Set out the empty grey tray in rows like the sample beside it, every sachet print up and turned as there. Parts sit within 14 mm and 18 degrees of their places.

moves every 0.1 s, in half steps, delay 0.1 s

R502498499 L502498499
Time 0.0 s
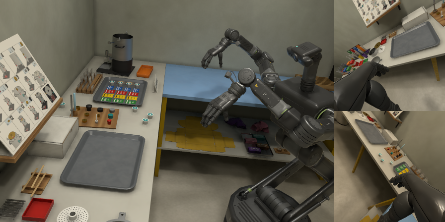C528 R587648702500600500408500460096t515488623i521606624m504606625r487607622l472604602e674639727 L567650532500600500591500541096t515512623i521394624m504394625r487393622l472396602e646632495

hold
Li501500500r500511501l500502501
Li502500500m501500500r500542494l502524507
Li502500500m502500500r502563467l506554496
Lr503550448l507560468
Ll505537455
Ll501511465
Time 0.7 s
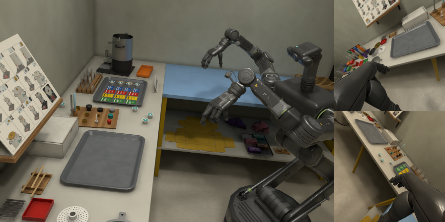C528 R587648702500600500408500460096t515488623i521606624m504606625r487607622l472604602e674639727 L567650532500600500591500541096t515512623i523394624m506394625r489457590l477451597e646632495

Ll500500486
Lr500499495l500499494
B502500499
Lr500500498 B506498495
Lr500500499 B512496489
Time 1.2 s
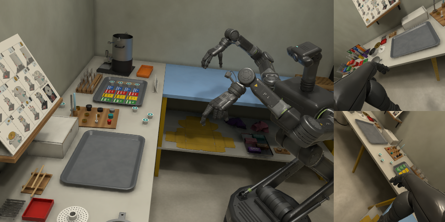C528 R587648702500600500408500460096t515488623i521606624m504606625r487607622l472604602e674639727 L567650532500600500591500541096t515512623i523394624m506394625r490460567l479461560e646632495

B519495483
B526493477
B532491472
B537489468
B542488463
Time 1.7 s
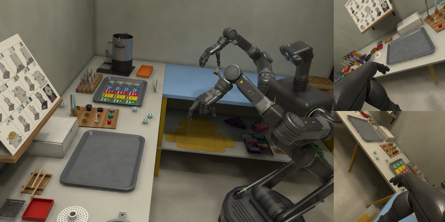C528 R583648708500600500406500466096t515488623i521606624m504606625r487607622l472604602e671639727 L551650540500600500594500534096t515512623i523394624m506394625r490460566l479461560e627632498

B547486459
B551485455
B555483451
B558482448
B562481446
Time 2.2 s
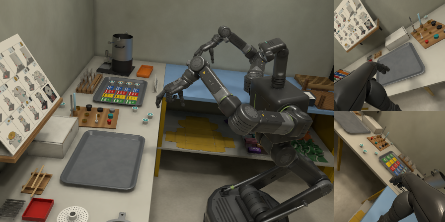C528 R575648723500600500402500482096t515488623i521606624m504606625r487607622l472604602e664639727 L516650562500600500598500519096t515512623i523394624m506394625r490460566l479461560e584632508

L501498498 B565480442
R497498497 B566479441
B568478440
B569478439
B569478439
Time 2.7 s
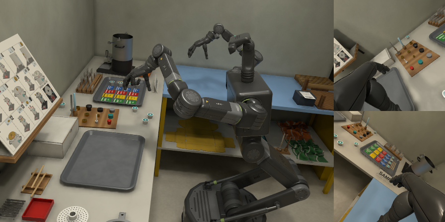C528 R567648745500600500400500504096t515488623i521606624m504606625r487607622l472604602e655639730 L475650601500600500600500497096t515512623i523394624m506394625r490460566l479461560e530632534

B569478438
B569478439
B567479441
B564480444
B562481445
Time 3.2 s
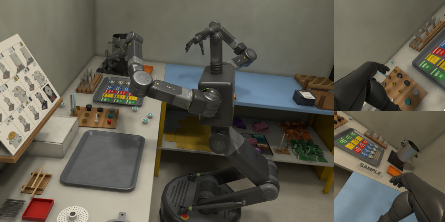C528 R564648771500600500403501526096t515488623i521606624m504606625r487607622l472604602e647639735 L441650651500600500597500475096t515512623i523394624m506394625r490460566l479461560e480632572

B558482448
B556483450
B552484454
B547486459
B542488463
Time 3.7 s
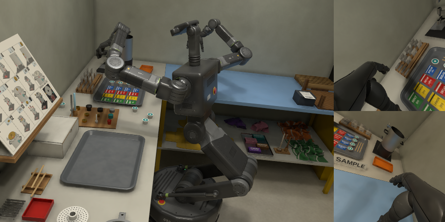C528 R567648791500600500410500544096t515488623i521606624m504606625r487607622l472604602e641639741 L423650698500600500590500456096t515512623i523394624m506394625r490460566l479461560e446632613

B537489467
R503496495 B531491472
B525493478
B519495483
B514496488
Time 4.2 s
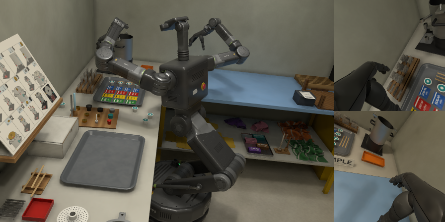C528 R570648804500600500416500555096t515488623i521606624m504606625r487607622l472604602e638639744 L417650727500600499584500446096t515512623i523394624m506394625r490460566l479461560e429632641

B508498494
hold
hold
hold
hold
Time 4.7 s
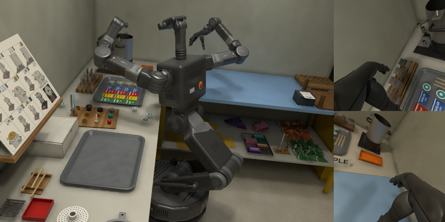C528 R571648806500600500417500556096t515488623i521606624m504606625r487607622l472604602e638639745 L416650733500600500583500444096t515512623i523394624m506394625r490460566l479461560e426632646

hold
hold
hold
hold
L496502491501508502500t500495501i500509501m500506500
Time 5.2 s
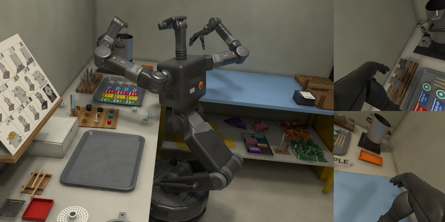C528 R571648806500600500417500556096t515488623i521606624m504606625r487607622l472604602e637639746 L416650733500600500583500444096t515512623i523394624m506394625r490460566l479461560e426632646

L488510487499518502500t500489501i500514501m500511500
L485518483497526503500t500489501i501514500m500512500
L485524483497534505500t500487500i501511500m500512500
L486526485497538505500t500488500i500512500m500512500
L488528487495538505500t500488500i500513500m500512500
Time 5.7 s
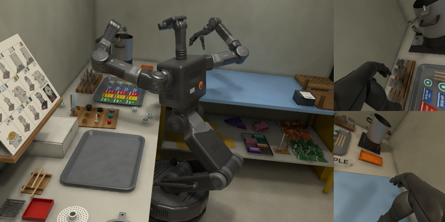C528 R571648806500600500417500556096t515488623i521606624m504606625r487607622l472604602e637639746 L412654730497600498569501428071t515497624i524413625m506409625r490460566l479461560e424636641

L491524488495538505500t500488500i500512500m500512500
L493524487497538505500t500489500i500512500m500512500
L491524488497538505500t500490500i500512500m500512500
L491524488497538505500t500491500i500511500m500512500
L491522488496540507500t500490500i500505500m500511500
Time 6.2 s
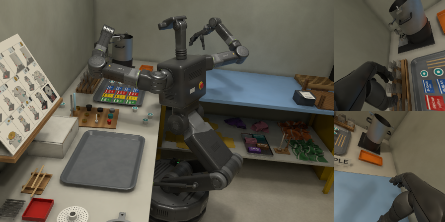C528 R571648806500600500417500556096t515488623i521606624m504606625r487607622l472604602e637639746 L410661727491599496541500409034t515480624i524433625m506429625r490460566l479461560e421643635

L493522489496538507500t500490500i500503500m500505500e497512482
L494522491497538505500t500497499i500503499m500502499
L493522489497538505500t501485495i499509497m500508496r500500498l500500498
L493522489495538505500t500499500i500501500m501500500r499500500l501500500
L493522489495540505500t501489497i499504499m500505499r500500499l500500499
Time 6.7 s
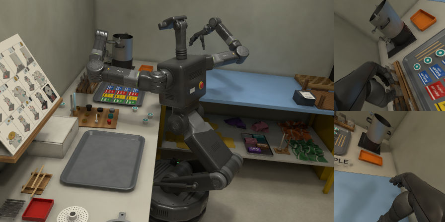C528 R571648806500600500417500556096t515488623i521606624m504606625r487607622l472604602e638638746 L408668725484599497507498400008t516465622i523442624m506440623r490460565l478461559e420647630

L493522489495540505500t502481493i498508497m500508497r500500497l500500498
L493522489497538505500t500502501i500498501m500499501r500500501l500500501
L493520489497538505500t499511504i501493502m500494502
L493520489495538505500m500493503r500500502
L494522491496540507500
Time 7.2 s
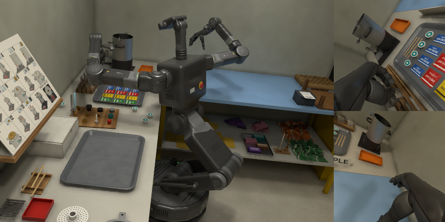C528 R571648806500600500417500556096t515488623i521606624m504606625r487607622l472604602e638638746 L405674723479598500473494404011t516465623i523440625m506439625r490460566l479461560e420651630

L494522491496540507500
L493520489495538505500
L493520489497538505500
L493522489497538505500
L493522489495538505500
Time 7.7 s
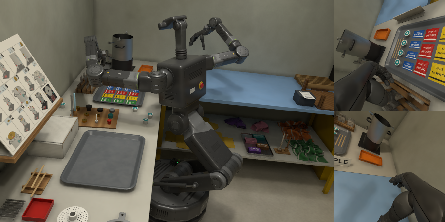C528 R571648806500600500417500556096t515488623i521606624m504606625r487607622l472604602e638638746 L403680722474597505442489420015t515468624i524438625m506438625r490460566l479461560e421654632

L493522489495538505500e502498514
L493524489496540507500
L491522488498538507500
L493522487495538505500
L493524487495538505500
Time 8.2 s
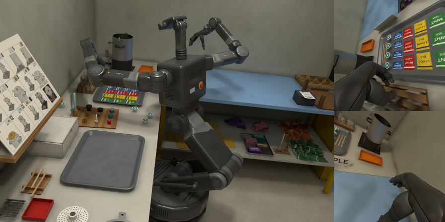C528 R571648806500600500417500556096t515488623i521606624m504606625r487607622l472604602e638639746 L401686719472595511419482445015t515468624i524438625m506438625r490460566l479461560e421655636

L491526490495540505500
L491526488495538505500
L490528486496538507500
L488530485498538507500
L488528485497536505500
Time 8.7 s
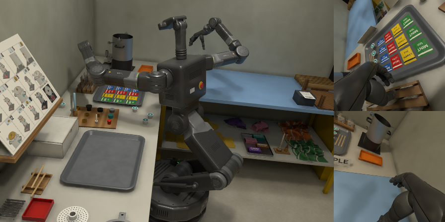C528 R571648806500600500417500556096t515488623i521606624m504606625r487607622l472604602e638639746 L399693717472594517406476477015t515468624i524438625m506438625r490460566l479461560e423656640

L488524487497530505500
L491520488497524503500
hold
L499502496
L499498498501500502500
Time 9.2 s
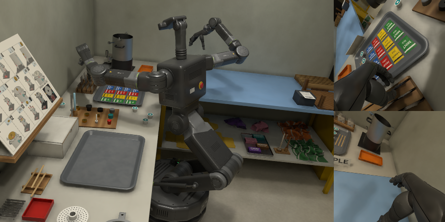C528 R571648806500600500417500556096t515488623i521606624m504606625r487607622l472604602e638639746 L397699715474594521404474497015t515468624i524438625m506438625r490460566l479461560e424658644

hold
hold
L501514498
L501530498
L501540498
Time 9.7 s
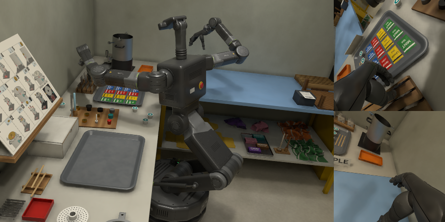C528 R571648806500600500417500556096t515488623i521606624m504606625r487607622l472604602e638639746 L397701715473594521404473497015t515468624i524438625m506438625r490460566l479461560e424658643

L501536498e501512496
L501524498e499506498
hold
hold
Lt500497500i500502500m500503500
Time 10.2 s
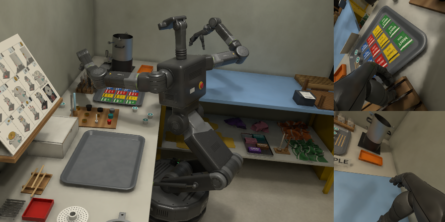C528 R571648806500600500417500556096t515488623i521606624m504606625r487607622l472604602e638639746 L397707715473594521404473497015t515468624i524438625m506438625r490460566l479461560e424661643

Lt500495500i500504500m500505500
Li500504500m500505500
Lt500496500i500504500m500505500
Lt499496500i500504500m500505500
Lt499496500i500505500m500505500
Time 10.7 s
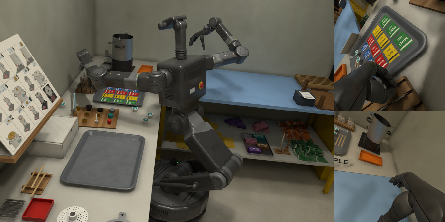C528 R571648806500600500417500556096t515488623i521606624m504606625r487607622l472604602e638639746 L397707715473594521404473497004t516463624i524443625m506444626r490460566l479461560e424661643

Lt500496500i500505500m500505500
Lt500495500i500505500m500506500
Lt500493499i500505499m500507499
Lt500493499i500506499
Lt500493498i499502499m499505497r500500499l500500499
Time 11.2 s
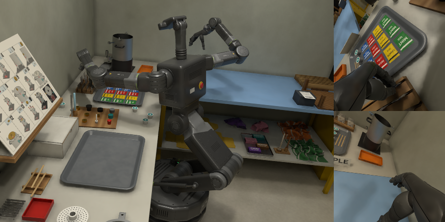C528 R571648806500600500417500556096t515488623i521606624m504606625r487607622l472604602e638639746 L397707715473594521404473497000t515462626i524449626m507448628r490460566l479461560e424661643

Lr500500498l500500498
L501494498t500492497i499502499m499506497
L503480497r500499498
L508460498t501492498l501500499
L516442498
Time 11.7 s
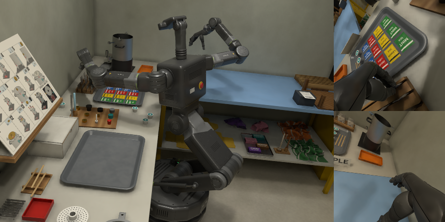C528 R571648806500600500417500556096t515488623i521606624m504606625r487607622l472604602e638639746 L397705715473594521404473497000t515462626i524449625m506449627r490460564l478461558e424661642

L522432496
L522436496
L520450497
L512472499
hold
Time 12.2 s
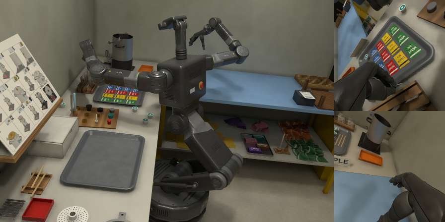C528 R571648806500600500417500556096t515488623i521606624m504606625r487607622l472604602e638639746 L402691715473594521404473497000t515462626i525449626m506449627r490459563l479461557e423655641

hold
hold
hold
L501498496
hold
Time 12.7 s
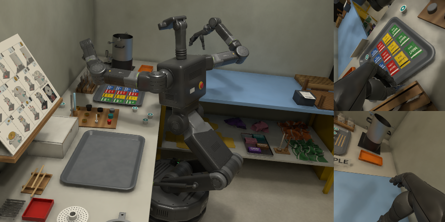C528 R571648806500600500417500556096t515488623i521606624m504606625r487607622l472604602e638639746 L402690715473594521404473497000t515462626i525448626m506449627r490459563l479461557e423655641

L501498496
hold
hold
hold
hold
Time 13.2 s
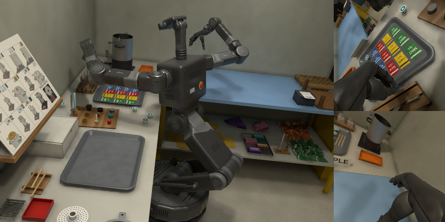C528 R571648806500600500417500556096t515488623i521606624m504606625r487607622l472604602e638639746 L402690715473594521404473497000t515462626i525448626m506449627r490459563l479461557e422655641

hold
Lm500504498
hold
hold
hold
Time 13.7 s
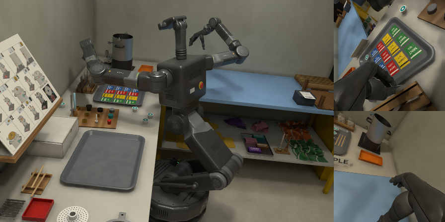C528 R571648806500600500417500556096t515488623i521606624m504606625r487607622l472604602e638639746 L402690715473594521404473497000t516462626i525448626m506449627r490459563l479461557e422655641

hold
hold
hold
hold
hold
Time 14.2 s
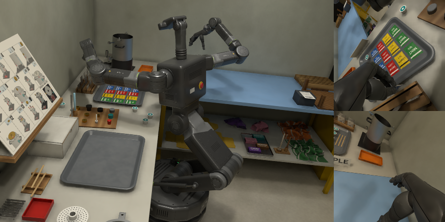C528 R571648806500600500417500556096t515488623i521606624m504606625r487607622l472604602e638639746 L402690715473594521404473497000t517462626i525448626m507450627r490459563l479461557e423655641

hold
hold
hold
hold
hold
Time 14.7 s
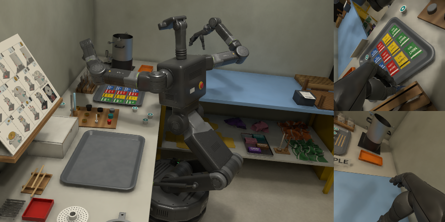C528 R571648806500600500417500556096t515488623i521606624m504606625r487607622l472604602e638639746 L402690715473594521404473497000t517462626i525448626m507449627r490459563l479461557e423655641

hold
hold
hold
hold
hold
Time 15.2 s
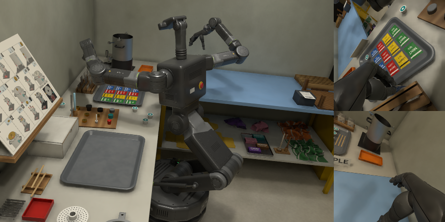C528 R571648806500600500417500556096t515488623i521606624m504606625r487607622l472604602e638639746 L402690715473594521404473497000t517462626i525448626m507449627r490459563l479461557e423655641

hold
hold
hold
L500496494500498500500
L506490476500492500500
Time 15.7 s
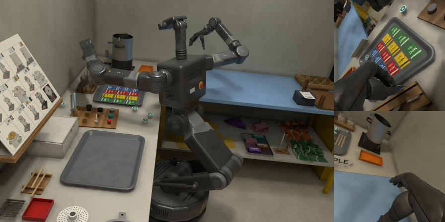C528 R571648806500600500417500556096t515488623i521606624m504606625r487607622l472604602e638639746 L402690715473594521404473497000t517462626i525448626m507449627r490459563l479461557e423655641

L513484453498482501500e487500443
L519478429498472499500e486502415
L523476415498466499500e491504401
L526478410498462499500
L525480415498462501500
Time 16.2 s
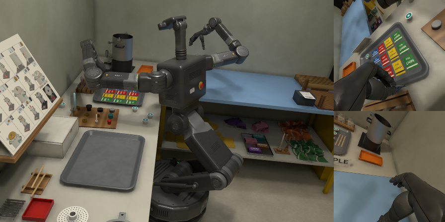C528 R571648806500600500417500556096t515488623i521606624m504606625r487607622l472604602e637639746 L406686699469594513407472477000t517462626i525448626m507449627r490459563l479461557e420656625

L524486419498462499500
L521486422498460499500
L519488425498460499500
L520490427498460499500
L519494429498462499500
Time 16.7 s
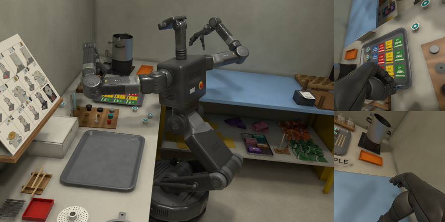C528 R571648806500600500417500556096t515488623i521606624m504606625r487607622l472604602e637639746 L412682678466594500421472446000t516462626i525448626m507449627r490459563l479461557e422656601

L517494431496462499500
L516494434498460499500
L516496436498460499500e532484432
L516498436498462499500
L516496436496462499500
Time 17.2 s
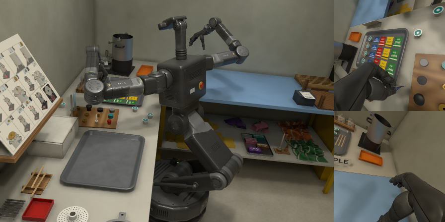C528 R571648806500600500417500556096t515488623i521606624m504606625r487607622l472604602e637639746 L416681660470594486444470423000t516463626i525449626m507449627r490459563l479461557e428654582

L514498436496460499500
L515498438498460499500
L515500438498460501500
L515500438496460501500
L513502441496462499500
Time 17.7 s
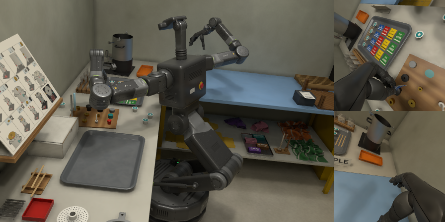C528 R571648806500600500417500556096t515488623i521606624m504606625r487607622l472604602e637639746 L420681643477594474475468409000t516463626i524449626m507449627r490459563l479461557e439651566

L513502441498462499500
L513502441498462499500
L513502439498460499500
L511502439496460501500
L511504441496460501500
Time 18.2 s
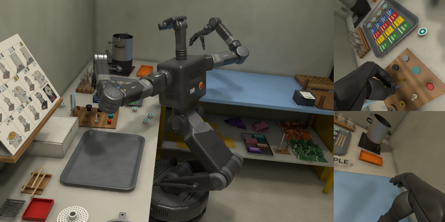C528 R571648806500600500417500556096t515488623i521606624m504606625r487607622l472604602e637639746 L425682627488593465508466406000t515462626i524449625m507449627r490459563l479461557e453648553

L511506441498462499500
L513506439498462499500
L513506439496462499500e568490468
L513508439496460501500e568492474
L513510439498460501500
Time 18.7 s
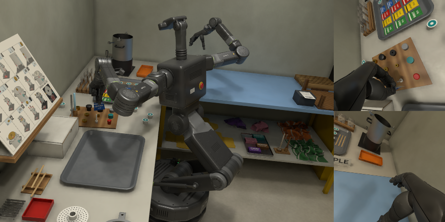C528 R571648805500600500417500556096t515488623i521606624m504606625r487607622l472604602e637639746 L429683611501592461540464416000t515462626i524449625m507449627r490459563l479461557e470644543

L513510439498462501500
L512510437498462499500
L512512435496460499500
L511512433496460499500
L513514432496462499500e570494492
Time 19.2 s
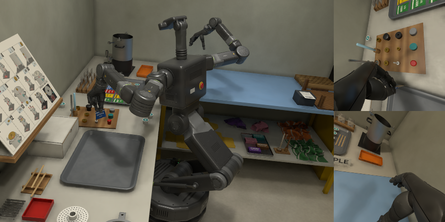C528 R571648805500600500417500556096t515488623i521606624m504606625r487607622l472604602e637639746 L433686594515591462567462436000t516462626i524449626m507449627r490459563l479461557e489641538

L515516430498460501500e570496498
L515518430498460501500e566496501
L516520428496462499500e563494502
L516524426496462499500
L517526423498460499500
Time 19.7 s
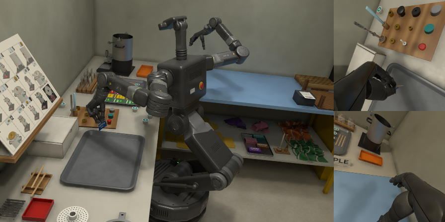C528 R571648805500600500417500556096t515488623i521606624m504606625r487607622l472604602e637639746 L437691576528590467585461464000t516462626i524449626m507450627r490459563l479461557e506639538

L516530419498460501500
L517538417496462501500
L515544417496464499500e539506506
L498550428496468499500e511512501
L476550446498476501500e482514494
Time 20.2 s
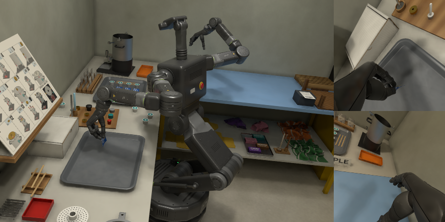C528 R571648805500600500417500556096t515488623i521606624m504606625r487607622l472604602e637639746 L442700555538590477592460496000t515462626i524449626m507450627r490459563l479461557e518638539

L454542473e456512491
L442530492e442512491
L443526503498500501500
L456526505
L476516502
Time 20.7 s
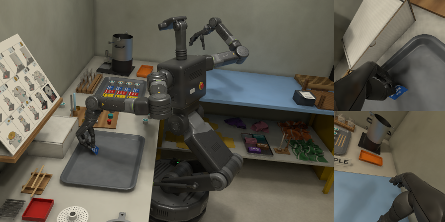C528 R571648805500600500417500556096t515488623i521606624m504606625r487607622l472604602e637639746 L430710550540589479592460503000t515462626i525449626m507449627r490459563l479461557e507641538

hold
hold
hold
L499500502
hold
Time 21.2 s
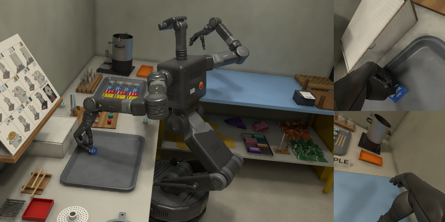C528 R571648805500600500417500556096t515488623i521606624m504606625r487607622l472604602e637639746 L428712550539589479592460503000t515462626i525449626m507449627r490459563l479461557e504642537

hold
L497500505
hold
L497500503
hold
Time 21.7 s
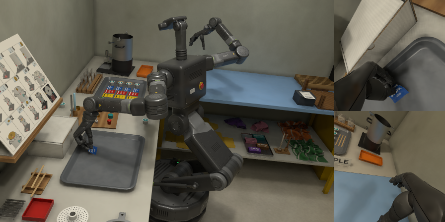C528 R571648805500600500417500556096t515488623i521606624m504606625r487607622l472604602e637639746 L428712550539590479592460503000t515462626i525449626m507449627r490459563l479461557e504642537

hold
hold
L497498503500504500500
L495498503500508500500
L493498504500510500500
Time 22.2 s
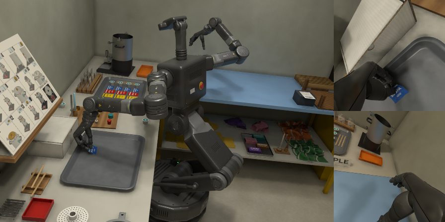C528 R571648805500600500417500556096t515488623i521606624m504606625r487607622l472604602e637639746 L428712551539590478592460502000t515462626i525449626m507449627r490459563l479461557e503642537

L493500504500512500500
L491500504500512500500
L493500504500510500500
Lt500495498i499500500m500501498
Lt500500499i499495500m500495499r500500502l500500501
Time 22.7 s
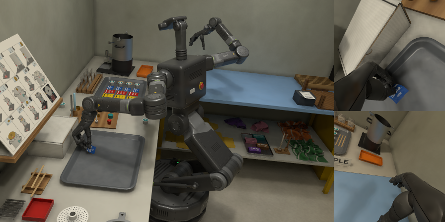C528 R571648805500600500417500556096t515488623i521606624m504606625r487607622l472604602e637639746 L426712551537590475592461493000t515463626i525449626m507449627r490459563l479461557e502642537

Lt500504499i500491500m500491499l500500502
Lt500506499i500491500m500491500
Li500495500r500500501
Lt500502500
hold
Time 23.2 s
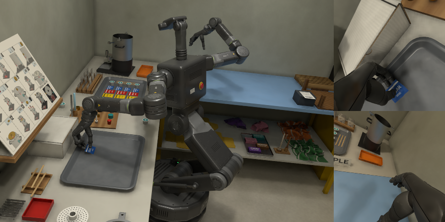C528 R571648805500600500417500556096t515488623i521606624m504606625r487607622l472604602e637639746 L426712551537590475592461493012t515467624i524439626m507440625r490459565l479461559e502642537

L494496500
L482480501m499499500
L469462502
L472448503e481504499
L484446502
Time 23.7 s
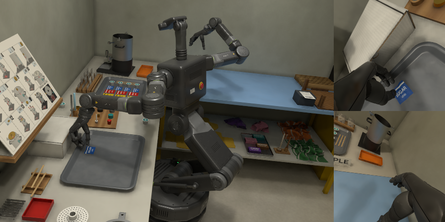C528 R571648805500600500417500556096t515488623i521606624m504606625r487607622l472604602e637639746 L422707551537590475592461493013t515467625i524439626m506439626r490459566l479461559e500642537

L494462502
Lm501500500
hold
hold
L494482518499508498500t500502500i500498500m500499500
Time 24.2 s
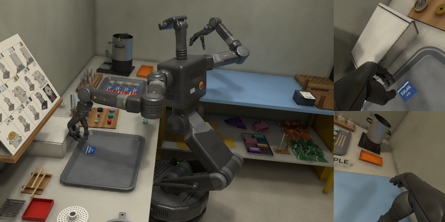C528 R571648805500600500417500556096t515488623i521606624m504606625r487607622l472604602e637638746 L421701552537590475592461493013t515467625i524439626m507439626r490459566l479461559e499642537

L489464538499518498500
L487448561499528496500
L484442574499534496500
L485444583499538496500
L485450583499540496500e446512506
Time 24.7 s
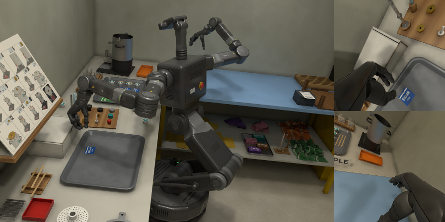C528 R571648805500600500417500556096t515488623i521606624m504606625r487607622l472604602e637638746 L418690564532589467587459474016t515469625i524438626m507438626r490459566l479461559e493641538

L485458583498540494500
L484466581498538494500
L484474579498538494500
L485478578501540496500
L485482576501540496500
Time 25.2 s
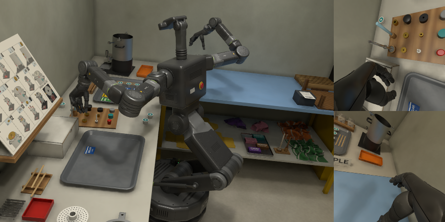C528 R571648805500600500417500556096t515488623i521606624m504606625r487607622l472604602e637638746 L415680585522587456571455446016t515469625i524437626m507438626r490459566l479461559e477643541

L487484576499540496500
L486488574499538496500
L486490572499538496500
L485494570499538496500
L485496570499538496500
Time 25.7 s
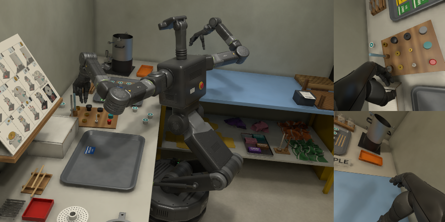C528 R571648805500600500417500556096t515488623i521606624m504606625r487607622l472604602e638639746 L411677604508586450546452425016t515469625i524437626m507438626r490459566l479461559e460646548

L487498570498540494500
L487498568498540494500
L487500568499538496500
L488502565499538496500
L488502565501538496500
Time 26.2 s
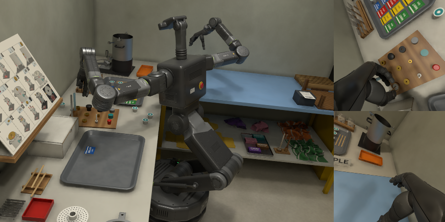C528 R571648806500600500417500556096t515488623i521606624m504606625r487607622l472604602e638639746 L408677622493585448516450415016t515469625i524437626m507438626r490459566l479461559e444650560

L488504565501538496500
L488506565499540496500
L488508565499540496500e460504554
L488506565499540496500
L488506563499538498500
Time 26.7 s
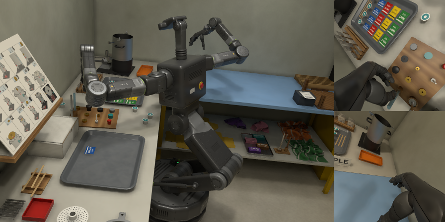C528 R571648806500600500417500556096t515488623i521606624m504606625r487607622l472604602e637639746 L404678639479586453483449415016t515469625i524437626m507438626r490459566l479461559e433652574

L486508564499538496500
L486512564499538496500
L488512565501540496500
L488512563501540496500
L488512565499540496500
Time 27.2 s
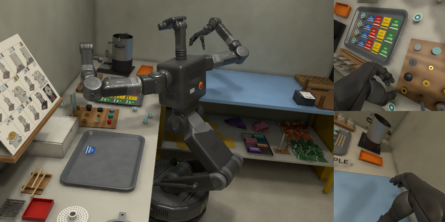C528 R571648806500600500417500556096t515488623i521606624m504606625r487607622l472604602e637639746 L401681656467586462453450427016t515469625i524437626m507438626r490459566l479461559e425654590

L486514566499538496500
L487516568499540496500e484496566
L487516568499540498500e489484559
L487516568501538498500e490486563
L485518570501538496500e492496570
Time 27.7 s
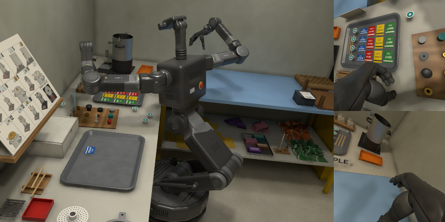C528 R571648806500600500417500556096t515488623i521606624m504606625r487607622l472604602e637639746 L397685675458587474429451449016t515469625i524437626m507438626r490459566l479461559e420654607

L484522572499540496500
L482522575499540498500
L484522579499540498500
L483524583501540496500
L481528586501538496500
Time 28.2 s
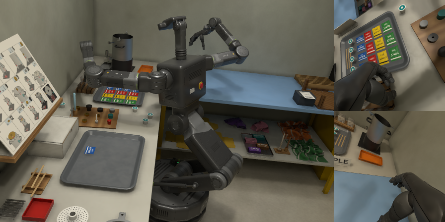C528 R571648806500600500417500556096t515488623i521606624m504606625r487607622l472604602e637639746 L393691696455589489414454478016t515469625i524437626m507438626r490459566l479461559e420653628

L481530586499536498500
L482526575499530498500
L488518555500522500500
L493510529502512499500
hold
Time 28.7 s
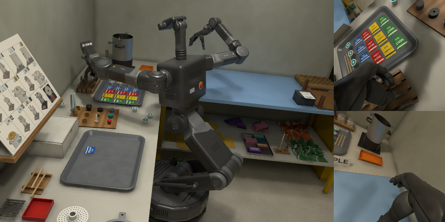C528 R571648806500600500417500556096t515488623i521606624m504606625r487607622l472604602e637639746 L390698715456590500410456502016t515469625i524437626m507438626r490459566l479461559e427652654

hold
L499498496501500502500
L499498498
L501508498
L500522494500502500500
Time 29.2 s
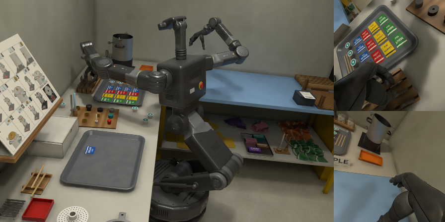C528 R571648806500600500417500556096t515488623i521606624m504606625r487607622l472604602e637639746 L389699716456590501410456502016t515469625i524437626m507438626r490459566l479461559e428652656

L500536492
L500540494
L501530496
hold
L499500498
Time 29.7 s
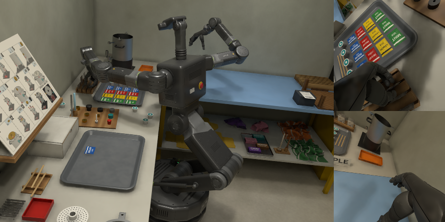C528 R571648806500600500417500556096t515488623i521606624m504606625r487607622l472604602e637639746 L389707715456590501410456503016t515469625i524438626m507438626r490459566l479461559e428657654

hold
Lt500493500i500506500m500506500
hold
Lt500493500i500506500m500506500
Lt500494500i500506500m500506500
L501498498t500494500i500506500m500506500
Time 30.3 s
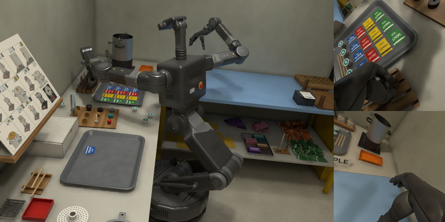C528 R571648806500600500417500556096t515488623i521606624m504606625r487607622l472604602e637639746 L389707715456590501410456503004t515463625i524443626m507444626r490459566l479461559e428657655

Lt500493499i500507499m500506499
Lt500493499i500507498m500507499
Lt500494498i499504499m499504498
L501488498m499505498r500500499l500500499
L506470498t500492498i498504499
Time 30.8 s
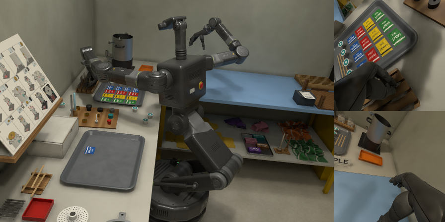C528 R571648806500600500417500556096t515488623i521606624m504606625r487607622l472604602e637639746 L389707715456590501410456503000t515462626i525449626m507447627r490459566l479461559e428657654

L516450498r500500498l500500498e496474491
L526436495e492470486
L530434494e492472486
L526444497
L518460499
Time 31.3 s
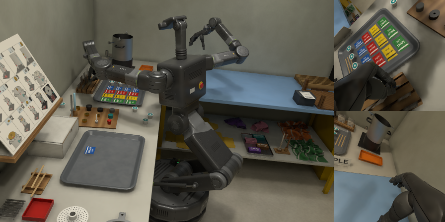C528 R571648806500600500417500556096t515488623i521606624m504606625r487607622l472604602e638639746 L394695715456590501410456503000t515461626i525448626m507447627r490459564l478461557e426651652

L510480497
hold
L499498498
hold
B499500501
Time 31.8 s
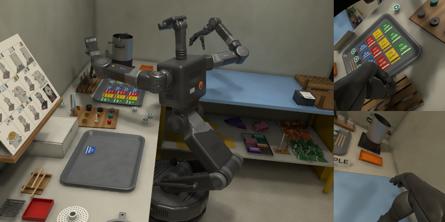C528 R571648806500600500417500556096t515488623i521606624m504606625r487607622l472604602e637639746 L396690715456590501410456503000t515461626i525448626m507447627r490459563l478461557e426649651

B491499511
B478496529
B466493546
B459491554
B459491552
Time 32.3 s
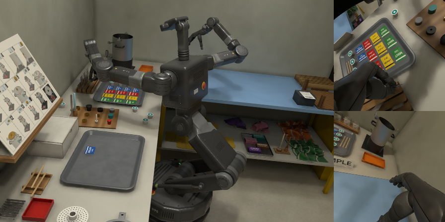C528 R566648804501600500413501550096t515488623i521606624m504606625r487607622l472604602e638639749 L399691700457590497410456496000t515461626i525448626m507447627r490459563l478461557e434649638

B467493541
B483497522
hold
hold
hold
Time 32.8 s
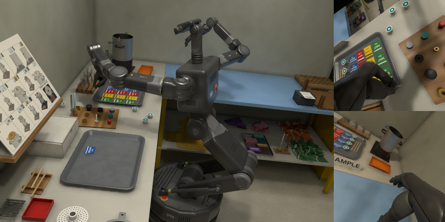C528 R563648800500600500408500539096t515488623i521606624m504606625r487607622l472604602e639638755 L410689677456590493412456485000t514461626i525448626m507447627r490459563l478461557e451649620

hold
hold
hold
hold
hold
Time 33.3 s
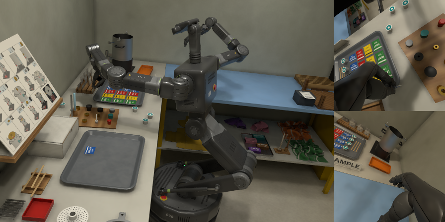C528 R562648801500600500408500539096t515488623i521606624m504606625r487607622l472604602e639639754 L409690677457590493411456485000t515461626i525448626m507448627r490459563l478461557e450649620

hold
hold
hold
L509494479500492500500
L518490458500482500500
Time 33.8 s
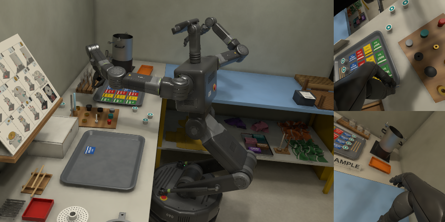C528 R562648801500600500408500539096t515488623i521606624m504606625r487607622l472604602e639639755 L408690677457590493411456485000t514461626i525448626m507448627r490459563l478461557e450649620

L524486436502472499500
L530486426502466499500e495496404
L532486423502462499500e500490405
L531486428500460500500e506496414
L527490431499460498500e510506421
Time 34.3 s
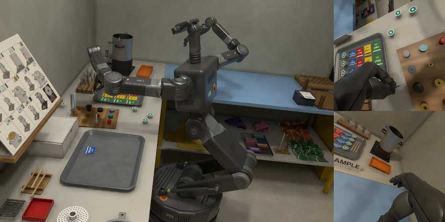C528 R562648800500600500408500539096t515488623i521606624m504606625r487607622l472604602e639638755 L414687662459590483418456464000t514462626i525449626m507448627r490459563l478461557e448650600

L526492433501460498500e512506427
L524492436502460499500e515504430
L523492438500460500500e518502433
L524494440500460500500
L522494442502460499500
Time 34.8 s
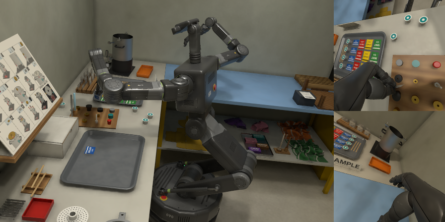C528 R562648801500600500408500539096t515488623i521606624m504606625r487607622l472604602e639639755 L421685644468590470436456437000t515462626i525449626m507448627r490459563l478461557e452651580

L520494443502460499500
L520496443499460498500
L520498443499460498500
L518498444502460499500
L519498445502460499500
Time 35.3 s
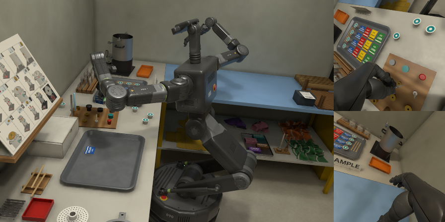C528 R562648801500600500408500539096t515488623i521606624m504606625r487607622l472604602e639639755 L427684629481590461463457418000t515462626i525449626m507448627r490459563l478461557e458652565

L519498445500460500500
L519500445500460500500
L519500445500460500500
L519500447500460500500
L519502447500460500500
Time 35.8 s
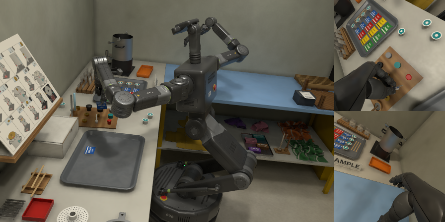C528 R562648800500600500408500539096t515488623i521606624m504606625r487607622l472604602e639639755 L433684615496591458495458410000t515462626i525449626m506449627r490459563l478461557e468652551

L519502445502460499500
L517502446502462499500
L517504446501462498500m500503498
L519504445499460498500
L519504445500460500500
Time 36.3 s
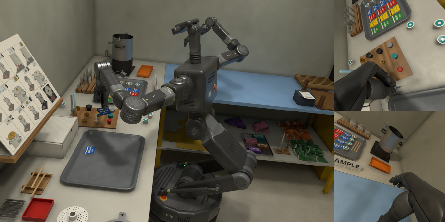C528 R562648800500600500408500539096t515488623i521606624m504606625r487607622l472604602e639639755 L438685601511591460526458413000t515462626i525449626m506449626r490459563l478461557e480651539

L519506445500460500500
L518508444500460500500
L518508444500460500500
L520510441500460500500
L520512441502462499500
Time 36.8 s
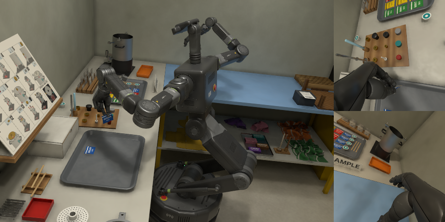C528 R562648800500600500408500539096t515488623i521606624m504606625r487607622l472604602e639639755 L443687587524591467556459428000t516462626i525449626m507449626r490459563l478461557e495649530

L522514441502462499500
L522516441500460500500
L521518439500460500500
L522520436500460500500
L522524436500462500500e564490491
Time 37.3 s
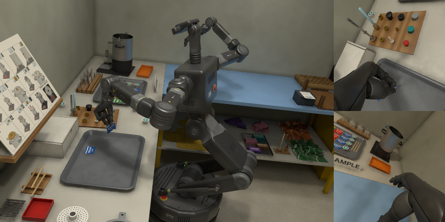C528 R562648800500600500408500539096t515488623i521606624m504606625r487607622l472604602e639639755 L449691571534591478578459452000t515462626i525449626m507448626r490459563l478461557e513645524

L524528434500462500500e564494493
L523536430500460500500
L521542430500462500500
L505550441500468500500
L482552455500476500500
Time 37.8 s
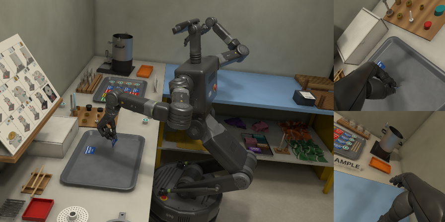C528 R562648800500600500408500539096t515488623i521606624m504606625r487607622l472604602e639639755 L456699554540591492590459482000t515462626i525449626m507448626r490459563l478461557e529642522

L457546476500486500500
L443532496
L445528504
L458526505
L476518502
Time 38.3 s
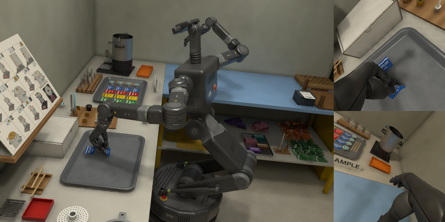C528 R562648800500600500408500539096t515488623i521606624m504606625r487607622l472604602e639639755 L446710549541591497591459492000t515462626i524449626m507448626r490459563l478461557e521643522

hold
hold
hold
hold
hold
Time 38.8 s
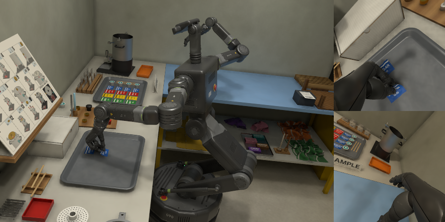C528 R562648800500600500408500539096t515488623i521606624m504606625r487607622l472604602e639639755 L443713549540592497591460493000t515463626i524449626m507449625r490459563l478461557e518643523

hold
hold
hold
L497498505500504500500
L496498509500508500500
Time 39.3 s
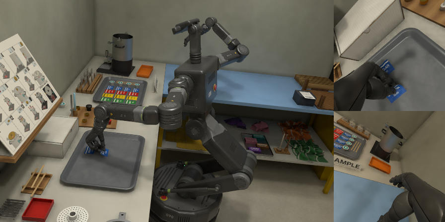C528 R562648800500600500408500539096t515488623i521606624m504606625r487607622l472604602e639639755 L443713549540592497591460492000t515463626i524449626m507449625r490459563l478461557e518643523

L495500512500510500500
L494500510500510500500i499503499
Lt500494498i499500500m500500499
L497498503t500500498i500494500m500494500r500500502l500500501
Lt500504498i500489501m500491500l500500502
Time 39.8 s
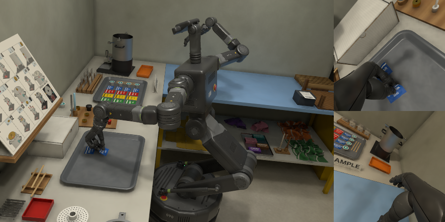C528 R562648800500600500408500539096t515488623i521606624m504606625r487607622l472604602e639639755 L443713551540592494591460486000t515462626i524448626m507448625r490459564l478461557e517644523

Lt500506499i500490499m499492500
Li499495499r500500501
Lm500498500
hold
L496496501
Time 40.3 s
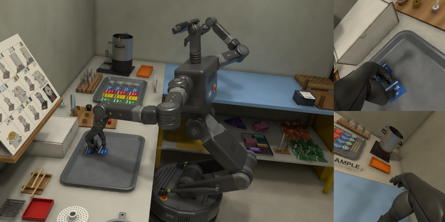C528 R562648800500600500408500539096t515488623i521606624m504606625r487607622l472604602e639639755 L442712551540592494591460486013t515467625i523439625m506439625r490459566l478461559e517644523

L484482502
L472464503500502500500t500501500i500499500m500499500
L476442510499508498500e480510503
L489428521499514498500t500501500m500499500e490514501
L505436534500526500500t500501500e494506502
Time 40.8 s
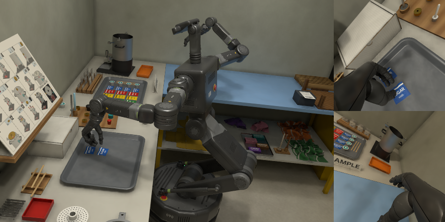C528 R562648800500600500408500539096t515488623i521606624m504606625r487607622l472604602e639639755 L438704552540591493590459483015t515468625i523438625m507438625r490459566l478461559e514645523

L513454542500534500500e494500502
L518470543500538500500e492500502
L515472542502540499500e496506499
L515478540502540499500
L515480540502538499500
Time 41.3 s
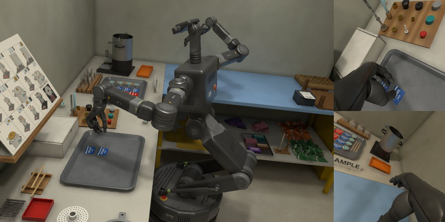C528 R562648800500600500408500539096t515488623i521606624m504606625r487607622l472604602e639638755 L442693562535592481580460456016t515469625i523438625m507438625r490459566l478461559e512646524

L515480542502538499500
L515478542502538499500
L516478543500538500500
L518480545500538500500
L515486542502530499500
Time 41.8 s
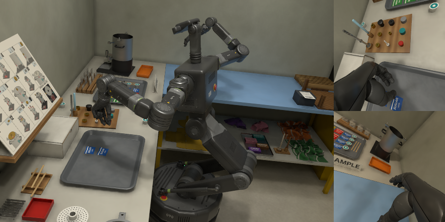C528 R562648800500600500408500539096t515488623i521606624m504606625r487607622l472604602e639638755 L447688572527592471561461431016t515469625i523438625m507438625r490459566l478461559e509647525

L514492536502522499500
L508496521500512500500
hold
hold
hold
B501500497
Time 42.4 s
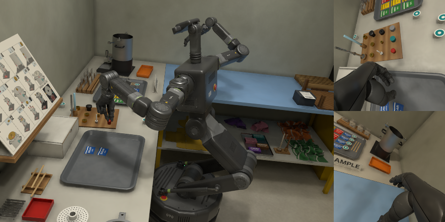C528 R562648800500600500408500539096t515488623i521606624m504606625r487607622l472604602e639638755 L449686578522592468550461423016t515469625i523438625m507438625r490459566l478461559e506647525

B502502488
B504503475
B507505461
L496500501 B509506450
B511508441
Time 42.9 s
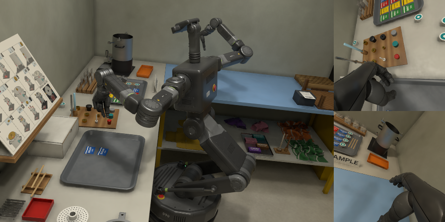C528 R573648800500600500412500547096t515488623i521606624m504606625r487607622l472604602e644638749 L441686588519592466543461419016t515469625i523438625m507438625r490459566l478461559e496647529

B513509434
B514509428
B514509425
B514509424
B514509426
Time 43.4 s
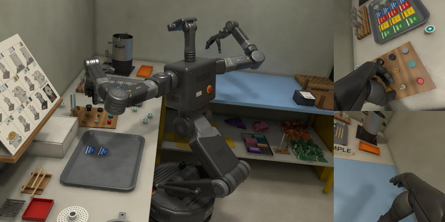C528 R603648792500600500427500568096t515488623i521606624m504606625r487607622l472604602e658638725 L420686622510592462521461410016t515469625i523438625m507438625r490459566l478461559e460647550

B513508432
B511508438
B509507447
B508506457
B506504469
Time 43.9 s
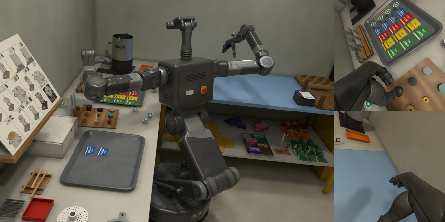C528 R628648778500600500445500584096t515488623i521606624m504606625r487607622l472604602e667638699 L411686656501592461499461408016t515469625i523438625m507438625r490459566l478461559e431647578

B503502482
hold
L502498499
hold
hold
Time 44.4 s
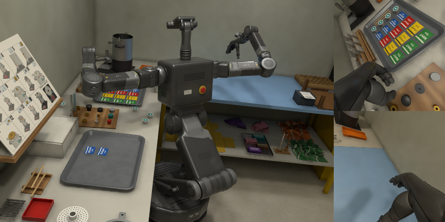C528 R633648775500600500449500586096t515488623i521606624m504606625r487607622l472604602e668638692 L410686662499592461495461408016t515469625i523438625m507438625r490459566l478461559e425647586

hold
L492500517500508500500
L483500531500518500500
L477502545500526500500
L474504550500534500500
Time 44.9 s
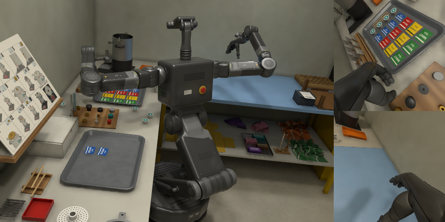C528 R633648775500600500449500586096t515488623i521606624m504606625r487607622l472604602e668638692 L408686666496592461487461409016t515469625i523438625m507438625r490459566l478461559e423647589

L474506550500538500500
L473506548502538499500
L475504546502538499500
L478504543502540499500
L480506541500540500500
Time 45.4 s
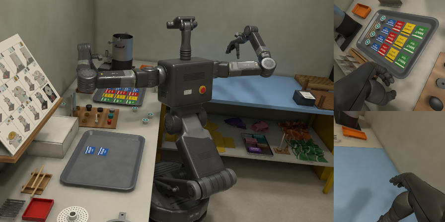C528 R632648775500600500449500586096t515488623i521606624m504606625r487607622l472604602e668638692 L401688679484593466457462418016t515469625i523438625m507438625r490459566l478461559e415649604

L480506541500538500500
L477506539500538500500
L479506539502538499500
L479506537502538499500
L479508539502540499500e490500550
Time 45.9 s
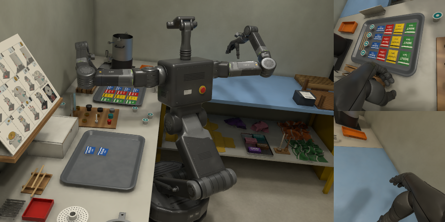C528 R632648775500600500449500586096t515488623i521606624m504606625r487607622l472604602e668638692 L395690690474593474431463437016t515469625i523438625m507438625r490459566l478461559e411651617

L479508537500540500500
L479508539501540502500
L479510539501538502500
L479510539502538499500
L478512541502538499500
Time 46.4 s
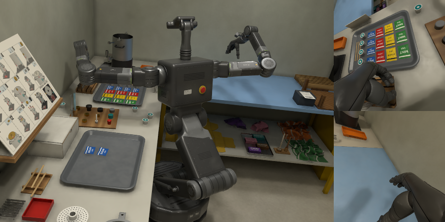C528 R632648775500600500449500586096t515488623i521606624m504606625r487607622l472604602e668638692 L390692700467593485414463465016t515469625i523438625m507438625r490459566l478461559e409652631

L476514542502538499500
L474516544500538500500
L473518546500538500500
L476518542501532502500
L481516532502524501500
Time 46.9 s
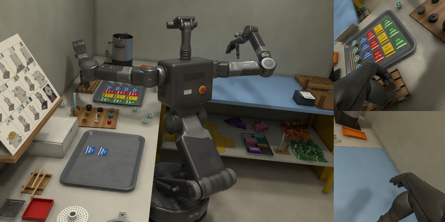C528 R632648775500600500449500586096t515488623i521606624m504606625r487607622l472604602e668638692 L383697712465594497407465495016t515469625i523438625m507438625r490459566l478461559e410653648

L490508517
L495502505500504500500
hold
hold
hold
hold
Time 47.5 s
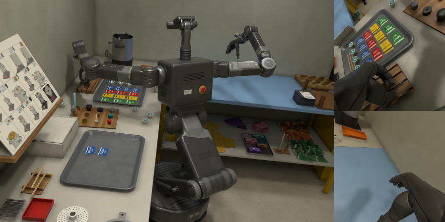C528 R632648775500600500449500586096t515488623i521606624m504606625r487607622l472604602e668638692 L382698716464593501407464503016t515469625i523438625m507438625r490459566l478461559e411653654

L499498498
L501496496
hold
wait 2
L500516500
L500534500
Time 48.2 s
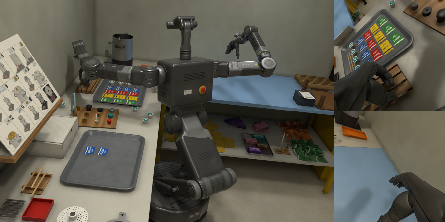C528 R632648775500600500449500586096t515488623i521606624m504606625r487607622l472604602e668638692 L382698715464593501407464503016t515469625i523438625m507438625r490459566l478461559e411653654

L498542501e501510496
L498538501
L499522498
L501508498500502500500
hold
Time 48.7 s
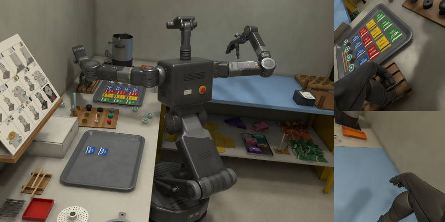C528 R632648775500600500449500586096t515488623i521606624m504606625r487607622l472604602e668638692 L382707716464593500407464503016t515469625i523438625m507438625r490459566l478461559e411656653

Lt500496500i500502500m500503500
Lt500494500i500504500m500505500
Li500504500m500505500
Lt500495500i500505500m500505500
Lt500495500i500505500m500505500
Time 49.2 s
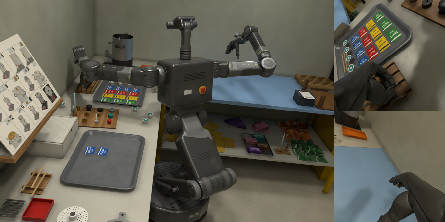C528 R632648775500600500449500586096t515488623i521606624m504606625r487607622l472604602e668638692 L382707716464593501407464503007t515464625i523442625m507442625r490459566l478461559e411656653

Lt500495500i500505500m500506500
Lt500494500i500505500m500506500
Lt500493499i500505499m500507499
Lt500492499i500506499
Lt500494498i500502500m499505498
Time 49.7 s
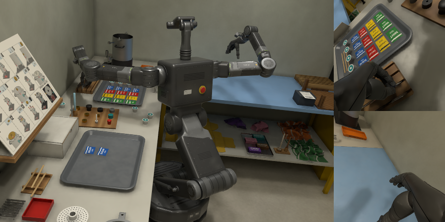C528 R632648775500600500449500586096t515488623i521606624m504606625r487607622l472604602e668638692 L382707716464593501407464503000t515461626i524448626m507447627r490459566l478461559e411656653

L500496500t500492498i499503499m499506497r500500499l501500499
L504480499t500490497i499505498m499508497r500500498
L510458499l500500498
L522432496
L533418491500496500500
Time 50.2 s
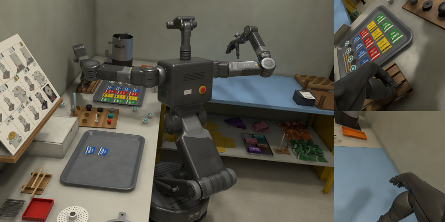C528 R632648775500600500449500586096t515488623i521606624m504606625r487607622l472604602e668638692 L383703716464593501407464503000t515462626i525449626m507448628r490459564l479461558e411655653

L542422472500486500500r500500499
L549440452500476500500
L548460440500468500500
L544474439498464499500e497492424
L541484442498462499500
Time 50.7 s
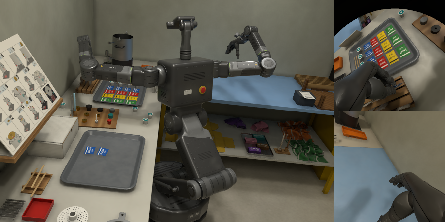C528 R633648775500600500449500586096t515488623i521606624m504606625r487607622l472604602e668638692 L393686707464593496408463489000t516462626i525449626m507449628r490460563l478461557e409651640

L540486446499462498500
L540490446499462498500
L538490447498462499500
L538490447498462501500
L537490445500462500500
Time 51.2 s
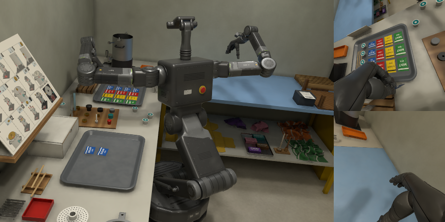C528 R633648775500600500449500586096t515488623i521606624m504606625r487607622l472604602e668638692 L404683692468593483416463460000t516462626i525450626m507449628r490460563l478461557e410650622

L539492442500462500500
L540494440499464498500
L538496447499470498500
L532498456498478499500
L518498475
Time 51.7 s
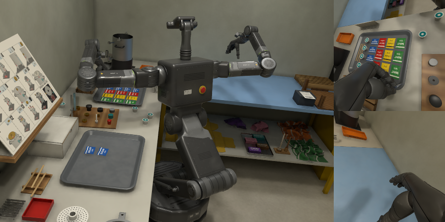C528 R633648775500600500449500586096t515488623i521606624m504606625r487607622l472604602e668638692 L414681677474593473433463435000t516462626i525449626m507449627r490460563l478461557e415648604

hold
L498500501500500500500
hold
hold
Li498504499
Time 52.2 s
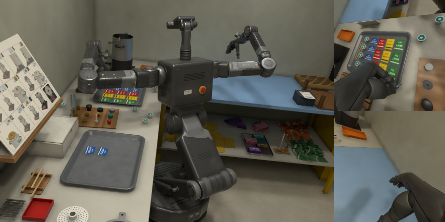C528 R633648775500600500449500586096t515488623i521606624m504606625r487607622l472604602e668638692 L417681673476593472437463432000t517462626i525449626m507450627r490460563l478461557e417648600

hold
B499499502
B497498510
B494495522
B490491535
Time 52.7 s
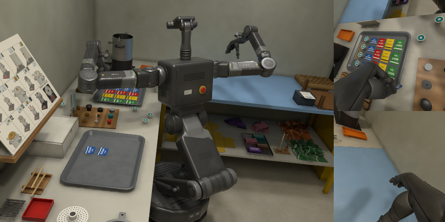C528 R632648776500600500448500585096t515488623i521606624m504606625r487607622l472604602e668638694 L417681672476593471437463432000t518462626i525449626m507451627r490460563l478461557e418648598

B486488547
B484485557
B482483565
B480481572
B479480575
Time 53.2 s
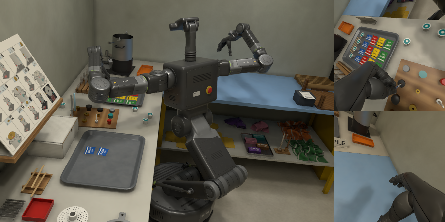C528 R617648787500600500433500574096t515488623i521606624m504606625r487607622l472604602e667638713 L425681645482593467451463421000t517463626i525448626m507450627r490460563l478461557e439648573

B479480577
B479481575
B480482570
B482483564
B485485556
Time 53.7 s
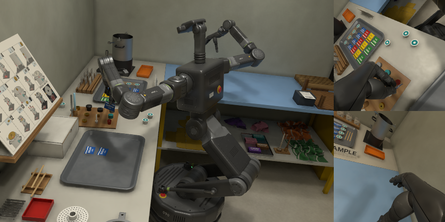C528 R592648797500600500415500553096t515488623i521606624m504606625r487607622l472604602e661638740 L446681608491593464475463411000t517462626i525449626m507450627r490460563l478461557e480648543

B487488546
B490492535
B494495522
B498498509
hold
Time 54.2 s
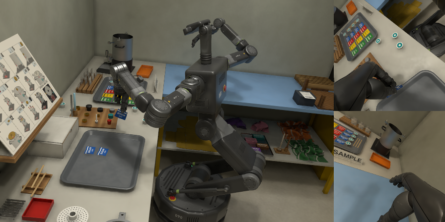C528 R576648801500600500408500539096t515488623i521606624m504606625r487607622l472604602e653638755 L463681591497593463489463408000t517463627i525449626m507451627r490460563l478461557e506648532

hold
hold
hold
hold
hold
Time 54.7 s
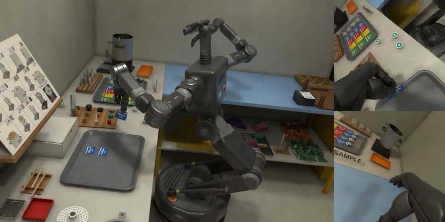C528 R576648801500600500408500539096t515488623i521606624m504606625r487607622l472604602e653638755 L462681591497593463489463408000t516463627i524450626m507450627r490460563l478461557e506648532

hold
hold
hold
hold
hold
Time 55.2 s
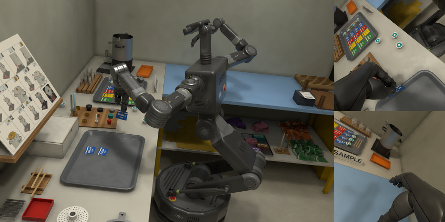C528 R576648801500600500408500539096t515488623i521606624m504606625r487607622l472604602e653638755 L462681590497593463489463408000t516463627i524450626m507451627r490460563l478461557e506648532

hold
hold
hold
hold
hold
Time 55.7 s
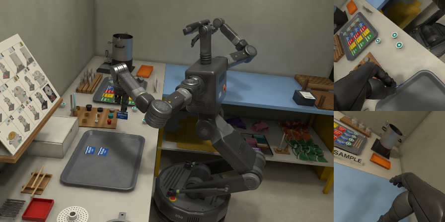C528 R576648801500600500408500539096t515488623i521606624m504606625r487607622l472604602e653638755 L463681591497593463489463408000t516463626i525449626m507449628r490460563l478461557e506648532

hold
hold
hold
hold
hold
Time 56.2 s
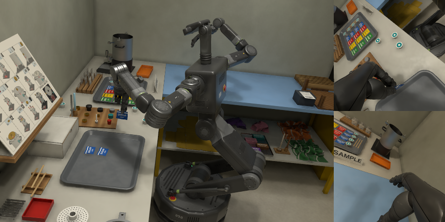C528 R576648801500600500408500539096t515488623i521606624m504606625r487607622l472604602e653638755 L463681591497593463489463408000t516463626i525449626m507449628r490460563l478461557e506648532

hold
hold
hold
hold
hold
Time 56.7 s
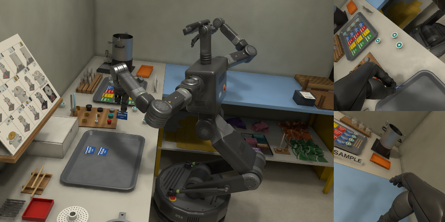C528 R576648801500600500408500539096t515488623i521606624m504606625r487607622l472604602e653638755 L463681591497593463489463408000t515463626i524450626m507449628r490460563l478461557e506648532

L501496489500492500500
L504494476500482500500
L507494463499472498500
L510500458499466498500
L510506458499464498500
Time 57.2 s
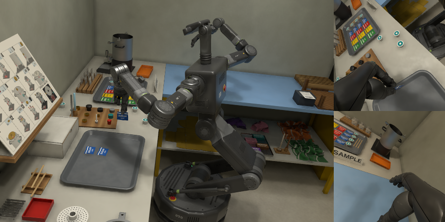C528 R576648801500600500408500539096t515488623i521606624m504606625r487607622l472604602e653638755 L464680586502593462500462407000t515463626i524450626m507449628r490460563l478461557e510648530

L508510459500462500500
L505514464500462500500
L505516465499460498500
L506516467499462498500
L504516468499462498500
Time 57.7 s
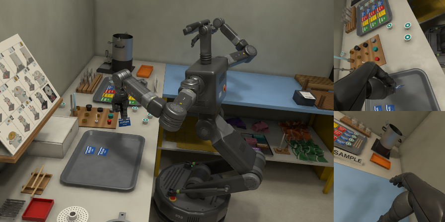C528 R576648801500600500408500539096t515488623i521606624m504606625r487607622l472604602e653638755 L466683576515593465530462413000t515462626i525449626m507448628r490460563l478461557e522646525

L504518470501462498500
L504518470499460498500
L504518470500462500500e536500495
L504518470500462500500
L504518470499462498500
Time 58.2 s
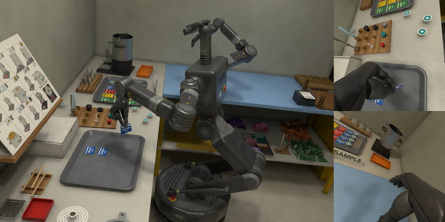C528 R576648801500600500408500539096t515488623i521606624m504606625r487607622l472604602e653638755 L468688568528592473558462428000t514462626i524450626m508448628r490460563l478461557e532645523

L505520472499462498500
L505522472499460498500
L504520470500462500500
L504520470500462500500
L506522467499462498500
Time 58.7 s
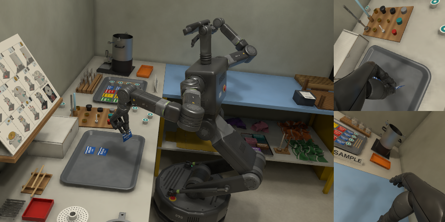C528 R576648801500600500408500539096t515488623i521606624m504606625r487607622l472604602e653638755 L470693561536592484579461452000t514462626i524450626m508447628r490460563l478461557e540643522

L506524467499460498500e527500499
L507526465499460498500e527498501
L507528463499462498500e527494501
L505532464499464498500
L484536471500472500500
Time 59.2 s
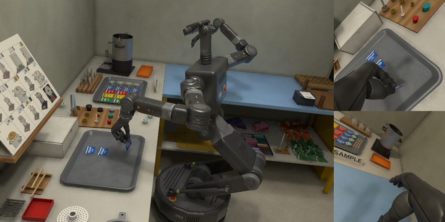C528 R576648801500600500408500539096t515488623i521606624m504606625r487607622l472604602e653638755 L473700552541591498590459483000t514461626i524450626m508447629r490460563l478461557e547641522

L460540482500482500500
L443534496
L438528502498498501500
L448526505
L462526504
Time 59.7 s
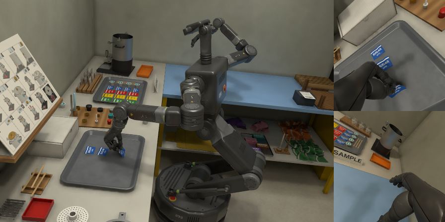C528 R576648801500600500408500539096t515488623i521606624m504606625r487607622l472604602e653638755 L463709548541591504591459496000t514461626i524450626m508447629r490460563l478461557e539642522

L480518501
hold
hold
hold
hold
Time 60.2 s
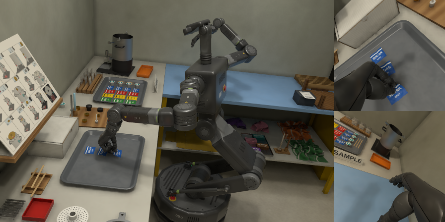C528 R576648800500600500408500539096t515488623i521606624m504606625r487607622l472604602e653638755 L458713549541591504591460496000t514462626i524450626m508448628r490460563l478461557e534643523

hold
L497498503
hold
L497500503
L499500502
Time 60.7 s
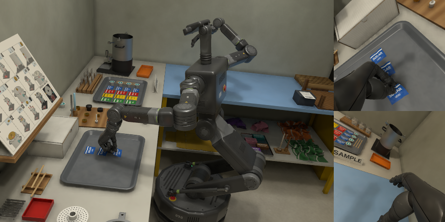C528 R576648801500600500408500539096t515488623i521606624m504606625r487607622l472604602e653638755 L458712549540591504591460496000t515462626i525449626m507448628r490460563l478461557e533643523

hold
hold
hold
hold
Lt500491498i499503499m499505497
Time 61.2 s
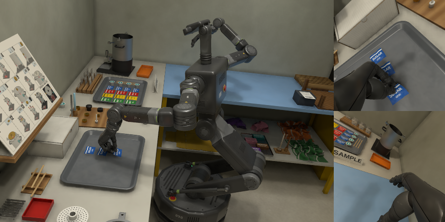C528 R576648801500600500408500539096t515488623i521606624m504606625r487607622l472604602e653638755 L458712549540591504591460496000t515462626i525449626m507449628r490460563l478461557e533643523

Lt500496499i499498500m499499498r500500501l501500501
Lt499502499i499493500m499492499r500500502l501500502
Lt498505498i499493499m500489500
Lt499506498i500491499m500491500r500500502
Li500494500l500500501
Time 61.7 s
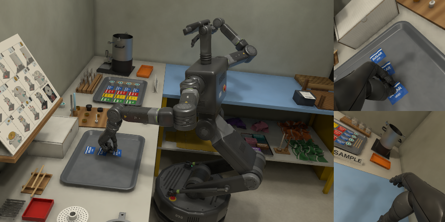C528 R576648801500600500408500539096t515488623i521606624m504606625r487607622l472604602e653638755 L458712549540591504591460496004t515463625i523445626m506444626r490460565l479461559e533643523

hold
hold
L492490500
L476474502
L468456504
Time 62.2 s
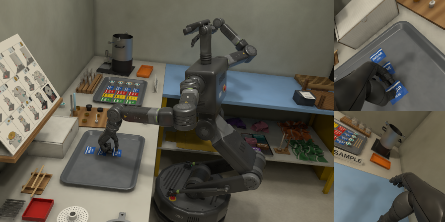C528 R576648801500600500408500539096t515488623i521606624m504606625r487607622l472604602e653638755 L457712549540591504591460496013t515467624i523439626m506439625r490460566l479461560e533643523

L476444502
L488450501
L496472501
hold
hold
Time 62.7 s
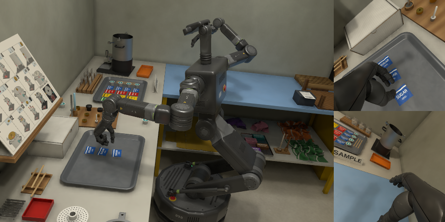C528 R576648801500600500408500539096t515488623i521606624m504606625r487607622l472604602e653638755 L453701550540591504592460496013t515467624i523439626m506439625r490460566l479461560e530644523

hold
hold
L501492510499506498500t500501501i500499500m500499500
L505484519499514498500
L506476531498524501500t500501500e496506501
L507474535498530501500e494512500
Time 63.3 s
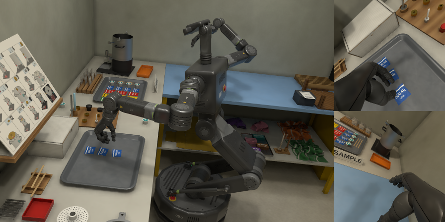C528 R576648800500600500408500539096t515488623i521606624m504606625r487607622l472604602e653638755 L454699552541591501591459490015t515468625i523438626m506438625r490460566l479461560e529644523

L508476537498534501500e494510500
L509476535498536501500
L511482534498536499500
L507478535498536501500
L507480535498536501500
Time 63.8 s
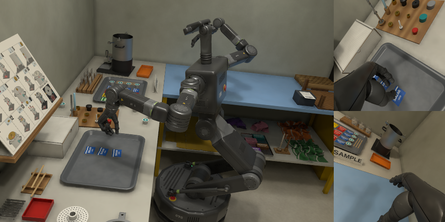C528 R576648801500600500408500539096t515488623i521606624m504606625r487607622l472604602e653638755 L456693560538591486584459464016t515469624i523438626m506438626r490460566l479461560e527646524

L509480535498536501500
L509482535498534499500
L510482537498534499500
L510482539498534501500
L511484541500532500500
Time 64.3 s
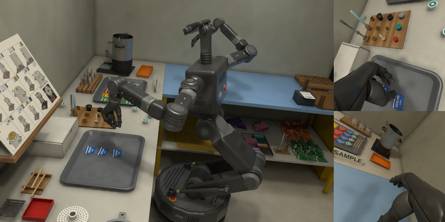C528 R576648801500600500408500539096t515488623i521606624m504606625r487607622l472604602e653638755 L459688569532591473568458440016t515469624i523438626m506438626r490460566l479461560e523646525

L512488536499526498500
L508492531499520498500
L505496517
L500500506500504500500
L498500501
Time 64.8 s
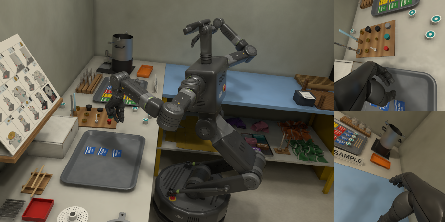C528 R576648801500600500408500539096t515488623i521606624m504606625r487607622l472604602e653638755 L461686576527591467556458429016t515469624i523438626m506438626r490460566l479461560e519647526

hold
hold
B501501497
B504503488
B508506475
B511509462
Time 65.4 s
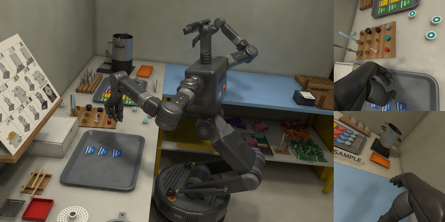C528 R578648800500600500409500541096t515488623i521606624m504606625r487607622l472604602e654638754 L459686579525591467555458427016t515469624i523438626m506438626r490460566l479461560e516647527

B515512451
B518514441
B521515433
B522516428
B524517425
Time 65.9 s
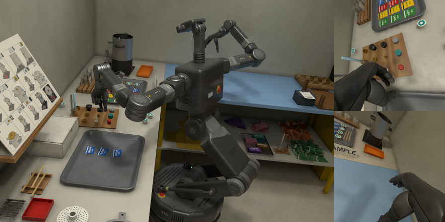C528 R598648795500600500419500559096t515488623i521606624m504606625r487607622l472604602e662638736 L435686603518591462538458418016t515469624i523438626m506438626r490460566l479461560e484647539

B524517424
B523516427
B521516431
B519515437
B517513445
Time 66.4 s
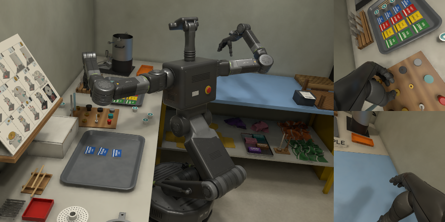C528 R622648782500600500438500579096t515488623i521606624m504606625r487607622l472604602e668638708 L413686642507591458514458410016t515469624i523438626m506438626r490460566l479461560e442647568

B513510456
B509507468
B506504481
hold
hold
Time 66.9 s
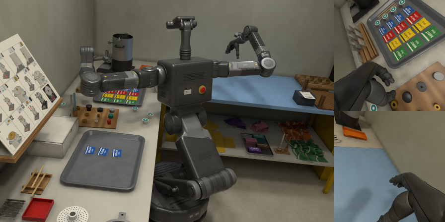C528 R632648774500600500449500586096t515488623i521606624m504606625r487607622l472604602e667638692 L406686662502591458502458409016t515469624i523438626m506438626r490460566l479461560e423647587

hold
hold
hold
L491500515500508500500
L483500529498516501500
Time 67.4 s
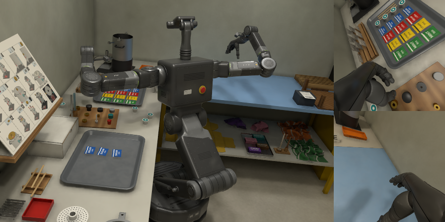C528 R632648775500600500449500586096t515488623i521606624m504606625r487607622l472604602e667638692 L407686662501591458502458409016t515469624i523438626m506438626r490460566l479461560e423647587

L476502543498526501500
L471504549499532502500
L471504549499536502500
L473504546499538502500
L475506546499538502500
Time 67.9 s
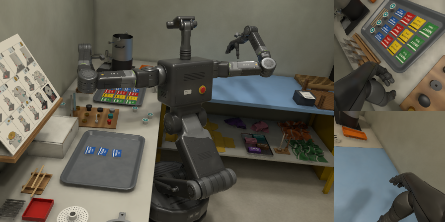C528 R632648775500600500449500586096t515488623i521606624m504606625r487607622l472604602e667638692 L400687673489590458479457412016t515469624i523438626m506438626r490460566l479461560e417648599

L476506542499538502500
L477506539498538501500
L479506537498538501500
L479506537499538502500
L479506537499538502500
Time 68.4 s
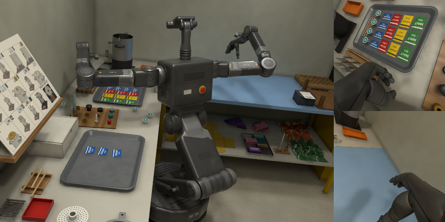C528 R632648775500600500449500586096t515488623i521606624m504606625r487607622l472604602e667638692 L394689684475589463451455425016t515469624i523438626m506438626r490460566l479461560e411650613

L481506536499538502500
L480506534499538502500
L478506535499536502500e493498543
L478508535499536502500e495496543
L478508535499538502500
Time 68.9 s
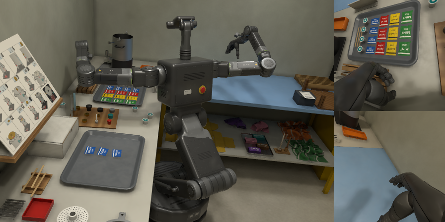C528 R632648775500600500449500586096t515488623i521606624m504606625r487607622l472604602e667638692 L388691694462588473430453446016t515469624i523438626m506438626r490460566l479461560e409652625

L478508535499538502500
L478510535499538502500
L477510537499538502500
L475512538498538501500
L475514540500538500500
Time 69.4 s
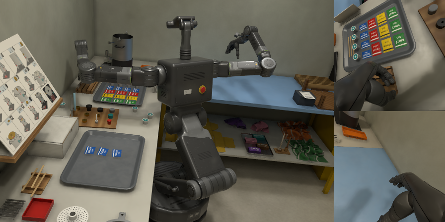C528 R632648775500600500449500586096t515488623i521606624m504606625r487607622l472604602e667638692 L382693704453587486417451474016t515469624i523438626m506438626r490460566l479461560e409652636

L474516542501536502500
L472516543499534502500
L475516538499530502500
L480514528499522502500
L488508516501512502500
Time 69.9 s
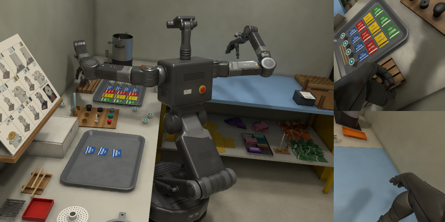C528 R632648775500600500449500586096t515488623i521606624m504606625r487607622l472604602e667638692 L375698715451587499413451500016t515469624i523438626m506438626r490460566l479461560e410653651

hold
hold
hold
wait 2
L501500498
L501498496
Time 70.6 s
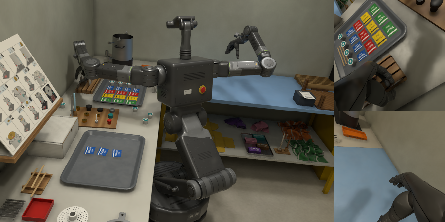C528 R632648775500600500449500586096t515488623i521606624m504606625r487607622l472604602e667638692 L374699716450587501413450503016t515469624i523438626m506438626r490460566l479461560e411653653

hold
L499498498
hold
hold
L500516500
L500532500
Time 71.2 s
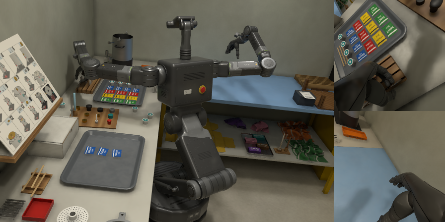C528 R632648775500600500449500586096t515488623i521606624m504606625r487607622l472604602e667638692 L374699716450587501413450502016t515469624i523438626m506438626r490460566l479461560e411653653

L500542500
L499538498
L499524498
hold
hold
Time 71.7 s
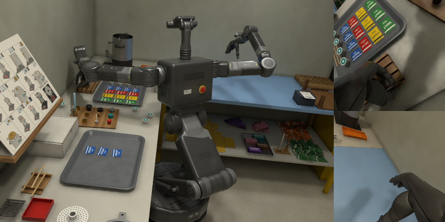C528 R632648775500600500449500586096t515488623i521606624m504606625r487607622l472604602e667638692 L374707716450587501413450503015t515469624i523439625m506438625r490460566l479461560e411657652

Lt500497500i500503500m500503500
Lt500495500i500505500m500505500
Li500505500m500505500
Lt500495500i500506500m500506500
Lt500496500i500506500m500506500
Lt500496500i500506500m500506500
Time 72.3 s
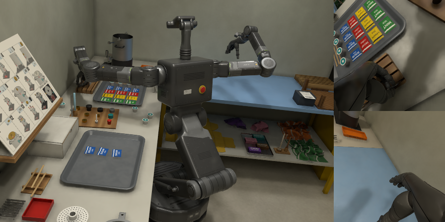C528 R632648775500600500449500586096t515488623i521606624m504606625r487607622l472604602e667638692 L374707716450587501413450503003t515463624i524445626m506445626r490460566l479461560e411657652

Lt500495500i500507499m500506500
Lt500495500m500507499
Lt500493499
Lt500493498i499504499m499505497r500500499l500500499
L502496499r500500498
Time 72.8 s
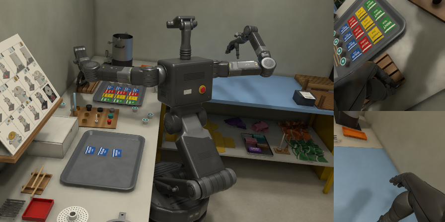C528 R632648775500600500449500586096t515488623i521606624m504606625r487607622l472604602e667638692 L374707716450587501413450503000t515463626i525450626m507448628r490460566l479461560e411657652

L506478498l500500498e497486497
L512458499e496478493
L526434497r500500499e495472489
L538422494500498500500
L548424477500488500500l500499499
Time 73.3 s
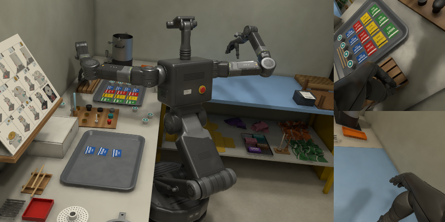C528 R632648775500600500449500586096t515488623i521606624m504606625r487607622l472604602e667638692 L378697716450587501413450502000t515462625i525450626m506448627r491460564l479461558e410653651

L552440455500478500500
L551458441501470498500
L546472440501464498500t501493498
L542482441501462498500
L540486446501462498500
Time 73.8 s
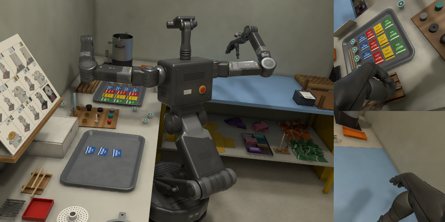C528 R632648775500600500449500586096t515488623i521606624m504606625r487607622l472604602e667638692 L391685703451587491415450482000t514462625i525450626m506448627r491460564l478460557e409650637

L538488449501462498500
L538488449502462499500
L540490446502462499500
L539492444501462498500
L541492444501462498500
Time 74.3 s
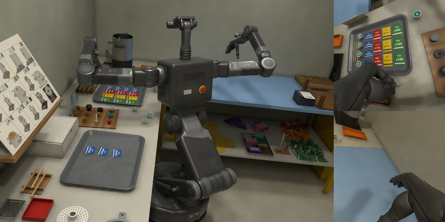C528 R632648775500600500449500586096t515488623i521606624m504606625r487607622l472604602e667638692 L401682688457587477426451453000t514462625i525450626m506448627r491460564l478460557e410650621

L542492441501464498500
L540494446501470498500
L531498454502478499500
L518500475
L506500492499496498500
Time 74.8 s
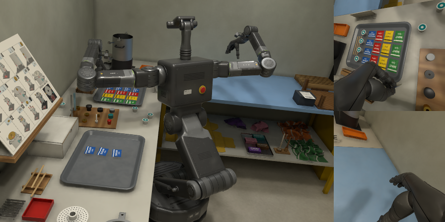C528 R632648775500600500449500586096t515488623i521606624m504606625r487607622l472604602e667638692 L411681674465588468441453435000t515462625i525450626m506448627r491460564l478460557e414648605

hold
Lm500505498
hold
hold
L498498501
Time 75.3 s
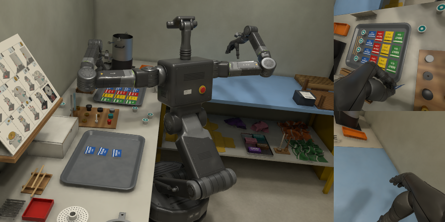C528 R632648775500600500449500586096t515488623i521606624m504606625r487607622l472604602e667638692 L412681674466588467441453435000t514463625i525450626m507448627r491460564l478460557e414648604

hold
hold
hold
L498500501
hold
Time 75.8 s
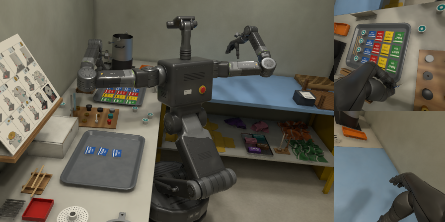C528 R632648775500600500449500586096t515488623i521606624m504606625r487607622l472604602e667638692 L412681674466588467441453435000t514462625i525451625m507448627r491460564l478460557e414648604

B499499502
B496496510
B490491523
B484485537
B478480548
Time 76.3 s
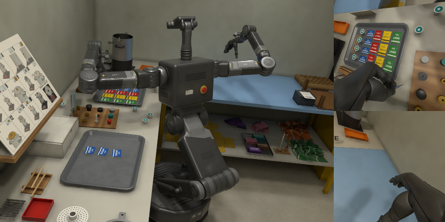C528 R629648778501600500445501584096t515488623i521606624m504606625r487607622l472604602e668638695 L413681667468588466443453432000t514463625i525451625m507448627r491460564l478460557e418648599

L506494500501500502500 B474476558
L502496501 B471473566
B470471571
B469469574
B468469576
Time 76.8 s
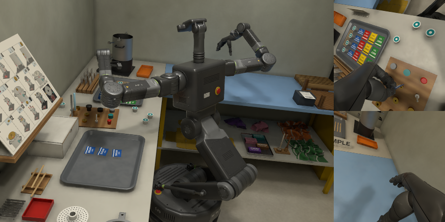C528 R617648789500600500427500568096t515488623i521606624m504606625r487607622l472604602e674638717 L434681631476588459462453421000t514462625i525450626m507448627r491460564l478460557e452648567

B469470574
B471472569
B474475561
B477479552
B482483541
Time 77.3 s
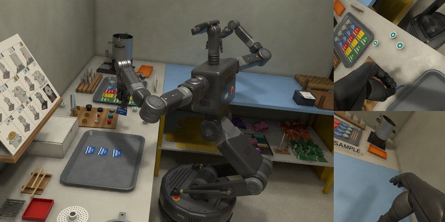C528 R601648799500600500412500547096t515488623i521606624m504606625r487607622l472604602e674638744 L464681599487588454483453413000t515463625i525450626m507448627r491460564l478460557e499648541

B487488529
B493494515
hold
hold
hold
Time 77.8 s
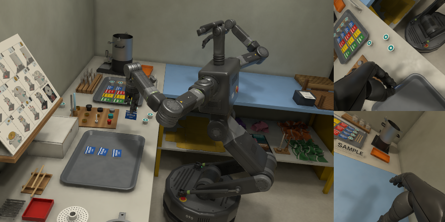C528 R596648801500600500409500541096t515488623i521606624m504606625r487607622l472604602e672638754 L474681591490588454489453412000t514463625i525451625m507448627r491460564l478460557e517648535

hold
hold
Li499503499
hold
hold
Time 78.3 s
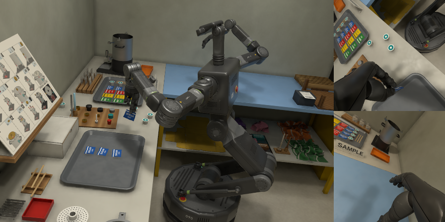C528 R596648800500600500409500541096t515488623i521606624m504606625r487607622l472604602e672638753 L474681591490588454489453413000t513463625i525451625m507448627r491460564l478460557e517648535

hold
hold
hold
hold
hold
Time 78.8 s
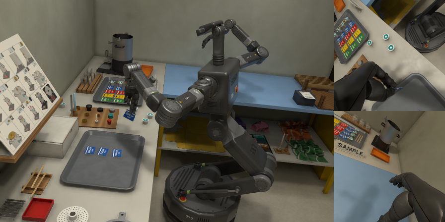C528 R596648800500600500409500541096t515488623i521606624m504606625r487607622l472604602e672638753 L474681591491588454489453413000t513463625i525451625m507448627r491460564l478460557e517648535

hold
hold
hold
hold
hold
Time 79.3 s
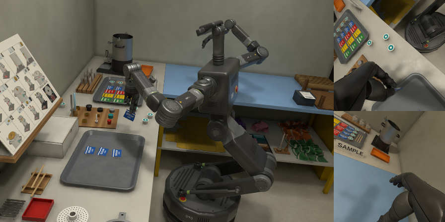C528 R596648800500600500409500541096t515488623i521606624m504606625r487607622l472604602e672638753 L474681591491588454489453413000t513463625i525451625m507448627r491460564l478460557e517648535

hold
hold
hold
hold
hold
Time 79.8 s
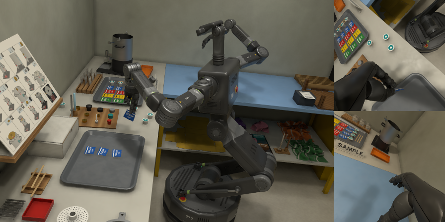C528 R596648800500600500409500541096t515488623i521606624m504606625r487607622l472604602e672638753 L474681591491588454489453413000t513463625i525451625m507448627r491460564l478460557e517648535

hold
hold
hold
hold
hold
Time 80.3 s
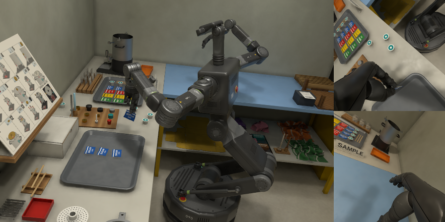C528 R596648800500600500409500541096t515488623i521606624m504606625r487607622l472604602e672638753 L474681591491588454489453413000t514463625i525451625m507448627r491460564l478460557e517648535

hold
hold
hold
hold
L503496489500492500500
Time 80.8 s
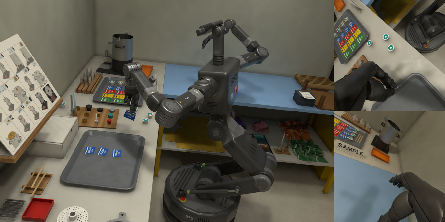C528 R596648800500600500409500541096t515488623i521606624m504606625r487607622l472604602e672638753 L474681591491588454489453413000t514463625i525451625m507449627r491460564l478460557e517648535

L506494476500484500500
L509494464502474499500
L512500458502466501500
L511506456502462501500
L510510458502462499500
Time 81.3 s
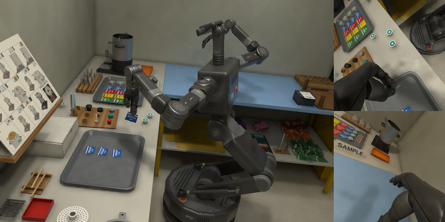C528 R596648800500600500409500541096t515488623i521606624m504606625r487607622l472604602e672638753 L476680583500589454508454412000t514463625i525451625m507449627r491460564l478460557e524647531

L509514463502462499500
L507516465502462499500
L506516467502462501500
L506516467502462501500
L508518469502462499500
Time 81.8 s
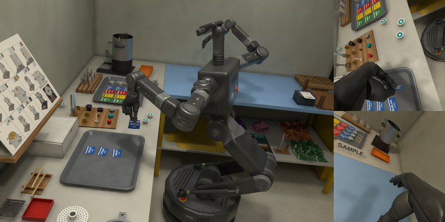C528 R596648800500600500409500541096t515488623i521606624m504606625r487607622l472604602e672638753 L479684574515590458538456419000t513463625i524452625m507449627r491460564l478460557e535645526

L506518469502462499500
L504518470502462499500
L504518470502462499500e533496493
L506520469502462501500e534500495
L507520471502462501500
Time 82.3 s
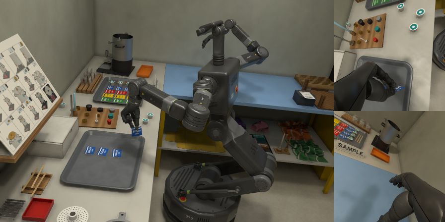C528 R596648800500600500409500541096t515488623i521606624m504606625r487607622l472604602e672638753 L482689566528590468563457435000t513463626i524452625m507449627r491460564l478460557e545643524

L507520471502462501500
L506520469502462499500
L506522467500462500500
L508524467500462500500
L508524467502464499500
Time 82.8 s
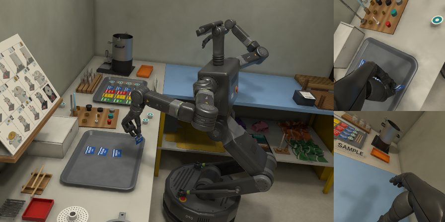C528 R596648800500600500409500541096t515488623i521606624m504606625r487607622l472604602e672638753 L484695558537591480582458460000t514464626i524452625m507450626r491460564l478460557e554642523

L509526464502462499500
L511528462502462501500
L507530463502464501500e529500499
L486536471500472500500
L461540484500482500500
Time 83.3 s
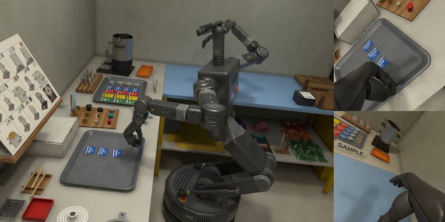C528 R596648800500600500409500541096t515488623i521606624m504606625r487607622l472604602e672638753 L486702549540591495591459488000t514464626i524452625m507450626r491460564l478460557e561640523

L445536496500492500500
L439528504
L450524507
L462526506
L480518503
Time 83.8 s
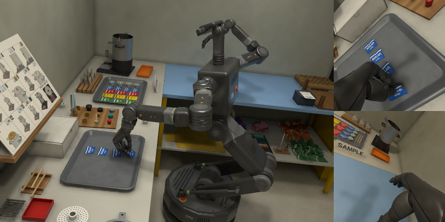C528 R596648800500600500409500541096t515488623i521606624m504606625r487607622l472604602e672638753 L474711549541591498591459493000t514464626i524452625m507450626r491460564l478460557e550642523

hold
hold
hold
hold
hold
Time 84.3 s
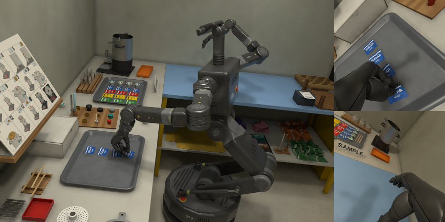C528 R596648800500600500409500541096t515488623i521606624m504606625r487607622l472604602e673638753 L472713549541591498591459493000t514464626i524452625m507450626r491460564l478460557e547643524

Lt501492498i499501500m500502499
Lt501497498i500496500m500497499r499500501l500500501
Lt501502499i501488502m500491499r500500502l500501502
Lt501504499i500489501m500490500r500500502l500501503
Li500487501l500500501
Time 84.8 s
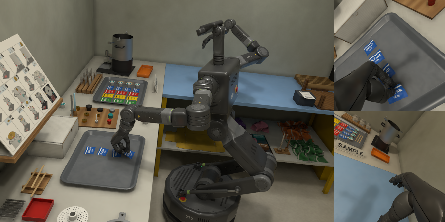C528 R596648800500600500409500541096t515488623i521606624m504606625r487607622l472604602e673638753 L472713549541591498591459493003t515464625i524447626m507444625r490460565l478461558e547643524

Li500491500l501500501
Li500498499
hold
L490490501
L474472503
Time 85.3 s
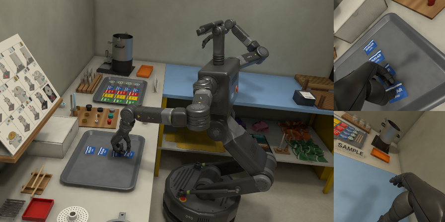C528 R596648800500600500409500541096t515488623i521606624m504606625r487607622l472604602e673638753 L472712549541591498591459493013t515467624i524439626m507439626r490460566l479461560e547643524

L468454504
L478444504
L490452501
L496474501
hold
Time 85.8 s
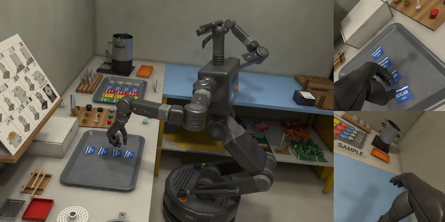C528 R596648800500600500409500541096t515488623i521606624m504606625r487607622l472604602e673638753 L467702550540591498591460493013t515467624i524439626m507439626r490460566l479461560e544644524

hold
hold
hold
L499500502
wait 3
L499494511500508500500t500502500i500498500m500498500
L497488519500518500500
L497482528502528501500
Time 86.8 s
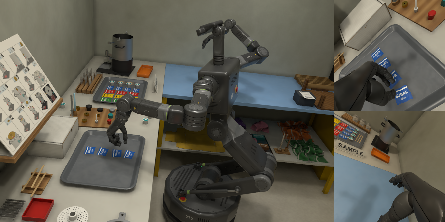C528 R596648800500600500409500541096t515488623i521606624m504606625r487607622l472604602e673638753 L467701551540591496591459490015t515468624i524438626m507438626r490460566l479461560e543644524

L498480532502536501500
L498482532502540501500e488508503
L500484531502540499500e485510504
L500486531504540501500e485508504
L499486529504538501500
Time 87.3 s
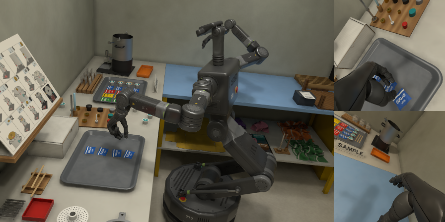C528 R596648800500600500409500541096t515488623i521606624m504606625r487607622l472604602e672638753 L467697558537592485583461460017t515469624i524437626m507437626r490460566l479461560e540645525

L499488527502538501500
L499488527502540501500
L499488529502540501500
L501490527502540499500
L501490527504540499500
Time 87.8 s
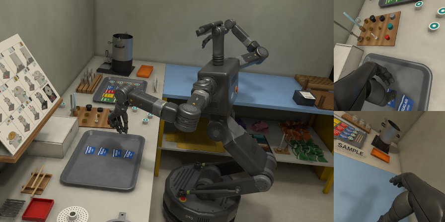C528 R596648800500600500409500541096t515488623i521606624m504606625r487607622l472604602e672638753 L467694565528593476564463433017t515469624i524437626m507437626r490460566l479461560e537646526

L499490527504540501500
L499490527502540501500
L501490527502540501500
L501490527502540501500
L499490529504538501500
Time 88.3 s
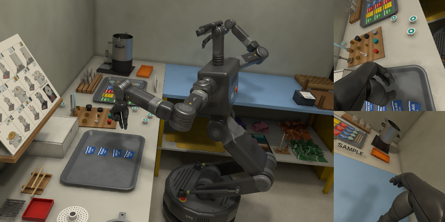C528 R596648800500600500409500541096t515488623i521606624m504606625r487607622l472604602e672638753 L467691572517594470536466413017t515469624i524437626m507437626r490460566l479461560e532647528

L500490531502540499500
L500490531502540501500
L500492533502538501500
L500494533502536501500
L500496531502532499500
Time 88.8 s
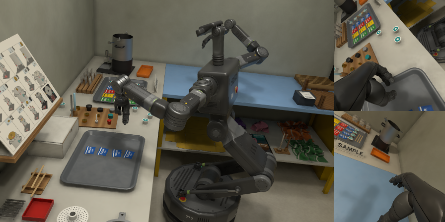C528 R596648800500600500409500541096t515488623i521606624m504606625r487607622l472604602e672638753 L467689580505595468503468405017t515469624i524437626m507437626r490460566l479461560e526648530

L500496525502524499500
L500498515502512499500
hold
hold
hold
hold
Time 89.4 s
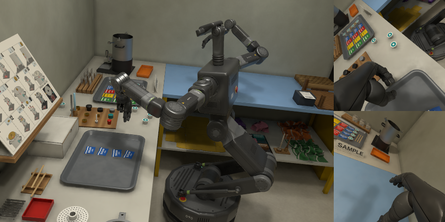C528 R596648800500600500409500541096t515488623i521606624m504606625r487607622l472604602e672638753 L467688584501595469490469405017t515469624i524437626m507437626r490460566l479461560e522649532

hold
B502502494
B505505484
B509509473
B512512463
B515515452
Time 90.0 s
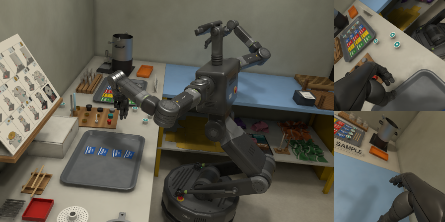C528 R602648799500600500411500546096t515488623i521606624m504606625r487607622l472604602e674638749 L461688590499595469485469406017t515469624i524437626m507437626r490460566l479461560e514649535

B518518443
B521520435
B523521430
B525522425
B526523423
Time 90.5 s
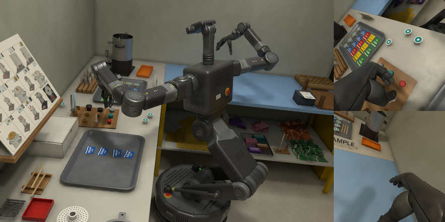C528 R622648790500600500424500565096t515488623i521606624m504606625r487607622l472604602e681638726 L436688619492595470463469412017t515469624i524437626m507437626r490460566l479461560e478649552

B527524421
B526524422
B525523423
B524522427
B522520434
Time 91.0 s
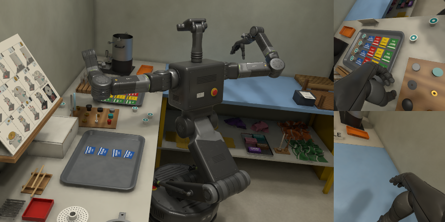C528 R643648772500600500446500584096t515488623i521606624m504606625r487607622l472604602e681638694 L416689663484595474439469427017t515469624i524437626m507437626r490460566l479461560e436649586

B520519439
L501498502 B517516448
B513513458
B510510467
B507507478
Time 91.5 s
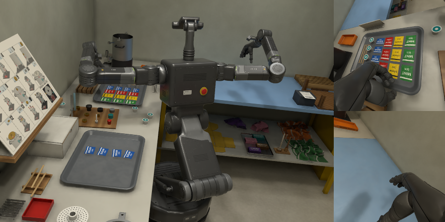C528 R654648757500600500464500593096t515488623i521606624m504606625r487607622l472604602e676638671 L410689695479595477426469440017t515469624i524437626m507437626r490460566l479461560e413649619

B503503489
hold
hold
hold
hold
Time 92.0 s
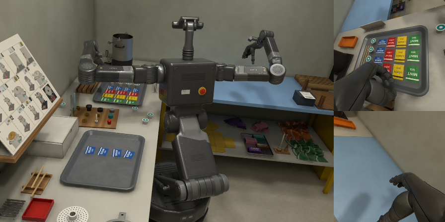C528 R656648754500600500467500594096t515488623i521606624m504606625r487607622l472604602e674638667 L410688700478595478424469443017t515469624i524437626m507437626r490460566l479461560e410649625

hold
L487500520500508500500
L475498538502516499500
L465496555502526499500
L462496560502534499500
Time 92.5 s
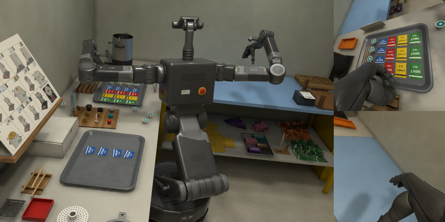C528 R656648754500600500467500594096t515488623i521606624m504606625r487607622l472604602e674638667 L407688705477595481420470448017t515469624i524437626m507437626r490460566l479461560e409650630

L462498560502538499500
L461498558502538499500
L463500555502538499500
L463502557504540499500
L461508558504538501500
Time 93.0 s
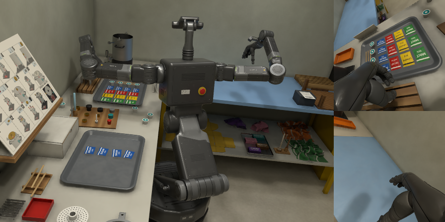C528 R656648755500600500467500594096t515488623i521606624m504606625r487607622l472604602e674638667 L397688721473596491407472477017t515469624i524437626m507437626r490460566l479461560e408652651

L461514558502536501500
L466520550502530501500
L471520541502522499500e516492562
L483514523501512502500
L494504508
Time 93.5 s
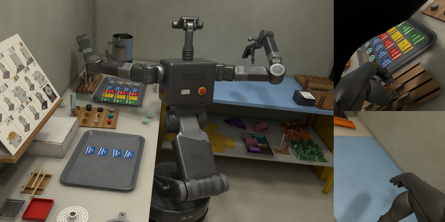C528 R656648755500600500467500594096t515488623i521606624m504606625r487607622l472604602e674638667 L389693734473596500404473502017t515469624i524437626m507437626r490460566l479461560e412652671

hold
hold
hold
hold
L501498498
hold
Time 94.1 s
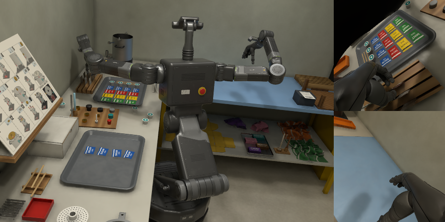C528 R656648755500600500467500594096t515488623i521606624m504606625r487607622l472604602e674638667 L388693734472596501404472503017t515469624i524437626m507437626r490460566l479461560e412652672

hold
L499498498
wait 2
L499516498
L499532498
L500542500
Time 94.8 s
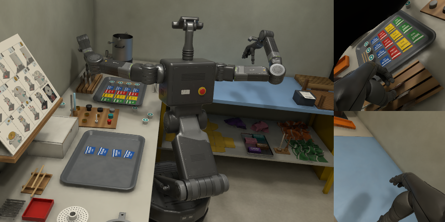C528 R656648755500600500467500594096t515488623i521606624m504606625r487607622l472604602e674638667 L389694734472596501404472503017t515469624i524437626m507437626r490460566l479461560e412652672

L500538500
L500524500
hold
hold
Lt500497500i500504500m500504500
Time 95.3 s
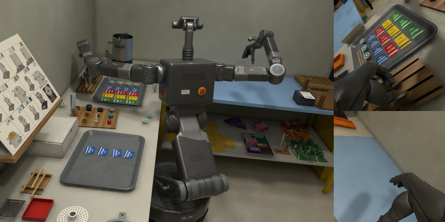C528 R656648755500600500467500594096t515488623i521606624m504606625r487607622l472604602e674638667 L389701734472596500404472503017t515469624i524437626m507437626r490460566l479461560e412656671

Lt500494500i500506500m500506500
Li500507500m500506500
Lt500495500i500507499m500507499
Lt500495500i500507499m500506499
Lt500495500i500506500m500506500
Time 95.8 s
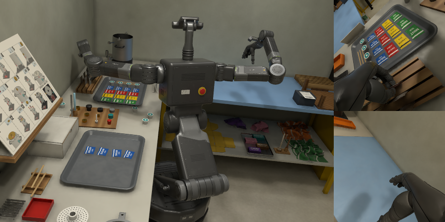C528 R656648755500600500467500594096t515488623i521606624m504606625r487607622l472604602e674638667 L389701734472596501404472503002t515463625i524446625m507446625r490460566l479461560e412656671

Lt500495500i499505500m499505500
Lt500493500i499505499m499506500
hold
Lt500493498m500504498l500500499
L501496498t500491497i499505498m500506497r500500499
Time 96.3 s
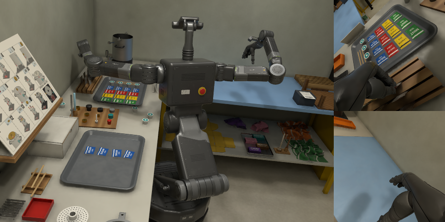C528 R656648755500600500467500594096t515488623i521606624m504606625r487607622l472604602e674638667 L389701734472596501404472503000t515462627i525450626m506449628r490460566l479461560e412656671

L504478499t500490497r500500498l500500498
L508456500
L518430499
L531416492499498498500
L536424470499488498500
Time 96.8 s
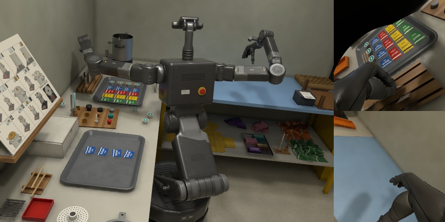C528 R656648755500600500467500594096t515488623i521606624m504606625r487607622l472604602e674638667 L391691734472596501404472503000t514462626i525452625m507448628r490460564l479461558e411653671

L535442445498476501500e484484430
L532462434498466501500r500500499
L530474434498462501500
L527486437496462499500
L524486440496462499500
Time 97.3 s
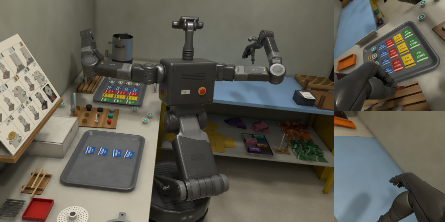C528 R656648755500600500467500594096t515488623i521606624m504606625r487607622l472604602e674638667 L400679719472596492407471479000t515462626i525451625m507448628r490460563l479461558e408650654

L524488442498462499500
L524490442498462499500
L524490442498462501500
L524492440496460501500
L525492438496462499500
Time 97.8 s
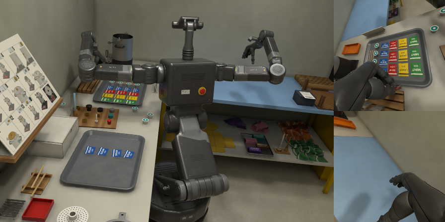C528 R656648755500600500467500594096t515488623i521606624m504606625r487607622l472604602e674638667 L406676703476595481419470449000t515461626i525451625m507448628r490460563l479461557e408649635

L526494435498464499500
L524494440498470501500
L520496451498478501500
L511498472
hold
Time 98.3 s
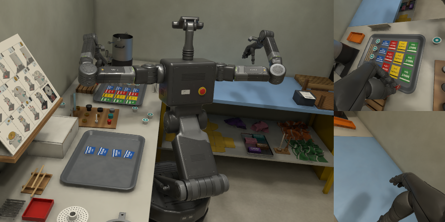C528 R656648754500600500467500594096t515488623i521606624m504606625r487607622l472604602e674638667 L412675688482595474435468430000t516462626i526450625m507450627r490460563l479461557e413647616

hold
hold
hold
hold
L499500502
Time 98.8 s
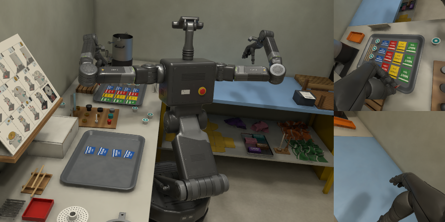C528 R656648755500600500467500594096t515488623i521606624m504606625r487607622l472604602e674638667 L412675687482595474435468430000t516462626i525450625m507450627r490460563l479461557e414646614

hold
hold
hold
hold
hold
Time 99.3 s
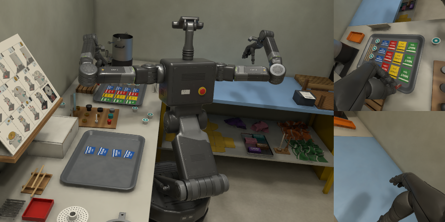C528 R656648754500600500467500594096t515488623i521606624m504606625r487607622l472604602e674638667 L412675688482595474435468431000t517462626i526450626m507450627r490460563l479461557e413646615

B499499502
B497498510
L501498502 B493495522
B489491536
B485488548
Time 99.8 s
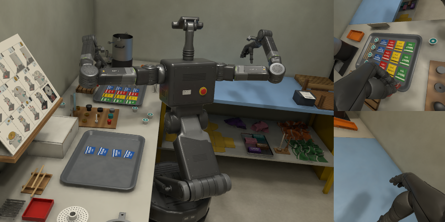C528 R653648758500600500463500593096t515488623i521606624m504606625r487607622l472604602e675638670 L412676681483595473438468428000t518461626i526448626m507451627r490460563l479461557e416646610

B482485558
B480483566
B479482571
B478481575
B478481576
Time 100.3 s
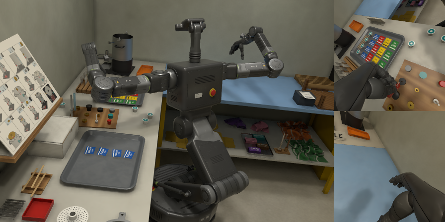C528 R637648774500600500442500581096t515488623i521606624m504606625r487607622l472604602e679638692 L421675642490595470457469415000t519460626i527447627m507452626r490460563l479461557e439646576

B478481575
B479483570
B481484563
B484487553
B487489543
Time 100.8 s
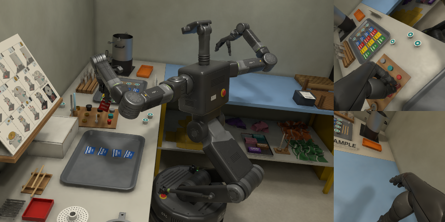C528 R615648786500600500423500564096t515488623i521606624m504606625r487607622l472604602e676638719 L441675603498595468481469407000t519461626i527448626m507450627r490460563l479461557e476646543

B490493531
B494496518
hold
hold
hold
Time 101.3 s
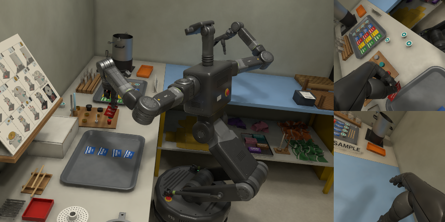C528 R607648789500600500418500557096t515488623i521606624m504606625r487607622l472604602e673638728 L449675592501595468488469406000t520462626i526449626m506455624r490460563l479461557e492646533

hold
hold
hold
hold
hold
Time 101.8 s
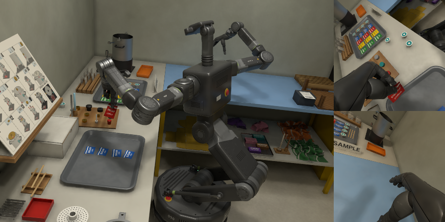C528 R607648789500600500418500557096t515488623i521606624m504606625r487607622l472604602e673638728 L449675592501595468488468406000t519463627i526449626m506454625r490460563l479461557e492646533

hold
hold
hold
hold
hold
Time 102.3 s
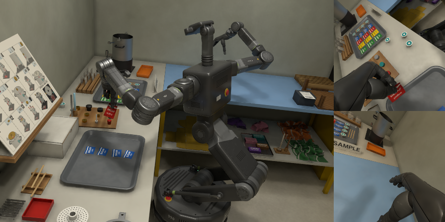C528 R607648789500600500418500557096t515488623i521606624m504606625r487607622l472604602e673638728 L449675592501595468488468406000t519462626i526449626m507452626r490460563l479461557e492646533

hold
hold
hold
hold
hold
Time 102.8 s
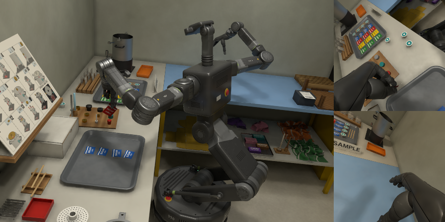C528 R607648789500600500418500557096t515488623i521606624m504606625r487607622l472604602e673638728 L449675592501595468488468406000t519463627i526449626m506454625r490460563l479461557e492646533

hold
hold
hold
hold
hold
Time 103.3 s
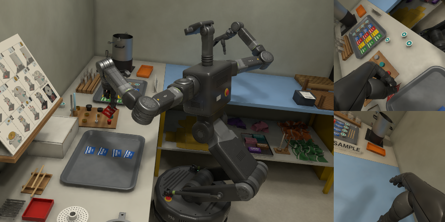C528 R607648789500600500418500557096t515488623i521606624m504606625r487607622l472604602e673638728 L449675592501595468488468406000t519463627i526449626m506454625r490460563l479461557e492646533

hold
hold
hold
hold
hold
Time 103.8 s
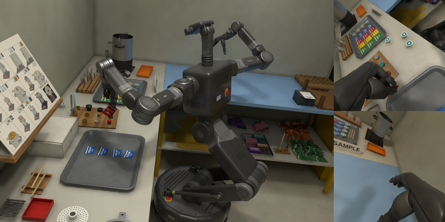C528 R607648789500600500418500557096t515488623i521606624m504606625r487607622l472604602e673638728 L449675592501595468488468406000t519463627i526449626m506454625r490460563l479461557e492646533

hold
hold
hold
hold
hold
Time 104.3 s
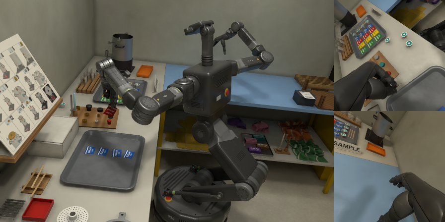C528 R607648789500600500418500557096t515488623i521606624m504606625r487607622l472604602e673638728 L449675592501595468488468406000t518463627i526449626m507452626r490460563l479461557e492646533

hold
hold
hold
hold
hold
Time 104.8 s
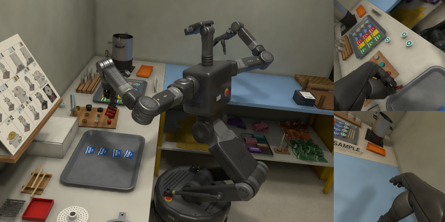C528 R607648789500600500418500557096t515488623i521606624m504606625r487607622l472604602e673638728 L449675592501595468488468406000t517462626i526449626m507451627r490460563l479461557e492646533

hold
hold
hold
hold
hold
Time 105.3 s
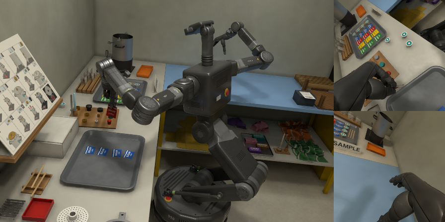C528 R607648789500600500418500557096t515488623i521606624m504606625r487607622l472604602e673638728 L449675592501595468488468406000t514463626i525451625m507449627r490460563l479461557e492646533

hold
hold
hold
hold
hold
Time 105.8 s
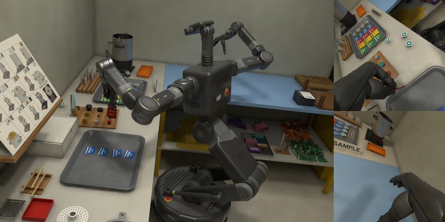C528 R607648789500600500418500557096t515488623i521606624m504606625r487607622l472604602e673638728 L449675592501595468488468406000t514462626i525452625m507449628r490460563l479461557e492646533

hold
hold
hold
hold
hold
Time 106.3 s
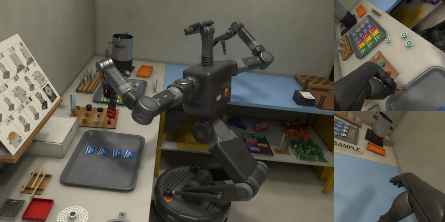C528 R607648789500600500418500557096t515488623i521606624m504606625r487607622l472604602e673638728 L449675592501595468488468406000t512462626i524453625m507448628r490460563l479461557e492646533

hold
hold
hold
hold
hold
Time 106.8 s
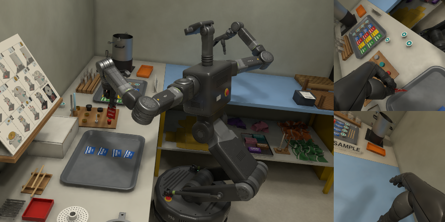C528 R607648789500600500418500557096t515488623i521606624m504606625r487607622l472604602e673638728 L449675592501595468488468406000t512462626i524453625m507448628r490460563l479461557e492646533

hold
L498496486500492500500
L498494469499482498500
L498494455499474498500
L498500447499468498500
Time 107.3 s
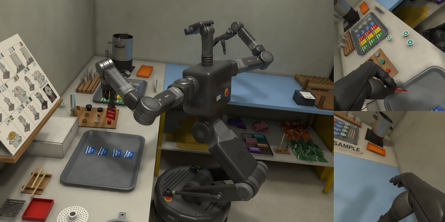C528 R607648789500600500418500557096t515488623i521606624m504606625r487607622l472604602e673638728 L449674588504595468496468405000t513462626i524453625m507448628r490460563l479461557e494646532

L498506447498464499500
L499510449497462497500
L498512453499462496500
L497512455499460498500
L497514457498462499500
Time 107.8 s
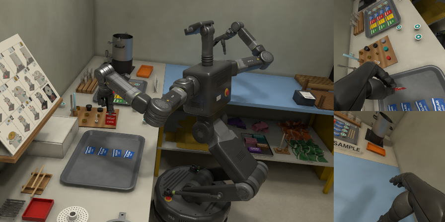C528 R607648789500600500418500557096t515488623i521606624m504606625r487607622l472604602e673638728 L449677574516594471526467409000t513462626i524453625m507448628r490460563l479461557e505644527

L497516457498462499500
L498516459499462498500e533496491
L498516461499462498500e531500492
L499516463499462496500
L498518461497462497500
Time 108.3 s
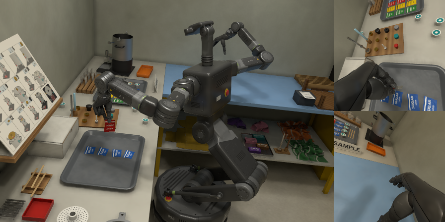C528 R607648789500600500418500557096t515488623i521606624m504606625r487607622l472604602e673638728 L449681564527594477555466424000t512462626i524453624m508447628r490460563l479461557e514642524

L498520461498462499500
L498518461499462498500
L498518461499462498500
L498520461498462499500
L500522461497462497500
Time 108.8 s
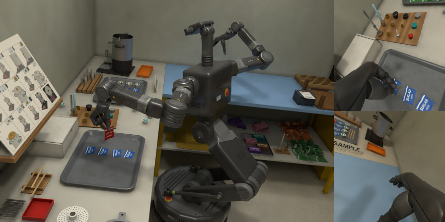C528 R607648789500600500418500557096t515488623i521606624m504606625r487607622l472604602e673638728 L449686554536593488577463447000t511462626i524453624m508447628r490460563l479461557e521640523

L499522459499462496500
L499522457499462498500
L499524457498462499500e520500497
L500526454498462499500
L497528451498462499500
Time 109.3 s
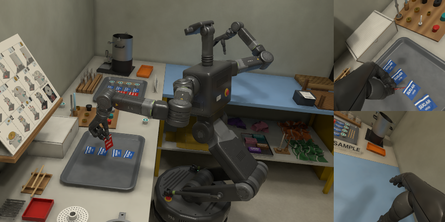C528 R607648789500600500418500557096t515488623i521606624m504606625r487607622l472604602e673638728 L449692543540592500589461477000t512462626i524453625m508447628r490460563l479461557e526639522

L489534451499466496500
L476536457499470498500
L454536475499482498500
L440530493
L435526503498500501500
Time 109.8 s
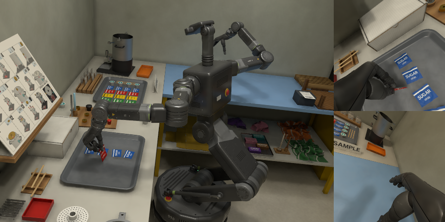C528 R607648789500600500418500557096t515488623i521606624m504606625r487607622l472604602e673638728 L443701533541591510591459499000t511462626i524453624m508447628r490460563l479461557e524639522

L439524504
L449526503
L455530503
L466534503
L474534503
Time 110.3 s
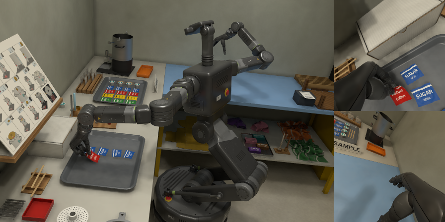C528 R607648789500600500418500557096t515488623i521606624m504606625r487607622l472604602e673638728 L429709534541591509591459500000t512462626i524453625m508447628r490460563l479461557e509643525

L486520504
L495506503t503491498
L499498502
hold
hold
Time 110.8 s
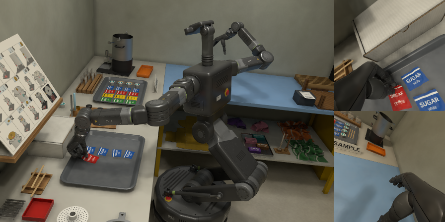C528 R607648788500600500418500557096t515488623i521606624m504606625r487607622l472604602e673638728 L427712534540591509591459500000t513461626i525451625m508447628r490460563l479461557e505644527

hold
hold
L499498502
hold
hold
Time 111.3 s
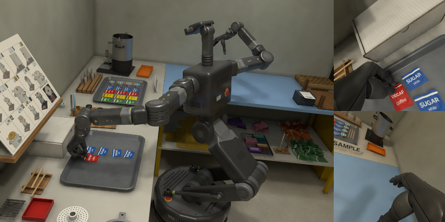C528 R607648789500600500418500557096t515488623i521606624m504606625r487607622l472604602e673638728 L426712534540591509591459500000t515462626i525451625m507449628r490460563l479461557e505644527

hold
hold
Lt500491497i498503499m499505497
Lt500496498i499499500m499500497r500500501
Lt500502499i499492501m499493498r500500502l500500502
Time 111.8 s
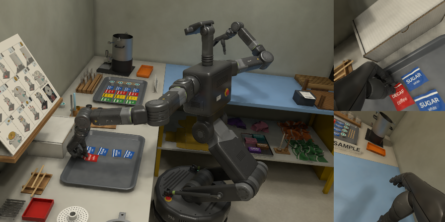C528 R607648789500600500418500557096t515488623i521606624m504606625r487607622l472604602e673638728 L426712534540591509591459500000t515462626i525451625m507449627r490460563l479461557e505644527

Lt501506498i500489500m499491498
Li499490500m500492500r500500502
Li500495499
Lt500502500i500498500
hold
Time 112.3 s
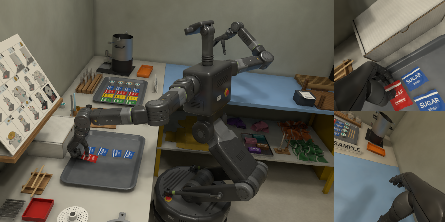C528 R607648789500600500418500557096t515488623i521606624m504606625r487607622l472604602e673638728 L426712534540591509591459500013t515467624i524439625m506439625r490460566l479461559e505644527

L495492503
L478474504
L470456504
L476444502
L488450501
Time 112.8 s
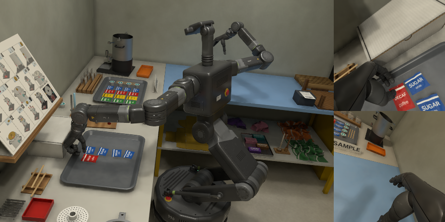C528 R607648789500600500418500557096t515488623i521606624m504606625r487607622l472604602e673638728 L422706534540591509591459500014t515468624i524439625m506439625r490460566l479461559e502644528

L496470501
hold
hold
hold
L500494515500508500500t500501500i500499500m500498500
L503488528500518500500
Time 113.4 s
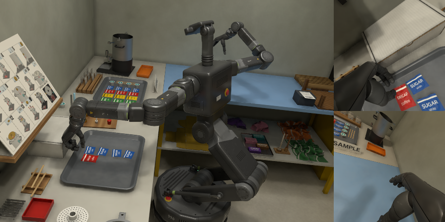C528 R607648788500600500418500557096t515488623i521606624m504606625r487607622l472604602e673638728 L422701534540591509591459499014t515468624i524439625m506439625r490460566l479461559e501644528

L504482540501526502500m500499500
L506482546501532502500e502506499
L506482548501536502500e498508501
L506484546501538502500
L505486544501540502500
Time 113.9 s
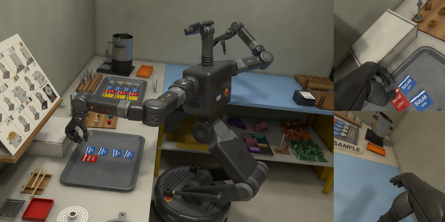C528 R607648789500600500418500557096t515488623i521606624m504606625r487607622l472604602e673638728 L423697545540592498589461475016t515468624i524438625m506438625r490460566l479461559e501645528

L507488544500540500500
L507488542500538500500
L505488542501538502500
L504490540501538502500
L506490540501538502500
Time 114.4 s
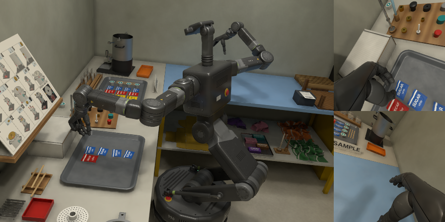C528 R607648789500600500418500557096t515488623i521606624m504606625r487607622l472604602e673638728 L425694555535592485575462446016t515468624i524438625m506438625r490460566l479461559e499645529

L506490540502538501500
L506490540502538501500
L506492538501538502500
L508492537501538502500
L506492538501538502500
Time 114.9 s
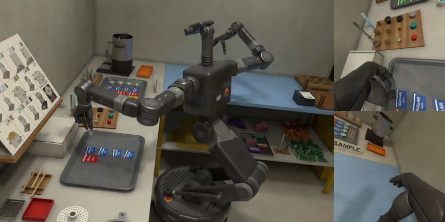C528 R607648789500600500418500557096t515488623i521606624m504606625r487607622l472604602e673638728 L427692564526593474552464423016t515468624i524438625m506438625r490460566l479461559e496646531

L506492538500536500500
L506492540500538500500
L508492539501538502500
L508492539501538502500
L509492541501538502500
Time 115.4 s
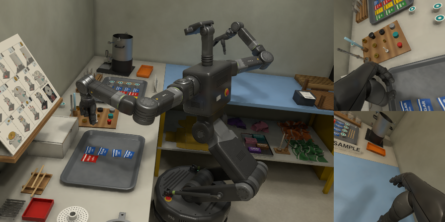C528 R607648789500600500418500557096t515488623i521606624m504606625r487607622l472604602e673638728 L429690573515593468524465410016t515468624i524438625m506438625r490460566l479461559e492647533

L507494544501538502500
L508494546501538502500
L508494547500538500500
L508494547500536500500
L507496542501528502500
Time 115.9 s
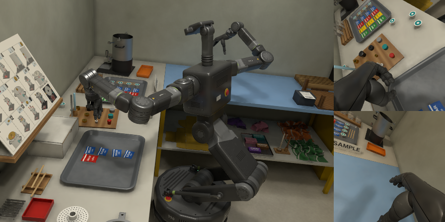C528 R607648789500600500418500557096t515488623i521606624m504606625r487607622l472604602e673638728 L431689585502594465492465407016t515468624i524438625m506438625r490460566l479461559e487648537

L507498533501522502500
L503498520
L500498508
hold
L500500500
hold
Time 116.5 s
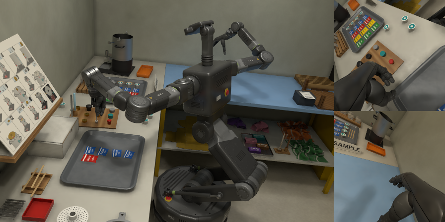C528 R607648789500600500418500557096t515488623i521606624m504606625r487607622l472604602e673638728 L432688591496594465481465408016t515468624i524438625m506438625r490460566l479461559e484649539

B501501497
B504503488
B508506475
B513509461
B517511450
B520513440
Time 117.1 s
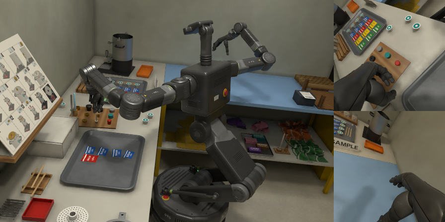C528 R614648786500600500422500563096t515488623i521606624m504606625r487607622l472604602e675638722 L425688601494594466474465410016t515468624i524438625m506438625r490460566l479461559e473649546

B522514433
B524515427
B526516425
B526516425
B525516426
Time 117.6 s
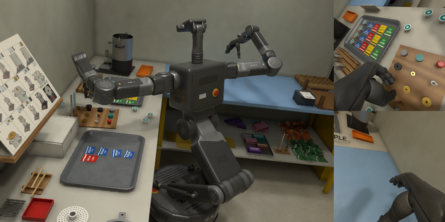C528 R635648775500600500441500580096t515488623i521606624m504606625r487607622l472604602e678638696 L406688642486594468453465419016t515468624i524438625m506438625r490460566l479461559e439649578

B522514432
L501498502500502500500 B520513440
B517511448
B514509458
L502498499 B509506471
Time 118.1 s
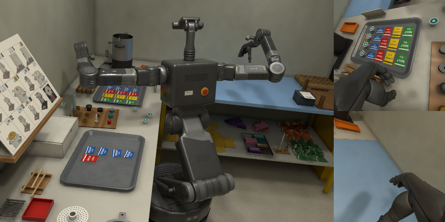C528 R652648759500600500462500592096t515488623i521606624m504606625r487607622l472604602e675638672 L398688687478594473434465434016t515468624i524438625m506438625r490460566l479461559e414649616

B505504485
hold
hold
hold
hold
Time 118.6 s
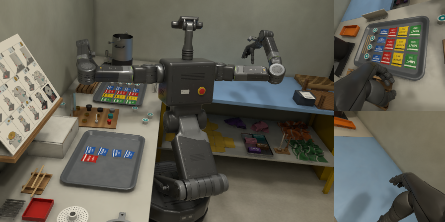C528 R656648755500600500467500594096t515488623i521606624m504606625r487607622l472604602e674638667 L397688696477594474430465438016t515468624i524438625m506438625r490460566l479461559e410649625

hold
L492500519500508500500
L485498537500516500500
L478496551501524502500
L474496557501530502500
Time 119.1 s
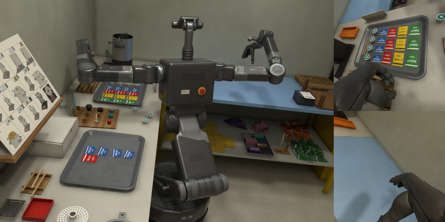C528 R656648755500600500467500594096t515488623i521606624m504606625r487607622l472604602e674638667 L396688700475594475427465441016t515468624i524438625m506438625r490460566l479461559e409649629

L474498559502534501500
L475498556502536501500
L477498554502538501500
L476500552501538502500
L478502551501536502500
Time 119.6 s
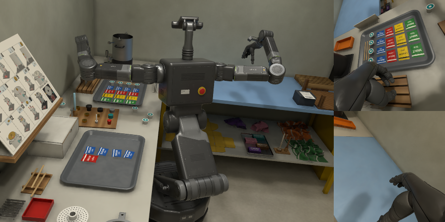C528 R656648755500600500467500594096t515488623i521606624m504606625r487607622l472604602e674638667 L390688715469594485413466465016t515468624i524438625m506438625r490460566l479461559e407652648

L476506552501536502500
L475510554502536501500
L475514554502534501500
L480518549501528502500
L483518538501520502500
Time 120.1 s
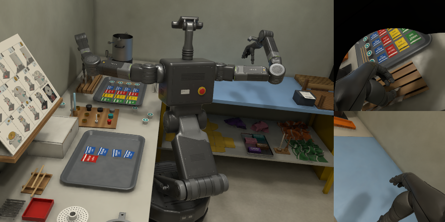C528 R656648755500600500467500594096t515488623i521606624m504606625r487607622l472604602e674638667 L383690729465594497406465494016t515468624i524438625m506438625r490460566l479461559e410652667

L491512521501512502500
hold
hold
L499498498
hold
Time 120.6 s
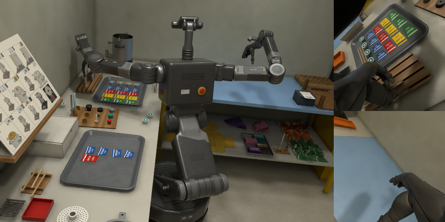C528 R656648755500600500467500594096t515488623i521606624m504606625r487607622l472604602e674638667 L381693734464593501407464504016t515468624i524438625m506438625r490460566l479461559e412652675

L498508501
L500524500e498504494
L500538500
L498540499
L498532499502498499500
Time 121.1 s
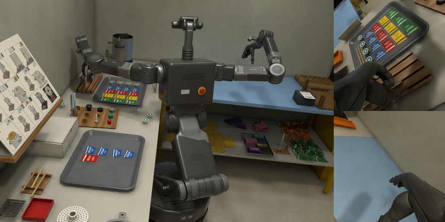C528 R656648755500600500467500594096t515488623i521606624m504606625r487607622l472604602e674638667 L381697735464593501407464503016t515468624i524438625m506438625r490460566l479461559e412653674

hold
L502502499
hold
Lt500496500i500505500m500505500
hold
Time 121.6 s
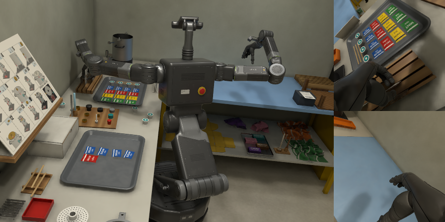C528 R656648755500600500467500594096t515488623i521606624m504606625r487607622l472604602e674638667 L381702734464593501407464502016t515468624i524438625m506438625r490460566l479461559e412655673

Lt500496500i500506500m500505500
Lt500496500i500506500m500505500
Lt500496500i500506500m500505500
Lt500496500i499506499m500506499
Lt500496500i499507499m500506500
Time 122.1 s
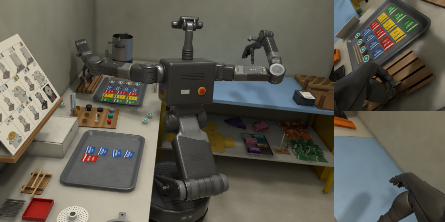C528 R656648755500600500467500594096t515488623i521606624m504606625r487607622l472604602e674638667 L381702735465593501407464502002t515463624i524446626m506446626r490460566l479461559e412655673

Lt500496500m500506500
Lt500494500
Lt500495498i499502499m499503498
L502486499t500493498i499503499m499504498r500500499l500500499
L506464498i499504499r500500498l500500498
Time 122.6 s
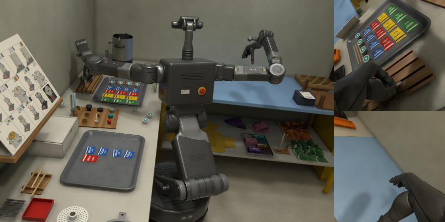C528 R656648755500600500467500594096t515488623i521606624m504606625r487607622l472604602e674638667 L381702735465593501407464502000t516463626i524449626m507450627r490460566l479461559e412655673

L516438498
L532418496
L544416480500492500500
L550432454498478501500r499499499
L547454436498466501500e481490414
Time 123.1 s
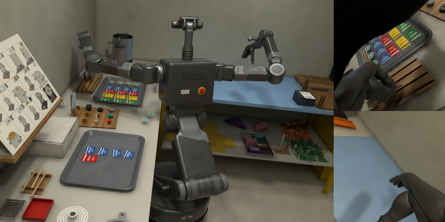C528 R656648755500600500467500594096t515488623i521606624m504606625r487607622l472604602e674638667 L387686733464593501407464501000t516464626i524451625m506451626r491460564l479461558e411650670

L544470431498460501500e485492411
L541480435498458499500
L539486438499458498500
L538488440499460498500
L538488440499460498500
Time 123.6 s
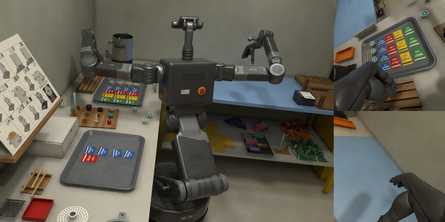C528 R656648755500600500467500594096t515488623i521606624m504606625r487607622l472604602e674638667 L399678716465593488412463470000t516463626i525450626m506451626r490459563l478461558e407649649

L540490440498460499500
L541492435498460501500
L539494436498464501500
L535496443499472498500
L525496460499482498500
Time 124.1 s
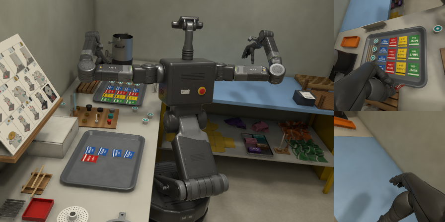C528 R656648755500600500467500594096t515488623i521606624m504606625r487607622l472604602e674638667 L409676699471593476428462442000t515464626i524451625m506450627r490459563l478461558e409648628

L510498483
hold
hold
hold
hold
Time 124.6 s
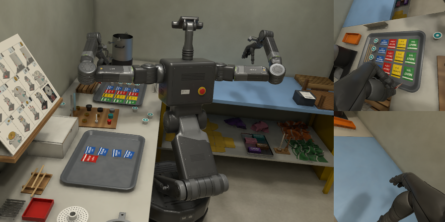C528 R656648755500600500467500594096t515488623i521606624m504606625r487607622l472604602e674638667 L412675694474593474432463437000t515464626i524451625m506451626r490459563l478461558e410647622

L501500502500498500500
hold
hold
hold
B499499503
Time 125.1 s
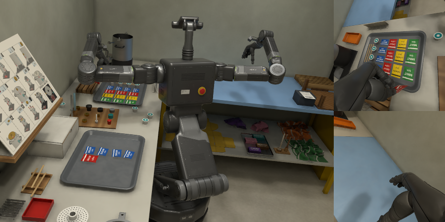C528 R656648755500600500467500594096t515488623i521606624m504606625r487607622l472604602e674638667 L412675694474593473433463436000t516464626i524451625m506451626r490459563l478461558e410647622

B497498511
L500498500 B494496522
B491495533
B489493544
B487491552
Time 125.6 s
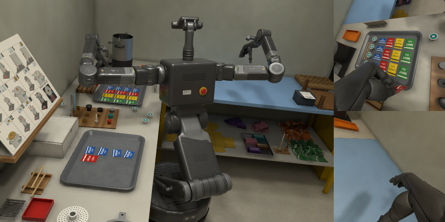C528 R651648760500600500461500592096t515488623i521606624m504606625r487607622l472604602e675638673 L412676684476593472437463432000t516464626i524451625m506451626r490459563l478461558e414647612

B485489560
B483488567
B482487573
B481487576
B480486579
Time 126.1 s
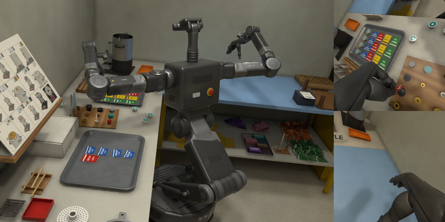C528 R632648775500600500441500581096t515488623i521606624m504606625r487607622l472604602e674638696 L416675646483593467454463419000t516464626i524451625m506451626r490459563l478461558e435647577

B480486578
B480486579
B481487575
B482487572
B484488566
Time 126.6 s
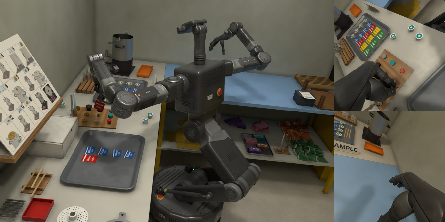C528 R603648788500600500420500560096t515488623i521606624m504606625r487607622l472604602e666638725 L434675602493593464480463409000t516464626i524451625m506452626r490459563l478461558e472647541

B485490559
B487492550
B490493540
B492494530
B495497519
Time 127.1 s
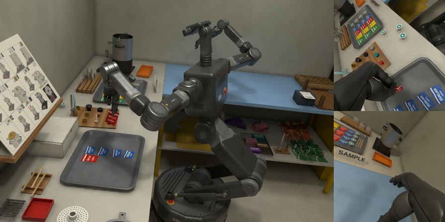C528 R580648791500600500409500542096t515488623i521606624m504606625r487607622l472604602e656638743 L455675574501593463499463407000t515464626i524451625m506451626r490459563l478461558e504647523

B498499508
hold
hold
hold
hold
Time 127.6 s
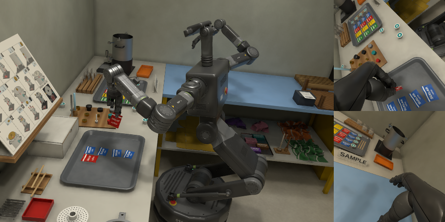C528 R576648791500600500408500539096t515488623i521606624m504606625r487607622l472604602e654638746 L458676570502593463502463407000t515464626i524452625m506451626r490459563l478461558e510647521

hold
hold
hold
L498500501
hold
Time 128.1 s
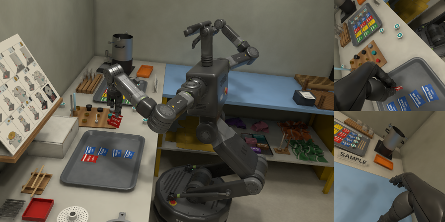C528 R577648791500600500408500539096t515488623i521606624m504606625r487607622l472604602e654638746 L458675570502593463502463407000t515464626i524451625m506451626r490459563l478461558e510647521

hold
hold
hold
hold
hold
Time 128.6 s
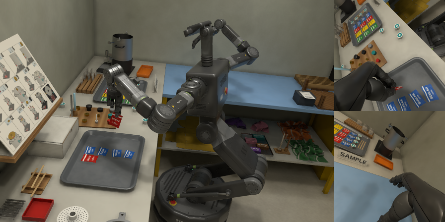C528 R577648791500600500408500539096t515488623i521606624m504606625r487607622l472604602e654638746 L458675570502593463502463407000t514463626i524451625m506450627r490459563l478461558e510647521

hold
hold
hold
hold
hold
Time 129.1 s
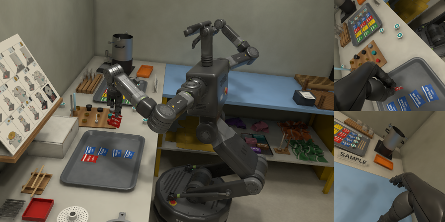C528 R577648791500600500408500539096t515488623i521606624m504606625r487607622l472604602e654638746 L458675570502593463502463407000t514463626i524452625m506450627r490459563l478461558e510647521

hold
hold
hold
hold
hold
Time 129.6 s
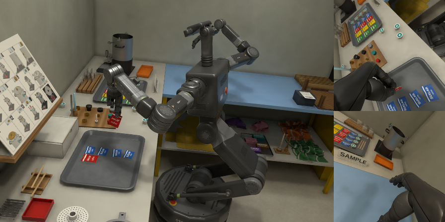C528 R577648791500600500408500539096t515488623i521606624m504606625r487607622l472604602e654638746 L458675570502593463502463407000t515463626i524452625m506450627r490459563l478461558e510647521

hold
hold
hold
hold
hold
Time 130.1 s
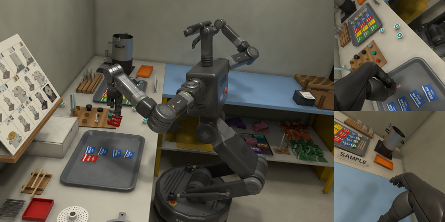C528 R577648791500600500408500539096t515488623i521606624m504606625r487607622l472604602e654638746 L458675570502593463502463407000t515463626i524452625m506450627r490459563l478461558e510647521

hold
hold
hold
hold
hold
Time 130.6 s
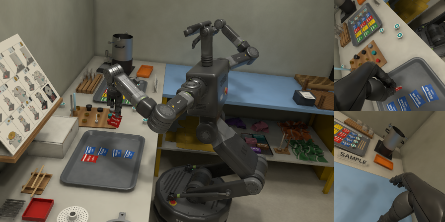C528 R577648791500600500408500539096t515488623i521606624m504606625r487607622l472604602e654638746 L458675570502593463502463407000t515463626i524452625m506450627r490459563l478461558e510647521

hold
hold
hold
hold
hold
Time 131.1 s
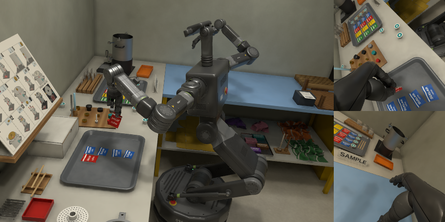C528 R577648791500600500408500539096t515488623i521606624m504606625r487607622l472604602e654638746 L458675570502593463502463407000t515463626i524452625m506450627r490459563l478461558e510647521

hold
hold
hold
hold
hold
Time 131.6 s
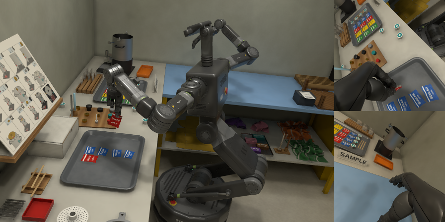C528 R577648791500600500408500539096t515488623i521606624m504606625r487607622l472604602e654638746 L458675570502593463502463407000t515463626i524452625m506450627r490459563l478461558e510647521

hold
hold
hold
hold
hold
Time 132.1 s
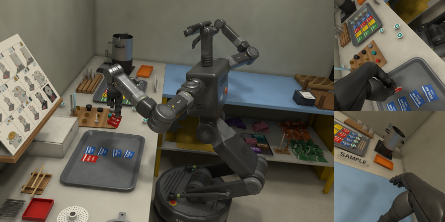C528 R577648791500600500408500539096t515488623i521606624m504606625r487607622l472604602e654638746 L458675570502593463502463407000t514462625i524452625m506449627r490459563l478461558e510647521

hold
hold
hold
hold
hold
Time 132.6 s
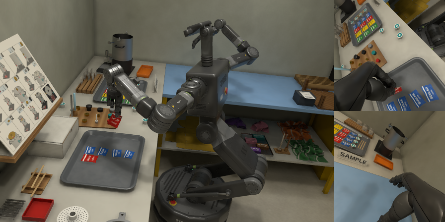C528 R577648791500600500408500539096t515488623i521606624m504606625r487607622l472604602e654638746 L458675570502593463502463407000t515462625i524452625m506449627r490459563l478461558e510647521

hold
hold
hold
hold
hold
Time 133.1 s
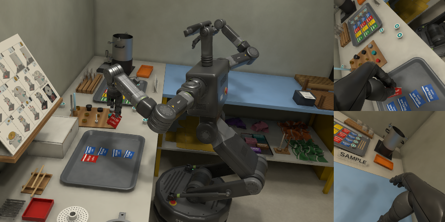C528 R577648791500600500408500539096t515488623i521606624m504606625r487607622l472604602e654638746 L458675570502593463502463407000t515462625i524452625m506450627r490459563l478461558e510647521

hold
L501496489500492500500
L505494478500484500500
L508496467499474498500
L510502460499466498500
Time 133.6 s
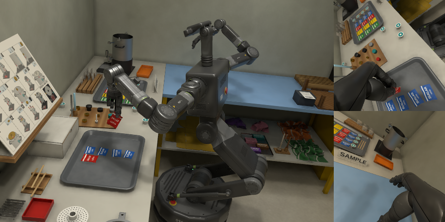C528 R577648791500600500408500539096t515488623i521606624m504606625r487607622l472604602e654638746 L459675568504593463507463407000t515462625i524452625m506450626r490459563l478461558e512647520

L510508458499462498500
L509512463499462498500
L506514467499462498500
L506516467500462500500
L506518467500462500500
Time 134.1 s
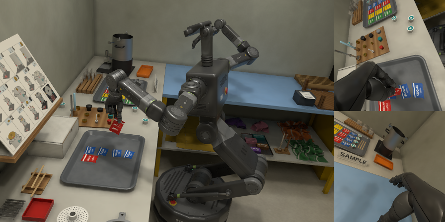C528 R577648791500600500408500539096t515488623i521606624m504606625r487607622l472604602e654638746 L462677559517593466536462415000t514462625i524452625m506450627r490459563l478461558e522646516

L506518469501462498500
L505518474501462498500
L503518472499462498500
L504520474499464498500e530502494
L505520472499462498500e530500496
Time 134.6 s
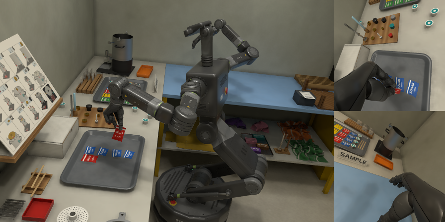C528 R577648791500600500408500539096t515488623i521606624m504606625r487607622l472604602e654638746 L464682551529592475562462432000t514462625i524452625m506450627r490459563l478461558e531644514

L505520472500462500500
L505520474499462498500
L505520474499462498500
L505522472499462498500
L507524471499462498500
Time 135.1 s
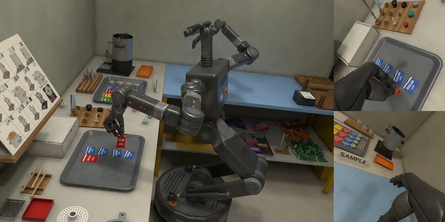C528 R577648791500600500408500539096t515488623i521606624m504606625r487607622l472604602e654638746 L466687544537592486581461457000t514462625i524452625m506450627r490459563l478461558e539642513

L506524469499462498500
L508526467500462500500
L506528467500464500500e525500500
L498534468499466498500
L482538472499470498500
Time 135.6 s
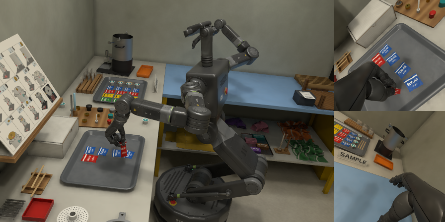C528 R577648791500600500408500539096t515488623i521606624m504606625r487607622l472604602e654638746 L468694536540591500591460486000t514463625i524452625m506450627r490459563l478461558e546641513

L459538486
L442532499500494500500
L435526505
L439522504498500501500
L450526505
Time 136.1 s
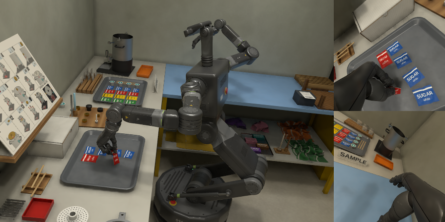C528 R577648791500600500408500539096t515488623i521606624m504606625r487607622l472604602e654638746 L458703533541591506591459499000t514463625i524452625m506450627r490459563l478461558e536642514

L458532505
L466536503
L472532503
L484520502
hold
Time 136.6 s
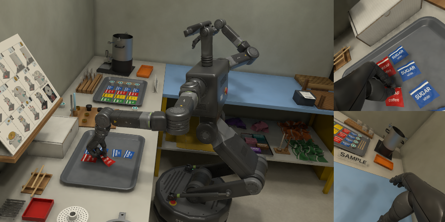C528 R577648791500600500408500539096t515488623i521606624m504606625r487607622l472604602e654638746 L447711534541591505591459499000t514462625i524452625m506450627r490459563l478461558e525645515

hold
hold
hold
hold
hold
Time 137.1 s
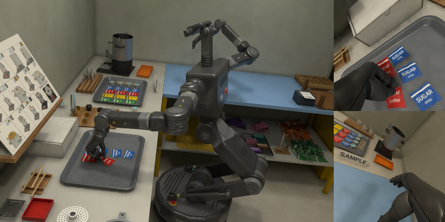C528 R577648791500600500408500539096t515488623i521606624m504606625r487607622l472604602e654638746 L447712534541591505591459499000t515463626i524451625m506451626r490459563l478461558e524645515

hold
hold
L500500500500494500500
L499500498500490500500
L499500498500488500500
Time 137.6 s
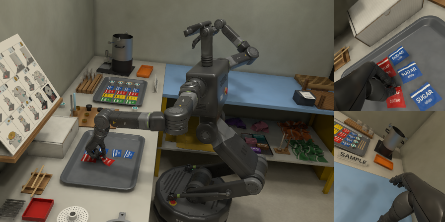C528 R577648791500600500408500539096t515488623i521606624m504606625r487607622l472604602e654638746 L447712534540591506591459501000t515463626i524451625m506451626r490459563l478461558e525645515

L499498498500486500500
L499498498500486500500
L499500498500486500500
L498500499500486500500
L498500499500486500500
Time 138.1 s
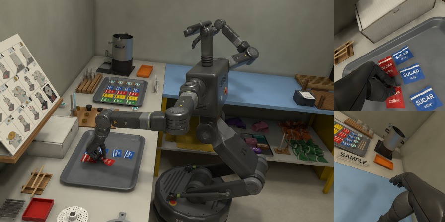C528 R577648791500600500408500539096t515488623i521606624m504606625r487607622l472604602e654638746 L447712533539591511591460511000t515463626i525450626m506450627r490459563l478461558e526644515

L499498498500488500500
L500498500500488500500
Lt500495498i499500500m500500498r500500501
Lt500500499i500494501m500494499r500500502l501500501
L500500500t500504499i500489501m500490499l501500502
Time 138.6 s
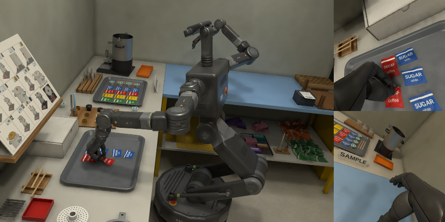C528 R577648791500600500408500539096t515488623i521606624m504606625r487607622l472604602e654638746 L447712533538591515589460521000t515463625i524450626m506450626r490459563l478461558e526644515

Lt500505499i500488500m500490499r500500502
Li500489500m500494500l500500501
Lt500502500i500497499
hold
L494496502
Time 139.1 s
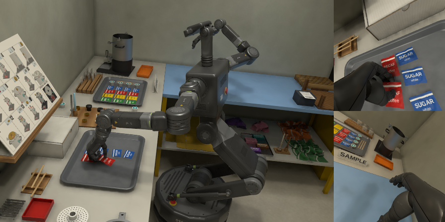C528 R577648791500600500408500539096t515488623i521606624m504606625r487607622l472604602e654638746 L447712533538591515589460521014t515467624i524437626m506439625r490459566l479461560e526644515

L482480503
L470462504
L472448503
L484446502
L494464502
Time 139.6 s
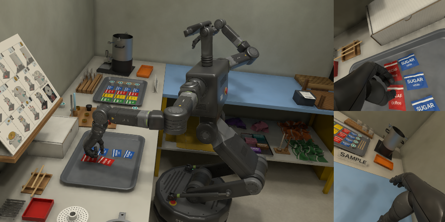C528 R577648791500600500408500539096t515488623i521606624m504606625r487607622l472604602e654638746 L443706533538591515589460521014t515467624i524439626m506439625r490459566l479461560e523645516

L498486501
L498498501
hold
hold
L503488510499506498500t500501500i500499500m500499500
L507476519498516499500
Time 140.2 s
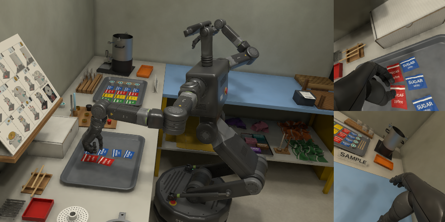C528 R577648791500600500408500539096t515488623i521606624m504606625r487607622l472604602e654638746 L442701533538591515589460521014t515467624i524439626m506439625r490459566l479461560e523645516

L510466529498524501500
L512460530498530501500t500501500
L513458532498534499500e498506501
L512462530498536499500e494508502
L510464530498538499500
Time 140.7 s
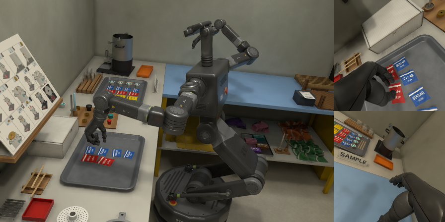C528 R577648791500600500408500539096t515488623i521606624m504606625r487607622l472604602e654638746 L445693539540591505592460502016t515469624i524438626m506438625r490459566l479461560e523645516

L510464529498536499500
L512466528499536498500
L512466528500536500500
L512466530498536501500
L513464532498536499500
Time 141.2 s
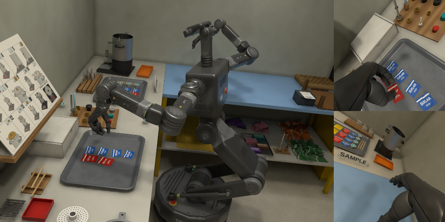C528 R577648791500600500408500539096t515488623i521606624m504606625r487607622l472604602e654639746 L449684546540591490587459473016t515469624i524438626m506438625r490459566l479461560e521646517

L515464533498536499500
L515466535498534499500
L515474535498528499500
L513482532499520498500
L507490519500510500500
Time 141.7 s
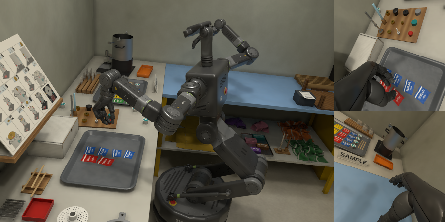C528 R577648791500600500408500539096t515488623i521606624m504606625r487607622l472604602e654639746 L453675554534591476575458449016t515469624i524438626m506438625r490459566l479461560e517647518

hold
hold
hold
hold
hold
B502501494
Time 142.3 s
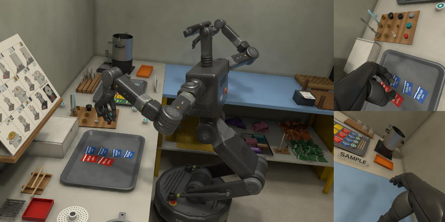C528 R577648791500600500408500539096t515488623i521606624m504606625r487607622l472604602e654639746 L454674556533591475572458445016t515469624i524438626m506438625r490459566l479461560e516647518

B504502485
B507504473
B510506463
B513508453
B516509444
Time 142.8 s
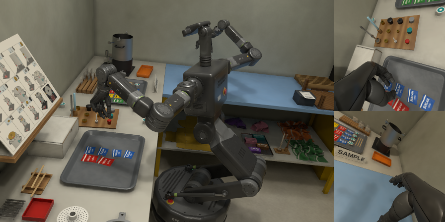C528 R585648791500600500411500546096t515488623i521606624m504606625r487607622l472604602e658639740 L445674565531591472568458440016t515469624i524438626m506438625r490459566l479461560e504647523

L498500501 B518509437
B520510430
B521510426
B521511422
B522511421
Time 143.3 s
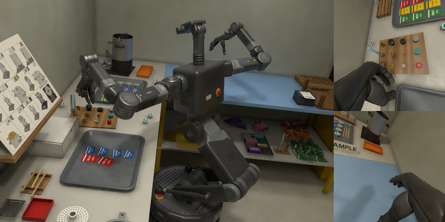C528 R610648785500600500425500566096t515488623i521606624m504606625r487607622l472604602e669639718 L420674600524591466552458425016t515469624i524438626m506438625r490459566l479461560e467647545

B522511422
B521511424
B520511426
B519510430
B518509436
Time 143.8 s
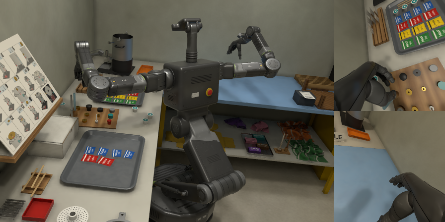C528 R637648771500600500447500585096t515488623i521606624m504606625r487607622l472604602e674639690 L402674648513591460528458414016t515469624i524438626m506438625r490459566l479461560e431647581

B516508445
B513507455
B510505464
B507504474
B504502485
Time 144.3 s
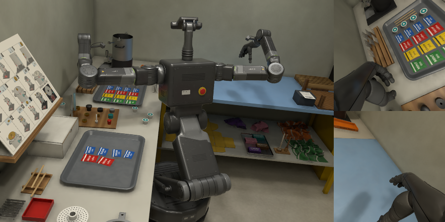C528 R653648757500600500464500593096t515488623i521606624m504606625r487607622l472604602e674639670 L398674683505591458511458410016t515469624i524438626m506438625r490459566l479461560e414647612

hold
hold
hold
hold
hold
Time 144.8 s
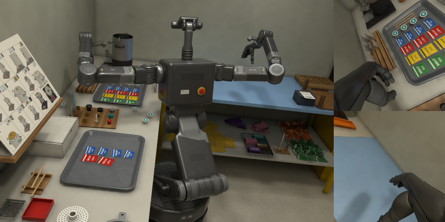C528 R655648755500600500467500594096t515488623i521606624m504606625r487607622l472604602e673639668 L398674687504591458508458410016t515469624i524438626m506438625r490459566l479461560e412647616

L493502514500508500500
L486502526498518501500
L482504540498528501500
L479508545499534502500
L479510545499538502500
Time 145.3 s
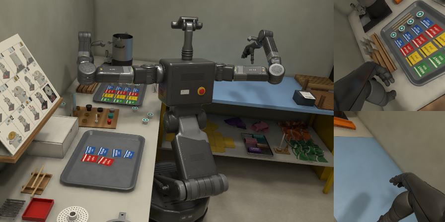C528 R655648755500600500467500594096t515488623i521606624m504606625r487607622l472604602e673639668 L396674692499591458498458409016t515469624i524438626m506438625r490459566l479461560e410648621

L482510542499538502500
L484510539499538502500
L482512536499538502500
L484512533498540501500
L484512533498540501500
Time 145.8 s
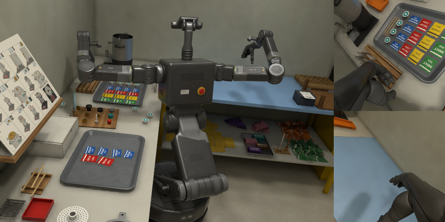C528 R655648755500600500467500594096t515488623i521606624m504606625r487607622l472604602e673639668 L390677703483590460469456416016t515469624i524438626m506438625r490459566l479461560e407650634

L484512533499538502500
L485512531499538502500
L485512531499540502500
L485512531499540502500
L485512531499538502500
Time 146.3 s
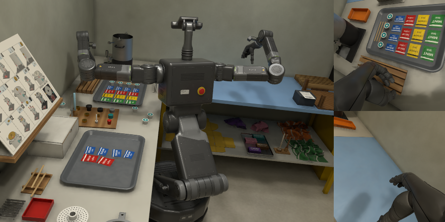C528 R655648755500600500467500594096t515488623i521606624m504606625r487607622l472604602e673639668 L386681711469589467442454433016t515469624i524438626m506438625r490459566l479461560e406652645

L485512529499538502500
L485512529499538502500e501498537
L485514531499538502500e503496534
L483514531499540502500
L483516531499540502500
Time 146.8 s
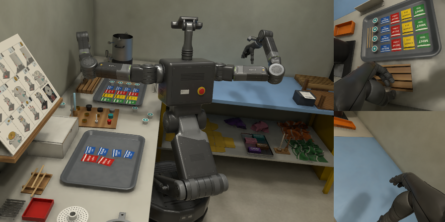C528 R655648755500600500467500594096t515488623i521606624m504606625r487607622l472604602e673639668 L382684720457588479423452457016t515469624i524438626m506438625r490459566l479461560e407652655

L482516534499538502500
L482518534499538502500
L481520536498540501500
L481522536498538501500
L482520534499530502500
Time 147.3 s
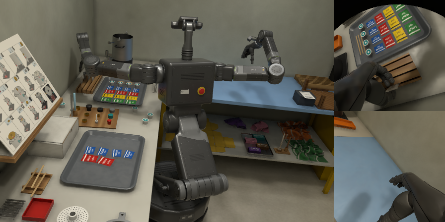C528 R655648755500600500467500594096t515488623i521606624m504606625r487607622l472604602e673639668 L377689729451587493414451487016t515469624i524438626m506438625r490459566l479461560e409653666

L486516524499522502500
L491508513501512502500
hold
hold
L502498499500500500500
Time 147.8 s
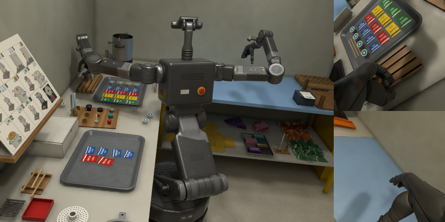C528 R655648756500600500467500594096t515488623i521606624m504606625r487607622l472604602e673639668 L374693735450587501413450502016t515469624i524438626m506438625r490459566l479461560e411653673

L500500500
L500500500
L500508500
L500524500
L499536498
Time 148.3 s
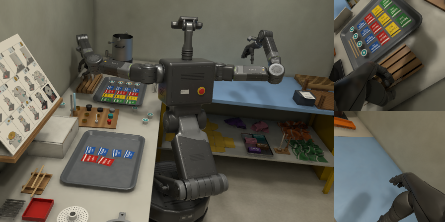C528 R655648756500600500467500594096t515488623i521606624m504606625r487607622l472604602e673639668 L374694735450587501413450502016t515469624i524438626m506438625r490459566l479461560e411653673

L499540498
L499532498
hold
hold
hold
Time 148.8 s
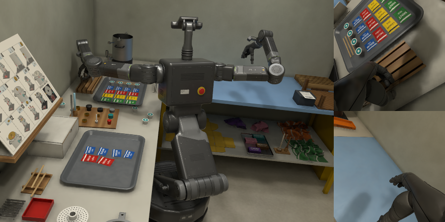C528 R655648756500600500467500594096t515488623i521606624m504606625r487607622l472604602e673639668 L374702735450587501413450502016t515469624i524438626m506438625r490459566l479461560e411657672

Lt500495500i500506500m500505500
hold
Lt500495500i500506500m500505500
Lt500495500i500506500m500505500
Lt500496500i500506500m500505500
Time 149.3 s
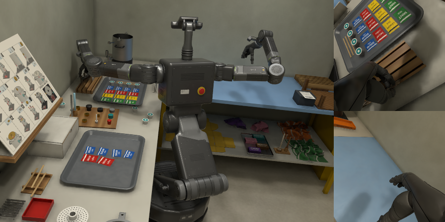C528 R655648756500600500467500594096t515488623i521606624m504606625r487607622l472604602e673639668 L374702735450587501413450502005t515464624i524444626m506443626r490459566l479461560e411657672

Lt500495500i499507499m500506500
Lt500495500i499507499m500506500
Lt500494499m500506499
Lt500494499i499503499m500503498
Lt501493498i499503499m499504498r500500499l500500499
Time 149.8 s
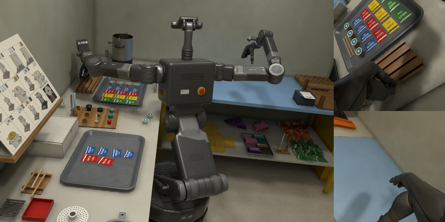C528 R655648756500600500467500594096t515488623i521606624m504606625r487607622l472604602e673639668 L374702735450587501413450502000t515462626i524450626m507449627r490459566l479461560e411657672

L504490499r500500498l500500498
L508472500
L518448499
L531428498r500500499
L540422487500496500500e492472479
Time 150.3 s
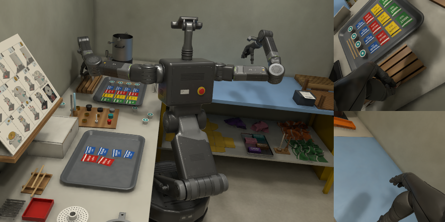C528 R655648756500600500467500594096t515488623i521606624m504606625r487607622l472604602e673639668 L377695735450587501413450503000t515463626i524450626m506449626r490459564l478461558e411655672

L548430469500486500500m500503498
L549446452501476498500l501499499
L547464442501468498500
L542476439501464498500
L539482442501462498500
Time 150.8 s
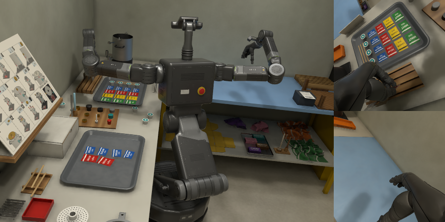C528 R655648755500600500467500594096t515488623i521606624m504606625r487607622l472604602e673639668 L389680724451587493414450486000t516463626i524450626m506450626r490459563l479460557e408651661

L538486447501462498500
L538488449501464498500
L538490447501464498500
L537492445501464498500
L539492444501464498500
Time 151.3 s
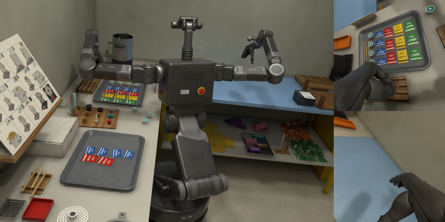C528 R655648755500600500467500594096t515488623i521606624m504606625r487607622l472604602e673639668 L399677709456587479423452458000t516463626i524450626m506450626r490459563l479460557e406651644

L541492442501464498500
L539494442501468498500
L532496450500476500500
L522498467500484500500
L511498487
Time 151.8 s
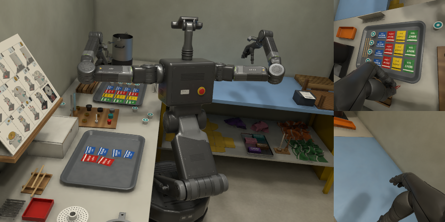C528 R655648755500600500467500594096t515488623i521606624m504606625r487607622l472604602e673639668 L408676695463588470437452439000t516463626i524450626m506450626r490459563l479460557e409649627

L501500498499498498500
hold
L499500502
hold
hold
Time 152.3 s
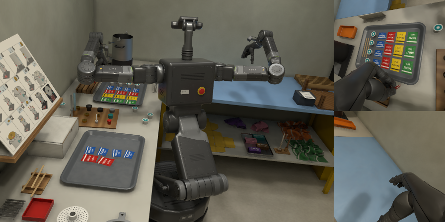C528 R655648755500600500467500594096t515488623i521606624m504606625r487607622l472604602e673639668 L409676694464588469438453438000t516463626i524450626m506450626r490459563l479460557e409648625

hold
B498499504
B495496513
B491493525
B487490535
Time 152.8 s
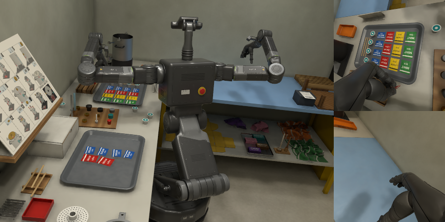C528 R653648757500600500464500593096t515488623i521606624m504606625r487607622l472604602e674639669 L409676689465588468439453436000t516463626i524450626m506450626r490459563l479460557e411648622

B484488545
B481485554
B478482562
B475480568
B474479573
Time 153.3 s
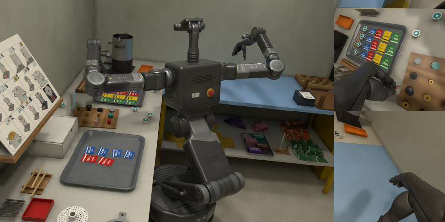C528 R642648770500600500447500585096t515488623i521606624m504606625r487607622l472604602e678639686 L415676656472588462453453425000t516463626i524450626m506450626r490459563l479460557e428648593

B473478577
B473477579
B472477579
B472477579
B473478575
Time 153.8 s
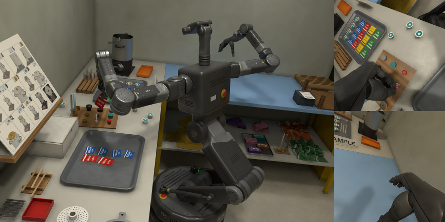C528 R620648783500600500425500566096t515488623i521606624m504606625r487607622l472604602e680639714 L437676609484588456476453415000t516463626i524450626m506450626r490459563l479460557e466648553

B475479571
B477481565
B480483559
B482486550
B485489540
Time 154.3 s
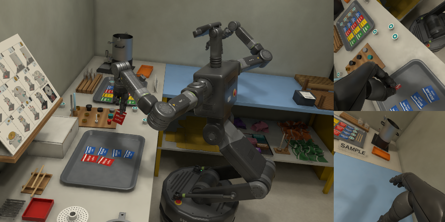C528 R600648790500600500411500545096t515488623i521606624m504606625r487607622l472604602e674638738 L465675576496588453498453412000t516463626i524450626m506450626r490459563l479460557e509648528

B489492530
B493495519
B497498508
hold
hold
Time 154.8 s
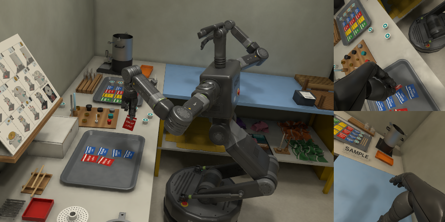C528 R593648791500600500407500538096t515488623i521606624m504606625r487607622l472604602e670638747 L475675567499588453505453412000t516463626i524450626m506449626r490459563l479460557e527648521

hold
L501502487500492500500
L499508473500482500500
L503512464502472499500
L509514463502466501500
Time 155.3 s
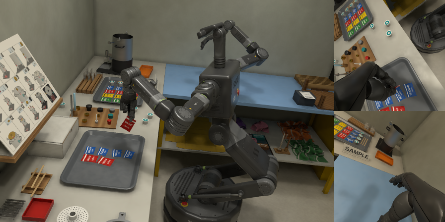C528 R593648791500600500408500538096t515488623i521606624m504606625r487607622l472604602e670639746 L475677563504588453512453413000t516463626i524450626m506449626r490459563l479460557e528648520

L511516464502464501500
L512518466502462501500
L510518468502460501500
L510518468501460502500
L509518471500462500500
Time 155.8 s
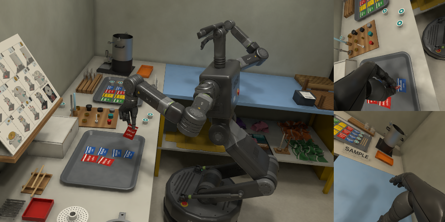C528 R593648791500600500408500538096t515488623i521606624m504606625r487607622l472604602e670639746 L479681554518589459542455421000t516463626i525450626m506449626r490459563l479460557e540645516

L507516471502462499500
L507518471502460501500
L509518473502462501500
L509518473502462501500e534496495
L507518473502462499500
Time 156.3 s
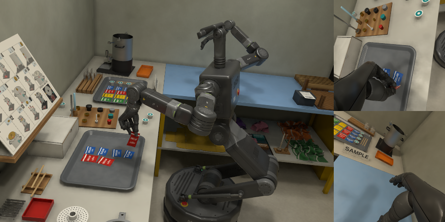C528 R593648791500600500408500538096t515488623i521606624m504606625r487607622l472604602e670639746 L482686547530590469567457439000t516463626i524450626m506449626r490459563l479460557e550641514

L509518471502462499500
L509520471502462501500
L511520470501460502500
L511522470500462500500
L510522468502462499500
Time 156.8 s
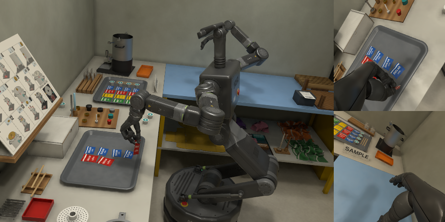C528 R593648791500600500408500538096t515488623i521606624m504606625r487607622l472604602e670638747 L485691540538591483584458466000t516463626i524450626m506450626r490459563l479460557e558639513

L510524466502462501500
L507530463502462501500
L495534466501466502500
L470534479500480500500
L445532494500492500500
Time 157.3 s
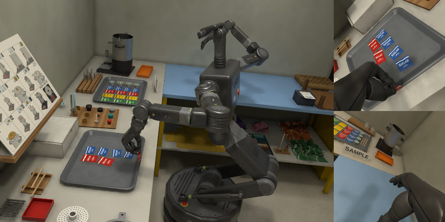C528 R593648791500600500408500538096t515488623i521606624m504606625r487607622l472604602e670638747 L486699531541591497591459494000t516463626i524450626m506450626r490459563l479460557e564637513

L433528503
L435526505
L445528504
L455532502
L465534501
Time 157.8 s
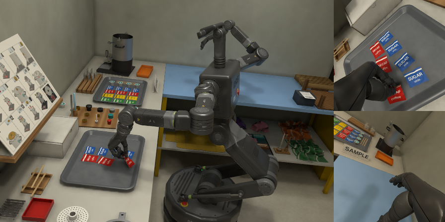C528 R593648791500600500408500538096t515488623i521606624m504606625r487607622l472604602e670638747 L471707532541591498591459495000t515463626i524450626m506450626r490459563l479460557e549641514

L472534503
L484522502
hold
hold
hold
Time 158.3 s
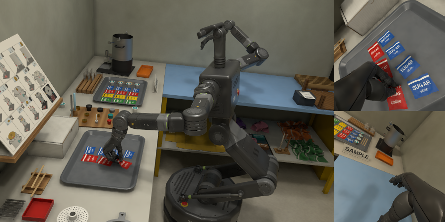C528 R593648791500600500408500538096t515488623i521606624m504606625r487607622l472604602e670638746 L466713532541591498591459495000t515463626i524450626m506450626r490459563l479460557e543643515

hold
hold
L500500500
hold
hold
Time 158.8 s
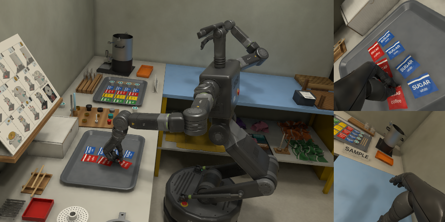C528 R593648791500600500408500538096t515488623i521606624m504606625r487607622l472604602e670638746 L467713532540591498591459495000t515463626i524450626m506450626r490459563l479460557e543643515

hold
hold
hold
L498498501500496500500
L498498501500490500500
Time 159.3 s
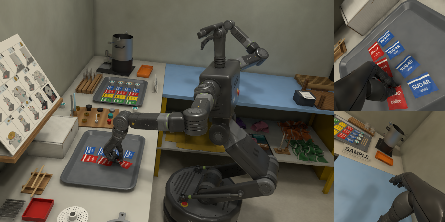C528 R593648791500600500408500538096t515488623i521606624m504606625r487607622l472604602e670638746 L467713532541591498591459495000t515463626i524450626m506450626r490459563l479460557e544643515

L500500500500486500500
L500500500500486500500
L498500501499486498500
L498498501499486498500
L499500502500486500500
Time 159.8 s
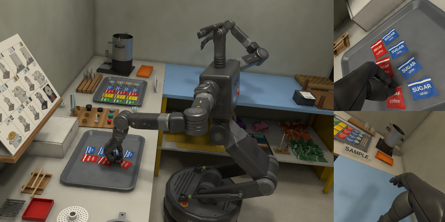C528 R593648791500600500408500538096t515488623i521606624m504606625r487607622l472604602e670638746 L467713532541591503591459506000t515463626i524450626m506450626r490459563l479460557e544643515

L499498502500486500500
L498500501500488500500e502506499
L498500501500488500500t500492498
Lt500495498i499500500m500499499l500500501
Lt500500499i500494501m500494500r500500502l500500502
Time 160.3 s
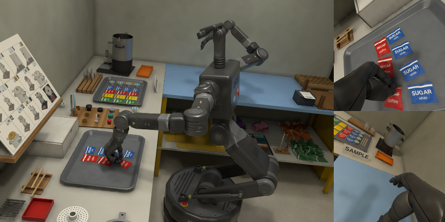C528 R593648791500600500408500538096t515488623i521606624m504606625r487607622l472604602e670639747 L467713532540591508590459517000t515463626i524450626m506449626r490459563l479460557e544644515

Lt500504499i500489501m500491500
Lt500506499i500488500m500492500r500500502
Li500490500l500501501
Lt500502500i500497499
Li500500499m500499500
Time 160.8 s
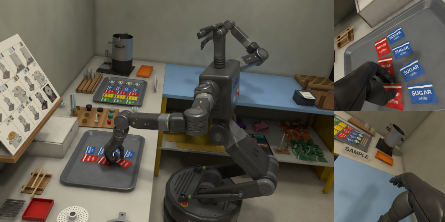C528 R593648791500600500408500538096t515488623i521606624m504606625r487607622l472604602e670639746 L467713532540591508590459517013t515467624i524439626m506440625r490459566l478461559e544644515

L496496501i500501499
L482480501
L469462502
L472448503
L484444502
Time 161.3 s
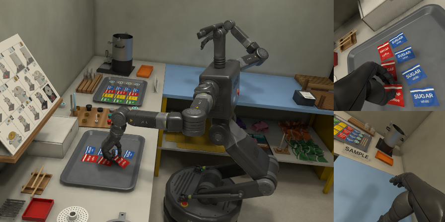C528 R593648791500600500408500538096t515488623i521606624m504606625r487607622l472604602e670639746 L463708532540591508590459517013t515467624i524439625m506439625r490459566l478461560e542644515

L492462502
L498484501
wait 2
L498500501
hold
L499498502t500501500i500498500m500499500
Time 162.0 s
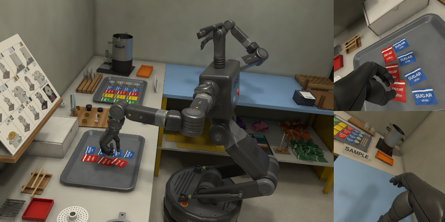C528 R593648791500600500408500538096t515488623i521606624m504606625r487607622l472604602e670639746 L462701532540591508590459517013t515467624i524439625m506439625r490459566l478461559e541645516

L504490514500508500500
L509480525500518500500m500499500
L514472536500528500500
L515468542500536500500
L516468543500540500500
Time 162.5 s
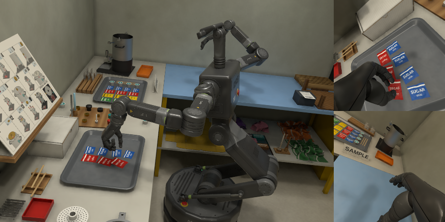C528 R593648791500600500408500538096t515488623i521606624m504606625r487607622l472604602e670639746 L464697537541591502591459503016t515468625i524437625m506438625r490459566l478461559e541645515

L515470542502540501500
L515474542502540499500
L515474540502540499500
L515476542502540499500
L515476542502540499500
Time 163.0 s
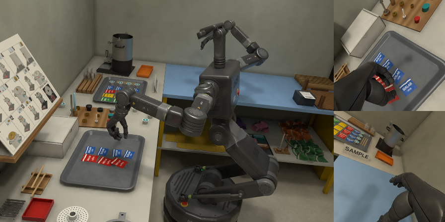C528 R593648791500600500408500538096t515488623i521606624m504606625r487607622l472604602e670639746 L468690547538592488587460470016t515468625i524437625m506438625r490459566l478461559e541644515

L518478545500540500500
L519478547502538499500
L518484543502530499500
L514490538502522499500
L508494523500512500500
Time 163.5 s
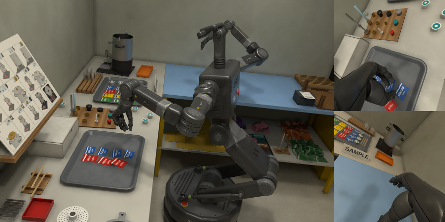C528 R593648791500600500408500538096t515488623i521606624m504606625r487607622l472604602e670639746 L473685558532592477573461444016t515468625i524437625m506438625r490459566l478461559e539645516

L503496510500506500500
hold
hold
hold
B502501495
B506503486
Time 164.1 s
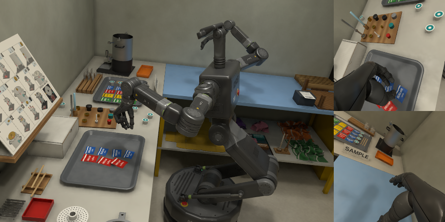C528 R593648791500600500408500538096t515488623i521606624m504606625r487607622l472604602e670639746 L474684560531592476570461440016t515468625i524437625m506438625r490459566l478461559e539645516

B511505474
B515508463
B520510453
B524511445
B527512438
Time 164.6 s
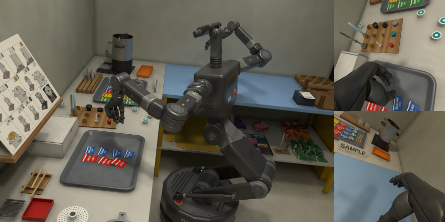C528 R602648791500600500412500548096t515488623i521606624m504606625r487607622l472604602e674639738 L459684574528592473563461433016t515468625i524437625m506438625r490459566l478461559e518645523

B529513431
L498500501 B531514427
B533515423
B534515420
B534514421
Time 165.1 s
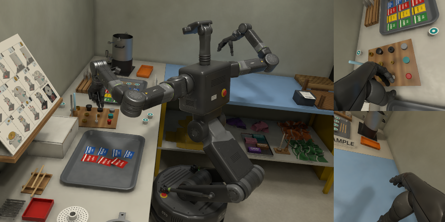C528 R624648785500600500428500569096t515488623i521606624m504606625r487607622l472604602e679639715 L429684613520592467544461419016t515468625i524437625m506438625r490459566l478461559e473645549

B533514422
B532514426
B530514429
B528513434
B524511442
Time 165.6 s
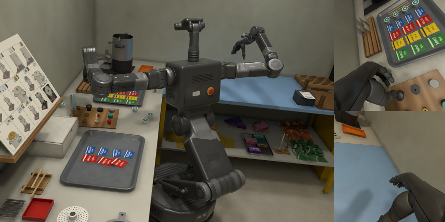C528 R645648773500600500450500587096t515488623i521606624m504606625r487607622l472604602e678639690 L409685663510592462519461410016t515468625i524437625m506438625r490459566l478461559e433645589

B521510450
B517508459
B513506470
B508504481
B504502491
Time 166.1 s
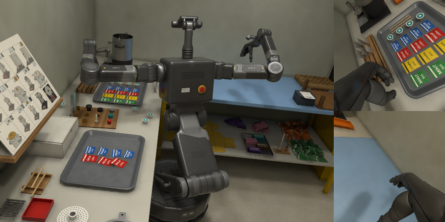C528 R655648763500600500466500594096t515488623i521606624m504606625r487607622l472604602e674639675 L404685696503592461503461408016t515468625i524437625m506438625r490459566l478461559e415645619

hold
hold
hold
hold
hold
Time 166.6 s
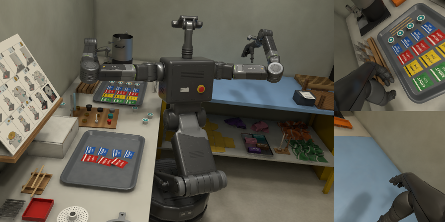C528 R656648762500600500468500595096t515488623i521606624m504606625r487607622l472604602e674639674 L404684699502592461501461408016t515468625i524437625m506438625r490459566l478461559e414645622

L496500516500508500500
L493500529500516500500
L490500542500526500500
L488500549500532500500
L486500549502536499500
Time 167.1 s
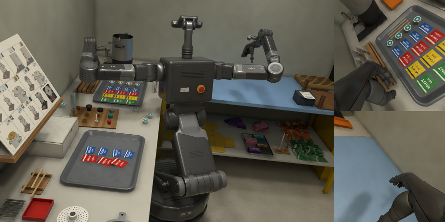C528 R656648762500600500468500595096t515488623i521606624m504606625r487607622l472604602e674639674 L403685705497592461489461409016t515468625i524437625m506438625r490459566l478461559e411647627

L487500547502538499500
L488502542500538500500
L490502542500538500500
L490502540502538499500
L489500538502536499500
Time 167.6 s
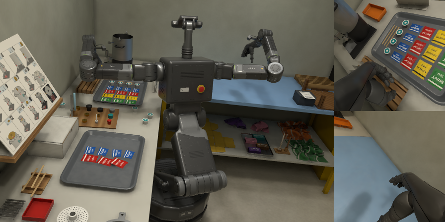C528 R656648762500600500468500595096t515488623i521606624m504606625r487607622l472604602e674639674 L399685717485592465459462417016t515468625i524437625m506438625r490459566l478461559e408652642

L491502537502536499500
L491502536501538502500
L491502536501538502500
L491502536502536499500
L491504536502538499500
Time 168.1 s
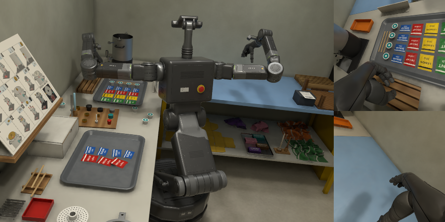C528 R656648762500600500468500595096t515488623i521606624m504606625r487607622l472604602e674639674 L397686727475593473434463435016t515468625i524437625m506438625r490459566l478461559e407654655

L491504536502538499500
L491504536500538500500e504498548
L491506536500536500500
L489506536502536499500
L489508538502538499500
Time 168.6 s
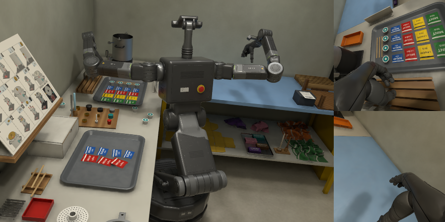C528 R656648762500600500468500595096t515488623i521606624m504606625r487607622l472604602e674639674 L394687736468593483416464461016t515468625i524437625m506438625r490459566l478461559e408655668

L487508538501538502500
L488510540501538502500
L488512542502536499500
L486514543502536499500
L487514537500530500500
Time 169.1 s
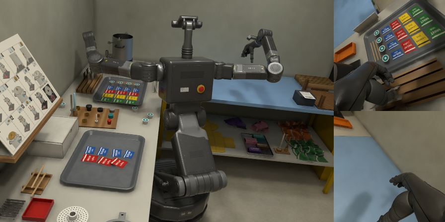C528 R656648762500600500468500595096t515488623i521606624m504606625r487607622l472604602e674639674 L391690748465594496407465490016t515468625i524437625m506438625r490459566l478461559e412655682

L491512529501522502500
L496508516
hold
hold
L499498498500502500500
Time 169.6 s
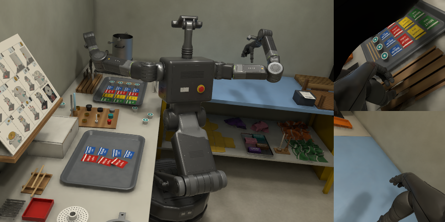C528 R656648762500600500468500595096t515488623i521606624m504606625r487607622l472604602e674639674 L389693753464593500407464502016t515468625i524437625m506438625r490459566l478461559e415654690

hold
hold
hold
L499514498
L499532498
L499542498
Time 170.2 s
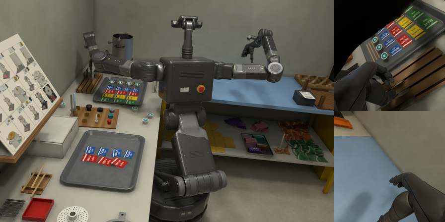C528 R656648762500600500468500595096t515488623i521606624m504606625r487607622l472604602e674639674 L389694753464593501407464503016t515468625i524437625m506438625r490459566l478461559e415654690

L500538500t500497500i500502500m500503500
L508524498502500499500t500494500i500504500m500505500
L514508498i500504500m500505500
Lt500495500i500504500m500505500
L506494498t500495500i500504500m500505500
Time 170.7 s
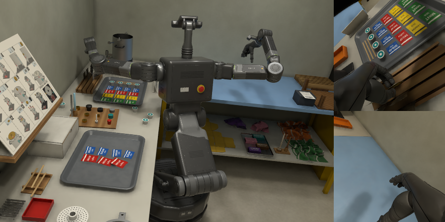C528 R656648762500600500468500595096t515488623i521606624m504606625r487607622l472604602e674639674 L391702753464593501407464503007t515464625i524441625m506442625r490459566l478461559e414659688

L504476499t500495500i500505500m500505500
L506454500t500495500i500505500m500506500
L514428498500498500500t500494500i500505500m500506500e498466501
L524416490500496500500t500493499i500506500m500507499e492458492
L527424462500486500500t500497499i499506499e480466456
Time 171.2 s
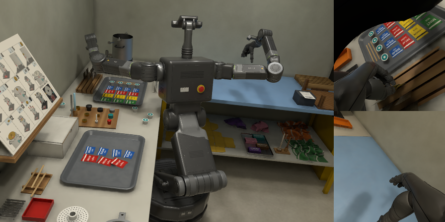C528 R656648762500600500468500595096t515488623i521606624m504606625r487607622l472604602e674639674 L393693753464593501407464503000t515460626i524446626m507447627r490459566l478461559e414655688

L528444435498474501500t500492498i499503499m499506497e473484429
L524462419498466499500t500489498m499506497r500500499l501500499e473496414
L522476420499464498500i499502499m499506497
L519486425499462498500r500500498l501499498
L519486429498460499500
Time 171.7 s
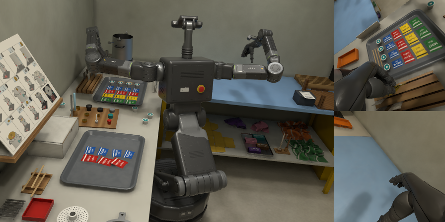C528 R656648762500600500468500595096t515488623i521606624m504606625r487607622l472604602e674639674 L400680737464593493409464482000t515460626i524448626m507447628r490460565l479461559e408651671

L519488431498460499500
L518490433498462501500
L517492431498462501500
L519492429499462498500
L519492425499462498500
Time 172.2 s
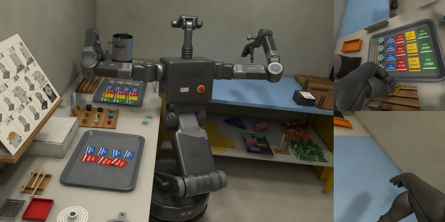C528 R656648762500600500468500595096t515488623i521606624m504606625r487607622l472604602e674639674 L404677719469593480420463453000t515460626i524447626m507447628r490459564l479460557e407651650

L521494424498464501500
L519496431498470501500
L514496445499480498500
L508498469499490498500
hold
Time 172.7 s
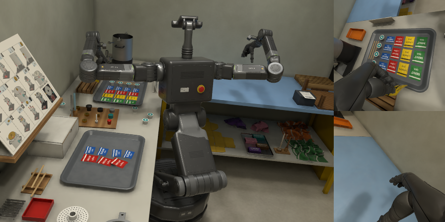C528 R656648762500600500468500595096t515488623i521606624m504606625r487607622l472604602e674639674 L409676700476593472437463432000t515460626i524447626m507447628r490459564l479460557e411647629

hold
hold
L498500501
hold
hold
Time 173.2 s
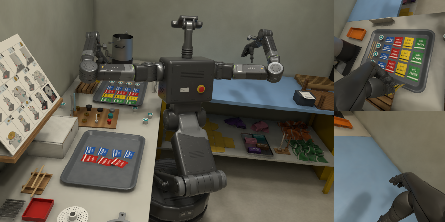C528 R656648762500600500468500595096t515488623i521606624m504606625r487607622l472604602e674639674 L410676699476593471437463432000t515460626i524447626m507447628r490459564l479460557e411647627

B499499502
B496498511
B490496524
B485493537
B480490549
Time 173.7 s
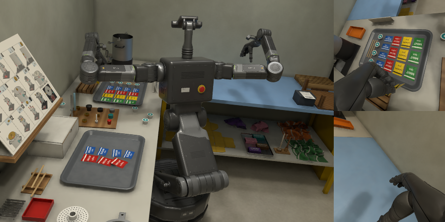C528 R654648765500600500465500594096t515488623i521606624m504606625r487607622l472604602e674639677 L410676693478593470440463430000t515460626i524447626m507447628r490459564l479460557e414647621

B477487559
B474486566
B472484572
B471484575
L501498502 B471484575
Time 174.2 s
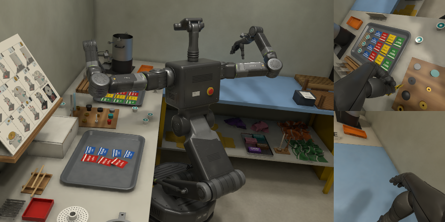C528 R639648776500600500445500583096t515488623i521606624m504606625r487607622l472604602e678639696 L417676652485593466457463418000t515460626i524447626m507447628r490459564l479460557e437647583

B471484573
B473485569
B475487563
B479489554
B483491543
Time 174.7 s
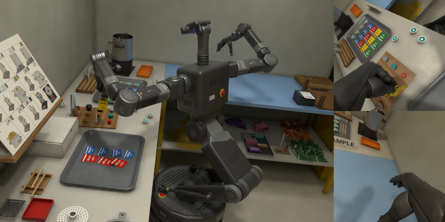C528 R618648786500600500425500566096t515488623i521606624m504606625r487607622l472604602e677639719 L437675607494593463480463409000t515460626i525447626m507447628r490459564l479460557e474647546

B488494531
B493497518
hold
hold
hold
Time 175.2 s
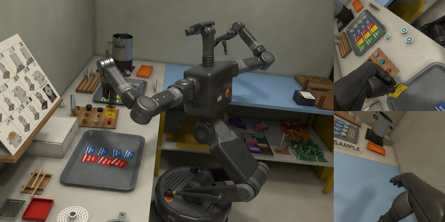C528 R609648788500600500418500558096t515488623i521606624m504606625r487607622l472604602e674639727 L447675592498593463490463408000t515460626i525447626m507447628r490459564l479460557e490647535

hold
hold
hold
hold
hold
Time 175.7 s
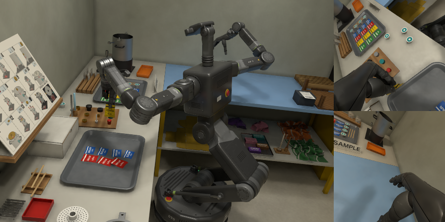C528 R609648788500600500418500558096t515488623i521606624m504606625r487607622l472604602e674639727 L447675592498593463489463408000t515460626i525447626m507447628r490459564l479460557e490647535

hold
hold
hold
hold
hold
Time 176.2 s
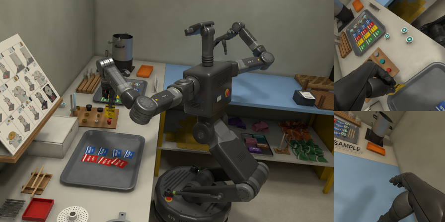C528 R609648788500600500418500558096t515488623i521606624m504606625r487607622l472604602e674639727 L446676592498593463489463408000t515460626i525447626m507447628r490459564l479460557e490647535

hold
hold
hold
hold
hold
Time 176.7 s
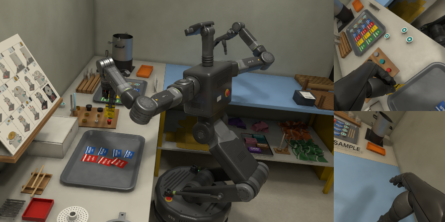C528 R609648788500600500418500558096t515488623i521606624m504606625r487607622l472604602e674639727 L447676592498593463489463408000t515460626i525447626m507447628r490459564l479460557e490647535

hold
hold
hold
hold
hold
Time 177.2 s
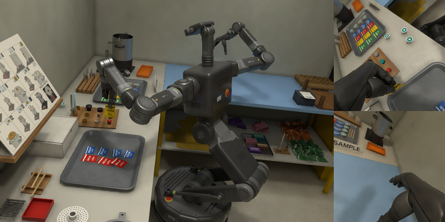C528 R609648788500600500418500558096t515488623i521606624m504606625r487607622l472604602e674639727 L446676592498593463489463408000t516459626i525447626m507447628r490459564l479460557e490647535

hold
hold
hold
hold
hold
hold
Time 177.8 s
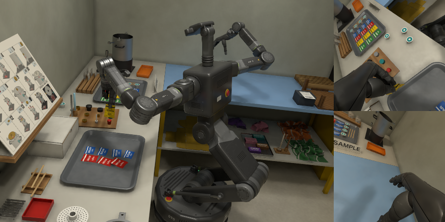C528 R609648788500600500418500558096t515488623i521606624m504606625r487607622l472604602e674639727 L446676592498593463489463408000t516459626i525447626m507447628r490459564l479460557e490647535

hold
hold
hold
hold
hold
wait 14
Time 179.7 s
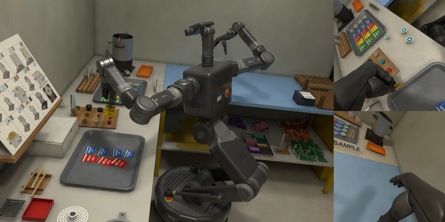C528 R609648788500600500418500558096t515488623i521606624m504606625r487607622l472604602e674639727 L446676592498593463489463408000t516459626i525447626m507447628r490459564l479460557e490647535

hold
hold
hold
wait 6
L499496482500492500500
L499494459500482500500
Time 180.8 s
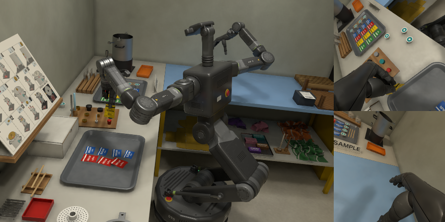C528 R609648788500600500418500558096t515488623i521606624m504606625r487607622l472604602e674639727 L446676592498593463490463408000t516459626i525446626m507447628r490459564l479460557e490647535

L500496438499474498500
L502500427499468498500
L502504427500462500500
L501508432500462500500
L500512436498462499500
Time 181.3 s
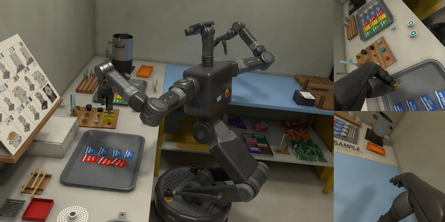C528 R609648788500600500418500558096t515488623i521606624m504606625r487607622l472604602e674639727 L447676575509593464515463408000t516459626i525446626m507447628r490459564l479460557e501644528

L498516438498462499500
L497516441498462501500
L499516442500462500500e540500487
L500516444499462498500e535498491
L500518444499462498500e533496491
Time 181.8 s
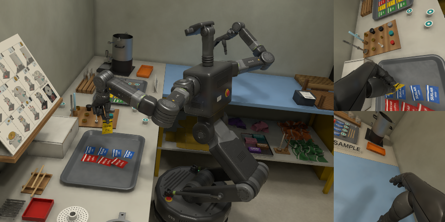C528 R609648788500600500418500558096t515488623i521606624m504606625r487607622l472604602e674639727 L448680559521592469545462419000t516459626i525446626m507447628r490459564l479460557e513642524

L500520444498462499500
L498518447498462501500
L500520446498462501500
L500520444500462500500
L500522444499462498500
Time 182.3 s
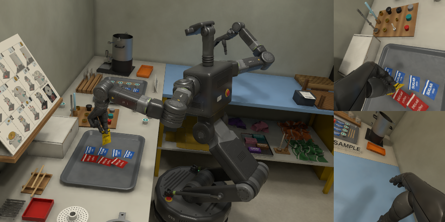C528 R609648788500600500418500558096t515488623i521606624m504606625r487607622l472604602e674639727 L448685544532592477570461440000t516459626i525446626m507447628r490459564l479460557e521641522

L499522442499462498500
L501524440498462499500
L502524437498462501500
L501528434498462501500
L500530430500462500500
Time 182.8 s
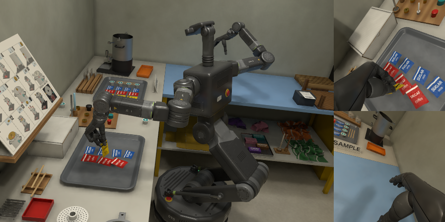C528 R609648788500600500418500558096t515488623i521606624m504606625r487607622l472604602e674639727 L449692529539592489585460467000t516459626i525447626m507447629r490459564l479460557e526639522

L488534433500466500500
L475538443498472501500
L454536467498484499500
L439532489
L435526503
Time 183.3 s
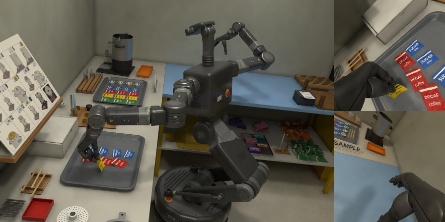C528 R609648788500600500418500558096t515488623i521606624m504606625r487607622l472604602e674639727 L442701515541591498591459488000t516459626i525447626m507447629r490459564l479460557e522641522

L439522506
L448526505
L458532505
L466534503
R499500502 L474532503
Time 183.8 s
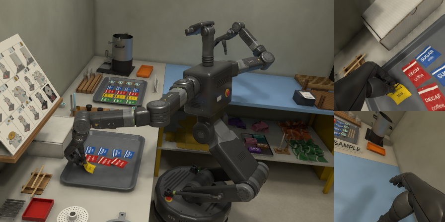C528 R609648788500600500418500558096t515488623i521606624m504606625r487607622l472604602e674639727 L429709516541591498590459488000t516459626i525447626m507447629r490459564l479460557e506644526

L484520502
hold
hold
hold
L501498502
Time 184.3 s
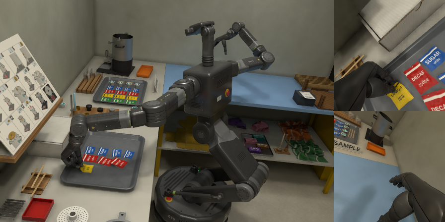C528 R609648788500600500418500558096t515488623i521606624m504606625r487607622l472604602e674639727 L426712516541591498591459488000t516459626i525447626m507447629r490459564l479460557e502646528

hold
hold
hold
Lt499495498i499501499m500504496
Lt499503499i499495499m500496497r500500501l500501501
Lt499509498i500489500m499492497r500500502l500500502
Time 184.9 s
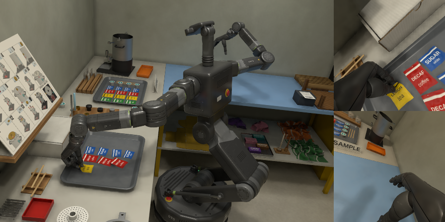C528 R609648788500600500418500558096t515488623i521606624m504606625r487607622l472604602e674639727 L426712516541591498591459488000t516459626i525446626m507446628r490459564l479460557e502646528

Lt500510498i500492499m499491498l500500502
Ll500500501
Lt500503500m500498500r500500501
hold
L499496502
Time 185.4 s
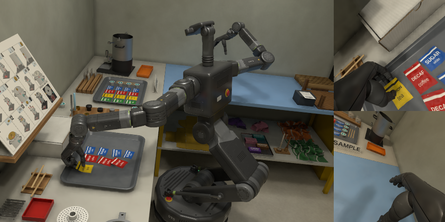C528 R609648788500600500418500558096t515488623i521606624m504606625r487607622l472604602e674639727 L426712516541591498591459488016t515469624i524438625m506437625r490460566l479461559e502646528

L492486502
L486474502
L482462503
L482454503
L485454504
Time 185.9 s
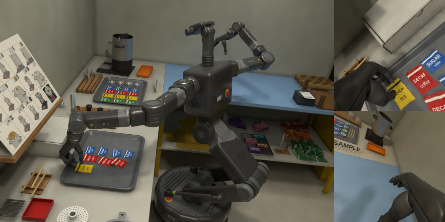C528 R609648788500600500418500558096t515488623i521606624m504606625r487607622l472604602e674639727 L424708516541591498591459488016t515469624i524438625m506438625r490460566l479461559e500646529

L490462503
L494478502
hold
hold
hold
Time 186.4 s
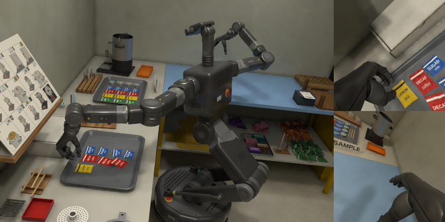C528 R609648788500600500418500558096t515488623i521606624m504606625r487607622l472604602e674639727 L422700516541591498591459488016t515469624i524438625m506438625r490460566l479461559e498646530

hold
hold
L497498505
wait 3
L510498506502508501500t500503500i500497500m500497500
L521498509503516503500e527506487
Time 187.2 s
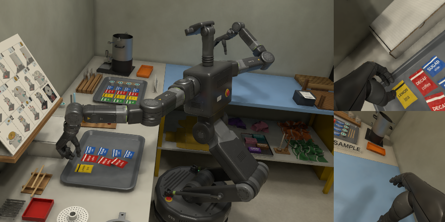C528 R609648788500600500418500558096t515488623i521606624m504606625r487607622l472604602e674639727 L421700517541591498591459488016t515469624i524438625m506438625r490460566l479461559e498646530

L530496513505524505500e533502483
L533496514507532504500
L535496514507536504500
L535496514507536504500
L533496514507536504500
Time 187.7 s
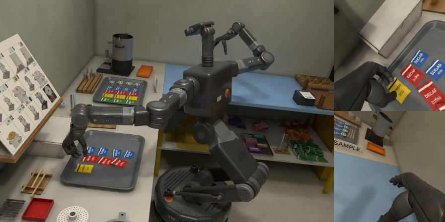C528 R609648788500600500418500558096t515488623i521606624m504606625r487607622l472604602e674639727 L429700519536593493586464465022t515472624i524435625m506435625r490460566l479461559e506646526

L531496515507538504500
L528498513508538506500
L528498511508536506500
L528498511509536504500
L528498511509538504500
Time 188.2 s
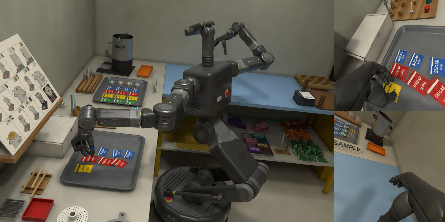C528 R609648788500600500418500558096t515488623i521606624m504606625r487607622l472604602e674639727 L437700522529595489572471437022t515472624i524435625m506435625r490460566l479461559e513646524

L528498511507536504500
L528498511507536504500
L528498511507536504500
L527500509507538504500
L525500510507536504500
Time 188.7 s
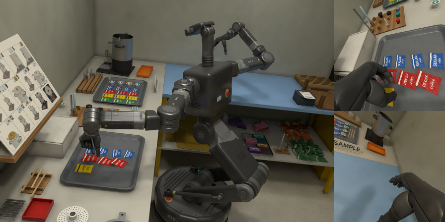C528 R609648788500600500418500558096t515488623i521606624m504606625r487607622l472604602e674639727 L444700524521597487547479414022t515472624i524435625m506435625r490460566l479461559e517648523

L525500510507536504500
L528500511507536504500
L528500511507538504500
L527500509507536504500e510512497
L527502509509536504500
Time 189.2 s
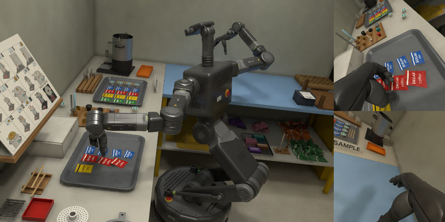C528 R609648788500600500418500558096t515488623i521606624m504606625r487607622l472604602e674639727 L451700527512599488517486402022t515472624i524435625m506435625r490460566l479461559e520649522

L528504511509538504500
L530504511507538504500
L530504511507536504500
L532506512507536504500
L532510512507536504500e516496498
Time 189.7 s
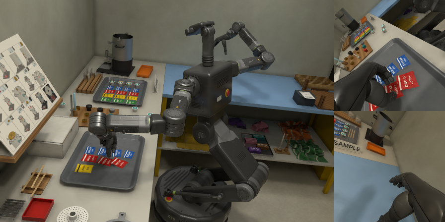C528 R609648788500600500418500558096t515488623i521606624m504606625r487607622l472604602e674639727 L458701529504600493484493402022t515472624i524435625m506435625r490460566l479461559e523651522

L532512512507534504500e516486498
L529512509505528505500e516488498
L523510508505522503500
L512506505
hold
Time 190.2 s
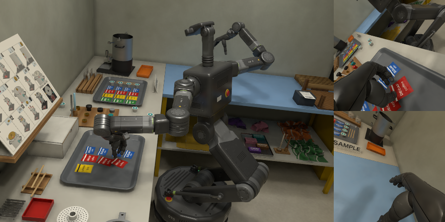C528 R609648788500600500418500558096t515488623i521606624m504606625r487607622l472604602e674639727 L466704531499600498457498410022t515472624i524435625m506435625r490460566l479461559e527649521

L498500501500500500500
hold
hold
L500518500500496500500
L502536499499494498500
L502542499
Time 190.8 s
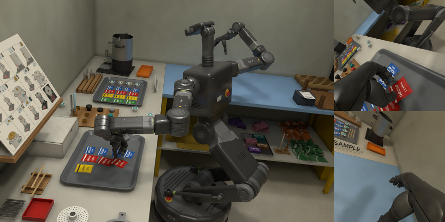C528 R609648788500600500418500558096t515488623i521606624m504606625r487607622l472604602e674639727 L467706531499600499457498410022t515472624i524435625m506435625r490460566l479461559e527650521

L500534500500498500500
L500520500
hold
hold
hold
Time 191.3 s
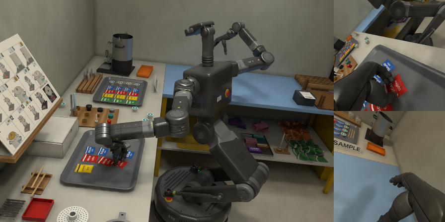C528 R609648788500600500418500558096t515488623i521606624m504606625r487607622l472604602e674639727 L467714531499600499459498409022t515472624i524435625m506435625r490460566l479461559e527651521

hold
L498500501
hold
L501502502500496500500
L503502503500488500500
L507504502500480500500i500500501
L509502502500478500500
L511502501499478498500i500499501m500499501
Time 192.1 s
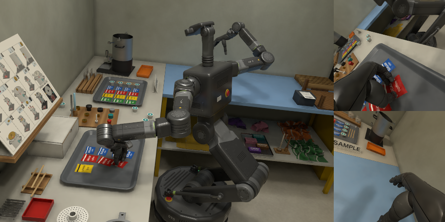C528 R609648788500600500418500558096t515488623i521606624m504606625r487607622l472604602e674639727 L468714531499600499466498406021t514472624i524436625m506435625r490460566l479461559e529651521

L511502501499478498500
L509502504500478500500t502499500i500497501
L509502504500478500500
L509504502500478500500i500496501
L507504502498478501500
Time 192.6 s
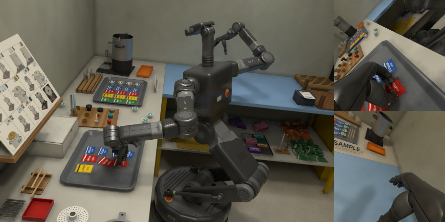C528 R609648788500600500418500558096t515488623i521606624m504606625r487607622l472604602e674639727 L470714532500600499485499401021t515472624i523436625m506435625r490460566l479461559e536651520

L509502502498478501500t499500500
L509502502499478498500t499500500
L509504502500478500500i501496500
L509504504500478500500
L507502502500480500500
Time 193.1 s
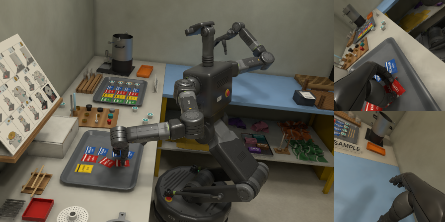C528 R609648788500600500418500558096t515488623i521606624m504606625r487607622l472604602e674639727 L472714532500600498504498400022t514472624i523436625m506435625r490460566l479461559e543651521

Lt501500500i501497501
L501502502
hold
hold
Li499502500
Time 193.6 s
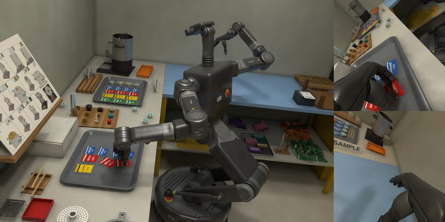C528 R609648788500600500418500558096t515488623i521606624m504606625r487607622l472604602e674639727 L474714532500600499513499401024t515472624i525431626m506435626r490460566l479461559e546651521

hold
L498486499
L498466499499500498500
L498448499i500501500
L500444500
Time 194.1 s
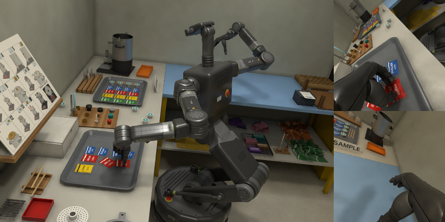C528 R609648788500600500418500558096t515488623i521606624m504606625r487607622l472604602e674639727 L473711532500600498513498401023t515472624i524434626m506434626r490460566l479461559e546649521

L501460502
L499482502
hold
hold
hold
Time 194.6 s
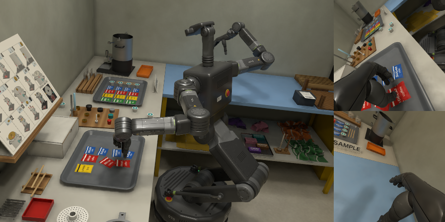C528 R609648788500600500418500558096t515488623i521606624m504606625r487607622l472604602e674639727 L474703532500600498513498401022t515472624i524435626m506434626r490460566l479461559e547647521

hold
L496500501498492501500t500501500i500499500m500499500
L492502500498484501500t500507500i500494500m500494500
L489504499500474500500
L487504499502468499500
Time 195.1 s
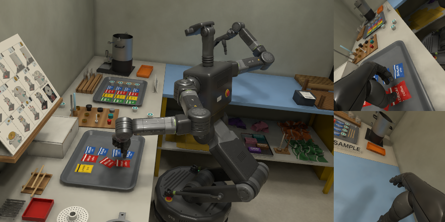C528 R609648788500600500418500558096t515488623i521606624m504606625r487607622l472604602e674639727 L473703532500600498521498402029t515475624i524431626m506431626r490460566l479461559e547647521

L485504498500464500500
L483506498500462500500
L483506498500462500500
L485506500500462500500
L485506500498462501500
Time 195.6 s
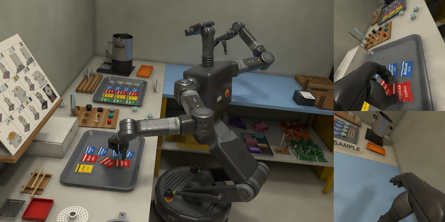C528 R609648788500600500418500558096t515488623i521606624m504606625r487607622l472604602e674639727 L469705531501600499551498414035t515478624i524429626m506428626r490460566l479461559e551646522

L485506500498462501500
L483504498500462500500
L485506498500462500500
L485506498501462502500
L485506498501462502500
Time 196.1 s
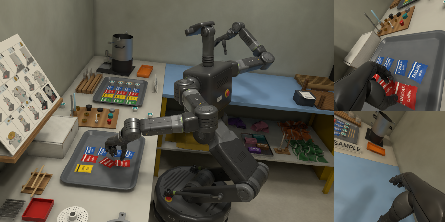C528 R609648788500600500418500558096t515488623i521606624m504606625r487607622l472604602e674639727 L465707531502600499577498437035t515479624i524429626m506428626r490460566l479461559e555643523

L484504500500464500500
L485506500500464500500
L485512500500466500500
L487518499500472500500
L492526500498484501500
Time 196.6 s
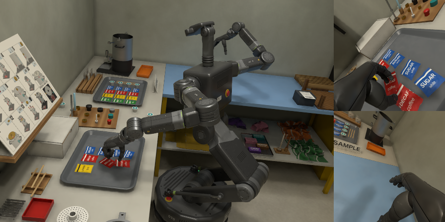C528 R609648788500600500418500558096t515488623i521606624m504606625r487607622l472604602e674639727 L462709530502600500593498464035t515479624i524429626m506428626r490460566l479461559e555636524

L496530501498494501500
L500522500
hold
L500502500
hold
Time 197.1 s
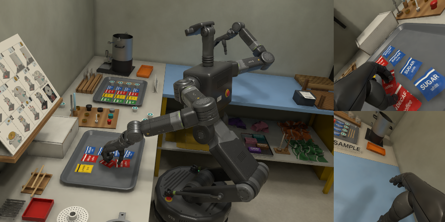C528 R609648788500600500418500558096t515488623i521606624m504606625r487607622l472604602e674639727 L461714530501600499595498469035t515478624i524429626m506428626r490460566l479461559e553635524

hold
Li500499500
Li500499499
Lt500502500i500497499m500497499
L498502501i500496500m500496500
L496502501t500503500i500495500m500495500
L494500502t500505500i500493500m500494500
L494502502t500504500
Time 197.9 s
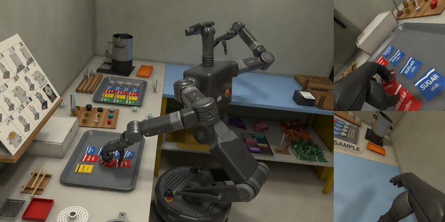C528 R609648788500600500418500558096t515488623i521606624m504606625r487607622l472604602e674639727 L461714530501600499595498469040t515481624i524426625m506425625r490460566l479461559e553635524

L492502502t500505500i500492500m500492500
Lt500503500
L493502504t500505500i500490501m500491501
Li500490501
hold
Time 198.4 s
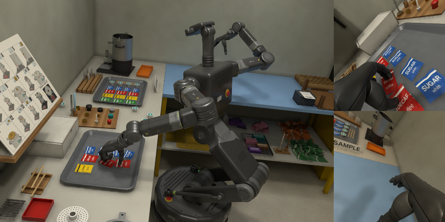C528 R609648788500600500418500558096t515488623i521606624m504606625r487607622l472604602e674639727 L460714530501600499595498469054t515487624i523419625m506417625r490460566l479461559e552635523

Li501493500
Lm500499501
hold
Li501496500m500500501
L497502503t500498500i501499500m500501500
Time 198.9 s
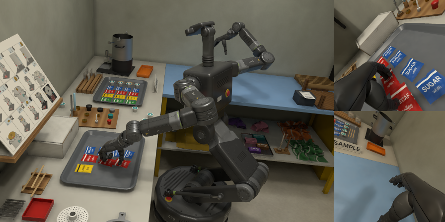C528 R609648788500600500418500558096t515488623i521606624m504606625r487607622l472604602e674639727 L460714530501600499595499469059t515489624i524413625m506415625r490460566l479461559e552635523

L494490502501502498500t500492500i500509500m500507500
L490476503501504498500t500488500i500512500m500512500
L484470502501510498500t500489500i500512500m500512500
L480476501499516498500t500490500i500512500m500512500
L474482503500518500500t500498500i500511500m500505500
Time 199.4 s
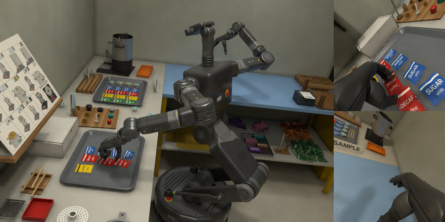C528 R609648788500600500418500558096t515488623i521606624m504606625r487607622l472604602e674639727 L458710531502600500593498464035t515477624i524426625m506428625r490460566l479461559e551635523

L474484503500518500500t500497500i500506500m500505500
L474484503500516500500t500499500i500501500m500501500
L478484502500516500500t500498500i499500500m500502500r500500499l500500499
L486490502t500500499i500501500r500501500l501500500
L494496502500504500500t500498499i500503499m500502499r500500499l500500499
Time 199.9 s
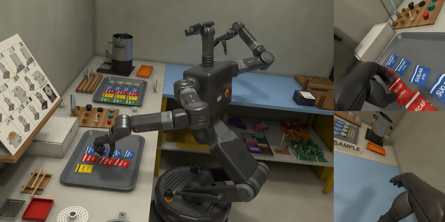C528 R609648788500600500418500558096t515488623i521606624m504606625r487607622l472604602e674639727 L452706531502600499587498450025t515473624i524433626m506434625r490460566l478461559e545639522

Lt500498500i500501500m500501500r500500501l500500501
Li500501500m500501500r500500499l501500500
Lr500500499l501500499
L496496509498504501500t500498500i500503500m500502500r500500501l501500500
L493488527498512501500i500501500m500501500r500499500
L489480544497520503500t500499500i500501500m500501500r500500501l500500501
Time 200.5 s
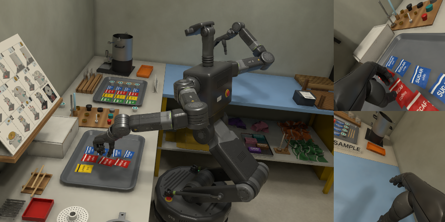C528 R609648788500600500418500558096t515488623i521606624m504606625r487607622l472604602e674639727 L451705532502600499585498448019t515471624i524437625m506436625r490460566l479461559e544640521

L485474560493528504500t500498500i500501500m500501500
L484472564493534504500r500500499l500500499
L484472564493538504500t500499500r499500500l500501500
L485474560493538504500r499500500l500500501
L487476559493538504500r500500501l500500501
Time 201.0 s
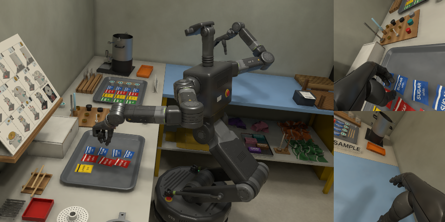C528 R609648788500600500418500558096t515488623i521606624m504606625r487607622l472604602e674639727 L448699547497600493568497426016t515469624i524438625m506438625r490460566l479461559e539639521

L488476555493538504500
L488478555493538504500
L487478553491538504500
L487480553491538504500
L487480551493538504500
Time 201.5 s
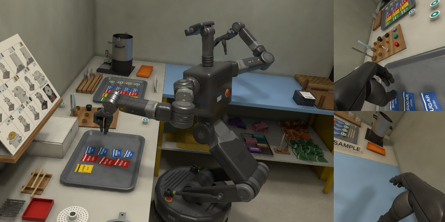C528 R609648788500600500418500558096t515488623i521606624m504606625r487607622l472604602e674639727 L445693561490599488539492408016t515469624i524438625m506438625r490460566l479461560e530640521

L487480553493538504500
L487480553493538504500
L488482555493538504500
L486482557493538504500
L485480560493536504500
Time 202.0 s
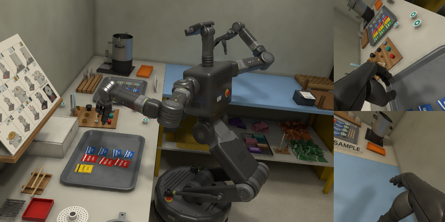C528 R609648788500600500418500558096t515488623i521606624m504606625r487607622l472604602e674639727 L442688575481597486506487401016t515469624i524438625m506438625r490460566l479461560e518641523

L483482562493536504500
L484482566493536504500
L484486564493534504500
L484490558493528504500
L488494542497518503500
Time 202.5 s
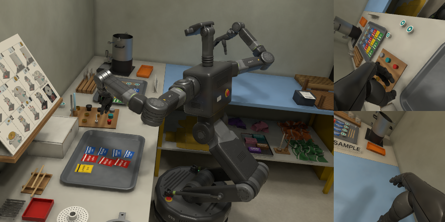C528 R609648788500600500418500558096t515488623i521606624m504606625r487607622l472604602e674639727 L438684591473595487476480405016t515469624i524438625m506438625r490460566l479461560e502644528

L495498522
L500500506500502500500
L500500500
hold
hold
hold
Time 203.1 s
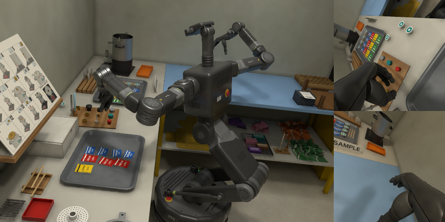C528 R609648788500600500418500558096t515488623i521606624m504606625r487607622l472604602e674639727 L437683595471595487470479407016t515469624i524438625m506438625r490460566l479461560e496646531

L498500501
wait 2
L498500501 B501500497
B505502489
B510504476
B515507463
B520509452
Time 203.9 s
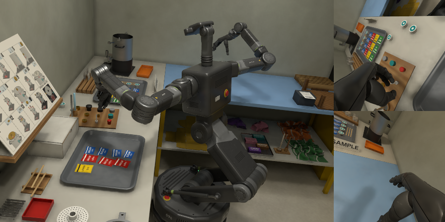C528 R614648787500600500421500562096t515488623i521606624m504606625r487607622l472604602e675639725 L432683603471595489466479408016t515469624i524438625m506438625r490460566l479461560e491646534

B525510442
B528510434
B530511429
B531512425
B531512425
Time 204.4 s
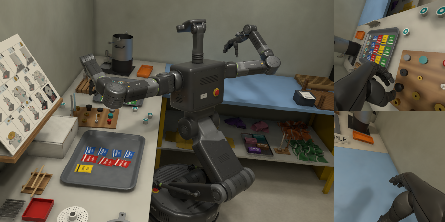C528 R632648780500600500438500579096t515488623i521606624m504606625r487607622l472604602e678639706 L413683644469595496445479419016t515469624i524438625m506438625r490460566l479461560e455646562

B531512426
B529511432
B526510438
B522508446
B517507457
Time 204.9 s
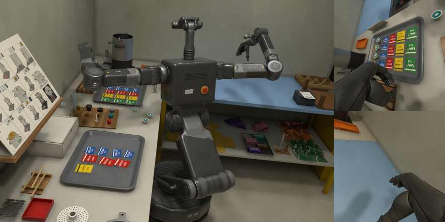C528 R651648767500600500460500592096t515488623i521606624m504606625r487607622l472604602e676639683 L403683692469595504426479436016t515469624i524438625m506438625r490460566l479461560e423646603

B512505470
B507503483
hold
hold
hold
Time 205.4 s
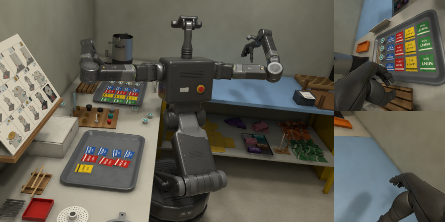C528 R656648762500600500468500595096t515488623i521606624m504606625r487607622l472604602e674639675 L403683707470595506421479442016t515469624i524438625m506438625r490460566l479461560e414646620

hold
hold
L489500521498506501500
L479502545499512502500
L466504569497520505500
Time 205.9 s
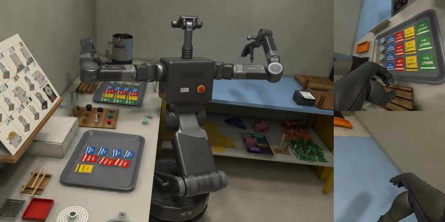C528 R656648762500600500468500595096t515488623i521606624m504606625r487607622l472604602e674639675 L403683709469595507420478444016t515469624i524438625m506438625r490460566l479461560e414646621

L460506583498528507500
L457508588498532507500
L459510587496534509500
L458514585496536509500
L458518585496536509500
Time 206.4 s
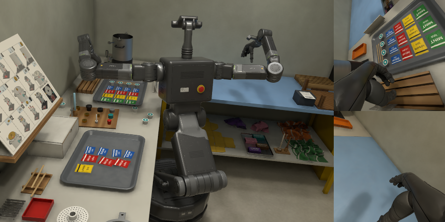C528 R656648762500600500468500595096t515488623i521606624m504606625r487607622l472604602e674639675 L392686730467593513410472467016t515469624i524438625m506438625r490460566l479461560e407652647

L458522585496534509500e507502614
L460524583496532509500
L466524569498524509500
L476524550500516506500
L484512525501508504500
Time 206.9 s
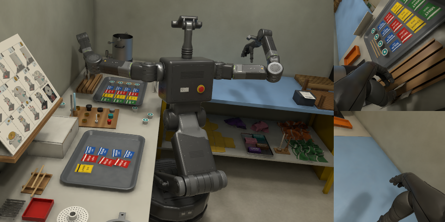C528 R656648763500600500468500595096t515488623i521606624m504606625r487607622l472604602e674639675 L383692751465592519406466493016t515469624i524438625m506438625r490460566l479461560e410654676

hold
hold
hold
hold
hold
hold
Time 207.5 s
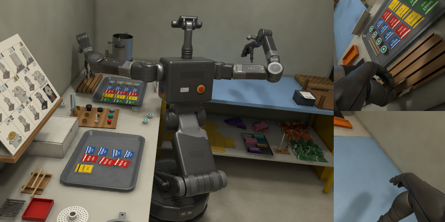C528 R656648763500600500468500595096t515488623i521606624m504606625r487607622l472604602e674639675 L382693753465591520406465495016t515469624i524438625m506438625r490460566l479461560e411654681

L501498496
hold
hold
hold
L500516500
L500534500
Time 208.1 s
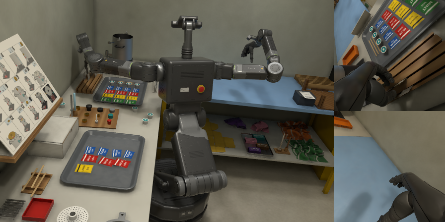C528 R656648763500600500468500595096t515488623i521606624m504606625r487607622l472604602e674639675 L382693753465591521406465495016t515469624i524438625m506438625r490460566l479461560e411654680

L500542500
L500538500t500498500i500503500m500503500
L508522500t500496500i500505500m500505500
L514506498t500496500i500505500m500505500
L512498499t500496500i500505500m500505500
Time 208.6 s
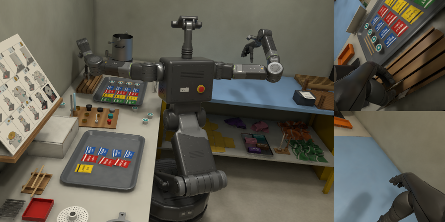C528 R656648763500600500468500595096t515488623i521606624m504606625r487607622l472604602e674639675 L382702753465591520406465495012t515467624i524440625m506440625r490460566l479461560e411658679

L506494498t500496500i500505500m500505500
L504476499t500496500i500506500m500505500
L506450498t500496500i500506500m500505500
L516424498500498500500t500496500i500506499m500505500
L528410488500496500500t500495500i499505499m500505500e495466487
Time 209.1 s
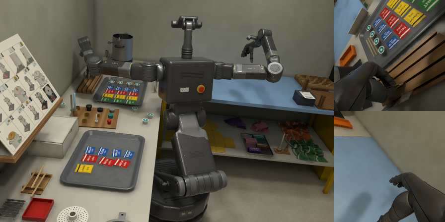C528 R656648763500600500468500595096t515488623i521606624m504606625r487607622l472604602e674639675 L385697753465591521406465495000t515462624i524448626m506448626r490460566l479461560e410656678

L541420458500484500500t500493499m500505499
L545446426498472501500t500494498m500504498r500500499l500500499
L543468412498462501500t500493498i499504499r500500498
L542478415499460498500l500500498
L539484421499458498500r500500498
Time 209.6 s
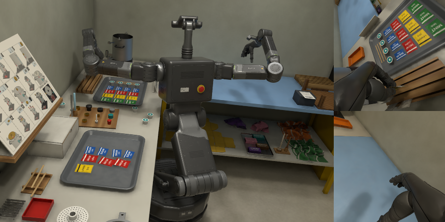C528 R656648763500600500468500595096t515488623i521606624m504606625r487607622l472604602e674639675 L394680740461591514409464479000t515463626i524450626m507449627r490460566l478461559e407652663

L538488424498458499500
L538490426498460499500
L540490423498460499500l501499499
L539490421499460498500
L540492417500460500500
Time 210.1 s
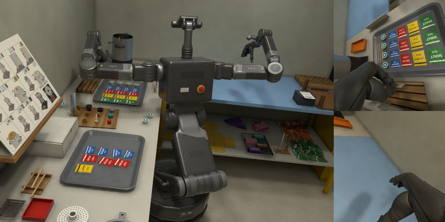C528 R656648762500600500468500595096t515488623i521606624m504606625r487607622l472604602e674639675 L404677719459591498423464448000t515463626i525450626m507449627r490460564l478461558e408650639

L536496426498468501500
L528498443498478499500
L515498469
L504498491499496498500
L499500502
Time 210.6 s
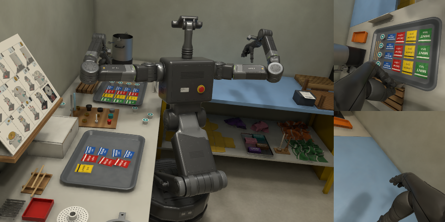C528 R656648762500600500468500595096t515488623i521606624m504606625r487607622l472604602e674639675 L412676701460591487438463431000t515463626i525450626m507449627r490460564l479460557e414646621

hold
hold
hold
hold
L499500502
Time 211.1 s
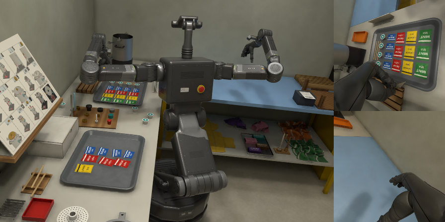C528 R656648762500600500468500595096t515488623i521606624m504606625r487607622l472604602e674639675 L412676702461591487438464431000t515463626i525450626m507449627r490460564l479460557e414646621

hold
hold
L499500502
B500500501
B498500506
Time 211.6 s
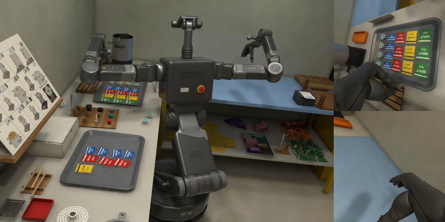C528 R656648762500600500468500595096t515488623i521606624m504606625r487607622l472604602e674639675 L412676702461591487438464431000t515463626i525450626m507449627r490460564l479460557e414646621

B496499516
B494499528
B491499538
B489499547
B487498556
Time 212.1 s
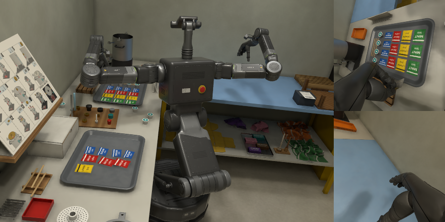C528 R649648768500600500460500592096t515488623i521606624m504606625r487607622l472604602e673639682 L410676689462591484443463426000t515463626i525450626m507449627r490460564l479460557e418646609

B485497563
B484497569
B483497574
B482497577
B481497580
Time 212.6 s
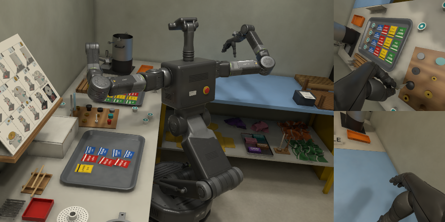C528 R624648782500600500440500580096t515488623i521606624m504606625r487607622l472604602e668639705 L411676648467591476463464415000t515463626i525450626m507449627r490460564l479460557e438646572

B482497579
B482497578
B483497575
L499498502 B484497569
B485497564
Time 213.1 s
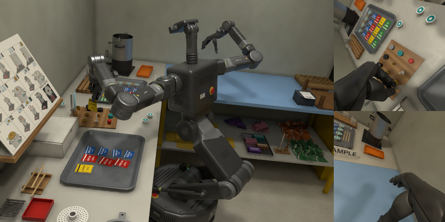C528 R590648791500600500419500559096t515488623i521606624m504606625r487607622l472604602e654639730 L425676600475591467489464407000t515463626i525450626m507449627r490460564l479460557e473646536

B487498557
B489499548
B491499539
B493499528
B496499518
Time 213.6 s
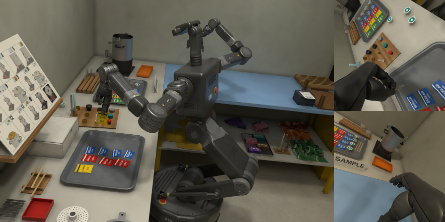C528 R565648791500600500409500541096t515488623i521606624m504606625r487607622l472604602e641639744 L442676571482591463508464407000t514463626i524450626m507449627r490460564l479460557e502646518

hold
hold
hold
hold
hold
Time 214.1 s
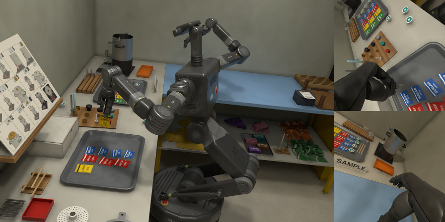C528 R561648791500600500408500538096t515488623i521606624m504606625r487607622l472604602e639639746 L445676567484591462511464408000t514463626i524450626m507449627r490460564l479460557e507646516

hold
L498500501
hold
hold
hold
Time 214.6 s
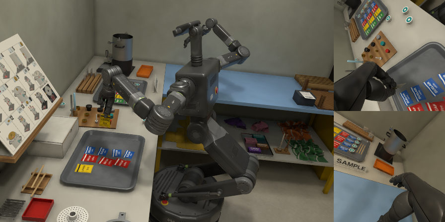C528 R561648791500600500408500538096t515488623i521606624m504606625r487607622l472604602e639639746 L445676567484591462511464408000t514463626i524450626m507449627r490460564l479460557e507646516

hold
hold
hold
hold
hold
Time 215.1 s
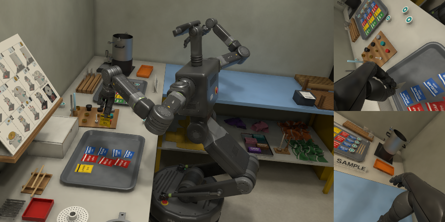C528 R561648791500600500408500538096t515488623i521606624m504606625r487607622l472604602e639639746 L445676567484591462511464408000t514463626i524450626m507449627r490460564l479460557e507646516

hold
hold
hold
hold
hold
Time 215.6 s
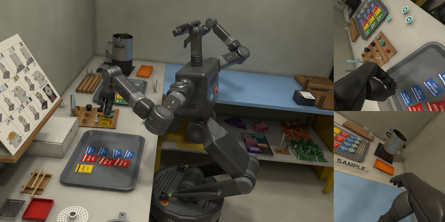C528 R561648791500600500408500538096t515488623i521606624m504606625r487607622l472604602e639639746 L445676567484591462511464408000t515463626i524450626m507449627r490460564l479460557e507646516

L505496486499492498500
L511494472499482498500
L516494459498472499500
L518500452497466497500
L518506452497464495500
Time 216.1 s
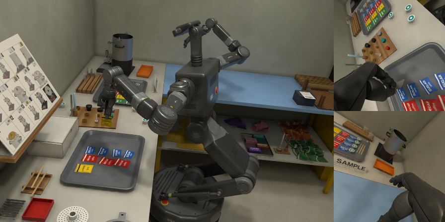C528 R561648791500600500408500538096t515488623i521606624m504606625r487607622l472604602e639639746 L448675562489591460521463410000t515463626i524451625m507449627r490460564l479460557e512645515

L516512452497462495500
L515514455497460497500
L516514459499460496500
L515516461498460494500
L513518462497462495500
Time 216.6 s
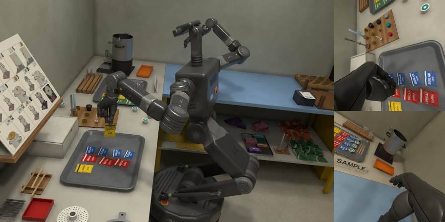C528 R561648791500600500408500538096t515488623i521606624m504606625r487607622l472604602e639639746 L453678550507590457549460423000t514463626i524451625m507449627r490460564l479460557e523642513

L511518462497462497500e527496499
L511518464497462497500
L513518463497462497500
L513518463497462495500
L511518464497460497500
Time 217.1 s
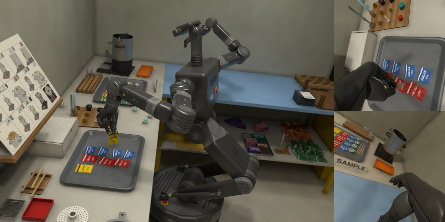C528 R561648791500600500408500538096t515488623i521606624m504606625r487607622l472604602e639639746 L458683540525589461571456445000t514463626i524451625m507449627r490460564l479460557e530640513

L511520464497460497500
L513522462497462495500
L513522462497462495500
L513524462497462497500e517498502
L514524459497462497500
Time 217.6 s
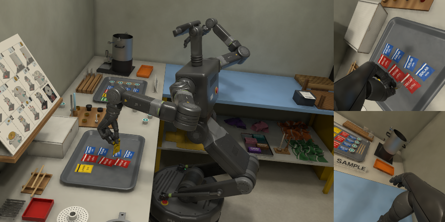C528 R561648791500600500408500538096t515488623i521606624m504606625r487607622l472604602e639639746 L462688530541586470583452474000t514463626i524451625m507449627r490460564l479460557e534637513

L516526459497462497500
L517526456497462497500
L516532450497460495500
L510536450497464495500
L479538466499476496500
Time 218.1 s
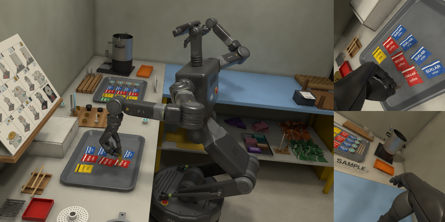C528 R561648791500600500408500538096t515488623i521606624m504606625r487607622l472604602e638639746 L466695519551584485586449505000t514463626i524451625m507449627r490460564l479460557e538636513

L447536489500490500500
L433530503
L435524505498500501500
L441524505
L450530505
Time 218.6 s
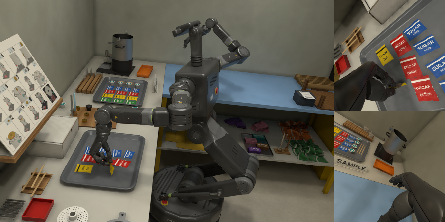C528 R561648791500600500408500538096t515488623i521606624m504606625r487607622l472604602e638639746 L455704515554584491584447515000t514463626i524451625m507449627r490460564l479460557e526638513

L460532504
L469532502
L482520501
L492508502
hold
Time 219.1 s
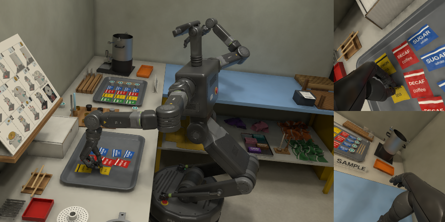C528 R561648791500600500408500538096t515488623i521606624m504606625r487607622l472604602e639639746 L446712516554584490584448515000t514463626i524451625m507449627r490460564l479460557e516642514

L501498502
hold
hold
hold
hold
hold
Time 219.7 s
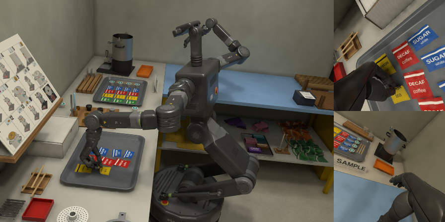C528 R561648791500600500408500538096t515488623i521606624m504606625r487607622l472604602e639639746 L446712516554584490584448515000t515463626i524451625m507449627r490460564l479460557e516642514

hold
Lt500495499i499500500m500501499
Lt500500499i500493501m500495499r500500501l500501501
Lt500505499i500489500m500490499r500500502l500500502
Lt500507499i500487500m499490499r500500502l500500502
Li500492500
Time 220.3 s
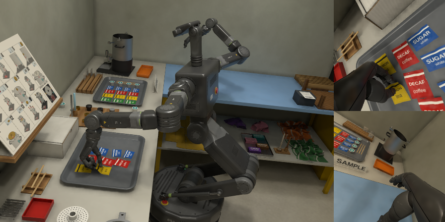C528 R561648791500600500408500538096t515488623i521606624m504606625r487607622l472604602e639639746 L446712516554584490584448515007t515465625i524443626m507442625r490460565l479460558e516642514

Li500497500r500500501l500501501
Lm500499500
L498498501
L490482501
L480462503
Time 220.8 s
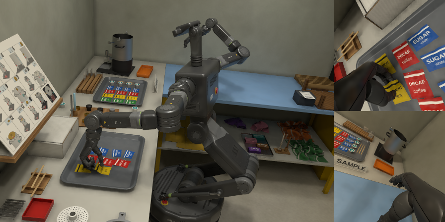C528 R561648791500600500408500538096t515488623i521606624m504606625r487607622l472604602e639639746 L446711516554584490584448515016t515469624i524438626m506438625r490460566l478461560e516642514

L479442514500506500500
L484430525500514500500
L494440539500524500500e494510500
L503460549500532500500
L507474552500538500500
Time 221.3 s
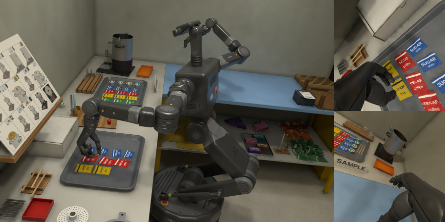C528 R561648791500600500408500538096t515488623i521606624m504606625r487607622l472604602e639639746 L443697522552584484585448505016t515469624i524438626m506438625r490460566l478461560e514643514

L509480549500540500500
L508482546500538500500
L508482546500538500500
L507484544502538501500
L507484542502540501500
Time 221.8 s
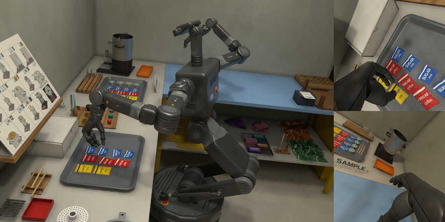C528 R561648791500600500408500538096t515488623i521606624m504606625r487607622l472604602e639639746 L445692533542584467582449475016t515469624i524438626m506438625r490460566l478461560e515643514

L508486539500538500500
L508486539500538500500
L507486542500538500500
L506486540501538502500
L508486539501538502500
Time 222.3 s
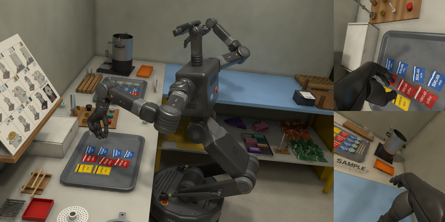C528 R561648791500600500408500538096t515488623i521606624m504606625r487607622l472604602e639639746 L447688543528585454569450448016t515469624i524438626m506438625r490460566l478461560e515643514

L508486537500538500500
L508488539502538499500
L508488539502538499500
L508486539500540500500
L509488541500540500500
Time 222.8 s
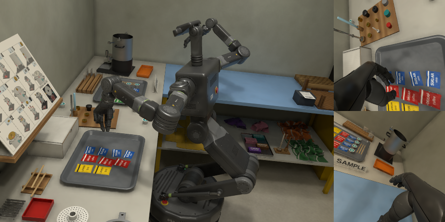C528 R561648791500600500408500538096t515488623i521606624m504606625r487607622l472604602e639639746 L449685553509585448547451427016t515469624i524438626m506438625r490460566l478461560e514644514

L509490543500538500500
L510488545501538502500
L510488547501538502500
L511490549502536499500
L508492546502532499500
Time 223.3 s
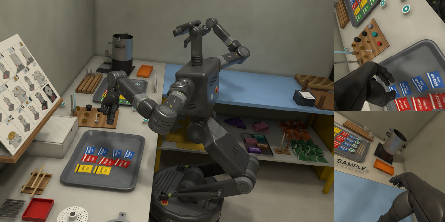C528 R561648791500600500408500538096t515488623i521606624m504606625r487607622l472604602e639639746 L452682564490585448520451415016t515469624i524438626m506438625r490460566l478461560e511645515

L508496539500524500500
L504498524500514500500
hold
hold
L498500501
hold
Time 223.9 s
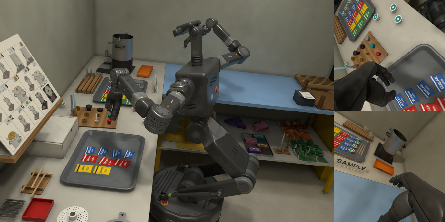C528 R561648791500600500408500538096t515488623i521606624m504606625r487607622l472604602e639639746 L453681571482585451507451413016t515469624i524438626m506438625r490460566l478461560e506646516

B500500498
B502500492
B504500482
B507501470
L496500501 B509501460
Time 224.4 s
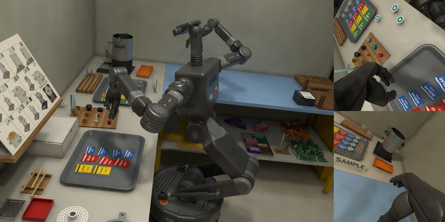C528 R566648791500600500409500541096t515488623i521606624m504606625r487607622l472604602e641639745 L450681576480585452504451413016t515469624i524438626m506438625r490460566l478461560e502646518

B512501451
B513501443
B515501435
B516501429
B517501425
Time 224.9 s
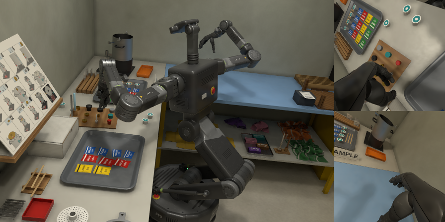C528 R591648791500600500420500560096t515488623i521606624m504606625r487607622l472604602e654639731 L432681604471585457485451414016t515469624i524438626m506438625r490460566l478461560e474646535

B518501422
B518501421
B518501422
B518500422
B517500427
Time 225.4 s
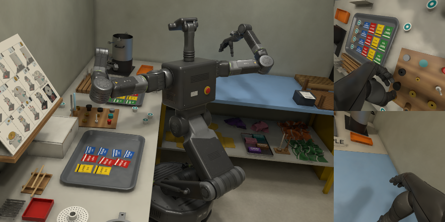C528 R625648781500600500441500580096t515488623i521606624m504606625r487607622l472604602e668639706 L419681649460585467461451422016t515469624i524438626m506438625r490460566l478461560e439646571

B515501432
B514501438
B512501446
B510501455
B508501463
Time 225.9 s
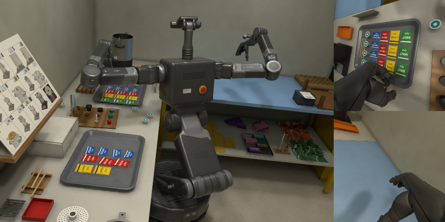C528 R650648767500600500461500592096t515488623i521606624m504606625r487607622l472604602e673639682 L418681687453585477444451433016t515469624i524438626m506438625r490460566l478461560e418646608

B506500474
B504500486
hold
hold
hold
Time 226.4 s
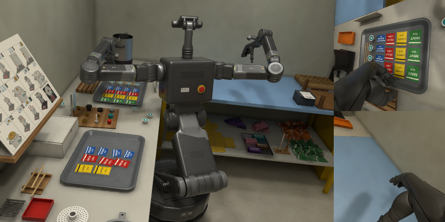C528 R656648762500600500467500594096t515488623i521606624m504606625r487607622l472604602e674639674 L420681698452585481439451437016t515469624i524438626m506438625r490460566l478461560e414646621

hold
hold
L483500521500506500500
L466502542500512500500
L446504564500520500500
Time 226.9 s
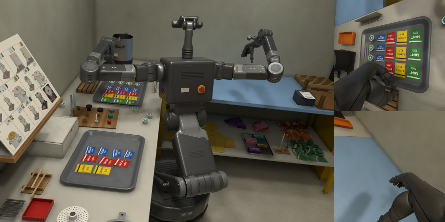C528 R656648762500600500467500594096t515488623i521606624m504606625r487607622l472604602e674639674 L418681700451585482438451439016t515469624i524438626m506438625r490460566l478461560e413646622

L434506577500526500500
L427510585501532502500
L426512588501536502500
L427514585502538501500
L427516585502540501500
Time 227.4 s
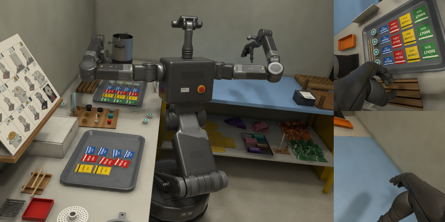C528 R656648762500600500467500594096t515488623i521606624m504606625r487607622l472604602e674639674 L400684721448586495424452457016t515469624i524438626m506438625r490460566l478461560e408652641

L425518586503540503500e497514590
L426518588503538503500e503508597
L427522583501534502500e509504599
L430526580501532502500
L443524567503524503500
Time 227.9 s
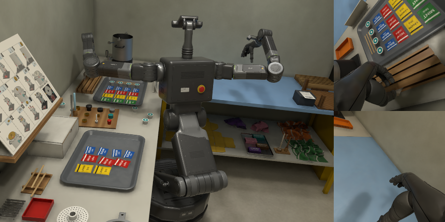C528 R656648762500600500467500594096t515488623i521606624m504606625r487607622l472604602e674639674 L382690744450586513414452484016t515469624i524438626m506438625r490460566l478461560e408655666

L457518549503516503500
L476510525501508502500
L492502508
hold
hold
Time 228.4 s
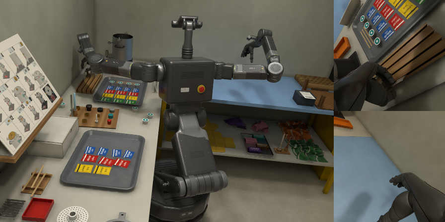C528 R656648762500600500467500594096t515488623i521606624m504606625r487607622l472604602e674639674 L375693753451585519413452492016t515469624i524438626m506438625r490460566l478461560e412655681

hold
hold
L499498498
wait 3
L499514498
L499532498
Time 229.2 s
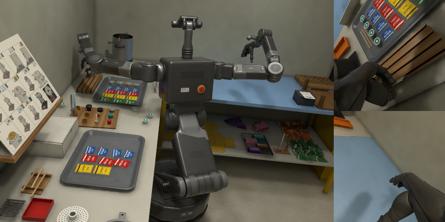C528 R656648762500600500467500594096t515488623i521606624m504606625r487607622l472604602e674639674 L375693753451585519413451492016t515469624i524438626m506438625r490460566l478461560e412655681

L499542498
L500538500t500497500i500504500m500502500
L508522500t500495500i500506500m500505500
L515506500t500495500i500506500
L512498499t500495500i499507500m500505500
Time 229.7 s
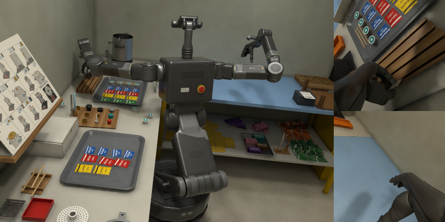C528 R656648762500600500467500594096t515488623i521606624m504606625r487607622l472604602e674639674 L375702753451585519413451492009t515466624i524442626m506441625r490460566l478461560e412659679

L503494497t500495500i499507500m500505500
L504476499t500495500i500507499m500505500
L508452500t500495500i500507498m500505500
L522426496t500494500m500505500
L536412488500498500500t500492500m500506500
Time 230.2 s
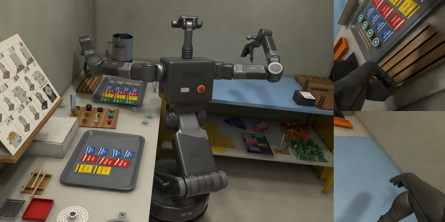C528 R656648762500600500467500594096t515488623i521606624m504606625r487607622l472604602e674639674 L378695753451585519413451492000t515461625i525449626m506447626r490460566l478461560e411658679

L546420461500484500500t501495498i499502499m500502498e486474454
L546444432500472500500t501492497i498505498m500506497r500500499l501499499
L542466417500464500500t501491497r500500498l501499498
L541478419500460500500
L538486426498458499500r500499498
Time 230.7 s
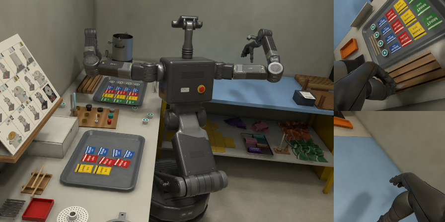C528 R656648762500600500467500594096t515488623i521606624m504606625r487607622l472604602e674639674 L389680739447584509417450474000t514462626i525450625m507448627r490460565l479460558e408653665

L537488430498458499500l500500499
L536488431499458498500
L536490426499458498500
L538492424498460499500
L540494423498462499500
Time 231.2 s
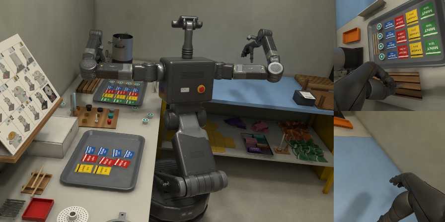C528 R656648762500600500467500594096t515488623i521606624m504606625r487607622l472604602e674639674 L398677719447584489432450446000t514462626i525450625m507448627r490459563l479460557e407651645

L536494431500468500500
L528496443500478500500
L516498467499488498500
hold
hold
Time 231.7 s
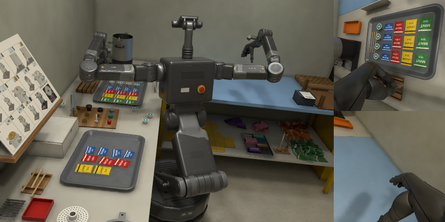C528 R656648762500600500467500594096t515488623i521606624m504606625r487607622l472604602e674639674 L405676704451584478445450433000t514462626i525451625m507448627r490459563l479460557e411648629

hold
L499500502
hold
hold
L499500502
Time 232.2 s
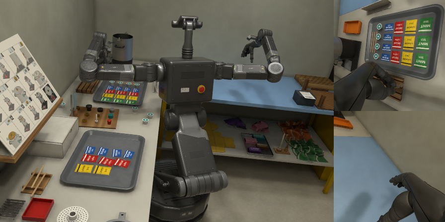C528 R656648762500600500467500594096t515488623i521606624m504606625r487607622l472604602e674639674 L405676704451584478444450433000t514462626i525451625m507448627r490459563l479460557e411648629

hold
L499500502
hold
hold
B499499502
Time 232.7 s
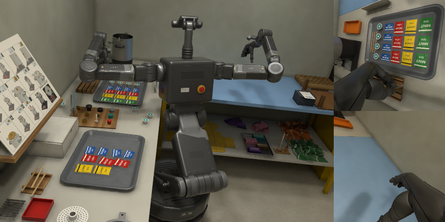C528 R656648762500600500467500594096t515488623i521606624m504606625r487607622l472604602e674639674 L405676704451584478444450433000t514462626i525451625m507448627r490459563l479460557e411648630

B496498510
B492496521
B487493532
B482490542
B479488551
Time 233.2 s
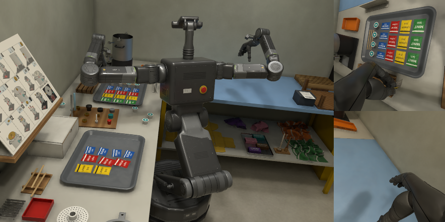C528 R651648767500600500460500592096t515488623i521606624m504606625r487607622l472604602e675639679 L405676691453585474449450430000t514462626i525451625m507448627r490459563l479460557e415648620

B476486559
B474484566
B471483573
B470482576
B469481578
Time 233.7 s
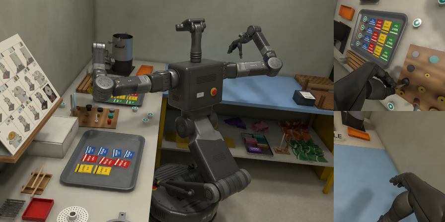C528 R635648779500600500439500580096t515488623i521606624m504606625r487607622l472604602e679639699 L415676646461585464468450419000t514462626i525451625m507448627r490459563l479460557e439648581

B469481579
B469481580
B470482576
B471483571
B473484566
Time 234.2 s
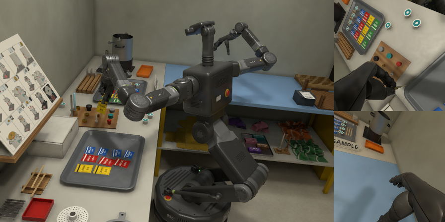C528 R612648788500600500419500558096t515488623i521606624m504606625r487607622l472604602e677639724 L440676597473585454493451413000t514462626i525451625m507448627r490459563l479460557e482648542

B476485560
B479487553
B483490543
B487493534
B491495524
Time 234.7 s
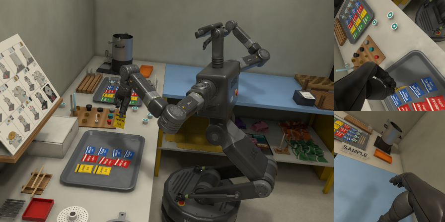C528 R595648791500600500409500541096t515488623i521606624m504606625r487607622l472604602e671639742 L465676569483584449510450414000t514462626i525450625m507448627r490459563l479460557e520648522

B495497512
hold
hold
hold
hold
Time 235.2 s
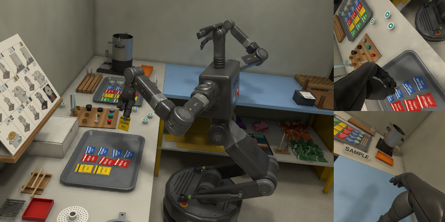C528 R592648791500600500408500538096t515488623i521606624m504606625r487607622l472604602e670639746 L469676565484584449513450414000t514462626i525450625m507448627r490459563l479460557e528648519

hold
hold
hold
hold
hold
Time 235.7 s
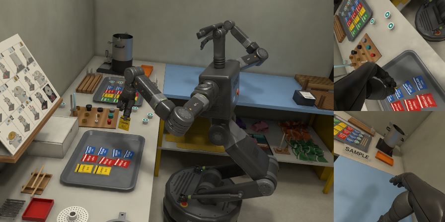C528 R592648790500600500408500538096t515488623i521606624m504606625r487607622l472604602e670639746 L469676565484584449513450414000t514462626i525450625m507448627r490459563l479460557e528648519

hold
hold
hold
hold
hold
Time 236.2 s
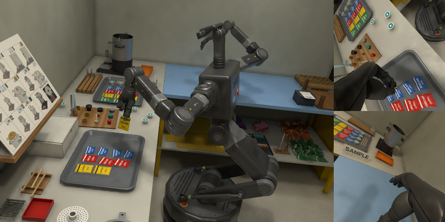C528 R592648790500600500408500538096t515488623i521606624m504606625r487607622l472604602e670639746 L469676565484584449513450414000t514462626i525450625m507448627r490459563l479460557e528648519

hold
L503496487500492500500
L509494473500482500500
L514494459500472500500
L516500452499466498500
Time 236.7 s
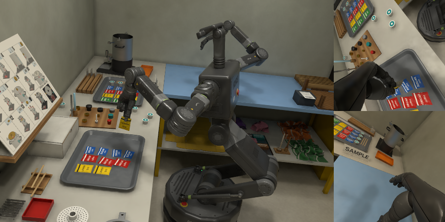C528 R592648791500600500408500538096t515488623i521606624m504606625r487607622l472604602e670639746 L470675561489585448520450415000t514462626i525450625m507448627r490459563l479460557e530647518

L516506450499464498500
L514510453499462498500
L513514455502462499500
L512516458501462498500
L511516462499462498500
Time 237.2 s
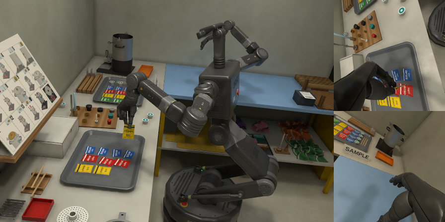C528 R592648790500600500408500538096t515488623i521606624m504606625r487607622l472604602e670639746 L475678548507585448546451426000t514462626i525450625m507448627r490459563l479460557e541644515

L511516464499460498500
L511518464500460500500
L509518464500462500500
L509518464499462498500
L509518464499462498500e520498497
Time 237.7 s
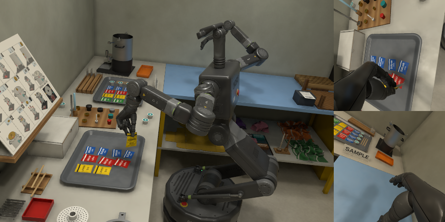C528 R592648790500600500408500538096t515488623i521606624m504606625r487607622l472604602e670639746 L479682539526585454568450447000t514462626i525450625m507448627r490459563l479460557e548641513

L509520464499462498500
L509520463500462500500
L511522462499462498500
L511522462499462498500
L511524464499462498500
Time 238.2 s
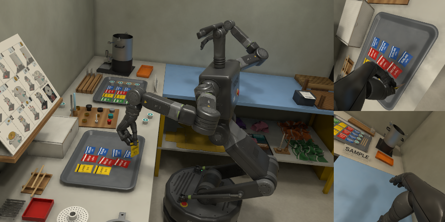C528 R592648790500600500408500538096t515488623i521606624m504606625r487607622l472604602e670639746 L483688529542584466582449473000t514462626i525451625m507448627r490459563l479460557e553640513

L511524462500462500500
L514524457500462500500
L513526455500462500500
L513532453499462498500
L502538454499466498500e502506499
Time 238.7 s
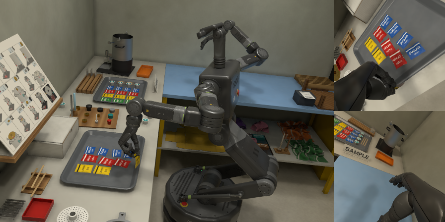C528 R592648790500600500408500538096t515488623i521606624m504606625r487607622l472604602e670639746 L487695519551584482586448502000t514462626i525451625m507448627r490459563l479460557e558637512

L474538472500478500500
L446534491500490500500
L435528503
L435524505m499506498
L444524507
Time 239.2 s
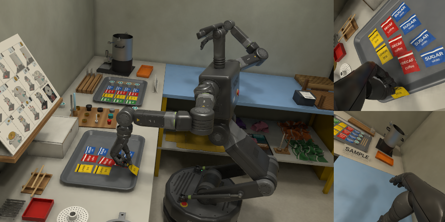C528 R592648790500600500408500538096t515488623i521606624m504606625r487607622l472604602e670639746 L477704514554583490584447514000t514462626i525451625m507448627r490459563l479460557e549641513

L452528504
L460532504
L468532504
L484520502
hold
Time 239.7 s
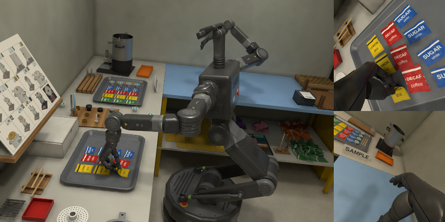C528 R592648790500600500408500538096t515488623i521606624m504606625r487607622l472604602e670639746 L466711516554583490584447514000t514462626i525451625m507448627r490459563l479460557e538646516

hold
hold
hold
hold
hold
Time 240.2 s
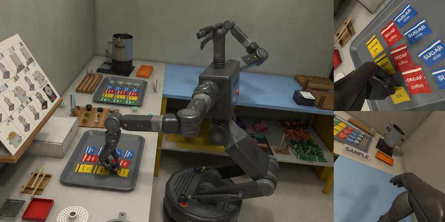C528 R592648790500600500408500538096t515488623i521606624m504606625r487607622l472604602e670639746 L466712515554584489584448514000t514462626i525451625m507448627r490459563l479460557e537646516

Lt502494499i499500500m499502498
Lt501501499i500493501m499495498r500500502l500500501
Lt501506498i501488500m499491498l500500502
Lt501508499i500486501m500490499
Li499492499m500494500r500501501
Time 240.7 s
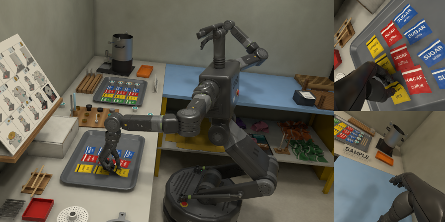C528 R592648790500600500408500538096t515488623i521606624m504606625r487607622l472604602e670639746 L466712515554584489584448514007t515464625i525442626m506441625r490459565l479460559e537646516

Li499498500l500501501
hold
L496496501
L488478501
L478458504500502500500
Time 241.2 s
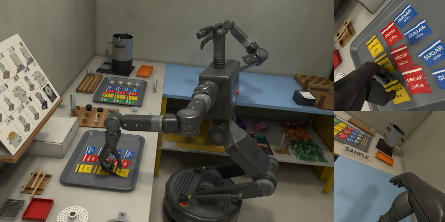C528 R592648790500600500408500538096t515488623i521606624m504606625r487607622l472604602e670639746 L466711515554584489584448514016t515469625i524438626m506437625r490460566l478461560e537646516

L476440512500508500500
L478432520500516500500
L484446527501526502500
L490466534501534502500
L495480535501538502500
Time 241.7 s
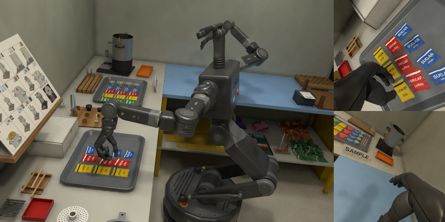C528 R592648790500600500408500538096t515488623i521606624m504606625r487607622l472604602e670639746 L461697519551584482586449502016t515469625i524438626m506437625r490460566l478461560e534647517

L497486534502538501500
L496488532502538501500
L496488532502540501500
L496488530501538502500
L497490528501538502500
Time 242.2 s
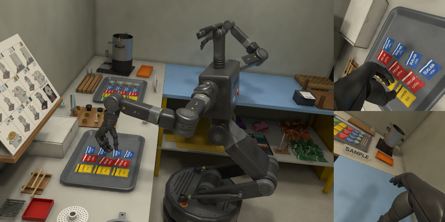C528 R592648790500600500408500538096t515488623i521606624m504606625r487607622l472604602e670639746 L460694527540585467582450471016t515469625i524438626m506437625r490460566l478461560e534647517

L497490528502538501500
L497490528502538501500
L497492528502538501500
L497492528501538502500
L497492528501538502500
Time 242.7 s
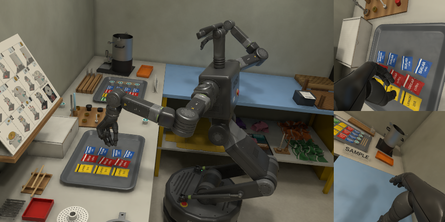C528 R592648790500600500408500538096t515488623i521606624m504606625r487607622l472604602e670639746 L459692534526586457568452445016t515469625i524438626m506437625r490460566l478461560e534647517

L497492530502538501500
L497492530502538501500
L497492530501538502500
L497494530501538502500
L496494530502540501500
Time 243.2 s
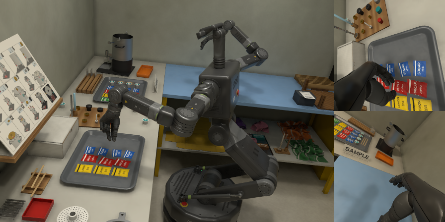C528 R592648790500600500408500538096t515488623i521606624m504606625r487607622l472604602e670639746 L458690541508587451546454424016t515469625i524438626m506437625r490460566l478461560e533647517

L496494532502538501500
L497494534502536501500
L496496532501530502500
L496498526500522500500
L497498513500512500500
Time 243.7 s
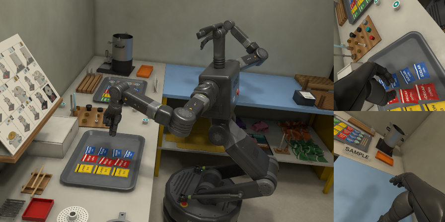C528 R592648790500600500408500538096t515488623i521606624m504606625r487607622l472604602e670639746 L457689549491588453521455413016t515469625i524438626m506437625r490460566l478461560e531648518

L497498505
hold
hold
B501500498
B502501492
B505503482
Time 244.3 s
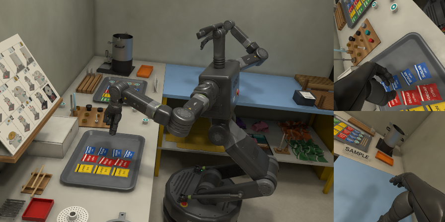C528 R592648790500600500408500538096t515488623i521606624m504606625r487607622l472604602e670639746 L456688551490588453518455412016t515469625i524438626m506437625r490460566l478461560e529648519

B508505472
B510506464
B512506456
B515507449
B517509441
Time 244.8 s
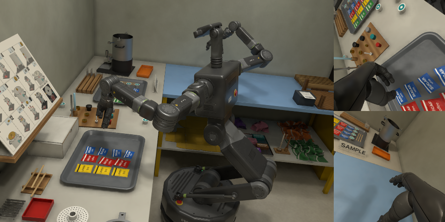C528 R604648790500600500412500548096t515488623i521606624m504606625r487607622l472604602e676639737 L442689566485588455508455411016t515469625i524438626m506437625r490460566l478461560e511648527

B519510435
B520510429
B521510426
B522511422
B523511420
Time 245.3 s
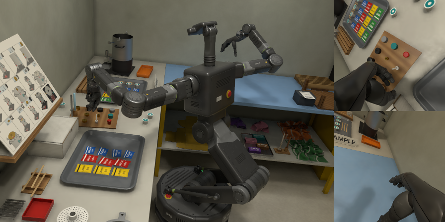C528 R630648783500600500427500569096t515488623i521606624m504606625r487607622l472604602e686639714 L418689607474588460485455412016t515469625i524438626m506437625r490460566l478461560e474648552

B524511418
B524511418
B523511420
B522511422
B522511424
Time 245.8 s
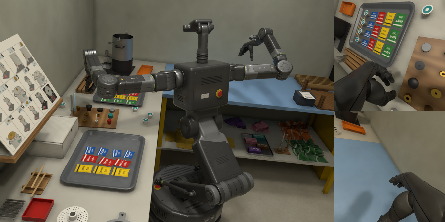C528 R658648768500600500451500587096t515488623i521606624m504606625r487607622l472604602e691639684 L402689664463588469460455420016t515469625i524438626m506437625r490460566l478461560e440648593

B521510428
B519509434
B517508440
B515508446
B513507454
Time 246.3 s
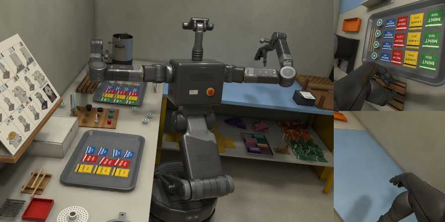C528 R677648748500600500476500597096t515488623i521606624m504606625r487607622l472604602e688639659 L404689714456588480440455434016t515469625i524438626m506437625r490460566l478461560e422648636

B511506462
B508504472
B505503480
B503502489
hold
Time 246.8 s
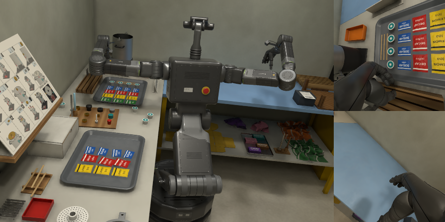C528 R685648736500600500489500599096t515488623i521606624m504606625r487607622l472604602e683639646 L409689739454588486432455442016t515469625i524438626m506437625r490460566l478461560e417648659

hold
hold
hold
hold
L490498517500508500500
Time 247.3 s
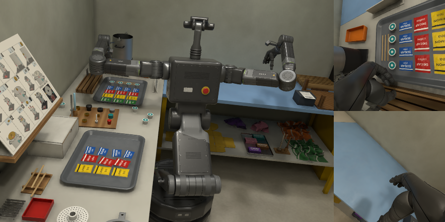C528 R685648735500600500489500599096t515488623i521606624m504606625r487607622l472604602e683639646 L409689739454588486432455442016t515469625i524438626m506437625r490460566l478461560e416648660

L478498535500516500500
L470498549502524499500
L465498555502530499500
L465496555502534499500
L466498552502536499500
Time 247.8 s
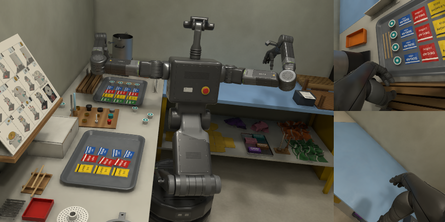C528 R685648735500600500489500599096t515488623i521606624m504606625r487607622l472604602e683639646 L403688750453588496422456456016t515469625i524438626m506437625r490460566l478461560e416651670

L466500552502538501500
L464504553502536501500
L466508552502536501500
L464514553502534501500
L469518546502528501500
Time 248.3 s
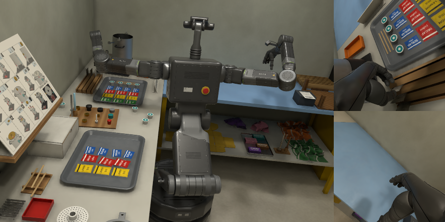C528 R685648735500600500489500599096t515488623i521606624m504606625r487607622l472604602e683639646 L394689764455588513411457483016t515469625i524438626m506437625r490460566l478461560e419655687

L476520535502520499500
L487512520502512499500
L494504508
L498498501501500502500
hold
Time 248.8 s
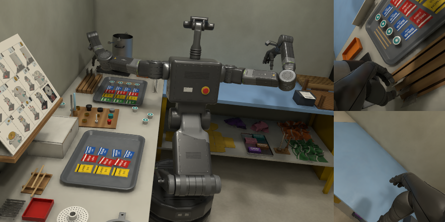C528 R685648736500600500489500599096t515488623i521606624m504606625r487607622l472604602e683639646 L390693771457588520410458494016t515469625i524438626m506437625r490460566l478461560e423655699

hold
hold
hold
L501498498
hold
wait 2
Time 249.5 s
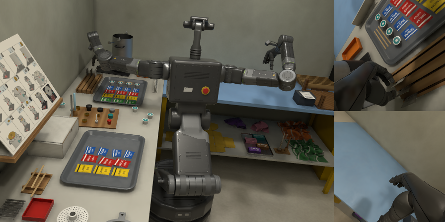C528 R685648735500600500489500599096t515488623i521606624m504606625r487607622l472604602e683639646 L390693771457588520410457493016t515469625i524438626m506437625r490460566l478461560e423655698

L500516500
L499534498
L499542498
L501538498t500495500i500504500m500503500
L510524499t500493500i500506500m500505500
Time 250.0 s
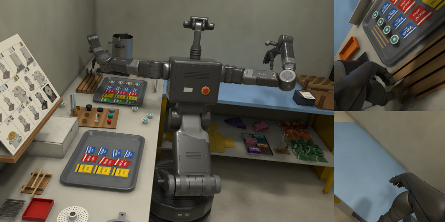C528 R685648735500600500489500599096t515488623i521606624m504606625r487607622l472604602e683639646 L390699771457588520410457493016t515469625i524438626m506437625r490460566l478461560e422658697

L514508498t500493500i500507500m500505500
L512498499t500494500i500507500m500505500
L506494500t500494500i500507500m500505500
L502478501t500493500i500507499m500505500
L506458500t500494499i499507498m500505499e498480501
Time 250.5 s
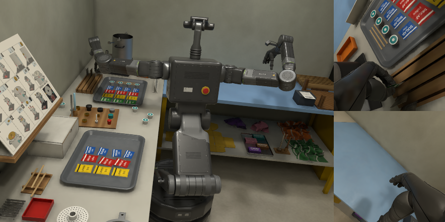C528 R685648735500600500489500599096t515488623i521606624m504606625r487607622l472604602e683639646 L392702770457588520410457493000t515460625i524447626m506445626r490460566l478461560e422659695

L516434498t500493499i499506498m500506499
L525418493t500497498m500507499
L530418471500492500500i499503499m500507499
L528426449500482500500t501489498i498504499m499503498l500500499
L523432432500472500500m499502498r500499498l501499498
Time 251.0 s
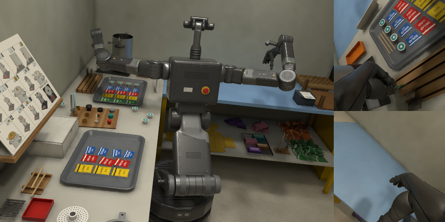C528 R685648736500600500489500599096t515488623i521606624m504606625r487607622l472604602e683639646 L397685768456588519410457492000t515462626i525450626m507449627r490460566l478461560e420654693

L520438427499466498500
L519444429499464498500
L520446433499464498500r500500499l500500499
L519448437500464500500
L517450438500462500500
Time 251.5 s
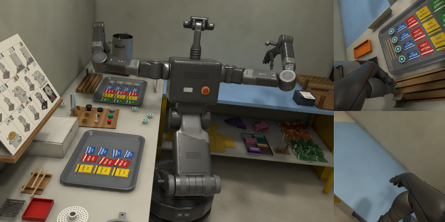C528 R685648735500600500489500599096t515488623i521606624m504606625r487607622l472604602e683639646 L402670750453588506416457466000t514460626i525449626m506446627r490459564l479460558e417650676

L516450436499462498500
L518450433499464498500
L520452427500466500500
L519456425500468500500
L516466434499474498500
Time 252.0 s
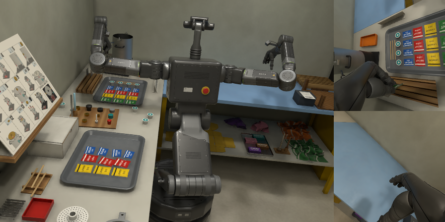C528 R685648735500600500489500599096t515488623i521606624m504606625r487607622l472604602e683639646 L406657731453588491432458441000t514460626i525449626m506446627r490459563l479460557e416647663

L513482449499482498500
L507492473
hold
hold
hold
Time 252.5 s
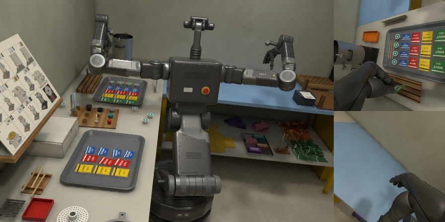C528 R685648735500600500489500599096t515488623i521606624m504606625r487607622l472604602e683639646 L409652719455588485440458432000t514460626i525449626m506446627r490459563l479460557e417646654

hold
hold
hold
L499500502
hold
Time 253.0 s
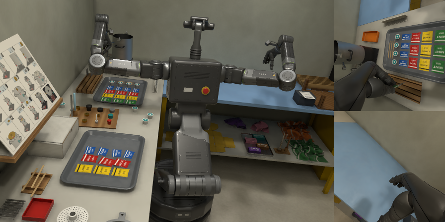C528 R685648735500600500489500599096t515488623i521606624m504606625r487607622l472604602e683639646 L409652720455588485440458432000t514460626i525449626m506446627r490459563l479460557e417646654

hold
hold
hold
hold
B500500502
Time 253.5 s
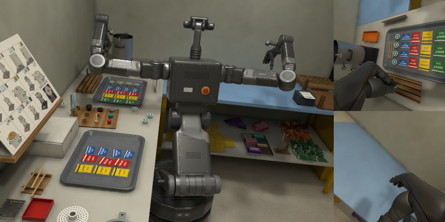C528 R685648735500600500489500599096t515488623i521606624m504606625r487607622l472604602e683639646 L409652720455588485440458432000t514460626i525449626m506446627r490459563l479460557e417646654

B498499508
B495498518
B493496530
B490495540
B488494550
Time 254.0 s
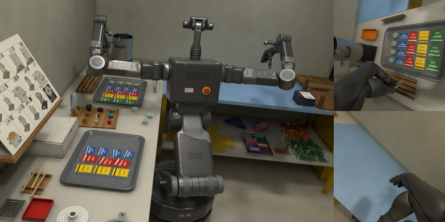C528 R682648740500600500484500599096t515488623i521606624m504606625r487607622l472604602e684639651 L407652711456588483444458429000t514460626i525449626m506446627r490459563l479460557e419646646

B486493558
B484492565
B483491571
B482490575
B482489577
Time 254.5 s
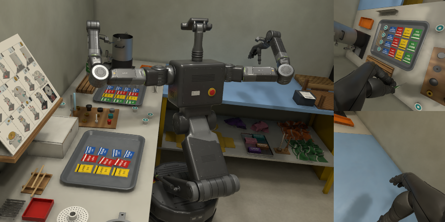C528 R665648759500600500462500593096t515488623i521606624m504606625r487607622l472604602e688639673 L404652669461588473461458418000t514460626i525449626m506446627r490459563l479460557e430646608

B481489579
B481490579
B482490576
B483491573
B484491568
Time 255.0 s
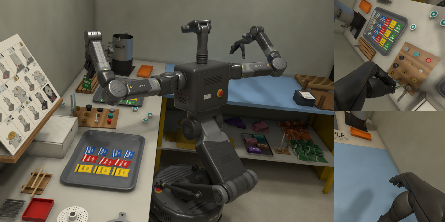C528 R639648778500600500437500578096t515488623i521606624m504606625r487607622l472604602e685639702 L415652615470588463487458410000t514460626i525449626m506446627r490459563l479460557e457646565

B485492562
B487493554
B489495545
B492496535
B494497525
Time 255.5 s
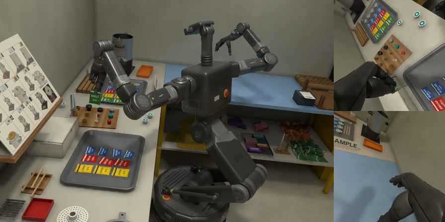C528 R615648787500600500422500562096t515488623i521606624m504606625r487607622l472604602e677639723 L433652579479588458507458409000t514460626i525449626m506445627r490459563l479460557e485646539

B497498513
hold
hold
hold
hold
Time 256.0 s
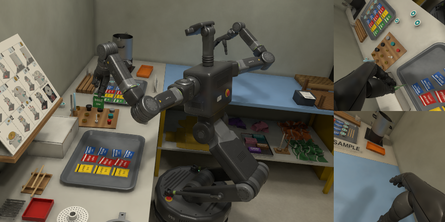C528 R610648788500600500419500558096t515488623i521606624m504606625r487607622l472604602e675639727 L438652572481588457511458410000t514459626i525449626m506445627r490459563l479460557e492646534

hold
hold
hold
hold
hold
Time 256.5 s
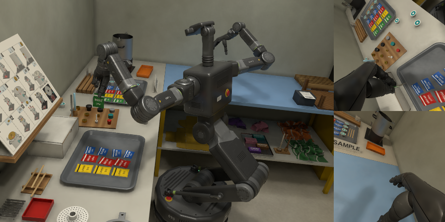C528 R610648788500600500419500558096t515488623i521606624m504606625r487607622l472604602e675639727 L438652572481588457511458410000t514459626i525449626m506445627r490459563l479460557e492646534

hold
hold
hold
hold
hold
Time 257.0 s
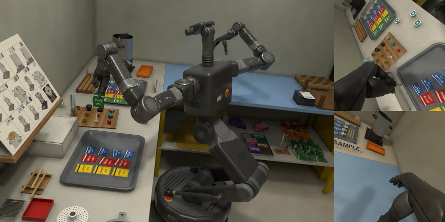C528 R610648788500600500419500558096t515488623i521606624m504606625r487607622l472604602e675639727 L438652572481588457511458410000t514459626i525449626m506445627r490459563l479460557e492646534

hold
hold
hold
L501498481500492500500
L505500457500482500500
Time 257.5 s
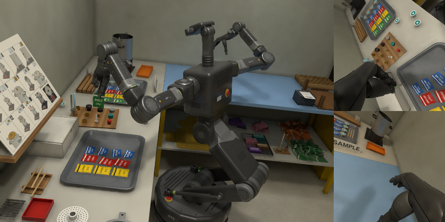C528 R610648788500600500419500558096t515488623i521606624m504606625r487607622l472604602e675639727 L438652572481588457511458410000t513459626i525449626m506445627r490459563l479460557e492646534

L508510438502472499500
L508522430502466499500
L508528430502464499500e572482469
L506532436500462500500
L506534443500462500500
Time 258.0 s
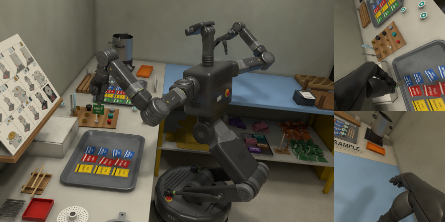C528 R610648788500600500419500558096t515488623i521606624m504606625r487607622l472604602e675639727 L440656556492589455532459415000t513459626i525449626m506445627r490459563l479460557e504644528

L504538445502462499500
L505536449502462499500
L505538449500460500500
L504538451500460500500
L504536451502462499500
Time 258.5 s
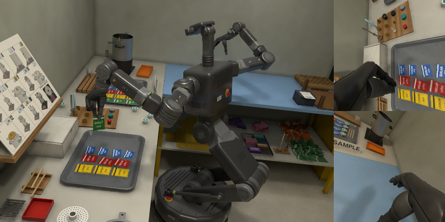C528 R610648788500600500419500558096t515488623i521606624m504606625r487607622l472604602e675639727 L442666542509589456560460431000t513460626i525449626m506445627r490459563l479460557e517641524

L504536453502462499500
L504538453500462500500
L504538453500462500500
L504538453500462500500
L504538451502462499500
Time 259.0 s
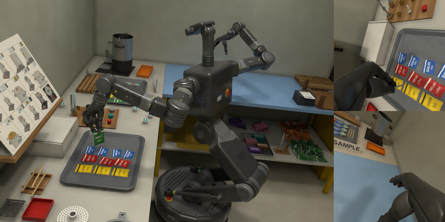C528 R610648788500600500419500558096t515488623i521606624m504606625r487607622l472604602e675639727 L444676529524590463580460455000t513460626i525449626m506445627r490459563l479460557e523640522

L504540451502462499500
L505542449500462500500e512506499
L507544447500462500500e508512498
L508544442500462500500e506508498
L506546436500462500500
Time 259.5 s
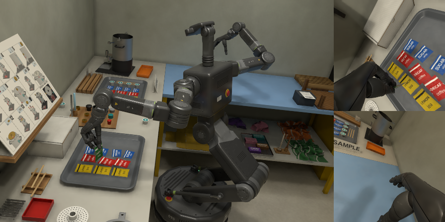C528 R610648788500600500419500558096t515488623i521606624m504606625r487607622l472604602e675639727 L446687516535590474590460484000t513460626i525449626m506445627r490459563l479460557e526641522

L501550434500464500500
L490552437500468500500
L465544462500480500500
L443536488500492500500
L433526505
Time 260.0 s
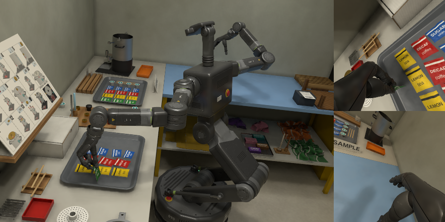C528 R610648788500600500419500558096t515488623i521606624m504606625r487607622l472604602e675639727 L444700501542590487591460511000t513460626i525449626m506445627r490459563l479460557e521643523

L436522509
L446524508
L456530505
L464534503
L472532503
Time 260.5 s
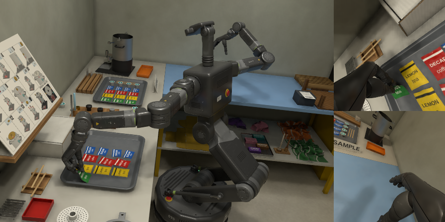C528 R610648788500600500419500558096t515488623i521606624m504606625r487607622l472604602e675639727 L429707502542590487591459511000t513460626i525449626m506445627r490459563l479460557e506646527

L485520504
L495506503
hold
hold
hold
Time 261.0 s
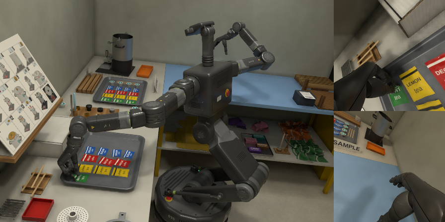C528 R610648788500600500419500558096t515488623i521606624m504606625r487607622l472604602e675639727 L426712502542590487591460511000t513460626i525449626m506445627r490459563l479460557e501647529

hold
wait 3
L499498504
hold
Lt502495499i499500500m500502498
Lt502503499i500491501m500497498r500500502l500500501
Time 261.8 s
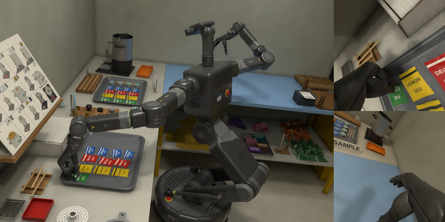C528 R610648788500600500419500558096t515488623i521606624m504606625r487607622l472604602e675639727 L426712503542590487591460511000t513460626i525449626m506445627r490459563l479460557e501647529

Lt502509499i500489500m500493498l500500502
Lt501510498i500488500m500493499
Lt500507499i500490499r500500501
Li500497499
hold
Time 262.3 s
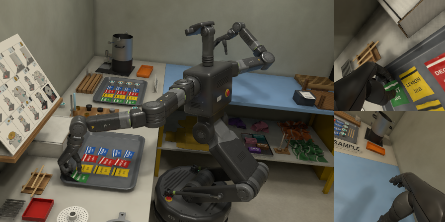C528 R610648788500600500419500558096t515488623i521606624m504606625r487607622l472604602e675639727 L426712503542590487591460511016t515468624i524437626m506438625r490460566l479460559e502647529

L498494501
L490476503
L481456507
L477438523498506501500
L480430542499514502500
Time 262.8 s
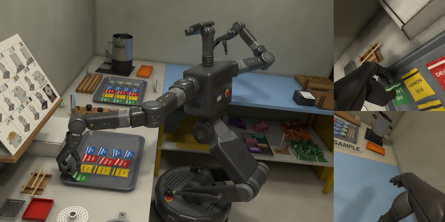C528 R610648788500600500419500558096t515488623i521606624m504606625r487607622l472604602e675639727 L424708503542590487591460511016t515469624i524437625m506438625r490460566l479460559e500647529

L488440565499526502500
L496456580499534502500
L499468583497538505500e522502490
L500472579497538505500e516506492
L501474574499538504500
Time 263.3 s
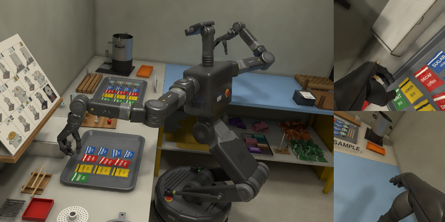C528 R610648788500600500419500558096t515488623i521606624m504606625r487607622l472604602e675639727 L421695518534591476592463490016t515469624i524437625m506438625r490460566l479460559e503646528

L500474570499538502500
L501478566499538502500
L499478566499540504500
L500478564499538504500
L502476562499538504500
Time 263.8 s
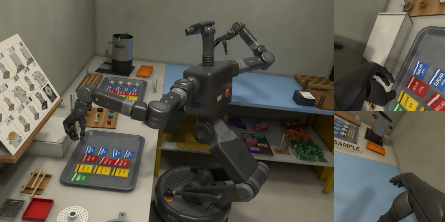C528 R610648788500600500419500558096t515488623i521606624m504606625r487607622l472604602e675638727 L421689536520591465585466460016t515469624i524437625m506438625r490460566l479460559e505647527

L502478562497538505500
L502478562497538505500
L499480560499538502500
L499480560499538502500
L499480560499538504500
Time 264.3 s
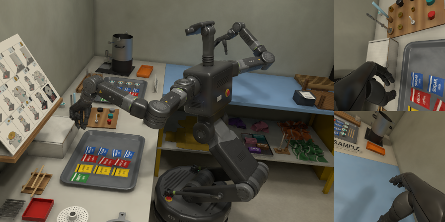C528 R610648788500600500419500558096t515488623i521606624m504606625r487607622l472604602e675638727 L421683551503591458567468434016t515469624i524437625m506438625r490460566l479460559e504647528

L502480562497538505500
L502480562497538505500
L500480562499538502500
L500480564499538502500
L501480566499538504500
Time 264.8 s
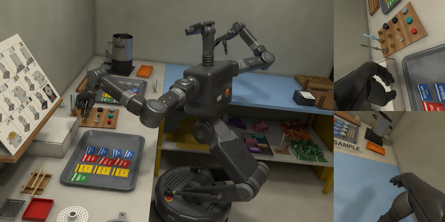C528 R610648788500600500419500558096t515488623i521606624m504606625r487607622l472604602e675638727 L421678567485590459542468415016t515469624i524437625m506438625r490460566l479460559e500647529

L499482568499538504500
L500482572497538505500
L499482577497538505500
L500484579499536502500
L498488573499530502500
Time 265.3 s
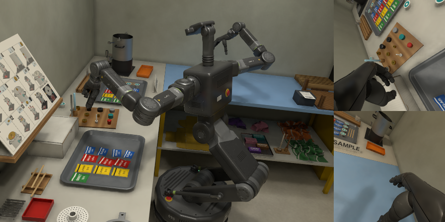C528 R610648788500600500419500558096t515488623i521606624m504606625r487607622l472604602e675638727 L421673585468588465512467406016t515469624i524437625m506438625r490460566l479460559e492647534

L499494558499522502500
L498498533499512502500
L499500513500504500500
hold
hold
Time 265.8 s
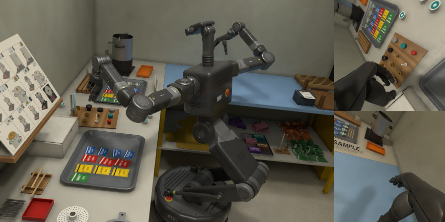C528 R610648788500600500419500558096t515488623i521606624m504606625r487607622l472604602e675638727 L421671598461587470496466406016t515469624i524437625m506438625r490460566l479460559e486647539

hold
hold
L498500499
hold
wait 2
B501501497
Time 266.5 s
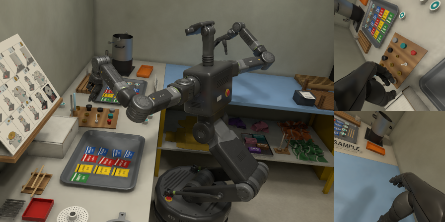C528 R610648788500600500419500558096t515488623i521606624m504606625r487607622l472604602e675638727 L421672597461587471497467406016t515469624i524437625m506438625r490460566l479460559e486647539

B505502488
B511505474
B516507461
B521509449
B526510440
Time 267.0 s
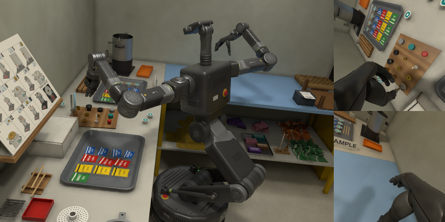C528 R618648786500600500424500565096t515488623i521606624m504606625r487607622l472604602e677638721 L413672613458587474488467406016t515469625i524437625m506438625r490460566l479460559e474647546

B529512432
B531512428
B531512426
B531512426
B530512428
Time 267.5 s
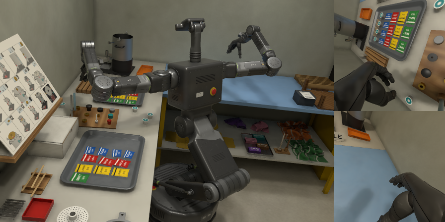C528 R638648777500600500444500583096t515488623i521606624m504606625r487607622l472604602e678638699 L395672664453587486464467413016t515469624i524437625m506438625r490460566l479460559e438647582

B529511432
B525510440
B521509450
B516507462
B511505473
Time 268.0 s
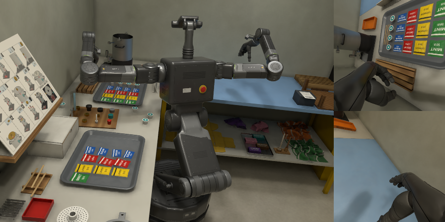C528 R653648765500600500464500593096t515488623i521606624m504606625r487607622l472604602e675638679 L391672709451587497445467423016t515469624i524437625m506438625r490460566l479460559e414648622

B505502486
hold
hold
hold
hold
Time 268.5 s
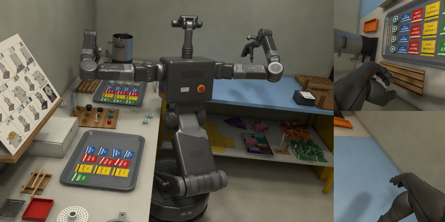C528 R656648762500600500467500595096t515488623i521606624m504606625r487607622l472604602e674638675 L392671716451587499443467425016t515469625i524437625m506438625r490460566l479460559e410647631

hold
L494504524500506500500
L492506548501514502500
L488514571501524504500
L483522585501530504500
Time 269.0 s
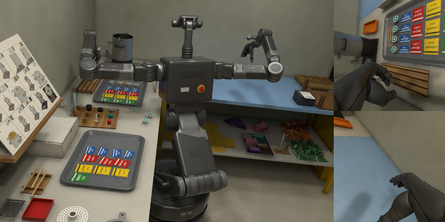C528 R656648762500600500467500595096t515488623i521606624m504606625r487607622l472604602e674638675 L391673722451587502438467429016t515469625i524437625m506438625r490460566l479460559e409648635

L484528587501534504500
L485530583502538506500
L485530576502538506500
L484532574502538506500
L484534574502538506500
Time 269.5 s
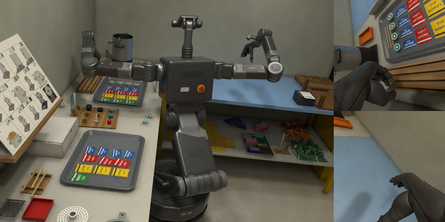C528 R656648763500600500467500595096t515488623i521606624m504606625r487607622l472604602e674638675 L387680744451585519420464452016t515469625i524437625m506438625r490460566l479460559e407651654

L485536576502538506500e508504577
L484540579502536506500
L484540581502534506500
L487538570501528504500
L489528553501520504500
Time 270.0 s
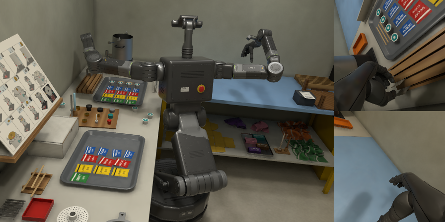C528 R656648763500600500467500595096t515488623i521606624m504606625r487607622l472604602e674638675 L383691766456583535410461479016t515469625i524437625m506438625r490460566l479460559e410653676

L493514527
L498504507
hold
hold
hold
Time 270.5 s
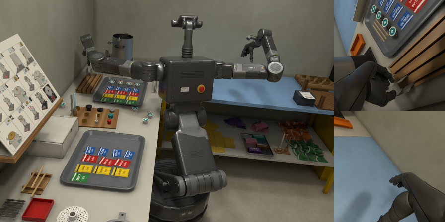C528 R656648763500600500467500595096t515488623i521606624m504606625r487607622l472604602e674638675 L382694771457582538410460485016t515469625i524437625m506438625r490460566l479460559e413654685

hold
hold
L501496498
L501496496
hold
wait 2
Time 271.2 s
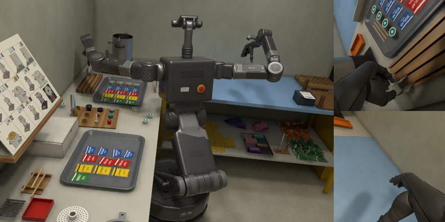C528 R656648763500600500467500595096t515488623i521606624m504606625r487607622l472604602e674638675 L382693770457582537410460484016t515469625i524437625m506438625r490460566l479460559e413654684

L500516500
L500532500
L500542500
L502538499t500496500i500503500m500503500
L508524498t500494500i500505500m500505500
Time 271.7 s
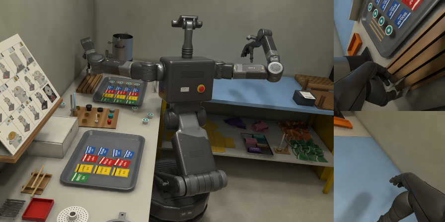C528 R656648763500600500467500595096t515488623i521606624m504606625r487607622l472604602e674638675 L382700770457582537410460484016t515469625i524438625m506438625r490460566l479460559e413656684

L514508496t500494500i500505500m500505500
L510498497t500495500i500506500m500505500
L504494499t500495500i500506500m500505500
L502478499t500495500i499506500m500505500
L506458500t500495500i499506500m500505500
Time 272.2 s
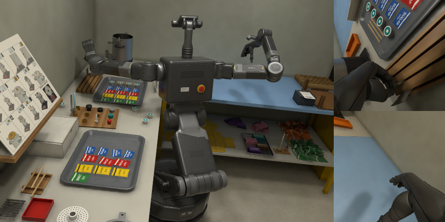C528 R656648763500600500467500595096t515488623i521606624m504606625r487607622l472604602e674638675 L384702770457582537410460484000t515460625i524446626m506446626r490460566l479460559e412658682

L516434500t500494500i500506499m500506500
L523418494t500493499i500506498m500507499e496466491
L520414472500490500500t500493497i499505498m500504498
L511422447498480501500t500490497i498505498m499505497r500500499l500500499
L502432435498470501500r500500498
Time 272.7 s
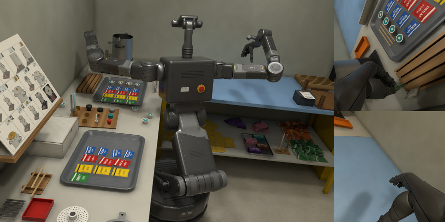C528 R656648763500600500467500595096t515488623i521606624m504606625r487607622l472604602e674638675 L389684767455582536411460480000t515461626i525449626m507448627r490460566l479460559e411652680

L497438433498466501500l500500498
L496446439498464499500
L497446443498464501500t500491498
L496450445498464501500r499500499
L495450443498464501500m500506498
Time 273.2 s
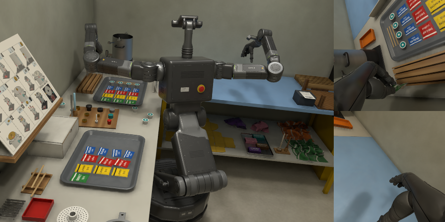C528 R656648763500600500467500595096t515488623i521606624m504606625r487607622l472604602e674638675 L388669750446582519421459455000t515461626i525449626m506448627r491460564l478460557e408647666

L495452441498462501500
L494450439498464501500
L495452435498464501500
L494454431498466501500
L494466437498474501500
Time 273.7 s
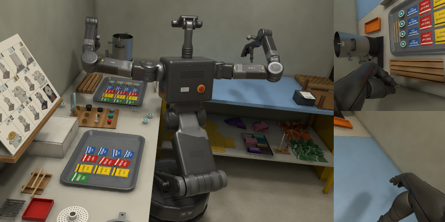C528 R656648763500600500467500595096t515488623i521606624m504606625r487607622l472604602e674638675 L386656733442582500440457432000t515461626i525449626m507448627r490460563l478460557e407644657

L495478450498482501500
L497490472498490501500
hold
hold
hold
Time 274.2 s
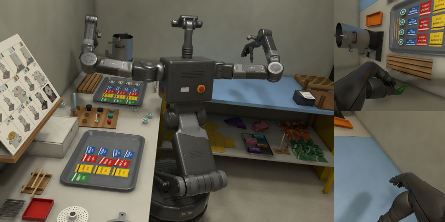C528 R656648763500600500467500595096t515488623i521606624m504606625r487607622l472604602e674638675 L385652724443581492448457426000t515461626i525449626m507448627r490460563l478460557e407644650

hold
hold
hold
hold
hold
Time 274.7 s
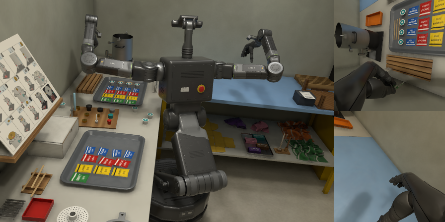C528 R656648763500600500467500595096t515488623i521606624m504606625r487607622l472604602e674638675 L385652724443581492448456426000t515461626i525449626m507448627r490460563l478460557e407644651

hold
B499500502
B498500509
B495499520
B493499531
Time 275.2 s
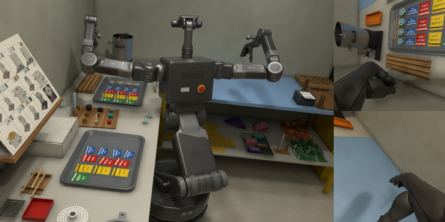C528 R654648764500600500466500594096t515488623i521606624m504606625r487607622l472604602e674638676 L384652721443581491450456426000t515461626i525449626m507448627r490460563l478460557e407644649

B490499541
L500498500 B488498551
B486498559
B484498567
B483497571
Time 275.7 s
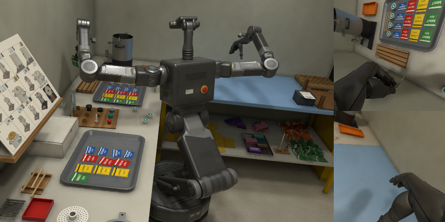C528 R636648777500600500449500586096t515488623i521606624m504606625r487607622l472604602e672638692 L378652685445581481464456418000t515461626i525449626m507448627r490460563l478460557e413644621

B482497575
B482497578
B481497580
B481496579
B482497575
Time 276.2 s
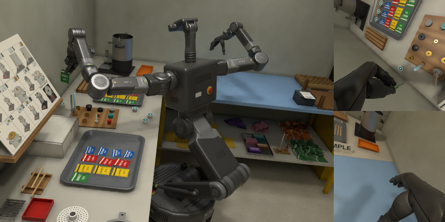C528 R603648789500600500426500568096t515488623i521606624m504606625r487607622l472604602e662638717 L383652627453582466489457411000t515461626i525449626m507448627r490460563l478460557e435644577

B483497572
B484497566
B486498559
B488498551
B490499542
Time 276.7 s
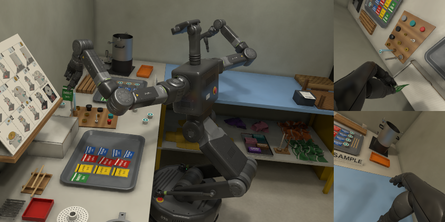C528 R574648791500600500412500547096t515488623i521606624m504606625r487607622l472604602e648638738 L401652579463582455512457411000t515461626i525449626m507448627r490460563l478460557e464644543

B493499532
B495499522
B498499511
hold
hold
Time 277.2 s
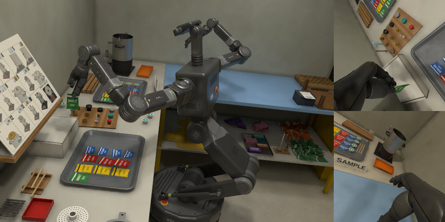C528 R563648791500600500408500539096t515488623i521606624m504606625r487607622l472604602e640638745 L410652564467582452520457412000t515461626i525449626m507448627r490460563l478460557e479644531

hold
hold
hold
hold
hold
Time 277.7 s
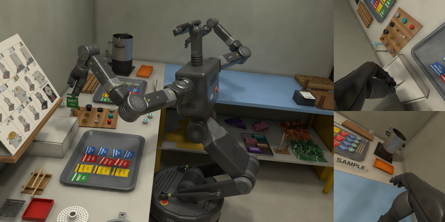C528 R563648791500600500408500539096t515488623i521606624m504606625r487607622l472604602e640638745 L410652564467582452520456412000t515461626i525450626m507448627r490460563l478460557e479644531

hold
hold
hold
hold
hold
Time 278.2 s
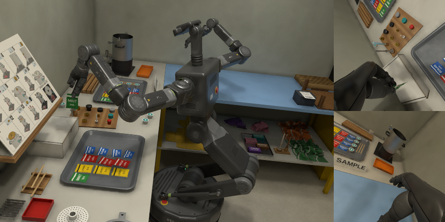C528 R563648791500600500408500539096t515488623i521606624m504606625r487607622l472604602e640638745 L409652564467582452520456412000t515461626i525450626m507448627r490460563l478460557e479644531

hold
hold
hold
hold
hold
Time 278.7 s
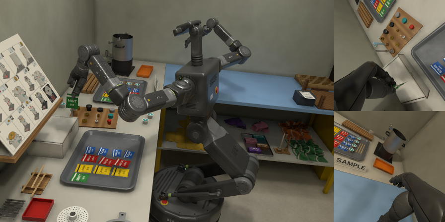C528 R563648791500600500408500539096t515488623i521606624m504606625r487607622l472604602e640638745 L410652564467582452520456412000t515461626i525450626m507448627r490460563l478460557e479644531

hold
hold
hold
hold
hold
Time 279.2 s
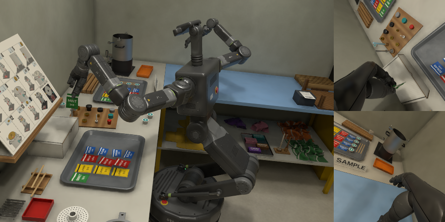C528 R563648791500600500408500539096t515488623i521606624m504606625r487607622l472604602e640638745 L410652564467582452520456412000t515461626i525450626m507448627r490460563l478460557e479644531

hold
hold
hold
L516498483500492500500
L534500464500484500500
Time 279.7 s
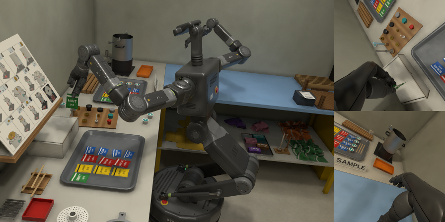C528 R563648791500600500408500539096t515488623i521606624m504606625r487607622l472604602e640638745 L410652564467582452520456412000t515461626i525450626m507448627r490460563l478460557e479644531

L549508444499474498500
L557520435499466498500
L557530435498462499500
L555536440498460499500
L548538446499460498500
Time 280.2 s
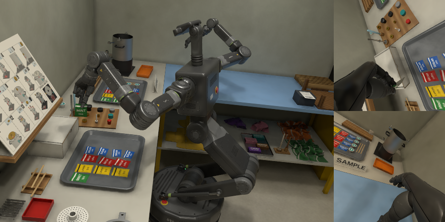C528 R563648791500600500408500539096t515488623i521606624m504606625r487607622l472604602e640638745 L424657549482581444543455421000t515461626i525450626m507448627r490460563l478460557e492646522

L544540449499460498500
L541540450499460498500
L539540452498462499500
L540540454498462499500
L538542455499460498500e550508487
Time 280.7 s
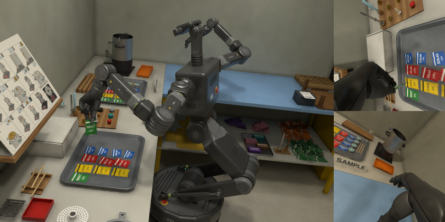C528 R563648791500600500408500539096t515488623i521606624m504606625r487607622l472604602e640638745 L436667535504580441567454442000t515461626i525450626m507448627r490460563l478460557e508647516

L535540453499460498500
L536542455499460498500
L539544452498460499500
L539544452498462499500
L539544452498462499500
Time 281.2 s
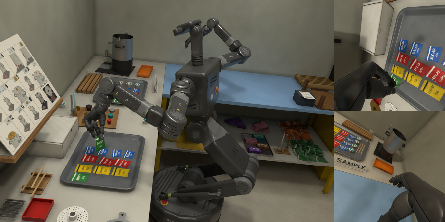C528 R563648791500600500408500539096t515488623i521606624m504606625r487607622l472604602e640638745 L447679523526580445583453470000t515461626i525450626m507448627r490460563l478460557e521648513

L541546450498460499500
L544548447499460498500
L547550442499460498500e548502500
L554552436498462499500e548504502
L549552435498464499500
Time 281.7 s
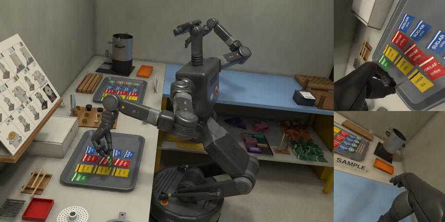C528 R563648791500600500408500539096t515488623i521606624m504606625r487607622l472604602e640638745 L460692509545579457587451502000t515461626i525450626m507448627r490460563l478460557e532647512

L514550453500474500500
L473546474500484500500
L445536494
L436526502
L439524506
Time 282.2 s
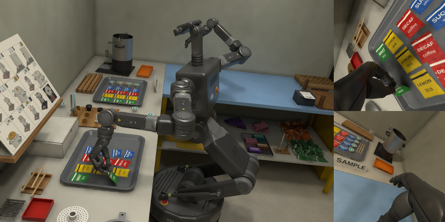C528 R563648791500600500408500539096t515488623i521606624m504606625r487607622l472604602e640638745 L458703500552578465585451517000t515461626i525450626m507448627r490460563l478460557e531647512

L446526506
L455530503
L466530503
L482520503
hold
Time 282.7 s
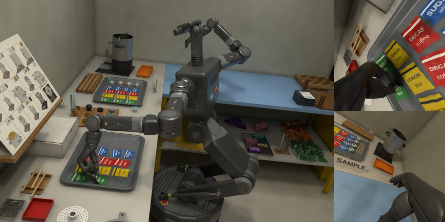C528 R563648791500600500408500539096t515488623i521606624m504606625r487607622l472604602e640638745 L446711501552578465585451516000t515461626i525450626m507448627r490460563l478460557e518648513

L498498501
hold
hold
hold
hold
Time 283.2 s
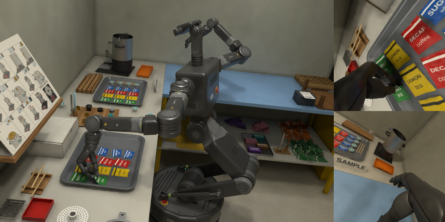C528 R563648791500600500408500539096t515488623i521606624m504606625r487607622l472604602e640638745 L446711501551578465586451516000t515461626i525450626m507448627r490460563l478460557e517648513

L497498503
hold
hold
hold
hold
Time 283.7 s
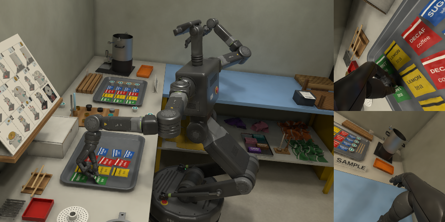C528 R563648791500600500408500539096t515488623i521606624m504606625r487607622l472604602e640638745 L446711502551578465586451516000t514461626i525450626m507448628r490460563l478460557e517648513

hold
Lt501491498i499504499m499505497
Lt501497499i500498500m500499498r500500501l501500501
Lt501504499i500488502m500493498r500500502l500500502
Lt500507498i499488500m500490498
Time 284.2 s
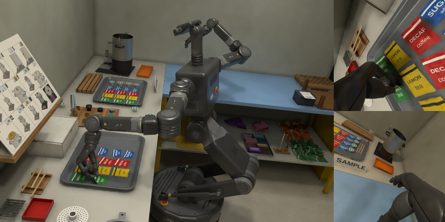C528 R563648791500600500408500539096t515488623i521606624m504606625r487607622l472604602e640638745 L446711502551578465586451516000t515461626i525449626m507447626r490460564l479460558e517648513

Lt500508498i499491499r500500502
Lt500505499i500493498
Li500497499
hold
L496494501
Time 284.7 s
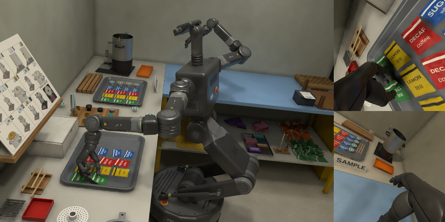C528 R563648791500600500408500539096t515488623i521606624m504606625r487607622l472604602e640638745 L446711502551578465586451516016t515469624i524438625m507437625r490460566l478460559e517648513

L490482503
L485468504e492506502
L482456503e490506503
L482452503e484508502
L486456502e486504502
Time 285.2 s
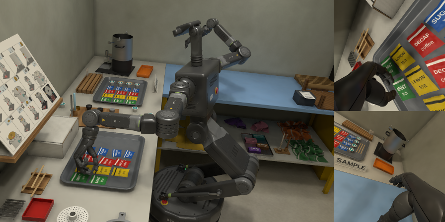C528 R563648791500600500408500539096t515488623i521606624m504606625r487607622l472604602e640639745 L443704502551578465586451516016t515469624i524438625m507437625r490460566l478460559e516649514

L490470501e492496502
Le496498501
L497496503
hold
hold
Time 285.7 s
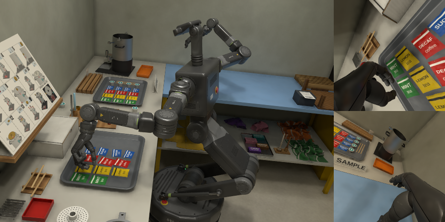C528 R563648791500600500408500539096t515488623i521606624m504606625r487607622l472604602e640638745 L441699502551578465586451516016t515469624i524438625m507437625r490460566l478460559e514649514

hold
hold
L499484519500506500500
L498466538500514500500
L496446557500524500500
L497436567500532500500
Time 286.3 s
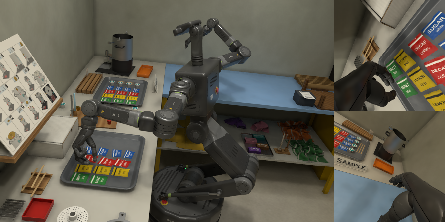C528 R563648790500600500408500539096t515488623i521606624m504606625r487607622l472604602e640638745 L441695507549578462587451511016t515469624i524438625m507437625r490460566l478460559e514649514

L499432566500538500500
L498434565500538500500
L499436560500538500500
L499438558500538500500
L499438560502538499500
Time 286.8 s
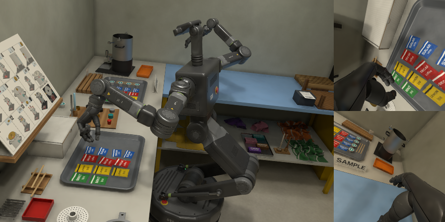C528 R563648791500600500408500539096t515488623i521606624m504606625r487607622l472604602e640638745 L441678523532579447586452481016t515469624i524438625m507437625r490460566l478460559e513648514

L498440563502538499500
L497438569500538500500
L498440573500536500500
L497454567500528500500
L498468554500520500500
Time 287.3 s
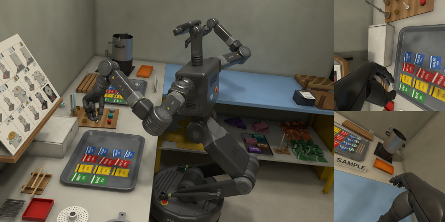C528 R563648791500600500408500539096t515488623i521606624m504606625r487607622l472604602e640638745 L440662540513579440575453454016t515469624i524438625m507437625r490460566l478460559e506648516

L498484532
hold
L498500501501500498500
hold
hold
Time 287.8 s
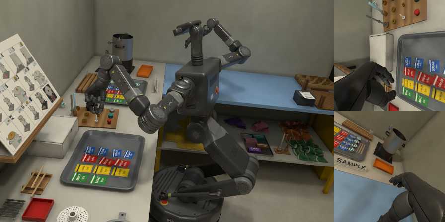C528 R563648791500600500408500539096t515488623i521606624m504606625r487607622l472604602e640638745 L440659545510579440572452449016t515469624i524438625m507437625r490460566l478460559e501647518

B501500497
B502500490
B505500479
B508501468
B510501458
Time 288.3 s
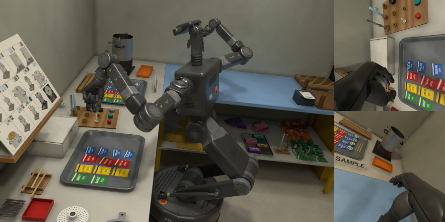C528 R569648791500600500410500543096t515488623i521606624m504606625r487607622l472604602e643638743 L435659551507579439569453446016t515469624i524438625m507437625r490460566l478460559e496647521

B512501449
B514501440
B515501433
B516500428
B518500425
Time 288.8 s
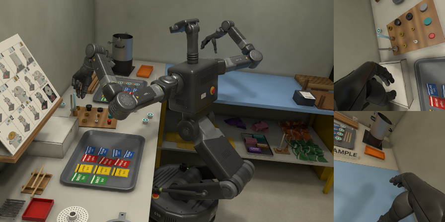C528 R594648790500600500421500562096t515488623i521606624m504606625r487607622l472604602e656638728 L412659585494579439556452432016t515469624i524438625m507437625r490460566l478460559e467647540

B519501421
B518501421
B518501421
B518501423
B517501428
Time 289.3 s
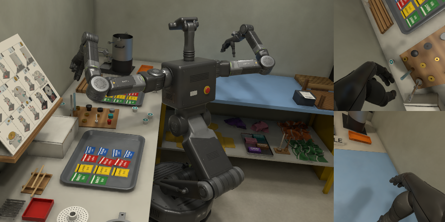C528 R628648780500600500443500582096t515488623i521606624m504606625r487607622l472604602e669638703 L394659637477579444534452419016t515469624i524438625m507437625r490460566l478460559e434647578

B515500435
B514500440
B512501448
B510501457
B507500468
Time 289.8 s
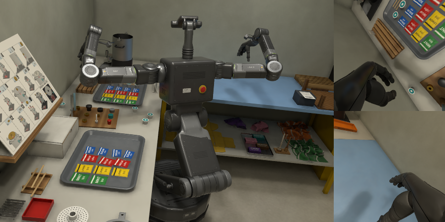C528 R652648766500600500463500593096t515488623i521606624m504606625r487607622l472604602e674638680 L391659680464579450515452413016t515469624i524438625m507437625r490460566l478460559e415647615

B505500479
B502500490
hold
hold
hold
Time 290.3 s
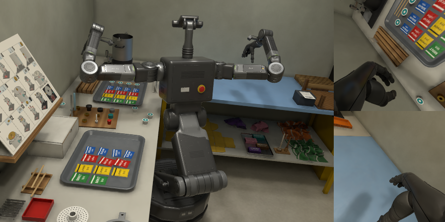C528 R657648761500600500468500595096t515488623i521606624m504606625r487607622l472604602e674638673 L392659689462579452510452413016t515469624i524438625m507437625r490460566l478460559e412647626

hold
hold
L496502524500508500500
L491506546500516500500
L487514568500526500500
L484520579500532500500
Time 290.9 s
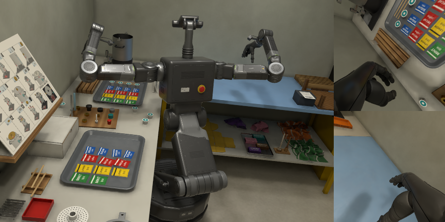C528 R657648761500600500468500595096t515488623i521606624m504606625r487607622l472604602e674638673 L391660693459579455505452412016t515469624i524438625m507437625r490460566l478460559e411647629

L484524581500536500500
L484526574502538501500
L485526568502538501500
L486526564502538499500
L487526561502538499500
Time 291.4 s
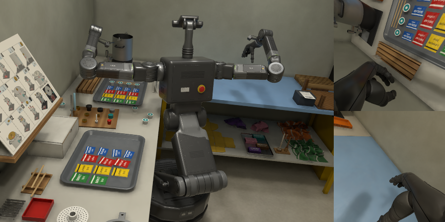C528 R657648761500600500468500595096t515488623i521606624m504606625r487607622l472604602e674638674 L387666713447579470478453415016t515469624i524438625m507437625r490460566l478460559e409647640

L489526559502538499500
L488526557502538501500
L488528557502538501500
L488528555502538499500
L486528555500538500500e498502538
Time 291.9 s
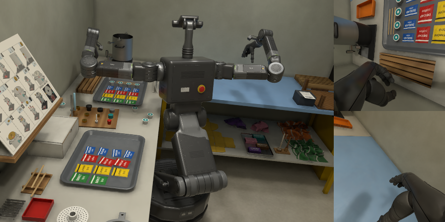C528 R657648761500600500468500595096t515488623i521606624m504606625r487607622l472604602e674638673 L384673730440580490450454427016t515469624i524438625m507437625r490460566l478460559e407649648

L486528557502538499500e499500535
L487528559502538501500
L486528557502538501500
L485530560500538500500
L483532562502538499500
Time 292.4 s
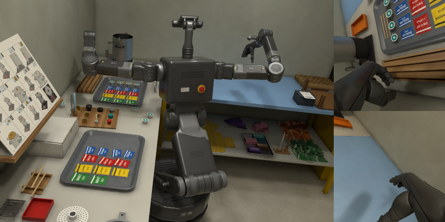C528 R657648761500600500468500595096t515488623i521606624m504606625r487607622l472604602e674638673 L380681745441580511428454447016t515469624i524438625m507437625r490460566l478460559e407650659

L484534566502538501500
L483534571502538501500
L482534573501536502500
L482530565501530502500
L487522551501522502500
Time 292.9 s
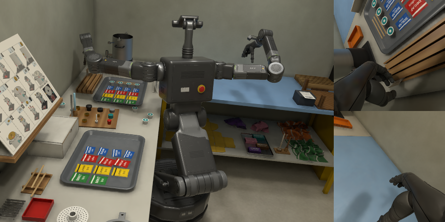C528 R657648762500600500468500595096t515488623i521606624m504606625r487607622l472604602e674638673 L377690764448580531415455473016t515469624i524438625m507437625r490460566l478460559e411653678

L493510527
L498502509500504500500
hold
hold
hold
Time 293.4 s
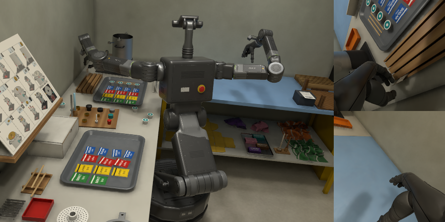C528 R657648762500600500468500595096t515488623i521606624m504606625r487607622l472604602e674638673 L375693771451579536413454483016t515469624i524438625m507437625r490460566l478460559e415653688

hold
hold
L499500496
hold
L499498496
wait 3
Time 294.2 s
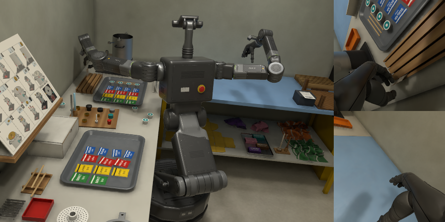C528 R657648762500600500468500595096t515488623i521606624m504606625r487607622l472604602e674638673 L375693770451579536413454482016t515469624i524438625m507437625r490460566l478460559e415653687

L500514500
L500532500
L502542499
L502538499502500499500t500497500i500502500m500502500
L508524498t500494500i500504500m500505500
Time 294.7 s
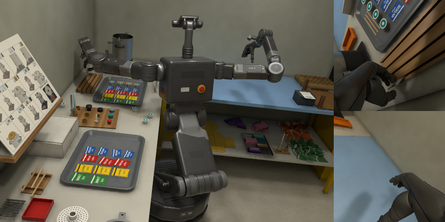C528 R657648762500600500468500595096t515488623i521606624m504606625r487607622l472604602e674638673 L375700771451579536413454482016t515469624i524438625m507437625r490460566l478460559e415655687

L514508498i500504500
Lt500495500i500505500m500505500
L506494498t500496500i500505500m500505500
L501478498t500496500i500505500m500505500
L506458498t500495500i500505500m500505500e497476497
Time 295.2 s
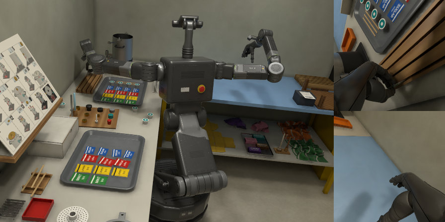C528 R657648762500600500468500595096t515488623i521606624m504606625r487607622l472604602e674638673 L377702771451579537413455482001t515461625i524445625m507445625r490460566l478460559e414657685

L518436497t500495500i500505500m500505500
L529420492500498500500t500494500i500506500m500506500
L540426471500490500500m499505499
L543438445498482501500t499493498i499504499r500500499l501500500
L543458427498472501500t499490497i498505498m499507497r500500498l501500499
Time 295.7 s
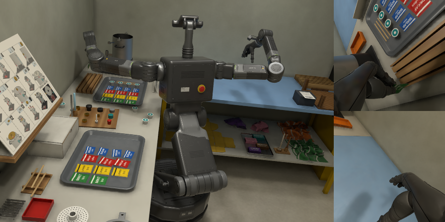C528 R657648762500600500468500595096t515488623i521606624m504606625r487607622l472604602e674638673 L384685767449579534414454478000t516461626i525449626m507448627r490460566l478460559e412651680

L541470421500466500500
L539482421499464498500l500500499
L538486426499464498500r500500499l500500499
L537488430499464498500
L537490430498464499500
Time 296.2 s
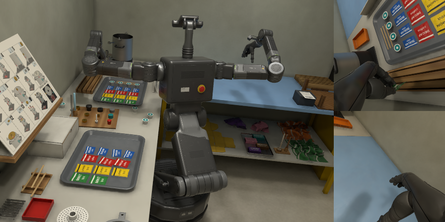C528 R657648761500600500468500595096t515488623i521606624m504606625r487607622l472604602e674638673 L394679746441579518424454453000t515462626i524449626m507448627r490460564l478460558e407650659

L535490429498464499500
L536492426498462501500
L538492424500464500500r500499499
L537494422499466498500
L532496434499474498500
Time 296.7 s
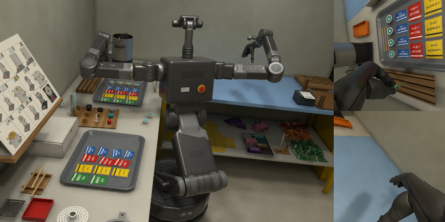C528 R657648761500600500468500595096t515488623i521606624m504606625r487607622l472604602e674638673 L403676726438579498443454432000t515462626i524450626m507449627r490459563l478460557e408649642

L526498450498482499500
L514500474
L504500491500496500500
hold
hold
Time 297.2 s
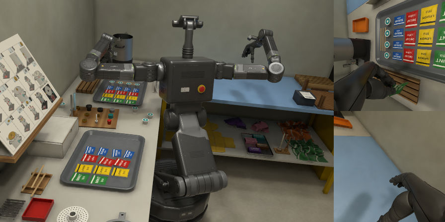C528 R657648761500600500468500595096t515488623i521606624m504606625r487607622l472604602e674638673 L408676716439579491451454426000t515462626i524450626m507449627r490459563l478460557e410648633

hold
hold
L499500502
L497500505
hold
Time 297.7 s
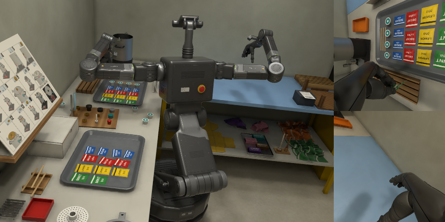C528 R657648761500600500468500595096t515488623i521606624m504606625r487607622l472604602e674638673 L408676716439579491451454426000t515462626i524450626m507449627r490459563l478460557e410648633

hold
hold
hold
hold
B499500501
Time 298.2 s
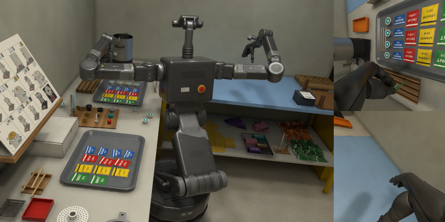C528 R657648761500600500468500595096t515488623i521606624m504606625r487607622l472604602e674638673 L408676717439579491451454426000t515462626i524450626m507449627r490459563l478460557e410648634

B496500507
B490499517
B483498529
L501496496500500500500 B477498539
L503496495 B472497549
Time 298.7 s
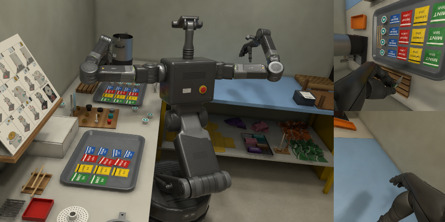C528 R652648764500600500462500592096t515488623i521606624m504606625r487607622l472604602e675638676 L406676703440579486456453423000t515462626i524450626m507449627r490459563l478460557e413648624

B467496557
B463495564
B460495569
B457494574
B455494578
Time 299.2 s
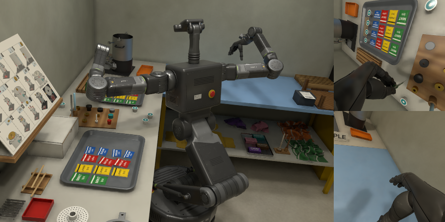C528 R634648768500600500441500581096t515488623i521606624m504606625r487607622l472604602e677638687 L409676652445579473475453415000t515462626i524450626m507449627r490459563l478460557e432648579

B455493579
B455493579
B456494577
B457494574
B460495568
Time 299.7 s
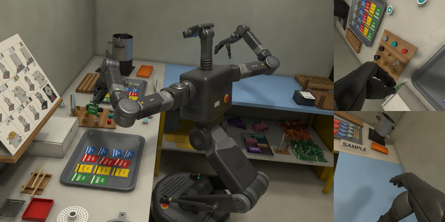C528 R611648767500600500420500560096t515488623i521606624m504606625r487607622l472604602e675638703 L430676591455579458501454411000t515462626i524450626m507449627r490459563l478460557e473648527

B464495563
B468496556
B473497546
B479498537
B485499527
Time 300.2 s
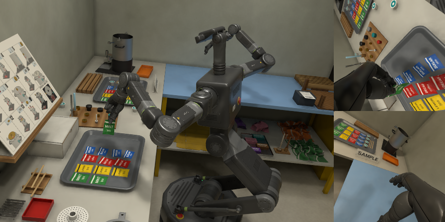C528 R595648763500600500409500542096t515488623i521606624m504606625r487607622l472604602e671638714 L455676552465579450520454414000t515462626i524450626m507449627r490459563l478460557e513648498

B491499515
hold
hold
hold
hold
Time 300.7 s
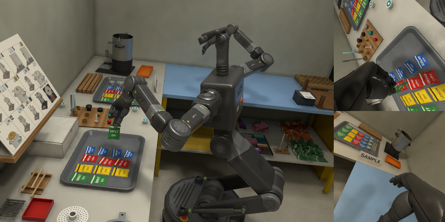C528 R592648762500600500408500539096t515488623i521606624m504606625r487607622l472604602e669638717 L460676546467579448523453415000t515462626i524450626m507449627r490459563l478460557e524648492

hold
hold
hold
hold
hold
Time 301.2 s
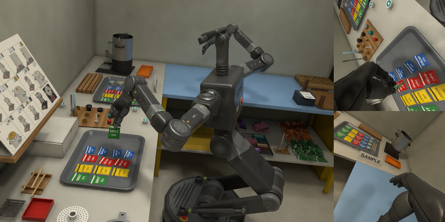C528 R592648762500600500408500539096t515488623i521606624m504606625r487607622l472604602e670638717 L460676546467579448523453415000t515462626i524449626m507449627r490459563l478460557e524648492

hold
hold
hold
hold
hold
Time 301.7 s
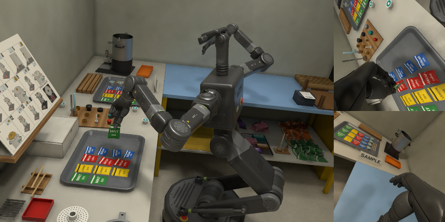C528 R592648762500600500408500539096t515488623i521606624m504606625r487607622l472604602e670638717 L460676546467579448523453415000t515462626i524449626m507449627r490459563l478460557e524648492

hold
hold
hold
hold
hold
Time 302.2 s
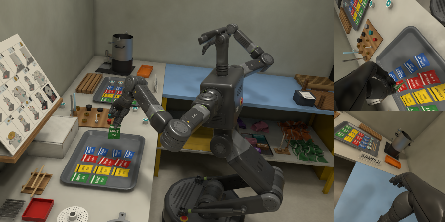C528 R592648762500600500408500539096t515488623i521606624m504606625r487607622l472604602e670638717 L460676546467579448523453415000t515462626i524449626m507448627r490459563l478460557e524648492

hold
hold
hold
hold
hold
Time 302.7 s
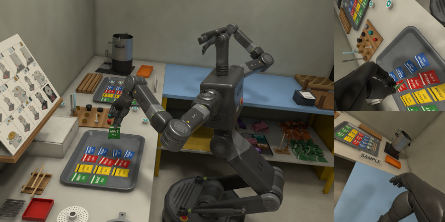C528 R592648762500600500408500539096t515488623i521606624m504606625r487607622l472604602e670638717 L460676546467579448523453415000t515462626i524449626m507448627r490459563l478460557e524648492

hold
hold
hold
hold
hold
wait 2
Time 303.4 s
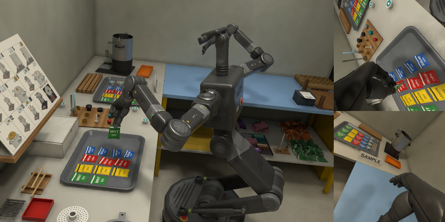C528 R592648762500600500408500539096t515488623i521606624m504606625r487607622l472604602e670638717 L460676546467579448523453415000t515462626i524449626m507448627r490459563l478460557e524648492

hold
hold
hold
hold
hold
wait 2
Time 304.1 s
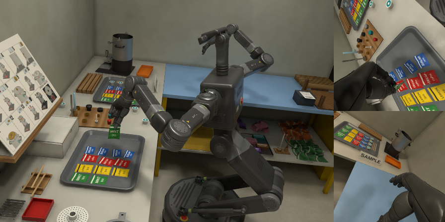C528 R592648762500600500408500539096t515488623i521606624m504606625r487607622l472604602e670638717 L460676546467579448523453415000t516462626i525449626m507448627r490459563l478460557e524648492

hold
hold
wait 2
L499498498500498500500
L507496488500492500500
L514494474500484500500
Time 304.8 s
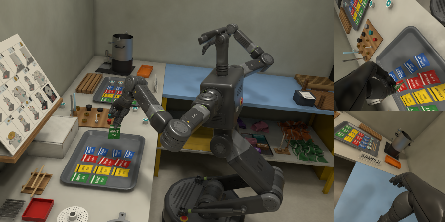C528 R592648762500600500408500539096t515488623i521606624m504606625r487607622l472604602e670638717 L460676546467579448523453415000t516462626i525449626m507448627r490459563l478460557e524648492

L521496461500474500500
L525500454499466498500
L525508454499462498500
L523512455499462498500
L520516458499462498500
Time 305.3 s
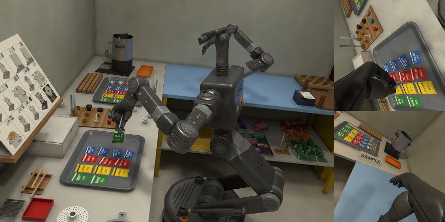C528 R592648762500600500408500539096t515488623i521606624m504606625r487607622l472604602e670638717 L466676536481579442543453423000t516462626i525449626m507449627r490459563l478460557e531647489

L519518462500462500500
L518520464500462500500
L518518464499460498500
L518520464499460498500
L516520465499462498500
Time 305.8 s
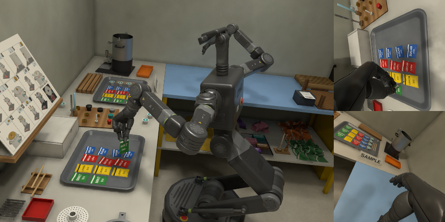C528 R592648762500600500408500539096t515488623i521606624m504606625r487607622l472604602e670638717 L473681525503579439566453442000t516462626i525449626m507449627r490459563l478460557e539645486

L516520465500462500500
L516522465500462500500
L516522465499462498500e517502495
L516524465499462498500
L516524465499462498500
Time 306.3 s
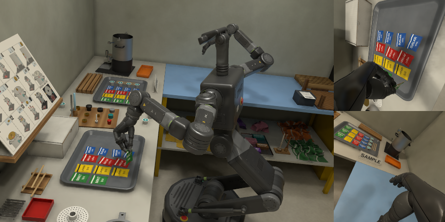C528 R592648762500600500408500539096t515488623i521606624m504606625r487607622l472604602e670638717 L478686516524579444582452468000t516462626i525449626m507449627r490459563l478460557e544644485

L517526462499460498500
L518526460499462498500
L520528458500462500500
L521532455498462501500
L517536454498464499500
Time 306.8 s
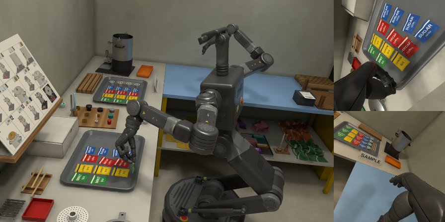C528 R592648762500600500408500539096t515488623i521606624m504606625r487607622l472604602e670638717 L484693506543579455587451498000t516462626i524450626m507449627r490459563l478460557e549643484

L486538469499476498500
L453538486500488500500
L434534501500496500500
L435526505
L441524505
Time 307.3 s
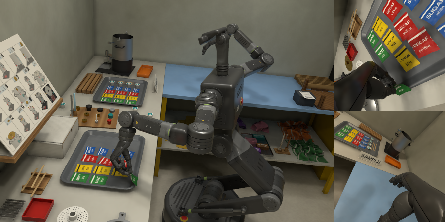C528 R592648762500600500408500539096t515488623i521606624m504606625r487607622l472604602e670638717 L479703500551578464586451515000t515462626i524450626m507449627r490459563l478460557e544643485

L450526505
L458530505
L468530504
L482520503
hold
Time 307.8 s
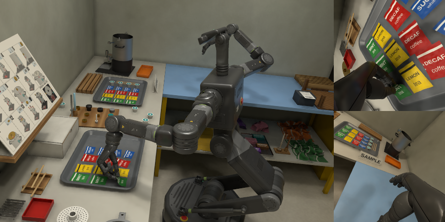C528 R592648762500600500408500539096t515488623i521606624m504606625r487607622l472604602e670638717 L467710501551578464586451515000t515462626i524450626m507449627r490459563l478460557e532647489

L498500501
hold
hold
hold
hold
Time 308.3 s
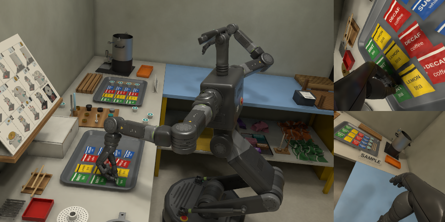C528 R592648762500600500408500539096t515488623i521606624m504606625r487607622l472604602e670638717 L466711501551578464586451515000t515462626i524450626m507449627r490459563l478460557e531648489

Lt500490498i499503499m500504498
Lt500496498i500498500m500499498r500500501l501500501
Lt499504498i500489501m500492498r500500502
Lt499508498i500487501m499490498l500500502
Li499491499m499491499r500500502
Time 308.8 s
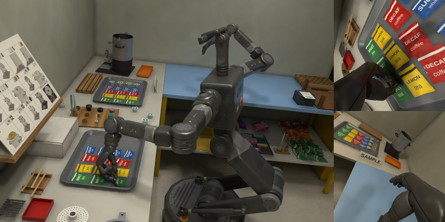C528 R592648762500600500408500539096t515488623i521606624m504606625r487607622l472604602e670638717 L466711501551578464586451515003t515462625i524443626m507444625r490459564l479460558e531648489

Li499497499
Lm500499500r500501501
hold
L496494501
L490482501
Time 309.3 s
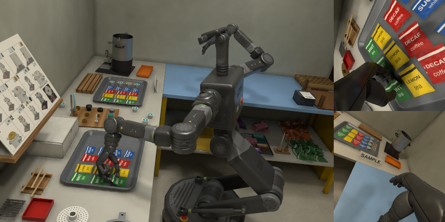C528 R592648762500600500408500539096t515488623i521606624m504606625r487607622l472604602e670638717 L466711501551578464586451515016t515469624i524438625m506437625r490460566l478460559e531648489

L484468502
L482456503
L482452503
L486458502
L490470501
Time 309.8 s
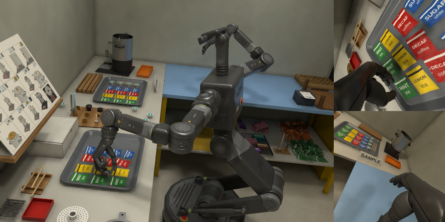C528 R592648762500600500408500539096t515488623i521606624m504606625r487607622l472604602e670638717 L462702501551578464586451515016t515469624i524438625m506438625r490460566l478460559e529648490

hold
L498496501
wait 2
Lt500501500i500499500
Lt500509502i500489503m499507494
Lt500524503i498473503m499518478
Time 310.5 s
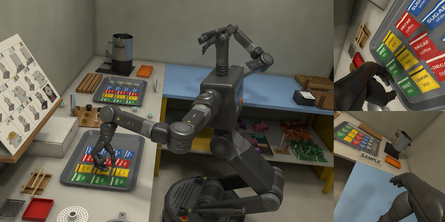C528 R592648762500600500408500539096t515488623i521606624m504606625r487607622l472604602e670638717 L461699501551578464586451515017t515470624i524437626m506438625r490460566l478460559e528648490

Lt500535500i496465499m500519461
Lt500533496i493470495m501509460
Li494483496m501501477
Li496493497m500500491
Lm500500496
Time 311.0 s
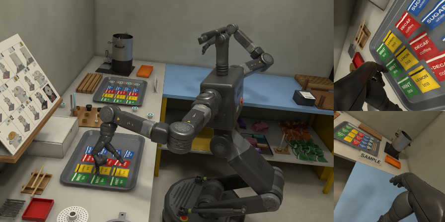C528 R592648762500600500408500539096t515488623i521606624m504606625r487607622l472604602e670638717 L461699501551578464586451515069t515510623i517395624m506457578r490460566l478460559e528648490

hold
hold
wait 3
L488492509504500507500t500490501i499504500
L475486517508502516500t500485501i499509500
L467486523514504523500t500485498i499509500
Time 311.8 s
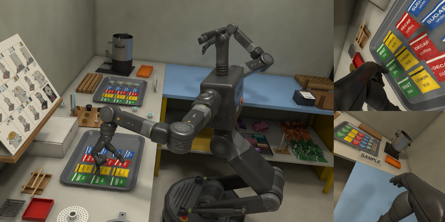C528 R592648762500600500408500539096t515488623i521606624m504606625r487607622l472604602e670638717 L460699502550579465587452514066t515510623i515400626m506457575r490460566l478460559e528648490

L465490526517504526500t500487491i500506498
L467494523515504525500t501487484i500508490
L470496520511504520500t501490486i501511483
L481500513507502511500t501489491i501510484
Lt501489496i502509491
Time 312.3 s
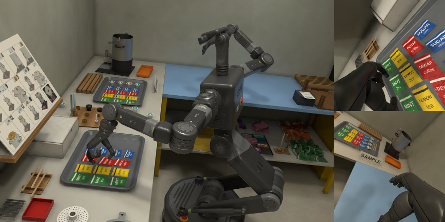C528 R592648762500600500408500539096t515488623i521606624m504606625r487607622l472604602e670638717 L452697508531591474595469506033t516486610i515418616m506457575r490460566l478460559e531647489

L498500501t501490499i502510498
Lt501491500i502511500
Li501511500
Li500505500 B500501500
Lt500498500 B500509500
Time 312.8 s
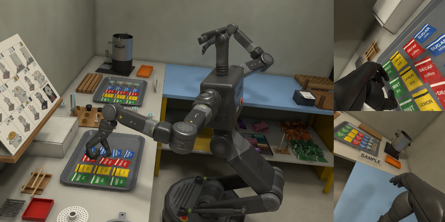C528 R592648762500600500408500539096t515488623i521606624m504606625r487607622l472604602e670638717 L451697509530592475595471506011t517471607i518434608m506457575r490460566l478460559e530647489

Lt499505499i500501499m500500499r500500499l501500499 B499523500
Lt499503500i500502500m500499500r500499500l501501500 B498538499
Lt500498500 B498548499
Lt500499500i500501500m500500499r500500499 B498551500
Lt501499500i500501500m500500501r500501500 B499545500
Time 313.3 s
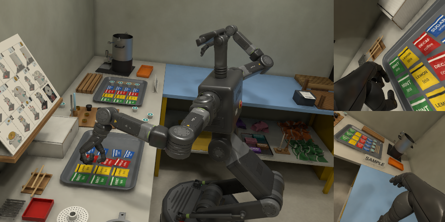C528 R588648749500600500408500539096t515488623i521606624m504606625r487607622l472604602e665638703 L446697496529592475596471506010t517472607i518437608m506456574r490460566l479461559e525647476

Lm500500501r500501500 B499532500
Lm500500501r500500501 B499516499
Lt500499500
Li500502499m500500498r500499499l500499499
Lt500497500i500501500m500500499r500499500l500499500
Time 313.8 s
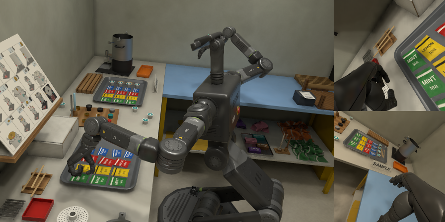C528 R583648734500600500408500539096t515488623i521606624m504606625r487607622l472604602e660638689 L440697482530592475595471505008t518470607i518438608m506457575r490460566l479461559e520647462

Lt500499499i500501499r500500499
Lt500498500i500499500m500500501r500500501l500500501
hold
hold
hold
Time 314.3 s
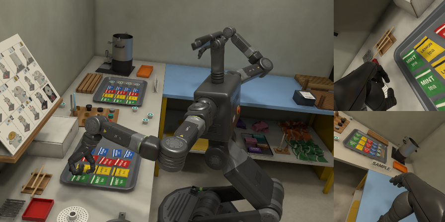C528 R583648735500600500408500539096t515488623i521606624m504606625r487607622l472604602e660638689 L440697482530592475595471505006t518468607i518438607m506457574r490460566l479461560e520647462

L488496509503502505500
L474492517507502513500
L465486524512504522500
L462484527515504527500
L463484526518504530500
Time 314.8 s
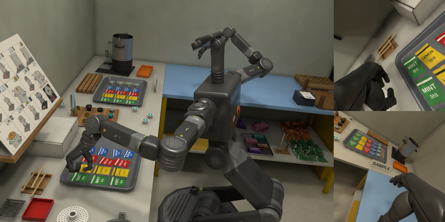C528 R583648735500600500408500539096t515488623i521606624m504606625r487607622l472604602e660638689 L436696485522595479598479503005t518468607i518438608m506457574r490460567l479461560e520647463

L463486526518504530500i500501500
L462490527518506530500
L456496528518506530500
L448510522515504525500
L439522512511502518500
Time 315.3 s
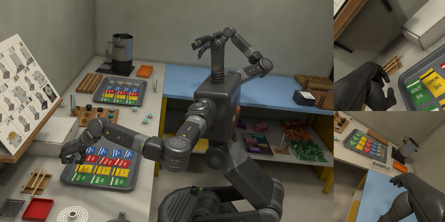C528 R583648735500600500408500539096t515488623i521606624m504606625r487607622l472604602e660638689 L425693493495600495600505497005t518467607i518438608m506457574r490460567l479461560e523647461

L436530502507502511500
L438530492
L441528487
L443526486
L443526488498500501500
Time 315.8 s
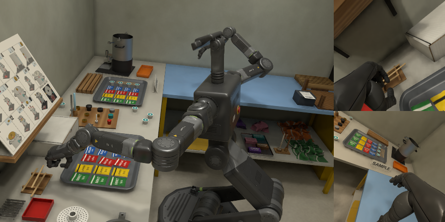C528 R583648735500600500408500539096t515488623i521606624m504606625r487607622l472604602e660638689 L409700494486599501599514496005t518467607i518438608m506457574r490460567l479461560e513650466

L443524488
L447522489
L456520491
L476512494
L491504498
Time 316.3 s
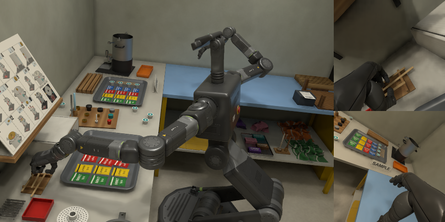C528 R583648735500600500408500539096t515488623i521606624m504606625r487607622l472604602e660638689 L395707491486599501599514496005t518467607i518438608m506457574r490460567l479461560e502656473

hold
hold
hold
L500498500
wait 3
L502512501500498500500
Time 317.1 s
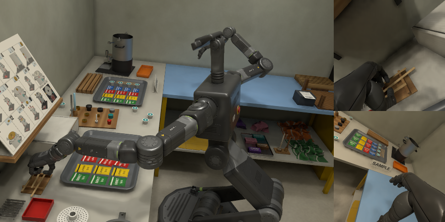C528 R583648735500600500408500539096t515488623i521606624m504606625r487607622l472604602e660638689 L394707490486599500599514496005t518467607i518438608m506457574r490460567l479461560e501656474

L503528503500496500500
L501536504
L499532502500498500500
L500520500
hold
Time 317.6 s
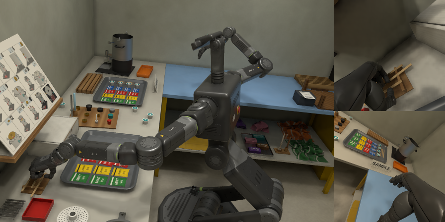C528 R583648735500600500408500539096t515488623i521606624m504606625r487607622l472604602e660638689 L394714491486599500599514498005t518467607i518438608m506457574r490460567l479461560e501658474

hold
Lt500498500i500503500
Lt500496500i501505500
hold
Lt500497500i501505500
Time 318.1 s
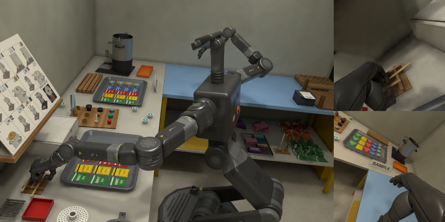C528 R583648735500600500408500539096t515488623i521606624m504606625r487607622l472604602e660638689 L395715491486599500599514498001t518465607i519442608m506457574r490460567l479461560e501658474

Li500505500
Lt500498500i500505500
Lt500502499i500501499
Lt500500498i500502498m500500498r500500498l500500498
L500496500m500500497r500500497
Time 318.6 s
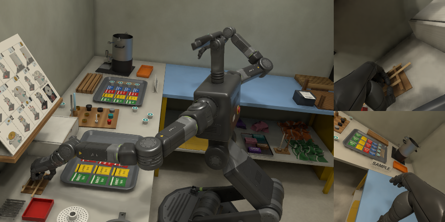C528 R583648735500600500408500539096t515488623i521606624m504606625r487607622l472604602e660638689 L395714491486599500599514498000t518464607i519446608m506457574r490460566l479461560e501658474

L501478502t500497499i500503499m500500497r500500497l500500497
L502456501m500500497r500500497
L513442503l501499498
L527442507m500500498r500499498
L542454510
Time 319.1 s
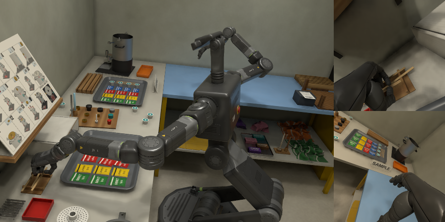C528 R583648735500600500408500539096t515488623i521606624m504606625r487607622l472604602e660638689 L396706491486599500599514498000t518464606i519447608m506457570r490460562l479460556e502656473

L551464513l500500499
L557472514
L558472516
L559472513
L557472514
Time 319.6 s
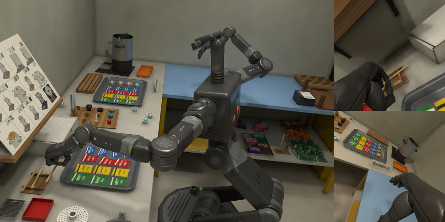C528 R583648735500600500408500539096t515488623i521606624m504606625r487607622l472604602e660638689 L410697494486599500599514498000t518464606i519446608m506457569r490459561l479460555e513650466

L553474513
L544478511
L525486508
hold
hold
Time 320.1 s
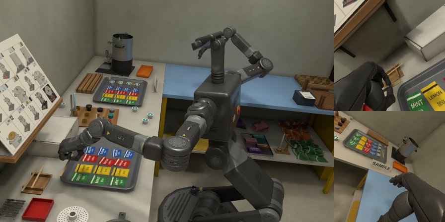C528 R583648735500600500408500539096t515488623i521606624m504606625r487607622l472604602e660638689 L421692497486599500599514498000t518464606i519446608m506457569r490459561l479460555e523646461

L498500501
hold
L505496511500504500500
L515492533502512499500e503504497
L527492557502524501500e508502498
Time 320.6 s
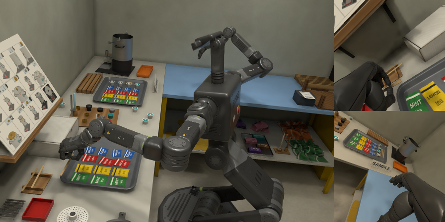C528 R583648735500600500408500539096t515488623i521606624m504606625r487607622l472604602e660638689 L422691498486599501599514496000t518464606i519446608m506457569r490459561l479460555e523646461

L534492574502532501500e511502495
L539498579502538501500
L537498577504540501500
L536504573504540499500
L531506570504540501500
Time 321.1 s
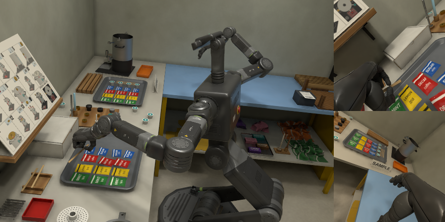C528 R583648735500600500408500539096t515488623i521606624m504606625r487607622l472604602e660638689 L432690517486599507593516466000t518464606i519446608m506457569r490459561l479460555e525646461

L530508567504540501500
L529510565504540501500
L529510565504542501500
L529510563504542501500
L528512561504540501500
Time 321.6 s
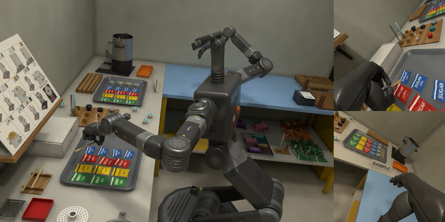C528 R583648735500600500408500539096t515488623i521606624m504606625r487607622l472604602e660638689 L440693534489598515575518436000t518464606i519446608m506457569r490459561l479460555e523647461

L526514561504540499500
L526514561504540499500
L529514563504540501500
L529516563504540501500
L529516565504542501500
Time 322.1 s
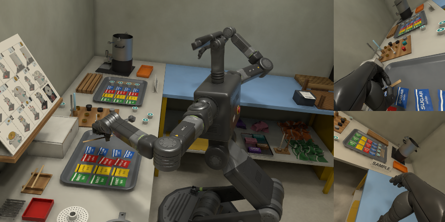C528 R583648735500600500408500539096t515488623i521606624m504606625r487607622l472604602e660638689 L449696550495598521547521414000t518464606i519446608m506457569r490459561l479460555e516649464

L530518567504542501500
L531520570504540501500
L534522574502540501500
L536524582502540501500e444520539
L534536574504534501500
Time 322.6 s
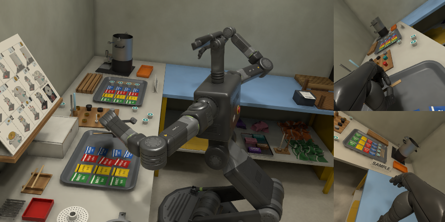C528 R583648735500600500408500539096t515488623i521606624m504606625r487607622l472604602e660638689 L458702569503597525512524404000t518464606i519446608m506457569r490459561l479460555e504655471

L526554559504524501500
L517562535502514499500
L508556514
L501536502
L499516498
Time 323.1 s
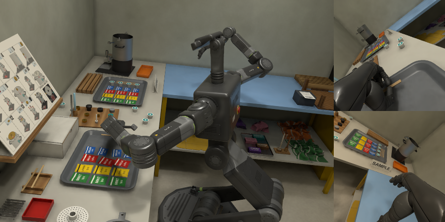C528 R583648735500600500408500539096t515488623i521606624m504606625r487607622l472604602e660638689 L463715580507596526497526403000t518464606i519446608m506457569r490459561l479460555e496661479

hold
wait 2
Lt500499499i500501499
Lt500499500i500501500
Lt500501500i500499500
Lt500502500i500498500
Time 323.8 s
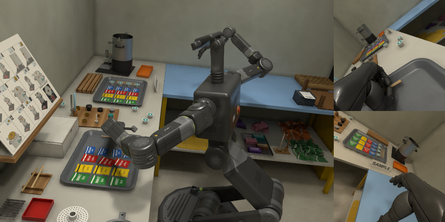C528 R583648735500600500408500539096t515488623i521606624m504606625r487607622l472604602e660638689 L463716580507596526497526403000t517464607i519446608m506457569r490459561l479460555e496662480

Lt500503500i500497500
Lt500504500i499493500m500500502r500500502l500500502
Lt500501500m500501503r500501503l500501503
Lm500501503
L500488500m500500502r500500502l500501502
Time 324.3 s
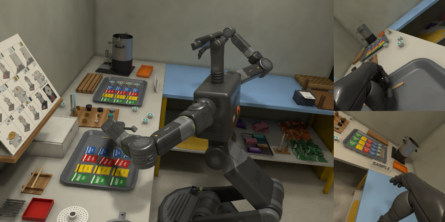C528 R583648735500600500408500539096t515488623i521606624m504606625r487607622l472604602e660638689 L463716580507596526497526403004t517468606i518439608m506457571r490459563l479460557e496661480

L499466498m500500502r500500502l500500502
L492446486500496500500t500501500m500499502
L481438459498486501500
L473448437498476499500
L469464421498468499500
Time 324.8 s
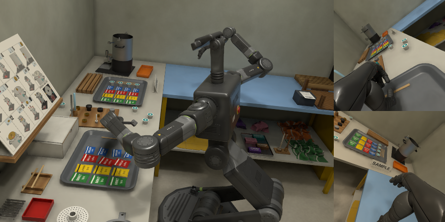C528 R583648735500600500408500539096t515488623i521606624m504606625r487607622l472604602e660638689 L461705575505597525504525403005t517468606i518439608m507457574r490460566l478461560e498658477

L465478416498464499500
L466484418498462499500
L468488426496462499500
L469490430496462499500
L470490431496462499500
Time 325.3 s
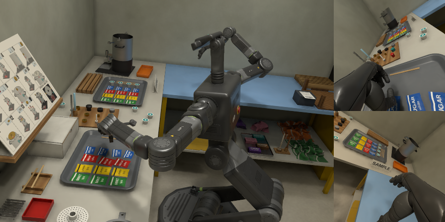C528 R583648735500600500408500539096t515488623i521606624m504606625r487607622l472604602e660638689 L452700554498597523535522409005t517468606i518439608m507457574r490460566l478461560e512652467

L470492433498462499500
L471492435498462499500
L471492437496462499500
L471492437496462499500
L474494439496462499500
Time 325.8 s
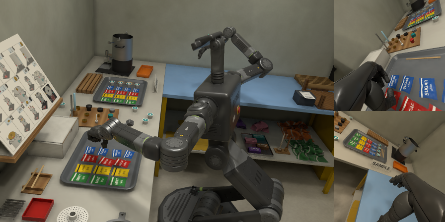C528 R583648735500600500408500539096t515488623i521606624m504606625r487607622l472604602e660638689 L444698537491598519564520426005t517468606i518439608m507457574r490460566l478461560e522647462

L474496439496462499500
L471496437496462499500e519498493
L471496435498462499500
L468496434498462499500
L470502433495462497500
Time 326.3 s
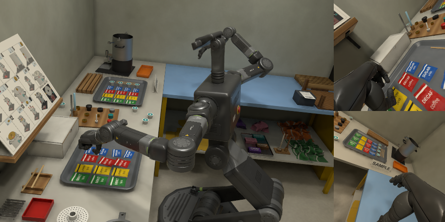C528 R583648735500600500408500539096t515488623i521606624m504606625r487607622l472604602e660638689 L436697520487598513586517452005t517468606i518439608m507457574r490460566l478461560e527645460

L468500432496462499500
L467500430496462499500
L466502426496462499500
L465508420496462499500
L461514415496462499500
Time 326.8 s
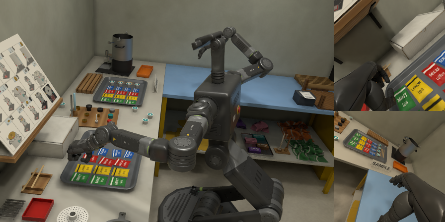C528 R583648735500600500408500539096t515488623i521606624m504606625r487607622l472604602e660638689 L428697501486599504597515483005t517468606i518439608m507457574r490460566l478461560e528644460

L450518426498468499500
L436518455498478499500
L429518483
L429516504498496501500
L431514514
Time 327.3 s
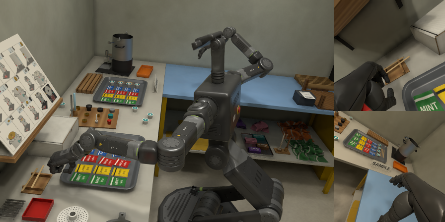C528 R583648735500600500408500539096t515488623i521606624m504606625r487607622l472604602e660638689 L413702488486599500599513503005t517468606i518439608m507457574r490460566l478461560e519648463

L432514516
L433512513
L433512513
L438512514
L443510513
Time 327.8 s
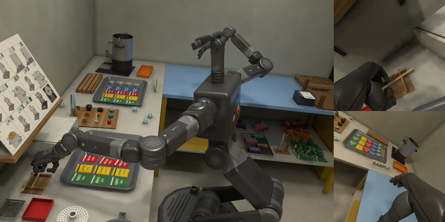C528 R583648735500600500408500539096t515488623i521606624m504606625r487607622l472604602e660638689 L396706492486599500599514503005t517468606i518439608m507457574r490460566l478461560e504655472

L459506509
L481502505
L496500501
hold
hold
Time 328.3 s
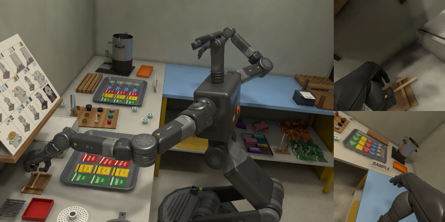C528 R583648735500600500408500539096t515488623i521606624m504606625r487607622l472604602e660638689 L389707493486599499599514503005t517468606i518439608m507457574r490460566l478461560e496658479

L500514500
L500528500e496500501
L500536500
L498532499
L500522500
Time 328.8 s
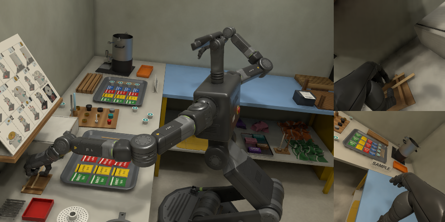C528 R583648735500600500408500539096t515488623i521606624m504606625r487607622l472604602e660639689 L389713493486599499599514503005t517468606i518439608m507457574r490460566l478461560e496658479

hold
hold
Lt500497500i500503500
Lt500495500i500505500
hold
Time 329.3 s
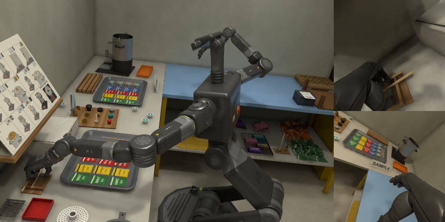C528 R583648735500600500408500539096t515488623i521606624m504606625r487607622l472604602e660638689 L389715493486599499599514503003t517467606i518440608m507457574r490460566l478461560e496659479

Li500505500
Li501505500
Lt500499500i501505500
Lt500501499i500501499
Lt500500498i500501498m500500498r500500498l501500498
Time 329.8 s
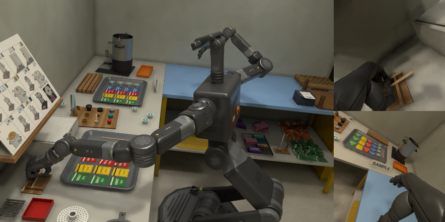C528 R583648735500600500408500539096t515488623i521606624m504606625r487607622l472604602e660638689 L389715493486599499599514503000t517464607i519446609m507457574r490460566l478461560e496659479

L500496500t500497498i500503498m500500497r500500497
L500480500t501497499m500500497l501500497
L502458499m500500497r499500497
L512448499l500499498
L524448496t500499500m500500498r500499498
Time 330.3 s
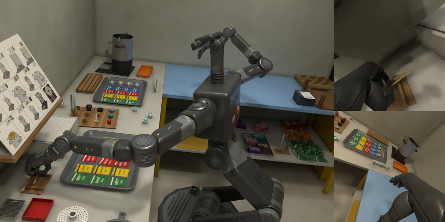C528 R583648735500600500408500539096t515488623i521606624m504606625r487607622l472604602e660638689 L389709493486599499599514503000t518463605i519446608m507456570r490460562l479461556e496658478

L539462492r500499499
L551476491
L559488489
L559486489
L559486489
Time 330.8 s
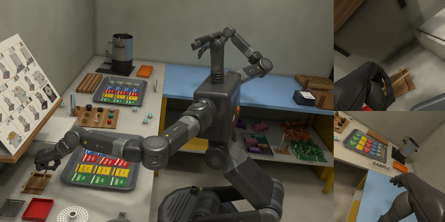C528 R583648735500600500408500539096t515488623i521606624m504606625r487607622l472604602e660638689 L401702491486599499599514503000t518463605i519447608m507456568r490459561l479460555e506653470

L559486489
L559486489
L558488491
L551488491
L544490493
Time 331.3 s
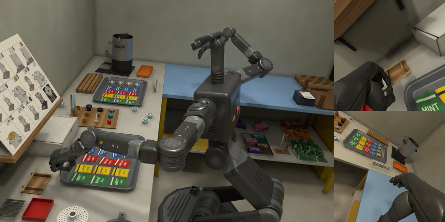C528 R583648735500600500408500539096t515488623i521606624m504606625r487607622l472604602e660638689 L416699487485599499599515503000t518463605i519447608m507456568r490459561l479460555e520648463

L526494495
hold
hold
L498500501
hold
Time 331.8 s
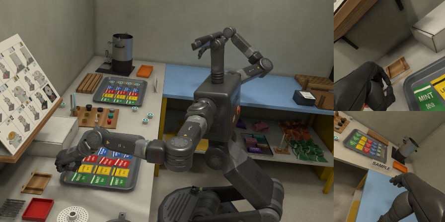C528 R583648735500600500408500539096t515488623i521606624m504606625r487607622l472604602e660638689 L421698486486599499599514503000t518463605i519447608m507456568r490459561l479460555e525646461

L503496512500504500500
L511492532500512500500
L519490555500522500500
L523490572500530500500
L525492580500536500500
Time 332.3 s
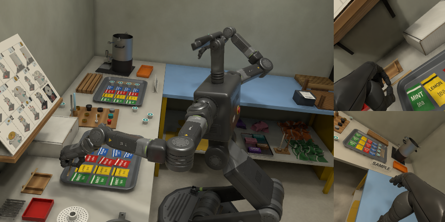C528 R583648735500600500408500539096t515488623i521606624m504606625r487607622l472604602e660638689 L424696494486599501599514493000t518463605i519447608m507456568r490459561l479460555e526645460

L525496580500538500500
L526500574499538498500
L523502571501538498500
L522502569502538499500
L522502567500538500500
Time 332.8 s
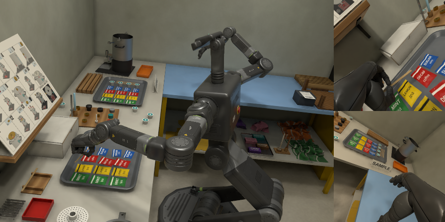C528 R583648735500600500408500539096t515488623i521606624m504606625r487607622l472604602e660638689 L431696514487599506591514460000t518463605i519447608m507456568r490459561l479460555e526645461

L521504565500538500500
L521506563502540499500
L520508561502540499500
L518508559500538500500
L518508561500538500500
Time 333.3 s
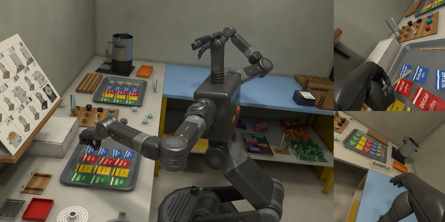C528 R583648735500600500408500539096t515488623i521606624m504606625r487607622l472604602e660638689 L437697530490599510571514431000t518463605i519447608m507456568r490459561l479460555e521647462

L519508563500538500500
L521508563500538500500
L521510563499538498500
L521512565499538498500
L521514565502538499500e459512523
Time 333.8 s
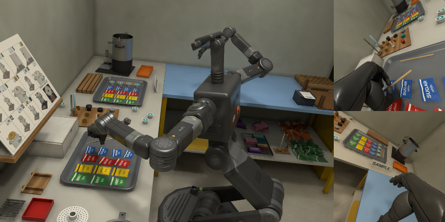C528 R583648735500600500408500539096t515488623i521606624m504606625r487607622l472604602e660638689 L443700547494599512544514411000t518463605i519447608m507456568r490459561l479460555e513651466

L522514569502538499500
L523514571500538500500
L526520576500538500500
L526522582500538500500
L524534576500532500500
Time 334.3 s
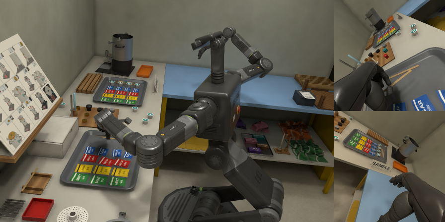C528 R583648735500600500408500539096t515488623i521606624m504606625r487607622l472604602e660638689 L450704565498599514511514402000t518463605i519447608m507456568r490459561l479460555e501656474

L519552555500522500500
L510558530500512500500
L505552511e492514510
L500534500e499504502
L499514496
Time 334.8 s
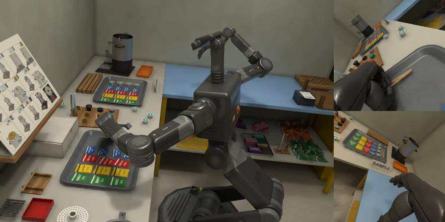C528 R583648735500600500408500539096t515488623i521606624m504606625r487607622l472604602e660638689 L454717576501599513497513401000t518463606i519447608m507456568r490459561l479460555e493662483

hold
L500500500
hold
L500500500500502500500
L500496500502510499500
L500496500502520499500
L498498501500524500500
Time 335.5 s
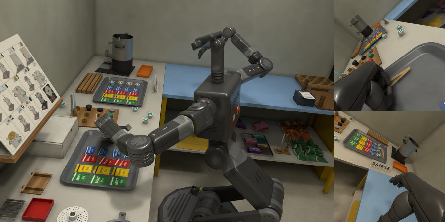C528 R583648735500600500408500539096t515488623i521606624m504606625r487607622l472604602e660638689 L454718576501599514494514401000t518463606i519447608m507456568r490459561l479460555e493663483

L498502501500524500500
L500500500500516500500
hold
hold
L499500498
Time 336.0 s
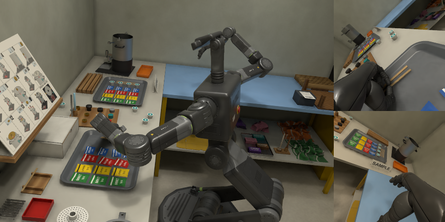C528 R583648735500600500408500539096t515488623i521606624m504606625r487607622l472604602e660638689 L454718576503599514478514403000t518463606i519447608m507456568r490459561l479460555e490664486

hold
Lt500499500i501502499
Lt500499500i500501500
Lt500501500i500499500
Lt500502500i499498500
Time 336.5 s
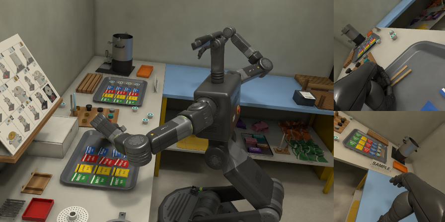C528 R583648735500600500408500539096t515488623i521606624m504606625r487607622l472604602e660638689 L454718576503599514478514403000t518463606i519446608m507456568r490459561l479460555e490664486

Lt500503500i500497499
Lt500505500i499493499m500500501r500500501l500500501
Lt500503501i499494500m500500502r500500502l500500502
hold
L499486498m500500502r500500502l500500502
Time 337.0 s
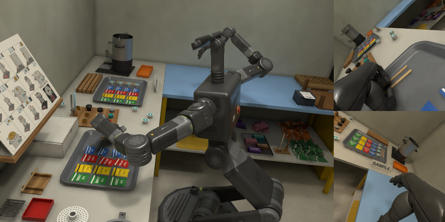C528 R583648735500600500408500539096t515488623i521606624m504606625r487607622l472604602e660638689 L454718576503599514479514403004t518468606i518440608m507456569r490459562l478460556e490664486

L499464498m500500502r500500502
L494446485500494500500m499500502r500500502
L484438461500484500500m499500502r500500502l500501501
L477448438500474500500m500500502
L474464426502466501500m500500502r500501501
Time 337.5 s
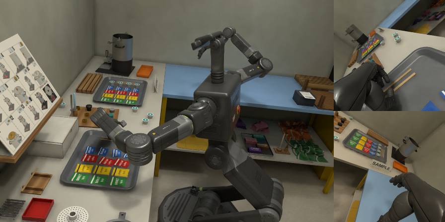C528 R583648735500600500408500539096t515488623i521606624m504606625r487607622l472604602e660638689 L452709572502599514484514402005t518468607i518439608m506457572r490459565l478460558e492661483

L474480424502462501500l501500501
L475486428501462502500
L474486432501462502500
L475488436502462499500
L478488440502462499500
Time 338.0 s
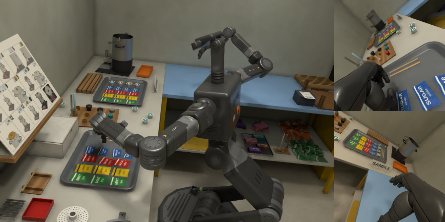C528 R583648735500600500408500539096t515488623i521606624m504606625r487607622l472604602e660638689 L445702554496599515516515402005t518468607i518438608m506457574r490460566l479461560e505655471

L478490442501462502500
L478490440501460502500
L478492442502460501500
L478492442502462499500
L479494444500462500500
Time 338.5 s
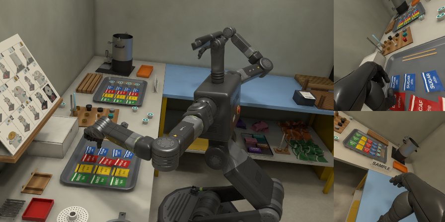C528 R583648735500600500408500539096t515488623i521606624m504606625r487607622l472604602e660638689 L439700538490598514549517414005t518468607i518438608m506457574r490460566l479461560e516649465

L477492444501462502500
L477494444501460502500
L477494444501462502500e524494490
L478496442501462502500
L476496442502462501500
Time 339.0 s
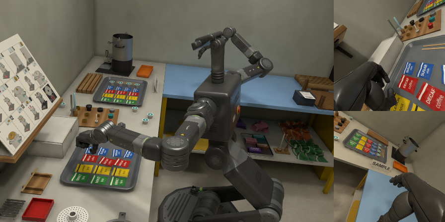C528 R583648735500600500408500539096t515488623i521606624m504606625r487607622l472604602e660638689 L433698523485598511575518436005t518468607i518438608m506457574r490460566l479461560e523646461

L476498440502460499500
L475498438500460500500
L474500434500460500500
L473502430501460502500
L471506429501462502500
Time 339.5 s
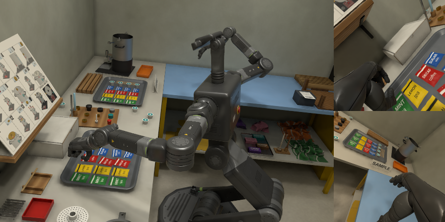C528 R583648735500600500408500539096t515488623i521606624m504606625r487607622l472604602e660638689 L427698507481598506592519466005t518468607i518438608m506457574r490460566l479461560e527644460

L464512427501464502500
L454518429502466499500
L444520444500474500500
L434518470
L430516492500496500500
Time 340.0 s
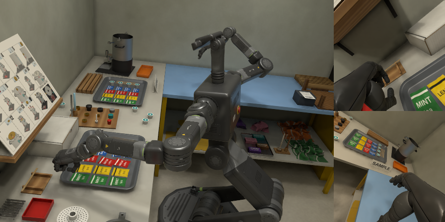C528 R583648735500600500408500539096t515488623i521606624m504606625r487607622l472604602e660638689 L417701489480598501598521495005t518468607i518438608m506457574r490460566l479461560e523646461

L429514498
L432512499
L432512499
L432512501
L432514501e439520543
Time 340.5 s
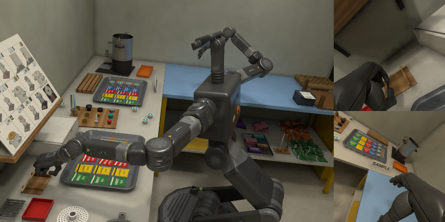C528 R583648735500600500408500539096t515488623i521606624m504606625r487607622l472604602e660638689 L399705488480598501598520497005t518468607i518438608m506457574r490460566l479461560e508654469

L436512500
L440508499499500502500
L456508499
L479504499
hold
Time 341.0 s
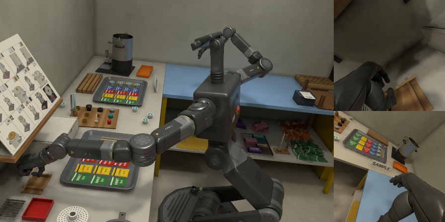C528 R583648735500600500408500539096t515488623i521606624m504606625r487607622l472604602e660639689 L383708488480598501598520497005t518468607i518438608m506457574r490460566l479461560e494659481

hold
hold
hold
hold
L500514500
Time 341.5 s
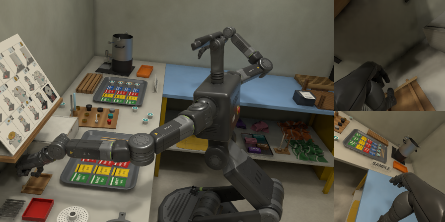C528 R583648735500600500408500539096t515488623i521606624m504606625r487607622l472604602e660639689 L383708488479598501598521497005t518468607i518438608m506457574r490460566l479461560e494659481

L500528500
L499534502
L498530501
L500520500
L500506500500502500500
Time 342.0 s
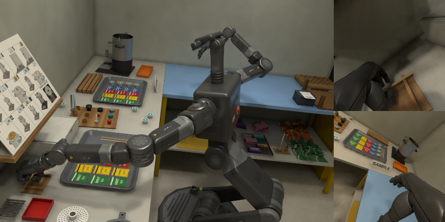C528 R583648735500600500408500539096t515488623i521606624m504606625r487607622l472604602e660639689 L382716488479598501598521497005t518468607i518438608m506457574r490460566l479461560e493661482

hold
Lt500497500i501503500
Lt500495500i501505500
Li501506500
Li500506500
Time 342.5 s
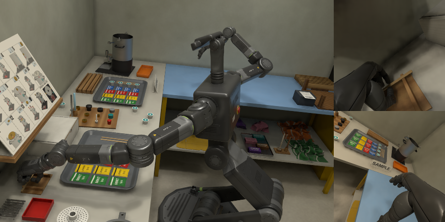C528 R583648735500600500408500539096t515488623i521606624m504606625r487607622l472604602e660639689 L382716488479598501598521496000t518464607i519442608m506457574r490460566l479461560e493662482

Li500506500
Lt500502498i500502498l500500499
L500496500t500501498m500500497r500500498l500500498
L500480500t500497498i501503498r500500497l500500497
L502458499m500500497r500500497
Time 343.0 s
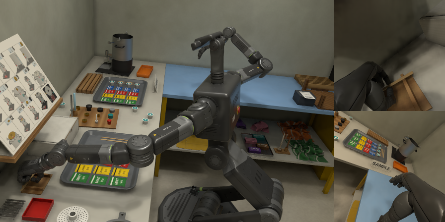C528 R583648735500600500408500539096t515488623i521606624m504606625r487607622l472604602e660639689 L382715488479598501598521496000t518465606i519446607m506457573r490460565l479460558e493662482

L512446497m500500497r500500497l500500498
L525448491r500499498
L541462483l500499499
L550476479m500500499r500499499
L556486477
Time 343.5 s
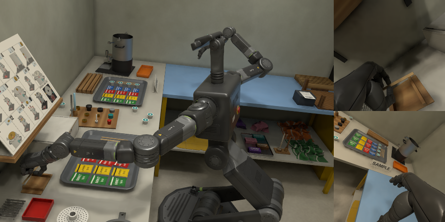C528 R583648735500600500408500539096t515488623i521606624m504606625r487607622l472604602e660639689 L388704485479598501598521496000t518464606i519446608m506457569r490459561l478460556e498657477

L556486477
L558486476
L558486476
L556486477
L554486478
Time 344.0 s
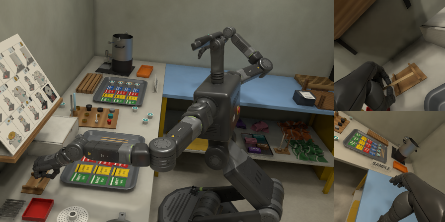C528 R583648735500600500408500539096t515488623i521606624m504606625r487607622l472604602e660639689 L403701479479598501598521496000t518464606i519446608m506457568r490459561l478459555e512652466

L556486477
L556486477
L550488479
L543490482
L525494491
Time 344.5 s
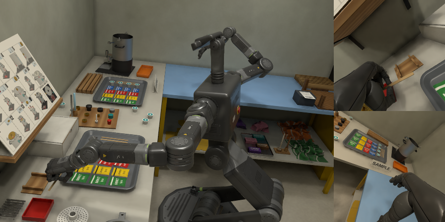C528 R583648735500600500408500539096t515488623i521606624m504606625r487607622l472604602e660639689 L417698472479598501598521496000t518464606i519446608m506457568r490459561l478459555e526644460

hold
hold
hold
L498498501
L503496512500502500500
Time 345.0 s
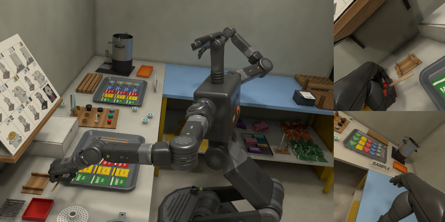C528 R583648735500600500408500539096t515488623i521606624m504606625r487607622l472604602e660639689 L419697471479598501598521496000t518464606i519446608m506457568r490459561l478459555e529643460

L511492532498510501500e508502498
L518490559498518499500e514500496
L524490585498528499500e512500497
L529492596498534499500e508498498
L530498598498538499500e504502499
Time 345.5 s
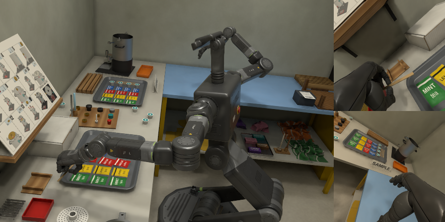C528 R583648735500600500408500539096t515488623i521606624m504606625r487607622l472604602e660638689 L424695485480598503596521481000t518464606i519446608m506457568r490459561l478459555e531643459

L527498594499538498500
L525504588499538498500
L524504585498540501500
L525506580498540501500
L525506578498538499500
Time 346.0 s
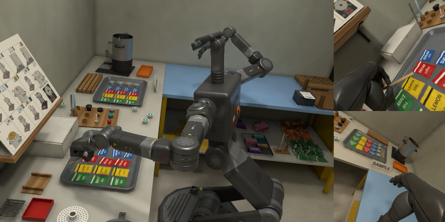C528 R583648735500600500408500539096t515488623i521606624m504606625r487607622l472604602e660638689 L432696508482598507584519449000t518464606i519446608m506457568r490459561l478459555e530643459

L523508579499538498500
L523508579499538498500
L522510577498540499500
L522510577498538499500
L523512579498538501500
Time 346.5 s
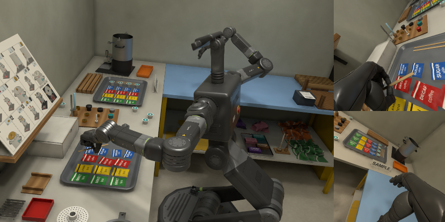C528 R583648735500600500408500539096t515488623i521606624m504606625r487607622l472604602e660638689 L439698528486598511561517423000t518464606i519446608m506457568r490459561l478459555e524646461

L523512579498538499500
L523514581498538499500
L524516585498538499500
L527518588498538499500
L529520594498538499500e441522536
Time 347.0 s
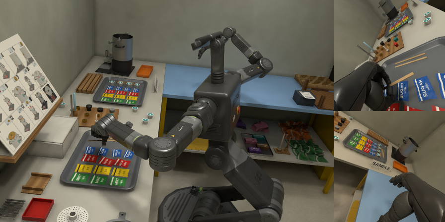C528 R583648735500600500408500539096t515488623i521606624m504606625r487607622l472604602e660638689 L446702550490599513531515406000t518464606i519446608m506457568r490459561l478459555e512651466

L530524598500536500500e436522546
L525536588500530500500
L518552561500520500500
L511558534500510500500
L505552511500504500500
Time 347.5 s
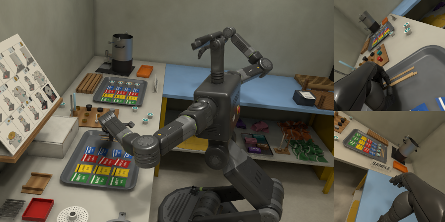C528 R583648735500600500408500539096t515488623i521606624m504606625r487607622l472604602e660638689 L453712571494599513506514401000t518464606i519446608m506457568r490459561l478459555e498658476

L500534500
L499516498
hold
hold
hold
Lt501499500i500501499
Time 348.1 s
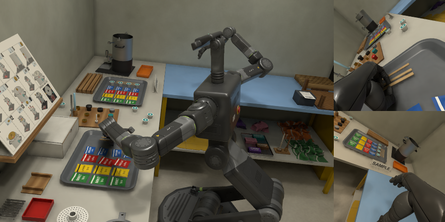C528 R583648735500600500408500539096t515488623i521606624m504606625r487607622l472604602e660638689 L453718571494599514505514401000t518464606i519446608m506457568r490459561l478459555e497661478

Lt501500500i500501500
Lt500501500i500499500
Lt499502500i500498500
Lt500502500i500497500
Lt500503500i500497500
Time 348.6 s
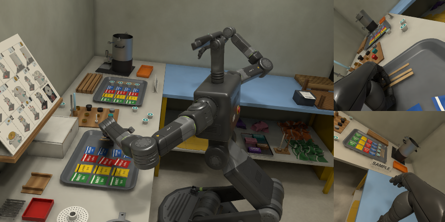C528 R583648735500600500408500539096t515488623i521606624m504606625r487607622l472604602e660638689 L453718571494599514505514401001t518466606i519444608m506457568r490459561l478459555e497661478

Li499495500m500500502r500500502l500500501
Lt499500500m500500504l500500502
Lt500499500m500500504r500501503
Lr500500502l500500502
L498488501m500500502r500500502
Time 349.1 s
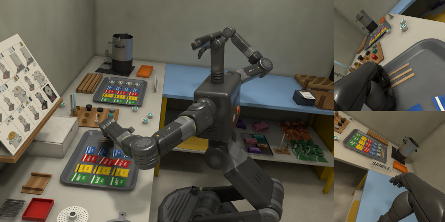C528 R583648735500600500408500539096t515488623i521606624m504606625r487607622l472604602e660638689 L453718571494599514505514401005t517467606i518439608m506457572r490460564l478460557e497660478

L498468501r500500502
L500452500l500501501
L500450500l501501501
L499460498l501501501
hold
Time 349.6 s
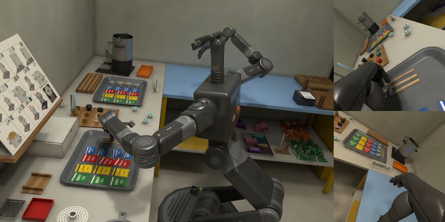C528 R583648735500600500408500539096t515488623i521606624m504606625r487607622l472604602e660638689 L453709571494599514505514401004t518467606i518439608m506457574r490460566l479460559e497659477

hold
L500500500
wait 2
Lt500503505i499496506m500500505
Lt500515514i498482515m499495523
Lt501532518i503467516m498471544
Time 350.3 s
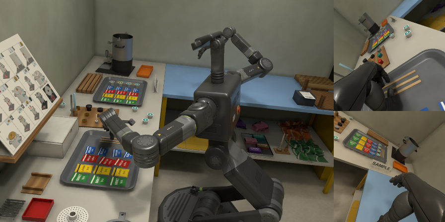C528 R583648735500600500408500539096t515488623i521606624m504606625r487607622l472604602e660638689 L453708571494599514505514401008t518469609i517436613m506457577r490460566l479461560e498658477

Lt499537511i505464508m499448543
Lt498529502i505479501m500445525
Lt497515498i504491499m502467506
Li503496499m502484500
hold
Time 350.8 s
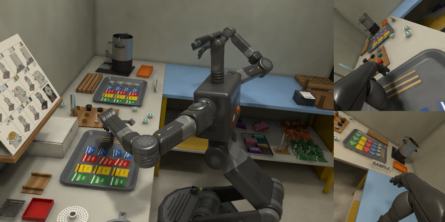C528 R583648735500600500408500539096t515488623i521606624m504606625r487607622l472604602e660638689 L453708571494599514505514401096t515511623i523396625m505398625r490460566l479461560e498658477

hold
Lm500499500
L499496502t500492501i500503500m500503500
L503480518499494498500t500486501i500508500m500509500
L508464537499488498500t500485501i500510500m500512500
L514456569498482499500t500487500m500512500e466488530
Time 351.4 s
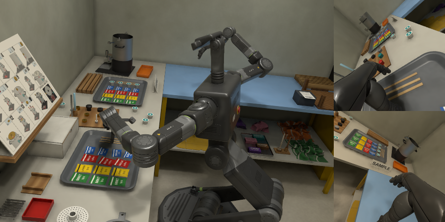C528 R583648735500600500408500539096t515488623i521606624m504606625r487607622l472604602e660638689 L454705574495599513508514401085t515502624i524404627m506400625r490460566l479461560e497658478

L518462592497476497500t500487500i500508499m500512500
L522468608497470497500t500488500i500510500m500512500
L523476612497466495500t500493500i500511500m500512500
L523480612497462495500t500496500i500505500m500505500
L521486612497460497500i500505500m500505500
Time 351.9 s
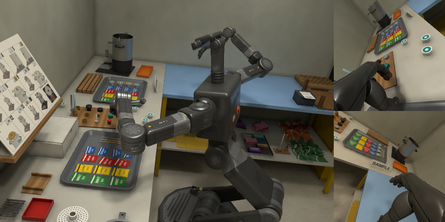C528 R583648735500600500408500539096t515488623i521606624m504606625r487607622l472604602e660638689 L459697599495600508532510406051t515485624i524419626m506419625r490460566l479461560e484657492

L523490612497460497500i500501500m500501500e443498622
L523492612498460494500t500497500i500502500m500503500r500500498l500500498e452494633
L524496614498460494500t500499500m500501500r499500500l500501500e463494642
L521500612497462497500t500497500i500503500m500503500r500500499l500500499
L523504610497464497500t500501500i500502500m500501500r500500501l500500501
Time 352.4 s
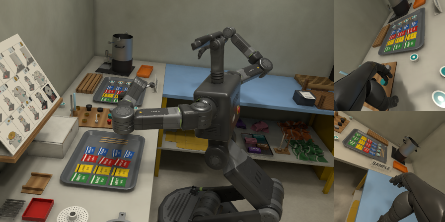C528 R583648735500600500408500539096t515488623i521606624m504606625r487607622l472604602e660638689 L466695629497600504563505423046t515483624i524421626m506422625r490460565l479461559e471656525

L523508610497466497500i500501500
L525516609497468497500m500499500e519500642
L522524600497472497500e527502627
L518530576499478498500
L511534549500486500500
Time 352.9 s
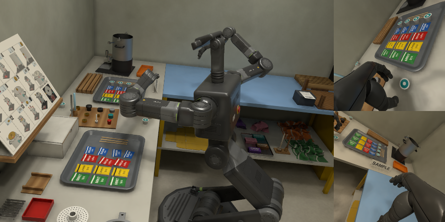C528 R583648736500600500408500539096t515488623i521606624m504606625r487607622l472604602e660638689 L472700656500600500583500444046t515484624i524423626m506423625r490460566l479461559e473656562

L503520520
L501506504502498499500
hold
L501498498500500500500
hold
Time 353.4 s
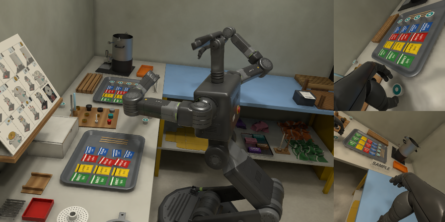C528 R583648735500600500408500539096t515488623i521606624m504606625r487607622l472604602e660638689 L473704661500600500585500448046t515484624i524423626m506423625r490460566l479461559e476659569

hold
L499510498
L499528498
L499540498
L502542499
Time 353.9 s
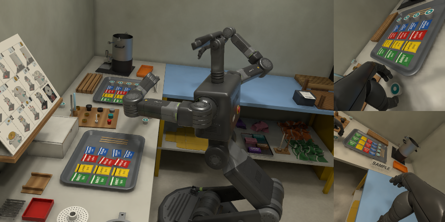C528 R583648735500600500408500539096t515488623i521606624m504606625r487607622l472604602e660638689 L473707661500600500585500448046t515484624i524423626m506423625r490460566l479461559e477660569

L502534499
hold
hold
Lt500499500i500501500m500501500
Lt500495500i500505500m500505500
hold
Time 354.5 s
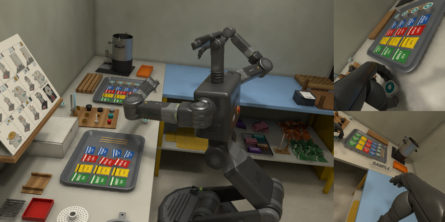C528 R583648735500600500408500539096t515488623i521606624m504606625r487607622l472604602e660638689 L473713661500600500585500447045t515483624i524424626m506423625r490460566l479461559e477664569

Lt500495500i500506500m500505500
Lt500496500i500506500m500505500
Lt500496500i500506500m500505500
Lt500496500i500506500m500505500
Lt500496500i500506500m500505500
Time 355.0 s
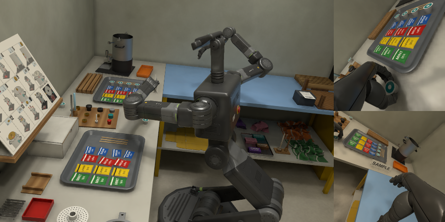C528 R583648735500600500408500539096t515488623i521606624m504606625r487607622l472604602e660638689 L473713661500600500585500447029t515476624i524433626m506432625r490460566l479461559e477664569

Lt500501500i500504500m500506500
Lt500496499i500502499m500501499
Lt501491498i499503498m500502498r500500497l500500498
L501486498t501490498i499502499l501500497
L501464498i499504499m500503499r500500497e497476503
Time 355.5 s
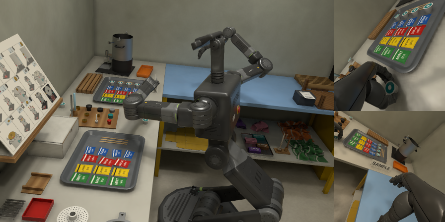C528 R583648735500600500408500539096t515488623i521606624m504606625r487607622l472604602e660638689 L473713661500600500585500448026t515475624i524436625m506434625r490460564l478461558e477664569

L499446498r500500497l501499497e497466503
L499442498r500500497e497466505
L499458498r500500497l500500498
Lr500499497l500500498
L499494498
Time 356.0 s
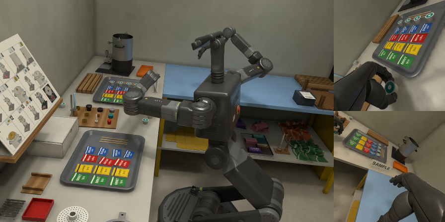C528 R583648735500600500408500539096t515488623i521606624m504606625r487607622l472604602e660638689 L473702661500600500585500447025t515475624i524435625m506434625r490460560l479460554e476658570

hold
Lt500492499r499499499l500499499
hold
hold
L501498498
hold
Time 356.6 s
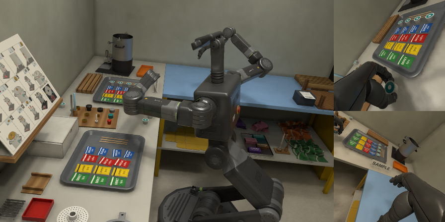C528 R583648735500600500408500539096t515488623i521606624m504606625r487607622l472604602e660638689 L473702661500600500585500447025t515475625i524435625m506434625r490458558l478459552e476657570

hold
L498496494
L491488475
L482478455
L471472429
L463470408e477486413
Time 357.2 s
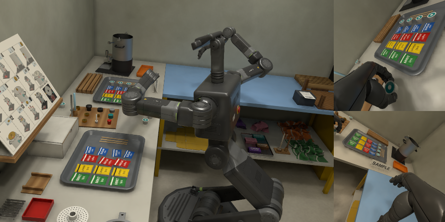C528 R583648735500600500408500539096t515488623i521606624m504606625r487607622l472604602e660638689 L471700656500600500585500448025t515475625i524435625m506434625r490458558l478459552e475657565

L458474395e480486400
L457480393e486490392
L457488393e493498394
L457492393e501498392
L457496391e509500392
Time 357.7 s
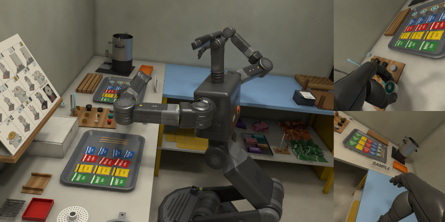C528 R583648735500600500408500539096t515488623i521606624m504606625r487607622l472604602e660638689 L460694631500600500585500447025t515475625i524435625m506434625r490458558l478459552e470655539

L455498392e517500392
L457504391e524502396
L457506391e531502399
L456508394e537502403
L456512394e542502408
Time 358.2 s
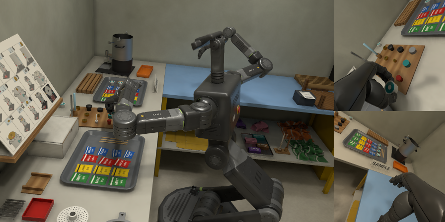C528 R583648735500600500408500539096t515488623i521606624m504606625r487607622l472604602e660638689 L449695603500600500585500448025t515475625i524435625m506434625r490458558l478459552e474655511

L456514394e546502414
L456516394e549500419
L457520393e550502429
L458526397e548498438
L466540418
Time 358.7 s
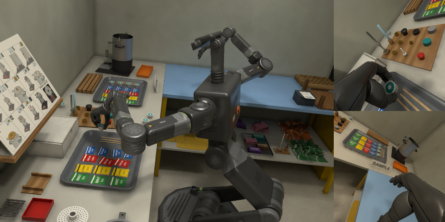C528 R583648735500600500408500539096t515488623i521606624m504606625r487607622l472604602e660638689 L437699576500600500585500447025t515475625i524435625m506434625r490458558l478459552e486655489

L476554442
L488556472
L496546491
L498526501
hold
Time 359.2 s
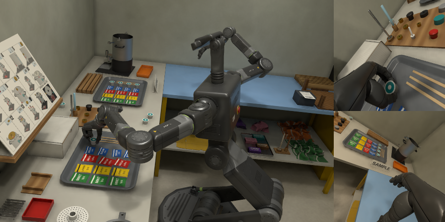C528 R583648735500600500408500539096t515488623i521606624m504606625r487607622l472604602e660638689 L431711563500600500585500447025t515475625i524435625m506434625r490458558l478459552e492658482

L500500500
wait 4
L500500500t502492498r500499499
hold
hold
Lt501494499i500503500
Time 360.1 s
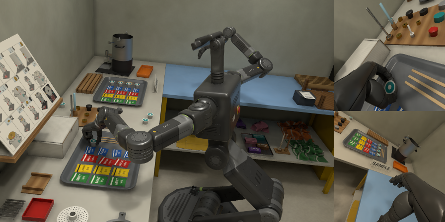C528 R583648735500600500408500539096t515488623i521606624m504606625r487607622l472604602e660638689 L431712563500600500585500447025t516475624i524435625m506434625r490458557l478459552e492658483

Lt500498500i500501500m500501500
Lt500501500i500499500m500499500
Lt500501500m500498500
Lt500502500i500498500m500498500
Lt500502500i500497500m500497500
Lt500505500i500493500m500495500r500501501l500500501
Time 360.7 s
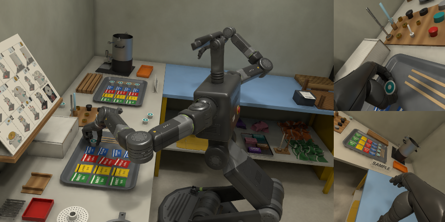C528 R583648735500600500408500539096t515488623i521606624m504606625r487607622l472604602e660638689 L431712563500600500585500447030t516477625i524433626m507431625r490458557l478459552e492658483

Li500492500m500494500r500502503l500500503
Lr500503504l500501503
Lr500501506l500500503
Ll500500502
Lr500499503
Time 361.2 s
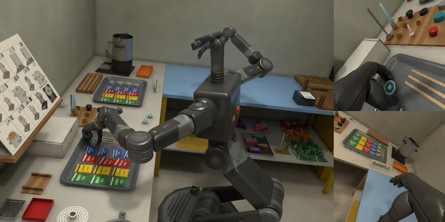C528 R583648735500600500408500539096t515488623i521606624m504606625r487607622l472604602e660638689 L431712563500600500585500447041t515481624i524425626m507425625r490460563l478460556e492658483

L500496500r500500502l500500502
L500476500r500500502
L503454503t500502500i500498500m500498500
L516442523l501501501
L535442545l501502501
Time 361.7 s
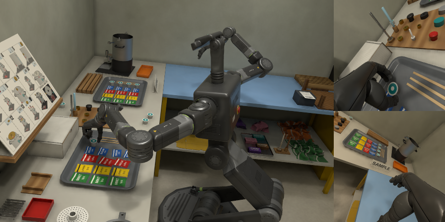C528 R583648735500600500408500539096t515488623i521606624m504606625r487607622l472604602e660638689 L432706564500600500585500448044t515482625i524424626m507424626r490460566l478459558e492657483

L553458567l501501501
L562474579e467496540
L566488586e461498549
L566490586e459500556
L569494587e457506565
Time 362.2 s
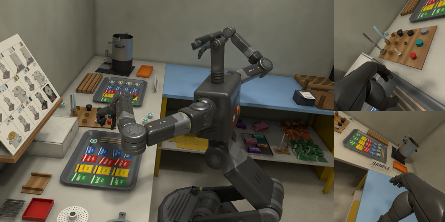C528 R583648735500600500408500539096t515488623i521606624m504606625r487607622l472604602e660638689 L447698583500600500585500448045t515483624i524423626m507423626r490460566l479461559e485655491

L568494586e458506575
L568498586e458506583
L569498587e460506593
L570502587e465506602
L568500586e472506605
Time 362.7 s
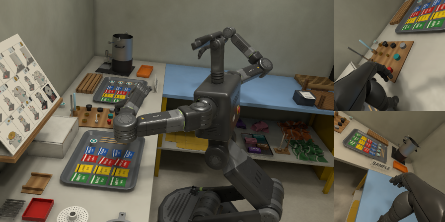C528 R583648735500600500408500539096t515488623i521606624m504606625r487607622l472604602e660638689 L465698605500600500585500448045t515483624i524423626m507423626r490460566l479461559e475657511

L567504584e479508609
L566506584e486506611
L567508584e495508613
L567510584e503510615
L567514582e513510610
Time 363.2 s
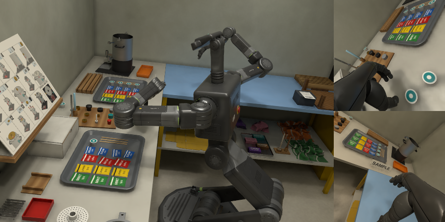C528 R583648735500600500408500539096t515488623i521606624m504606625r487607622l472604602e660638689 L483699628500600500585500448045t515483624i524423626m507423626r490460566l479461559e470659540

L562516577e519512603
L550514563e520510584
L539514548e519510563
L521506524
L508502506
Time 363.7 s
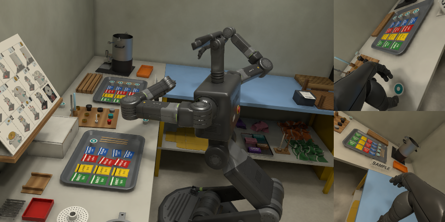C528 R583648735500600500408500539096t515488623i521606624m504606625r487607622l472604602e660638689 L497703645500600499585500447045t515483624i524423626m507423626r490460566l479461559e475661564

L499500498
hold
hold
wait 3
L499496496
hold
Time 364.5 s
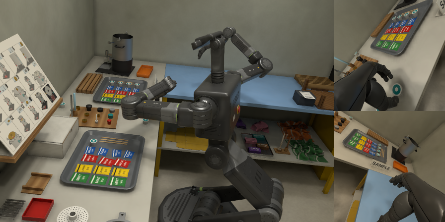C528 R583648735500600500408500539096t515488623i521606624m504606625r487607622l472604602e660638689 L497704645500600500585500448045t515483624i524423626m507423626r490460566l479461559e475662565

L499498498
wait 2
L499516498
L499536498
L499546498
L500542500
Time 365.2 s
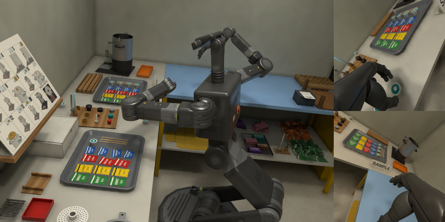C528 R583648735500600500408500539096t515488623i521606624m504606625r487607622l472604602e660638689 L497707645500600500585500448045t515483624i524423626m507423626r490460566l479461559e475664564

L500524500
hold
hold
Lt500497500i500504500m500503500
L499500498t500495500i500506500m500505500
Lt500495500i500506500m500506500
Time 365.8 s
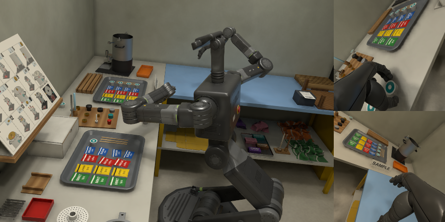C528 R583648735500600500408500539096t515488623i521606624m504606625r487607622l472604602e660638689 L497713645500600500585500448044t515483625i524424626m507424626r490460566l479461559e476667564

Lt500495500i500507500m500506500
Lt500496500i500507500m500506500
Lt499496500i500507500m500506500
Lt499495500i500507500m500506500
Lt499500500m500506500
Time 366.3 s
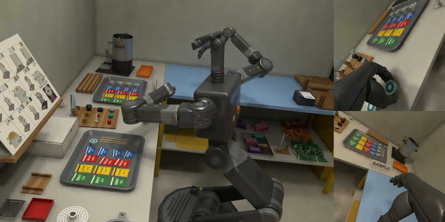C528 R583648735500600500408500539096t515488623i521606624m504606625r487607622l472604602e660638689 L497713645500600500585500447027t515476625i524434626m507433626r490460566l479461559e476667564

Lt501495499i499503499m500502499r500500499
Lt501490498i499503498m499502498r500500497l500500498
L499494498
L499476498t501489498i499505499m500504499r500500497l501500497
L499456498i499506499m500505499r500500497e495472505
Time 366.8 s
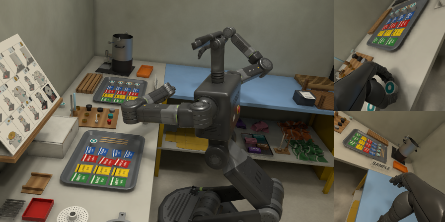C528 R583648735500600500408500539096t515488623i521606624m504606625r487607622l472604602e660638689 L497713645500600500585500448025t515475625i524436626m506435625r490460564l479461558e476667564

L501446498t501491498r500500497l501499498e496466507
L501448498r500500497l500500498e496470507
L502466499
L499486498r500499498l500500498
hold
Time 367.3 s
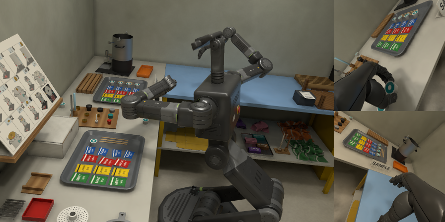C528 R583648735500600500408500539096t515488623i521606624m504606625r487607622l472604602e660638689 L497702645500600500585500447024t515475625i524437626m506435626r490460560l479460554e475661565

hold
Lr500499499l500499499
L493496487
L481490468
L466486441r499499499
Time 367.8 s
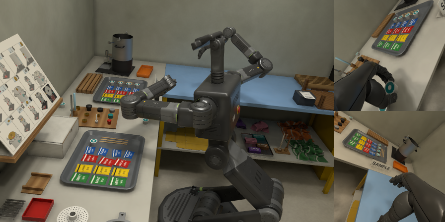C528 R583648735500600500408500539096t515488623i521606624m504606625r487607622l472604602e660638689 L496701643500600500585500448024t515475625i524437626m506435626r490459558l478459552e475660564

L451484418
L444484405e483488389
L441486400e491486380
L441488400500500500500e500488376
L441492400e510494373
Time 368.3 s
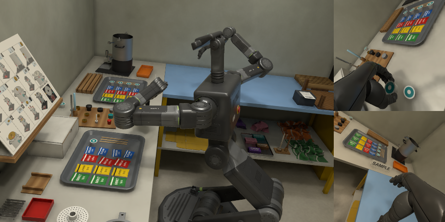C528 R583648735500600500408500539096t515488623i521606624m504606625r487607622l472604602e660638689 L483698622500600500585500447024t515475625i524437626m506435626r490458558l478459552e470658540

L440494398e522494372
L440498398e532494378
L440500398e543494379
L441502400e550494390
L440504398e559492394
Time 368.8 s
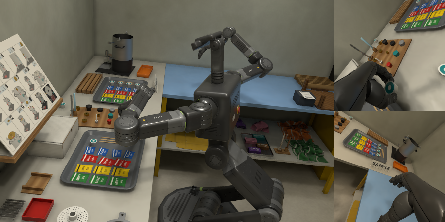C528 R583648735500600500408500539096t515488623i521606624m504606625r487607622l472604602e660638689 L467697596500600500585500447024t515475625i524437626m506435626r490458558l478459552e476657507

L440508398e562492405
L439512400e564490413
L441518400
L448528412
L459546432
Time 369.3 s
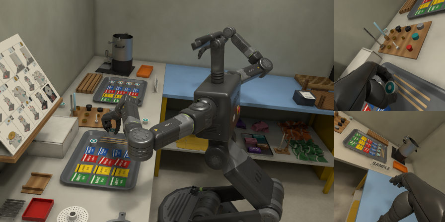C528 R583648735500600500408500539096t515488623i521606624m504606625r487607622l472604602e660638689 L451701570500600500585500448024t515475625i524437626m506435626r490458558l478459552e492655482

L474556457
L489554482
L497538497
hold
hold
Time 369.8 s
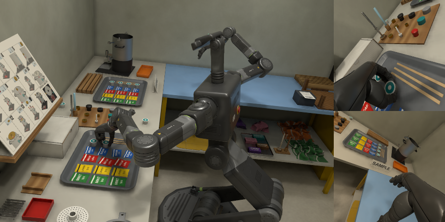C528 R583648735500600500408500539096t515488623i521606624m504606625r487607622l472604602e660638689 L446712562500600500585500447024t515475625i524437626m506435626r490458558l478459552e498657477

hold
L500500500
Lt501493499i500504499m500503499
Lt500498500i500501500m500501500
Lt500501500i500499500m500499500
Lt500501500i500499500m500499500
Lt500502500i500498500m500498500
Lt500502500i500497500m500497500
Lt500505500i499493500m500493500r500500501l500500501
Lt500506499i500490499m500492499r500500503l500500503
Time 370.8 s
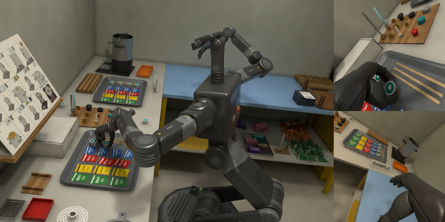C528 R583648735500600500408500539096t515488623i521606624m504606625r487607622l472604602e660638689 L447713562500600500585500448030t515478625i524434626m506433626r490458558l478459552e498657477

Lt500503499r500501504
Lr500500504l500500503
L498496501i500499500m500499500r500500503
L498476501l500500502
L501454504t500501500i500498500m500498500r500500502
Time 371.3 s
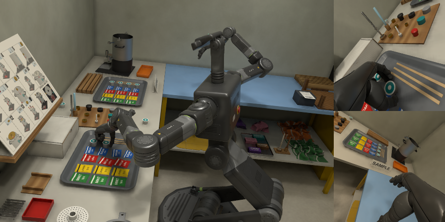C528 R583648735500600500408500539096t515488623i521606624m504606625r487607622l472604602e660638689 L447712563500600500585500448043t515482624i524424625m506425625r490458562l478459556e498657477

L513442519
L529442540i500499500l501500501
L544456565r500501501
L552474581l501501501e448498553
L556486589r500501501
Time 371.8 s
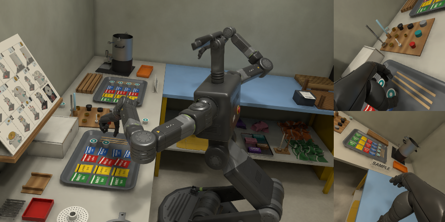C528 R583648735500600500408500539096t515488623i521606624m504606625r487607622l472604602e660638689 L452700570500600500585500448045t515483624i524423625m506423625r490459565l478459558e493655481

L558490588r500501501
L561494589l500501501
L561498589
L559502590e449506604
L559504590e455506611
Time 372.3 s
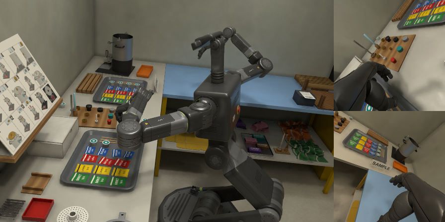C528 R583648735500600500408500539096t515488623i521606624m504606625r487607622l472604602e660638689 L468698593500600500585500448045t515483624i524423625m506423625r490460566l478461559e479657502

L558506588e464508615
L560510586e473512617
L559516584e484514618
L554518579e494516611
L544518565e501516589
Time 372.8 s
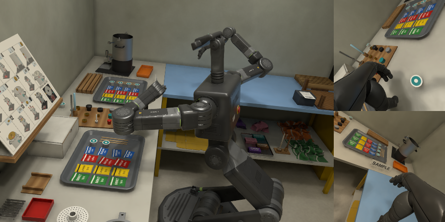C528 R583648735500600500408500539096t515488623i521606624m504606625r487607622l472604602e660638689 L484700617500600500585500448045t515483624i524423625m506423625r490460566l478461560e471660532

L533516547e505512565
L519510524
hold
hold
hold
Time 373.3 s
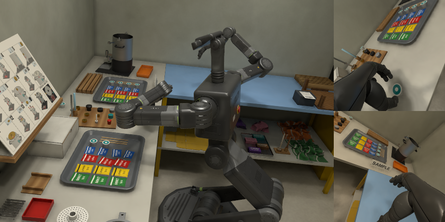C528 R583648735500600500408500539096t515488623i521606624m504606625r487607622l472604602e660638689 L491704627500600500585500448045t515483624i524423625m506423625r490460566l478461560e471662546

hold
L500516500
L500536500
L499546498
L498542499
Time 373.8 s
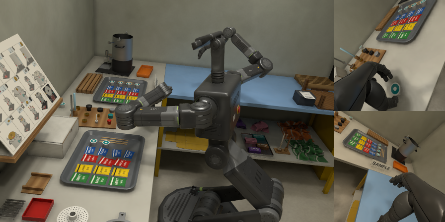C528 R583648735500600500408500539096t515488623i521606624m504606625r487607622l472604602e660638689 L491707628500600500585500447045t515483624i524423625m506423625r490460566l478461560e472664546

L499524498
hold
L499500498
Lt500498500i500503500m500502500
Lt500496500i500505500m500505500
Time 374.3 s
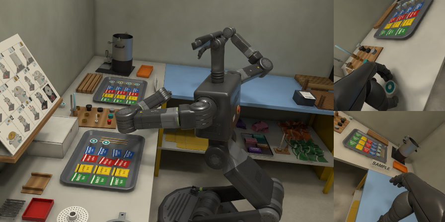C528 R583648735500600500408500539096t515488623i521606624m504606625r487607622l472604602e660638689 L491713627500600500585500448045t515483624i524423625m506423625r490460566l478461560e472668545

Li500505500
Lt500496500i500505500m500505500
Li500505500m500504500
Lt500497500i500505500m500505500
Lt500497500i500505500m500504500
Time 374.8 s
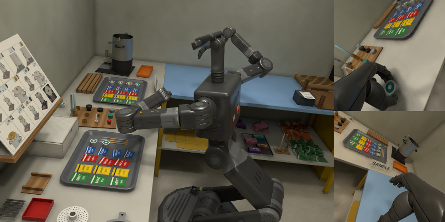C528 R583648735500600500408500539096t515488623i521606624m504606625r487607622l472604602e660638689 L491713627500600500585500448033t515478624i524430625m506429625r490460566l478461560e472668545

Lt500497500i500505500m500504500
Lt500497500i500505500m500504500
Lt500501500i499500500m500505500
Lt500499500i499501500m500501500
Lt501493499i499503499m500501499r500499498l501500499
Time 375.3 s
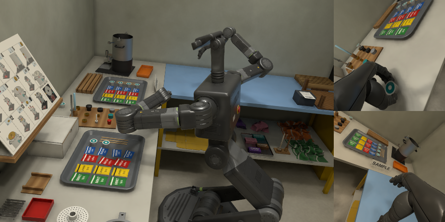C528 R583648735500600500408500539096t515488623i521606624m504606625r487607622l472604602e660638689 L491713627500600500585500448027t515477624i524436626m506435625r490460566l478461560e472668545

L499494498t501493499m500500499r500500497l501500497
L499476498m500501499
L499456498i500504499m500502499r500500497l500500497
L502446499l500499498e492466508
L502448499r500499498
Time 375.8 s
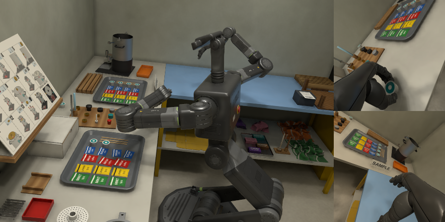C528 R583648735500600500408500539096t515488623i521606624m504606625r487607622l472604602e660638689 L491709627500600500585500448026t515476624i524436625m506435625r490460563l479461556e472666546

L499466498r500499498l500499498
L499486498t500494499
Lr500499498
hold
Lt501494499
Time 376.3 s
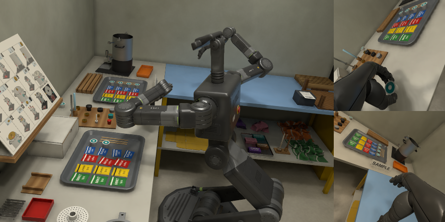C528 R583648735500600500408500539096t515488623i521606624m504606625r487607622l472604602e660638689 L491702627500600500585500448026t515476624i524436625m506435625r490459560l478460554e471661546

L495496489m500503500
L488490470t501493499
L478484446i499504499l501499499
L468480426m500503499r500499499
L461482413e505484393
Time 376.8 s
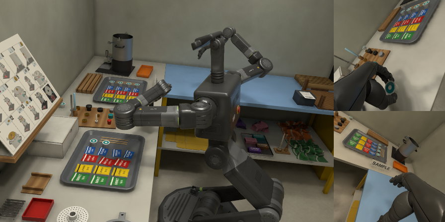C528 R583648735500600500408500539096t515488623i521606624m504606625r487607622l472604602e660638689 L489700622500600500585500448025t515476624i524436625m506435626r490458559l478459553e470661540

L459486407e515484384
L458490403r500500499e526486377
L458494402e538490376
L458498403e549492380
L459500405e557490388
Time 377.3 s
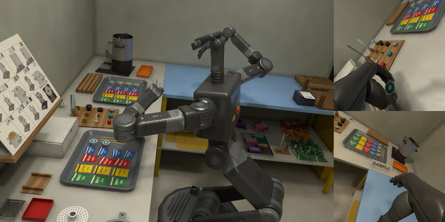C528 R583648735500600500408500539096t515488623i521606624m504606625r487607622l472604602e660638689 L478697598500600500585500448025t515476624i524436625m506435625r490458558l479459553e475657509

L458504403e568490389
L458508403e575488393
L459514405
L457520406
L465534422
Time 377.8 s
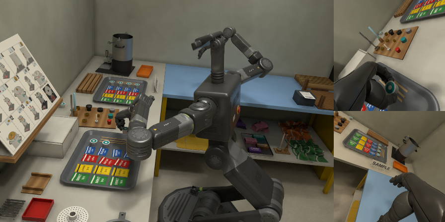C528 R583648735500600500408500539096t515488623i521606624m504606625r487607622l472604602e660638689 L467699574500600500585500447025t515476624i524436625m506435625r490458558l479459553e493655481

L476552446
L487558474
L494550491t502493499
L500532500
hold
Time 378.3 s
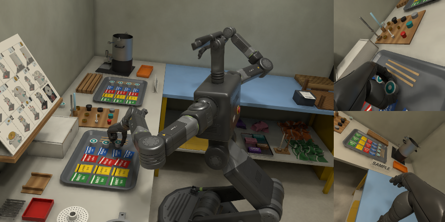C528 R583648735500600500408500539096t515488623i521606624m504606625r487607622l472604602e660638689 L461711562500600500585500447025t515476624i524436625m506435625r490458558l479459553e503655472

L500502500
hold
hold
hold
hold
L498502501
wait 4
Lt500496499i500502499m500501499
Lt500499500i500501500m500501500
Lt500501500i500499500m500499500
Lt500502500i500498500m500498500
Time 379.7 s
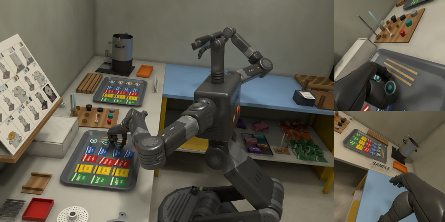C528 R583648735500600500408500539096t515488623i521606624m504606625r487607622l472604602e660638689 L461713562500600500585500448027t515477624i524435625m506434625r490458558l479459553e503656473

Lt500502500i500497500m500497500
Lt500503500i500497500m500497500
Lt500506500i500491500m500491500r500500502l500501502
Lt500504500
Lt500501500m500495500r500503504l501502503
Lr500502504l501502503
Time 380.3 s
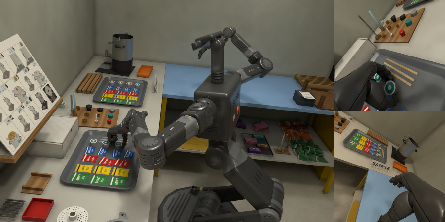C528 R583648735500600500408500539096t515488623i521606624m504606625r487607622l472604602e660638689 L461713562500600500585500448042t515483624i524426625m506425625r490458560l479460554e503656473

L498488499l500502503
L498468499r500500502l500500502
L497448505502496499500t500502500i500498500m500498500r500500502l500500502
L494436516504488501500r500500502
L489442528504478501500
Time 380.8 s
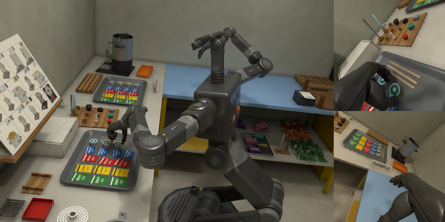C528 R583648735500600500408500539096t515488623i521606624m504606625r487607622l472604602e660638689 L461705563500600501586500450044t515483624i524424625m506424625r490460564l479461558e503655473

L484458535506468500500r500500501l500499501
L484472539508464500500e448500547
L485478537508464500500
L486480535506464500500
L488482532507464502500
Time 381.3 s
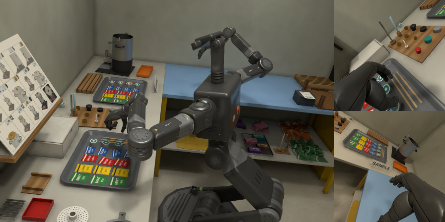C528 R583648735500600500408500539096t515488623i521606624m504606625r487607622l472604602e660638689 L458696572499600507597503476046t515484624i524423625m506423625r490460566l479461560e492655482

L486484533507462502500
L486484533508462500500
L486486535508464500500
L486486535506464500500
L487486537507464502500
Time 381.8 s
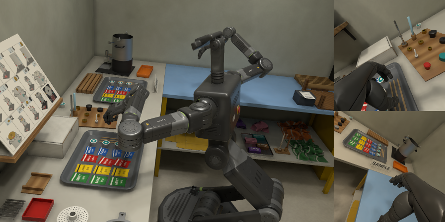C528 R583648735500600500408500539096t515488623i521606624m504606625r487607622l472604602e660638689 L454692581495599513599504510046t515484624i524423625m506423625r490460566l479461560e481656497

L486486541507464502500e467492571
L485490539506468500500e472480565
L486492535504474501500e479472553
L490496525504482501500e486476541
L495496512
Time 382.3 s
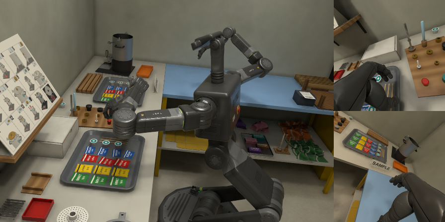C528 R583648735500600500408500539096t515488623i521606624m504606625r487607622l472604602e660638689 L451689592489598516593504537046t515484624i524423625m506423625r490460566l479461560e473654514

hold
hold
hold
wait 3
L501498496
hold
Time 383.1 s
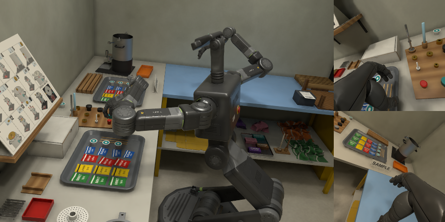C528 R583648735500600500408500539096t515488623i521606624m504606625r487607622l472604602e660638689 L450689593489598516592504539046t515484624i524423625m506423625r490460566l479461560e473652516

hold
hold
B502498501
B507494504
B516487508
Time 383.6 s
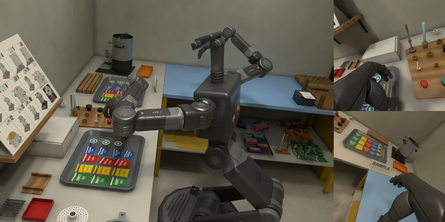C528 R583648735500600500408500539096t515488623i521606624m504606625r487607622l472604602e660638690 L450689592489598516592504539046t515484624i524423625m506423625r490460566l479461560e473652516

B525479512
B533471516
B539466520
L499500504 B545463523
B548461524
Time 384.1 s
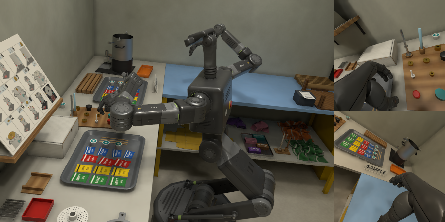C528 R566648752500600500406500534096t515488623i521606624m504606625r487607622l472604602e645638710 L441689602488598516590504544046t515484624i524423625m506423625r490460566l479461560e467652527

B549459525
B550458525
B549459525
B546462523
B540466521
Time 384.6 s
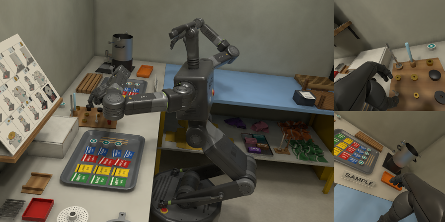C528 R534648780500600500403500525096t515488623i521606624m504606625r487607622l472604602e617638745 L424689619487598514585504552046t515484624i524423625m506423625r490460566l479461560e456652547

B534471517
B528477514
B519484509
B510491505
hold
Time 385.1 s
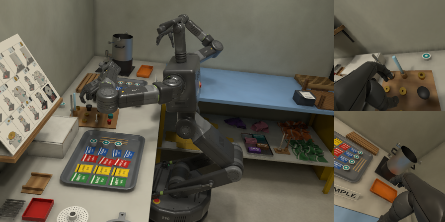C528 R511648796501600500402501519096t515488623i521606624m504606625r487607622l472604602e596638766 L411689629486598513582504557046t515484624i524423625m506423625r490460566l479461560e448652558

hold
hold
hold
hold
hold
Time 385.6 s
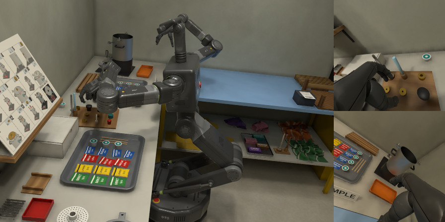C528 R511648796500600500402500519096t515488623i521606624m504606625r487607622l472604602e596638767 L411689629486598514582504557046t515484624i524423625m506423625r490460566l479461560e448652559

hold
hold
hold
hold
L498476501500498500500e497478503
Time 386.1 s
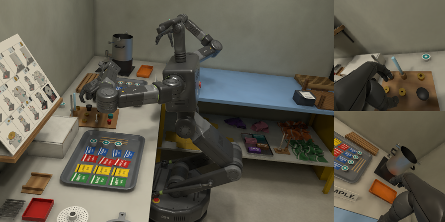C528 R510648796500600500402500519096t515488623i521606624m504606625r487607622l472604602e595638767 L411689629486598514582504557046t515484624i524423625m506423625r490460566l479461560e448652559

L494452502502494499500e496448509
L483426507502490501500e496422516
L470416512502488501500e498404525
L446430524502486501500e493412545
L425458536504484501500e485444562
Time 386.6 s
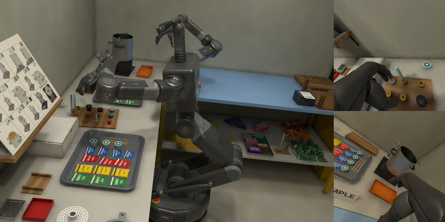C528 R510648796500600500402500519096t515488623i521606624m504606625r487607622l472604602e595639767 L407676631485598514578504562046t515484624i524423625m506423625r490460566l479461560e447637563

L414496541504482501500
L411526540504480501500
L413550539502480501500
L419562538503482503500
L427570536503482503500e481540577
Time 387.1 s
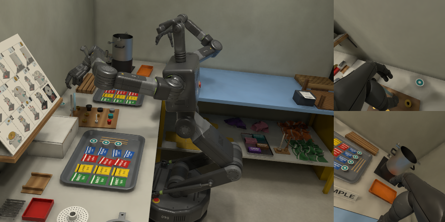C528 R510648796500600500402500519096t515488623i521606624m504606625r487607622l472604602e595638767 L386676642482597514567502574046t515484624i524423625m506423625r490460566l479461560e442634581

L434576532505482503500e487540576
L439582528505484503500e490552573
L448584524503486503500e494560572
L465576515502490501500
L480558509502492501500
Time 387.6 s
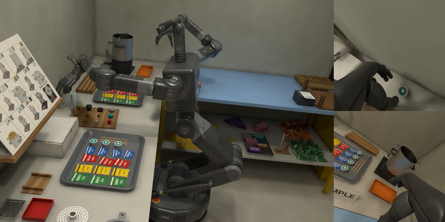C528 R510648796500600500402500519096t515488623i521606624m504606625r487607622l472604602e596638767 L369695651479597514555500583046t515484624i524423625m506423625r490460566l479461560e439645600

L492534502
hold
hold
hold
hold
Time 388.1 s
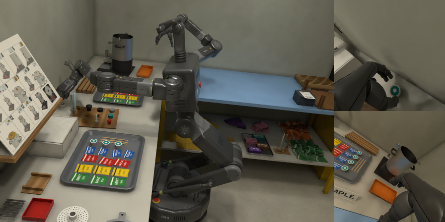C528 R510648796500600500402500519096t515488623i521606624m504606625r487607622l472604602e596638767 L366703652478597514552500585046t515484624i524423625m506423625r490460566l479461560e439651605

L500516500
L500536500
L500546500
L498540499
L500524500
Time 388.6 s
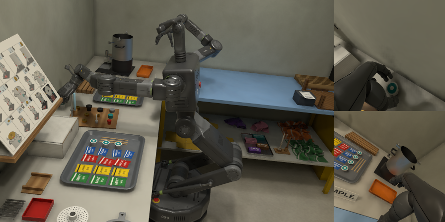C528 R510648796500600500402500519096t515488623i521606624m504606625r487607622l472604602e596638767 L365711652478597514552500585046t515484624i524423625m506423625r490460566l479461560e439654606

hold
L501498498
Lt500497500i500503500m500503500
L501498498t500495500i500505500m500505500
Lt500495500i500505500m500505500
Lt500495500i500505500m500505500
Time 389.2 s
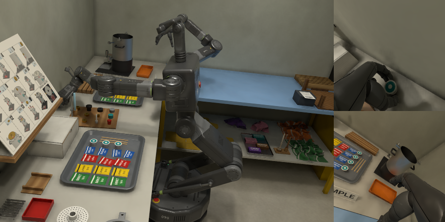C528 R510648796500600500402500519096t515488623i521606624m504606625r487607622l472604602e596638767 L365713652478597514552500585041t515481624i524426625m506425625r490460566l479461560e440656607

Lt500496500i500505500m500505500
Lt500496500i500505500m500505500
Lt500496500i500505500m500505500
Lt500495500i500505500m500505500
Lt499500500i500506500m500500499
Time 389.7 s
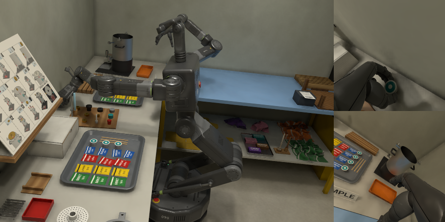C528 R510648796500600500402500519096t515488623i521606624m504606625r487607622l472604602e596638767 L365713652478597514552500585027t515476625i524433626m506433626r490460566l479461560e440656607

Lt500496499i499502499m500502499
Lt501491498i499502499m500503499r500499498l500500498
Lt501491498i499501499r500500497
L501494498t501494498m500502499l501500497
L501476498t500495499m500503499r500500497
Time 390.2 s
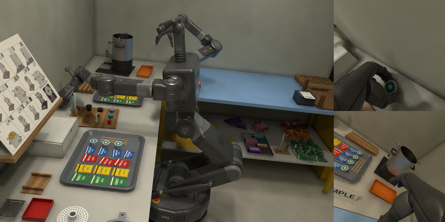C528 R510648796500600500402500519096t515488623i521606624m504606625r487607622l472604602e596638767 L365713653478597514552500585026t515475624i524434626m506434625r490460564l479461558e440656607

L501456498l500500498
L501444498r500499498l500500498e498466499
L501446498r500499498l500499498
L501466498t500494499
L501486498l500499499
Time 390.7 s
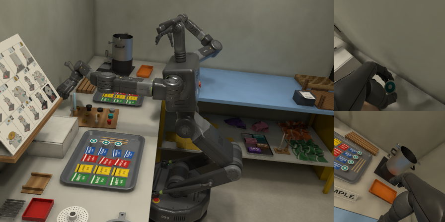C528 R510648796500600500402500519096t515488623i521606624m504606625r487607622l472604602e596638767 L365703653478596514552500585026t515475624i524434625m507434625r491459560l479460555e439650606

Li500503499r499499499
Ll500500499
hold
Lt501493499m500504499r500500499
hold
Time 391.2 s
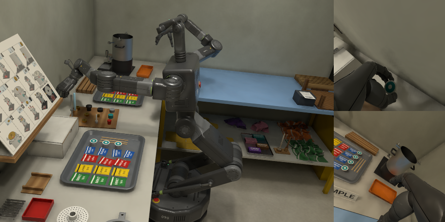C528 R510648796500600500402500519096t515488623i521606624m504606625r487607622l472604602e596638767 L365702652478597514552500585026t515475624i524435625m507434625r490458559l478459553e439650606

hold
hold
L517480493500506500500r500499499l500499499
L534460489500514500500
L551438482500522500500
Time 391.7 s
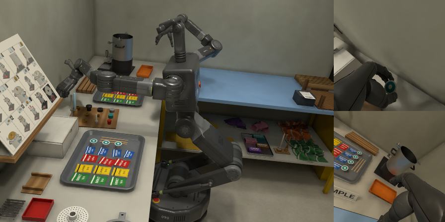C528 R510648797500600500402500519096t515488623i521606624m504606625r487607622l472604602e596638767 L366701652478597514554500584025t516475625i524435625m507434625r490458558l478459553e439649604

L565428479500526500500
L573422472500530500500e512454410
L579426469500534500500e518452411
L582434466499536498500
L583440464499538498500
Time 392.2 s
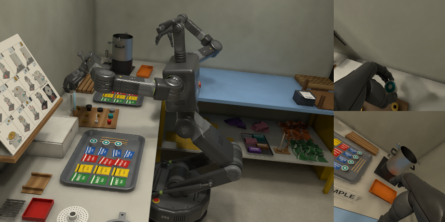C528 R510648796500600500402500519096t515488623i521606624m504606625r487607622l472604602e595638767 L383683647481596519572501569025t516475625i524435625m507434625r490458558l478459552e441639582

L582450460499540498500
L581458456499540498500
L581468454499540498500
L580476452500540500500e553496412
L576484451502538499500
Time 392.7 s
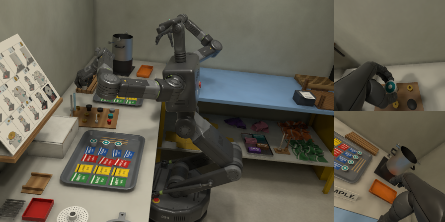C528 R510648796500600500402500519096t515488623i521606624m504606625r487607622l472604602e595638767 L404671636489597523591501540025t516475625i524435625m507434625r490458558l478459552e450635558

L574492450499538498500
L573498448499540498500
L571504448499540498500
L569508447502538499500
L566512445500538500500
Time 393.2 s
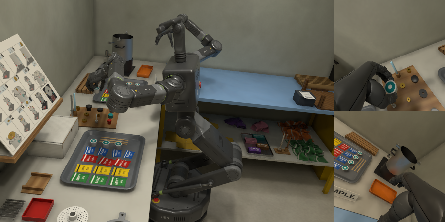C528 R510648796500600500402500519096t515488623i521606624m504606625r487607622l472604602e595639768 L424670623498597525600501506025t516475625i524435625m507434625r490458558l478459552e467639536

L564518444499538498500
L563522442499538498500
L561526442499538498500
L561528441500540500500
L559530441500540500500m499505498
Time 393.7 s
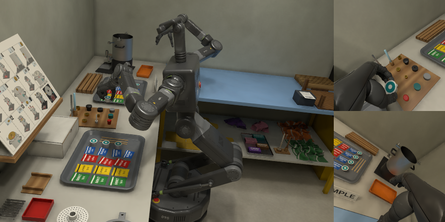C528 R511648796500600500402500519096t515488623i521606624m504606625r487607622l472604602e595639768 L441675609507597525596500473025t516475625i524435625m507434625r490458558l478459552e494646520

L558534439500540500500e621526481
L555538436499538498500
L555542434499538498500
L556546429499540498500
L555548428500540500500
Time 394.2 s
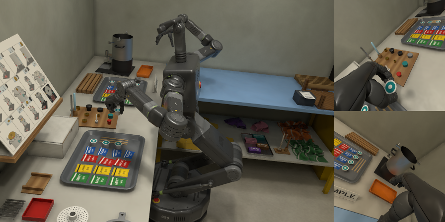C528 R511648796500600500402500519096t515488623i521606624m504606625r487607622l472604602e595638768 L457684592515597521581500442025t516475625i524435625m506434625r490458558l478459552e525652515

L554548422500538500500
L551550418498538501500e567518518
L546548416498536501500e554518517
L542550415498532501500e543514515
L530556432500522500500e528508511
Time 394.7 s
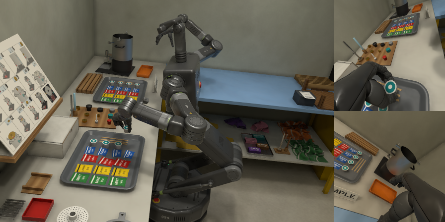C528 R511648796500600500402500519096t515488623i521606624m504606625r487607622l472604602e595638768 L471697571521597515558501418025t516475625i524435625m506434625r490458558l478459552e545657519

L517562454500514500500e512502505
L506558476498508499500
L500544492
L498524499t499492499m500504499
hold
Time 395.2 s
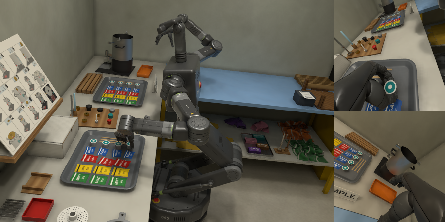C528 R511648796500600500402500519096t515488623i521606624m504606625r487607622l472604602e595638768 L476711560523597513548500412025t516475625i524435625m506434625r490458558l478459552e549657520

hold
hold
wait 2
L498500501
L494500502
hold
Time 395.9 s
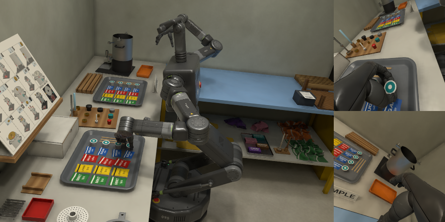C528 R511648796500600500402500519096t515488623i521606624m504606625r487607622l472604602e595638768 L476712560523597512548500412025t515474625i524435625m506434625r490458558l478459552e548657520

L496500501
hold
hold
Lt500496499i500501500m500503499
Lt500499500i500501500m500501500
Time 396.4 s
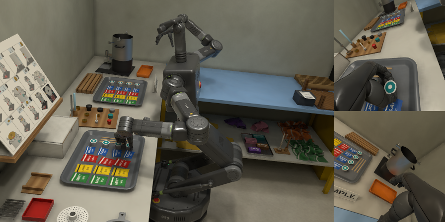C528 R511648796500600500402500519096t515488623i521606624m504606625r487607622l472604602e595638768 L476712561523597512548500412025t515475625i524435625m506434625r490458558l478459552e548657520

Lt500501500i500499500m500499500
Lt500501500i500498500m500498500
Lt500502500i500497500m500497500
Lt500503500i500497500m500497500
Lt500507500i500492500m500493500r500500502l500501502
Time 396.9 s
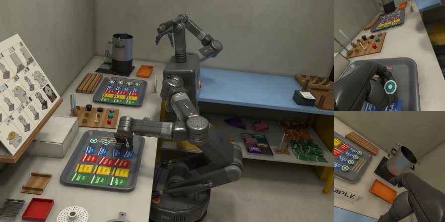C528 R511648796500600500402500519096t515488623i521606624m504606625r487607622l472604602e595638768 L476712561523597512548500412030t515477625i524432625m506431625r490458558l478459552e548657520

Lt500505499i500494500l500501504
Lr500503504l500500503
Lr500502504l501501504
Lr500500502
Lr500500502l501501503
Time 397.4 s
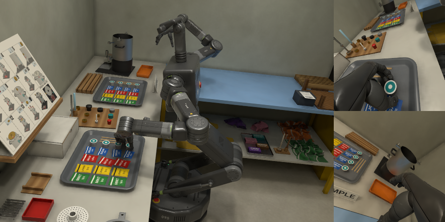C528 R511648796500600500402500519096t515488623i521606624m504606625r487607622l472604602e595638768 L476712561523597512548500412042t515482624i524425625m506425625r490460562l478460557e548657520

L498488501r500500502
L498468501
L502442501t500505500i499494500m500495500r500500502e507506504
L513420501t500510500i499489500m500489500
L525404502t500513500i500487500m500487500
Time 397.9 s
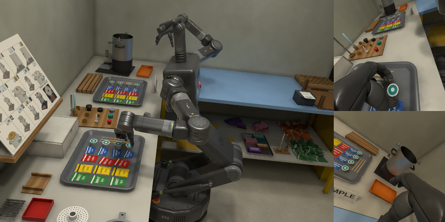C528 R511648796500600500402500519096t515488623i521606624m504606625r487607622l472604602e595638768 L476704561523597512548500412048t515485624i524422625m506422626r490460565l479461559e549657520

L535400501
L544402503e530502513
L549404504e524502512
L548416502e526500512
L544438501e521502511
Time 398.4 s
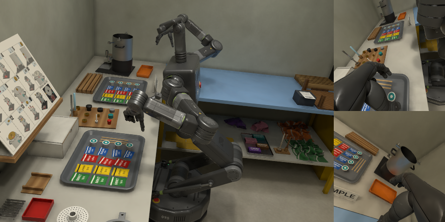C528 R511648796500600500402500519096t515488623i521606624m504606625r487607622l472604602e595639768 L487679561522597512548500412070t515496624i524411625m506411625r490460566l479461559e555657523

L533462502
hold
L502496499
hold
hold
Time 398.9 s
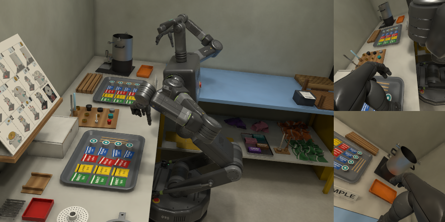C528 R511648796500600500402500519096t515488623i521606624m504606625r487607622l472604602e595638768 L493672561523597512548500412070t515496624i524411625m506411625r490460566l479461559e559658525

hold
hold
hold
hold
hold
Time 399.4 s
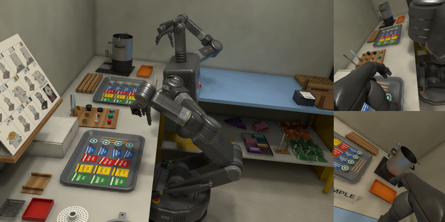C528 R511648796500600500402500519096t515488623i521606624m504606625r487607622l472604602e595638768 L493672561523597512548500412070t515496624i524411625m506411625r490460566l479461559e559658525

hold
hold
hold
hold
hold
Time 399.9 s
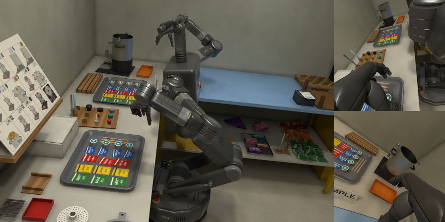C528 R511648796500600500402500519096t515488623i521606624m504606625r487607622l472604602e595638768 L493672561523597512548500412070t515496624i524411625m506411625r490460566l479461559e559658525

done
